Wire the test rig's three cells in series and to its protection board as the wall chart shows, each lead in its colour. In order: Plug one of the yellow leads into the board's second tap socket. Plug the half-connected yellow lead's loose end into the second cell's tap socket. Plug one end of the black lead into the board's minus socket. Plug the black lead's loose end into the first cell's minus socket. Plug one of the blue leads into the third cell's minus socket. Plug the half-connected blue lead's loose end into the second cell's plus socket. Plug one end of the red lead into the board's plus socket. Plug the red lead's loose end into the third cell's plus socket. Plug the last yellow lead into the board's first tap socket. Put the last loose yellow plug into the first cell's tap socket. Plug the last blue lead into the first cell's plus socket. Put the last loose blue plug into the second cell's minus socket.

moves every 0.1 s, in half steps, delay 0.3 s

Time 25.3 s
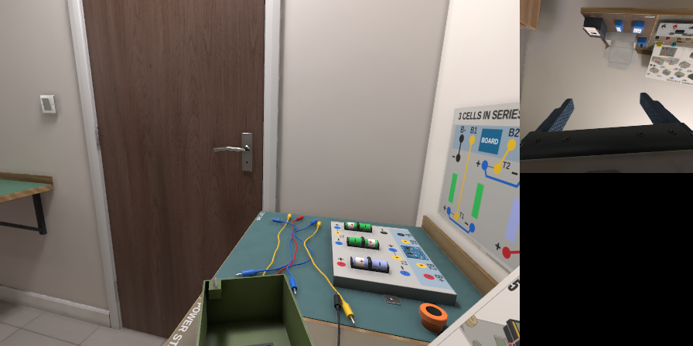C512 R348488227581522446548528583110e214466244

hold
B502500502
B506500509
B512500519
B519501530
B526501538
B532501545
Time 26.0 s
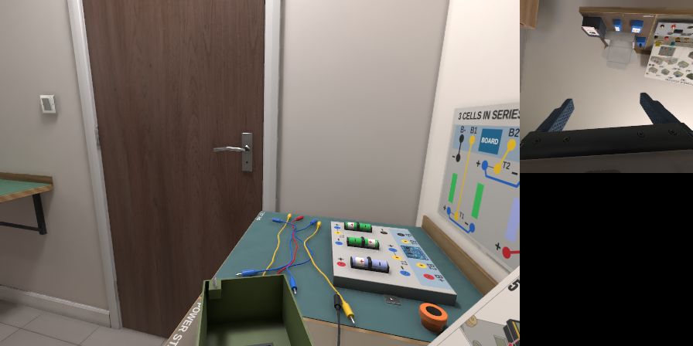C512 R349488228582522447546528584110e215466244

R501500503 B537502552
R501500503 B541502561
B545503567
B549503571
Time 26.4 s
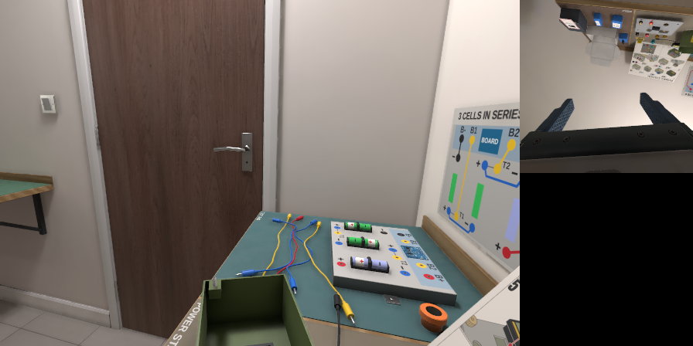C512 R361488245588522457537528589110e224466245

B553504576
R501500503 B556504579
B557504582
B558505583
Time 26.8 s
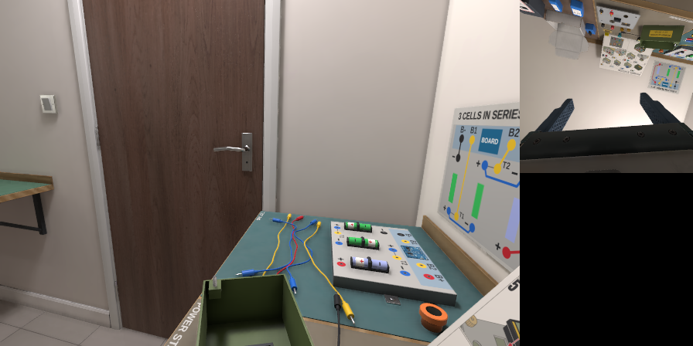C512 R376488277594522475518528594110e242466248

B558505584
B558505583
B556505580
B554505578
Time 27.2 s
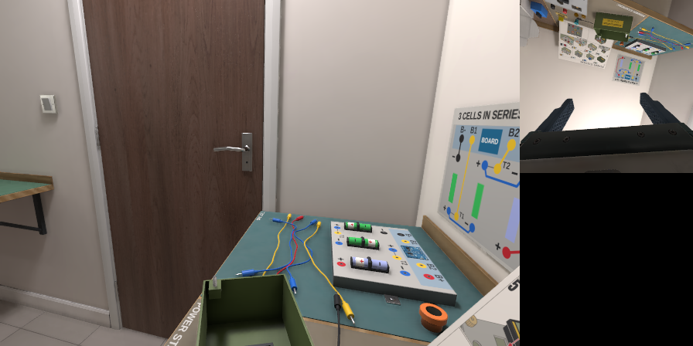C512 R387488319598522499494528596110e263466258

B552504573
B549504568
B545503563
B540503558
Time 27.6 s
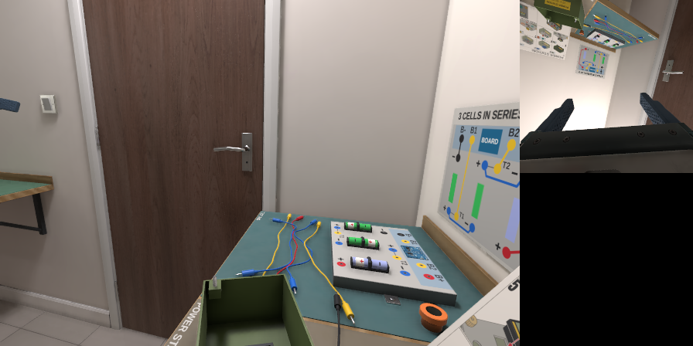C512 R386488361595522523472528592110e281466273

B535502549
R501500498 B530502542
B525502533
B518501526
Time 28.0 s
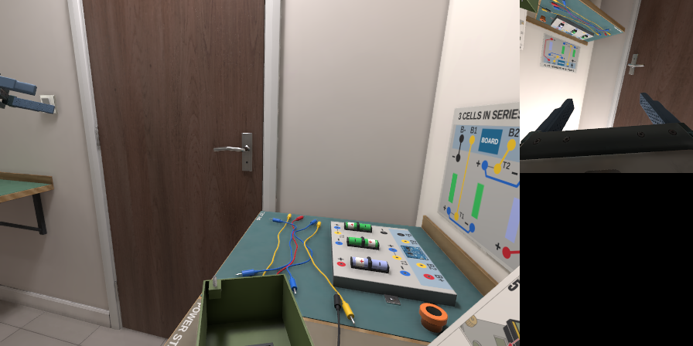C512 R379488393589522540455528585110e293466287

B512501516
R502498497
B503501500
B506501492
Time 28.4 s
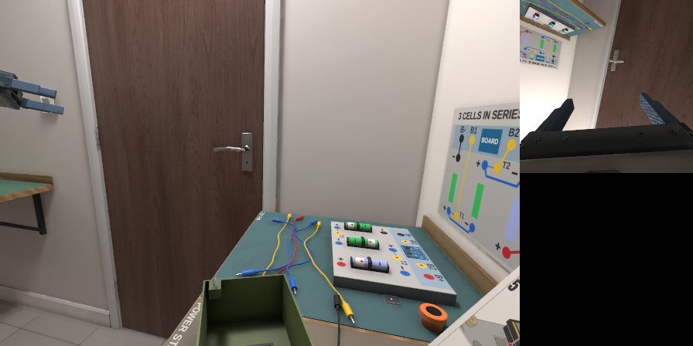C512 R374489408585522548448528580110e298466296

B512501482
R501502503 B517501469
B523500458
R501500498 B528499448
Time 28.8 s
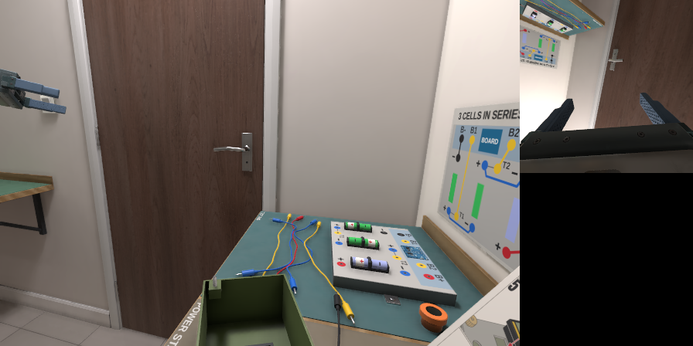C512 R375488410585522548448528581110e298466299

B533499439
R503502499 B536498431
B540497425
B544496418
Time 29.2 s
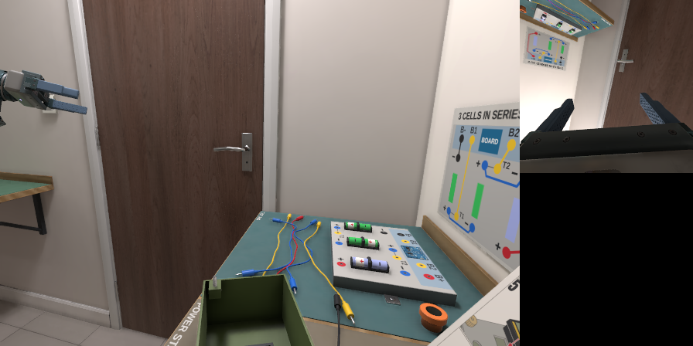C512 R389488412590522538457528586110e300466308

R503500499 B547496415
B549495413
B551495411
B552494411
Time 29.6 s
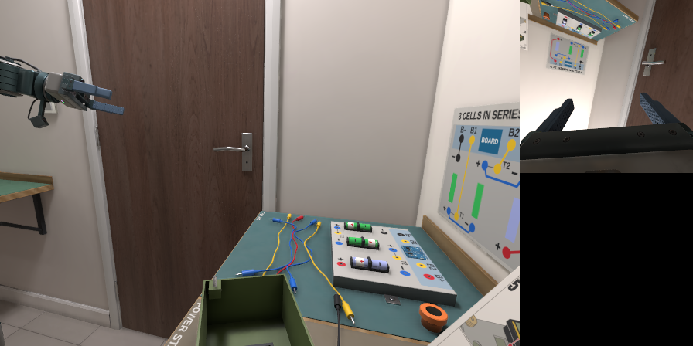C512 R413488410596522519475528592110e305466325

B552494412
B552494413
B551494417
B550495420
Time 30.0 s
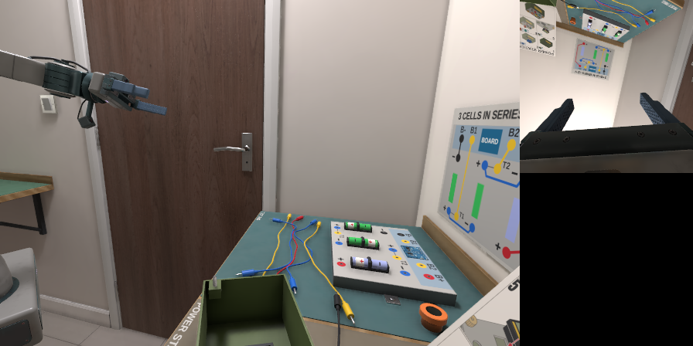C512 R442488400597522495499528596110e316466345

B548495424
B545495429
R500500500 B542496433
B539496441
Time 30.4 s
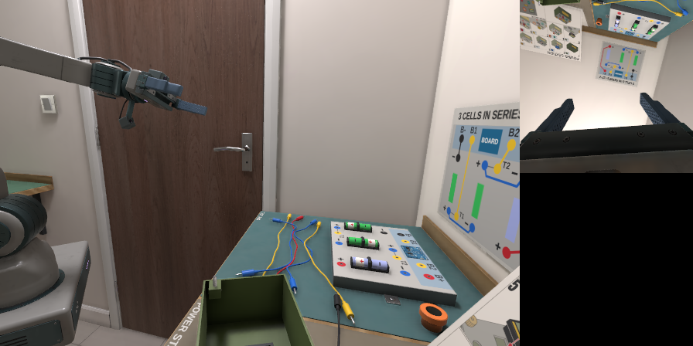C512 R468488384593522471522528593110e333466362

B535497448
B530497454
B525497463
R499498502 B520498470
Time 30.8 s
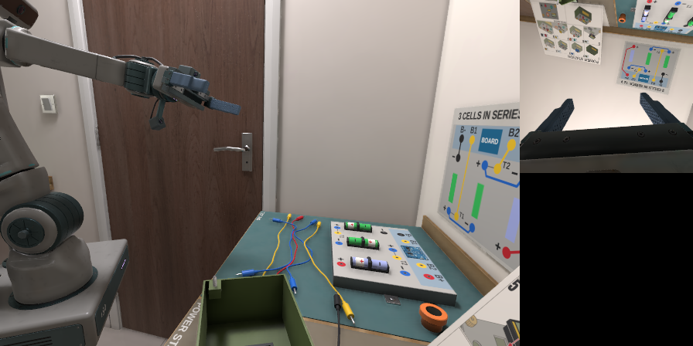C512 R486488367585522453541528587110e349466372

B515498480
B509498488
R499500502 B504498494
hold
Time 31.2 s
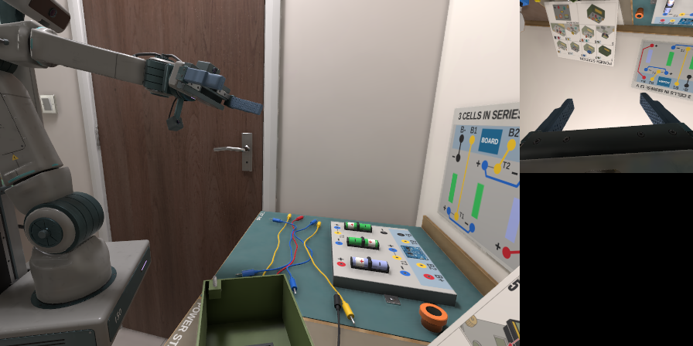C512 R495488356580522444550528582110e361466377

hold
hold
B500500500
Re502500485
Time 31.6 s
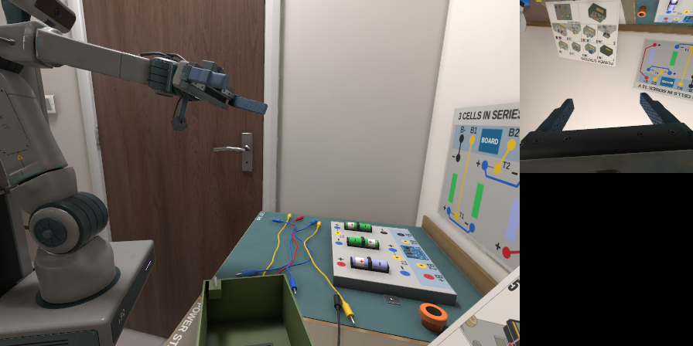C512 R496488355579522443551528581110e363466378

Re505498468
Re508498458
R500500500e508500458
Re510500460
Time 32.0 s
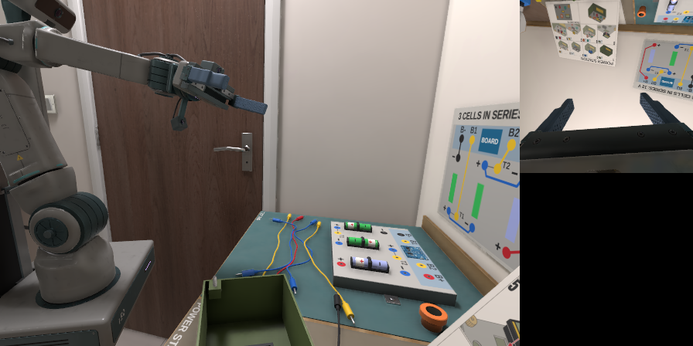C512 R496488355579522443551528581110e363466377

Re510500460
Re511502458
Re513502459
R500498500e513504459
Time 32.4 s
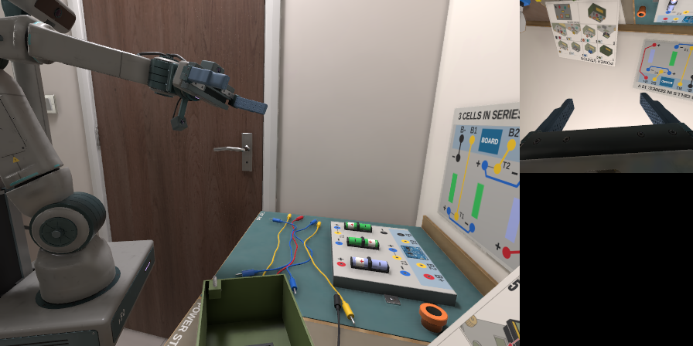C512 R496488355579522443551528581110e365466368

Re516504458
Re516504458
Re518504457
R499500502498500499500e520506458
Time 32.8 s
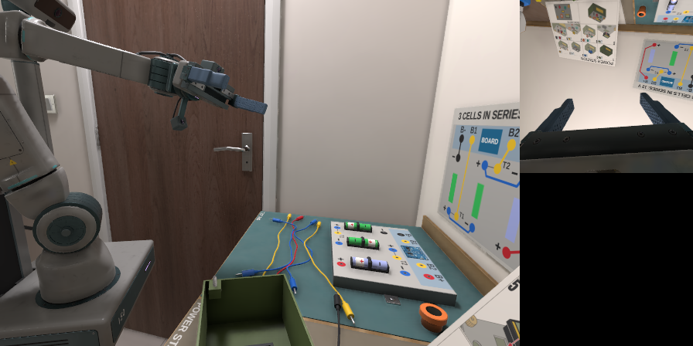C512 R496488355579522443551528581110e368466359

R500500504500500500460e520508458
R500500516502494501460e513508470
R498500534503488502460e504506481
R496502561505480503460e501504487
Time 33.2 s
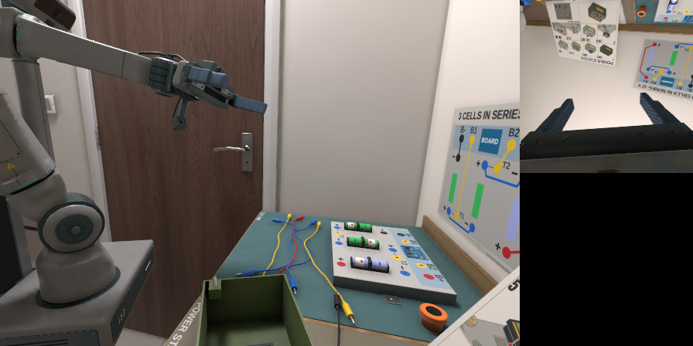C512 R496488355579522443551528581110e371467350

R498506581509474505462e505506484
R510518592512466507500e510504483
R524534593514460508500e519502483
R543558579513456510500
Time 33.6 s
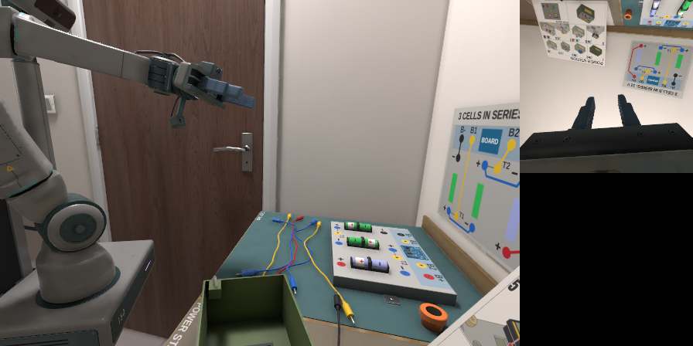C512 R496489364584525452542526587030e373469345

R560576564512454512500
R572590550511454513500
R577594543509456512500
R570586535507462511500e557480541
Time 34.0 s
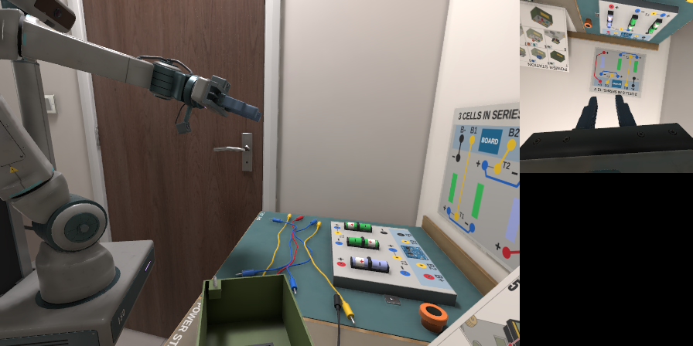C512 R502498382592533480513520597030e377469343

R560576529507466511500e559482542
R553566525506470510500e564488529
R545558522504474509500
R538548518502476508500
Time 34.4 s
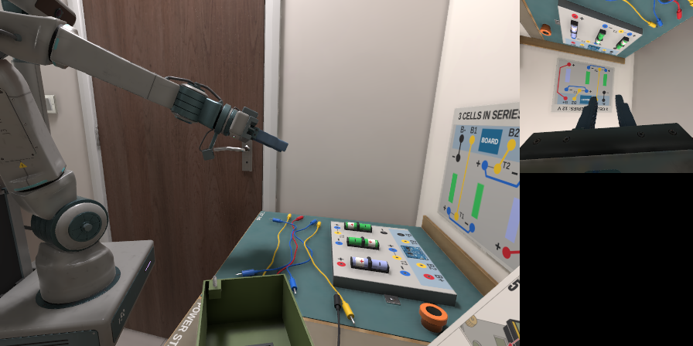C512 R518515391591541509483514598030e387465349

R536544514502478508500
R536544517500480507500
R543550521502476508500
R550560525501472510500
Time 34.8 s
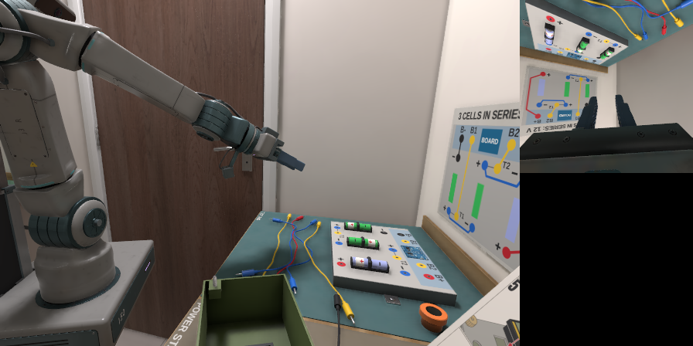C512 R527527395584547527464510593030e401465350

R556568527501468510500
R560578531500466512500
R565588532501464514500
R557586529499468513500
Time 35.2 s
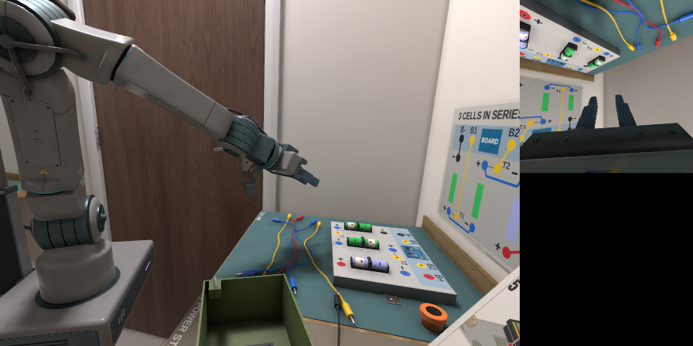C512 R537539400574552543447506585030e418470343

R543578521498474508500
R526556511498484503500
R513538505499492502500
R503518502
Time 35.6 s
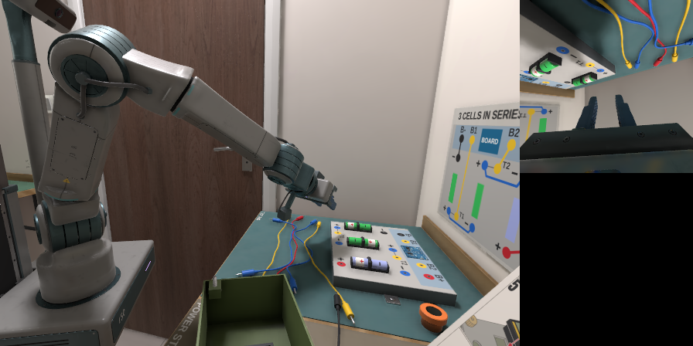C512 R550557406557558559428501569030e441480343

hold
hold
hold
hold
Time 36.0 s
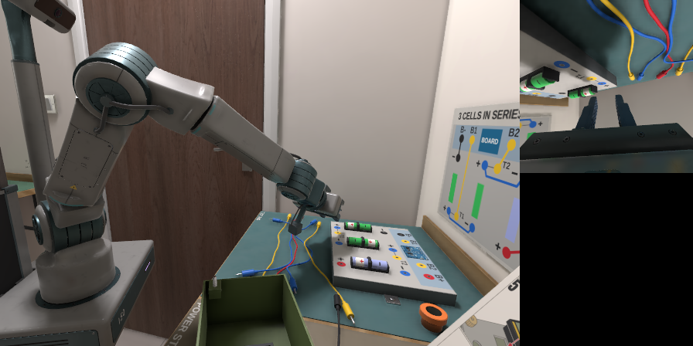C512 R553564407553559562424500565030e450487342

R497502510498496503489
R495506520495490504500
R495514539491482507500
R494520550489474510500
R492524560485468510500
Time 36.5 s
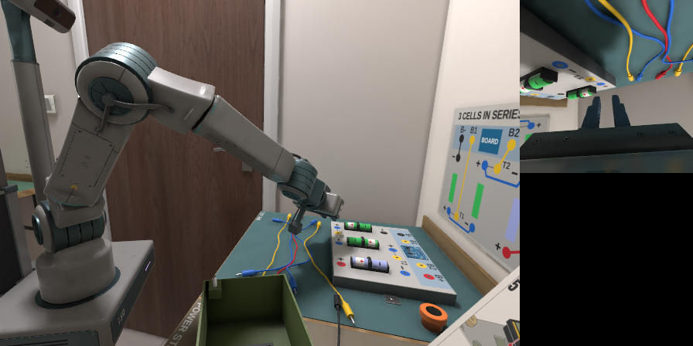C512 R552564409551560562423500563019e450486343

R489528561483468509500
R492528553487474506500
R494528541491480504500
R497524524495488501500
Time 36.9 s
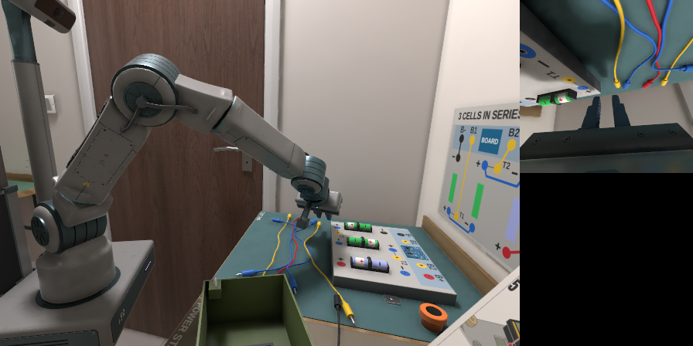C512 R551569419534568565412500547019e456487352

R501520514
R501512505
R501508503
hold
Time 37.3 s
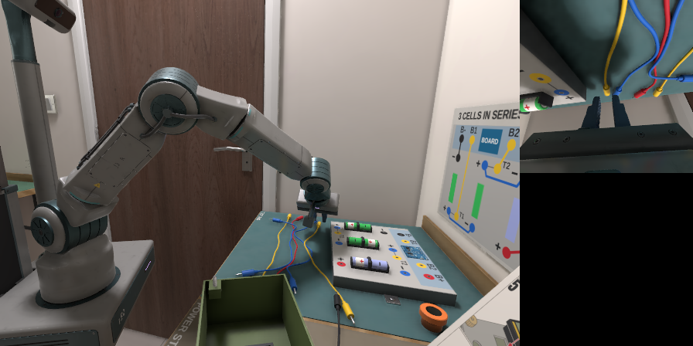C512 R550574427524573564406500535019e462491359

hold
hold
R500500500499500502500
R500502500
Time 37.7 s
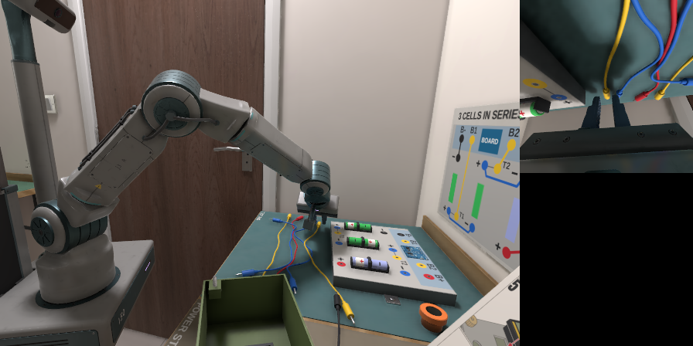C512 R550576428524573564407500536019e464492360

R500506500
R501508498
R501508498
R500506500
R500506500
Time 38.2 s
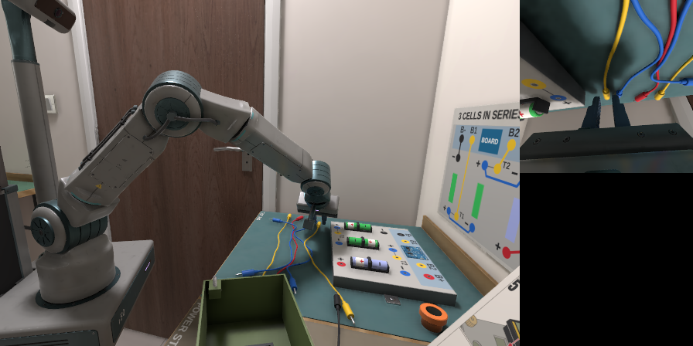C512 R550576428524573564407500536019e464492360

R500506500
R500506500
R500506500
R500506500
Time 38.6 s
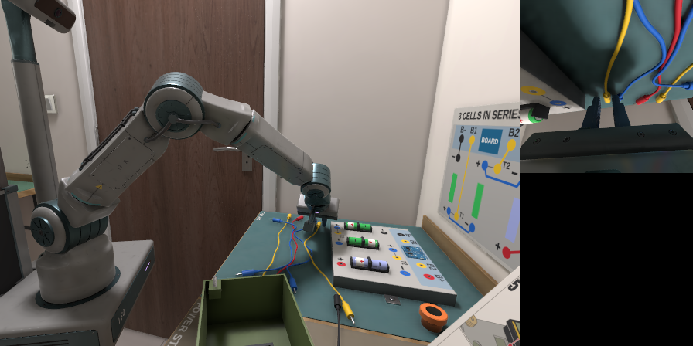C512 R550578428524573564407499536019e464493360

hold
R500500500
hold
hold
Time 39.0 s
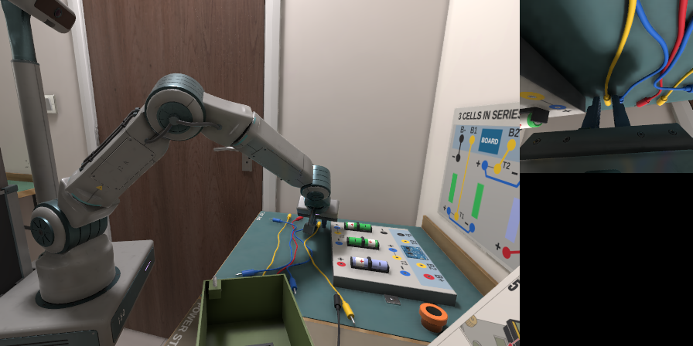C512 R550579428524573564407500536019e465494359

hold
hold
hold
R500498504500500500482
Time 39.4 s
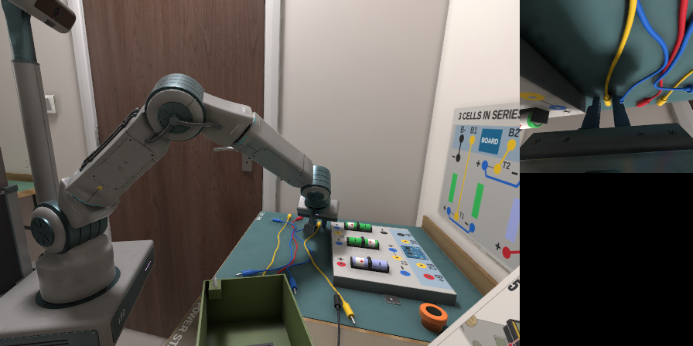C512 R550579428524573564407499536019e465494359

R502500508
R503500507
hold
hold
hold
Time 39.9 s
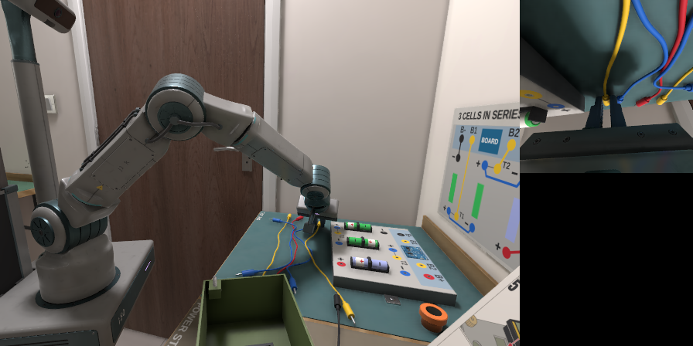C512 R550579429524573564407500536011e465494360

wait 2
R500492500
R497482501
R493464500
R487450502
R484440504e473472495
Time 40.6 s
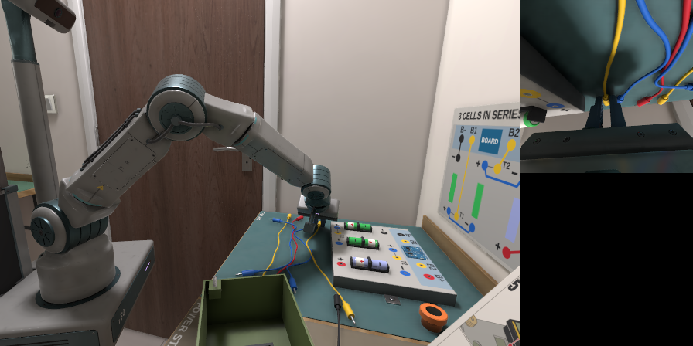C512 R550579429524573564407499536011e465494360

R483440506e472474493
R485454502e474478496
R486468503
R492484502
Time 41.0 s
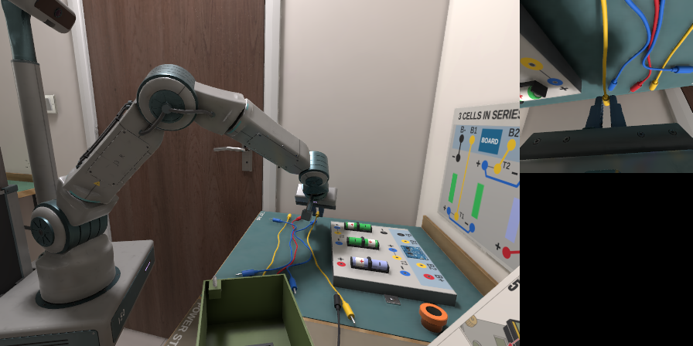C512 R548569430524573564407500536011e460489360

R497494501
hold
hold
hold
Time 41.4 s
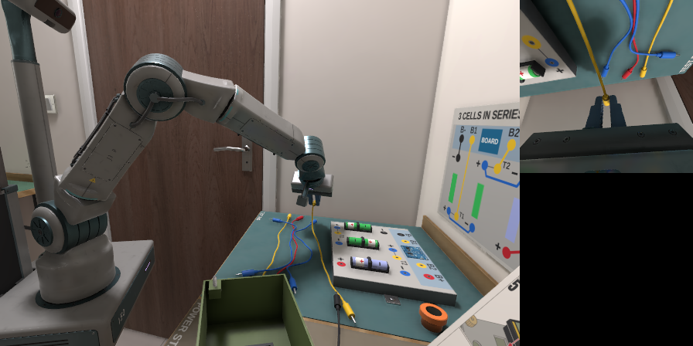C512 R545562430524573564407500536011e456485360

R497498498
R490492497501502503500
R481480493501506505500
R471470490500508507500
R460464485498510511500e459470494
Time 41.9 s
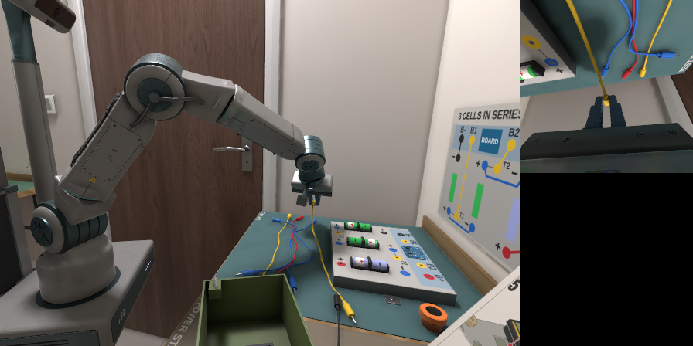C512 R545561430524573564407499536011e456485360

R449458484501512514500e449466493
R436452483501514517500e436460494
R419450487501518522500e422456498
R411458489502520524500e418456500
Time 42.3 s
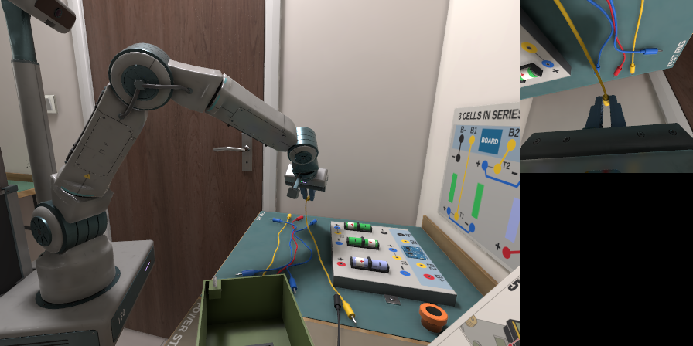C512 R539556428523574563409494541011e450480360

R409472492505520524500e419462503
R411484496506520522500e424468506
R417496499506518522500e431476510
R422508502504518521500e442480512
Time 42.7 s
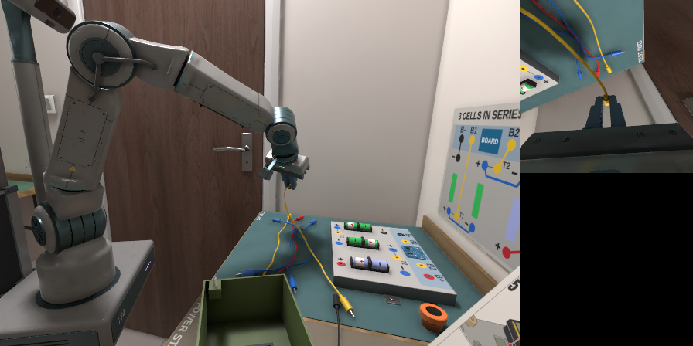C512 R524546425520577561417481552011e434471359

R429518502505516519500e448484513
R434524500506516517500e453486516
R441528502507516516500e459490518
R446532500506516513500e464490518
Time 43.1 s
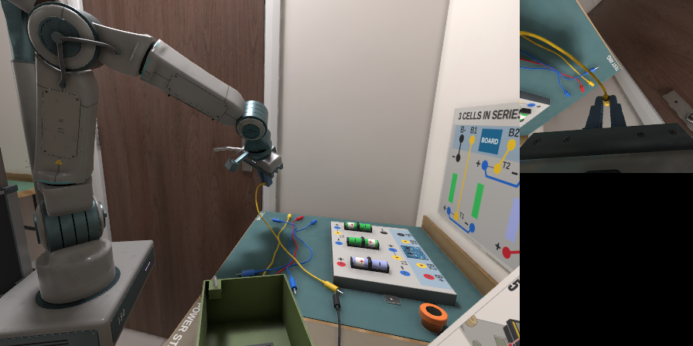C512 R506545425517577561429467562011e419465362

R452532499504514512500e469492521
R457532498504512509500e474494524
R463530499504510509500e481496524
R470526499505508508500e486496515
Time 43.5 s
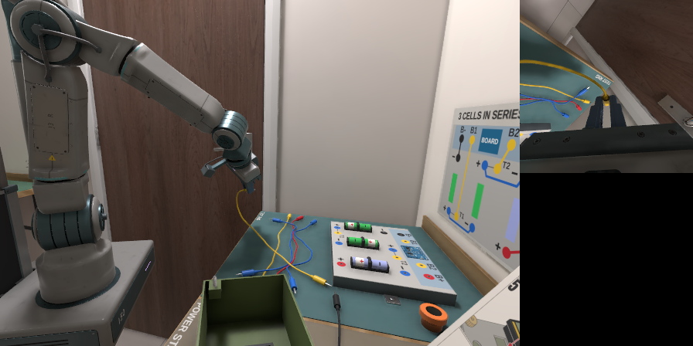C512 R493550425516576563441457568011e410463366

R476522497503508507500e491498504
R475522495503508507500e493500496
R474524496503508507500e493500491
R474524496503508507500e496500491
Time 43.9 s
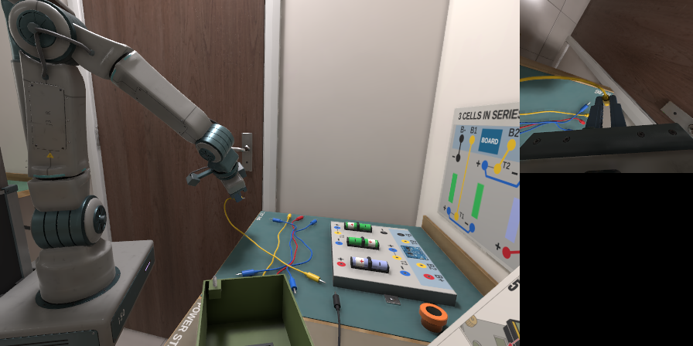C512 R485557425516575564449451571011e406462370

R479520497502508504500e497500493
R486514496e498500496
hold
hold
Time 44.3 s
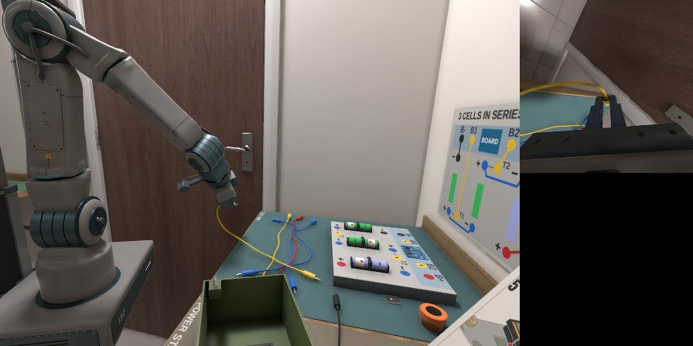C512 R480562424517574565456447572011e405462369

hold
R508498502501508503500
R521494503502518504500
R536492505504532505500
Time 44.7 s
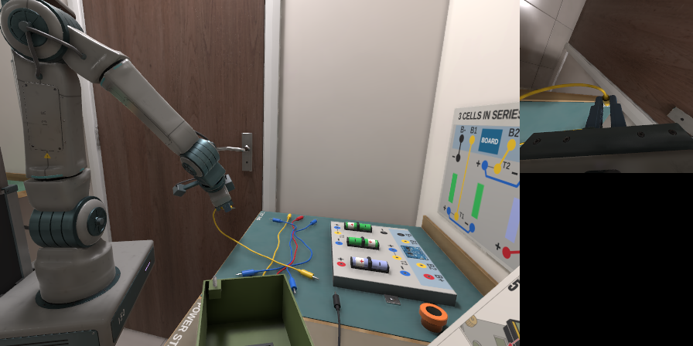C512 R478563424518574565458446573011e404462368

R550488506507544504500
R564484506509554505500
R575482507510562503500
R578482509510566503500
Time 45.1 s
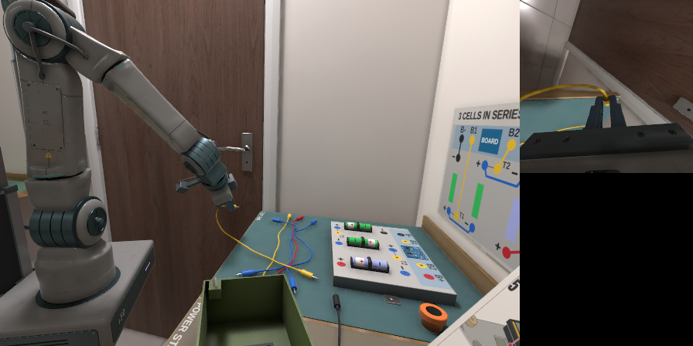C512 R482562425524574563468444577011e404461370

R578482509512568503500
R578482509513568501500e495506590
R578482509513568498500e494512608
R578478509512568496500e495520614
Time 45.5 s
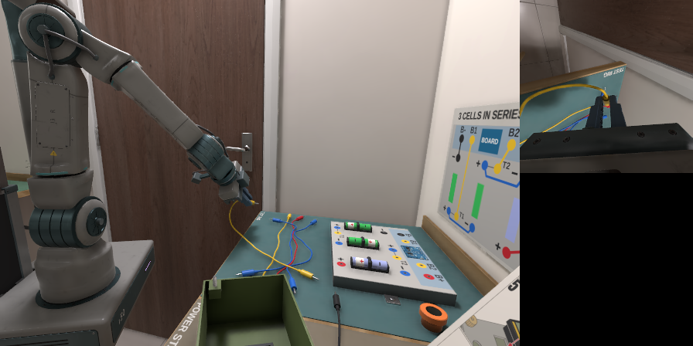C512 R497559426547571553505438578011e404461378

R578480507510568494500e504526603
R579480508509566493500
R580480506510566492500
R578478498510564494500
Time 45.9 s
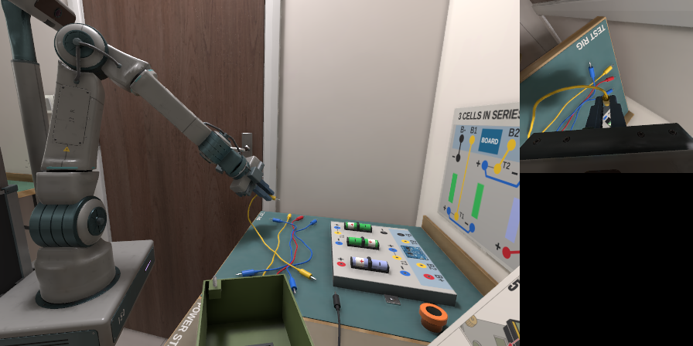C512 R513555428568567531540431560011e404464399

R572482489508558498500
R570484469509552505500
R564488455513546510500
R561488436519540516500
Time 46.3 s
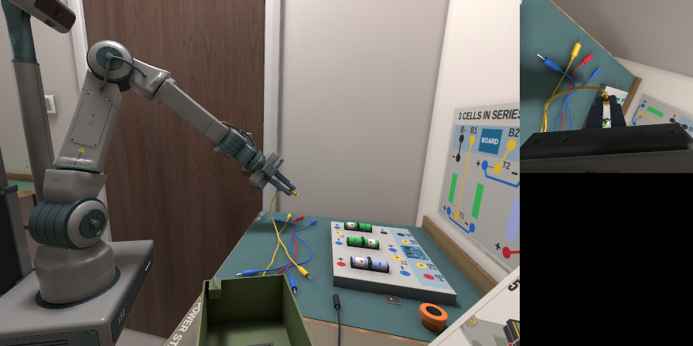C512 R529551429578562500559425531011e412468410

R557488427524534519500
R558488423528534519500
R557490420530536516500
R557490420532536512500
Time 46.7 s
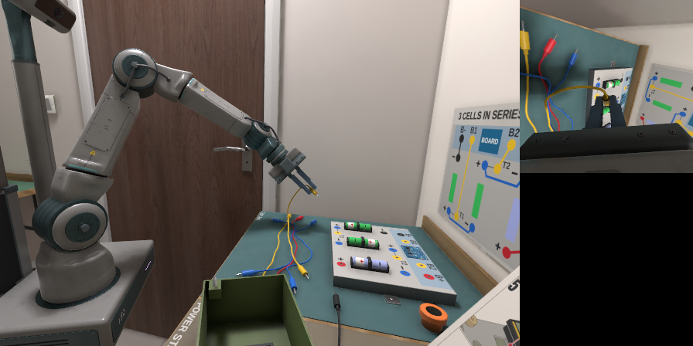C512 R543548420570569480570429501011e425472410

R557490420535538507500
R559488421536540503500
R559490421535540500500
R559492421537540496500
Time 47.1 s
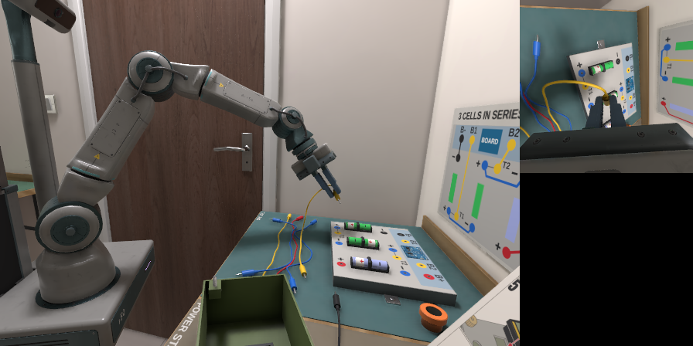C512 R555546403556581480574441468011e439475401

R559494421540538491500
R558504430543534486500
R560514435547530484500
R560528443551524481500
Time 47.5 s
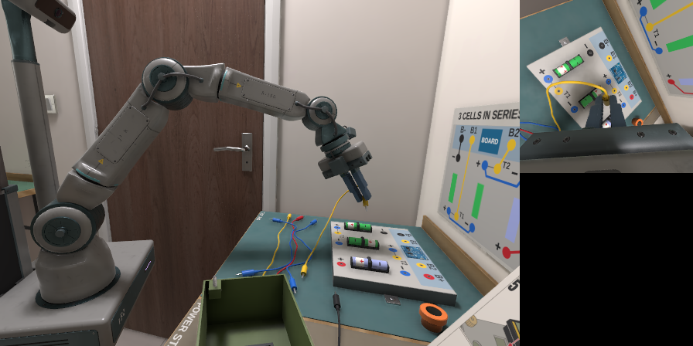C512 R567544387550586487560455434011e451481393

R557538448553518478500e530524427
R546546458547516477500e523524430
R536552468537514480500e518524434
R523556481524510487500
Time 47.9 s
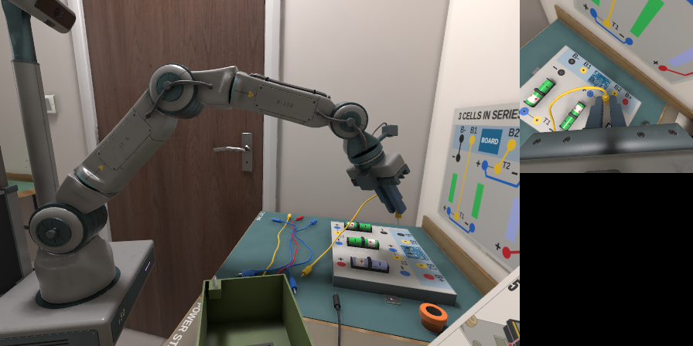C512 R580547373558581504539477411011e460486380

R513552489514506492500
R504542498
R498528499
R499514502
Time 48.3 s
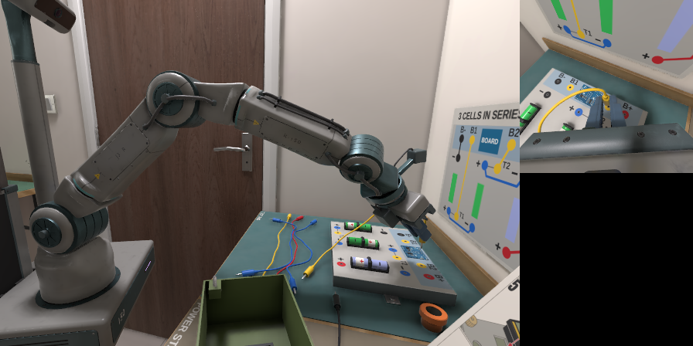C512 R588557365570569519528498404011e464491366

hold
hold
hold
R500500500501500498500
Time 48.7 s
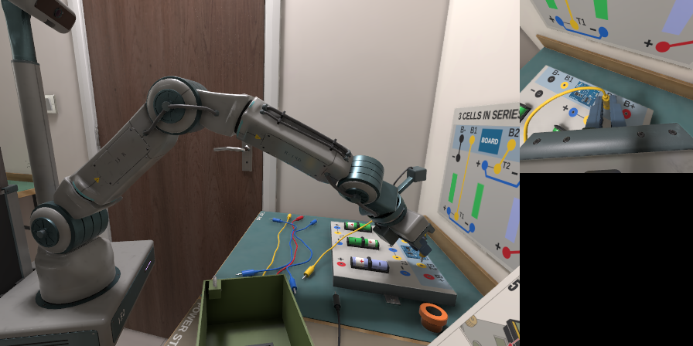C512 R589564365571568520527500404011e465493363

R500500500504500498500
R500502500507500497500
R501506503
R501510503
R500510500
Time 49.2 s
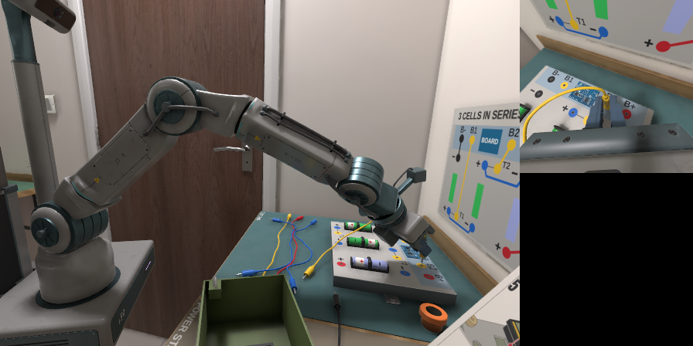C512 R589564365571567520527501404011e465493363

R500512500
R500512500
R499512502
R497514501499500502500
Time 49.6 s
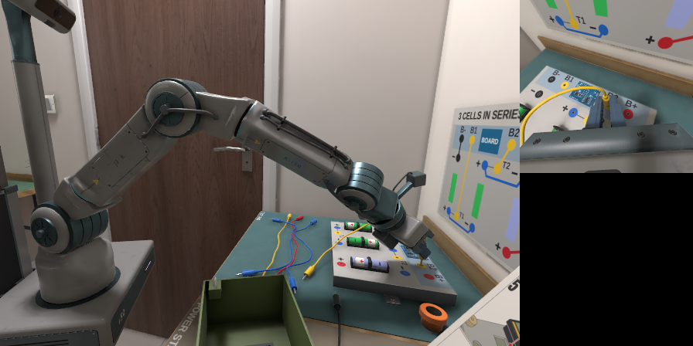C512 R589565365572566522527502404011e466494361

R498518499500500504500
R498520499
R497522501
R497522501500500504500
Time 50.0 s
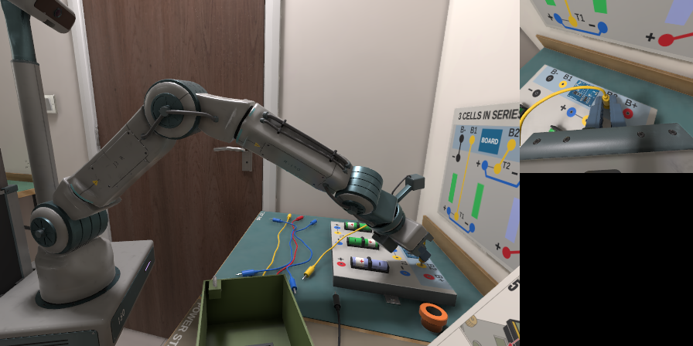C512 R589567365573565521527502404011e466494360

R497528501499500506500
R497530501499498509500
R497534501
R503502499500500500500
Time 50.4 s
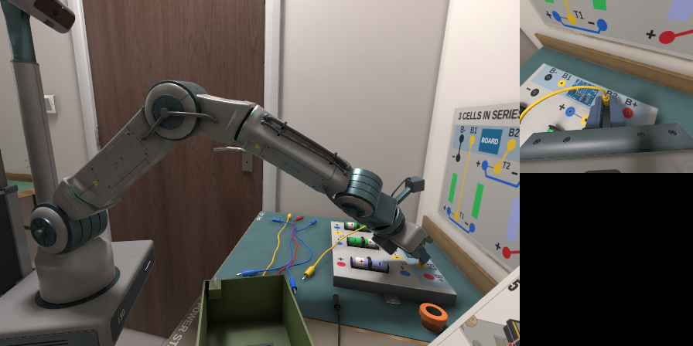C512 R589568365573565521527502404011e466495360

hold
hold
R502500501
hold
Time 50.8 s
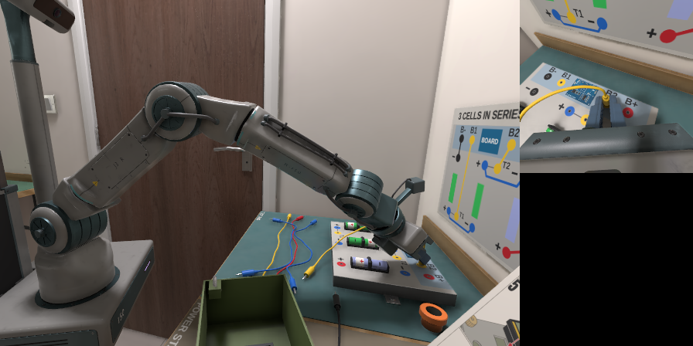C512 R589568365572565521527502404011e466495359

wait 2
R502502501
R502504501
R502506501502500501500
R502510501
R500512500
R500516500501500503500
R500518500
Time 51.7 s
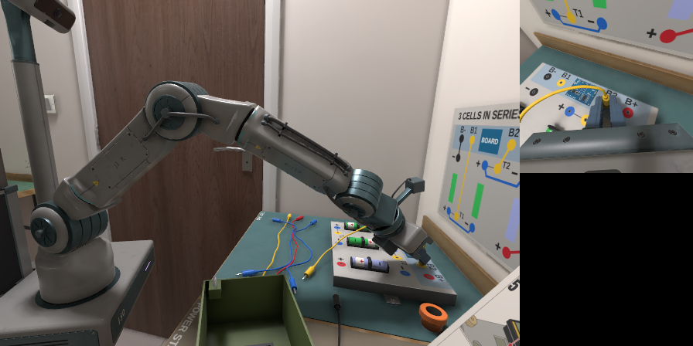C512 R589568365572566521527502404011e466495360

R500522500500500504500
R500524500
R500528500
R500530500499500506500
R500532500
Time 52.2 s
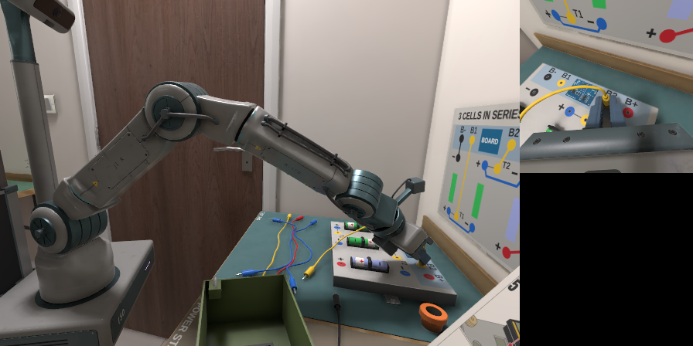C512 R589568365573565521527502404011e466495359

R500536500
R500538500499500509500
R500538500
R499538502
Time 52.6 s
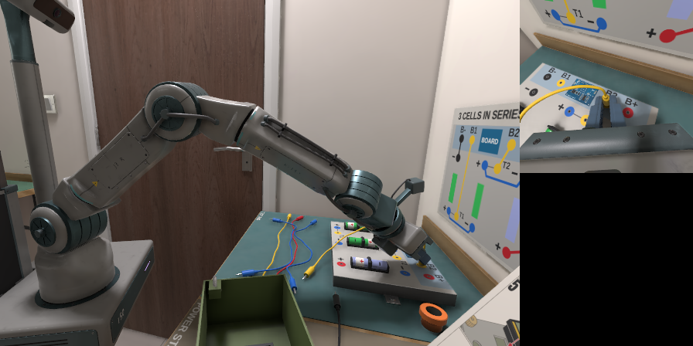C512 R589568365573565521526501404011e467496359

R499540502
R500542500
R498546499
hold
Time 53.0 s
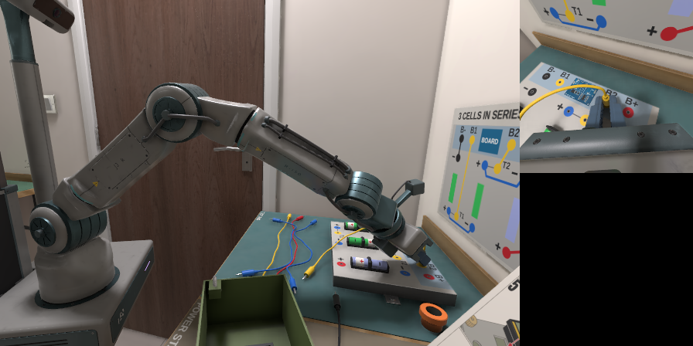C512 R589569365573565521526501404011e467496360

hold
hold
R498524499500500512500
R500512500499498513500
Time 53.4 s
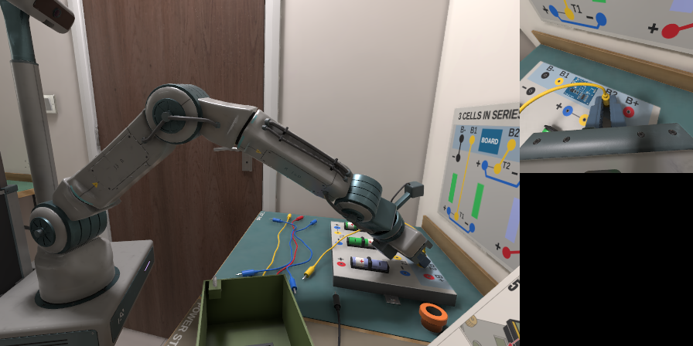C512 R589570365573565521526501404011e467496359

R500510500
hold
R500510500501500503500
hold
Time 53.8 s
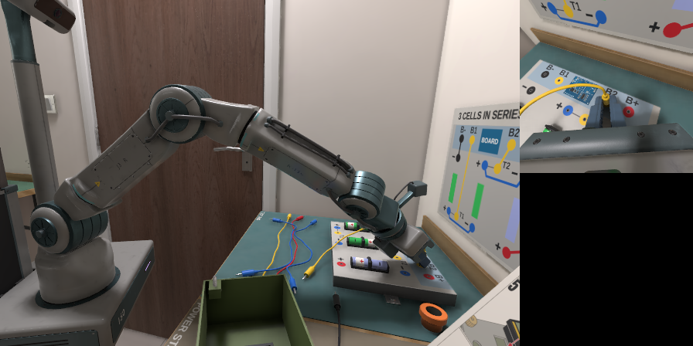C512 R589570365570568521527502404011e468497361

hold
R500506500501500498500
R500502500502500497500
R500502500502500497500
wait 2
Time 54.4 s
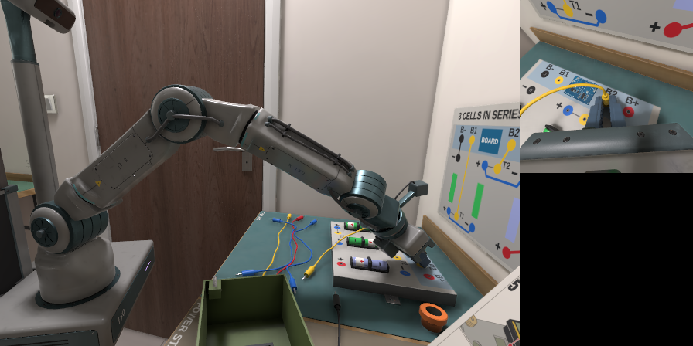C512 R589570365570568521527502404011e468497361

R501502498500502500510
R501502498500502500506
R500500500
R496494500
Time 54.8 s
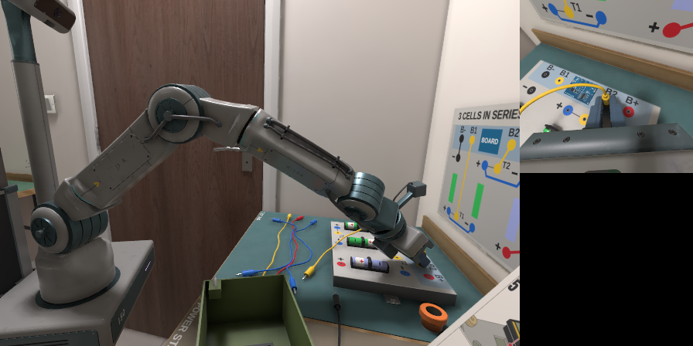C512 R589570365571567522527502404011e467496360

R489486498
R482472494
R475460492
R469442489
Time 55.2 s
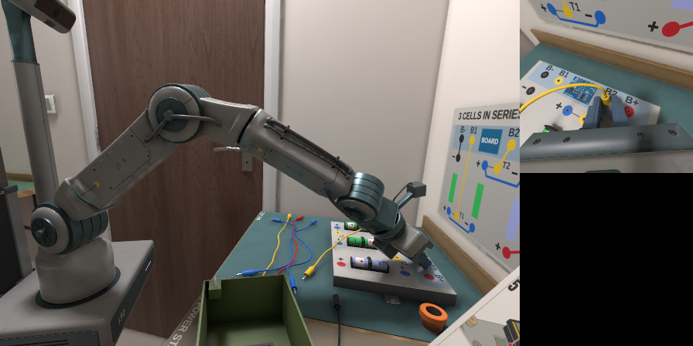C512 R589570365571567521526502404017e467496360

R464428490501498503500
R452422495498494511500
R439430501493490519500
R420448508488484532500
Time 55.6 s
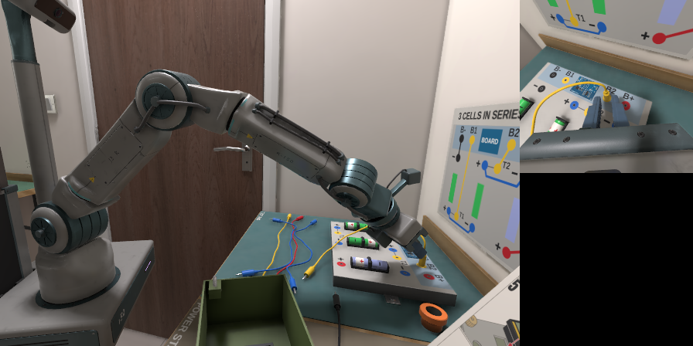C512 R584562363571567521526502404017e461490360

R402468516483478544500
R387486521477474554500
R377496522471472560500
R372502524466470561500
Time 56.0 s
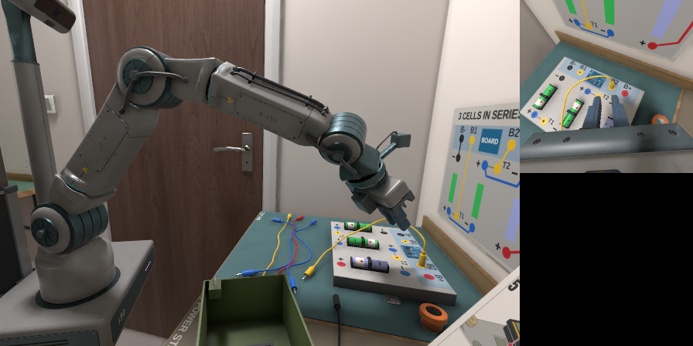C512 R571548363560576523533502406017e452481366

R372502524462470559500
R384508526461470558500
R402520532457470556500
R431540541458472552500
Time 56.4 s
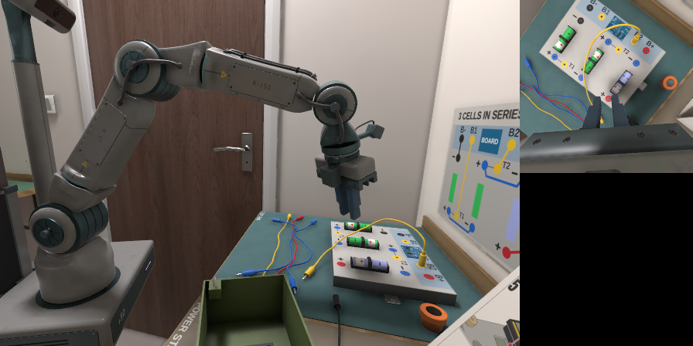C512 R546546368521597514550501413017e448477373

R456554546459474545500
R484564542464478537500
R498564534473484526500
R504550521485492514500
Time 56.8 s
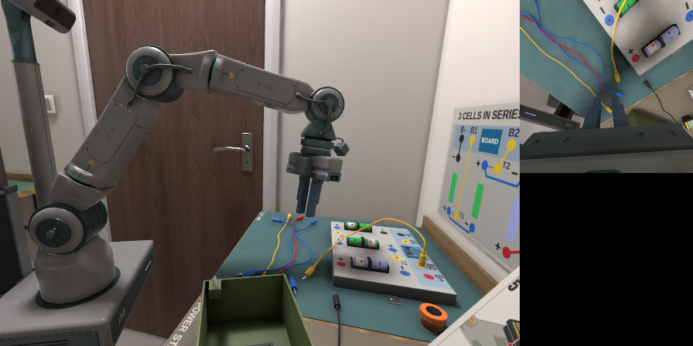C512 R526550374483597485566500425017e449478383

R503534511494496506500
R501516503
hold
R500500500500500500500
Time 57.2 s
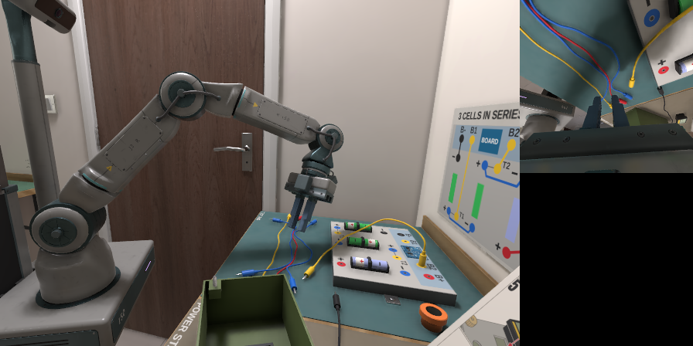C512 R524562382467587464575500433017e459487392

hold
R501502498500500500507
R503504490497500501500
R508510479495498504500
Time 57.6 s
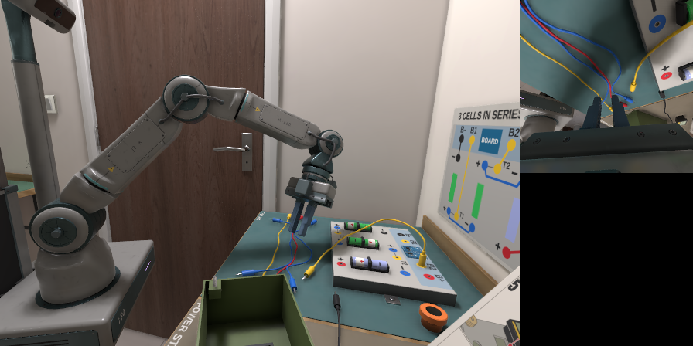C512 R524564382467587463575500434017e460488393

R514518464491498507500
R520524451488498509500
R521530445487496511500
R517532447487496511500
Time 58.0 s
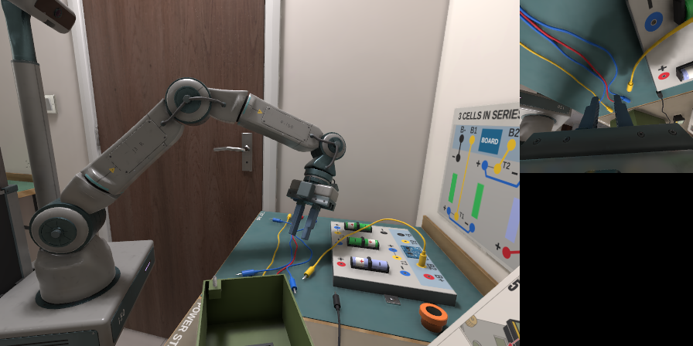C512 R525566379466585461576500435024e461490393

R511532458490498508500
R506530471493498503500
R502528485497498501500
R499522495
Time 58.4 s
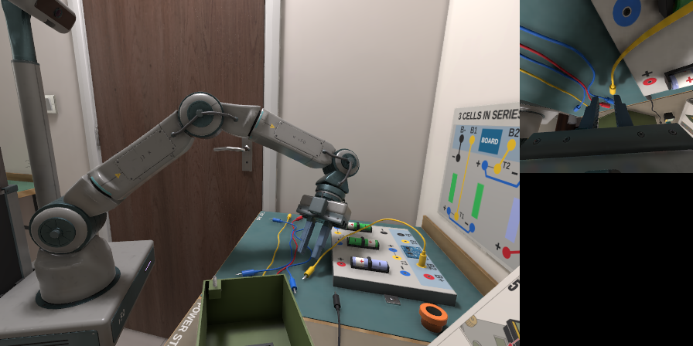C512 R529572368460578452577500436024e469497392

R498516496
R498510499500500500500
R500504500
hold
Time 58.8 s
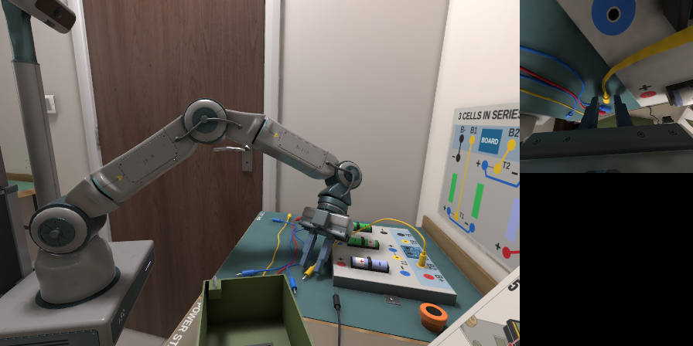C512 R529578365460577451577500437024e471501391

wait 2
R500504500
R500506500e502504508
R500508500
R500500500
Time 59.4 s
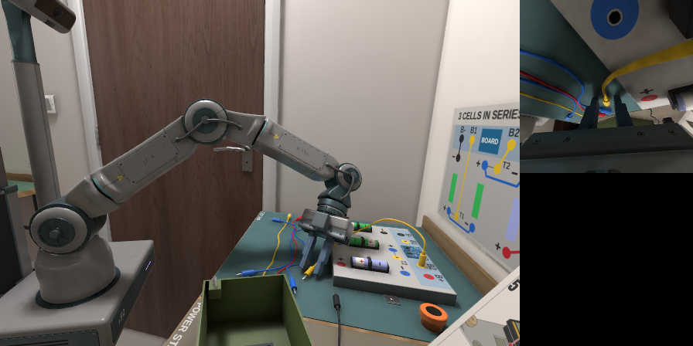C512 R529578365460577451577500437024e471501391

hold
hold
hold
hold
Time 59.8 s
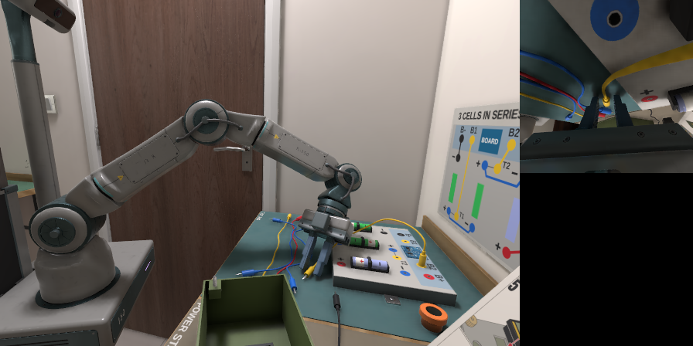C512 R530579365460577450577500437024e472501392

hold
R500500500500500500477
hold
hold
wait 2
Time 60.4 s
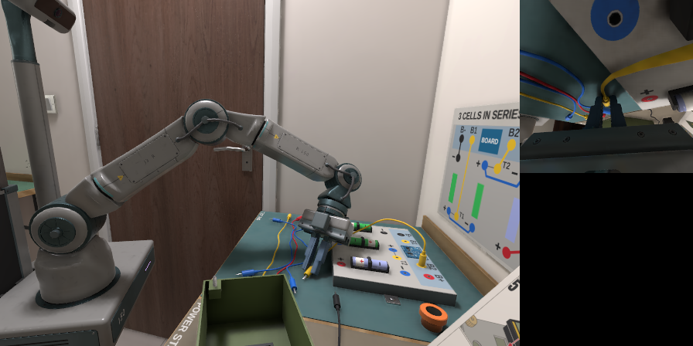C512 R529579365460577451577500437011e471501392

hold
R500492500
R500480500
R502462501501502498500
R506448501504504498500
R515436502510508492500
R528432503517514482500
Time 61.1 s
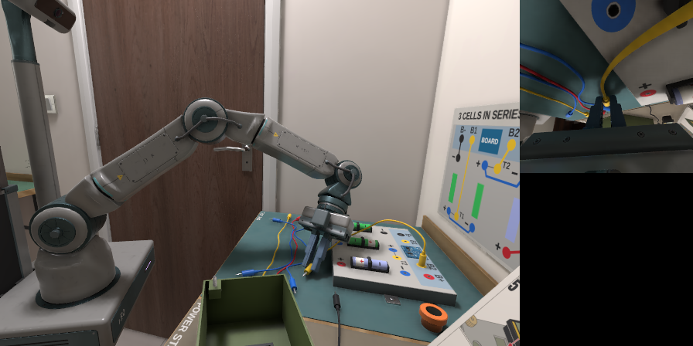C512 R529576365460577451577500437011e471501392

R545436506528524472500
R558442509536532463500
R567452509538536455500
R573456511537538450500
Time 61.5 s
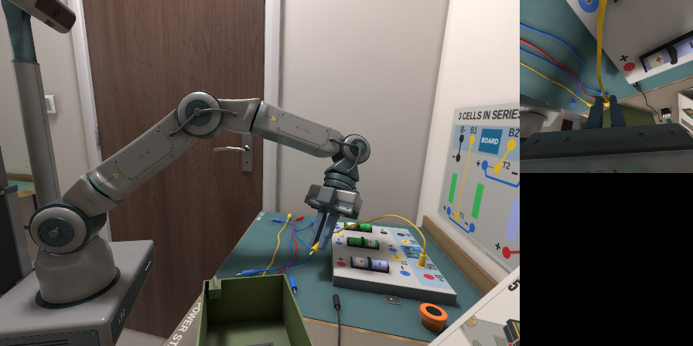C512 R534562366464585461572499431011e469497389

R577462511533538445500
R579470512530538441500
R581478513527538439500
R583490513523538439500
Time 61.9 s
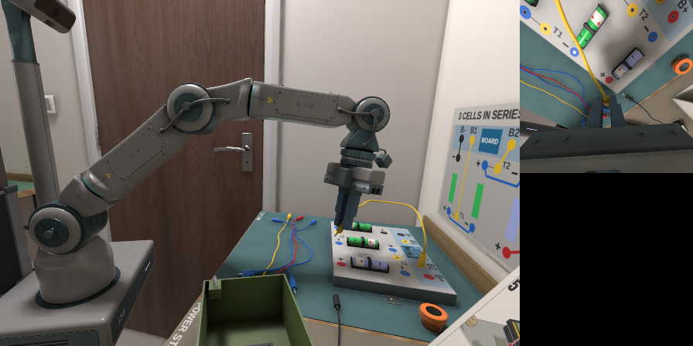C512 R548552368489599492551499414011e468494379

R583504513516538438500
R580514510514536438500
R569528509508532447500
R554542507505526456500
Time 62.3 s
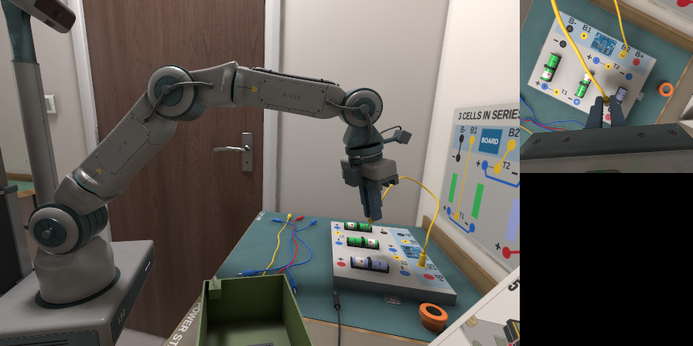C512 R565548370531595507526499403011e461487375

R535550507501516470500
R519550504499510483500
R508542502
R502532501499502497500
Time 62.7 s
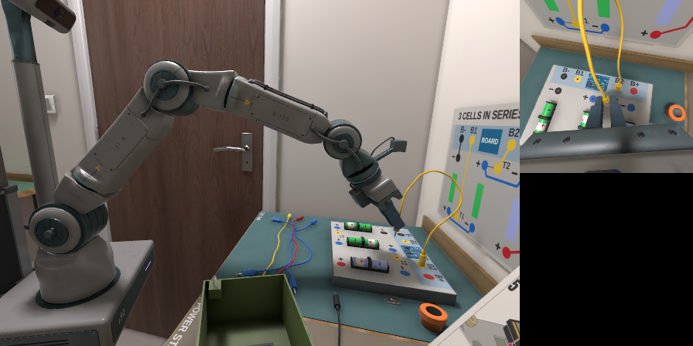C512 R579554372563577502504500400011e457484378

R498516499
hold
R500500500
hold
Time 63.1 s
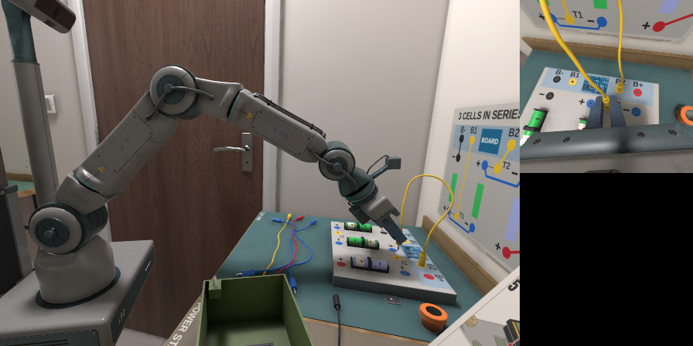C512 R580562372567574500501499400011e460486380

hold
hold
hold
R499502502503500499500
R498502503505500499500
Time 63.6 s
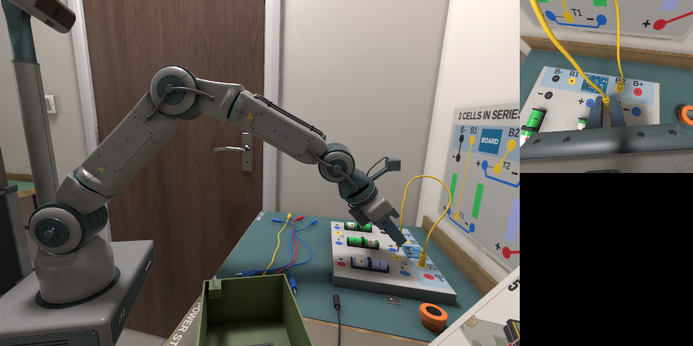C512 R580562372567574500501499400011e460486379

R497506501
R500508500
R500512500
R500512500
R500512500
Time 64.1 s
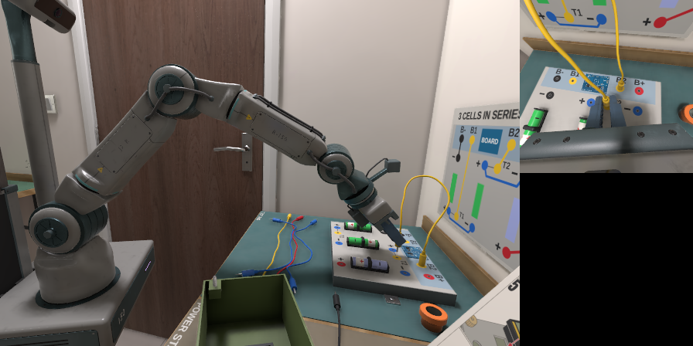C512 R580563372568574501501501400011e460486378

R500512500
R498512499
R498510499
R498514499
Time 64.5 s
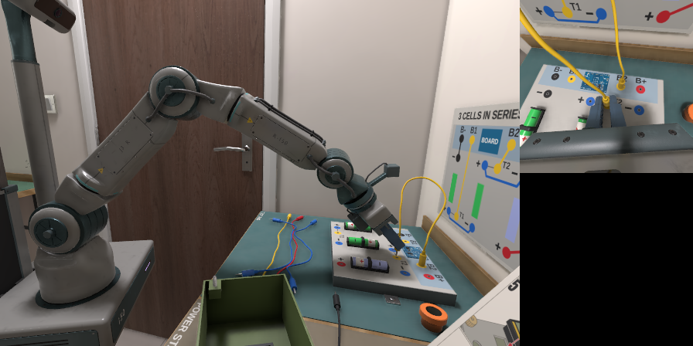C512 R580565373568574501501501400011e461487378

R498520499
R497524501501500505500
R497520501
R497520501500500504500
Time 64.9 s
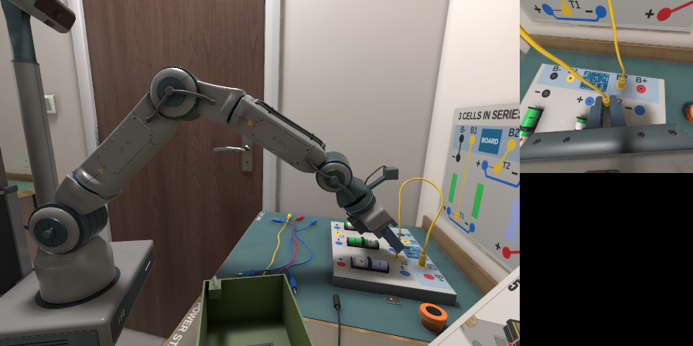C512 R580566373569573501501501400011e461487377

R497524501499500506500
R497528501500500507500
R497532501
R497536501500500507500
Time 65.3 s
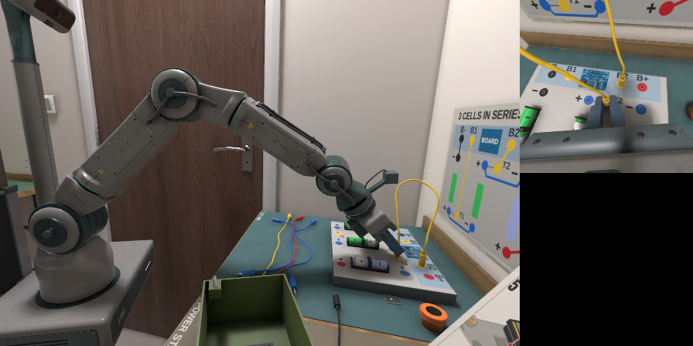C512 R580569373569573502501501400011e462488377

R497540501499500509500
R497538501501500510500
R503502499500500500500
hold
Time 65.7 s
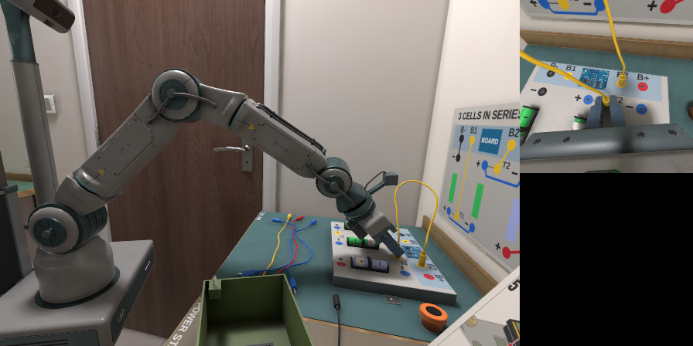C512 R580570373568573501501501400011e462488377

hold
hold
hold
hold
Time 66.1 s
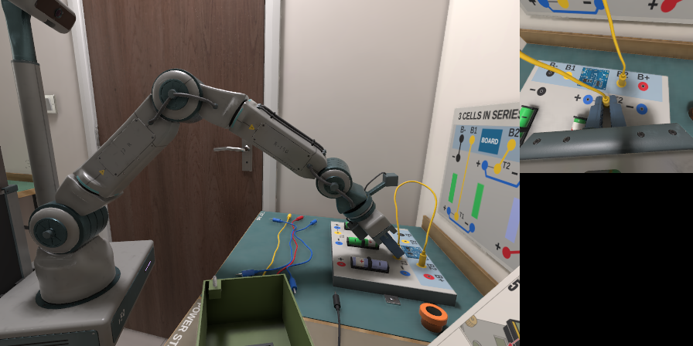C512 R581570373568573501501501400011e462488377

R503500499500500500500
R503498499
hold
R503496499500500500500
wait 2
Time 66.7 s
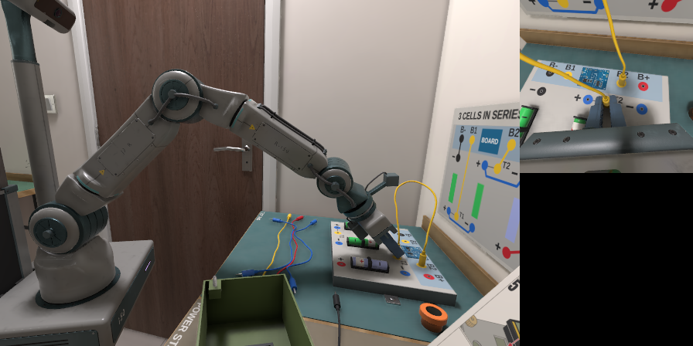C512 R581570373568574502501501400011e462488377

R500498500499500497510
R500498500499500497506
hold
R502498501
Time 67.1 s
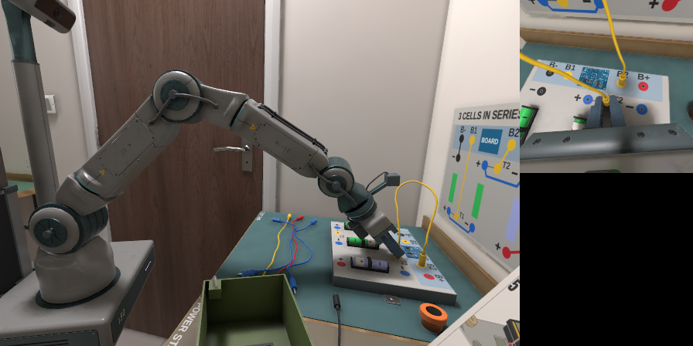C512 R581570373567574502501501400011e462489377

R500498500
R496494500
R491486499
R486472501
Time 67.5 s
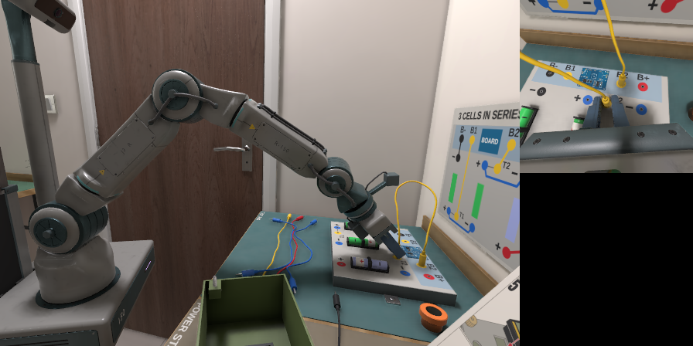C512 R581569372568573502501501400017e462488377

R479460499
R478440498
R480424498
R483412497501504503500
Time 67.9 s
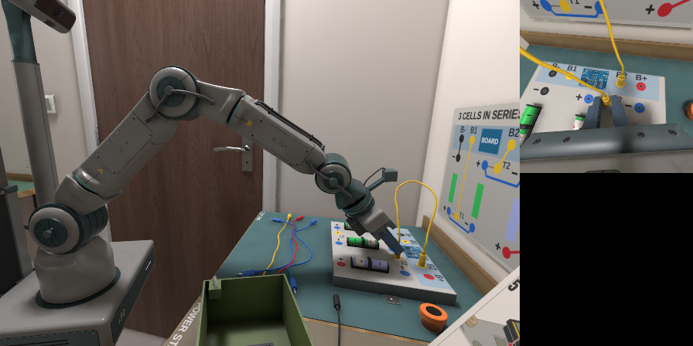C512 R579567372568573502501501400017e460486377

R481410496500508507500
R471424490501516514500
R457442482501528522500
R439466473503540530500
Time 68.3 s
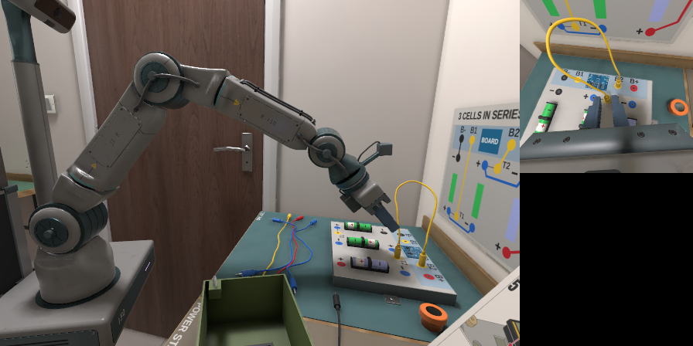C512 R575552372568574501500501400017e452480379

R423484468507548535500
R415496463511554539500
R413502462516556540500
R415506463520558540500
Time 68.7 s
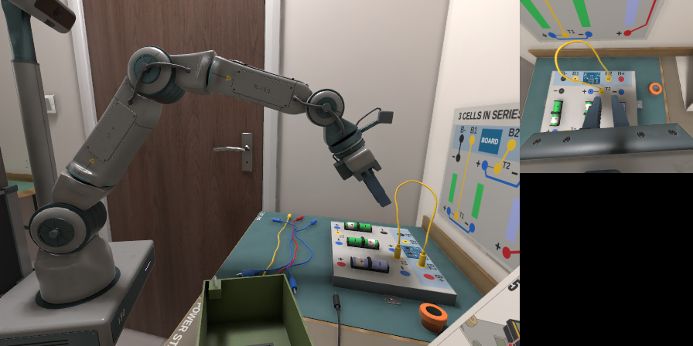C512 R566539369555583491482502402017e447477385

R418506462526558539500
R437512458530556536500
R460520453533556531500
R493534449535556528500
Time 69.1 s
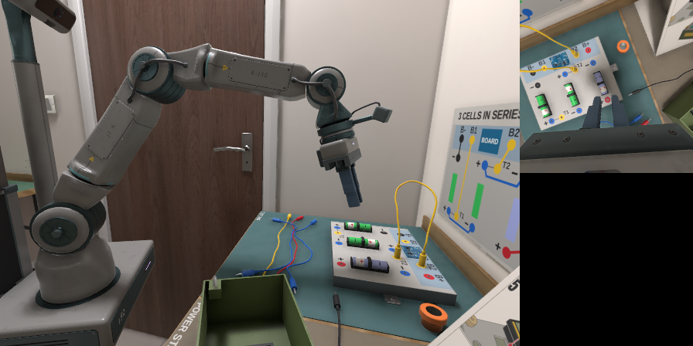C512 R548538361525596485444502417017e447477386

R518542446537556524500
R539548442540556519500
R547550442542556516500
R547552444540554510500
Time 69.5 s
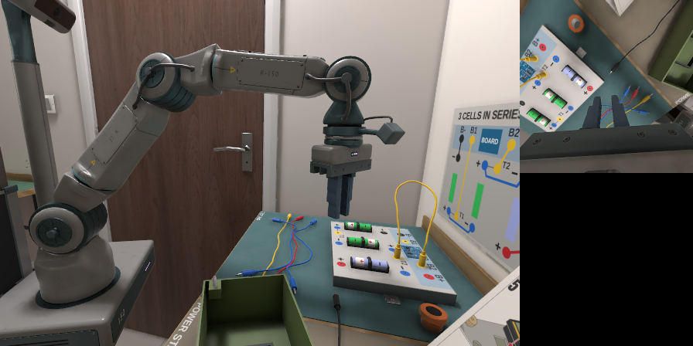C512 R539542352500600503415502447017e456483378

R545554448538548506500
R536550459531538502500
R527548470522528499500
R516536484513518498500
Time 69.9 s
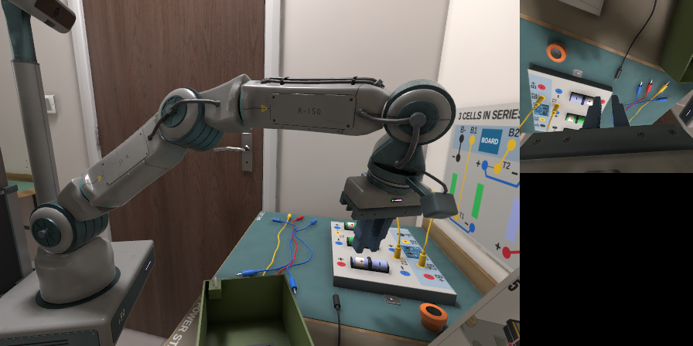C512 R548552340496594533401501485017e471502359

R509526493
R503514499
hold
hold
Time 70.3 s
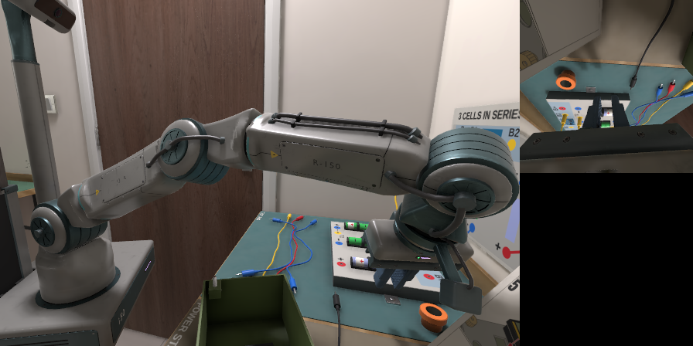C512 R553562333504587549400500507017e475513347

hold
R491504504505500499510
R479510511512498500500
R463516520521498501500
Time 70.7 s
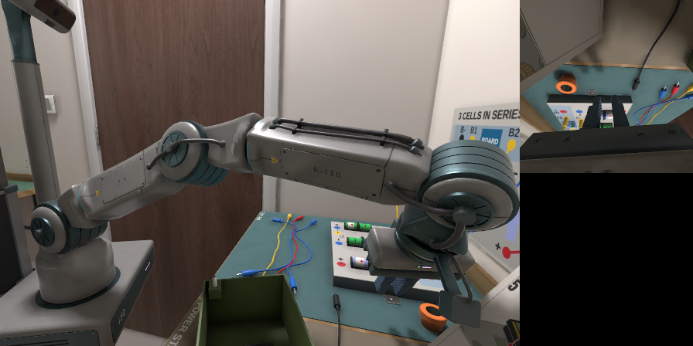C512 R554564333504587550400501507017e475514347

R450524529529496499500
R444530532533494499500
R446532533531494500500
R459534526523496500500
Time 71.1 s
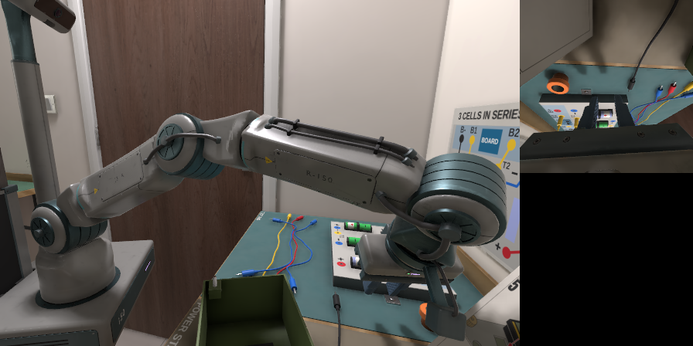C512 R550566335504582557400500506027e473510348

R472530520516498500500
R486528512509498501500
R495524509
R500516504
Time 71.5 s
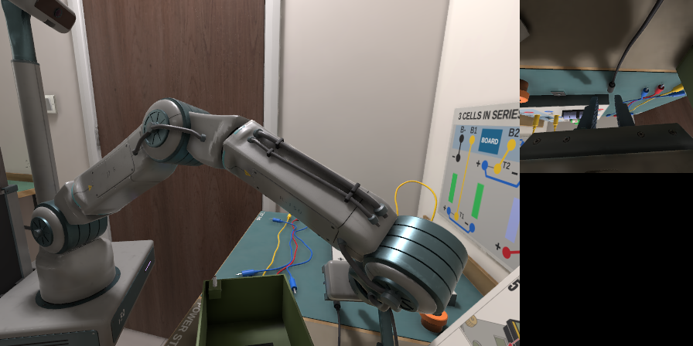C512 R539573342503568573400501503027e469505346

R502510501
hold
R500502500
hold
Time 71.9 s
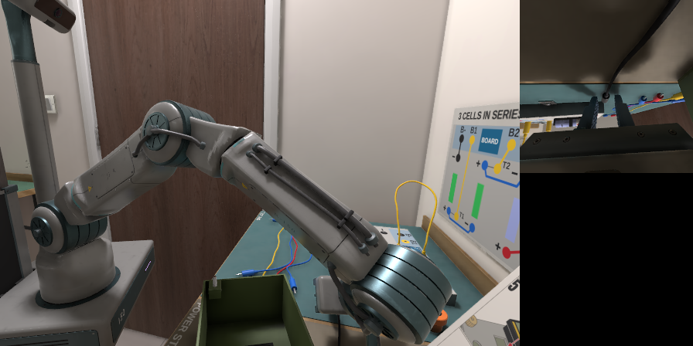C512 R537578344502565576400500502027e470506346

hold
R500500500500500500473
hold
hold
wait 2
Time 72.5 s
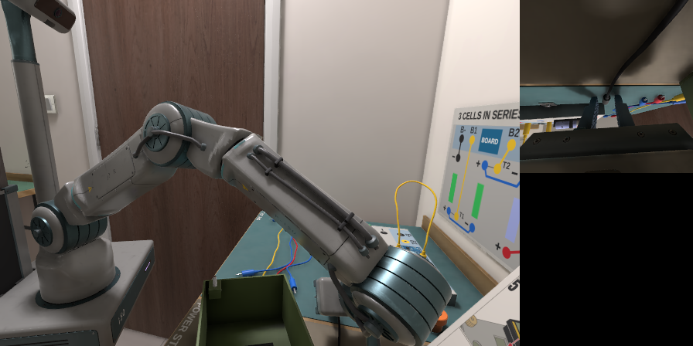C512 R538578344502565576400501502015e470506346

hold
R500492500
R500482500
R501464503e496486511
R500448507
R499434525497496501500
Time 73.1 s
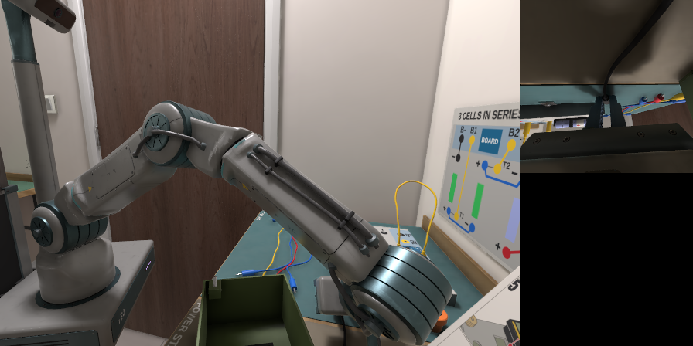C512 R538577344502565576400500502011e470506346

R498430543493494500500
R495432571489490498500
R492438591487488499500
R492444607486484501500
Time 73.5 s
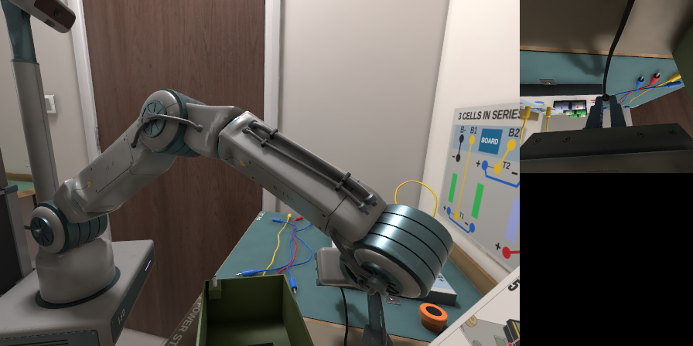C512 R538566347501567575400500501011e468501349

R492450614484484500500
R492452619482482499500
R492454619479480497500
R493462621475476495500
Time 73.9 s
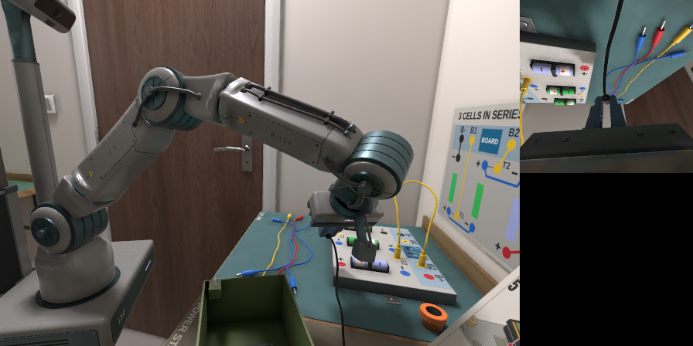C512 R536553367494574567400500491011e463491361

R493466621472472493500
R492472623468468490500
R492478623466464487500
R498482617464462483500
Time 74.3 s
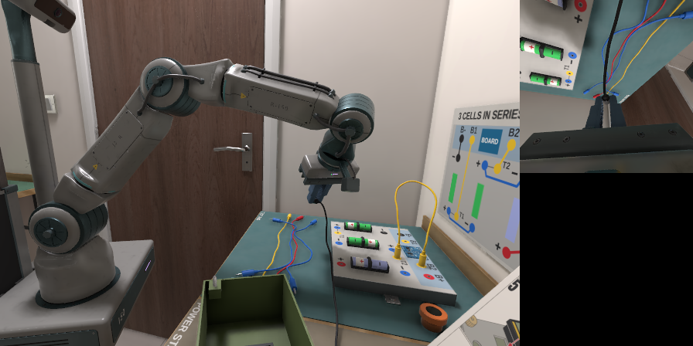C512 R535544392487584553403500475011e457484376

R507484602465462481500
R529494573467462478500
R553504541467460473500
R581514502466458471500
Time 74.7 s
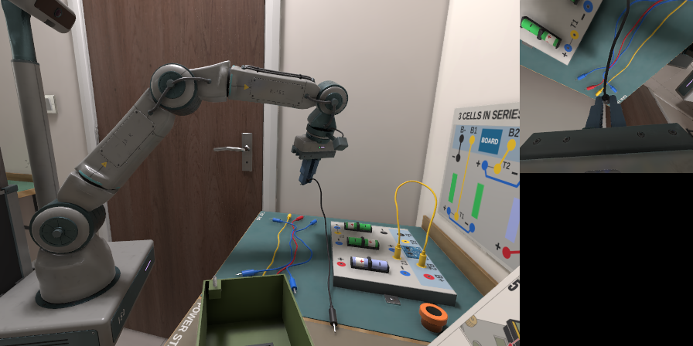C512 R534539418486596526413500451011e455483392

R600520473468456467500
R613524456470456464500
R617524449472456460500
R618526447476456458500
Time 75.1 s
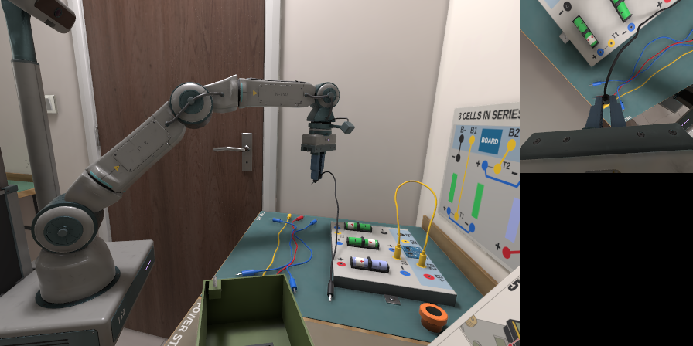C512 R547541424501600499431500427011e460491403

R619526445480454455500
R618526447483456455500
R613528451487458455500
R596538457493464461500
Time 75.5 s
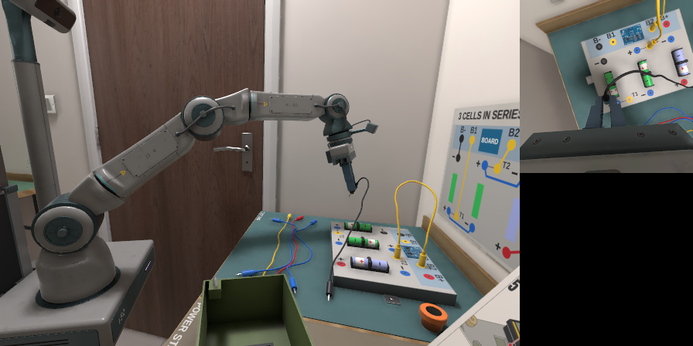C512 R571546413532594485458500409011e466499404

R573544464495470469500
R547550477498480480500
R527550486500490488500
R511540493501496494500
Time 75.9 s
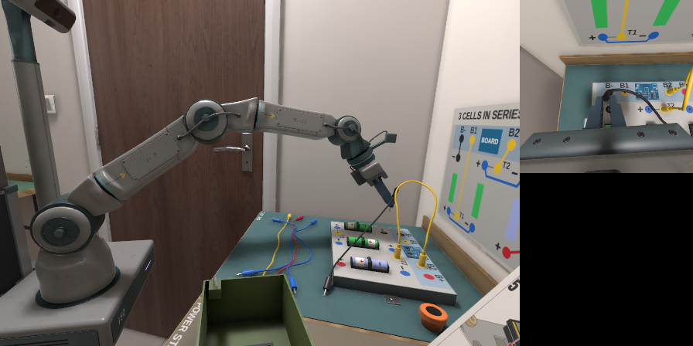C512 R593553404561579491485500401011e470501399

R503528495
R499514497
R498506499
hold
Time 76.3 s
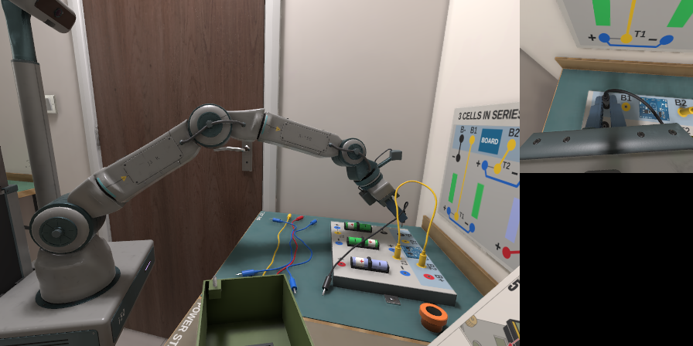C512 R598562402567574495493500400011e472504396

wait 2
R501500503
R500504504503500499500
R500508504
R500510500
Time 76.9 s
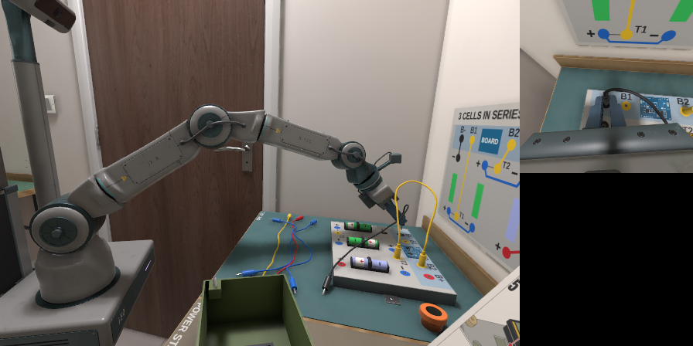C512 R598563401567574495493500400011e472504396

R500512500
R498512499
R498512499
R500512500
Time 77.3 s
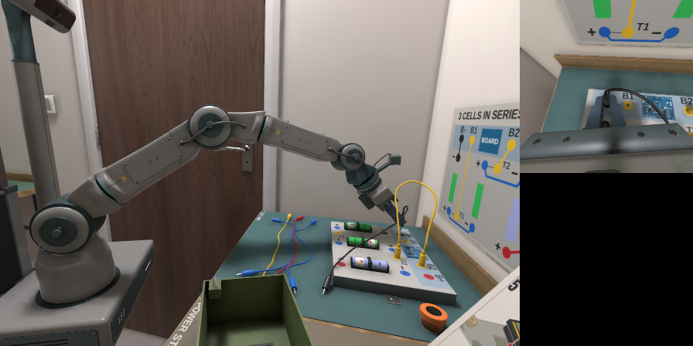C512 R598564402568574496493501400011e473504396

R500512500
R500512500
R499518502
R497522501500500504500
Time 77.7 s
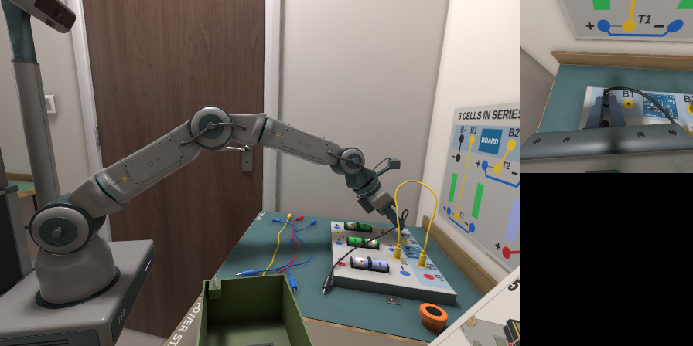C512 R598567402568574496493501400011e473505396

R497522501
R497518501501500505500
R497522501500500507500
R497526501
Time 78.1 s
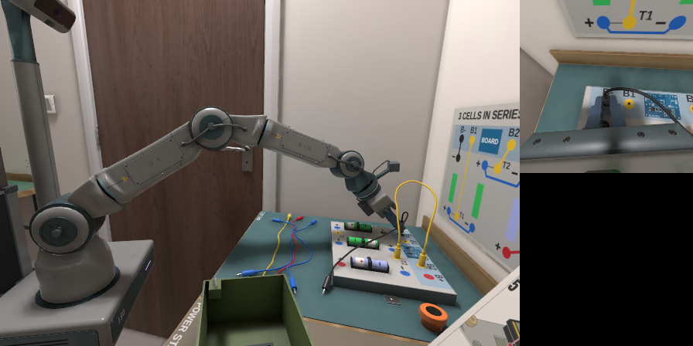C512 R598569402568573496493501400011e473505397

R497530501
R496534500499500509500
R496538500
R496542500
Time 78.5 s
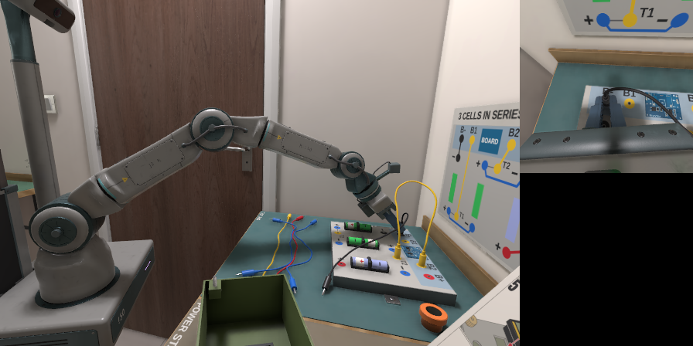C512 R598569402568573496493501400011e474506396

R502502501500500500500
R502498501
hold
hold
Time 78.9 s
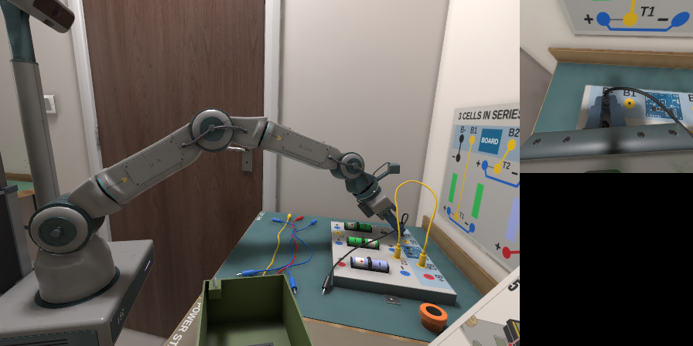C512 R598570402568573496493501400011e474506396

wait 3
R502496501
R502498501
R502500501
R502502501
R502504501
R502506501500500500500
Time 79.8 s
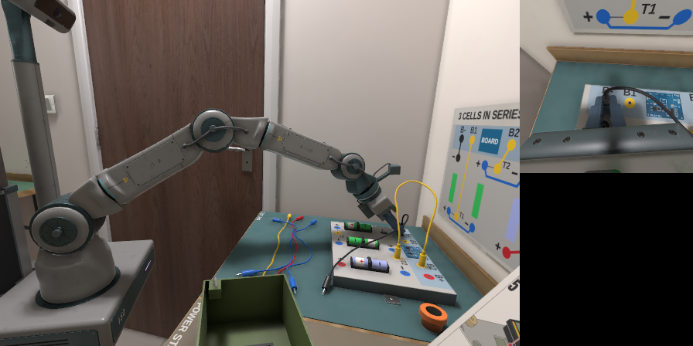C512 R598570402567574496493501400011e474506396

R502508501
R502512501
R502514501502500501500
R502516501501500503500
R502518501
R502520501
R502522501
R502526501
R502528501501500505500
R500528500
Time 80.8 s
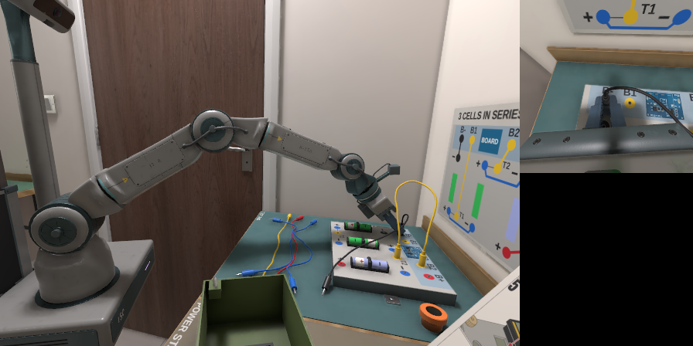C512 R598570402568574495493501400011e474506397

R500530500
R500532500
R500534500
R500536500500500507500
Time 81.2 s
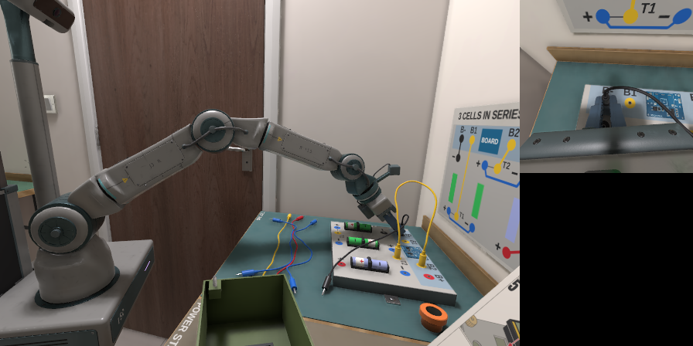C512 R598571402568574496493501400011e474507396

hold
hold
R500524500499500509500
R502514501
R502510501
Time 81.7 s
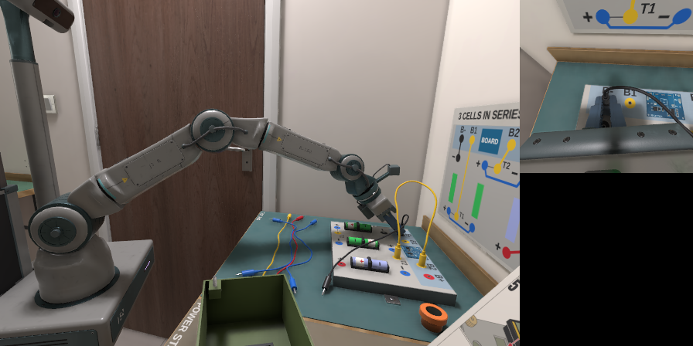C512 R598571402568573496493501400011e474507396

R500510500500500504500
hold
hold
R500506500500500500500
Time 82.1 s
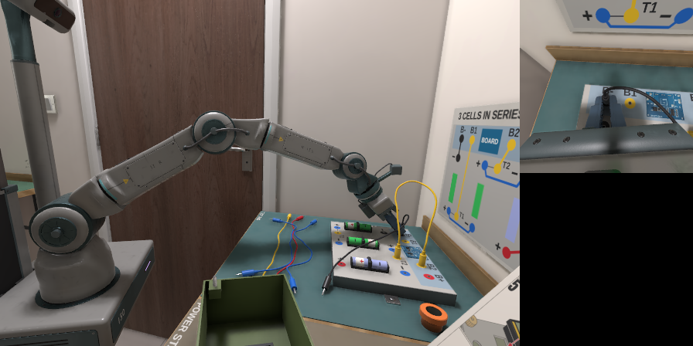C512 R598571402566575495493501400011e475507396

R500504500499498497500
hold
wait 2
R500502500500500500510
R500502500500500500506
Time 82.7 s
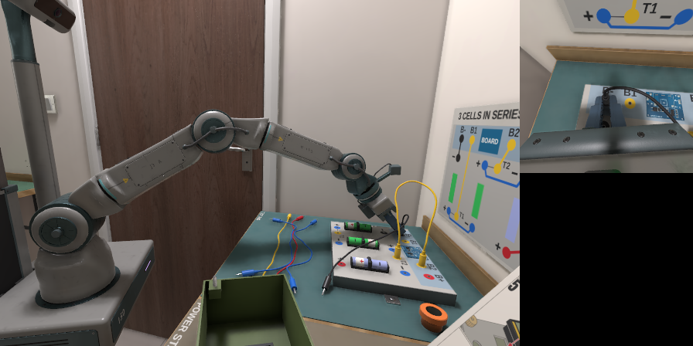C512 R598571402567574496493500400011e474507396

hold
R500500500
R497498501
R495492501
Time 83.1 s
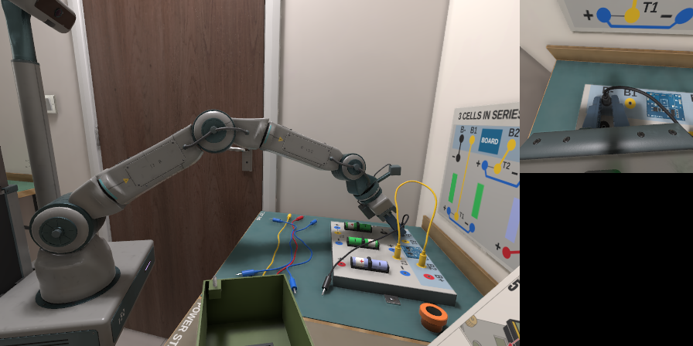C512 R598571402567574496493500400017e474507396

R488478500
R481466500
R476448502
R473430502
R470416499501500503500
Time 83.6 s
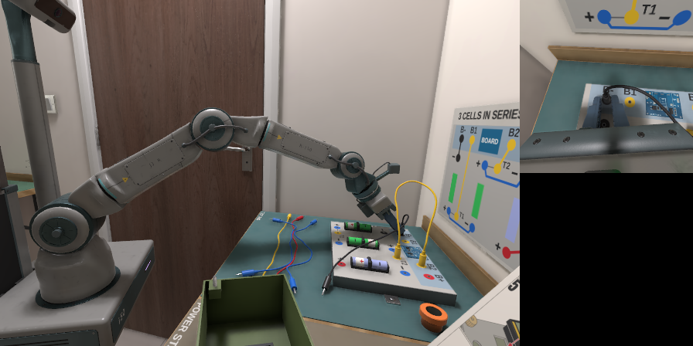C512 R597569402567574496493500400017e473505396

R465408496500498504500
R454416491501492510500
R435434484501486517500
R415456475500478528500
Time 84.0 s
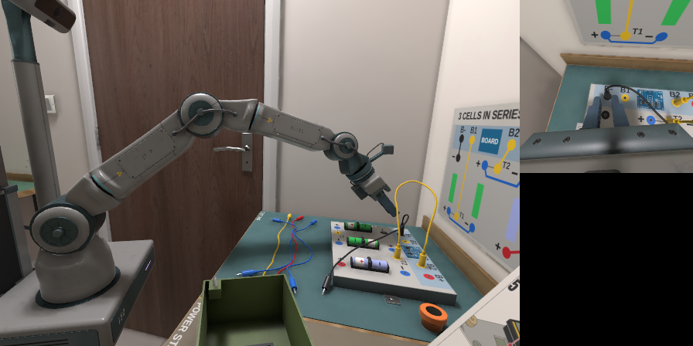C512 R592555403566575496493500400017e467496396

R396478468497472536500
R381494461496468542500
R375500460494464545500
R375502460489464545500
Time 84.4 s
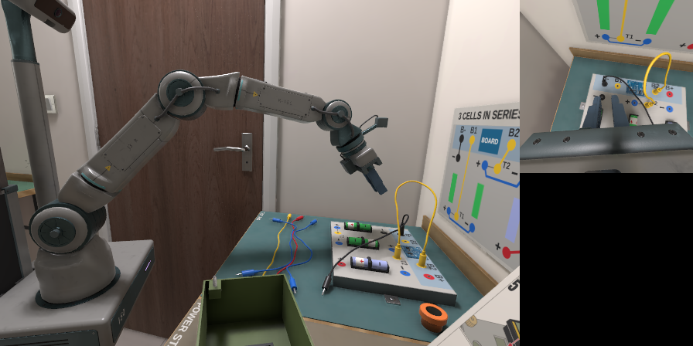C512 R578541400557582502503500400017e458485389

R375502460488464544500
R383510454483464544500
R400522445482464543500
R426540437480466542500
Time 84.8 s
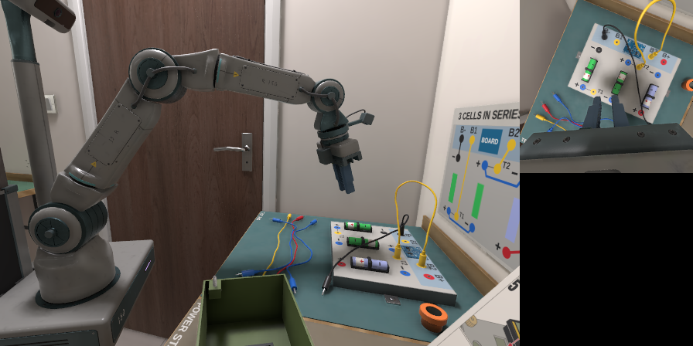C512 R553540391529595508527500404017e449477380

R451556429478468536500
R474568434480472530500
R491568445483478525500
R499558462488486516500
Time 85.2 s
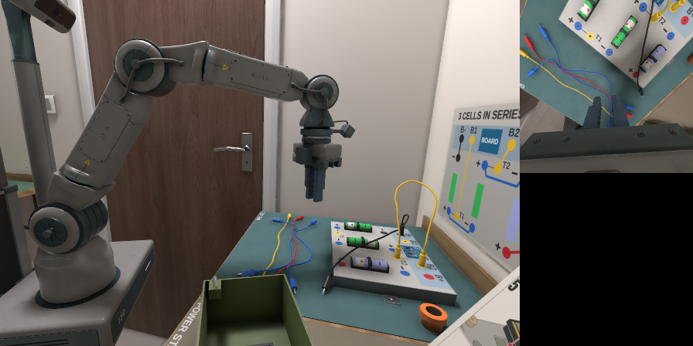C512 R532544381499600499551500414017e445475378

R501542479493492508500
R499524490
hold
hold
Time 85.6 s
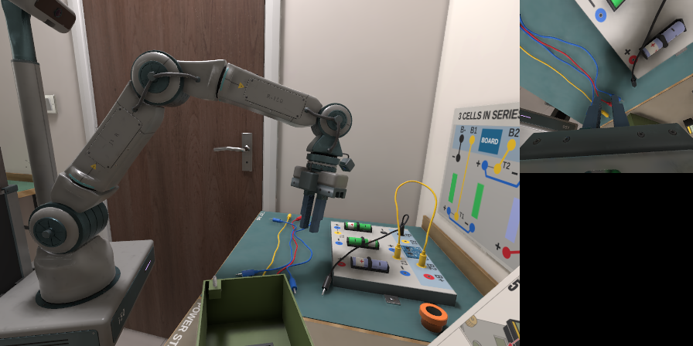C512 R529557369483598486564501423017e453481377

hold
R511500490500500500513
R522500476500502500500
R538498453500504500500
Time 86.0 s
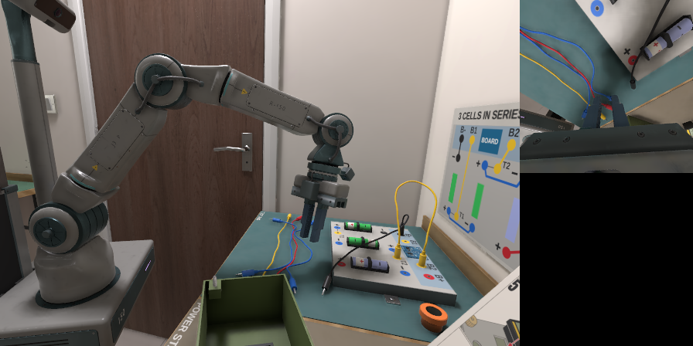C512 R529560368482597485565500424017e454481377

R550492436500506500500
R560490424501508498500
R563492421501508498500
R553498431501506498500
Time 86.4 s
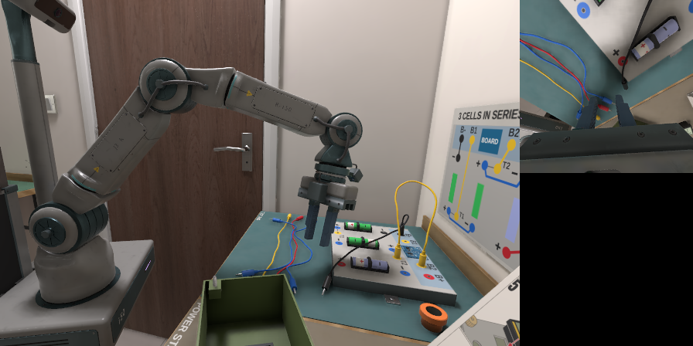C512 R533560363482597485564500424030e458484375

R539506451500504500500
R521510473
R510514487
R504510498
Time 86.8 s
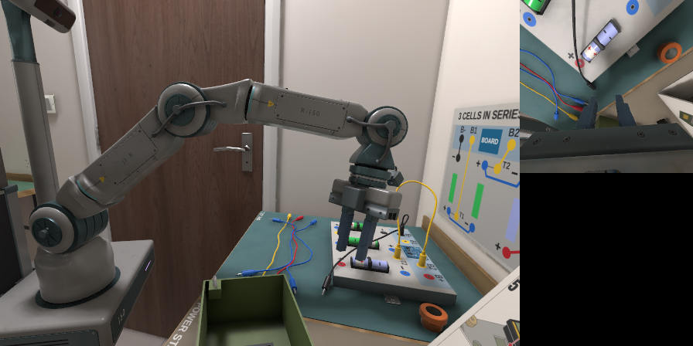C512 R545559347482597487560500420030e469496367

hold
hold
hold
R492506505499500502503
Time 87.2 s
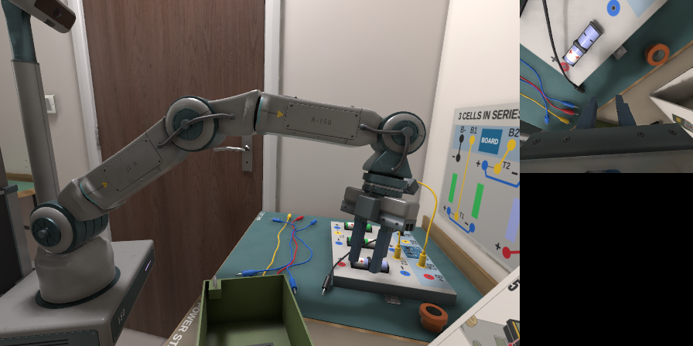C512 R548561344482597487560500420030e472501365

R485514514495500504500
R474526524492498509500
R464534532490498513500
R461542535489498514500
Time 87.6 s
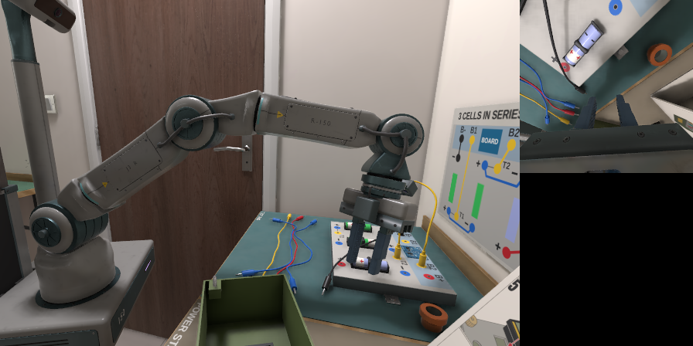C512 R547562344481597486560500420033e472501366

R462544533487498513500
R470542524491498511500
R477538514496498507500
R486530503
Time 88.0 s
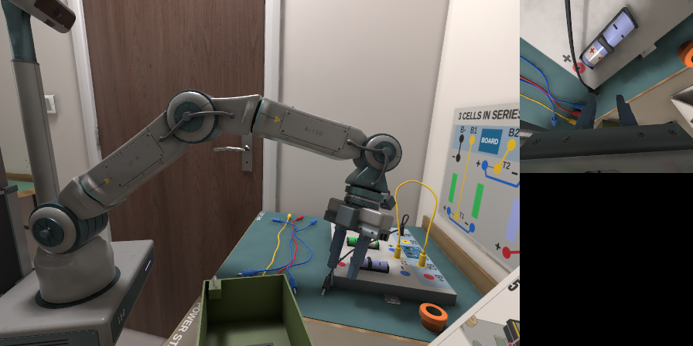C512 R540570351472594479561500421033e471498371

R494522499
R498514496
R498510499
R498506499
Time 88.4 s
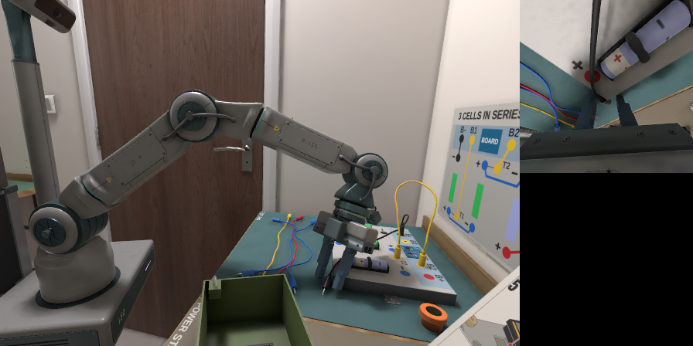C512 R536577354469592475562500421033e471498374

R500502500
hold
hold
R500500500500500500468
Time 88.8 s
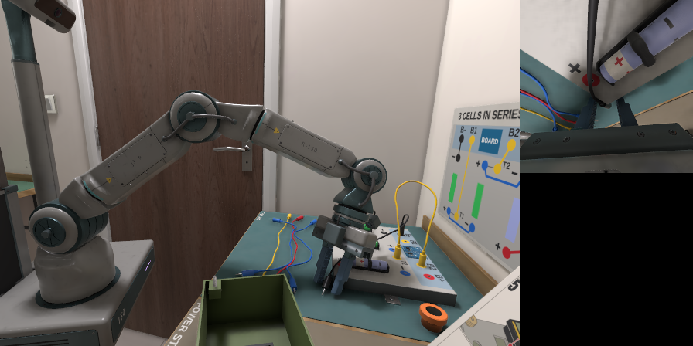C512 R536579353469592476562500421033e471498374

hold
hold
hold
hold
hold
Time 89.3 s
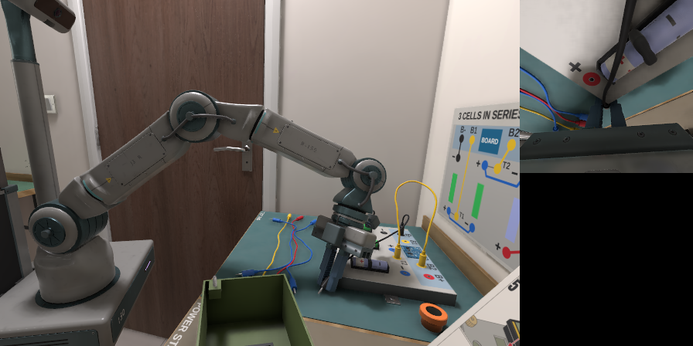C512 R535579353469592476562500421011e471498374

R503494499
R503484499
R504464500
R507446504502502497500
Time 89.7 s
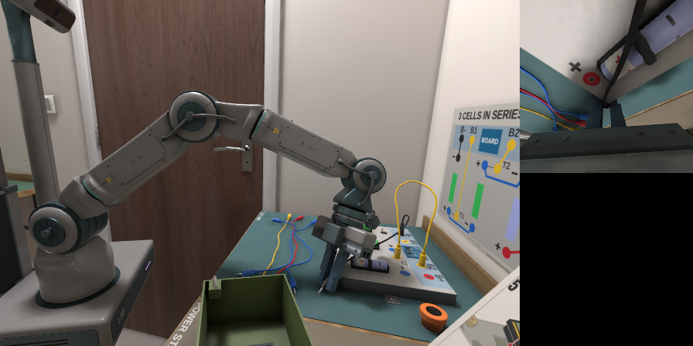C512 R535579353469592476562500421011e471498374

R514436515505504491500
R528432528511508486500
R547432547517512475500
R562438560522516467500
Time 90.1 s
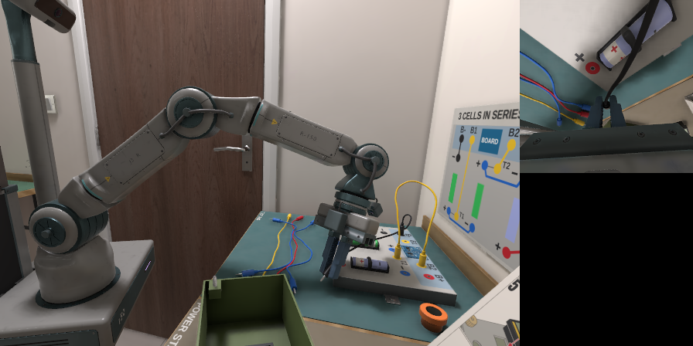C512 R536571354470593477561500421011e469496374

R574446572526520460500
R581452579527522455500
R585460581526522453500
R587468585524522449500
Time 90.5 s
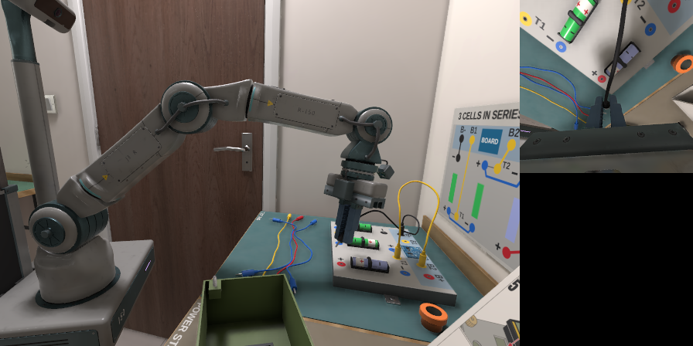C512 R547557364487599491553499415011e467494374

R589482586522522448500
R589494586519520449500
R589508586516520449500
R585520581515520451500
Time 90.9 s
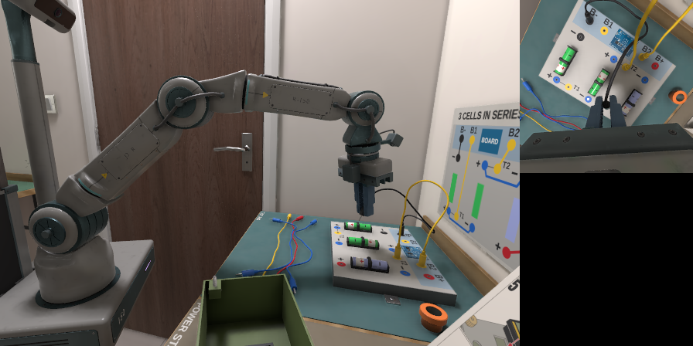C512 R565549381522597508538499408011e465491375

R571534568512518456500
R555546552509514466500
R534550532504508477500
R518550517501504487500
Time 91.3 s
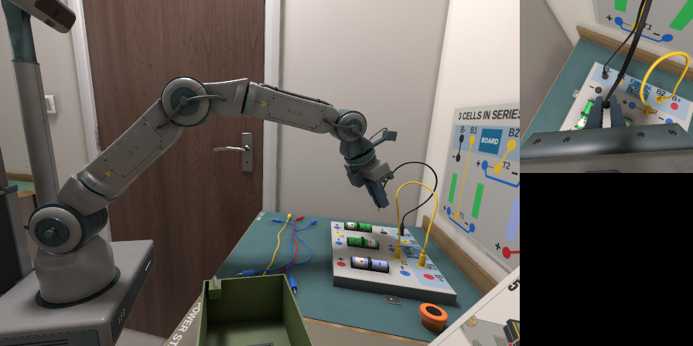C512 R583551399555582513524499403011e464490381

R506540506
R502530504
hold
R500506500
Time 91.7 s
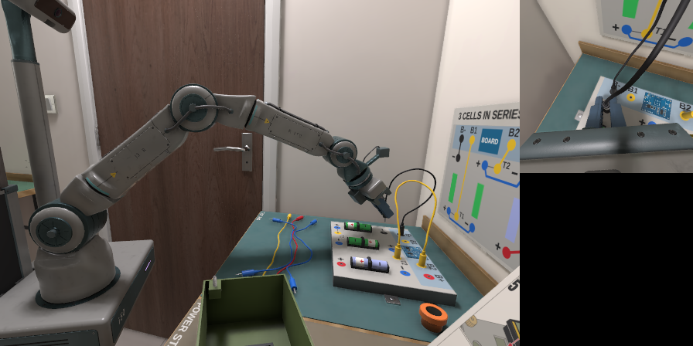C512 R590560405567573512518499402011e466493387

hold
hold
R498500499
R498502499
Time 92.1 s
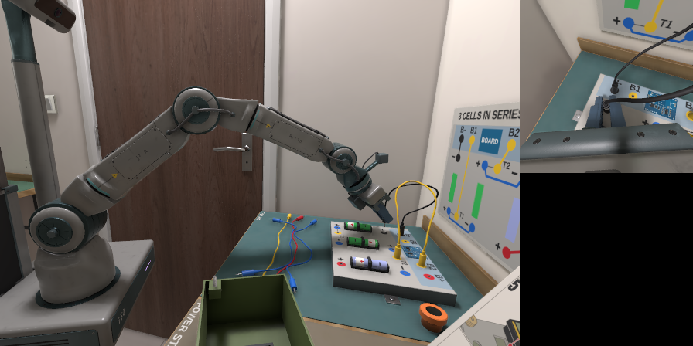C512 R590563405568573512518499402011e467495387

R498504499502500501500
R497508501
R498510499
R498512499
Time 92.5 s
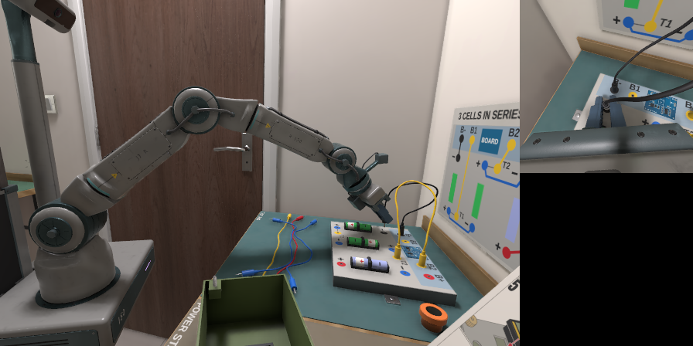C512 R590563405567573512519499402011e467494387

R500512500
R500512500
R500510500
R500512500
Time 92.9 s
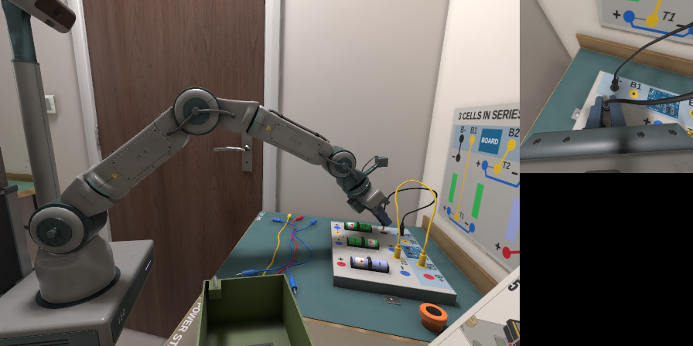C512 R589566405567573513519500402011e468495386

R500510500
R498514499499500502500
R498520499
R498524499499500506500
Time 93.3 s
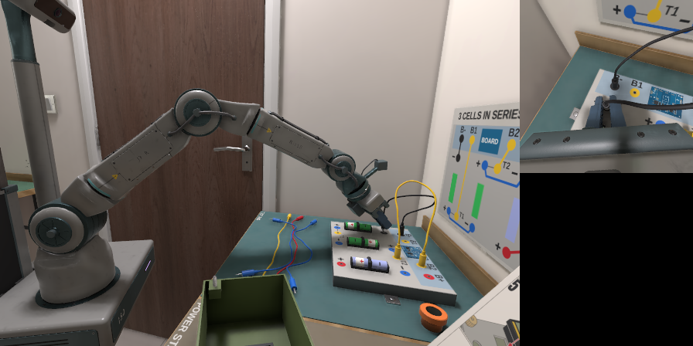C512 R590567405568573513518500402011e468496387

R498530499
R498534499
R498540499498500508500
R503504499500500500500
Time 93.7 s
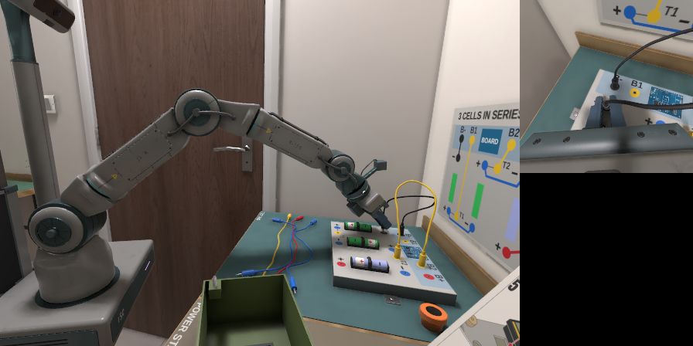C512 R590567405568573512519500402011e468496387

hold
hold
hold
hold
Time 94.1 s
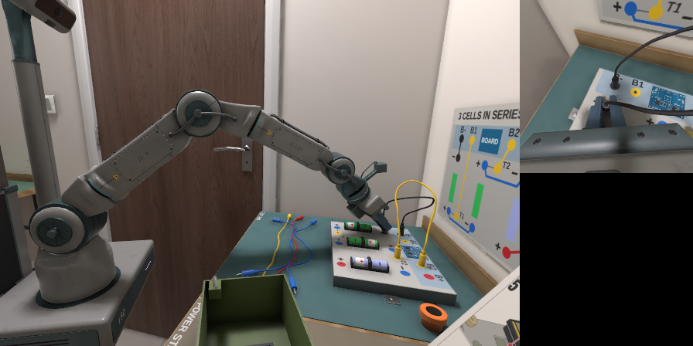C512 R590569405568573512519500402011e468496387

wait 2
R500492500
R500496500500500500500
hold
R500502500499500502500
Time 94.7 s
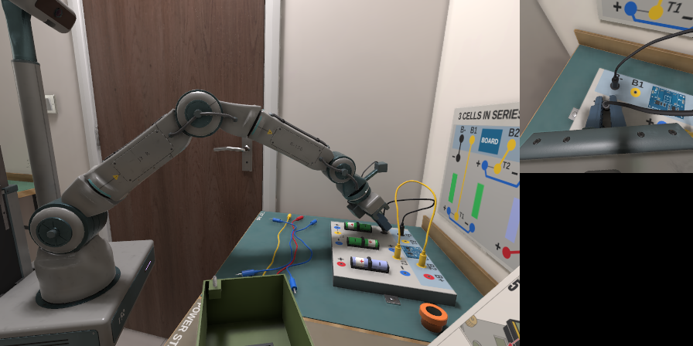C512 R590568405568573513519500402011e468496387

hold
hold
hold
hold
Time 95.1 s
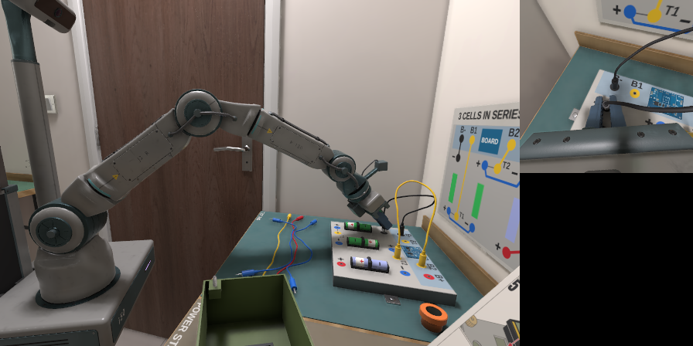C512 R590568405568573512518499402011e468496387

hold
R500502500499500502500
R498504499
R499508502501500503500
R500510500501500503500
R500510500
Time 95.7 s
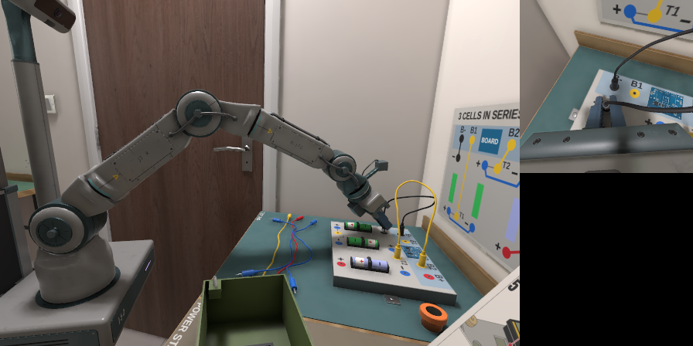C512 R590568405567573512518499402011e468496387

R498512499499500502500
R500514500
R500518500500500504500
R498522499
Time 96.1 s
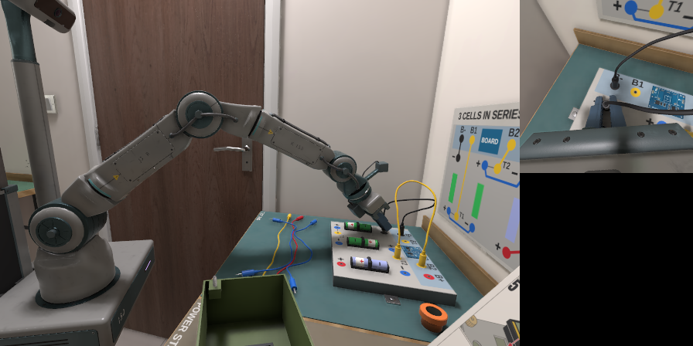C512 R590569405567574512518499402011e469497387

R498524499
R498528499497500505500
R498532499
R498534499499500506500
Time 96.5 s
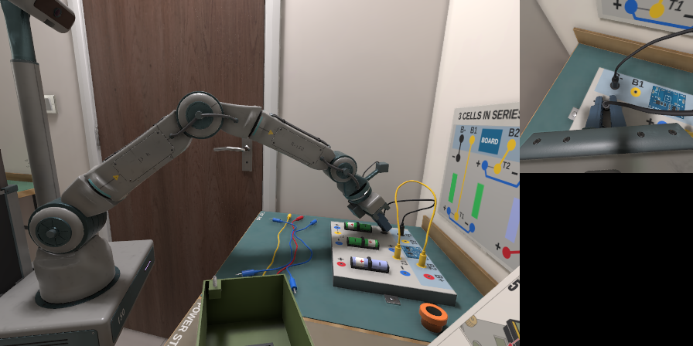C512 R590569405566574512518500402011e469497387

R498538499
R498542499
R498546499
R498550499
R498554499498500508500
R504504500499500502500
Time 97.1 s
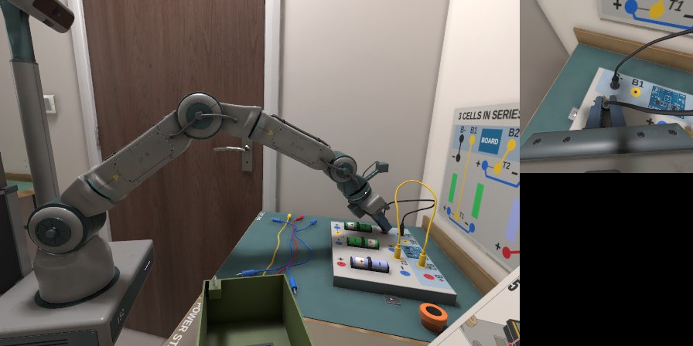C512 R590569405566574512518500402011e470497387

hold
hold
hold
hold
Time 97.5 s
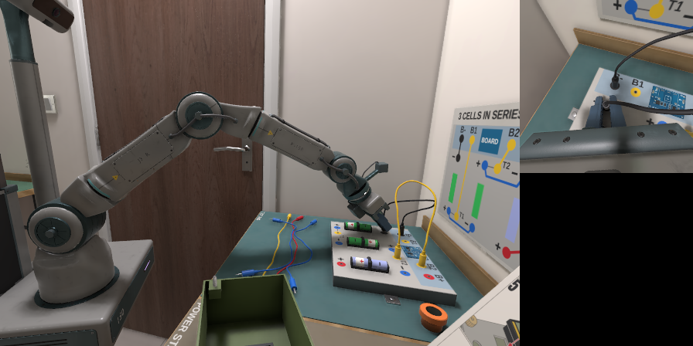C512 R590569405566574512519499402011e469497387

hold
R504502500501500498500
R504502500500500496500
hold
hold
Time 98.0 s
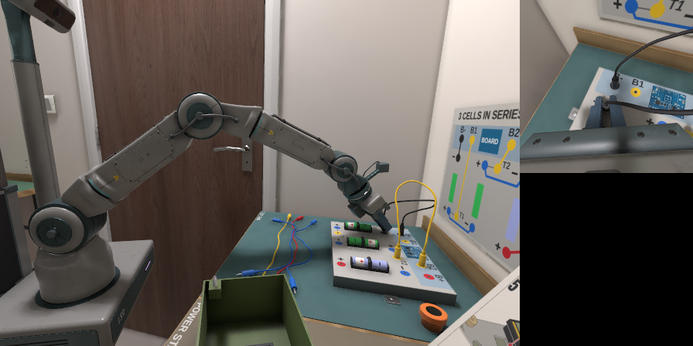C512 R590569405566574512518499402011e469497387

hold
R500500500500500500500
hold
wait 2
R500500500500500500510
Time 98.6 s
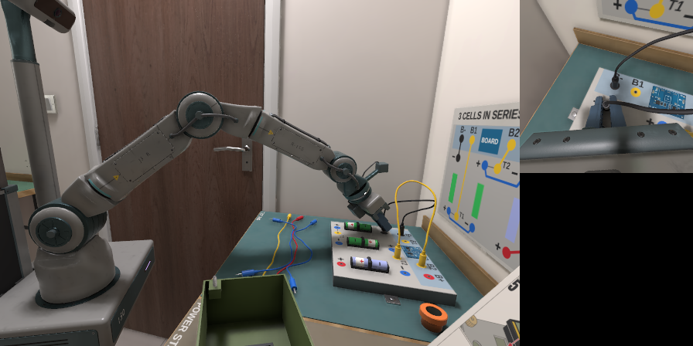C512 R590569405566574512518499402011e469497387

R500500500500500500504
hold
hold
hold
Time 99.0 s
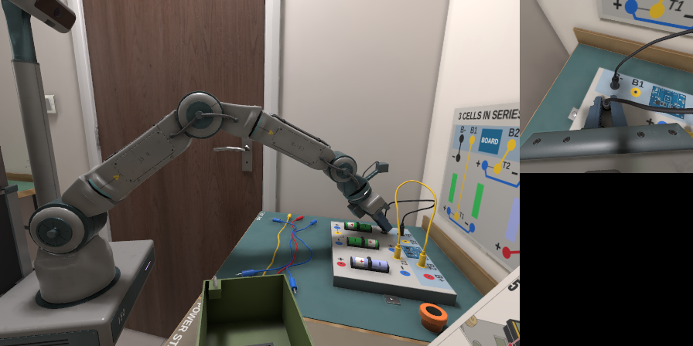C512 R590569405566574512518499402020e469497387

R503496499501500498500
R504492500
hold
hold
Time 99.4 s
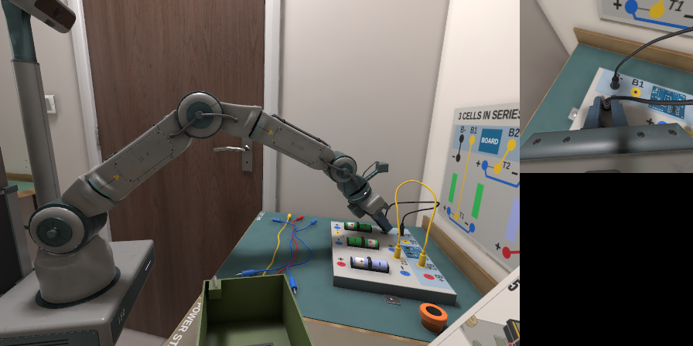C512 R590569405566574512518499402015e469497387

R500500500500500500486
hold
hold
hold
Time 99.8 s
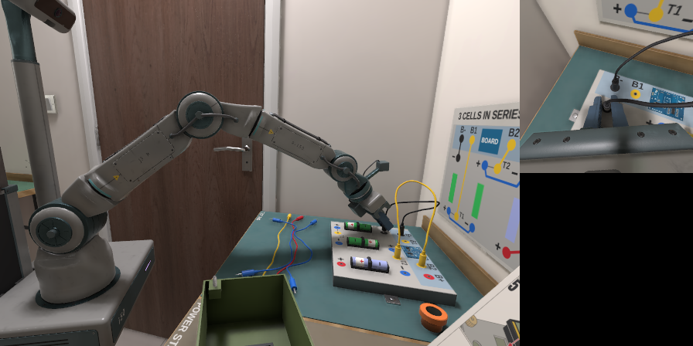C512 R591568405567573512518500402015e469497387

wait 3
R500500500498500499500
R500502500
R500504500
R500508500
R500510500
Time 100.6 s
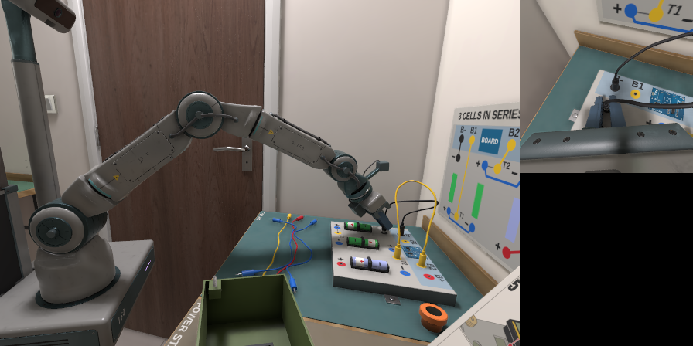C512 R591568405567573512518499402011e469497387

R500514500501500503500
R500514500
R498516499
R498518499498500503500
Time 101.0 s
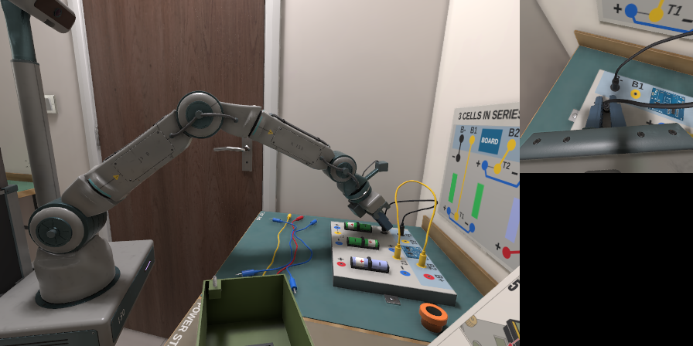C512 R591569405567573512518499402011e469497387

R498520499
R498522499
R498526499500500504500
R498528499
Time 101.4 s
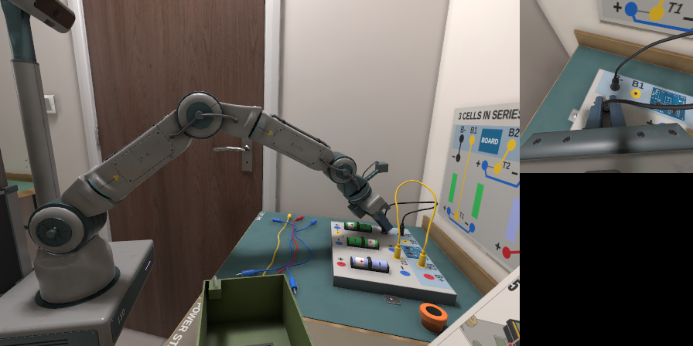C512 R591569405567573512518499402011e469497387

R498532499499500506500
R498536499
R498538499
R498542499499500509500
R498544499
R498546499
R498542499
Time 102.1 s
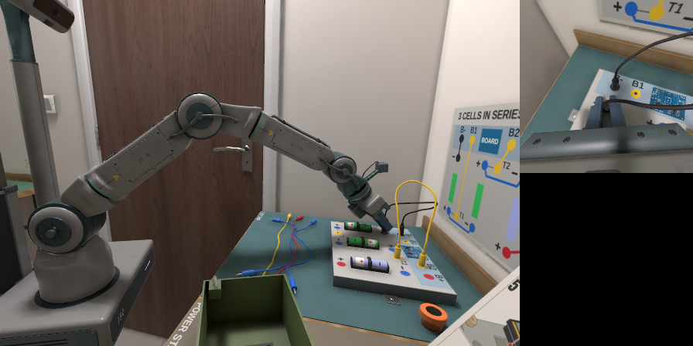C512 R591569405567573512518499402011e470497387

R498544499
R497548498
R497550498
R497554498
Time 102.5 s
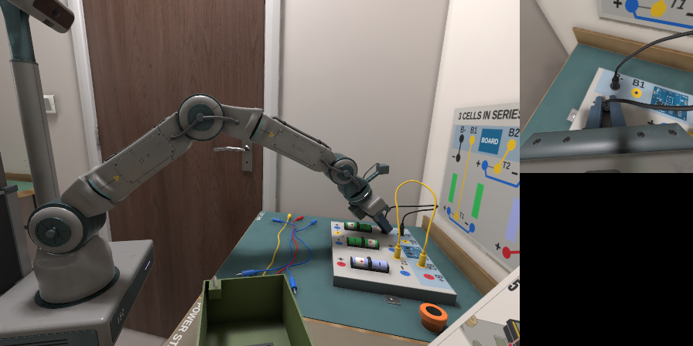C512 R591570405567574512518499402011e470498387

hold
hold
R498536499
R498522499496498511500
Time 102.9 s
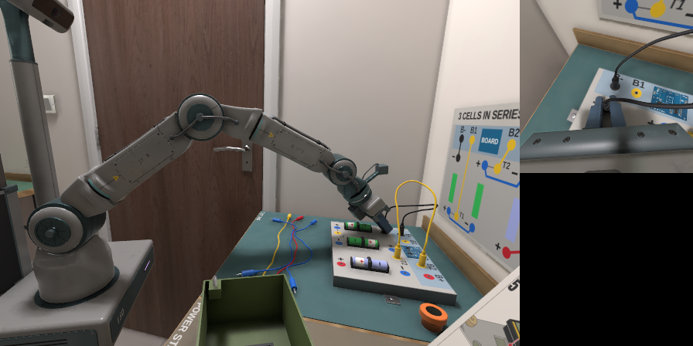C512 R591570405568573512518499402011e470498387

R498518499
R498518499499500506500
hold
hold
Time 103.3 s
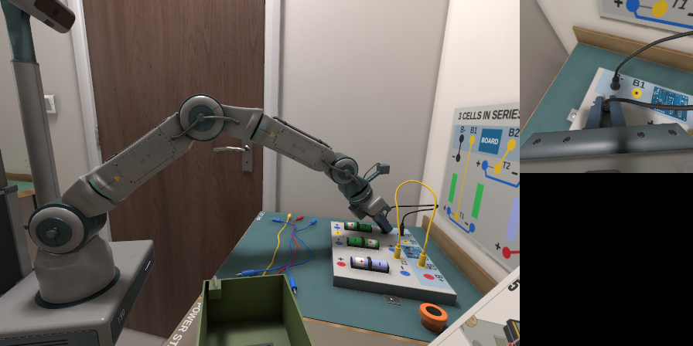C512 R591570405565575512519499402011e470498387

R498510499499500502500
R498506499500500500500
R498504499
hold
hold
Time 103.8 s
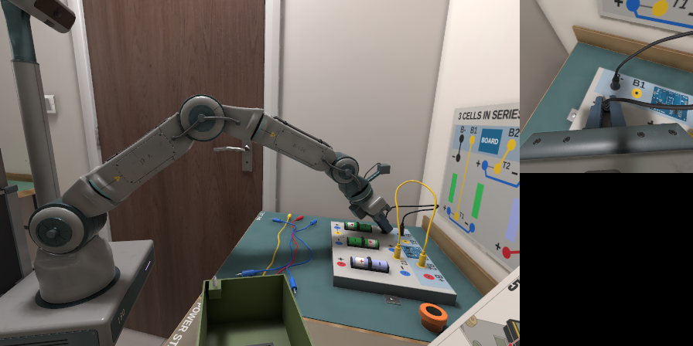C512 R591570405565575512519499402011e470498387

R498504499500500500510
R498504499500500500506
hold
hold
R498496499
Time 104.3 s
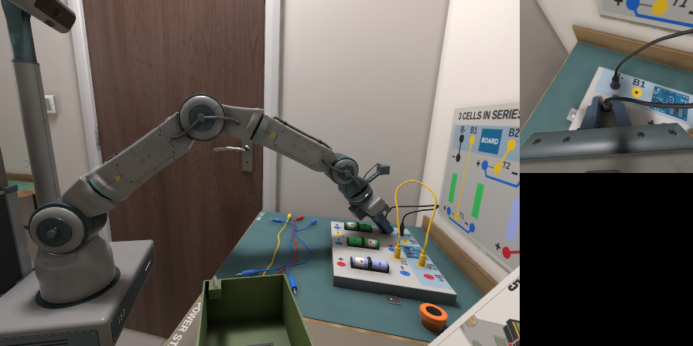C512 R591571405566575512519499402021e470498387

R497488501
R496474500
R494460499
R494442499
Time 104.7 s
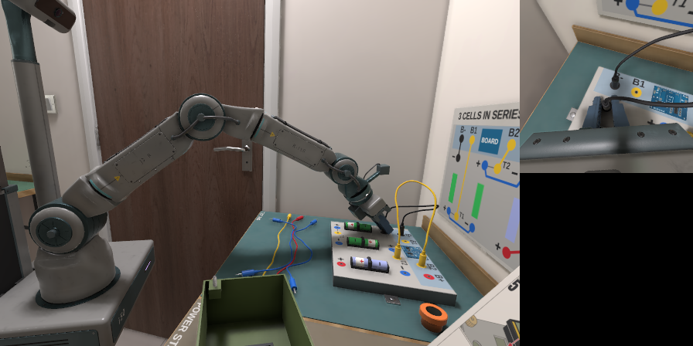C512 R590570405566575512519499402017e470498387

R497424498
R496408500501500503500
R490398497499500506500
R475394492497500512500
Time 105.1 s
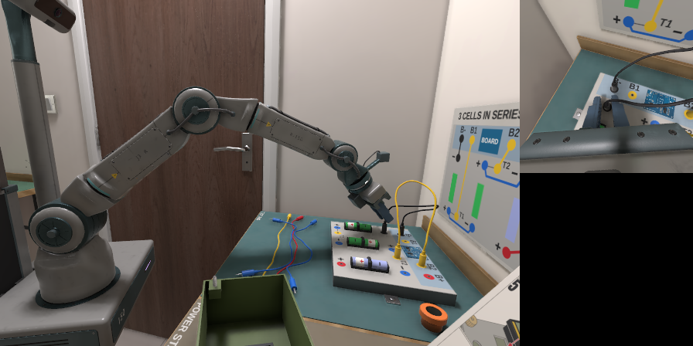C512 R589560405566574512519499402017e467495387

R454398487498500520500
R432402481495500527500
R414408477492498533500
R405412476493498535500
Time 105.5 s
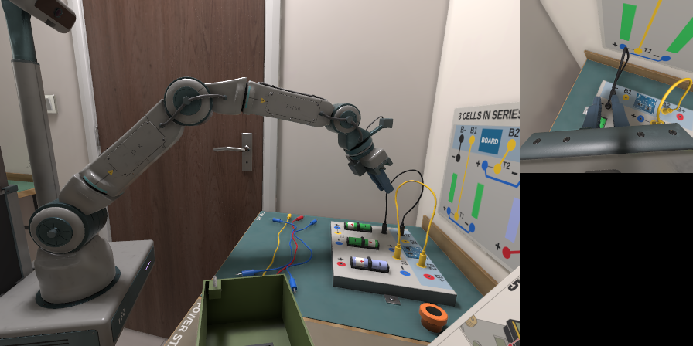C512 R585539404561579511519499402017e463490387

R403412472493498535500
R403420472492498537500
R402432474492498537500
R405462476492498537500
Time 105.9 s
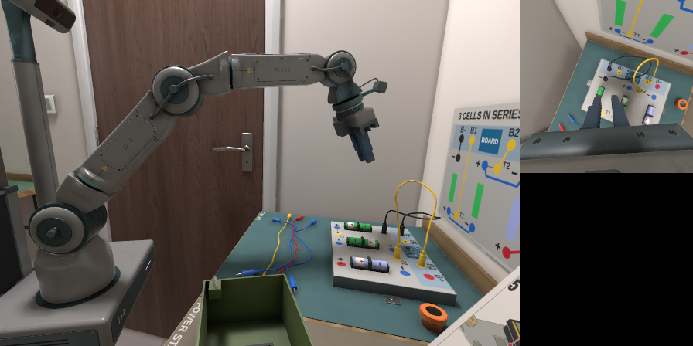C512 R567520399541591508520500402017e458485385

R408496475491498539500
R410538474491498539500
R414574477492498537500
R414594477492498537500
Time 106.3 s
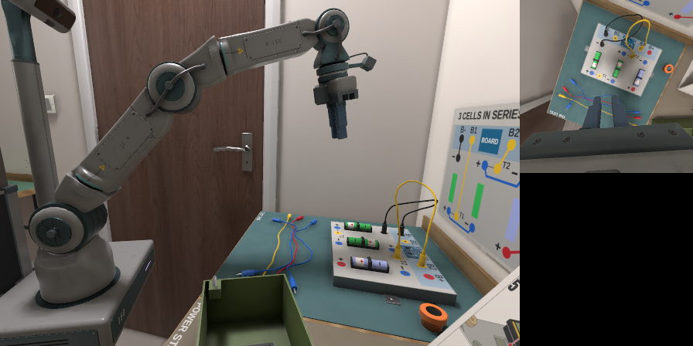C512 R547508394517599503522499402017e456483384

R416602478492498537500
R416604478492498537500
R415604479492498537500
R417604479491498534500
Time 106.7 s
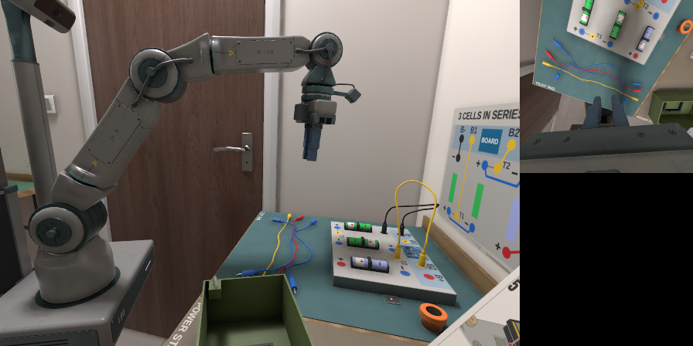C512 R529523389490599497523500403017e449477383

R423602480492498533500
R433594483493498528500
R449582488494500522500
R466564491495500516500
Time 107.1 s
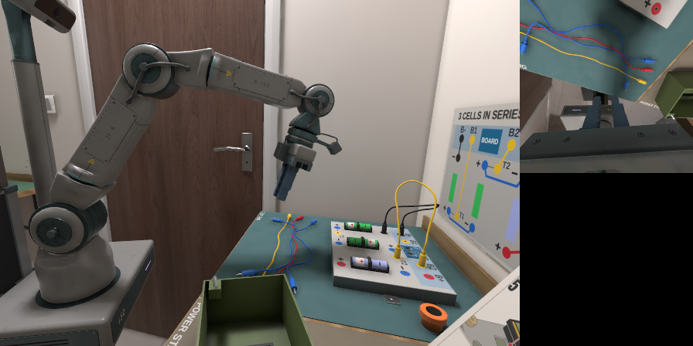C512 R511546385465593491525500403017e445475383

R482544494
R494524499
R497510501500500500500
R500502500
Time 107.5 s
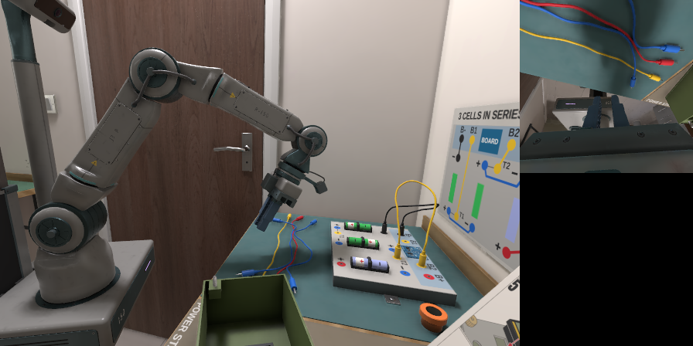C512 R501562382452587488525500403017e448477384

hold
hold
hold
R499504490499500506507
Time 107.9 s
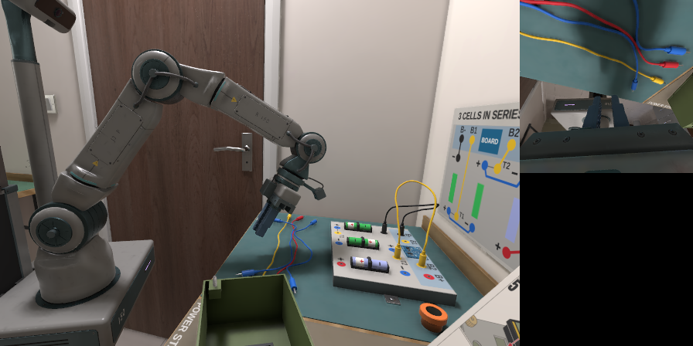C512 R501564382451587487525500403017e449478384

R496510479497500512500
R493518461495502520500
R490522447493502528500
R489528440490502532500
R489532444491502530500
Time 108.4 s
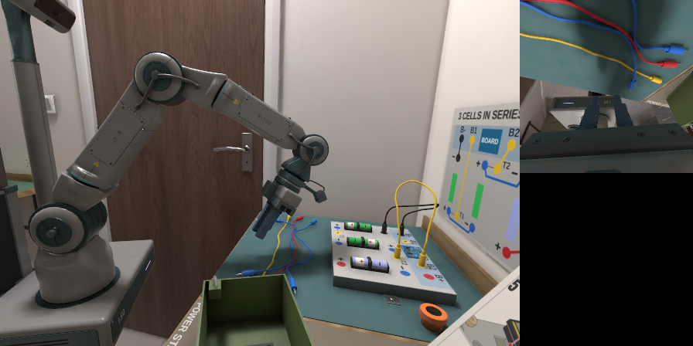C512 R501565380448584487525500403024e451479383

R489530456494500522500
R490530471498500515500
R492526486
R494522494499500502500
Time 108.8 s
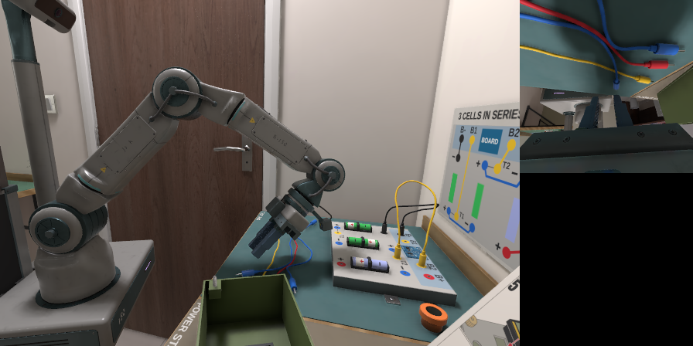C512 R498570369431571483523500403024e461488381

R497514498
R497510501
hold
R500502500
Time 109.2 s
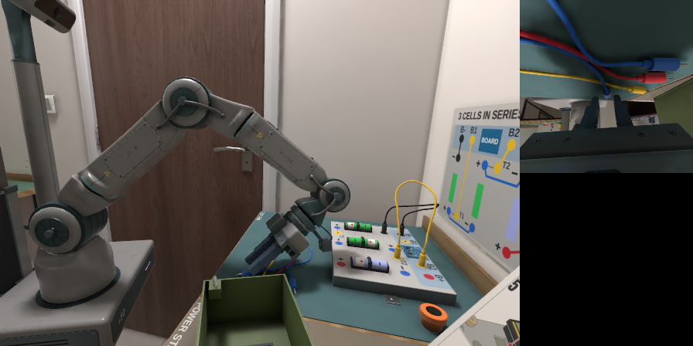C512 R497576365427566483523500403024e465492380

hold
hold
hold
R500504500
R500506500
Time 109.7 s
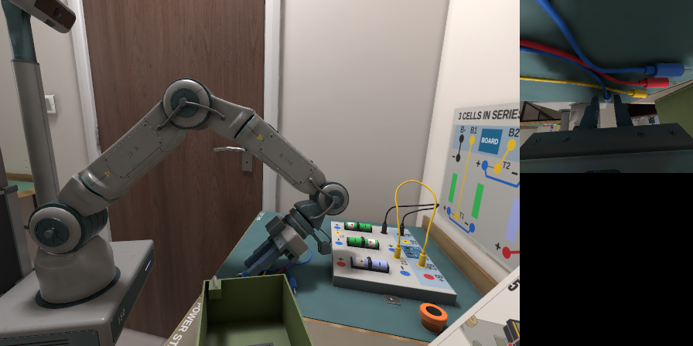C512 R497577365427566482523500403024e466492380

R500508500
R500508500
R500500500
hold
hold
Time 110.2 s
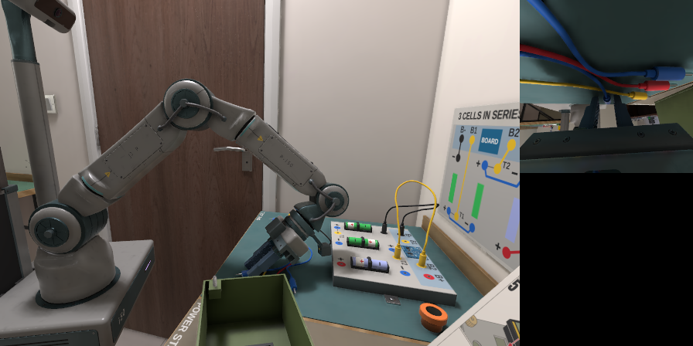C512 R497578365427566482523500403024e466492380

hold
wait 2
R500500500500500500477
hold
hold
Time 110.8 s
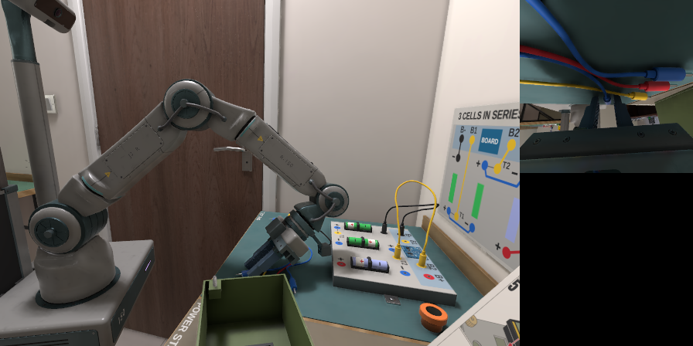C512 R497578365427566482523500403024e466492380

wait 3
R500492500
R500482500
R501464498
R502448497501500498500
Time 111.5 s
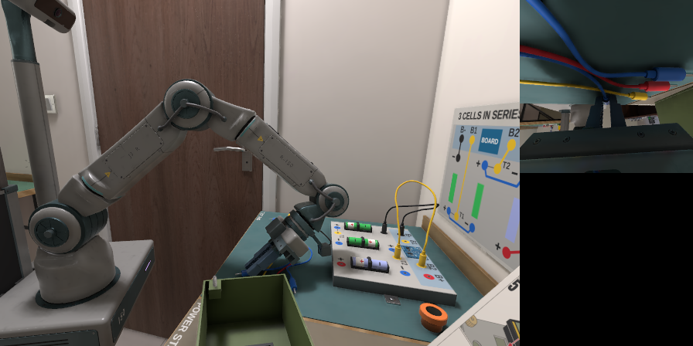C512 R497578365427566482523500403011e466493380

R510430487502500492500
R519418476505500484500
R536418459507502472500
R553426446508502463500
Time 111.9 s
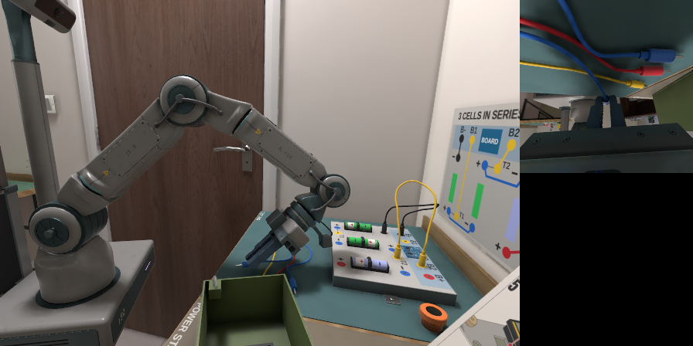C512 R497572364427566483524500403011e463490380

R569436434511502455500
R581446427511502451500
R587454424512502449500
R591460429513502447500
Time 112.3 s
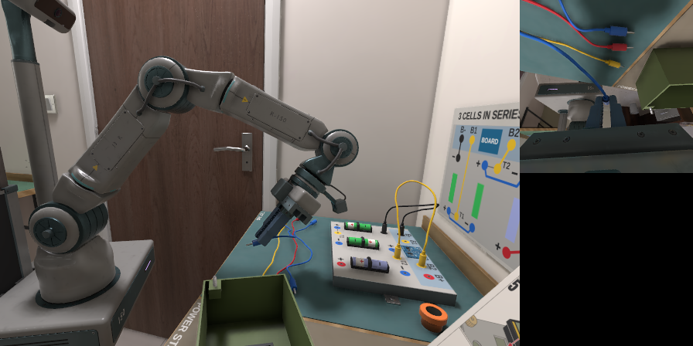C512 R504555356441579487523500403011e456482375

R594470449511502446500
R598482472511502446500
R605498504512502444500
R606512529512502442500
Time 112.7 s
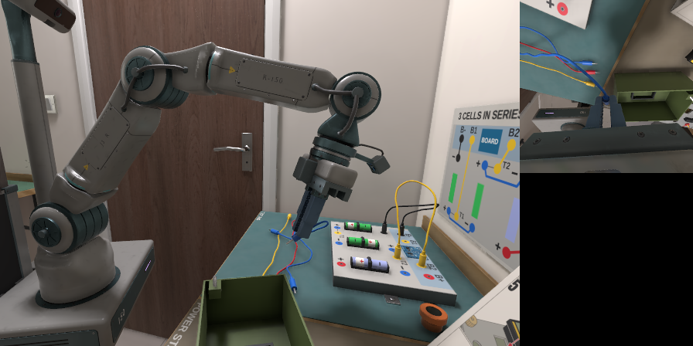C512 R522544341473596495521501402011e453481367

R607520550512502442500
R609526560511502443500
R608532565512502444500
R604534564511502446500
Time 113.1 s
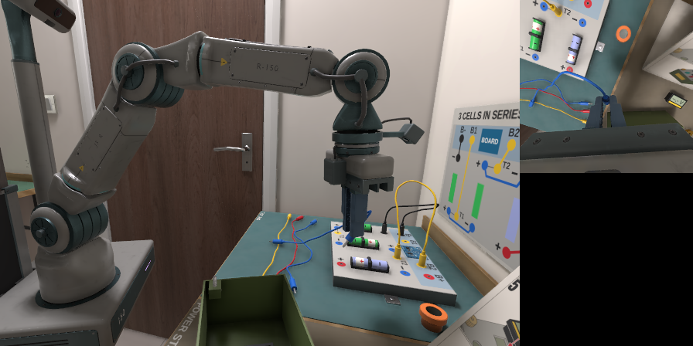C512 R543543340512599503520500402011e451480363

R587540554510502452500
R568550543508500463500
R544554528505500475500
R524554519503500488500
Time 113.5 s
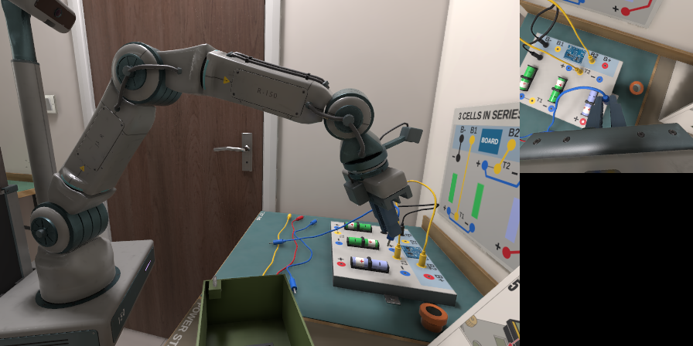C512 R565548352550586509519500402011e452481364

R508542510501500494500
R501530505
R499516502
hold
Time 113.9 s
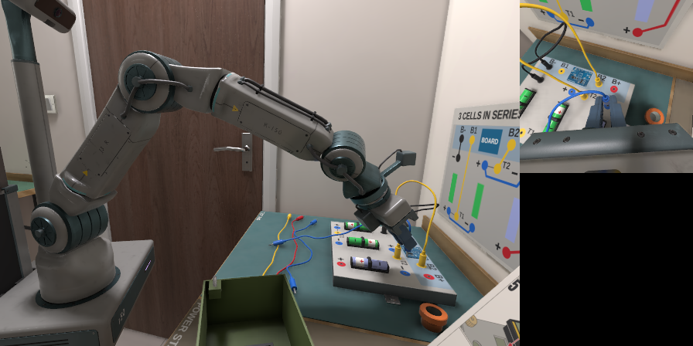C512 R576558358565575512519500402011e456484361

hold
hold
hold
R499502497502500501500
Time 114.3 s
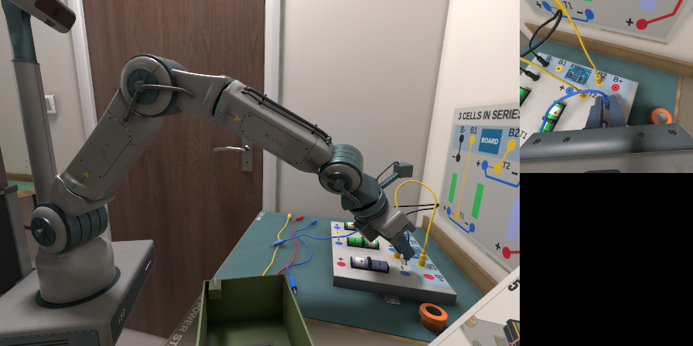C512 R576562358566574512519500402011e457485360

R500504496503500502500
R500506496
R499508497
R500510500
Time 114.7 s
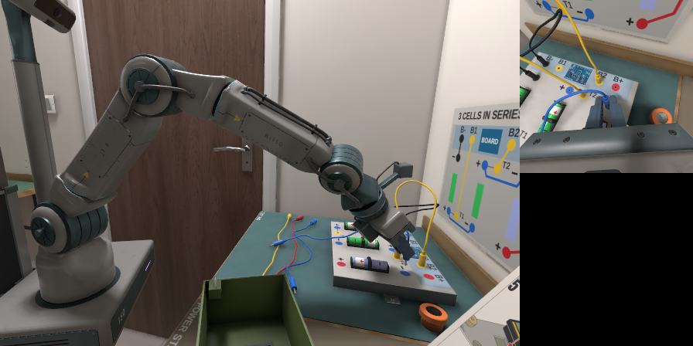C512 R576562358566574513519500402011e457485360

R500512500
R500514500
R498512499
R500510500
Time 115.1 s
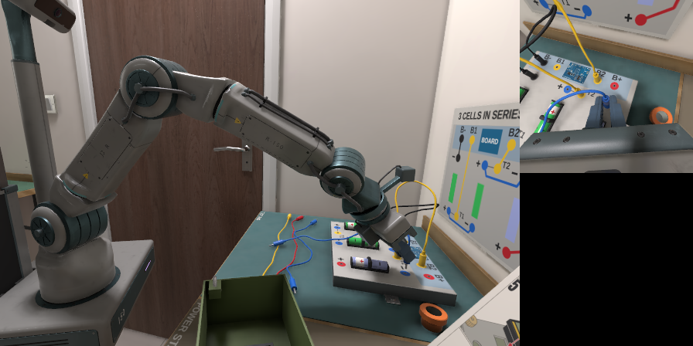C512 R576564357566574514519501402011e457486359

R500510500
R500512500
R498512499
R500516500501500503500
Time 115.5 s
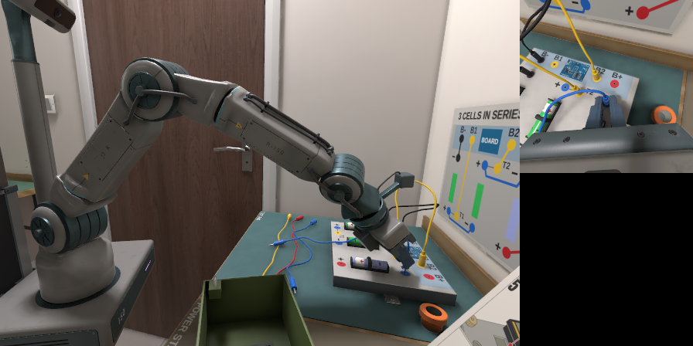C512 R576566358565574514519501402011e458487358

R500516500500500504500
R497518501
R497522501500500504500
R497526501
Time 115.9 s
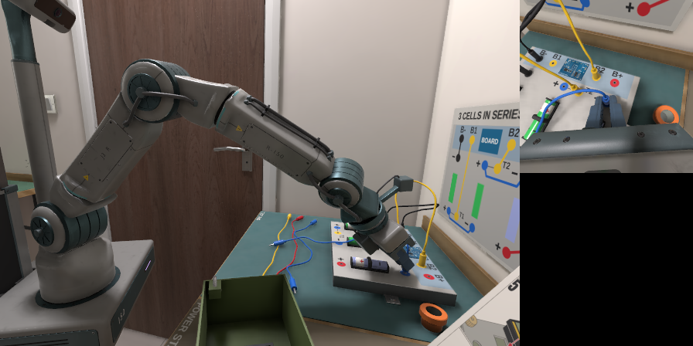C512 R576568358566574514519502402011e458488357

R497530501500500507500
R497530501
R497532501499498509500
R497538501
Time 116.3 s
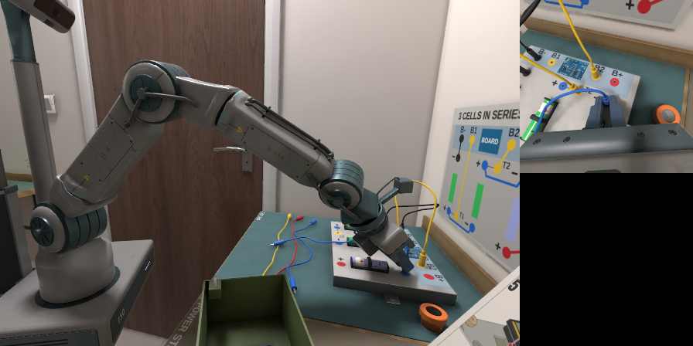C512 R576569358566574513518501402011e459488357

R496542500
R496544500
R503502499500500500500
hold
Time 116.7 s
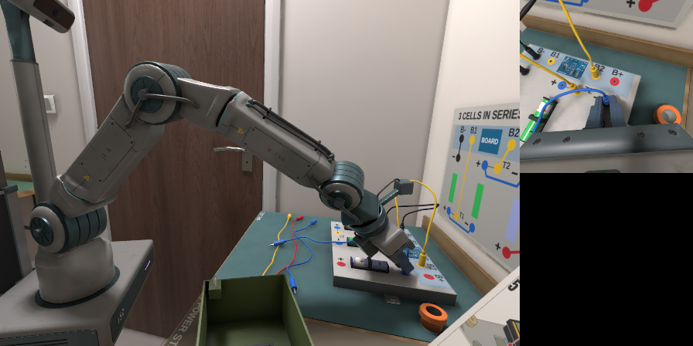C512 R576570358565574513519501402011e460488357

hold
hold
hold
hold
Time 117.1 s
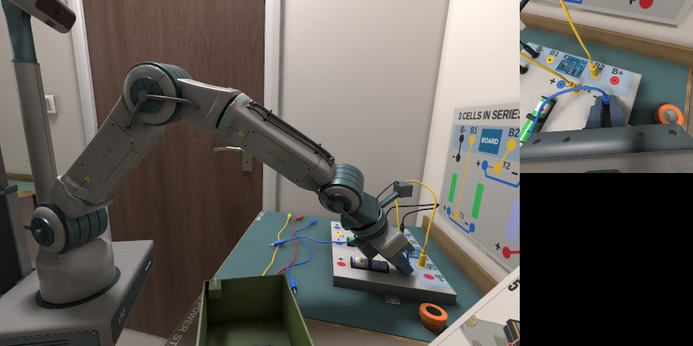C512 R576571358565575514519501402011e459489357

hold
R503500499
hold
R503502499
R503504499
R503506499
R503508499
R503510499
R503512499
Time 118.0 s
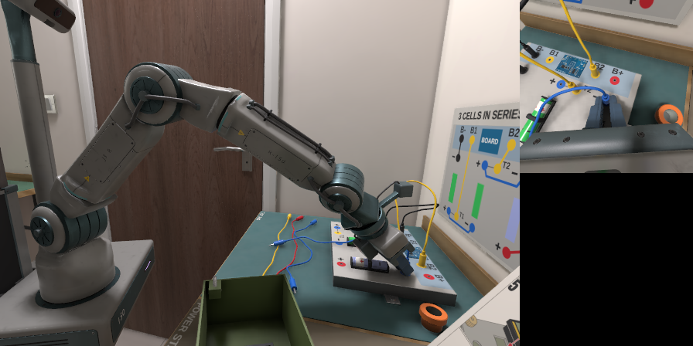C512 R576571358565574513519501402011e459489357

R503514499
R503516499501502503500
R503518499
R503520499
R503522499
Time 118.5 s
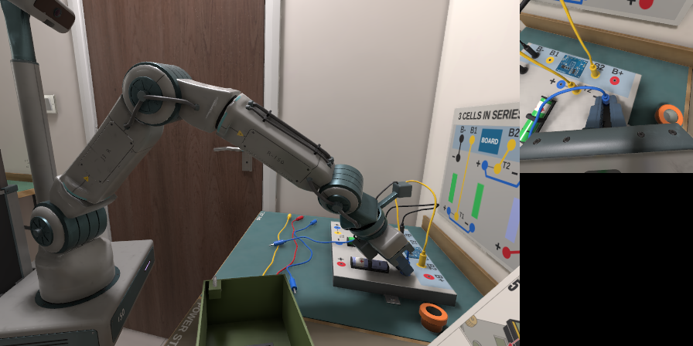C512 R576571358566574513519501402011e459489357

R503524499500500504500
R503526499
R503528499
hold
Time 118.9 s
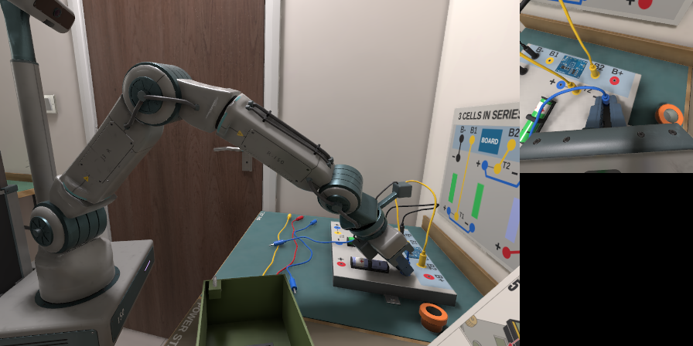C512 R576571358566574513518501402011e459489357

R503532499
R501534498500500507500
hold
R501536498
R500538500
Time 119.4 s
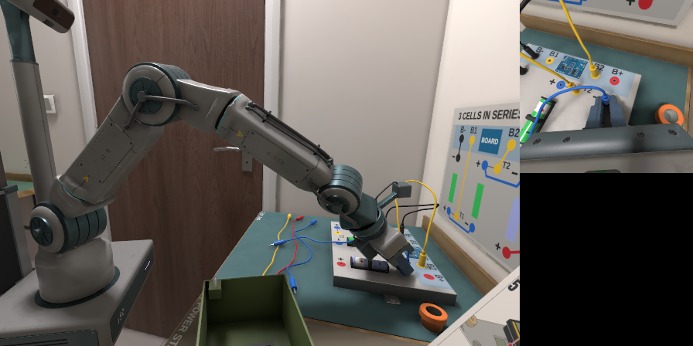C512 R576571358567573513518501402011e460489357

R500540500499500509500
hold
hold
hold
R501520498
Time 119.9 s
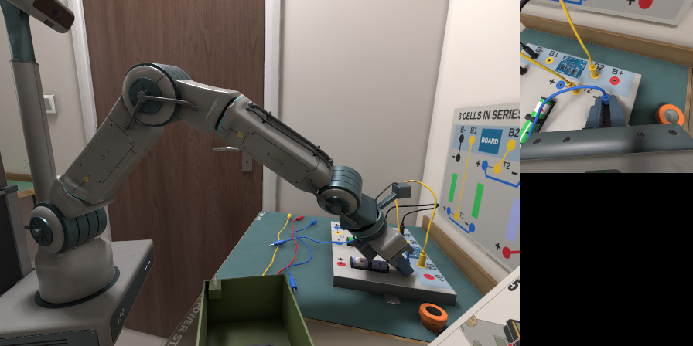C512 R576571358567573513518501402011e460489357

R501508498
R501506498500498507500
hold
hold
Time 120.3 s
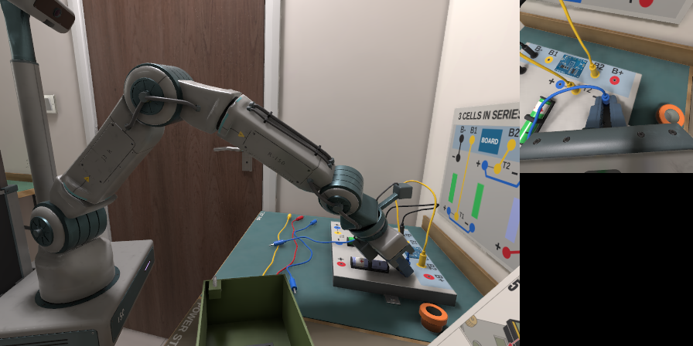C512 R576571358565575513518501402011e460489357

R500500500500500500500
hold
hold
hold
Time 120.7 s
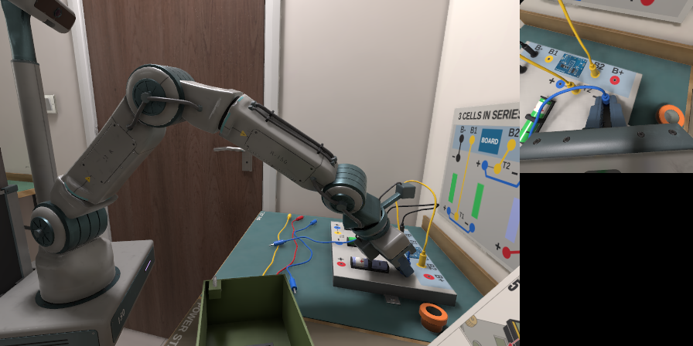C512 R576571358564576514519502402011e460489357

R500500500500500500510
R500500500500500500506
hold
R498498499
R495494497499500502500
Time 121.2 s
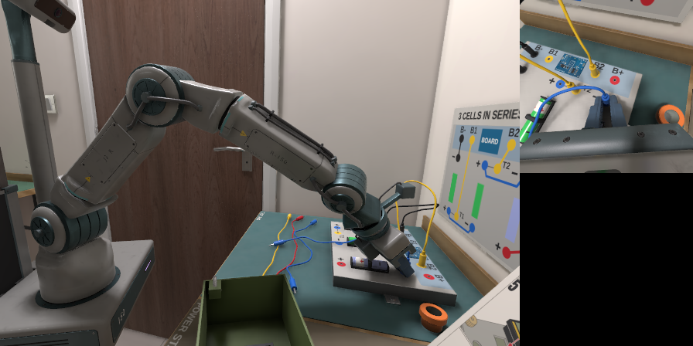C512 R576571358564575514519502402021e460489357

R486480496
R481466496
R476446493
R475430495
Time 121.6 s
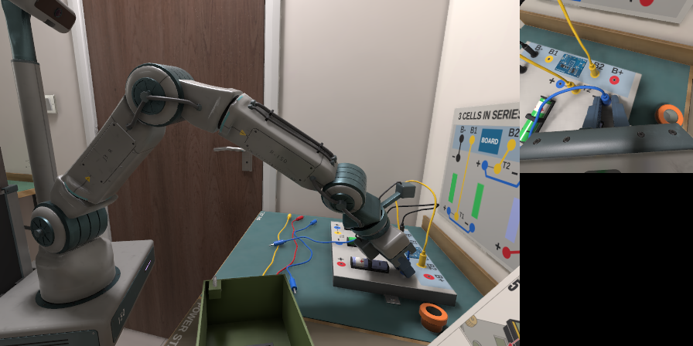C512 R576571357564576514519502402017e460489357

R475416499501500503500
R476410505500496504500
R474420520498486511500
R469436537496476519500
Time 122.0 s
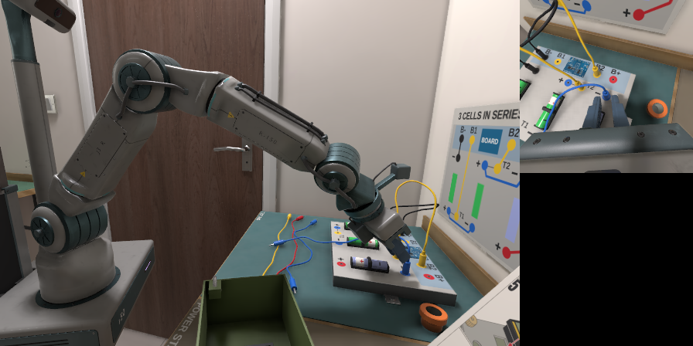C512 R571560356564576513519501402017e453483359

R465460563492466525500
R458478582486456531500
R455492594481448535500
R453500598478446536500
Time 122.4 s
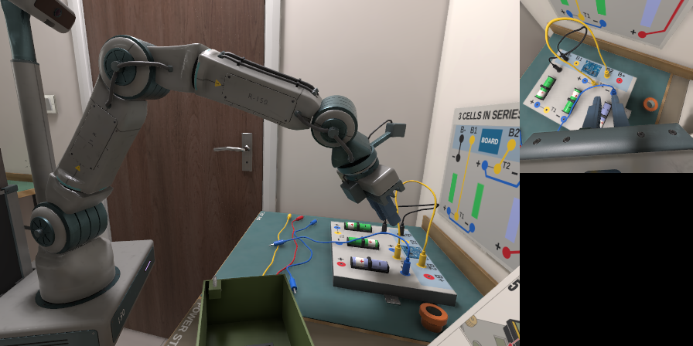C512 R565543360556581518528502404017e448478362

R454504601475444534500
R452506600472444532500
R453512598466444529500
R453520598464446525500
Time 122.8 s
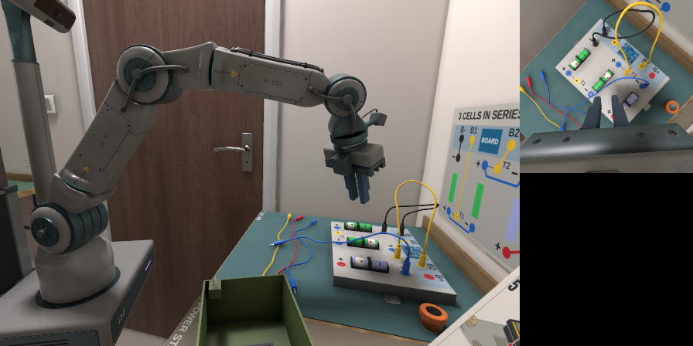C512 R556540379528594522559501419017e452480368

R454526596463446522500
R454532593462444517500
R456536593460444513500
R455536592460446509500
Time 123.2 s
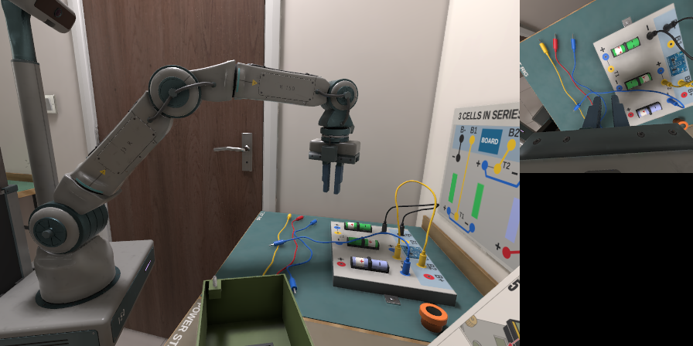C512 R546543400501600504586501449017e459486381

R459538588460448504500
R461540581462450501500
R469544568470460499500
R477542549479470497500
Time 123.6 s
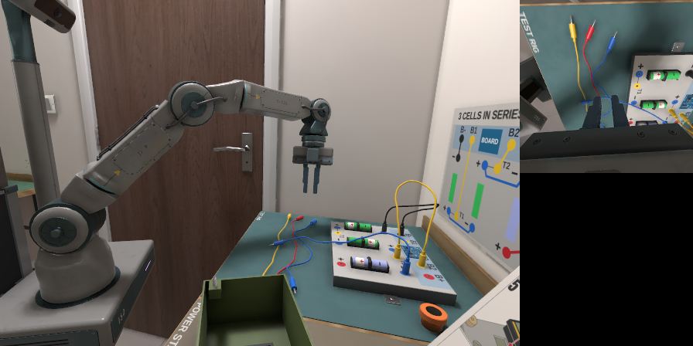C512 R537550420495597474599501487017e460490398

R486534527488482497500
R493526512494492499500
R498516503
hold
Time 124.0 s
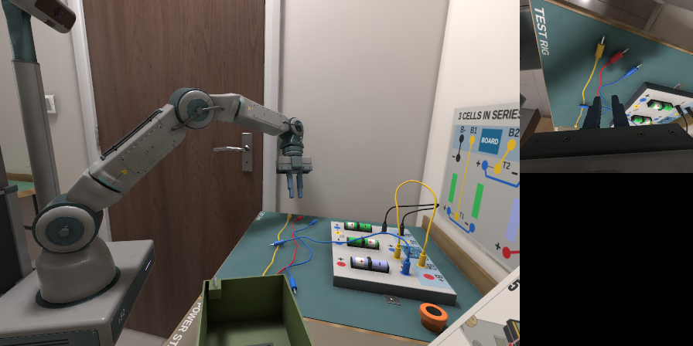C512 R531559434507588453599501516017e457492410

hold
hold
R501500487500508500513
R501500470500518500500
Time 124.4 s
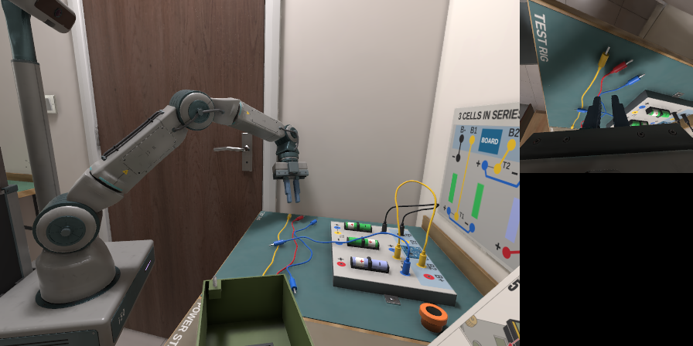C512 R530563436509587451598501520017e457493412

R503500448500534500500
R502498431500546500500
R504498411498560499500
R505494398498568499500
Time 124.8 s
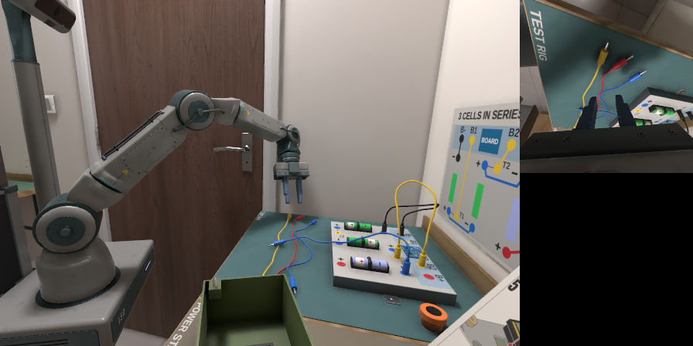C512 R530563433506587450599501514030e457493411

R505490394500572500500
R504488395500572500500
R504490400500568500500
R505494410498562499500
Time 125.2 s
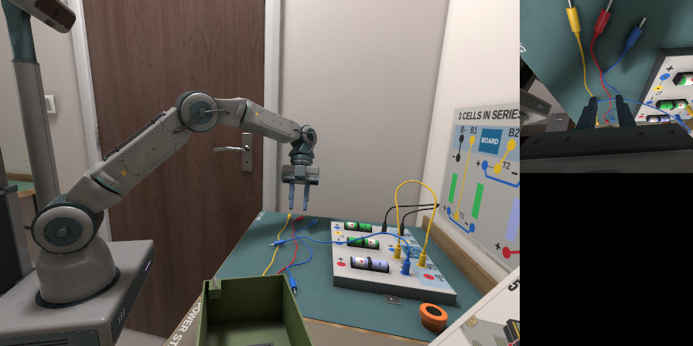C512 R531562416486587452596500473030e462494405

R504500428498552499500
R501510447500538500500
R501516470500520500500
R501518487500508500500
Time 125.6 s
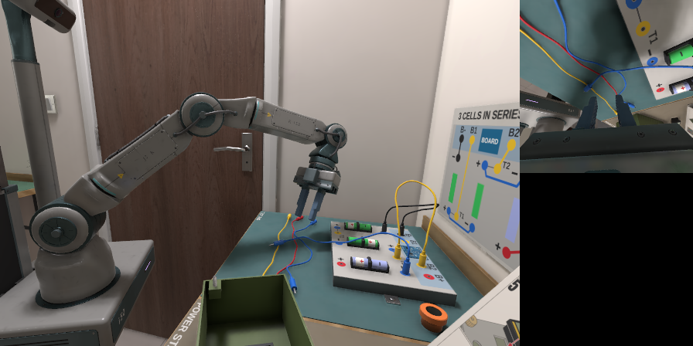C512 R531560395465587464572500430030e468497395

R499512497
hold
R500500500500500500500
hold
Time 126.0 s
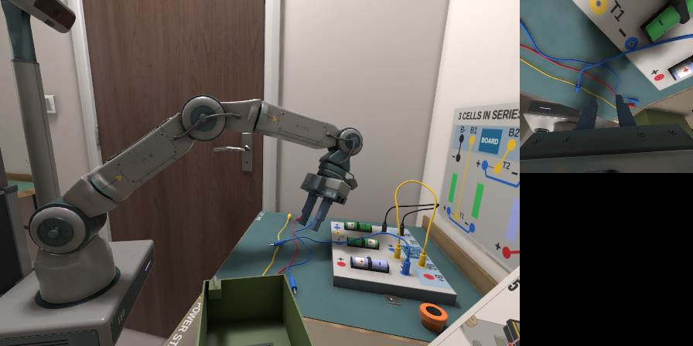C512 R532563387459587471557500418030e470499390

R500500500500502500494
R491504504499508502500
R481510512498516503500
R466518522497526505500
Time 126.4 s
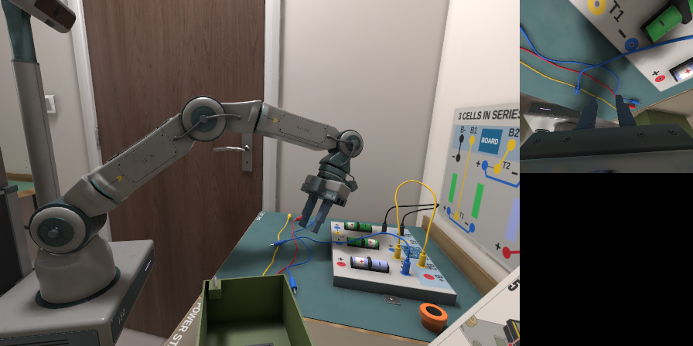C512 R532564387459587472557500418030e470499390

R453524528496538507500
R448530529496542507500
R449532530498540508500
R460532525499532506500
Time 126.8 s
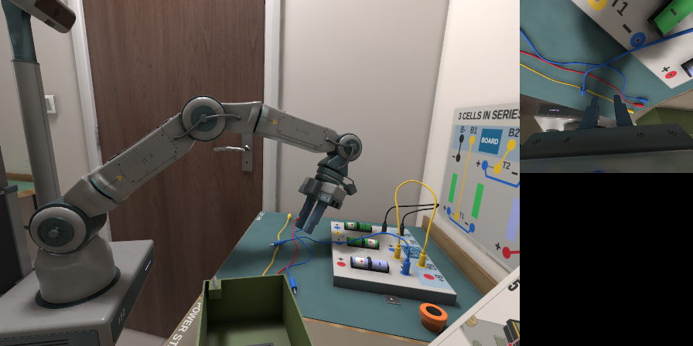C512 R528566390454585475548500412024e470498390

R473532514500520504500
R485528505499510502500
R490522501
R496514500
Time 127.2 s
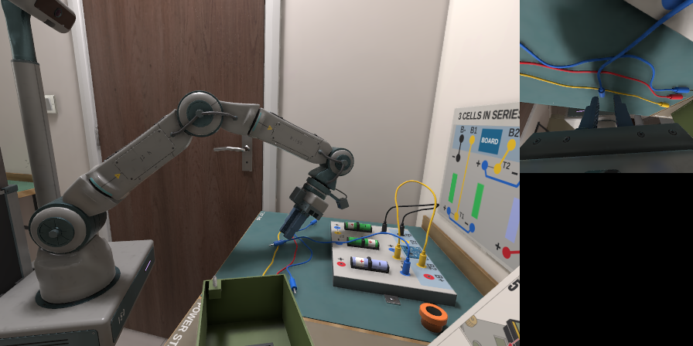C512 R518572396445582488521500402024e468496391

R498510499
hold
hold
hold
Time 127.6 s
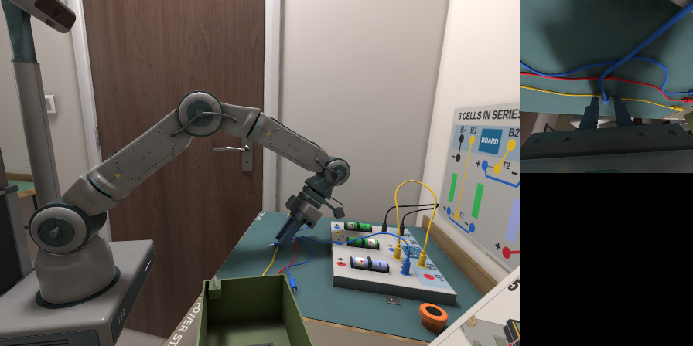C512 R515577396443582490517500401024e468496391

R500500500
R500502500
R500504500
R500504500
R500500500
hold
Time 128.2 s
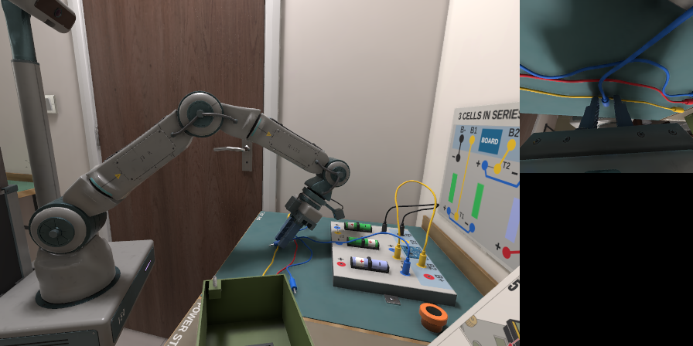C512 R515578396443582490517500401024e468497391

hold
hold
hold
hold
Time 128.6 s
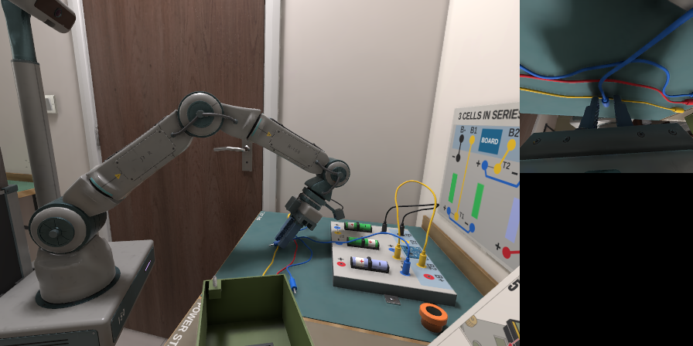C512 R515578396443582490517500401024e468497391

R500500500500500500477
hold
hold
hold
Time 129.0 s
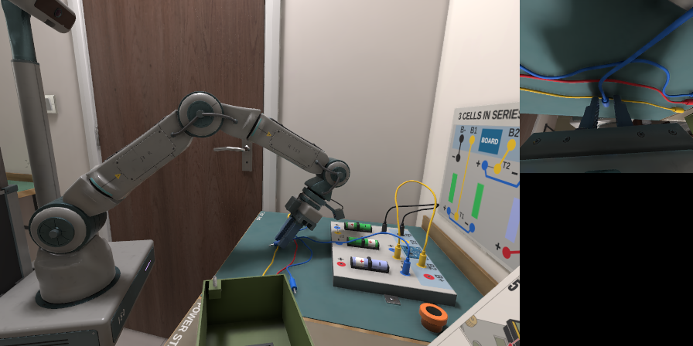C512 R515578396443582490517500401024e468497391

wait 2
R501492498
R503482499
R504462500
R508446498500500496500
R525434494503500483500
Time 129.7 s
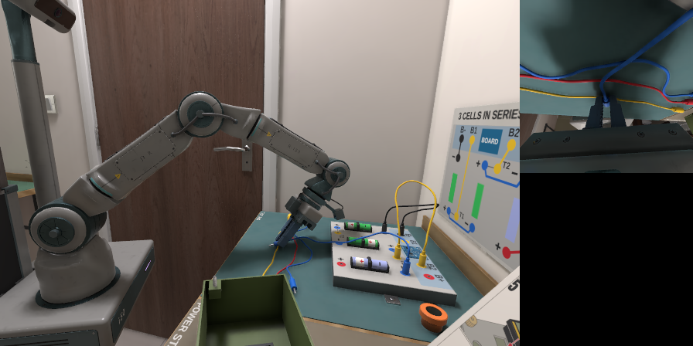C512 R515578396443582490517500401011e468497391

R547428488506500471500
R575430484508500456500
R596436480511500443500
R610444475511500434500
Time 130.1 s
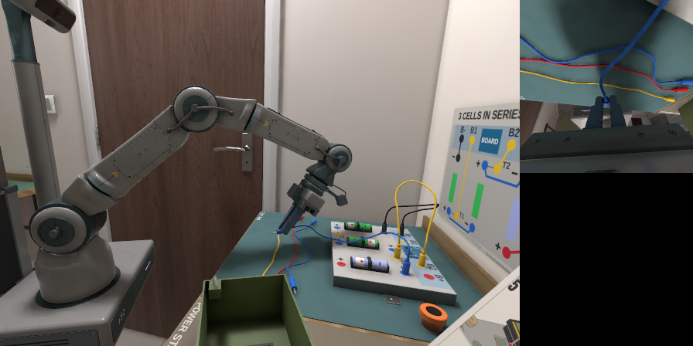C512 R518567396448585491517500401011e465493390

R620454474513498428500
R626468473514498427500
R629480472515498425500
R630494473515500425500
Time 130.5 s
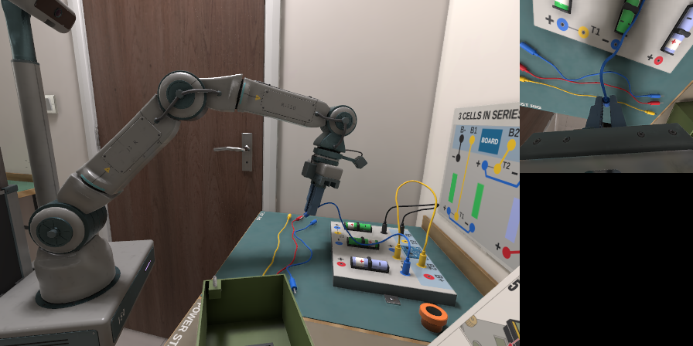C512 R536554392483598497517500401011e460487386

R625508474514500429500
R608526476511500439500
R585542479509500450500
R555550486506500466500
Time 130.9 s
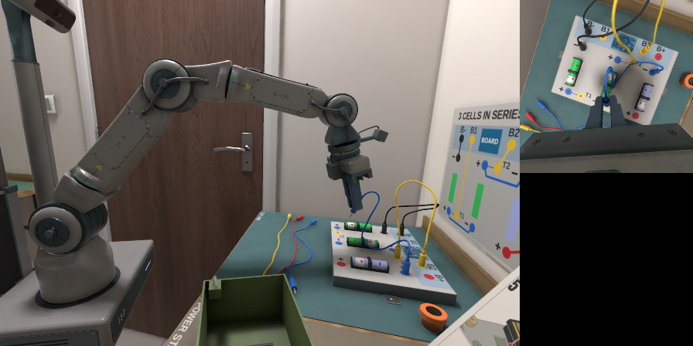C512 R563549385535594506518500402011e456483380

R530552492504500481500
R513542498502500492500
R503532499502500497500
R499516502
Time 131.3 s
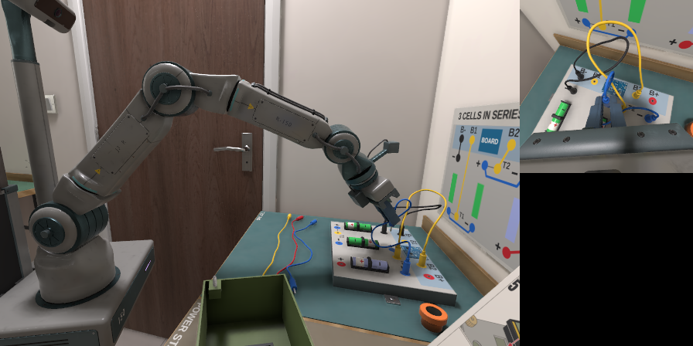C512 R581555381565575511518500402011e459486374

hold
hold
hold
hold
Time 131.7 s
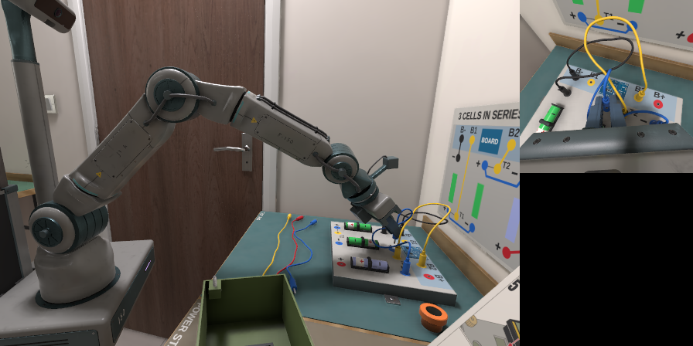C512 R583562381568572513518500402011e461488371

hold
R499502502
R497506501
R497508501
R500510500
R500512500
R500512500
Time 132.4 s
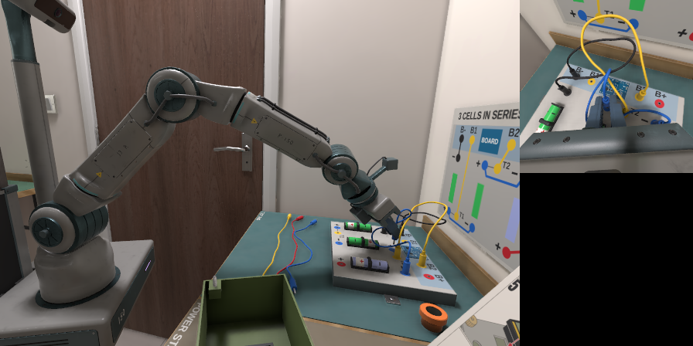C512 R583563381568572513518500402011e461488371

R500510500
R500512500
R500512500
R498512499
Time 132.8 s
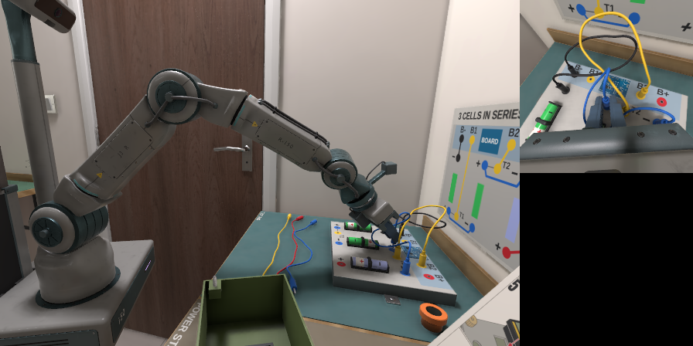C512 R583565381568572513518500402011e462488371

R498514499
R498516499
R498518499500500504500
R498518499
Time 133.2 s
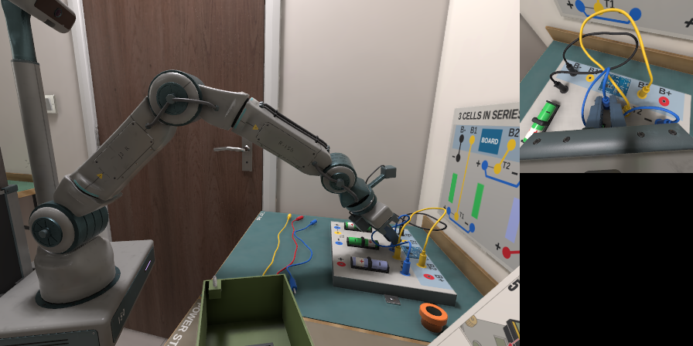C512 R583567381569572513518500402011e463489371

R498522499499500506500
R498526499
R497530498499500506500
R497528498499500506500
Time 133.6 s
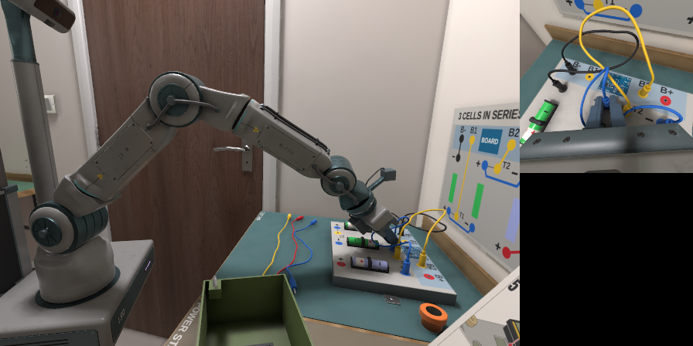C512 R583568381569572513518500402011e463490370

R497532498
R497536498499500509500
R497542498
R496544500
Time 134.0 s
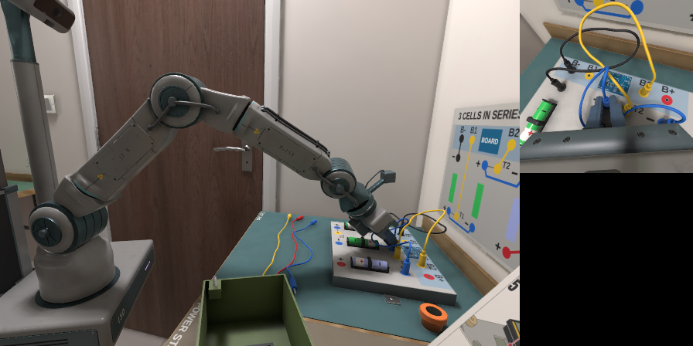C512 R583570381568572513518500402011e464490370

R503502499500500500500
hold
hold
hold
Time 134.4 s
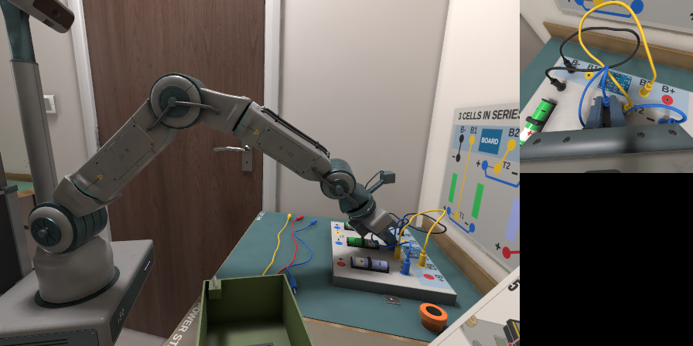C512 R583570381569571513518500402011e464491370

hold
hold
hold
R503502499
R503504499
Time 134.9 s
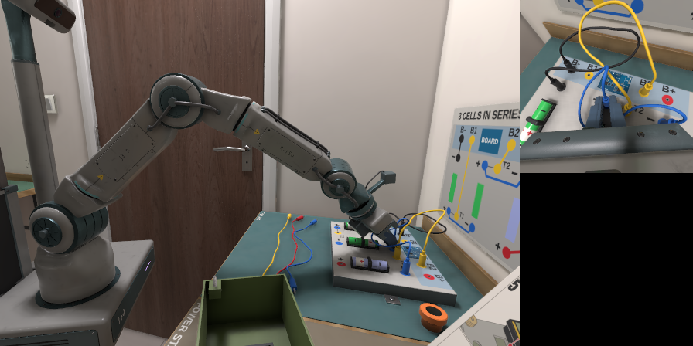C512 R583570381568572513518500402011e464490370

R503506499499502502500
R503508499
R503510499
R503512499
R503514499
R503516499501500503500
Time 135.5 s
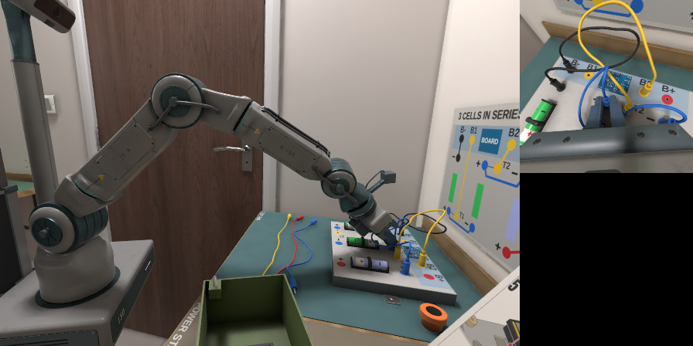C512 R583570381568572512518500402011e464490371

R503518499
R501522498
R501524498500500504500
R503526499
R503528499
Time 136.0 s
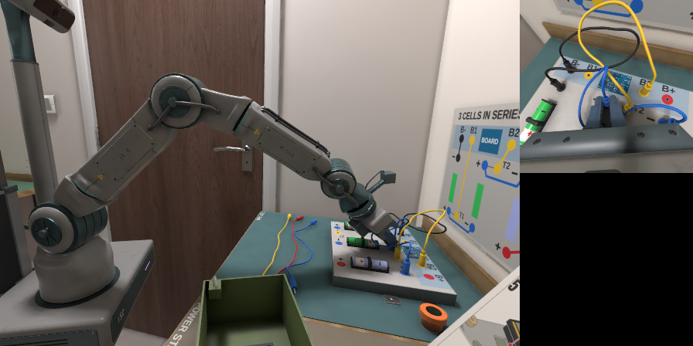C512 R583570381569572512518500402011e464491371

R503530499499500506500
R503532499
R503534499
R501536498
R501540498
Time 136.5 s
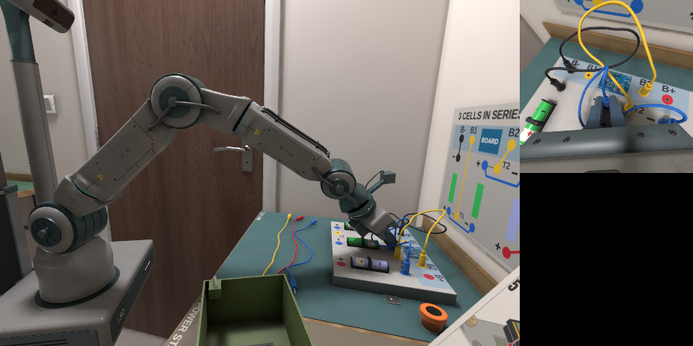C512 R583570381569572512518500402011e464491371

R501542498499500509500
R501544498
R501546498
hold
R504504500500500500500
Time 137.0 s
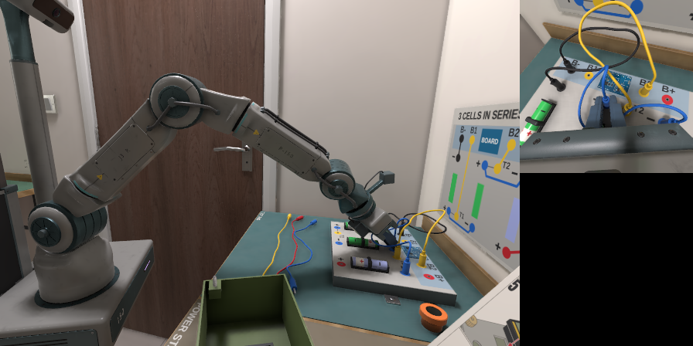C512 R583570381569571512518500402011e464491370

hold
hold
hold
hold
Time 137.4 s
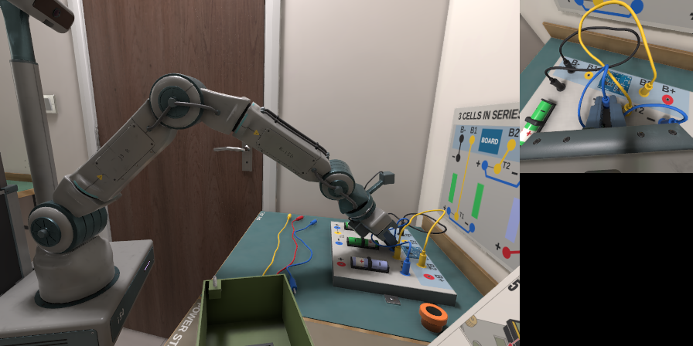C512 R583570381569571512518500402011e464490370

hold
R505502499499500502500
R505500499501500503500
hold
hold
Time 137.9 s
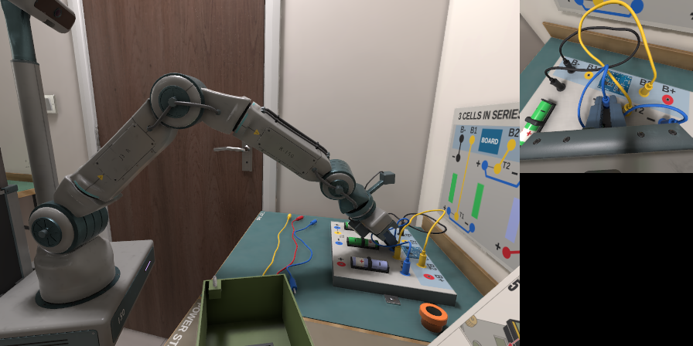C512 R583570381569571513518500402011e464490370

hold
R500500500500500500500
hold
hold
hold
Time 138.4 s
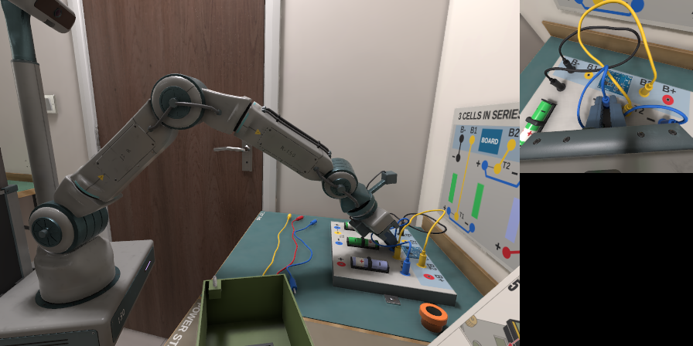C512 R583570381568572513518501402011e464491370

R500500500500500500510
R500500500500500500506
hold
hold
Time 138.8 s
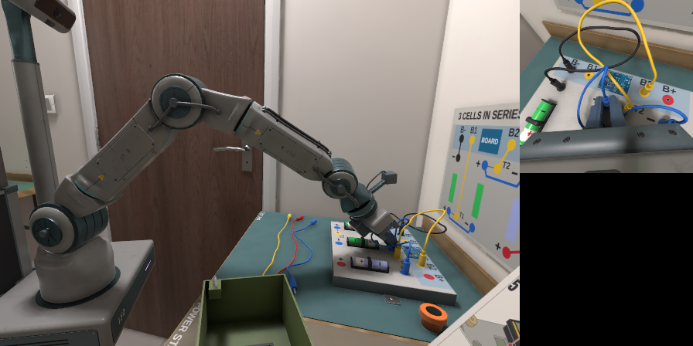C512 R583570381568572513518501402011e464491370

R500498500
R498492499
R492480498
R483468497499500497500
R479452497
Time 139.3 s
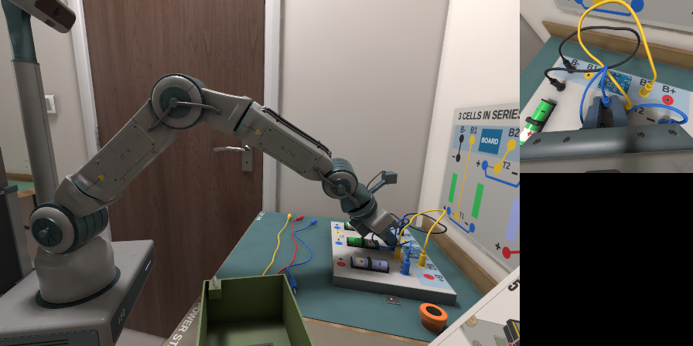C512 R583570381568573513518501402017e464491370

R480432495
R480416495501500503500
R479402497500498504500
R469400498498492508500
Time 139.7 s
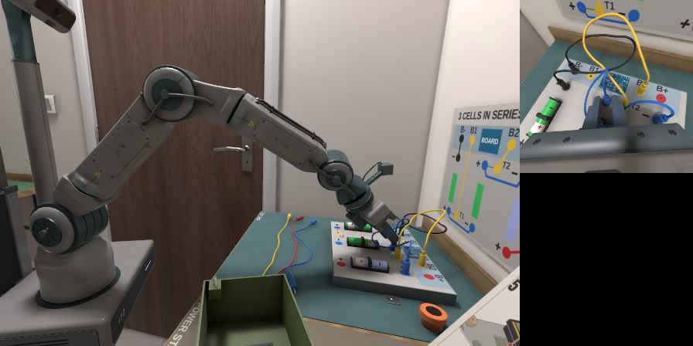C512 R580564381569572513518500402017e460486370

R452404495496484514500
R432414490495476520500
R409424488492468525500
R393432488489462531500
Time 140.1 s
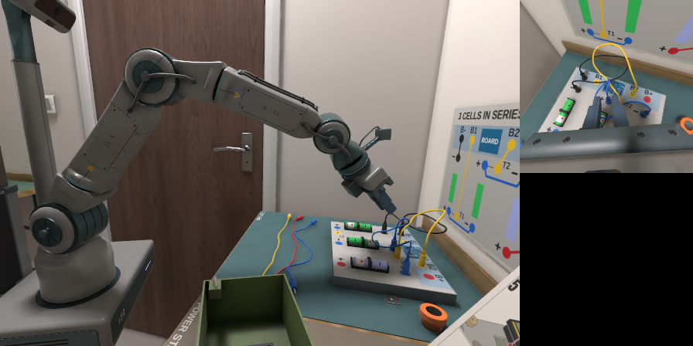C512 R575544380566574514521500402017e451479371

R384436487486460531500
R384436484482460531500
R384436484480460530500
R384436484478460529500
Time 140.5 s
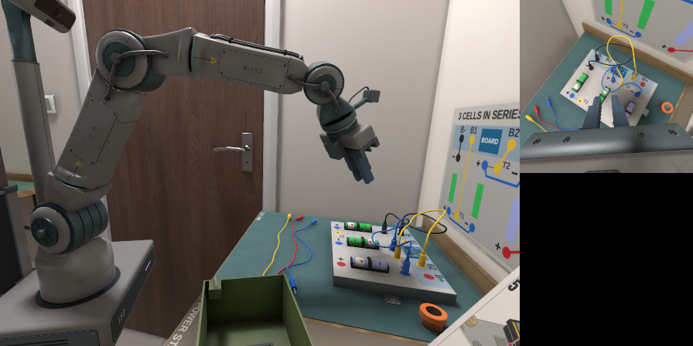C512 R557528378548585522541500409017e441473368

R384438484476460528500
R385444485475460527500
R395462484473460526500
R410492483471458522500
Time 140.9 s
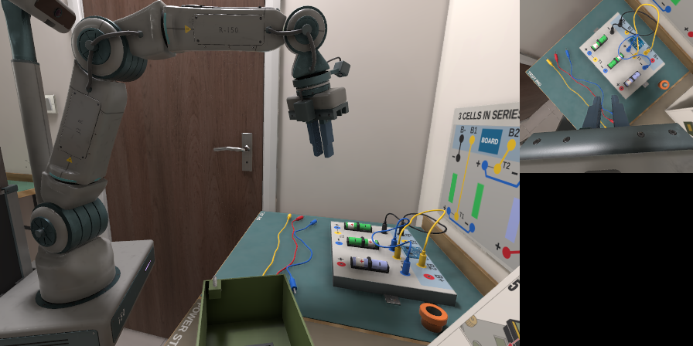C512 R532514375524595519565499424017e431468369

R428530480470458519500
R445566479468460518500
R463600476467460516500
R474620477467460513500
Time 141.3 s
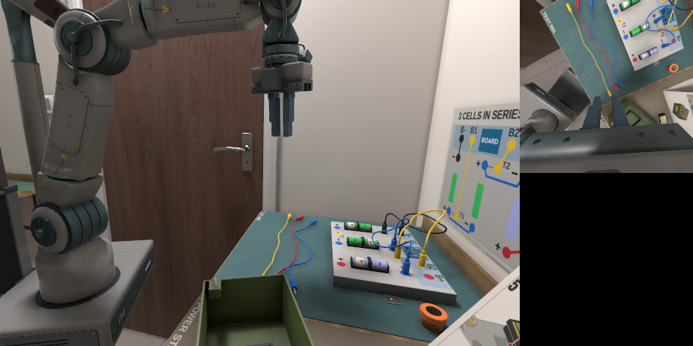C512 R510506372504600503584499446017e422465372

R477626477467460508500
R477626477466462506500
R478624478467464504500
R482616480471468501500
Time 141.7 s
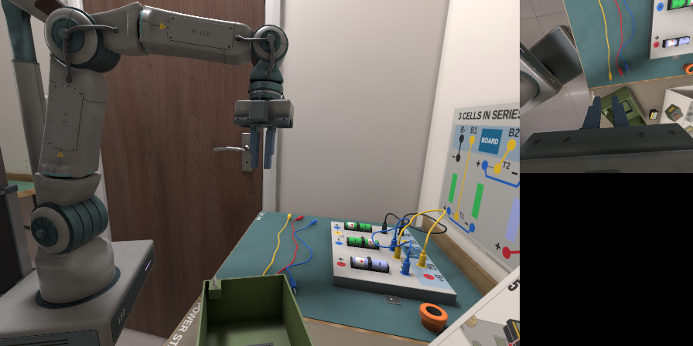C512 R502525367495598480596499473017e417463374

R486600485477474500500
R490578489485482498500
R496552495494490499500
R497530498497496501500
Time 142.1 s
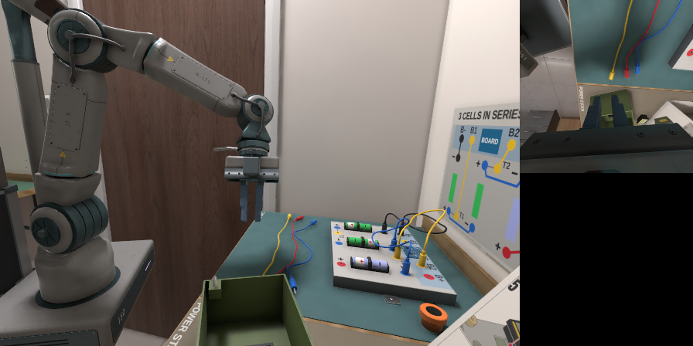C512 R497551362500590457600499499017e418463376

R498514499
hold
hold
hold
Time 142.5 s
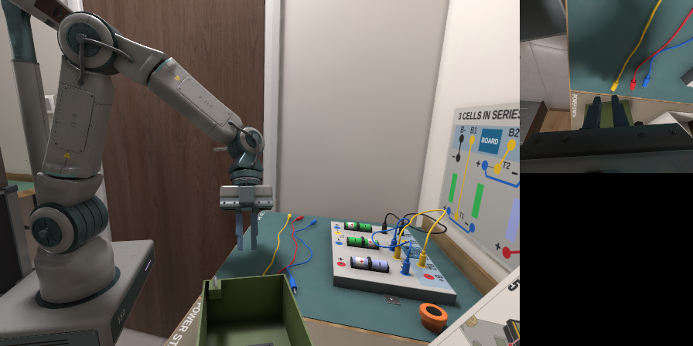C512 R496564361504587450600499508017e422464376

R511502497494500499507
R523508493488500497500
R539518486479500499500
R550524479472500497500
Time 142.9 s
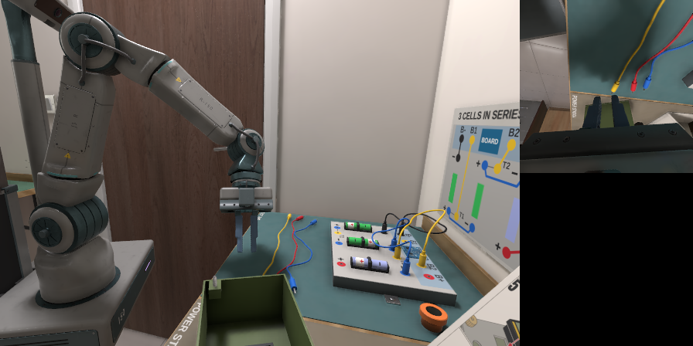C512 R496564360504586450600500508017e422465376

R556530477467498497500
R553530478469498498500
R542530481476500497500
R528530484485500498500
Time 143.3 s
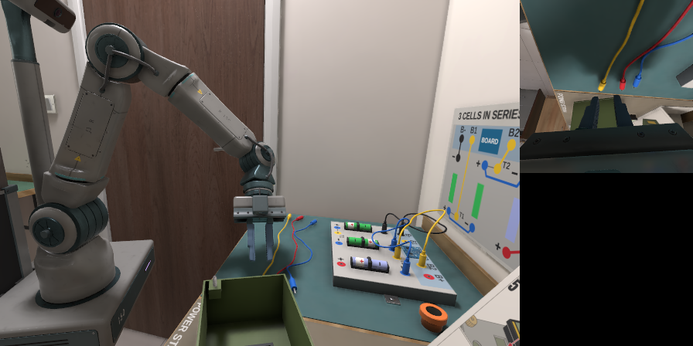C512 R505568357506577436600499508024e432468377

R512526488
R504522493
R499516497
R499510497500500500500
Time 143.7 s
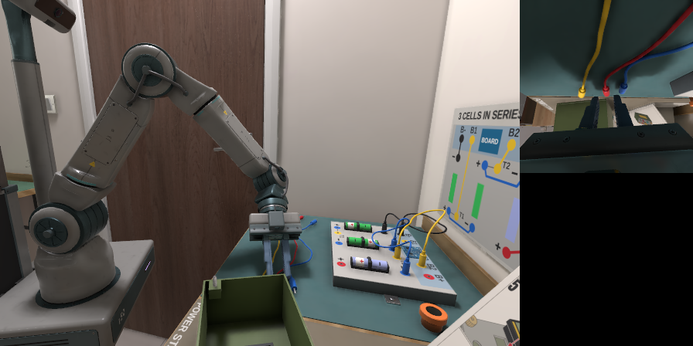C512 R513575353506566425600500508024e446476380

R501508498
hold
hold
hold
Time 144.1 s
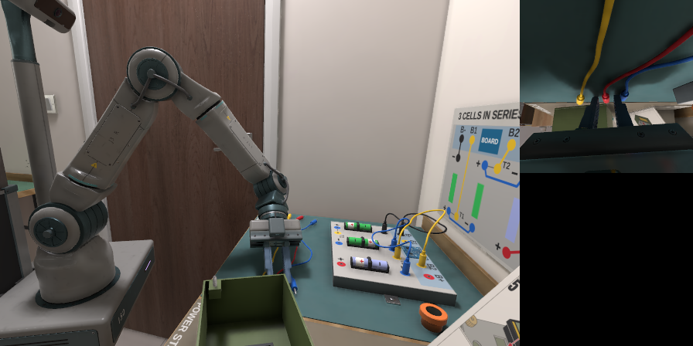C512 R513578352506566425600500508024e449477380

hold
R500502500
R502504501
R502506501
R500500500
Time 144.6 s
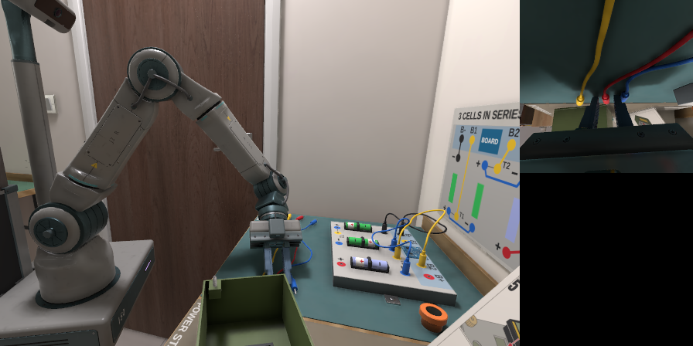C512 R513578352507566425600499508024e449477380

hold
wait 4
R500500500500500500477
hold
hold
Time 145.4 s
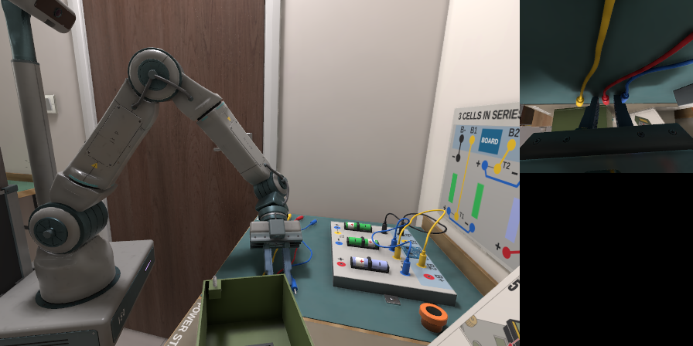C512 R513578352507566425600500508024e449478380

hold
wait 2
R500492500
R501482498
R501464498501500498500
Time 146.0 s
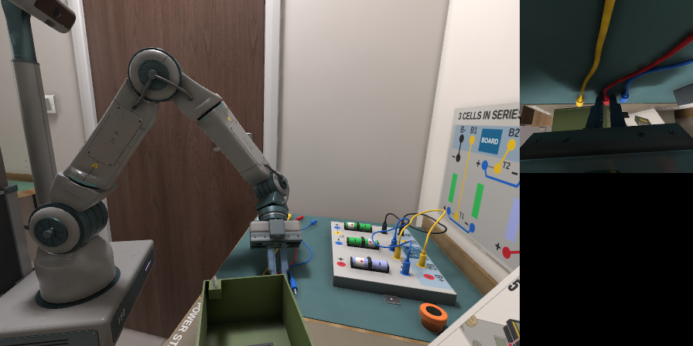C512 R513578353507566425600500508010e449478380

R500450496503502499500
R497432482509506501500
R495422465515510502500
R494418443525514501500
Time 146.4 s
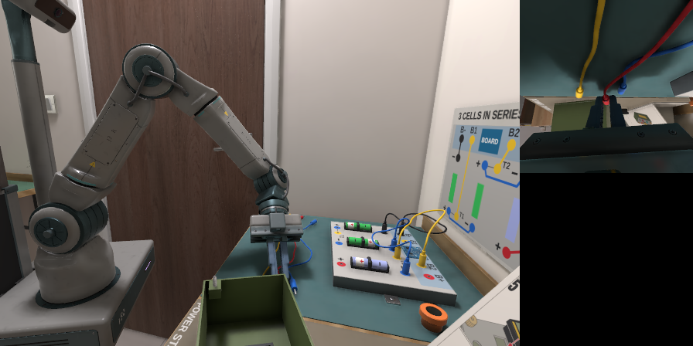C512 R513573352507566425600499508010e447476380

R495420427532518501500
R499428408536522498500
R500436398534522497500
R505446391533520496500
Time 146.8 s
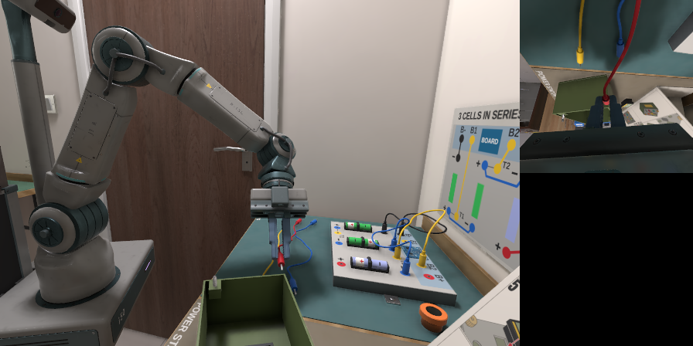C512 R512557344501576435600499500010e437470375

R509454391530518497500
R522464408531516495500
R537476434532518493500
R554488472533520492500
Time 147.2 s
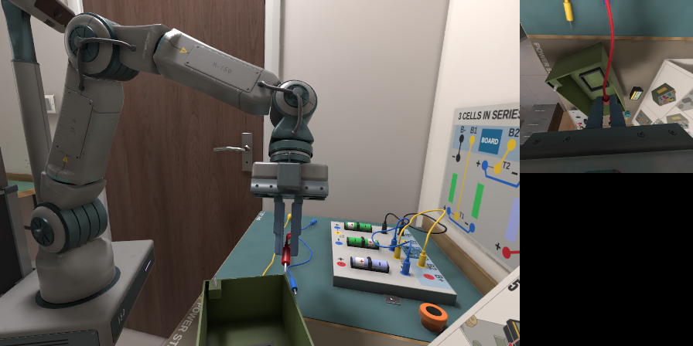C512 R512544322494590457599499484010e432469366

R572500508534522490500
R588510543536524487500
R598516563540524484500
R601520572541524482500
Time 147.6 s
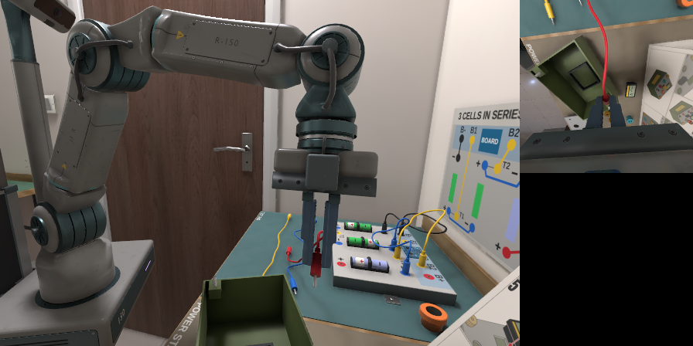C512 R521539311495598480596499471010e440475354

R602520575539526481500
R604520576538526479500
R604520576537526478500
R603520573536526475500
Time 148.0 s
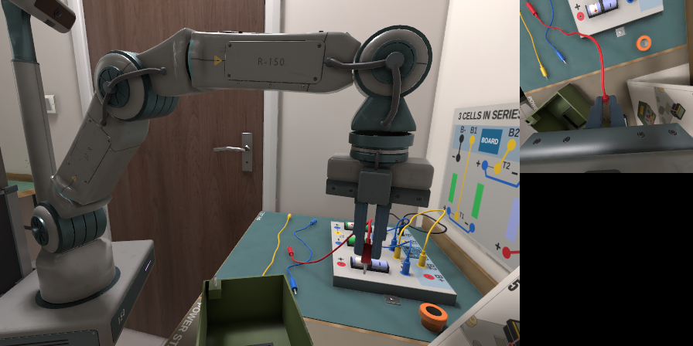C512 R541542323505600508589499454010e454487348

R604520576535526472500
R602520575534526471500
R598522570529524471500
R583530559524520475500
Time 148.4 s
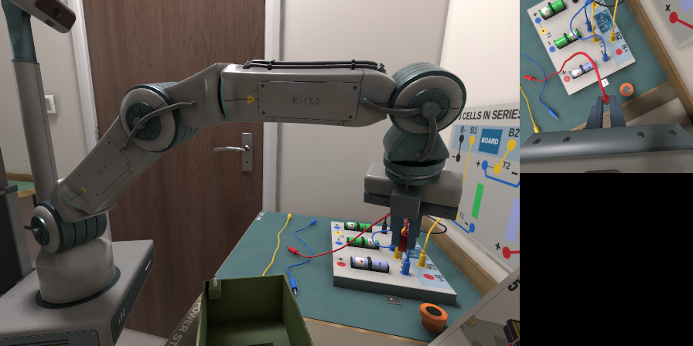C512 R563546339525592532579500439010e464498345

R566540546518516481500
R541548529513512487500
R522548518505506491500
R508538507502504497500
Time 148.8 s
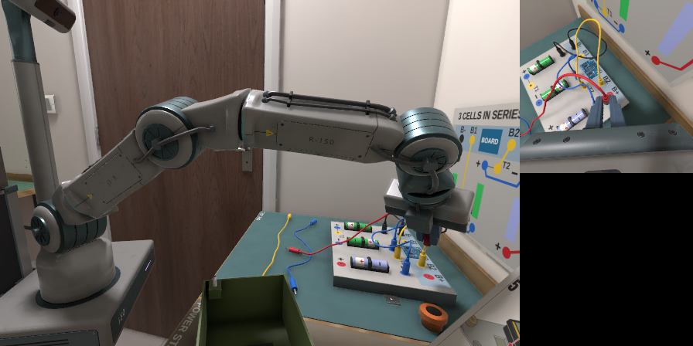C512 R582552352546577543569500427010e468504345

R502528504
R499514502
hold
hold
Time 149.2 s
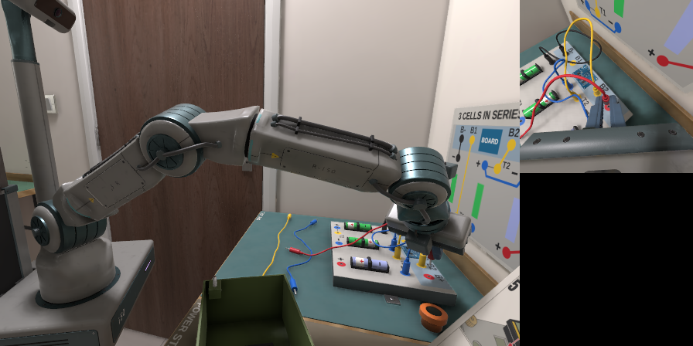C512 R586561355552573544565500424010e470507344

hold
R499500497
R500502496
R499506495
R499508497
R500510500
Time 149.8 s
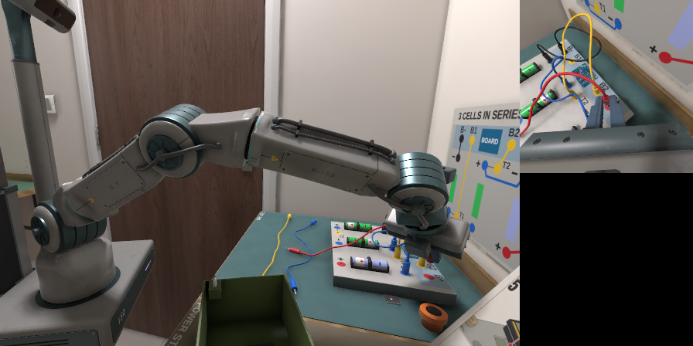C512 R586562355552573544565500424010e470507344

R500512500
R500512500
R500512500
R500512500
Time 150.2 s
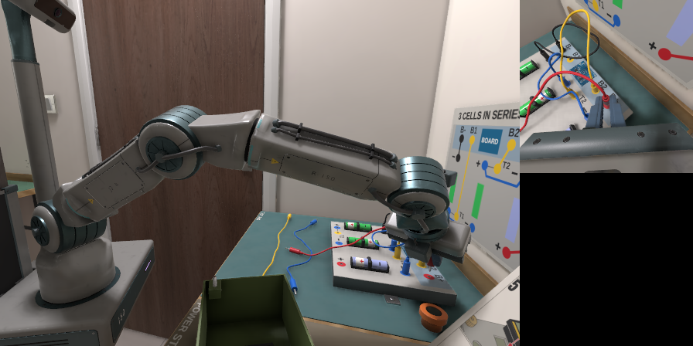C512 R586564354552573544565500424010e470508343

R500512500
R498512499
R498514499
R498514499
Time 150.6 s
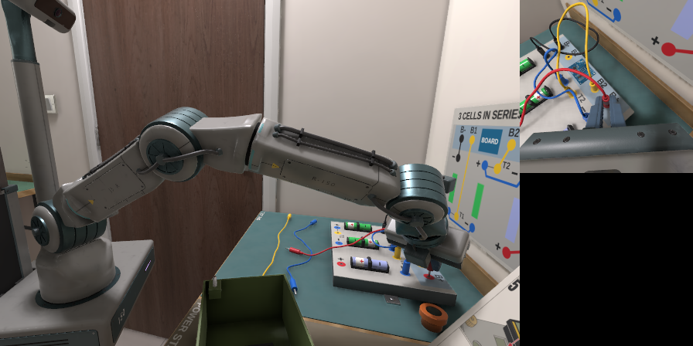C512 R586566354552573544565500424010e470509343

R498518499498498503500
R498520499
R498520499499500506500
R498524499
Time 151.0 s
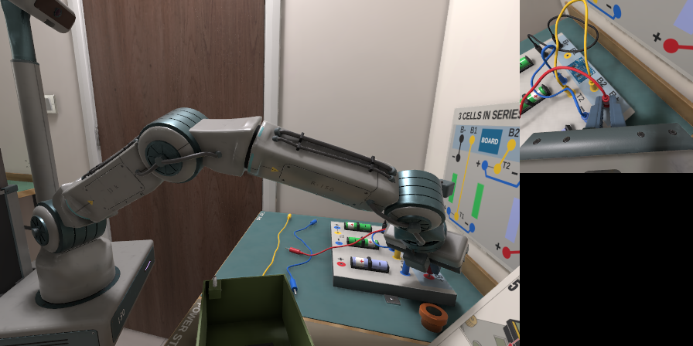C512 R586568354553572544565499424010e470509342

R498528499
R497530498497500505500
R497530498498500508500
R497534498
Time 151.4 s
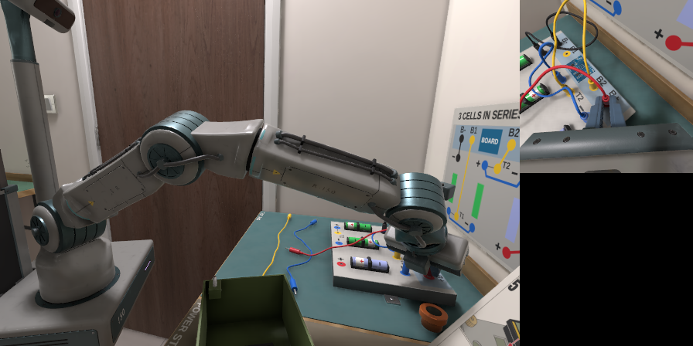C512 R587569354552573545565500424010e471510342

R497540498
R497544498
R503502499500500500500
hold
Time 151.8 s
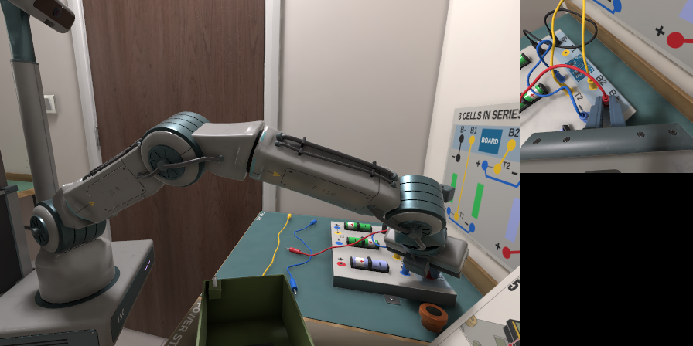C512 R587570354552573544565500424010e472511342

hold
hold
hold
hold
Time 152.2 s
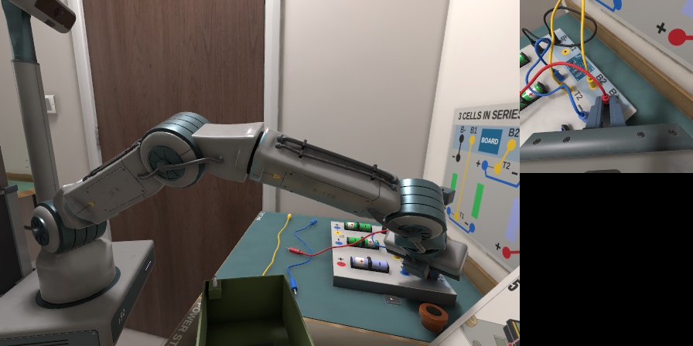C512 R586571354551573545565501424010e471511342

hold
hold
hold
R500500500500500500500
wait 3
R500500500500500500510
R500500500500500500505
hold
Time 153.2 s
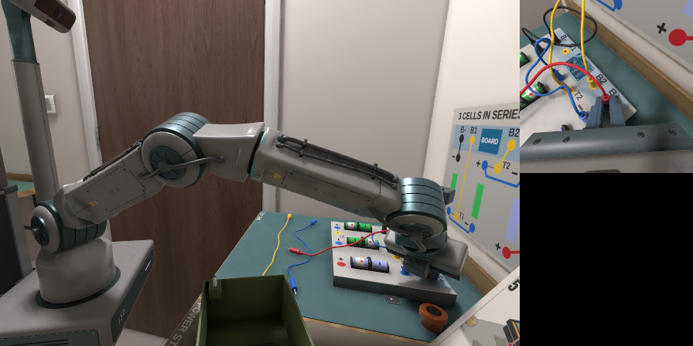C512 R586571354551573545565501424010e471511342

hold
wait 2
R500500500500500500485
hold
hold
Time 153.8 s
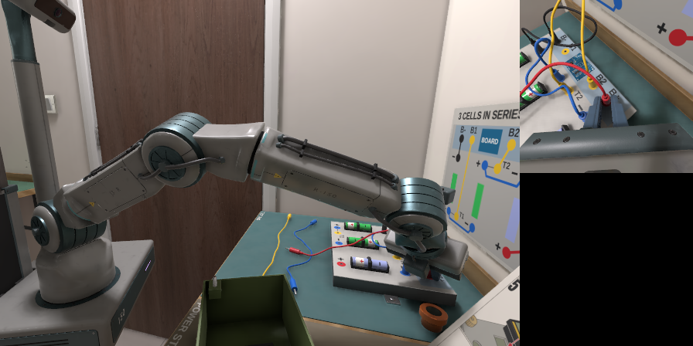C512 R587571355551573545565501424015e471511342

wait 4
R503498499499502497500
hold
R503500499499502497500
R503502499
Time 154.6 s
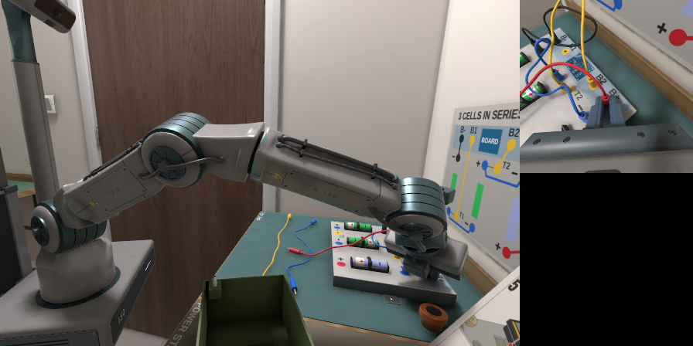C512 R587571355551573545565500424010e471511342

R504504498
R504506498
R504508498
R503510499
R503512499499500502500
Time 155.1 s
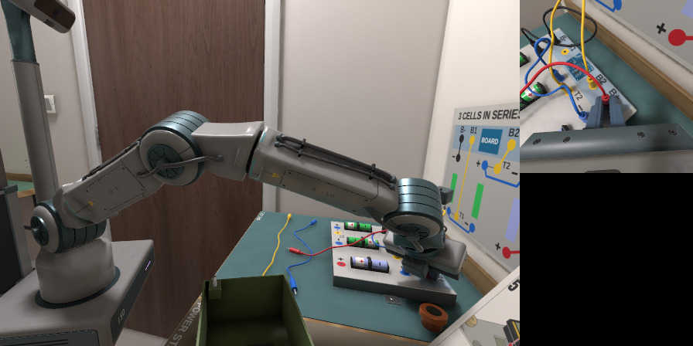C512 R586571355552573544565500424010e471510342

R503514499
R503516499
R504518498
R504520498
R504524498498502503500
hold
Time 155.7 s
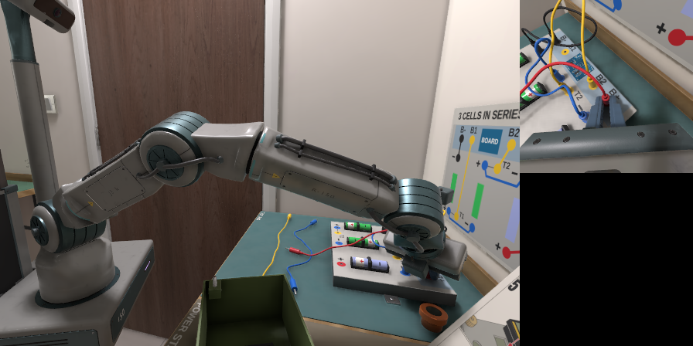C512 R586571355552573545565500424010e471510342

R503528499
R503530499
R503532499
R503534499497500505500
R504536498
R504538498
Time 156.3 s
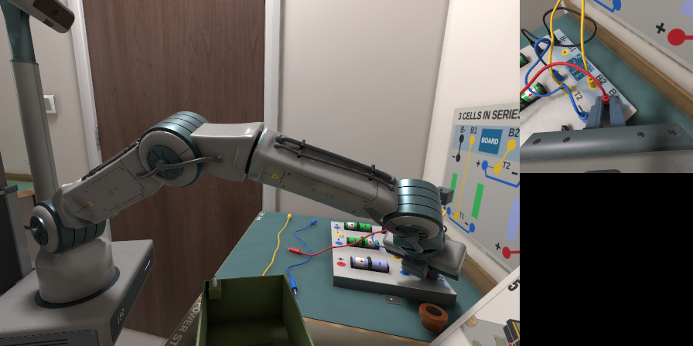C512 R587571355553572544564500423010e471510342

hold
R502538497496500507500
hold
hold
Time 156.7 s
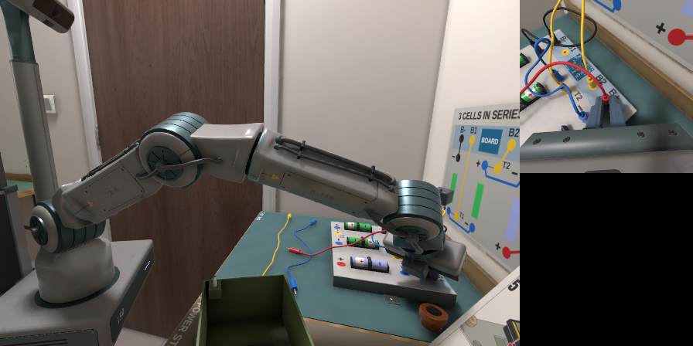C512 R587571355553572545565500424010e471511342

R503524499
R503510499495500509500
R503508499
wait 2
R501500498500500500500
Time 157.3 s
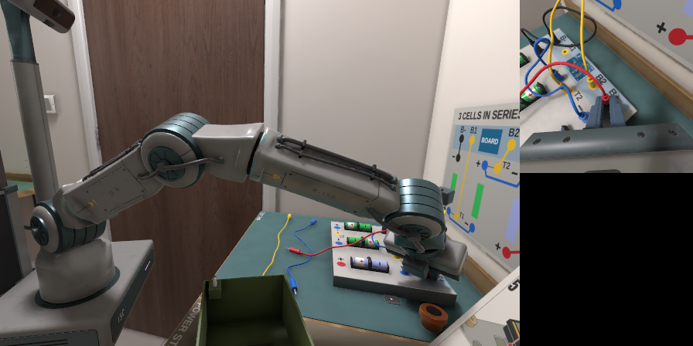C512 R587571355551574544565501424010e472511343

hold
hold
hold
R500500500500500500500
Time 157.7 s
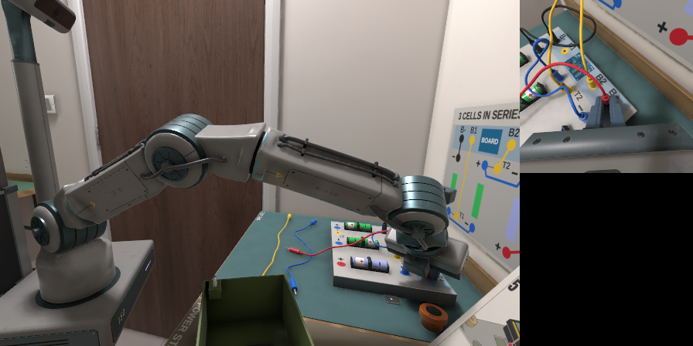C512 R587571355550574544565501424010e472511343

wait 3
R500500500500500500510
R500500500500500500507
hold
hold
R500500500
R498498496498500499500
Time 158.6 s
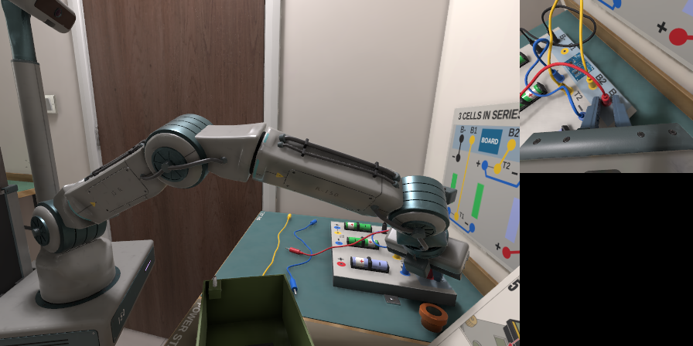C512 R587571355550574544565501424017e472511343

R495492492497500501500
R489476487
R485460486
R480438483
R478422482500502500500
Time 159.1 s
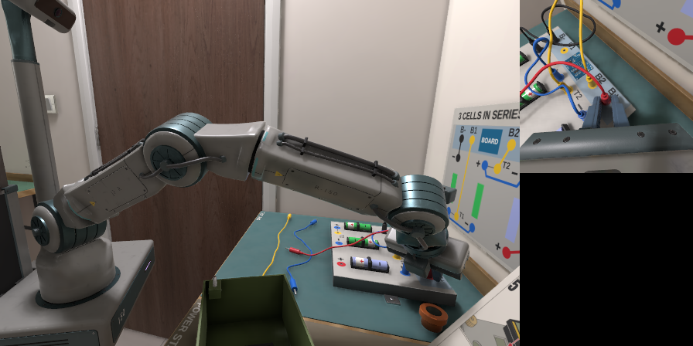C512 R586570354550575543565501424017e472510343

R477410484497504501500
R474406489495508504500
R464410497490514513500
R451418504485524521500
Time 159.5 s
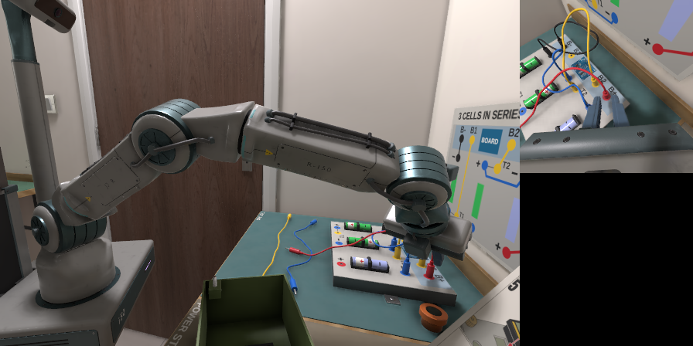C512 R582558351550575543564501424017e467504343

R438432510482536531500
R428442515480544537500
R424450518479548543500
R420458517481550547500
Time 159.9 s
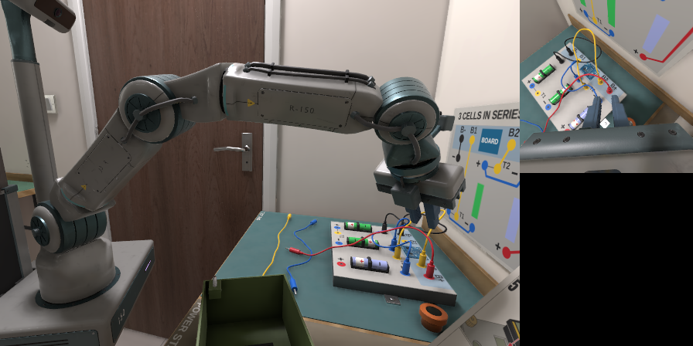C512 R575539349548582533556500417017e461493349

R420474520487552548500
R420492520492552549500
R421516518495550551500
R423536519500550551500
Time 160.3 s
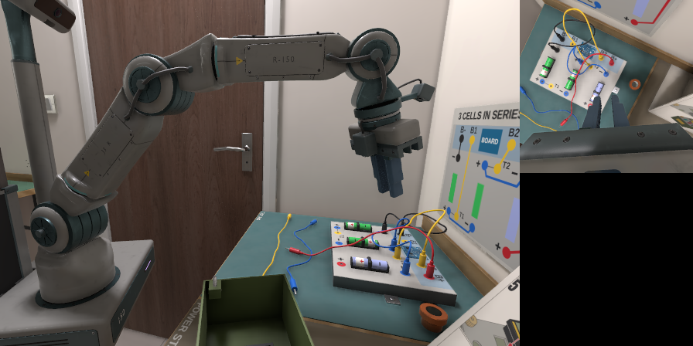C512 R559528353528596508525500403017e457485363

R423552519506552552500
R423560519510552550500
R429564518515548546500
R434564517518544541500
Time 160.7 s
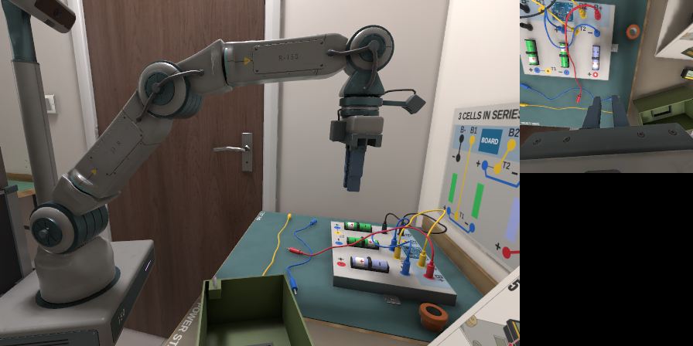C512 R542530357494600500487500401017e460487369

R448558513517534531500
R463550511511524521500
R480538507507514511500
R492528502504506505500
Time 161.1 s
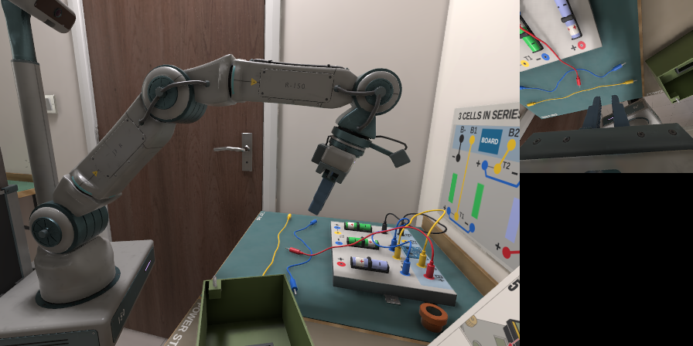C512 R527543361465592517454499411017e462488367

R497514501
R499504502500500500500
hold
hold
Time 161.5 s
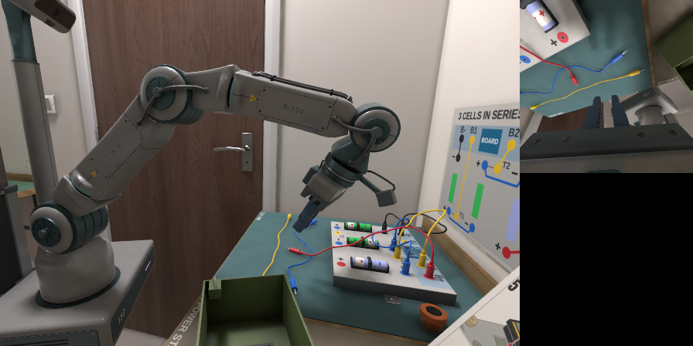C512 R522552363459587527443499418017e462489366

R500506507501502503509
R502516520502504504500
R505530535505506508500
R507540551508508510500
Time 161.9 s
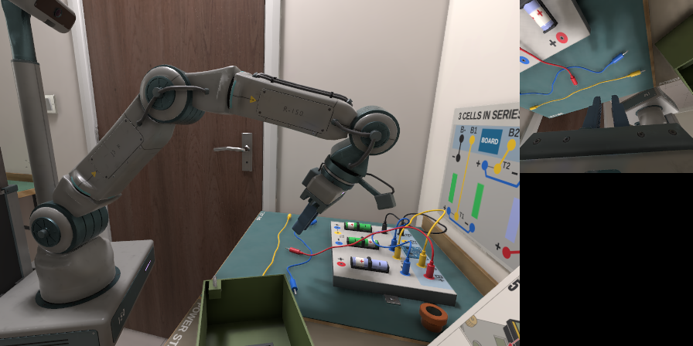C512 R522552363459587527443499418017e462489366

R509554563511510513500
R508560572512512514500
R506560569512512514500
R504554560512510512500
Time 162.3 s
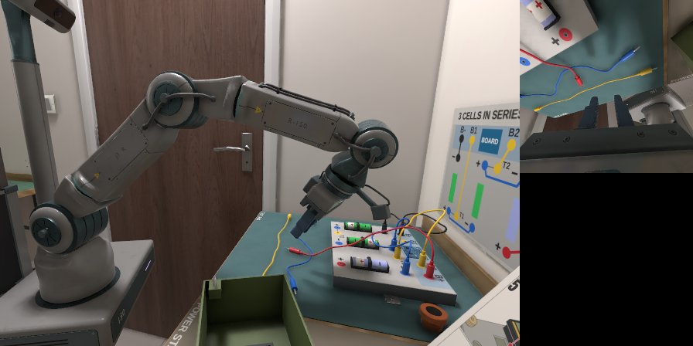C512 R523558370456584532440499420026e465492367

R501548545508506510500
R500542531506504506500
R499532518
R498524508
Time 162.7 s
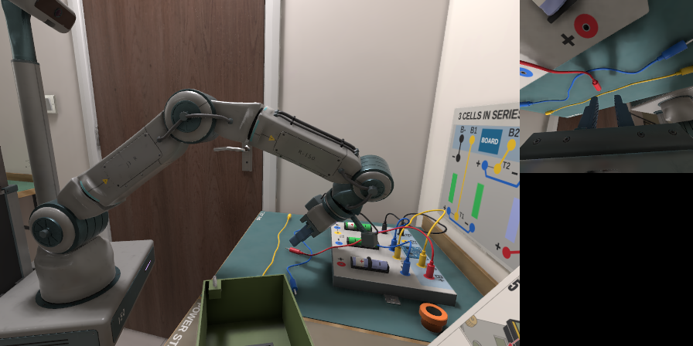C512 R525570384451576543434499425026e471499369

R496516502
R497512501
hold
hold
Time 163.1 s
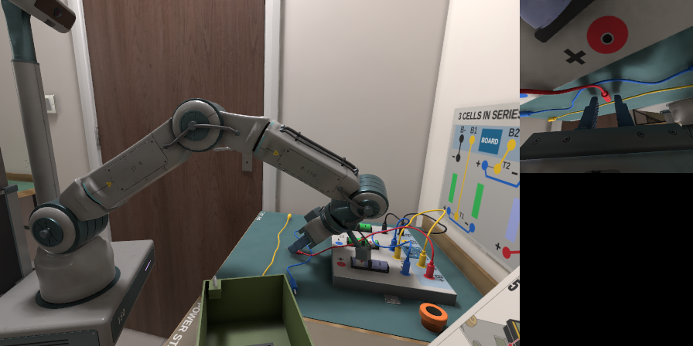C512 R525577388449573546433500426026e473502370

R501502498500500500474
R502500497
hold
hold
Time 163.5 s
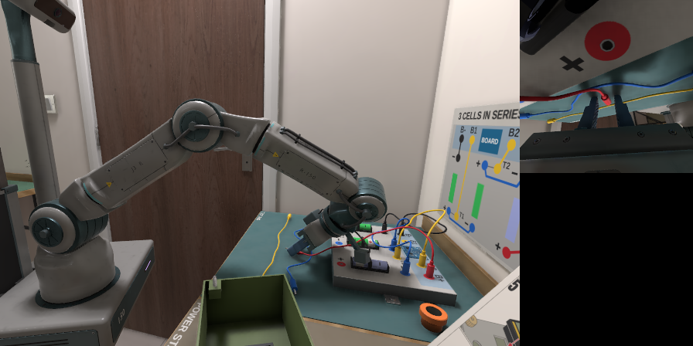C512 R524578388450573546433500426026e473502370

hold
hold
hold
R501494498
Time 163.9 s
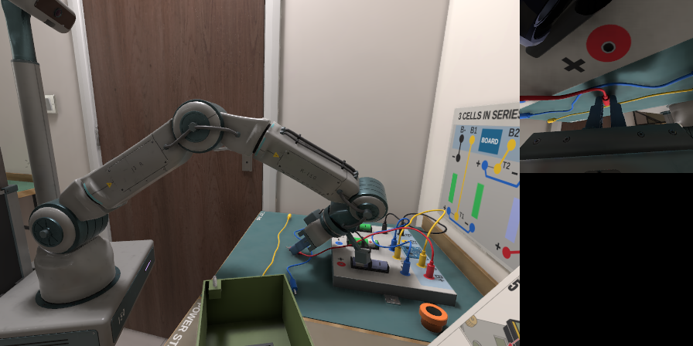C512 R525578388449573546433500426011e474502370

R501484498
R501466498498498499500
R501450498497498498500
R505440496492494493500
R508436491486490485500
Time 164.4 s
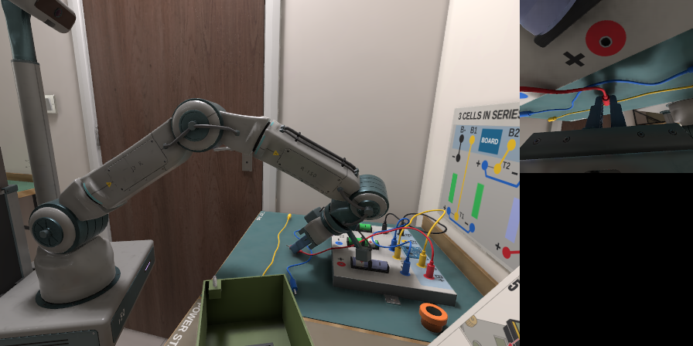C512 R525576388450573546433500426011e473502370

R513442487479484473500
R517448480471480462500
R522456476469476454500
R524460472468474448500
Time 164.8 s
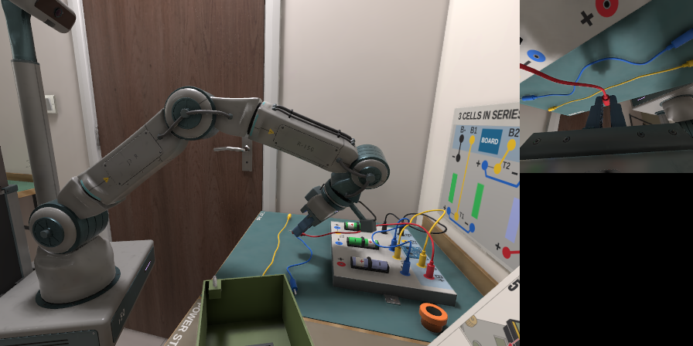C512 R526564386454580537437499423011e469497372

R526466469468474444500
R527468470471474443500
R531474467474474442500
R535480465477474442500
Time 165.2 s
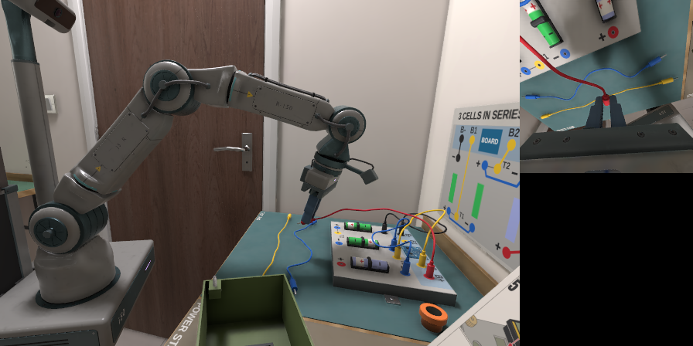C512 R531555381480597511451500413011e458484378

R535488465480474439500
R537494466483474439500
R536504468486474438500
R533512468488476442500
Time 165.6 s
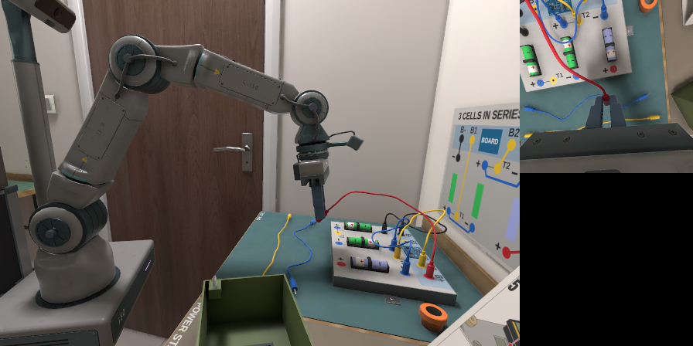C512 R537550374522597492469500405011e441473380

R525526473494480452500
R520536479498484461500
R512544484499490474500
R505544491499494486500
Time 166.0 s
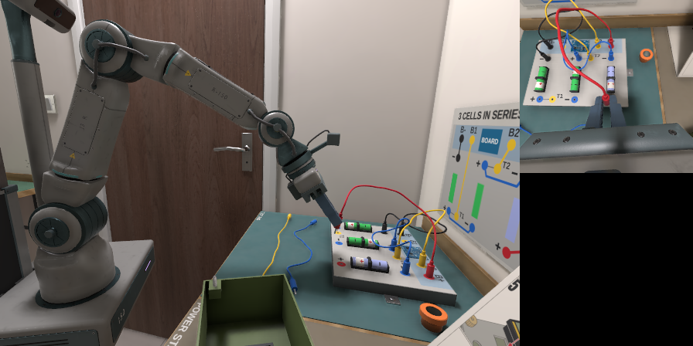C512 R544551367562578491486499401011e430467378

R503536499499498495500
R503528499
R500514500
hold
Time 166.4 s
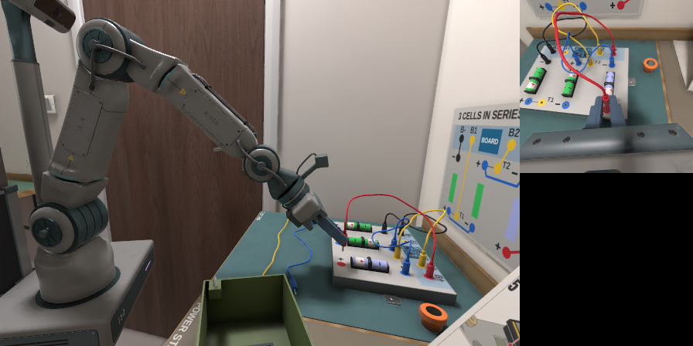C512 R546560365574567495493500400011e432468373

hold
hold
hold
R499500502501500498500
R498502503504500498500
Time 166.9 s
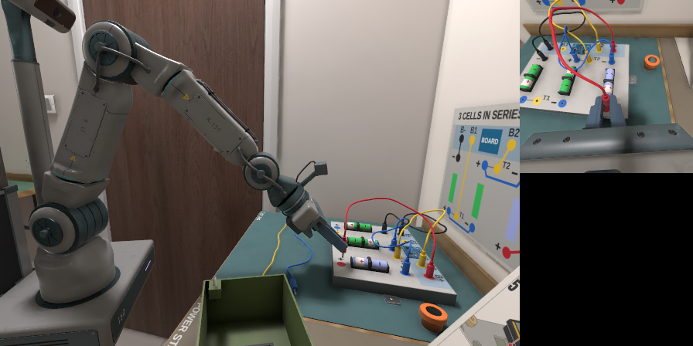C512 R547562365574567494493500400011e434469373

R497504505504500498500
R499508502
R499512502
R500512500
R500512500
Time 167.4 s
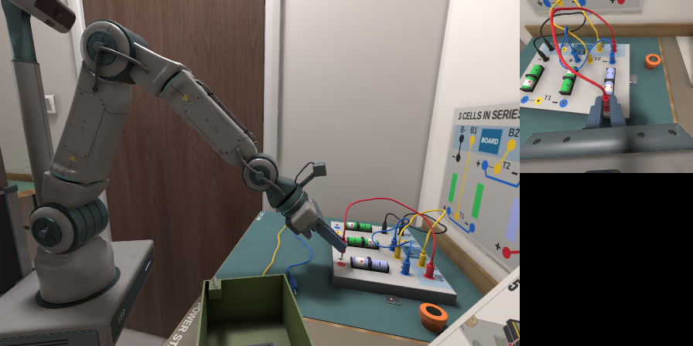C512 R546563365575566496493501400011e434469372

R500512500
R500512500
R500510500
R500512500
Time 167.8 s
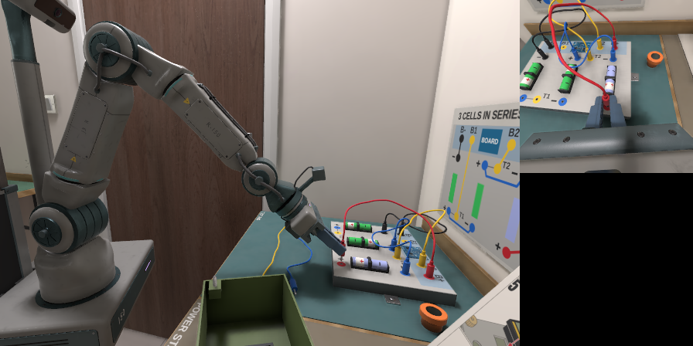C512 R546565365575566496493502400011e435470372

R500512500
R500514500
R500516500501500503500
R497516501
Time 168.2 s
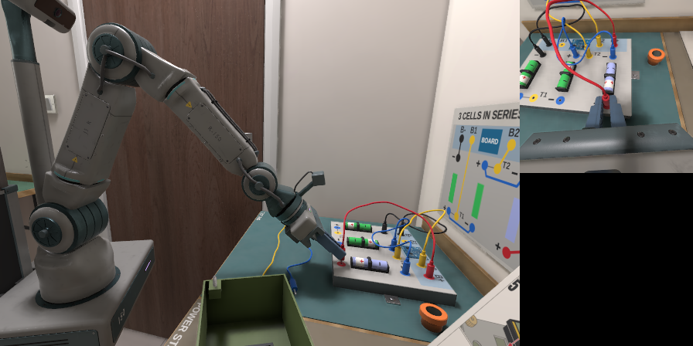C512 R546567365575566496493502400011e437470372

R497518501500500504500
R497522501500500507500
R497526501
R497524501
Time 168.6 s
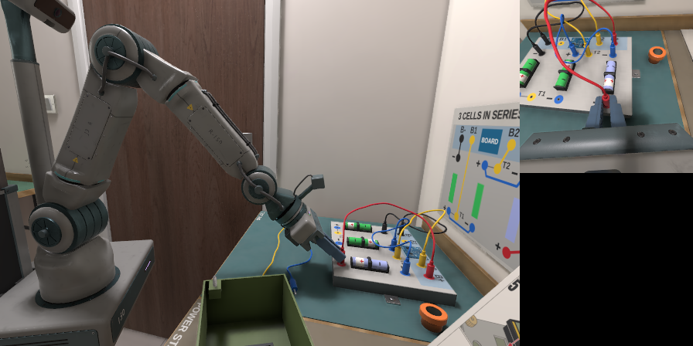C512 R546569365576565496493502400011e438471372

R497528501500500507500
R497534501501500510500
R497538501
R497542501
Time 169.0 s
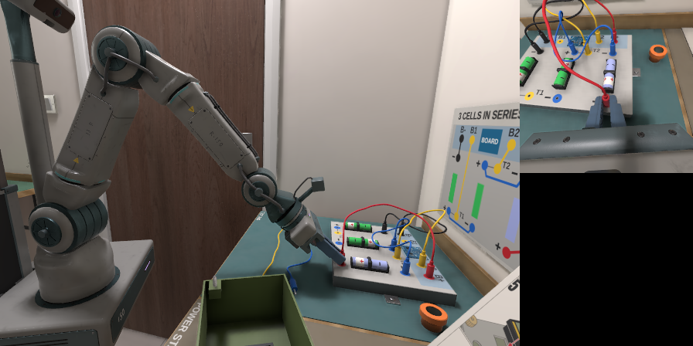C512 R546570365576565496493502400011e439471372

hold
R497534501
R503502499500500500500
hold
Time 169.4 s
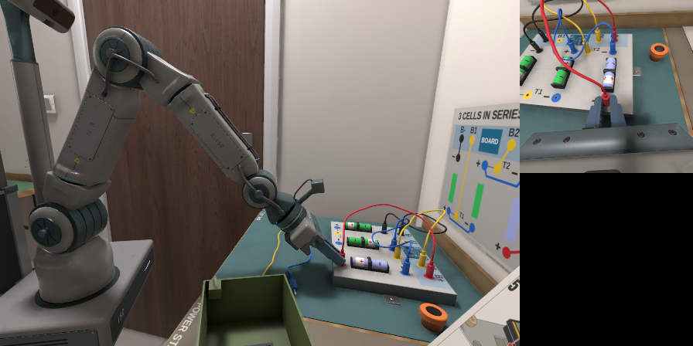C512 R546571365576565496493501400011e440472372

hold
hold
hold
hold
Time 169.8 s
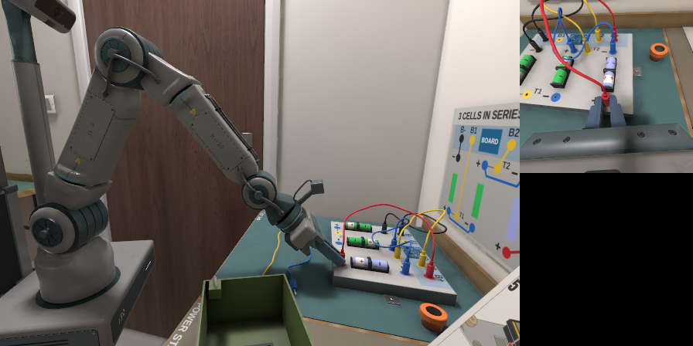C512 R546571365576565495493501400011e439472372

R503500499502500501500
R503498499
hold
hold
hold
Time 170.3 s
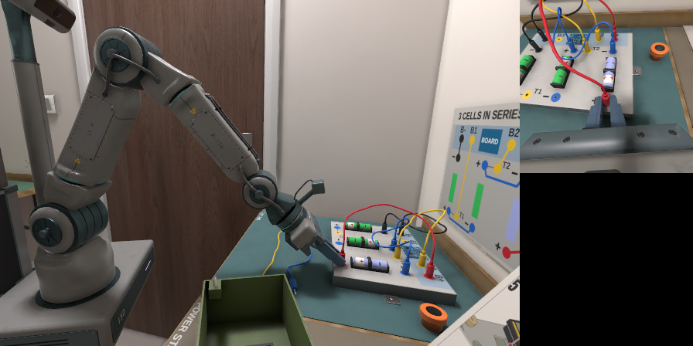C512 R547571365575566496493502400011e439472372

R503498499500500500510
R503498499500500500506
hold
hold
R497496501
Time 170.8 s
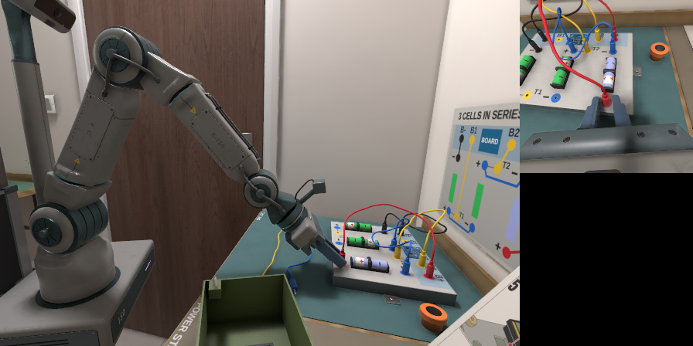C512 R547571365575566496493502400019e439472372

R493492500
R486480501
R478466501
R471448501
R468432502
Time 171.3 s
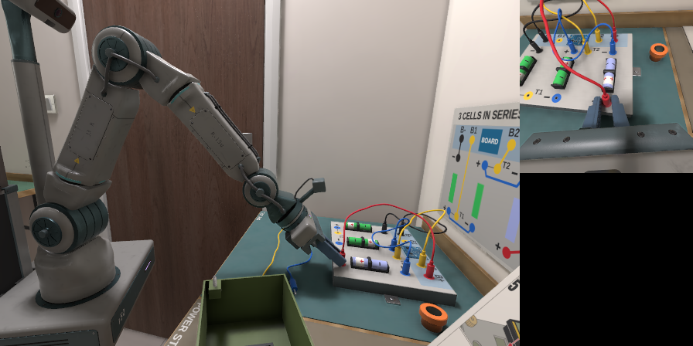C512 R546570365575566496493502400017e439471372

R469416500499498502500
R472410500501496505500
R475410495500490512500e435482484
R476414493498478522500e453488493
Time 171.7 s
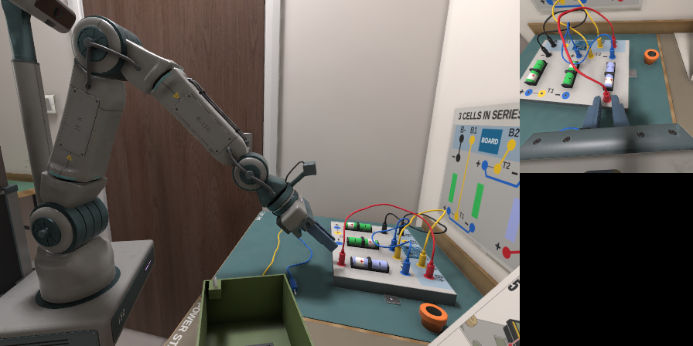C512 R541560366575566496493502400017e428467372

R477418496499466532500
R476428493496456542500
R475444487490450548500
R476466486486448550500
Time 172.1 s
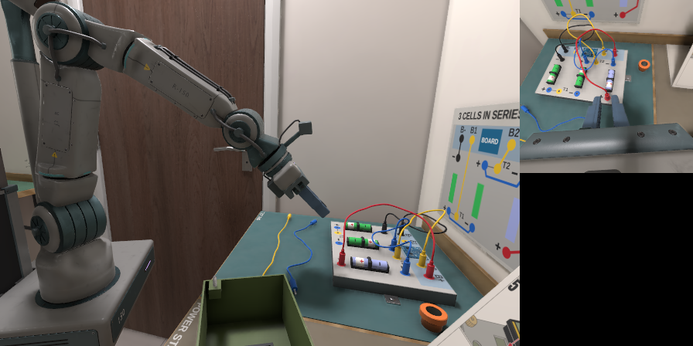C512 R535541365569573501501501400017e415463370

R477490484482448550500
R480518486476448548500
R482542487471446545500
R484560488465446542500
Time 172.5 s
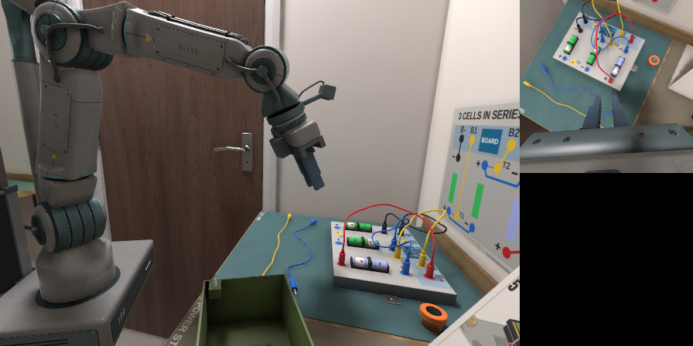C512 R529529363539591515534501406017e420465366

R484568488463448538500
R483570490459448534500
R484570488457450530500
R486570489458452524500
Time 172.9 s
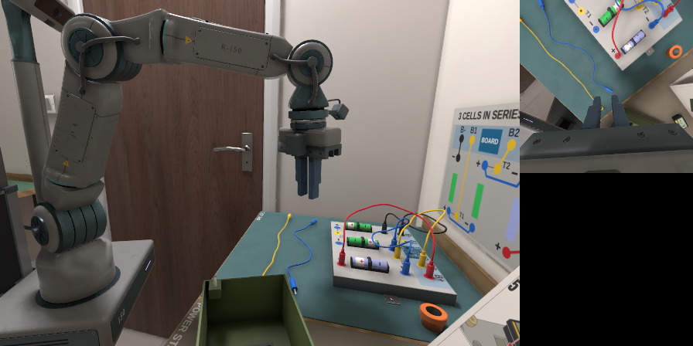C512 R525536360503600503567500426017e436471361

R489568491461456519500
R490560494468466511500
R493552496477476507500
R495540497488488504500
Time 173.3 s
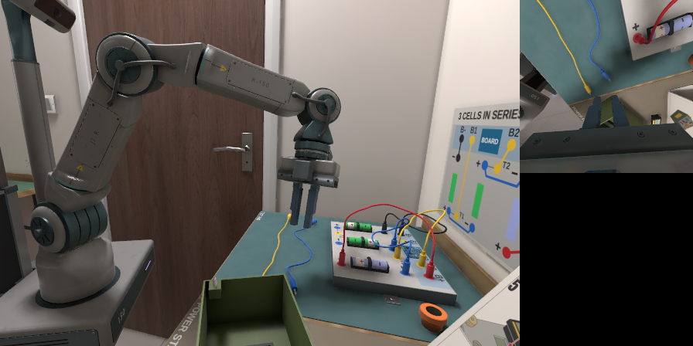C512 R522551358485595471589500455017e445476365

R498526499495496501500
R500512500
hold
hold
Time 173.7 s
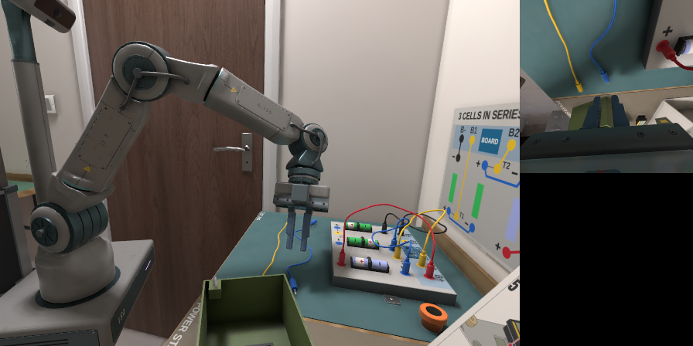C512 R520562357486587452596500473017e449478368

R489504498496500502507
R477508496489498503500
R460516493481498505500
R446524489473500507500
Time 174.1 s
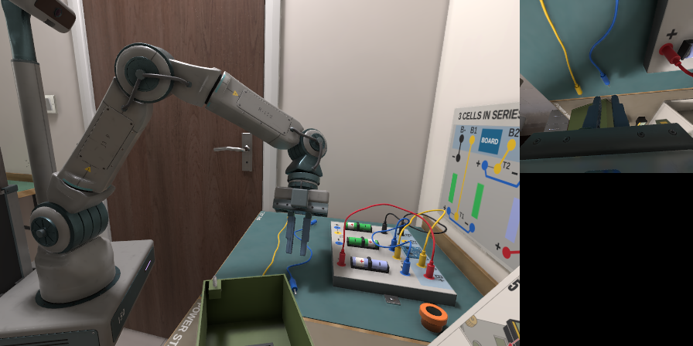C512 R520563357486586452596500473017e450478369

R438530486470500508500
R440532487470500508500
R452532487477500507500
R468532490485500505500
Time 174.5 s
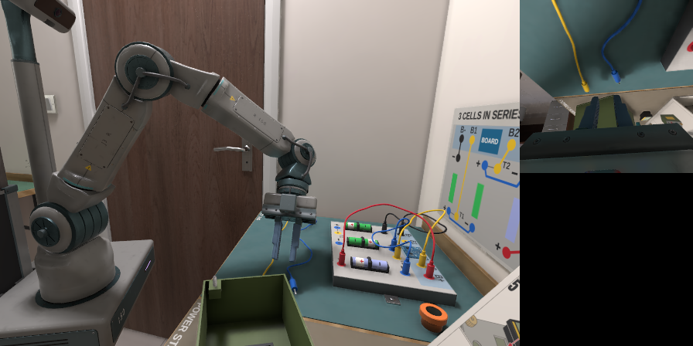C512 R513567355484579441596500473024e448477372

R485528491
R494524494497500501500
R499516497
R500510500
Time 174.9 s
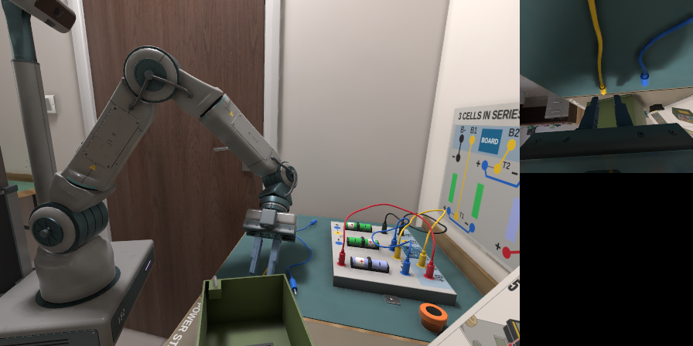C512 R503574353480567428596500474024e450478375

hold
hold
hold
R500502500
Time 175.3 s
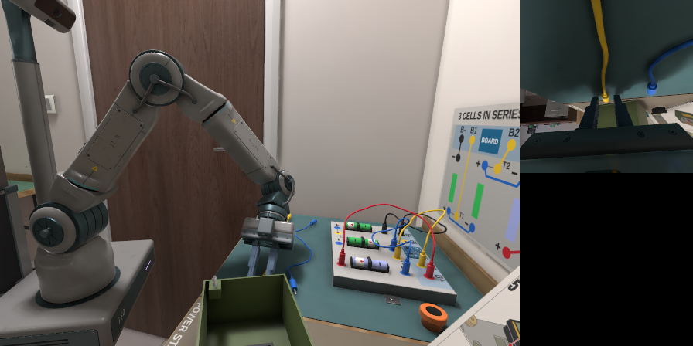C512 R502577352480566427596500474024e452479375

R500504500
R499506502
R499508502e502504492
R500500500e500500500
hold
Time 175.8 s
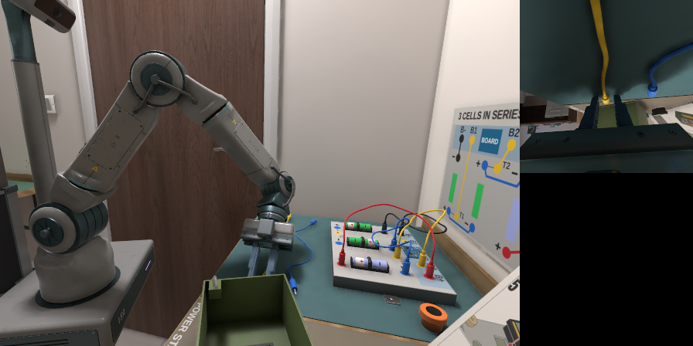C512 R502578352480566428596500474024e452480375

hold
hold
hold
hold
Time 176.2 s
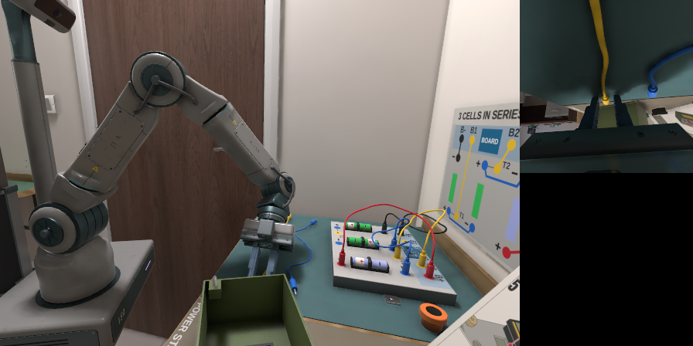C512 R502578353480566427596500474024e453480375

R498500499500500500476
hold
hold
hold
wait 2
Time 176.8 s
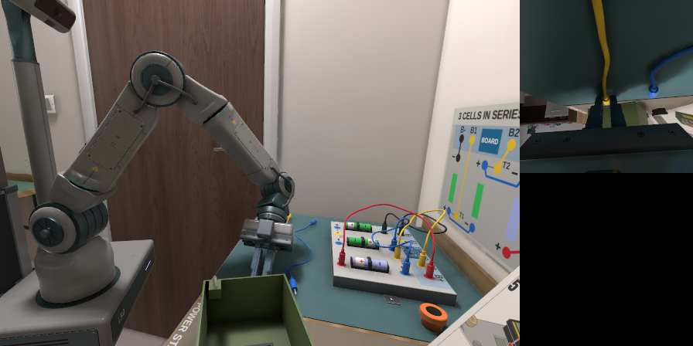C512 R502578352480566427596500474011e452480375

R500492500
R500482500
R501464503
R502450508
R505438526
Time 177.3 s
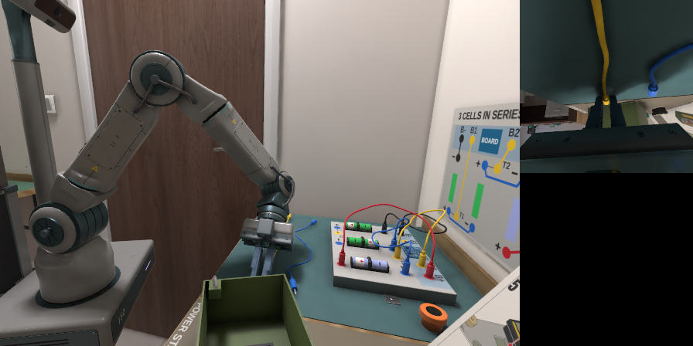C512 R502577352480566427596500474011e452480375

R509436547503500499500
R519446574505506499500
R529460592512512496500
R545476604523520493500
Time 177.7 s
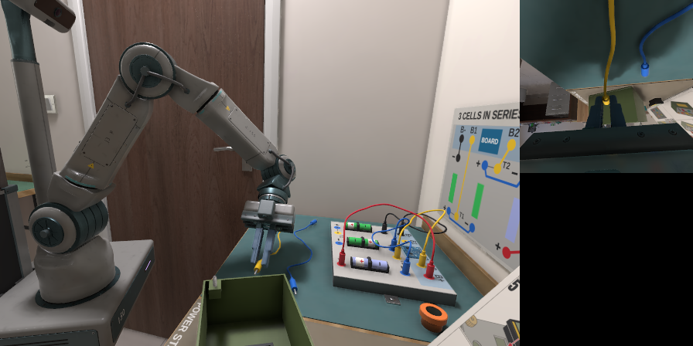C512 R502566356480566428596500474011e447476376

R558486607533528487500
R570498605542538481500
R578502600548544475500
R586502586549546469500
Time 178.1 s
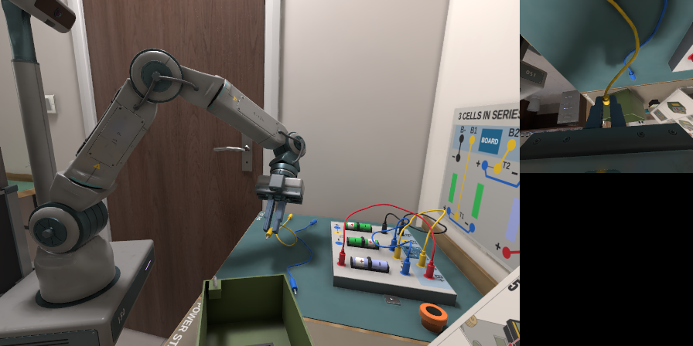C512 R510558376476576439593500464011e449477380

R596500569547546465500
R608496546542546460500
R617492523539546458500e521520468
R624488499537546454500
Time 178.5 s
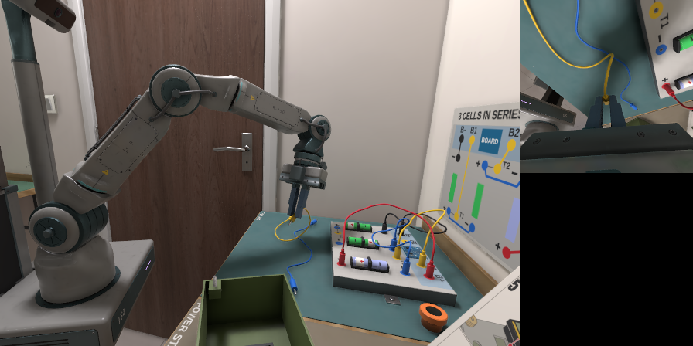C512 R527558396480595474577500437011e457484381

R630488485532548450500
R634486478527548446500
R634486475523546446500
R634488475518546446500
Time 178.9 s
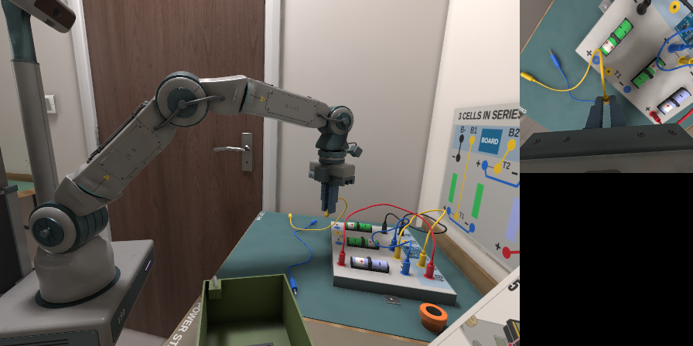C512 R551556400506600504553500415011e463489376

R627488475514544445500
R608502479508538451500
R586518481505530461500
R557532487502520473500
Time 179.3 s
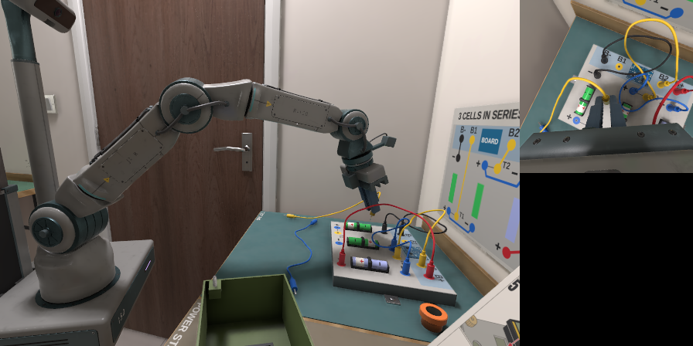C512 R578553395545589510522500402011e466492373

R533540492500512484500
R515536495498506492500
R505528496
R499514497
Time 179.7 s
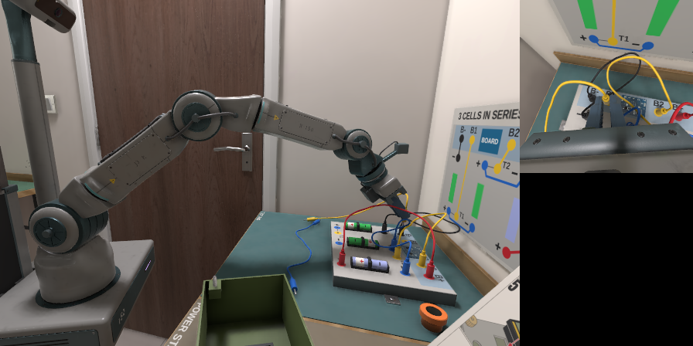C512 R594557392566575503503501400011e470496378

hold
hold
R500500500
hold
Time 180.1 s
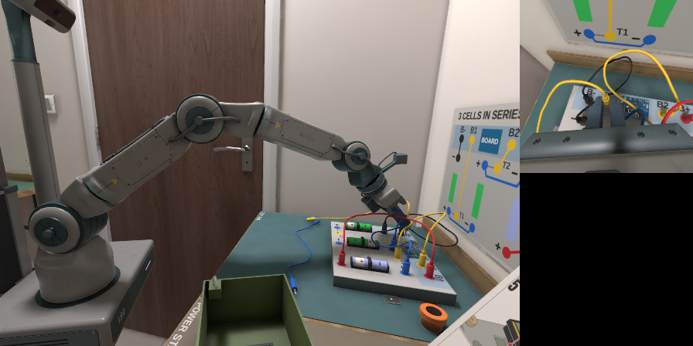C512 R595562392568574501502500400011e471498380

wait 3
R503502499503500499500
R504506500
R502510501
R499512502
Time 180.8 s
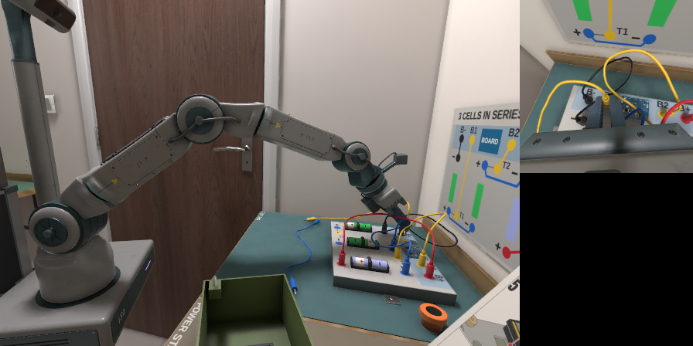C512 R595562392568574501502500400011e471498380

R500512500
R500512500
R500512500
R500512500
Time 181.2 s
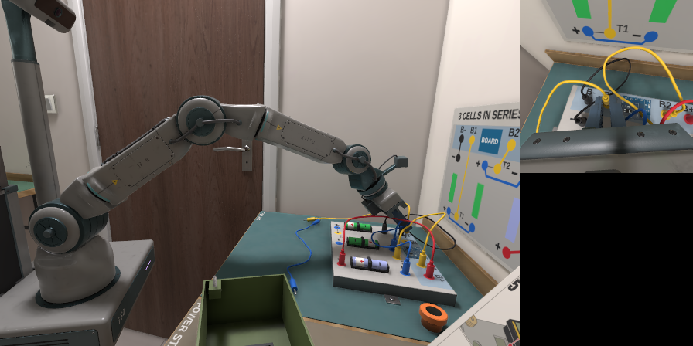C512 R596564392568573502502501400011e471499379

R500512500
R500512500
R498514499
R498516499
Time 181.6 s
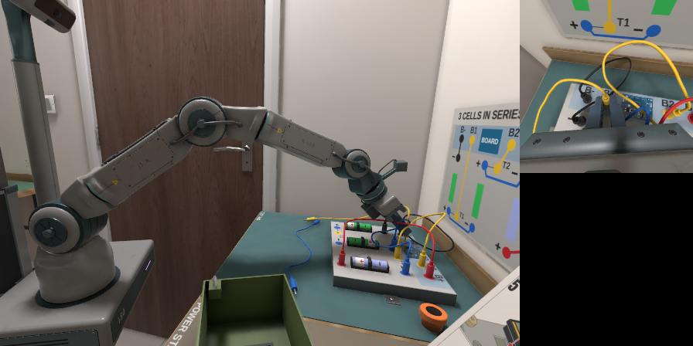C512 R596566392568573502502501400011e472500380

R497518501500500504500
R497518501
R497522501499500506500
R497526501
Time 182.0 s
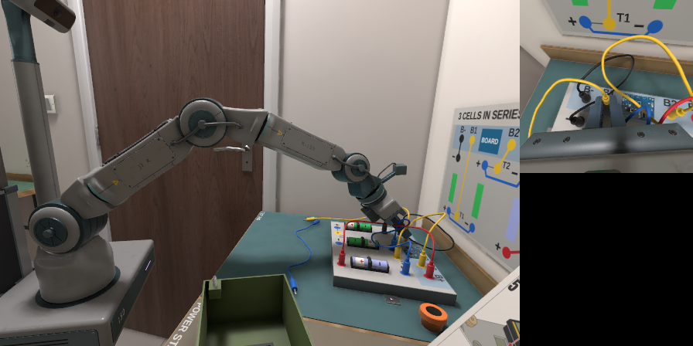C512 R596568392569573502502501400011e472500380

R497530501500500507500
R497528501500500507500
R496532500
R496538500499500509500
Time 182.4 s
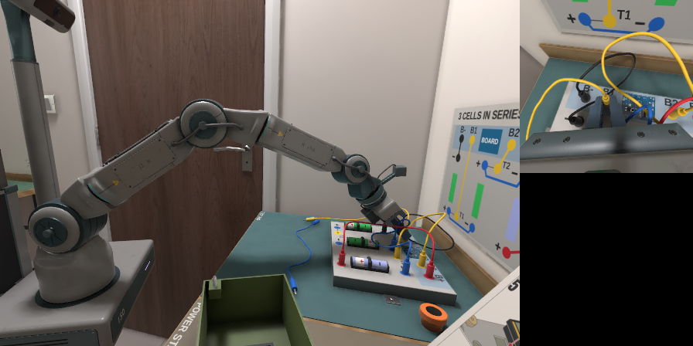C512 R596569392568573501502500400011e473501380

R496542500
R496544500
R504504500500500500500
hold
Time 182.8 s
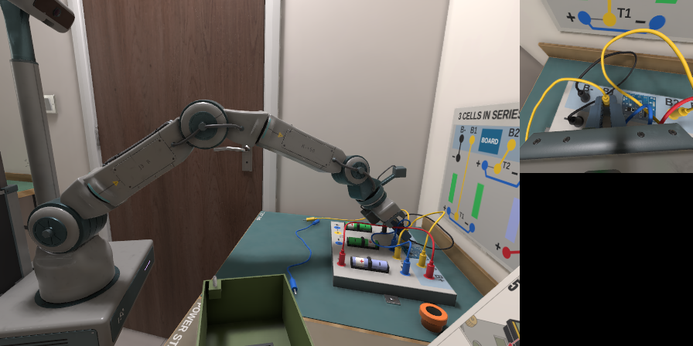C512 R596570392568573501502500400011e473501380

hold
hold
hold
hold
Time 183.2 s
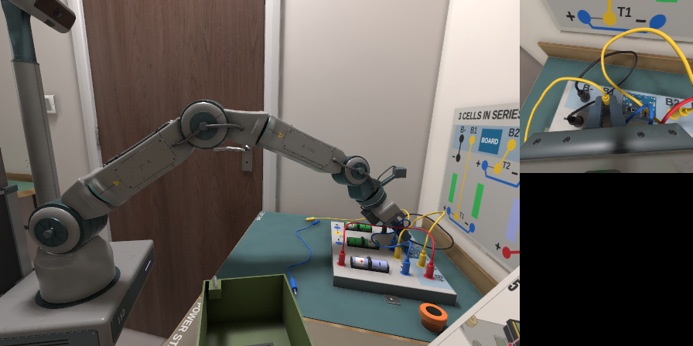C512 R596570392568573501502500400011e473501380

R502500501
R502498501
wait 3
R503498499500500500510
R503498499500500500506
hold
R500500500
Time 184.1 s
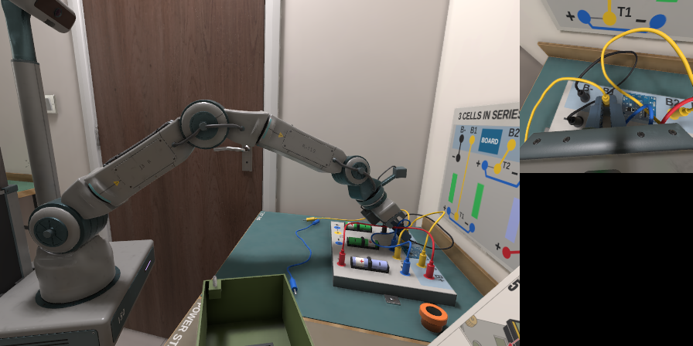C512 R596570392568573501502500400014e473501380

R497496501
R493490500
R488478500
R482466499
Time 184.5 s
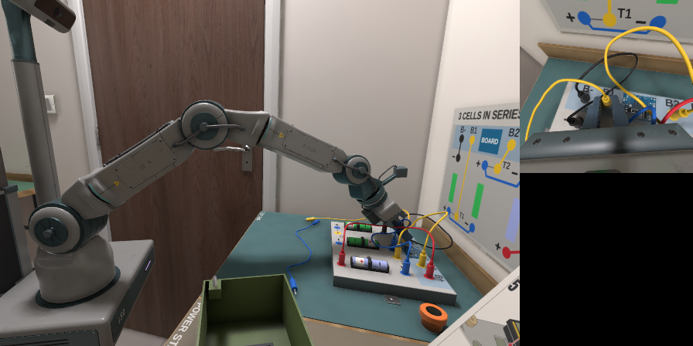C512 R596570392568573501502500400017e473501380

R479448499
R479430499
R481414500
R480402502500504504500
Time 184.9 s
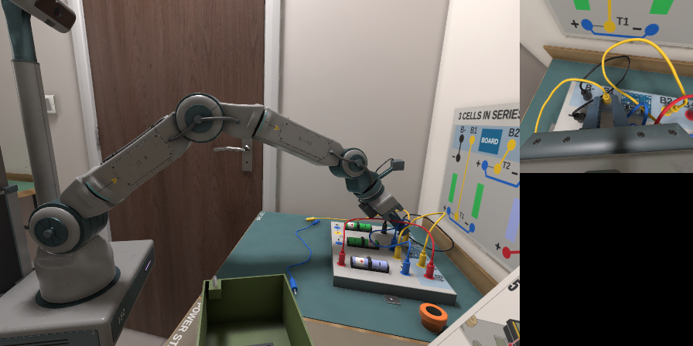C512 R593564392568573501502500400017e470498380

R470402508501510514500
R452410513502518524500
R430422519502528536500
R409430527505536547500
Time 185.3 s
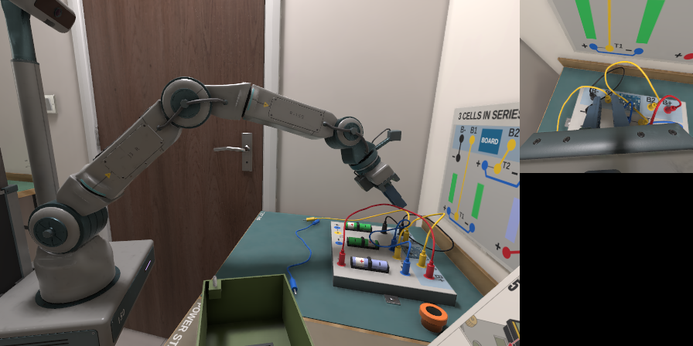C512 R589546392566575500500500400017e464490380

R396444533510542553500
R390460532514544555500
R389480534518544555500
R389504534523546556500
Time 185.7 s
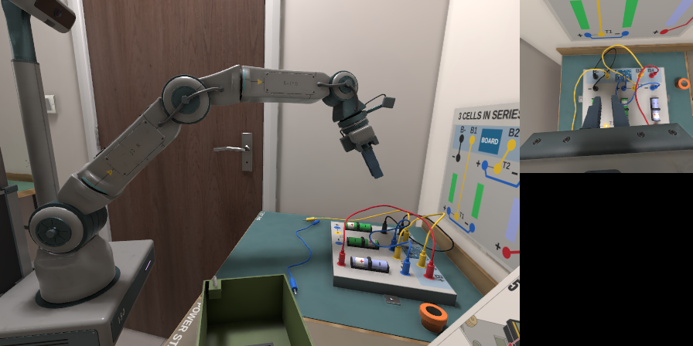C512 R573529397542590492478501402017e462489386

R390530532528546554500
R390552532533544550500
R394566532536544545500
R400572531536542540500
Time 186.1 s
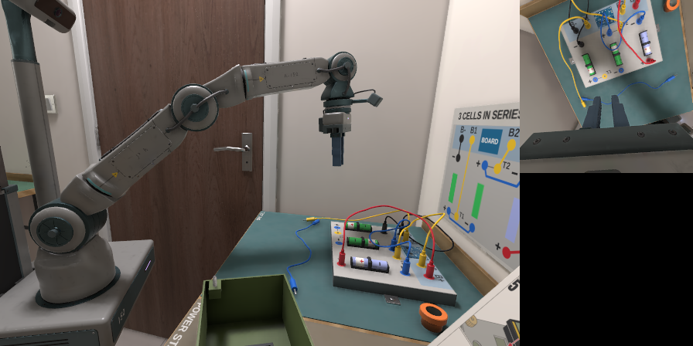C512 R550527404503600499448501415017e465493389

R416572527533536534500
R435566519527528525500
R458554512519520516500
R477540507511510509500
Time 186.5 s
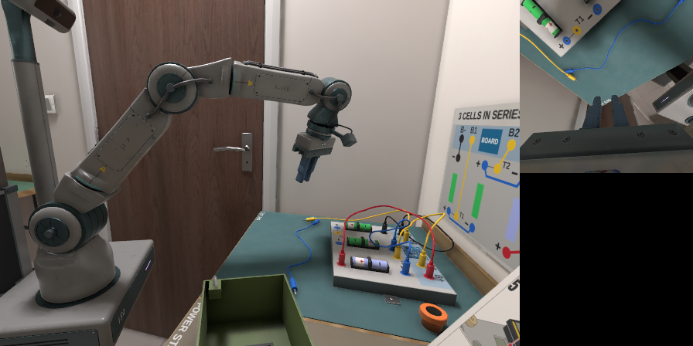C512 R529540411477593527425501434017e457483382

R491524504505504503500
hold
hold
R501500498
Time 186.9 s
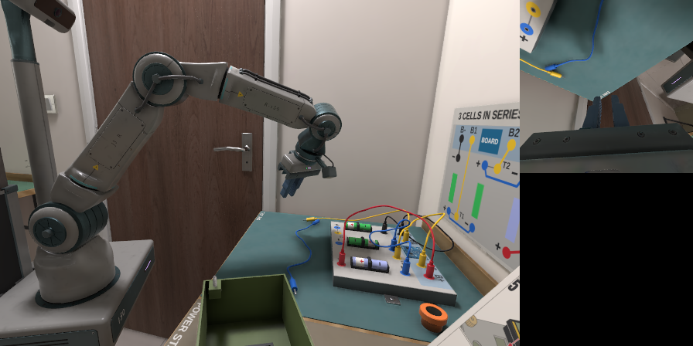C512 R521550414472587541418500443017e453480378

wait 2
R508506507498498499513
R514514515498494499500
R528526528497490498500
R538534537497488498500
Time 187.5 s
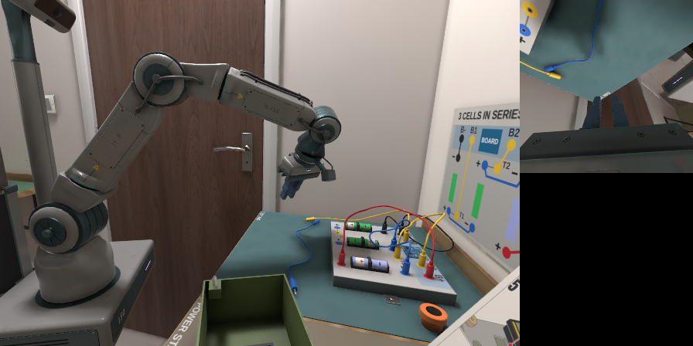C512 R521551414472587541417500444017e453480378

R548544548495484497500
R556552554494482494500
R558554558494482494500
R557554557494482494500
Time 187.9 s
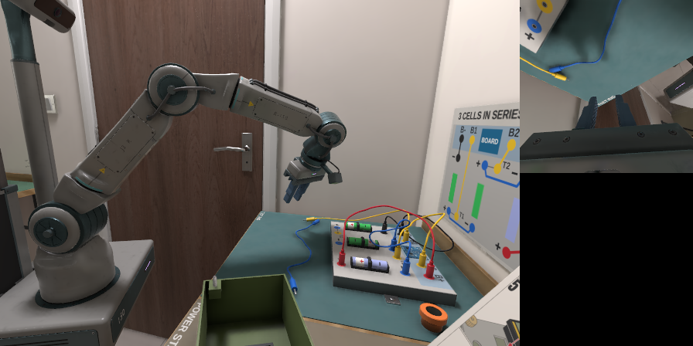C512 R526556419471588538421500439030e459486381

R551550551496482495500
R541548545496486495500
R529542534498490496500
R517536522499494497500
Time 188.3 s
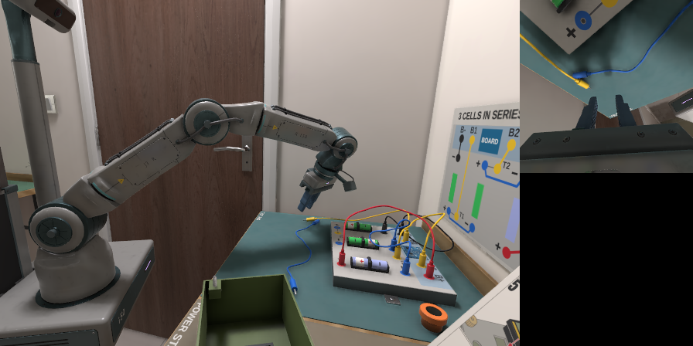C512 R538566430469590530430499429030e473502390

R507530511
R500524504
R496516502
R499508502
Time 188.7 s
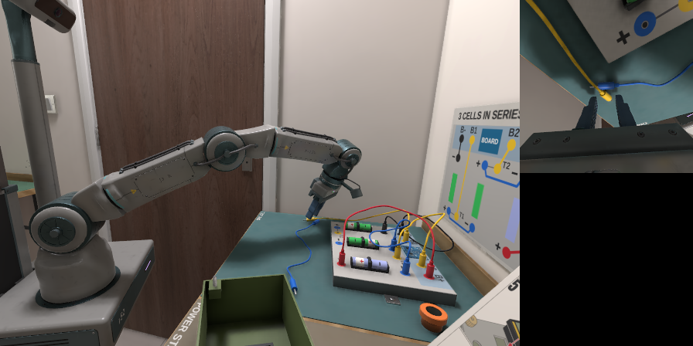C512 R545576438469592525436499423030e480517397

R499506502
hold
hold
R500504500500500500471
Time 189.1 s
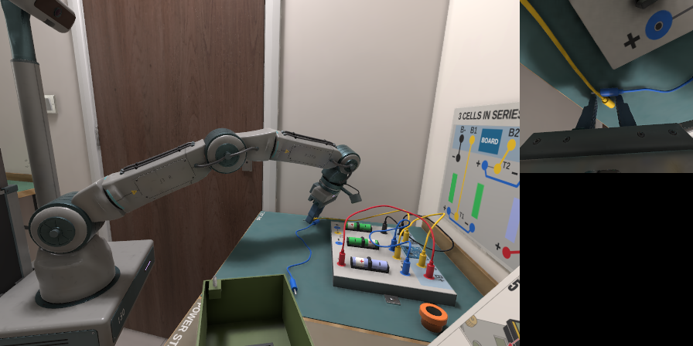C512 R545579439469592526436500423030e480517397

R500502500
hold
hold
hold
hold
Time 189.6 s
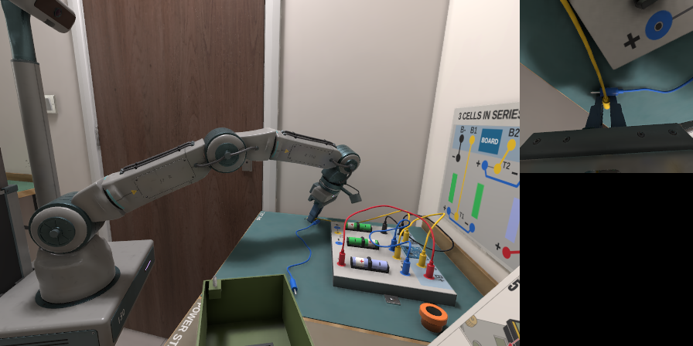C512 R545579439469592526436500423011e480517397

R500494500
R500482500
R499464497498498499500
R500448496497496498500
R503436490492492490500
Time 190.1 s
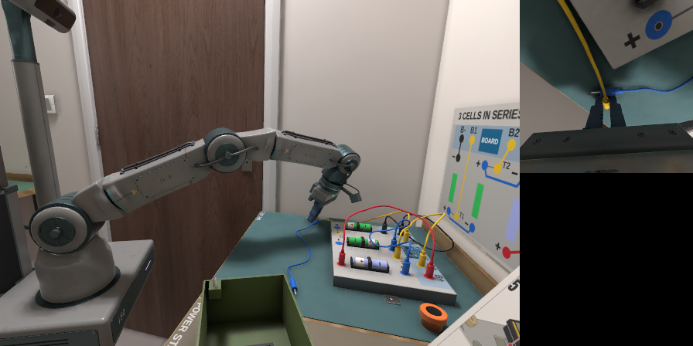C512 R545578439469592526436500423010e480517397

R506432482487486483500
R510432471482476471500
R515442460477470461500
R516448454475464452500
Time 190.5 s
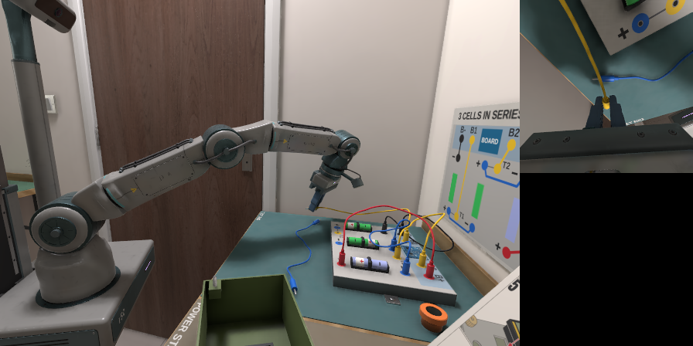C512 R546567437473594520440500420010e478515398

R516452449475462448500
R518458446479460446500e410396474
R519464444483460443500e409404465
R520476442488460442500e410418460
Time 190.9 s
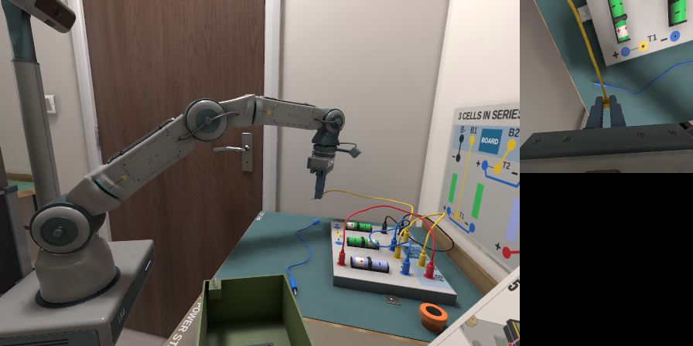C512 R548555429499600501459501409010e468499399

R520488442492460439500
R521502441498462441500
R519514444501464444500
R517530452503468453500
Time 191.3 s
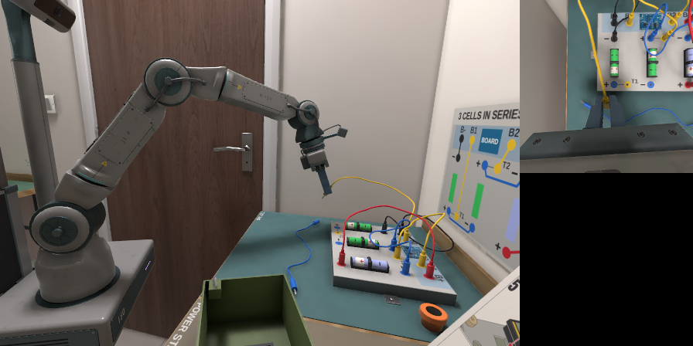C512 R553549417541591495488500401010e450479393

R514542464504474463500
R509548477505484475500
R504548489504492486500
R501538494501496494500
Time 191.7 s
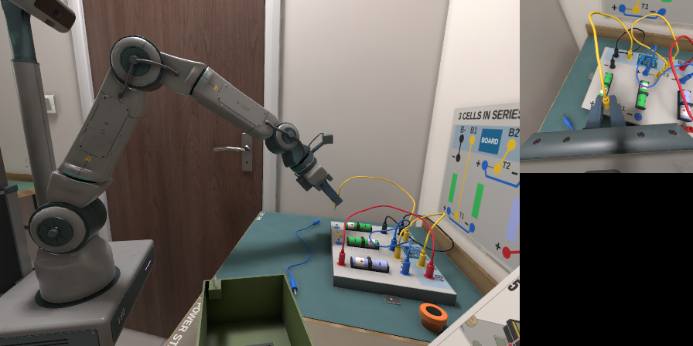C512 R556553406571570509513500401010e439471385

R501526498
R501514498
hold
hold
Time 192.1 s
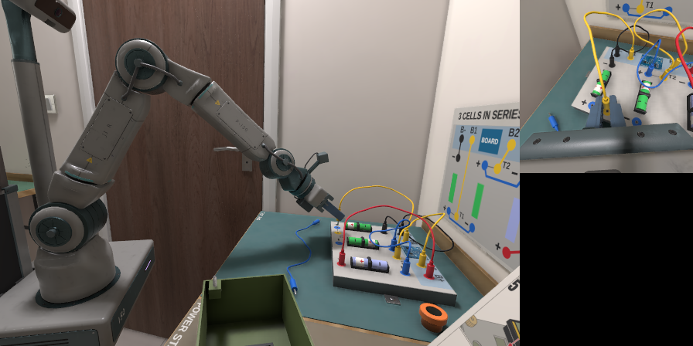C512 R557562403577562515519500402010e442473383

hold
R499500502
R498502503501500498500
R498504503
R500508500
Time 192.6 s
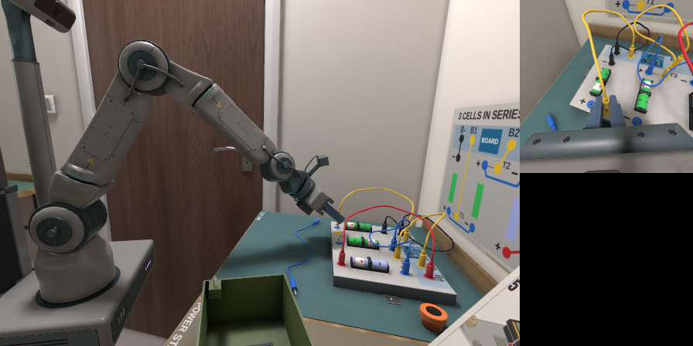C512 R557563403577563515519500402010e443474384

R501512498
R500512500
R499512502
R500512500
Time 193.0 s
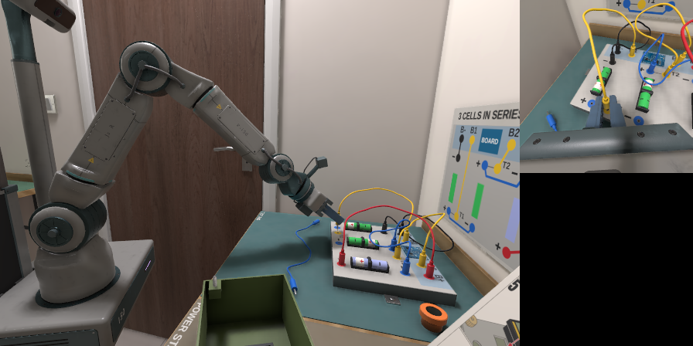C512 R557564404577562515519500402010e443474385

R500512500
R500512500
R500514500
R498518499501500503500
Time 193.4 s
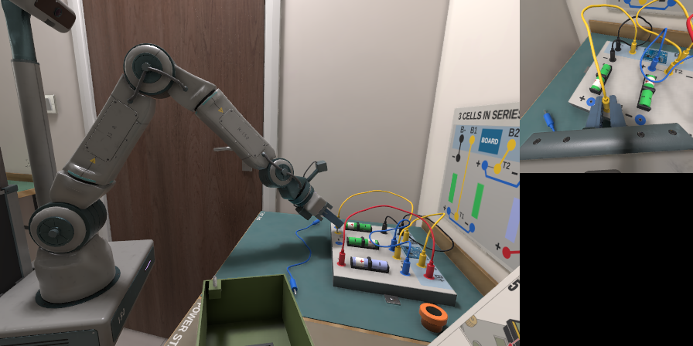C512 R557567404577562515519500402010e445475386

R496522500
R496518500500500504500
R496518500
R496522500499500506500
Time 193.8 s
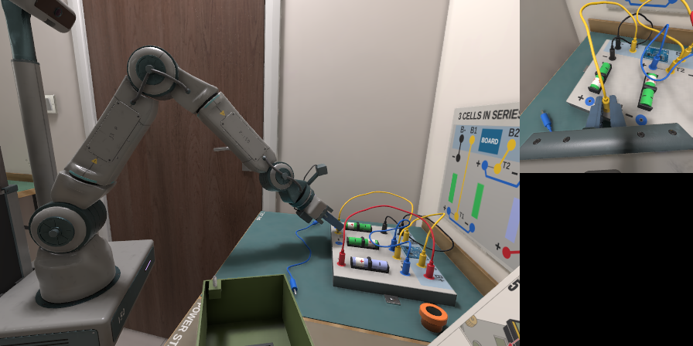C512 R558569404577561516519501402010e446476386

R496526500
R496528500499502509500
R494528499
R494532499499500509500
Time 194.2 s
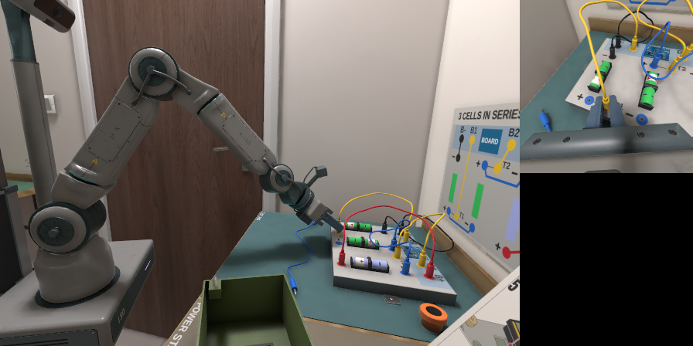C512 R558570404577561516519501402010e447476387

R494538499
R494542499
R503502499500500500500
hold
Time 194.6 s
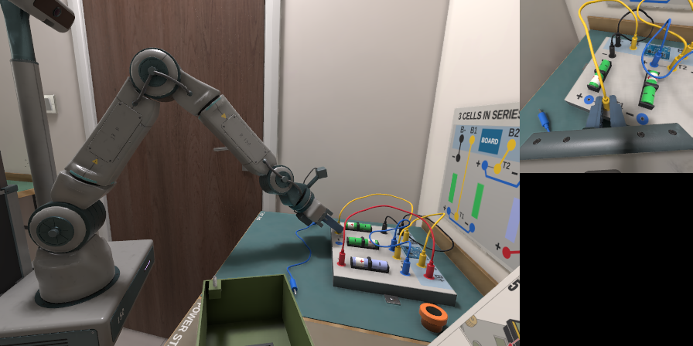C512 R558570404578561516519501402010e447477387

hold
hold
hold
hold
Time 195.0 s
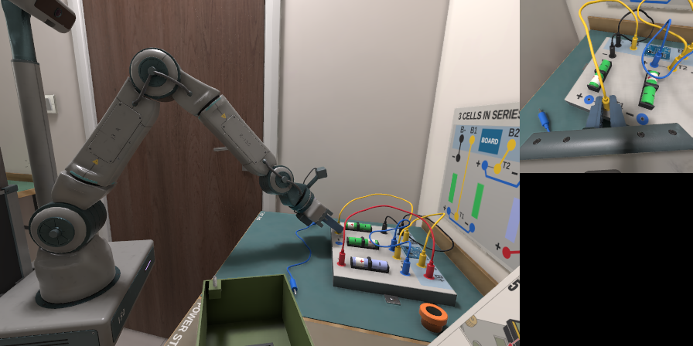C512 R558570404578561516519501402010e447477387

R502500501499500502500
hold
R503498499
hold
hold
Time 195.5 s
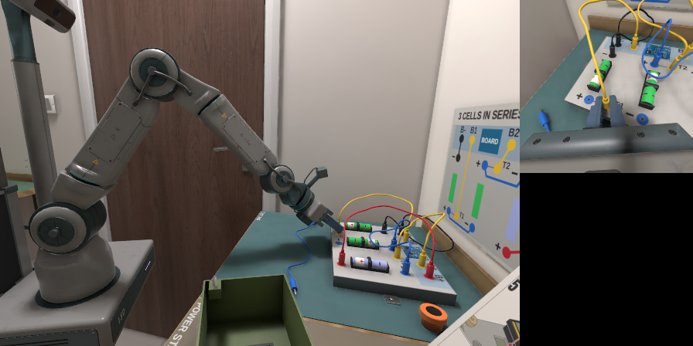C512 R558570404577562515519500402010e447476386

R503498499500502500510
R503498499500502500506
hold
hold
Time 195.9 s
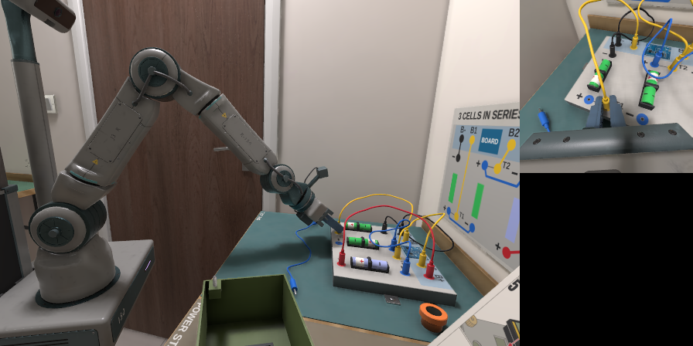C512 R558570404577562515519500402010e447476386

hold
R494494499
R488488497
R480474498
R474462496
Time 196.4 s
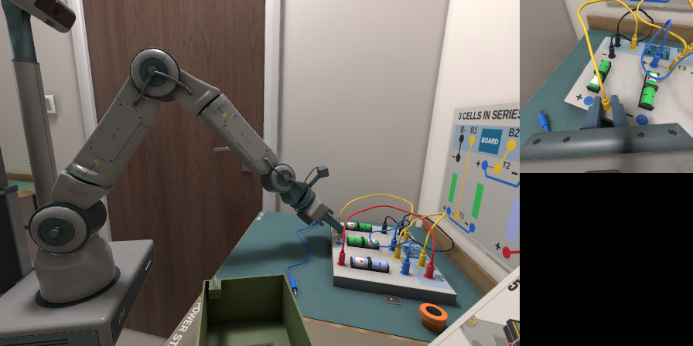C512 R558570404577562515519500402016e447476387

R469442493
R467426492
R466416494501504503500
R464416497499510506500
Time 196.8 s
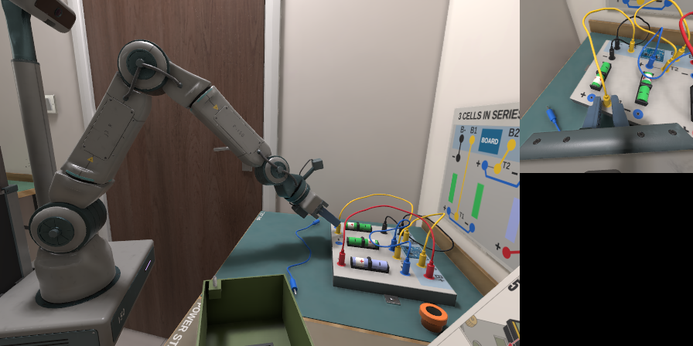C512 R554564403577562515519500402016e442473385

R460428501497520512500
R452448506497532521500e447484527
R444472508499546530500
R439486505501556533500
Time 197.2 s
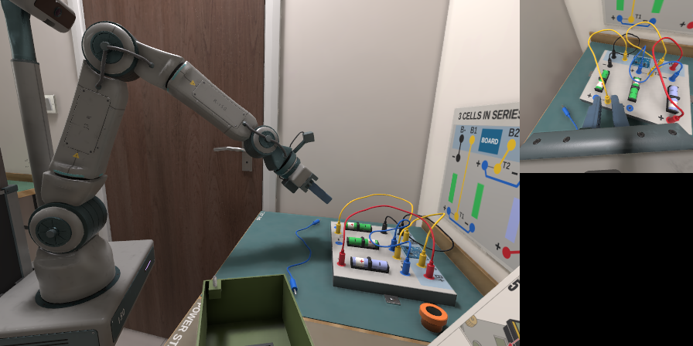C512 R546547402576565511513500401016e428466381

R434496509506560536500
R433500511511562537500
R433504511513562536500
R432504513518562536500
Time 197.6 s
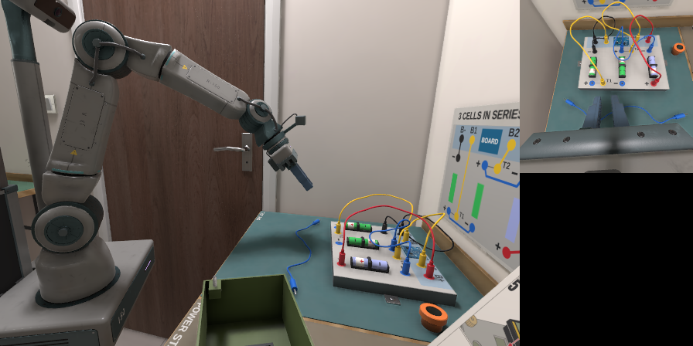C512 R534541404560579488480501402016e420464387

R433504514522562534500
R439506517525562532500
R453510523529562526500
R473514526531562523500
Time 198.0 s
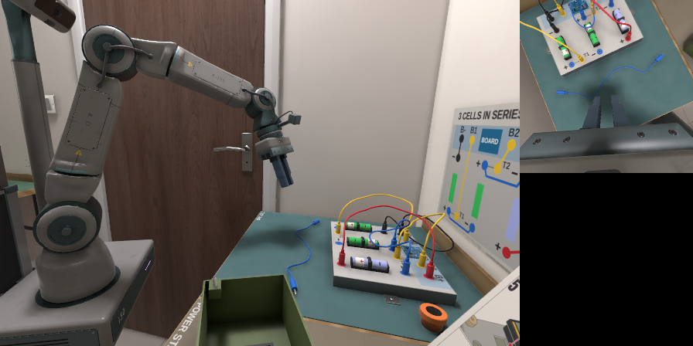C512 R519541406530593479439501421016e421465390

R497522533534562521500
R518528541536560517500
R531532546538560511500
R537532548538560506500
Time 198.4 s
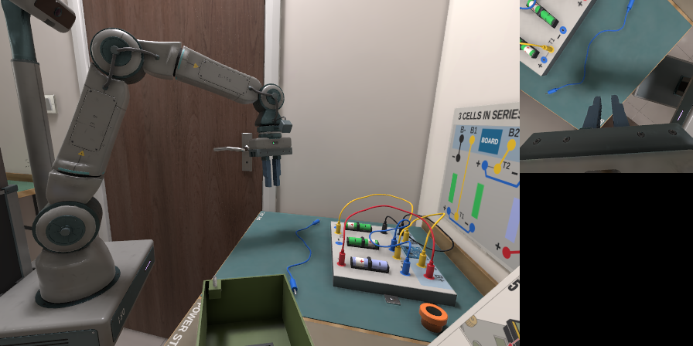C512 R511543412505600492411501455016e425466391

R540530547538562502500
R541532545539560498500
R537536543536558494500
R534538541531554491500
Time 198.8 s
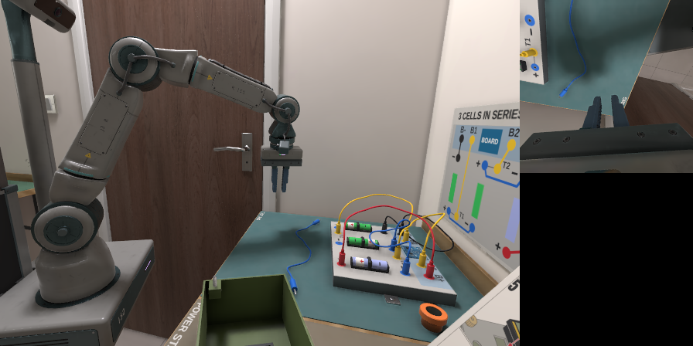C512 R517549421500598519400500498016e434470392

R529538534525542489500
R521538524518530490500
R512532512510518494500
R503524507505508496500
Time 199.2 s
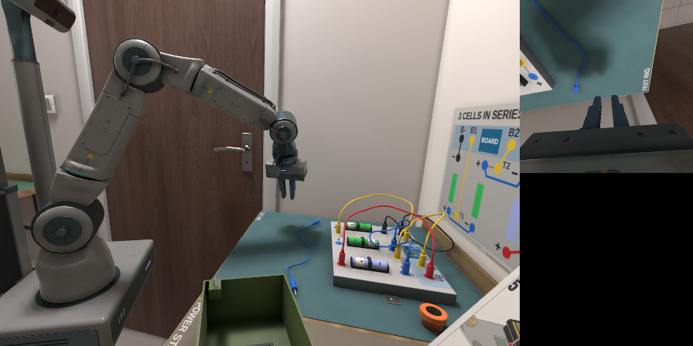C512 R525557430516590540407500538016e436471392

R501514503
hold
hold
hold
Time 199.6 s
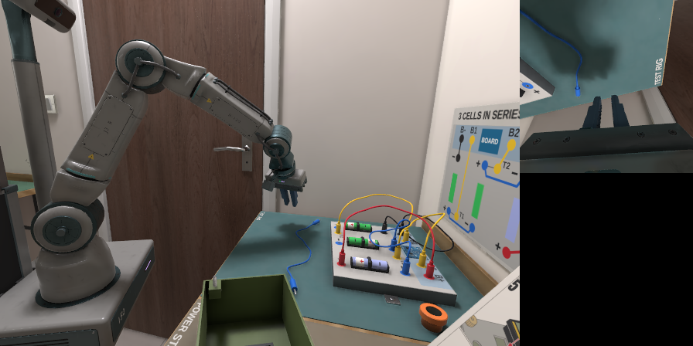C512 R527563433524587544412500548016e437471392

R510504499505504499508
R523510500510510494500
R544518501518516490500
R558524504523520486500
R567530501526522483500
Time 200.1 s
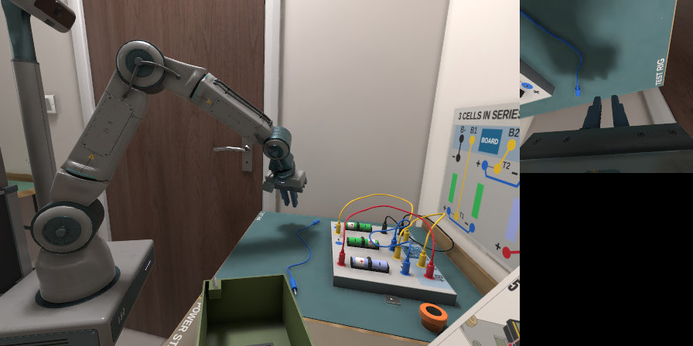C512 R528563433525586545413500549024e438472392

R566532502525522482500
R553532501519520483500
R536532503512514488500
R519528504506506494500
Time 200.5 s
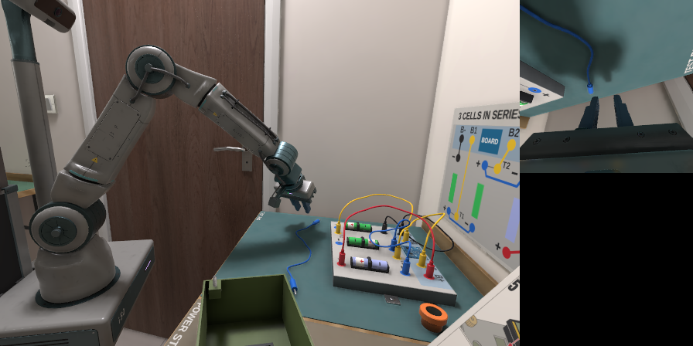C512 R539568434539575553420500560024e445475388

R509522505
R503516502
R502510501
hold
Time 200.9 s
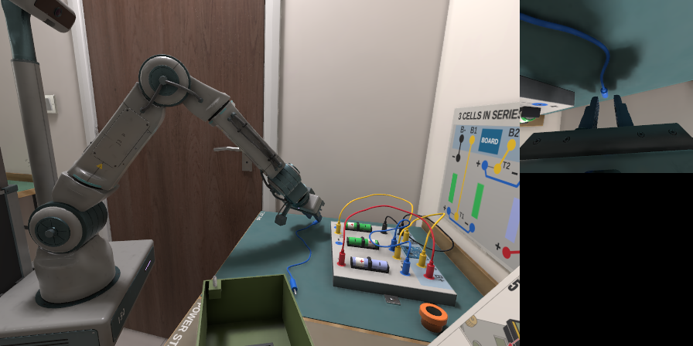C512 R548575434551566555427500568024e453480383

hold
hold
R500500500
R500504500
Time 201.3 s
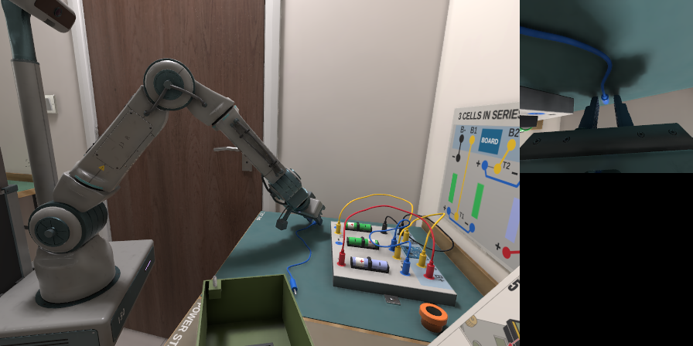C512 R548577434551566555427500568024e455482383

R498508499
R498508499
R500500500
hold
hold
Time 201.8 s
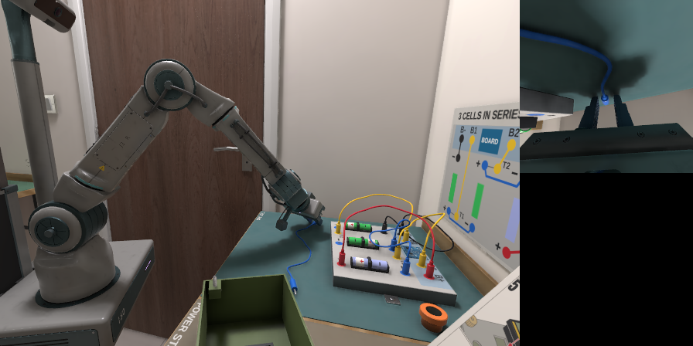C512 R548578434551566555427500568024e455482383

hold
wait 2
R498500499500500500476
hold
hold
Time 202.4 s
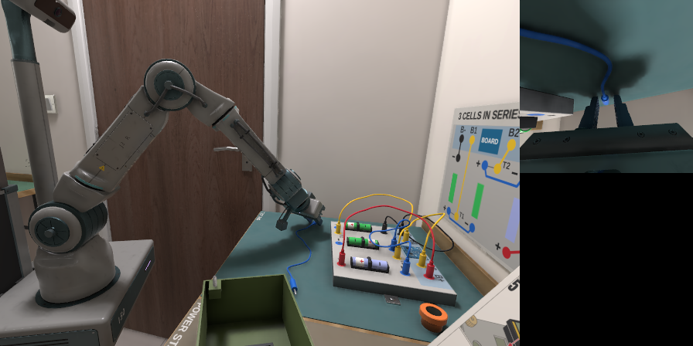C512 R548578434551566555427500568024e455482383

hold
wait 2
R500492500
R500482500
R500466500499500502500
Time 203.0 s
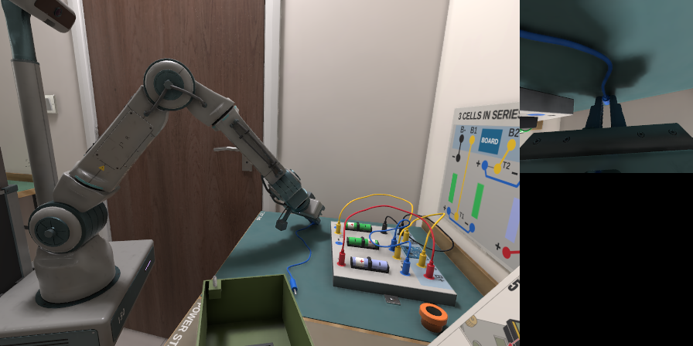C512 R548578434551566555427500568011e455482383

R501454498499498502500
R501446498495488504500
R501448498490478508500
R499462495482466515500
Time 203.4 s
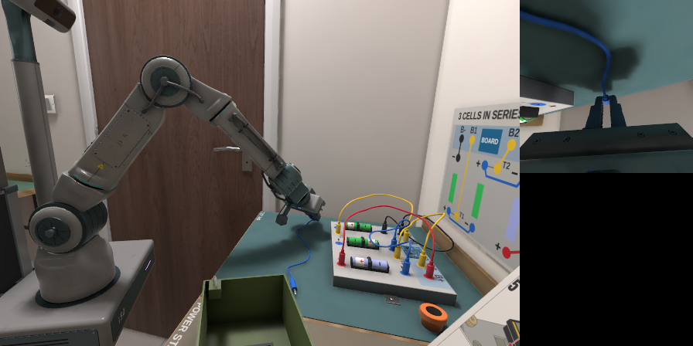C512 R548573434550567555427500568011e453480383

R496478491474456517500
R496494488467448516500
R494500490466444514500
R496502488462442512500
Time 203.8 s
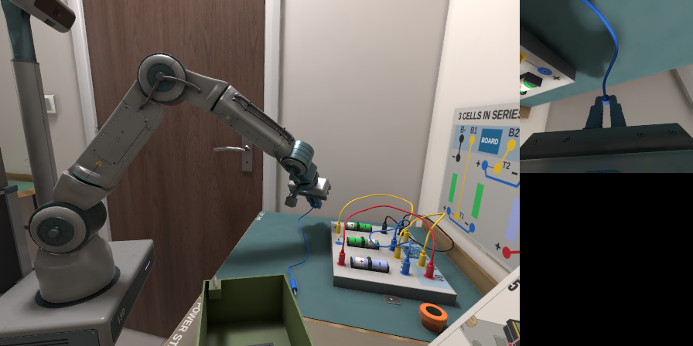C512 R548563433534575556415499553011e450479387

R496502488460442509500
R494502490461442502500
R496502488462442498500
R496502488461442495500
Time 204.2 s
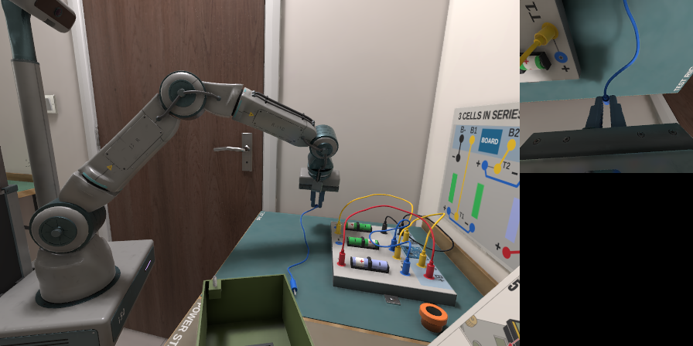C512 R547563431506591542401500515011e459486393

R497500489461442491500
R500498484464442486500
R504496477465442481500
R513490466466442479500
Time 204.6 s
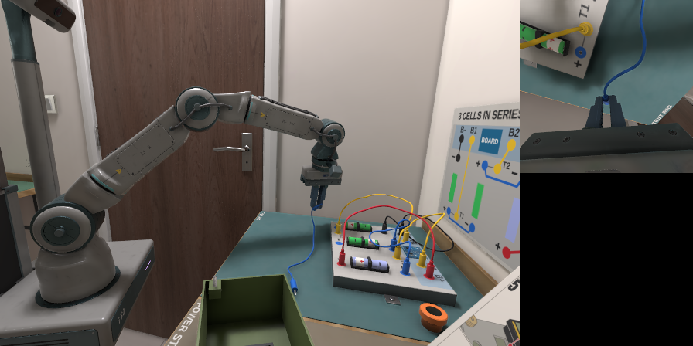C512 R546564429495599514404500473011e464494400

R525482459468442476500
R532476454472442472500
R531472456476442470500
R527472467480442467500
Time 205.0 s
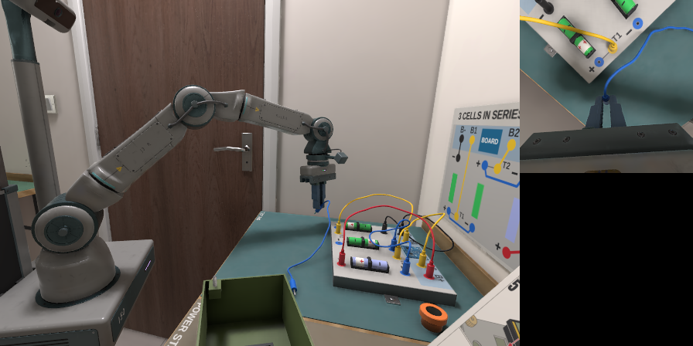C512 R548562423509599489424499435011e460492405

R522472478482442464500
R518476485488444462500
R516480489491446464500
R512496491495454469500
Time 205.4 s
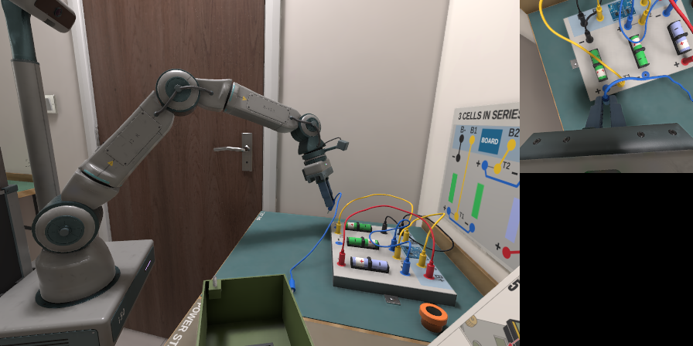C512 R554557415537591482457500410011e452484403

R510512494498464476500
R507528497500476484500
R504536498501488491500
R501536498500496496500
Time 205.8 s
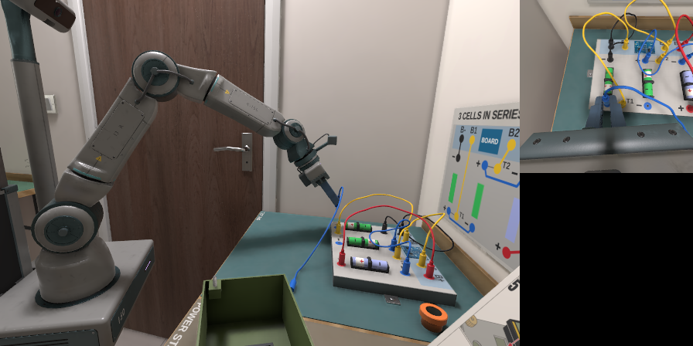C512 R557554412563578495492499400011e442475397

R500526500
R500512500
hold
hold
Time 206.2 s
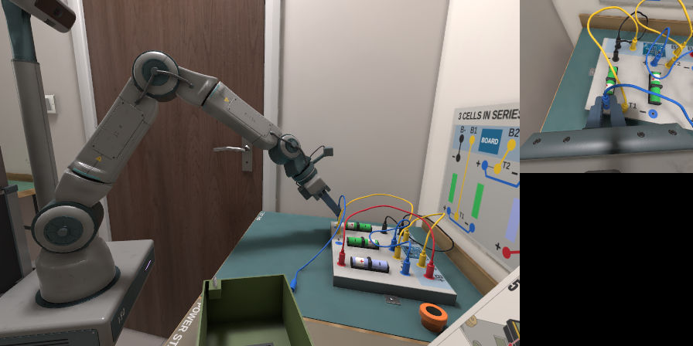C512 R558561412568574500501499400011e443476396

hold
R500502500
R501504503503500499500
R501506503
R500508500
R500512500
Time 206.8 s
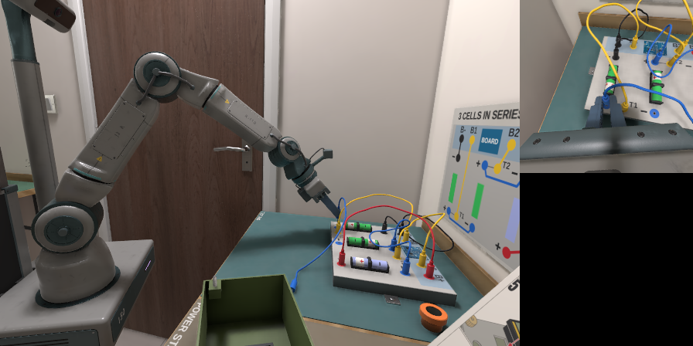C512 R558562412568574500501500400011e443476397

R500512500
R500512500
R498510499
R500510500
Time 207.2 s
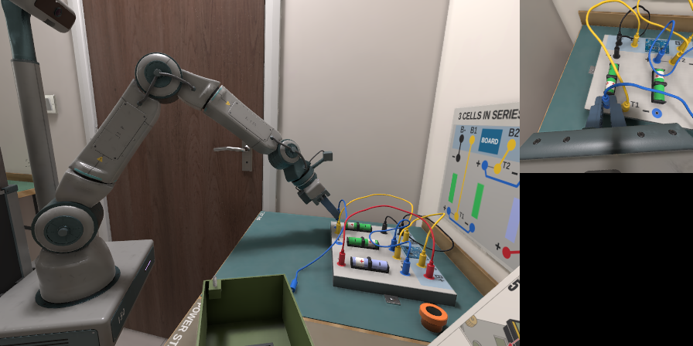C512 R558564412568573501501501400011e444477397

R500510500
R500512500
R498514499
R497516501
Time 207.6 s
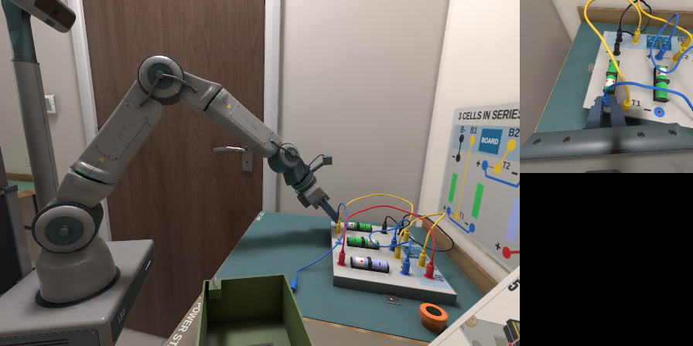C512 R558566412568573501501501400011e445477398

R497520501500500504500
R498520499
R498524499499500506500
R497526501
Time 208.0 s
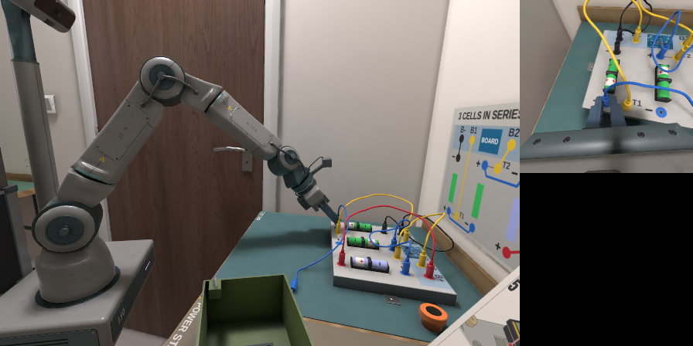C512 R558568412569573501501501400011e445478400

R497530501499500506500
R496530500500500507500
R496532500499500509500
R496538500
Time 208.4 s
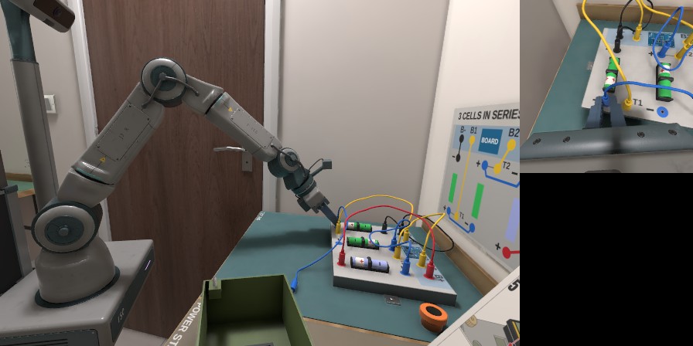C512 R558569412568573501501501400011e446479400

R496542500
R503500502500500500500
hold
hold
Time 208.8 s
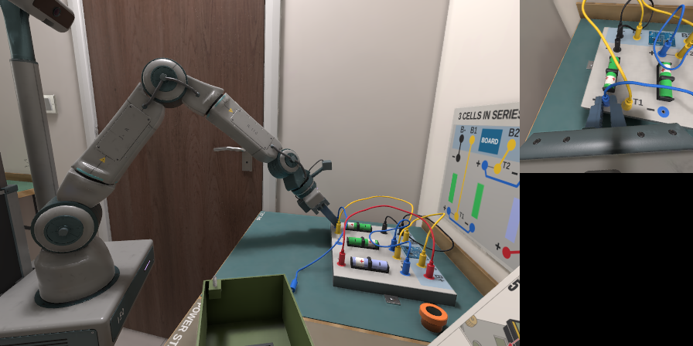C512 R558570412568573501501501400011e447479400

hold
hold
hold
hold
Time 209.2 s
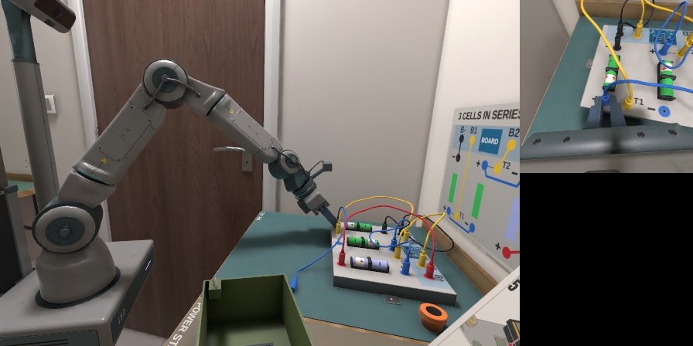C512 R558571412568574501501500400011e446479400

hold
R502494501502500497500
hold
hold
R500500500500500500500
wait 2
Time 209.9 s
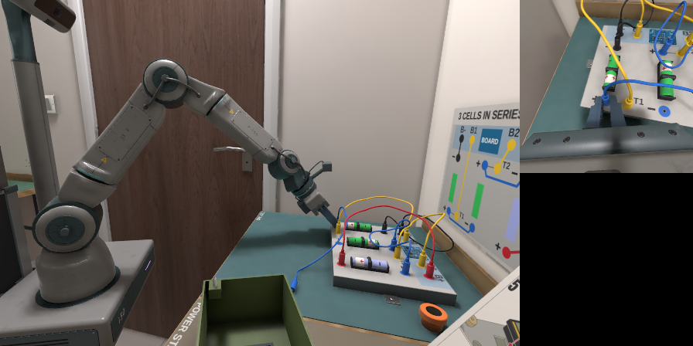C512 R558571412568573501501501400011e446479400

hold
R500500500500500500510
R500500500500500500504
hold
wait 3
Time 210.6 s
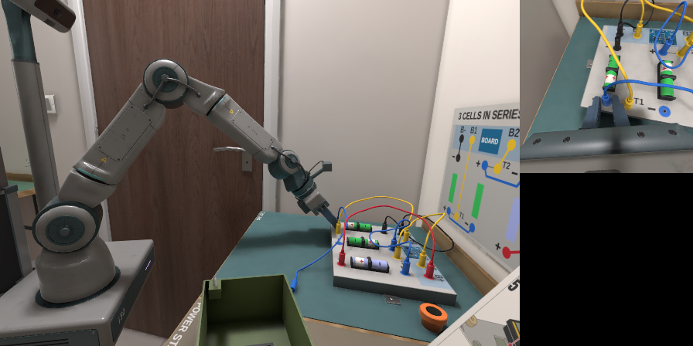C512 R558571413568573501501501400015e446479400

R500500500500500500486
hold
hold
hold
hold
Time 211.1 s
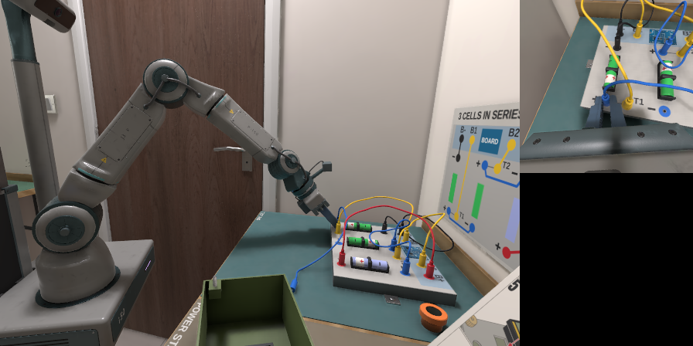C512 R558571412568573501501501400011e446479400

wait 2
R502498501499500497500
R503498499500498496500
hold
R503500499
R503502499500500500500
R502504501
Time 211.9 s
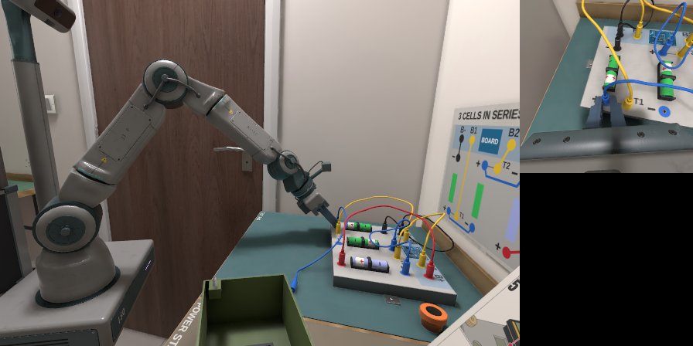C512 R558571412569572501501500400011e446479401

R502506501
R502508501
R502510501499500502500
R502512501
R503514499501500503500
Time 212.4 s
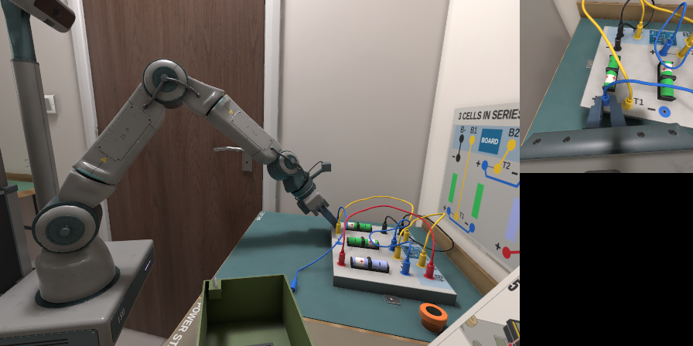C512 R558571412569572502502501400011e446479401

R503516499
R503518499
R502520501
R502522501
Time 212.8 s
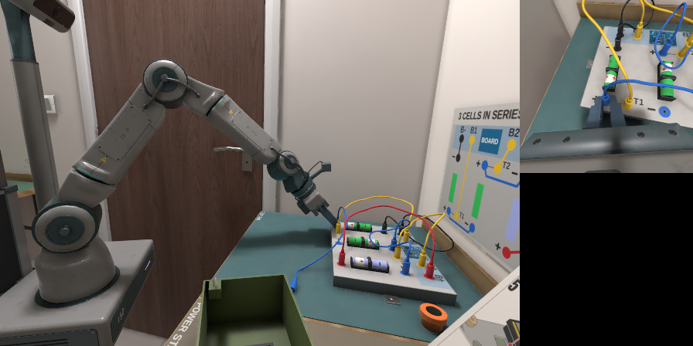C512 R558571412569572502502501400011e446479401

R502524501500500504500
R502526501
R502528501499500506500
R502530501
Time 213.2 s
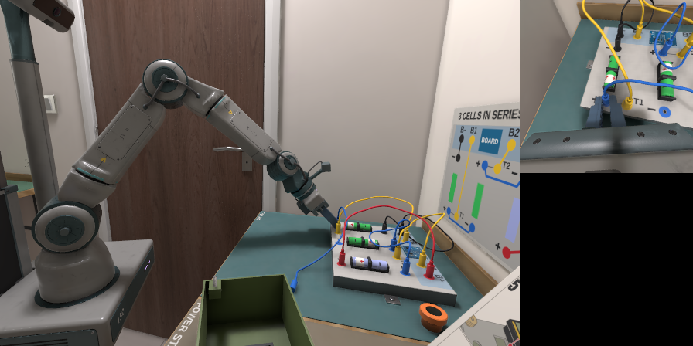C512 R558571412570572502502501400011e446479401

R502532501
R502534501
hold
R502534501499500509500
hold
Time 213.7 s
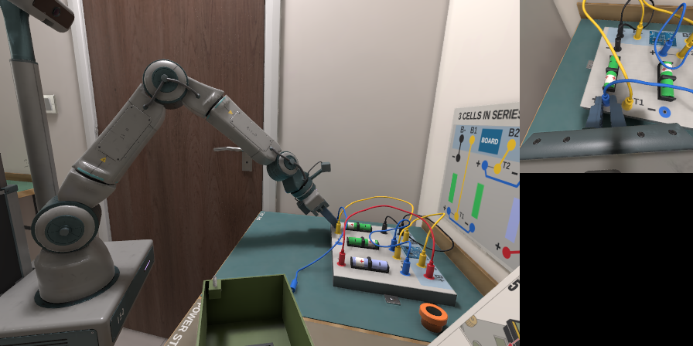C512 R558571412570572501502500400011e446479402

hold
R502518501499502509500
R502506501500502512500
R502504501
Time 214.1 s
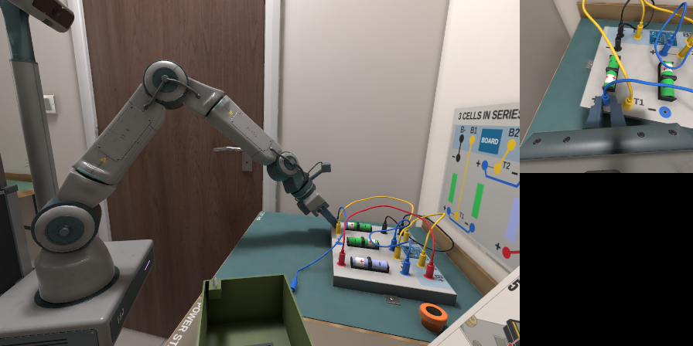C512 R558571412570572502502500400011e447480402

hold
hold
R502504501500500500510
R502504501500500500506
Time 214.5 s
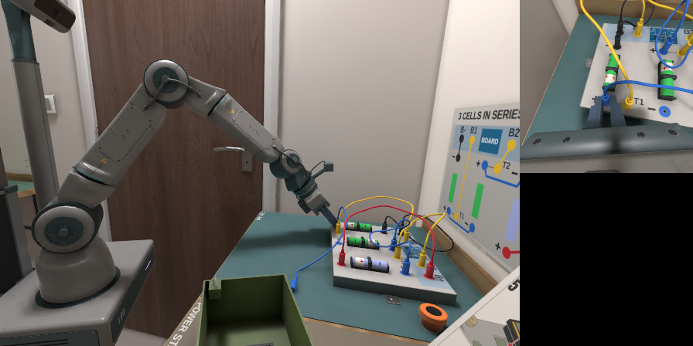C512 R558571412566575501501500400011e447479399

hold
hold
R498496499
R494492499
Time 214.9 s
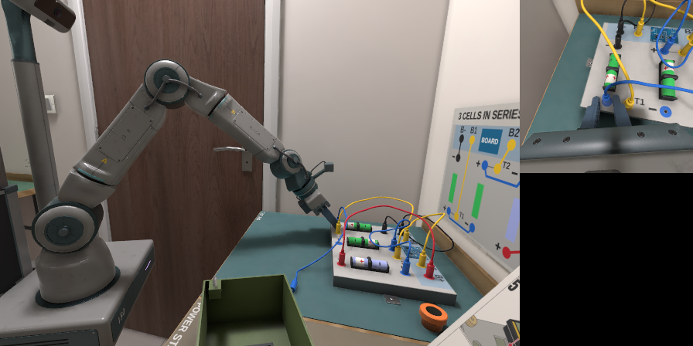C512 R559572413566575501501500400018e448479399

R488480500
R482468499
R477452500
R474436501
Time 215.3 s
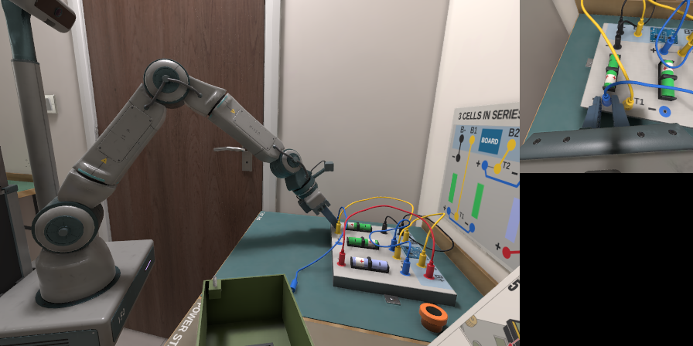C512 R558571413566575501501500400017e447479399

R472420500
R470410496500498504500
R463416487498492511500
R451432480499482518500
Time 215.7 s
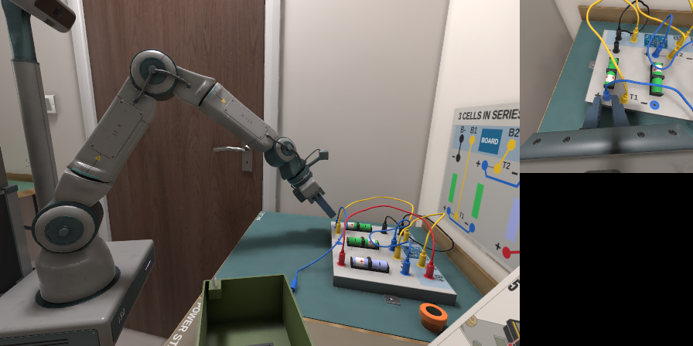C512 R554561413566575501501500400017e440474396

R434452470497472528500
R416474461494462538500
R406490455490456543500
R399498451488452547500
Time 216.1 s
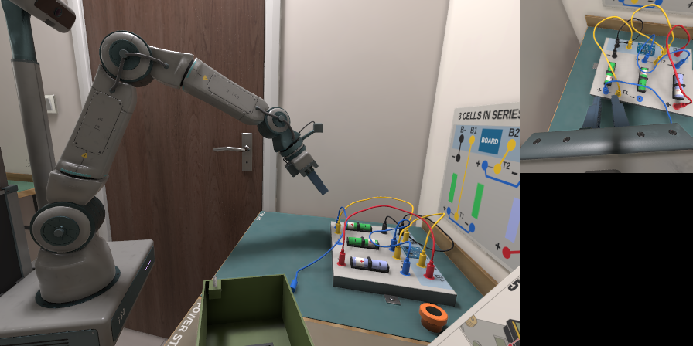C512 R545544410561579504507500400017e430468387

R395500449483450548500
R395502446477450547500
R403506444472450544500
R417512441468450542500
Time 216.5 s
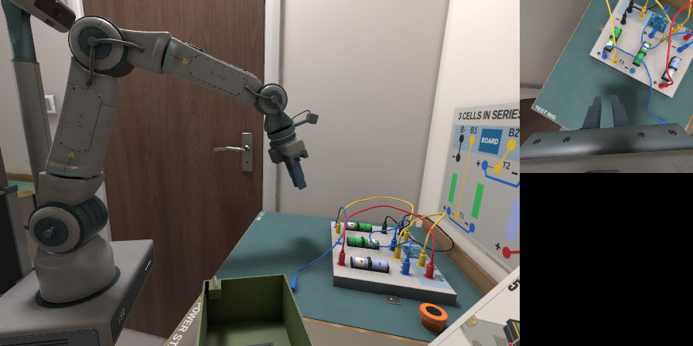C512 R526540401533594512537500407017e423465379

R440524436463452538500
R469538430461452535500
R496552428461452530500
R517566429461454526500
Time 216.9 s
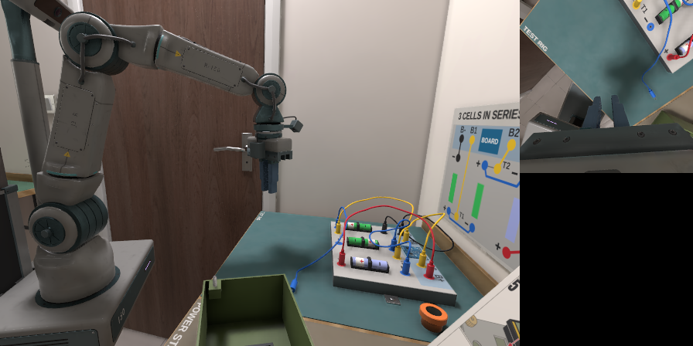C512 R506541390500600500568500426017e421464378

R526568436464462518500
R524564452472470511500
R517552468481480508500
R508536484489490503500
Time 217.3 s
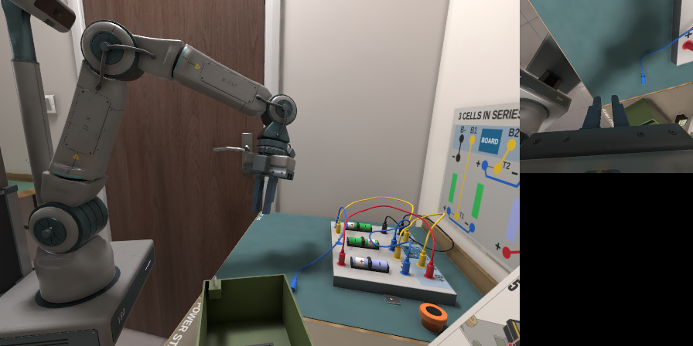C512 R503551376483594469588501453017e432468378

R503522495496496500500
hold
hold
R500500500
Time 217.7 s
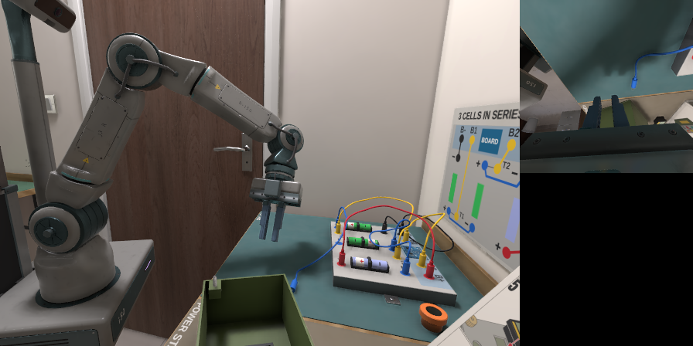C512 R507562368483587453595501468017e440472380

hold
R505502496497500501507
R512506488492500502500
R522514478485502505500
R534522467476502509500
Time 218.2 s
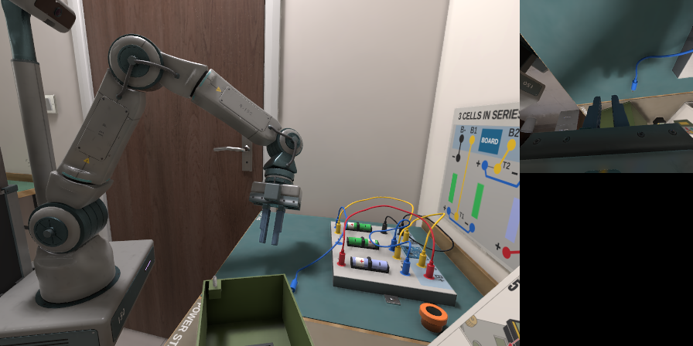C512 R507564368484586452595500468017e441472380

R542528460471500510500
R543532456469500509500
R535534460474500508500
R526534469481500505500
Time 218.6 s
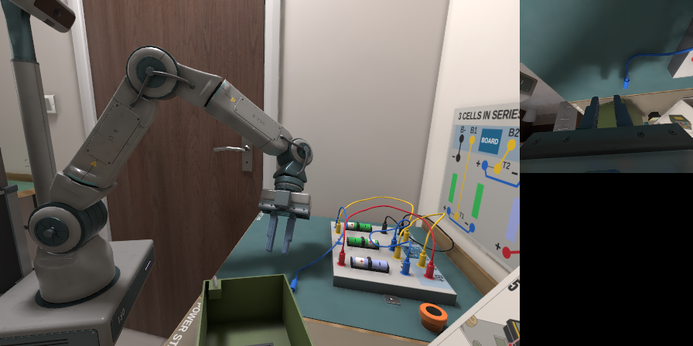C512 R513567362479579442594501467024e448477381

R514530480489500503500
R503524490495500501500
R499518495
R499512497
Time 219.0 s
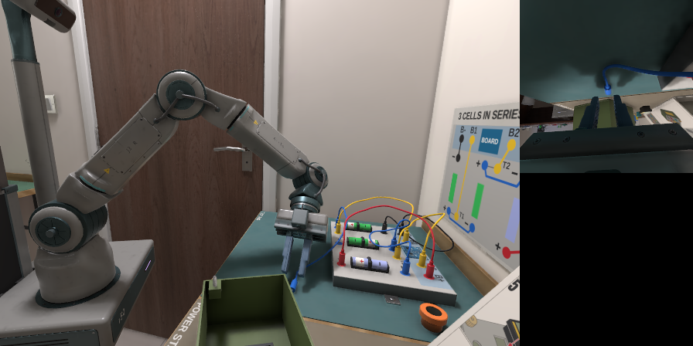C512 R519574355475567430594500467024e460487384

R499508497
R500504500
hold
hold
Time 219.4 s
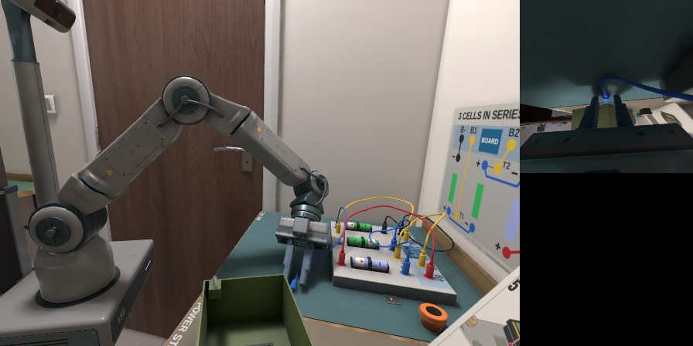C512 R519578354475565429594500467024e463489384

R500502500
R498504499
R498508499
R501508498
R500500500
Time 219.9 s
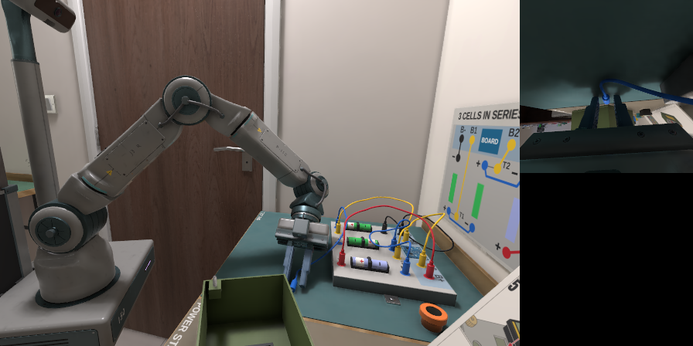C512 R519578354475566429594500467024e463490385

hold
hold
hold
hold
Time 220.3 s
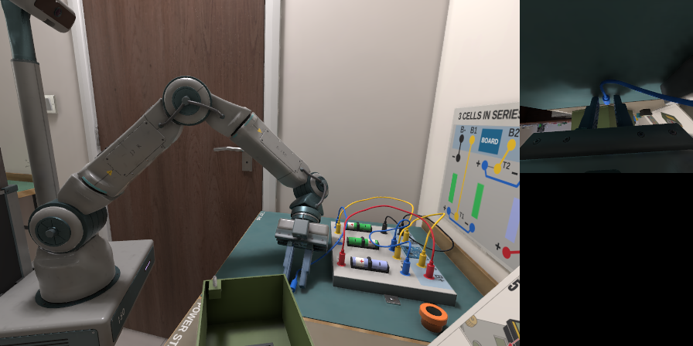C512 R519578354475565429594500467024e463490385

hold
R501500498500500500477
hold
hold
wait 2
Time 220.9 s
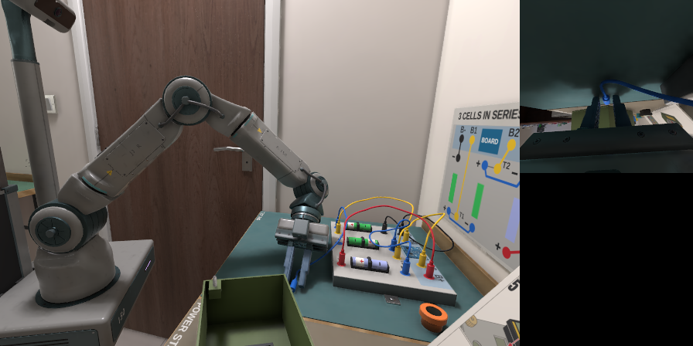C512 R519578354475566429594500467011e463490385

hold
R498492499
R498480499
R499462502501502498500
R499446506504504498500
R494434515512512496500
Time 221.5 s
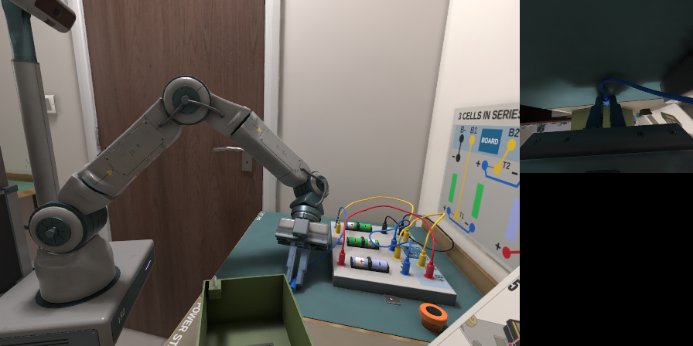C512 R519577354475565429594500467010e463489384

R487428525521520492500
R483430536533530484500
R481436547542536476500
R489446554548542470500
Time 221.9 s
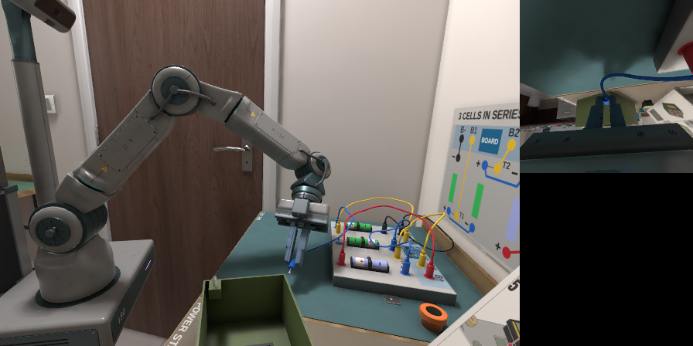C512 R518566356473570434592500461010e458485383

R502454559548546466500
R523466558544546461500
R541474557540546456500
R555486552538546453500
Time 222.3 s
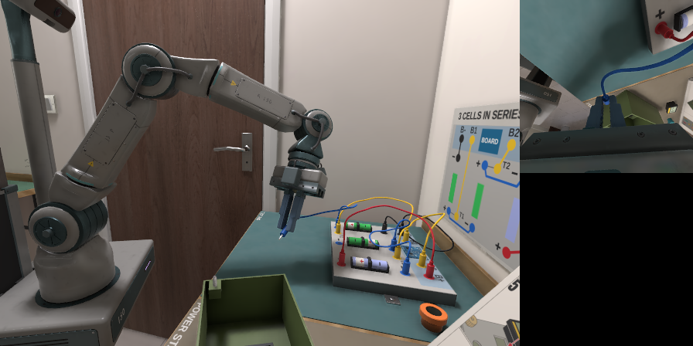C512 R516553366474591467578499438010e448476378

R568496545534546451500
R577506539529546447500
R581510537524546444500
R580514534519546441500
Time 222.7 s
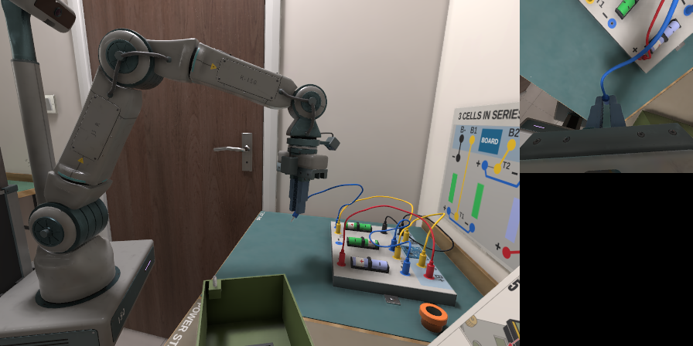C512 R525548377500600499553499415010e440472375

R578518530513544443500
R566528526509538450500
R554536523506530459500
R535544516502520473500
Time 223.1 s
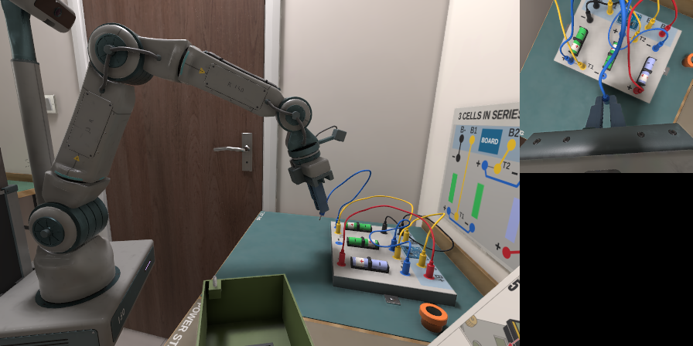C512 R542550385541591508522499402010e435469376

R520548510500510484500
R507542504498504492500
R502530501
R500516500
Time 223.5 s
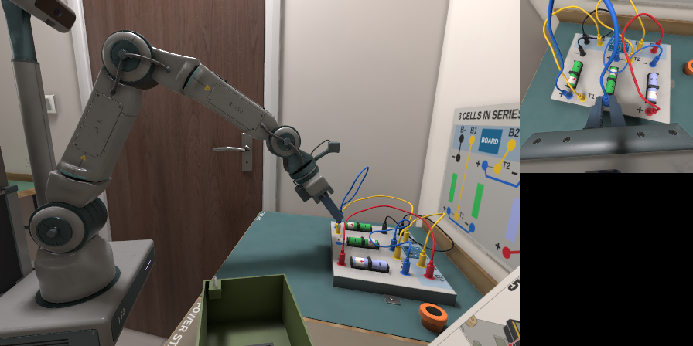C512 R552557389563578501502500400010e437470382

hold
hold
hold
R500500500
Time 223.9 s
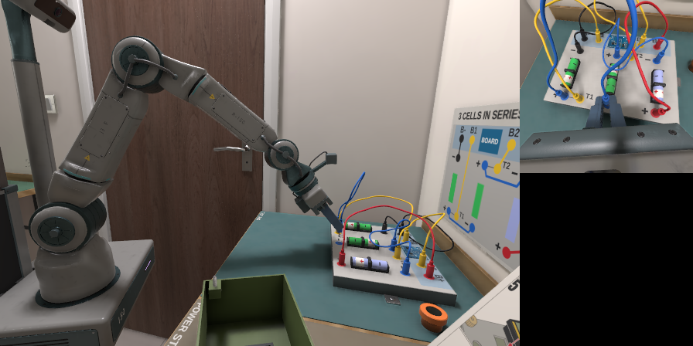C512 R552563389565576500501499400010e440472385

R500502500
R500506500498500499500
R498510499
R500512500
R500512500
R500512500
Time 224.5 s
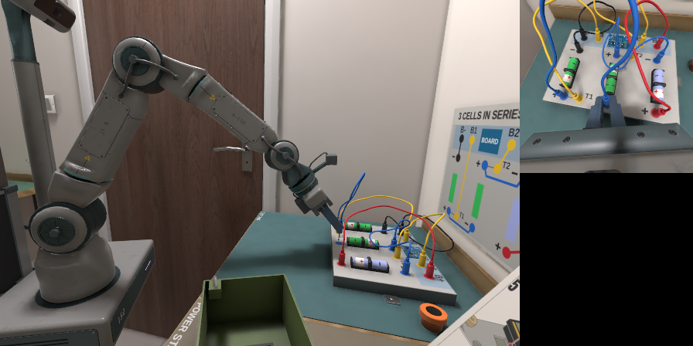C512 R552563389565576499501498400010e440472385

R498510499
R498510499
R500512500
R500514500
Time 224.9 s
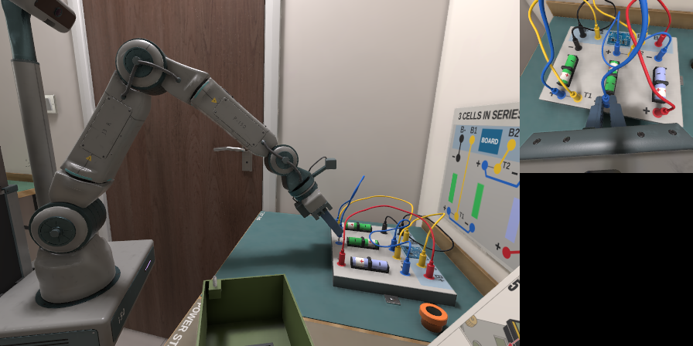C512 R552566389565576499501498400010e441473386

R499516502501500503500
R497516501500500504500
R497516501500500504500
R497518501500500504500
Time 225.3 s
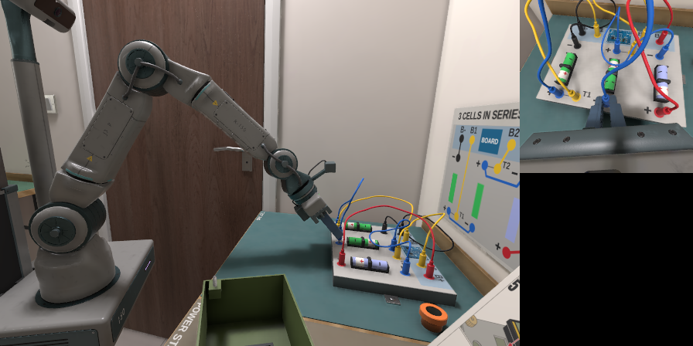C512 R552568389566575499501498400011e442473386

R497522501
R497526501500500507500
R497526501
R497526501500500507500
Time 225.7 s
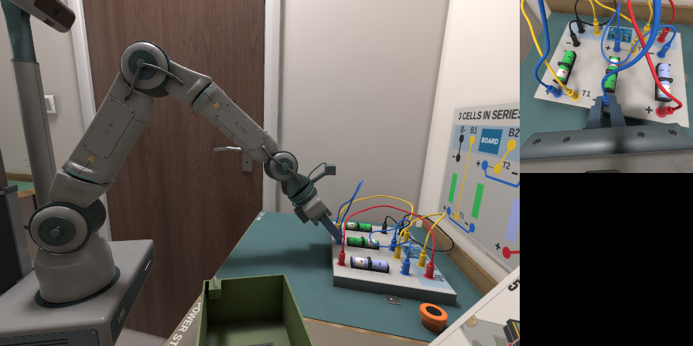C512 R552569389565576499501498400011e443474387

R497532501499500509500
R497536501
R497542501
R503502499500500500500
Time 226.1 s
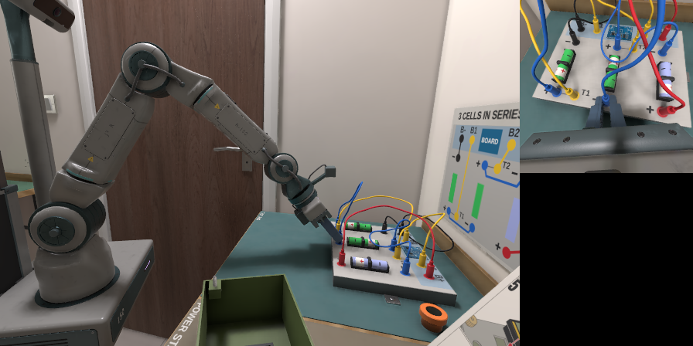C512 R552570389565576500501499400011e444474386

hold
hold
hold
hold
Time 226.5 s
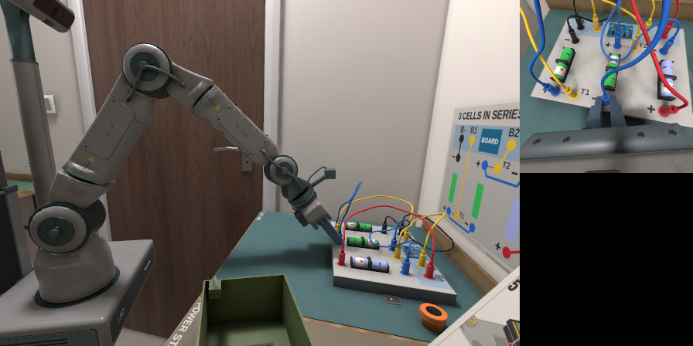C512 R552571389565576500501499400011e444474386

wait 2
R503496499499500497500
hold
R503498499
R503500499498500499500
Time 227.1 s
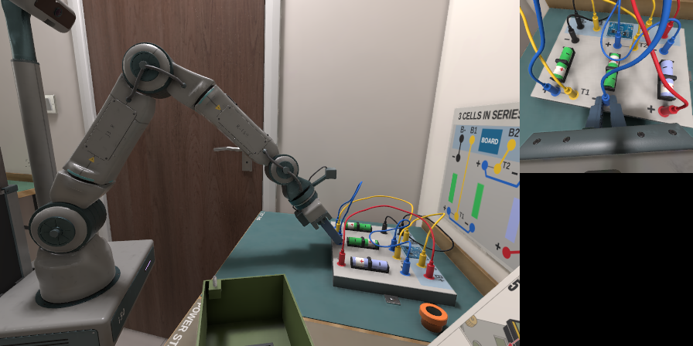C512 R552571389564577500501499400011e444474386

R503502499
R503504499
R503506499
R503508499
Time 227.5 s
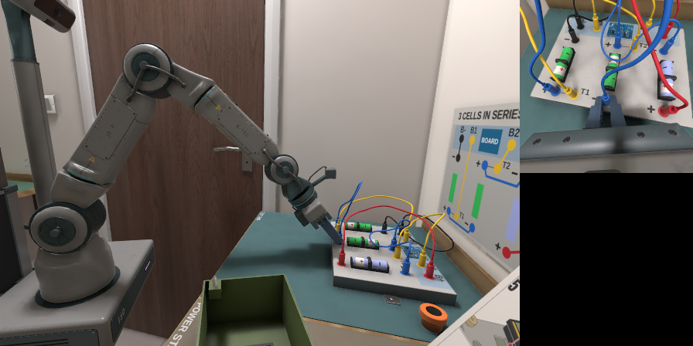C512 R552571389565576499501498400011e444474387

R503510499
R503512499
R503514499501500503500
R503516499
R503518499
R503520499498502503500
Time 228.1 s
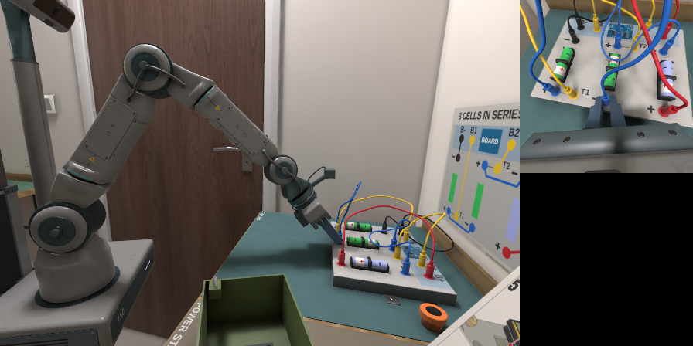C512 R552571389565576499501498400011e444475387

R503522499
R503524499
R503526499500500504500
R503528499
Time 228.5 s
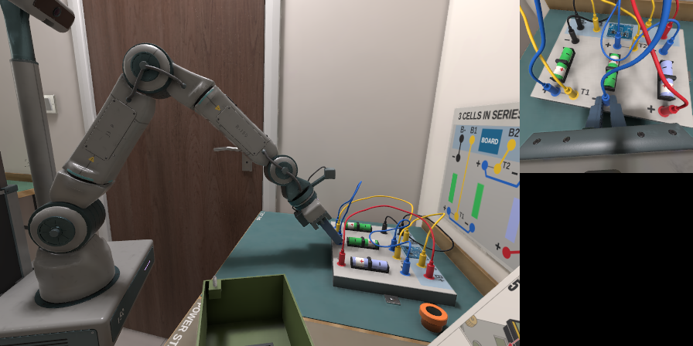C512 R552571389565576499501498400011e444475387

R503530499499500506500
R503532499
R503534499499500509500
hold
R500532500
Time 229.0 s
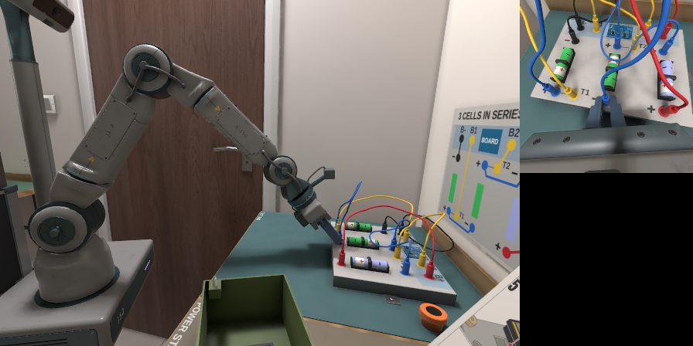C512 R552571389566575499501498400011e444475387

hold
hold
R501518498
R503506499498500508500
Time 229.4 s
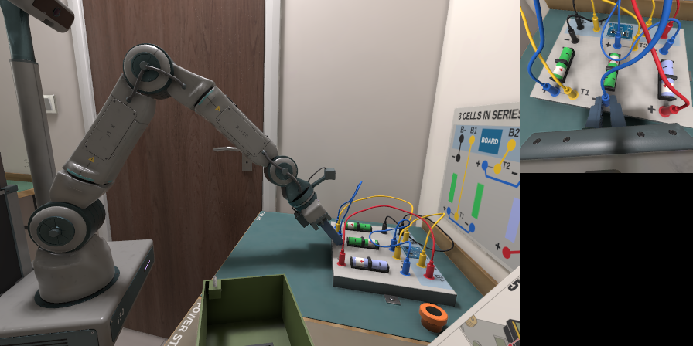C512 R552572389565576499501498400011e445475387

R503502499498500508500
hold
hold
hold
R500500500500500500500
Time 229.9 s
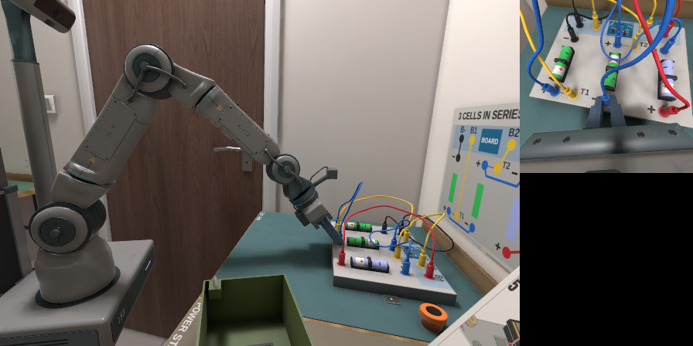C512 R553572389563578499501498400011e444475387

hold
hold
hold
R500500500500500500524
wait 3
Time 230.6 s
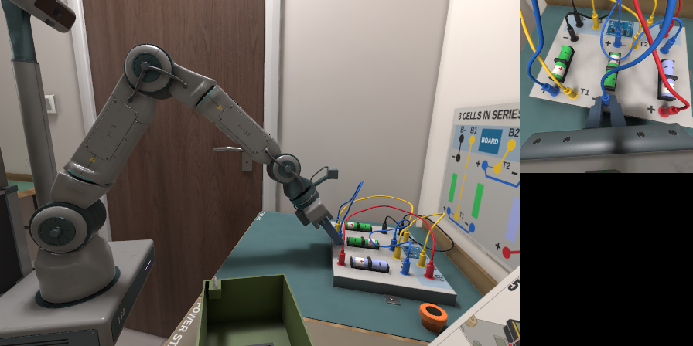C512 R553572389563578499501498400011e444475387

hold
R496494500
R491486499
R484472500
R477458500
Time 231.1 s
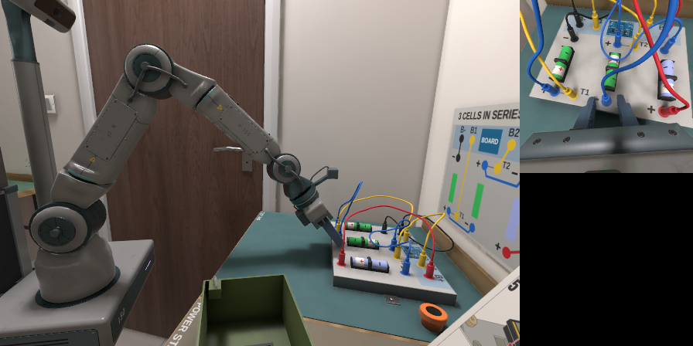C512 R553571389563578499501498400035e444475387

R465442500
R455430501
R446420500
R439414501
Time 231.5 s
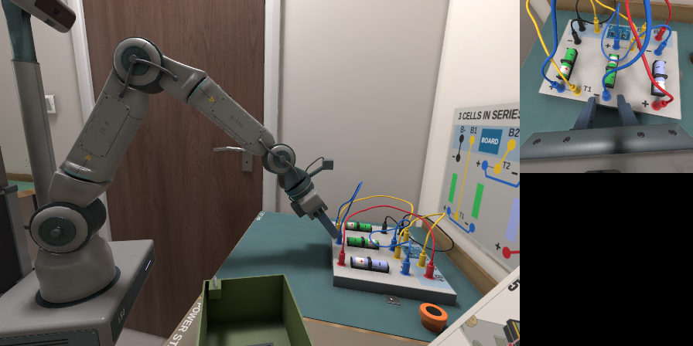C512 R548564389563578499501498400035e439472386

R432414501499500502500
R432418501
R436428502
R448438501
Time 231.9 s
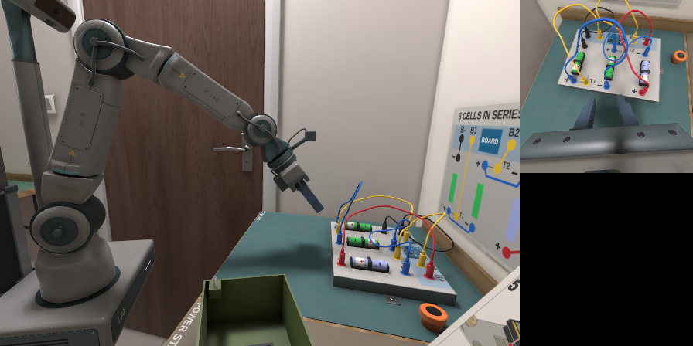C512 R536547389563578499501498400035e423465383

R462456501
R476472502
R487488502
R497496501
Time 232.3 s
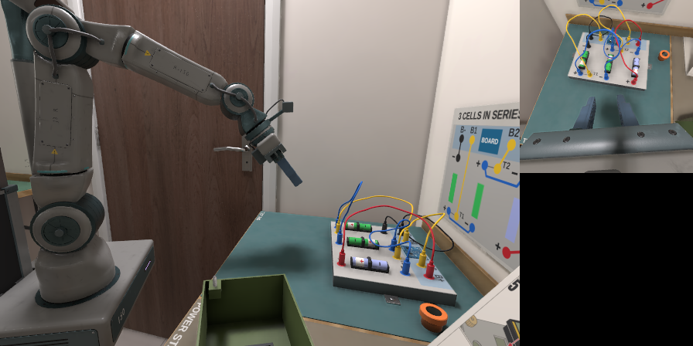C512 R524533390563578499501497400035e406461379

hold
hold
hold
hold
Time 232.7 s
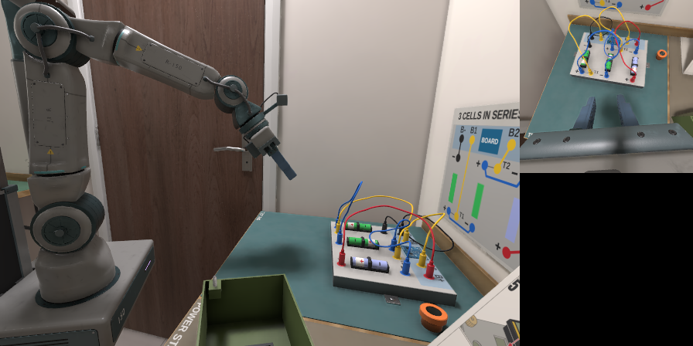C512 R521530390562578499501497400035e401461377

hold
hold
hold
hold
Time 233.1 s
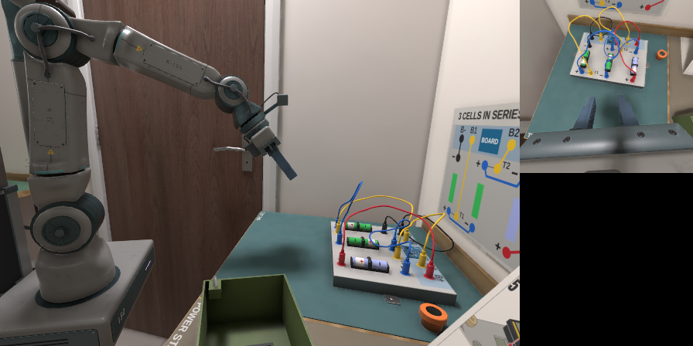C512 R522530390562578499501497400035e402461377

hold
hold
hold
hold
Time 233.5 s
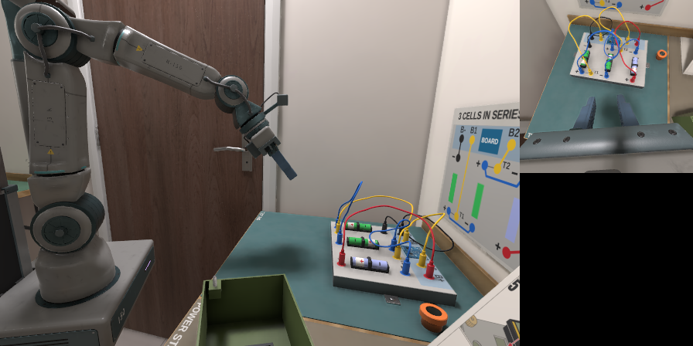C512 R522530390562578499501497400035e402461377

done
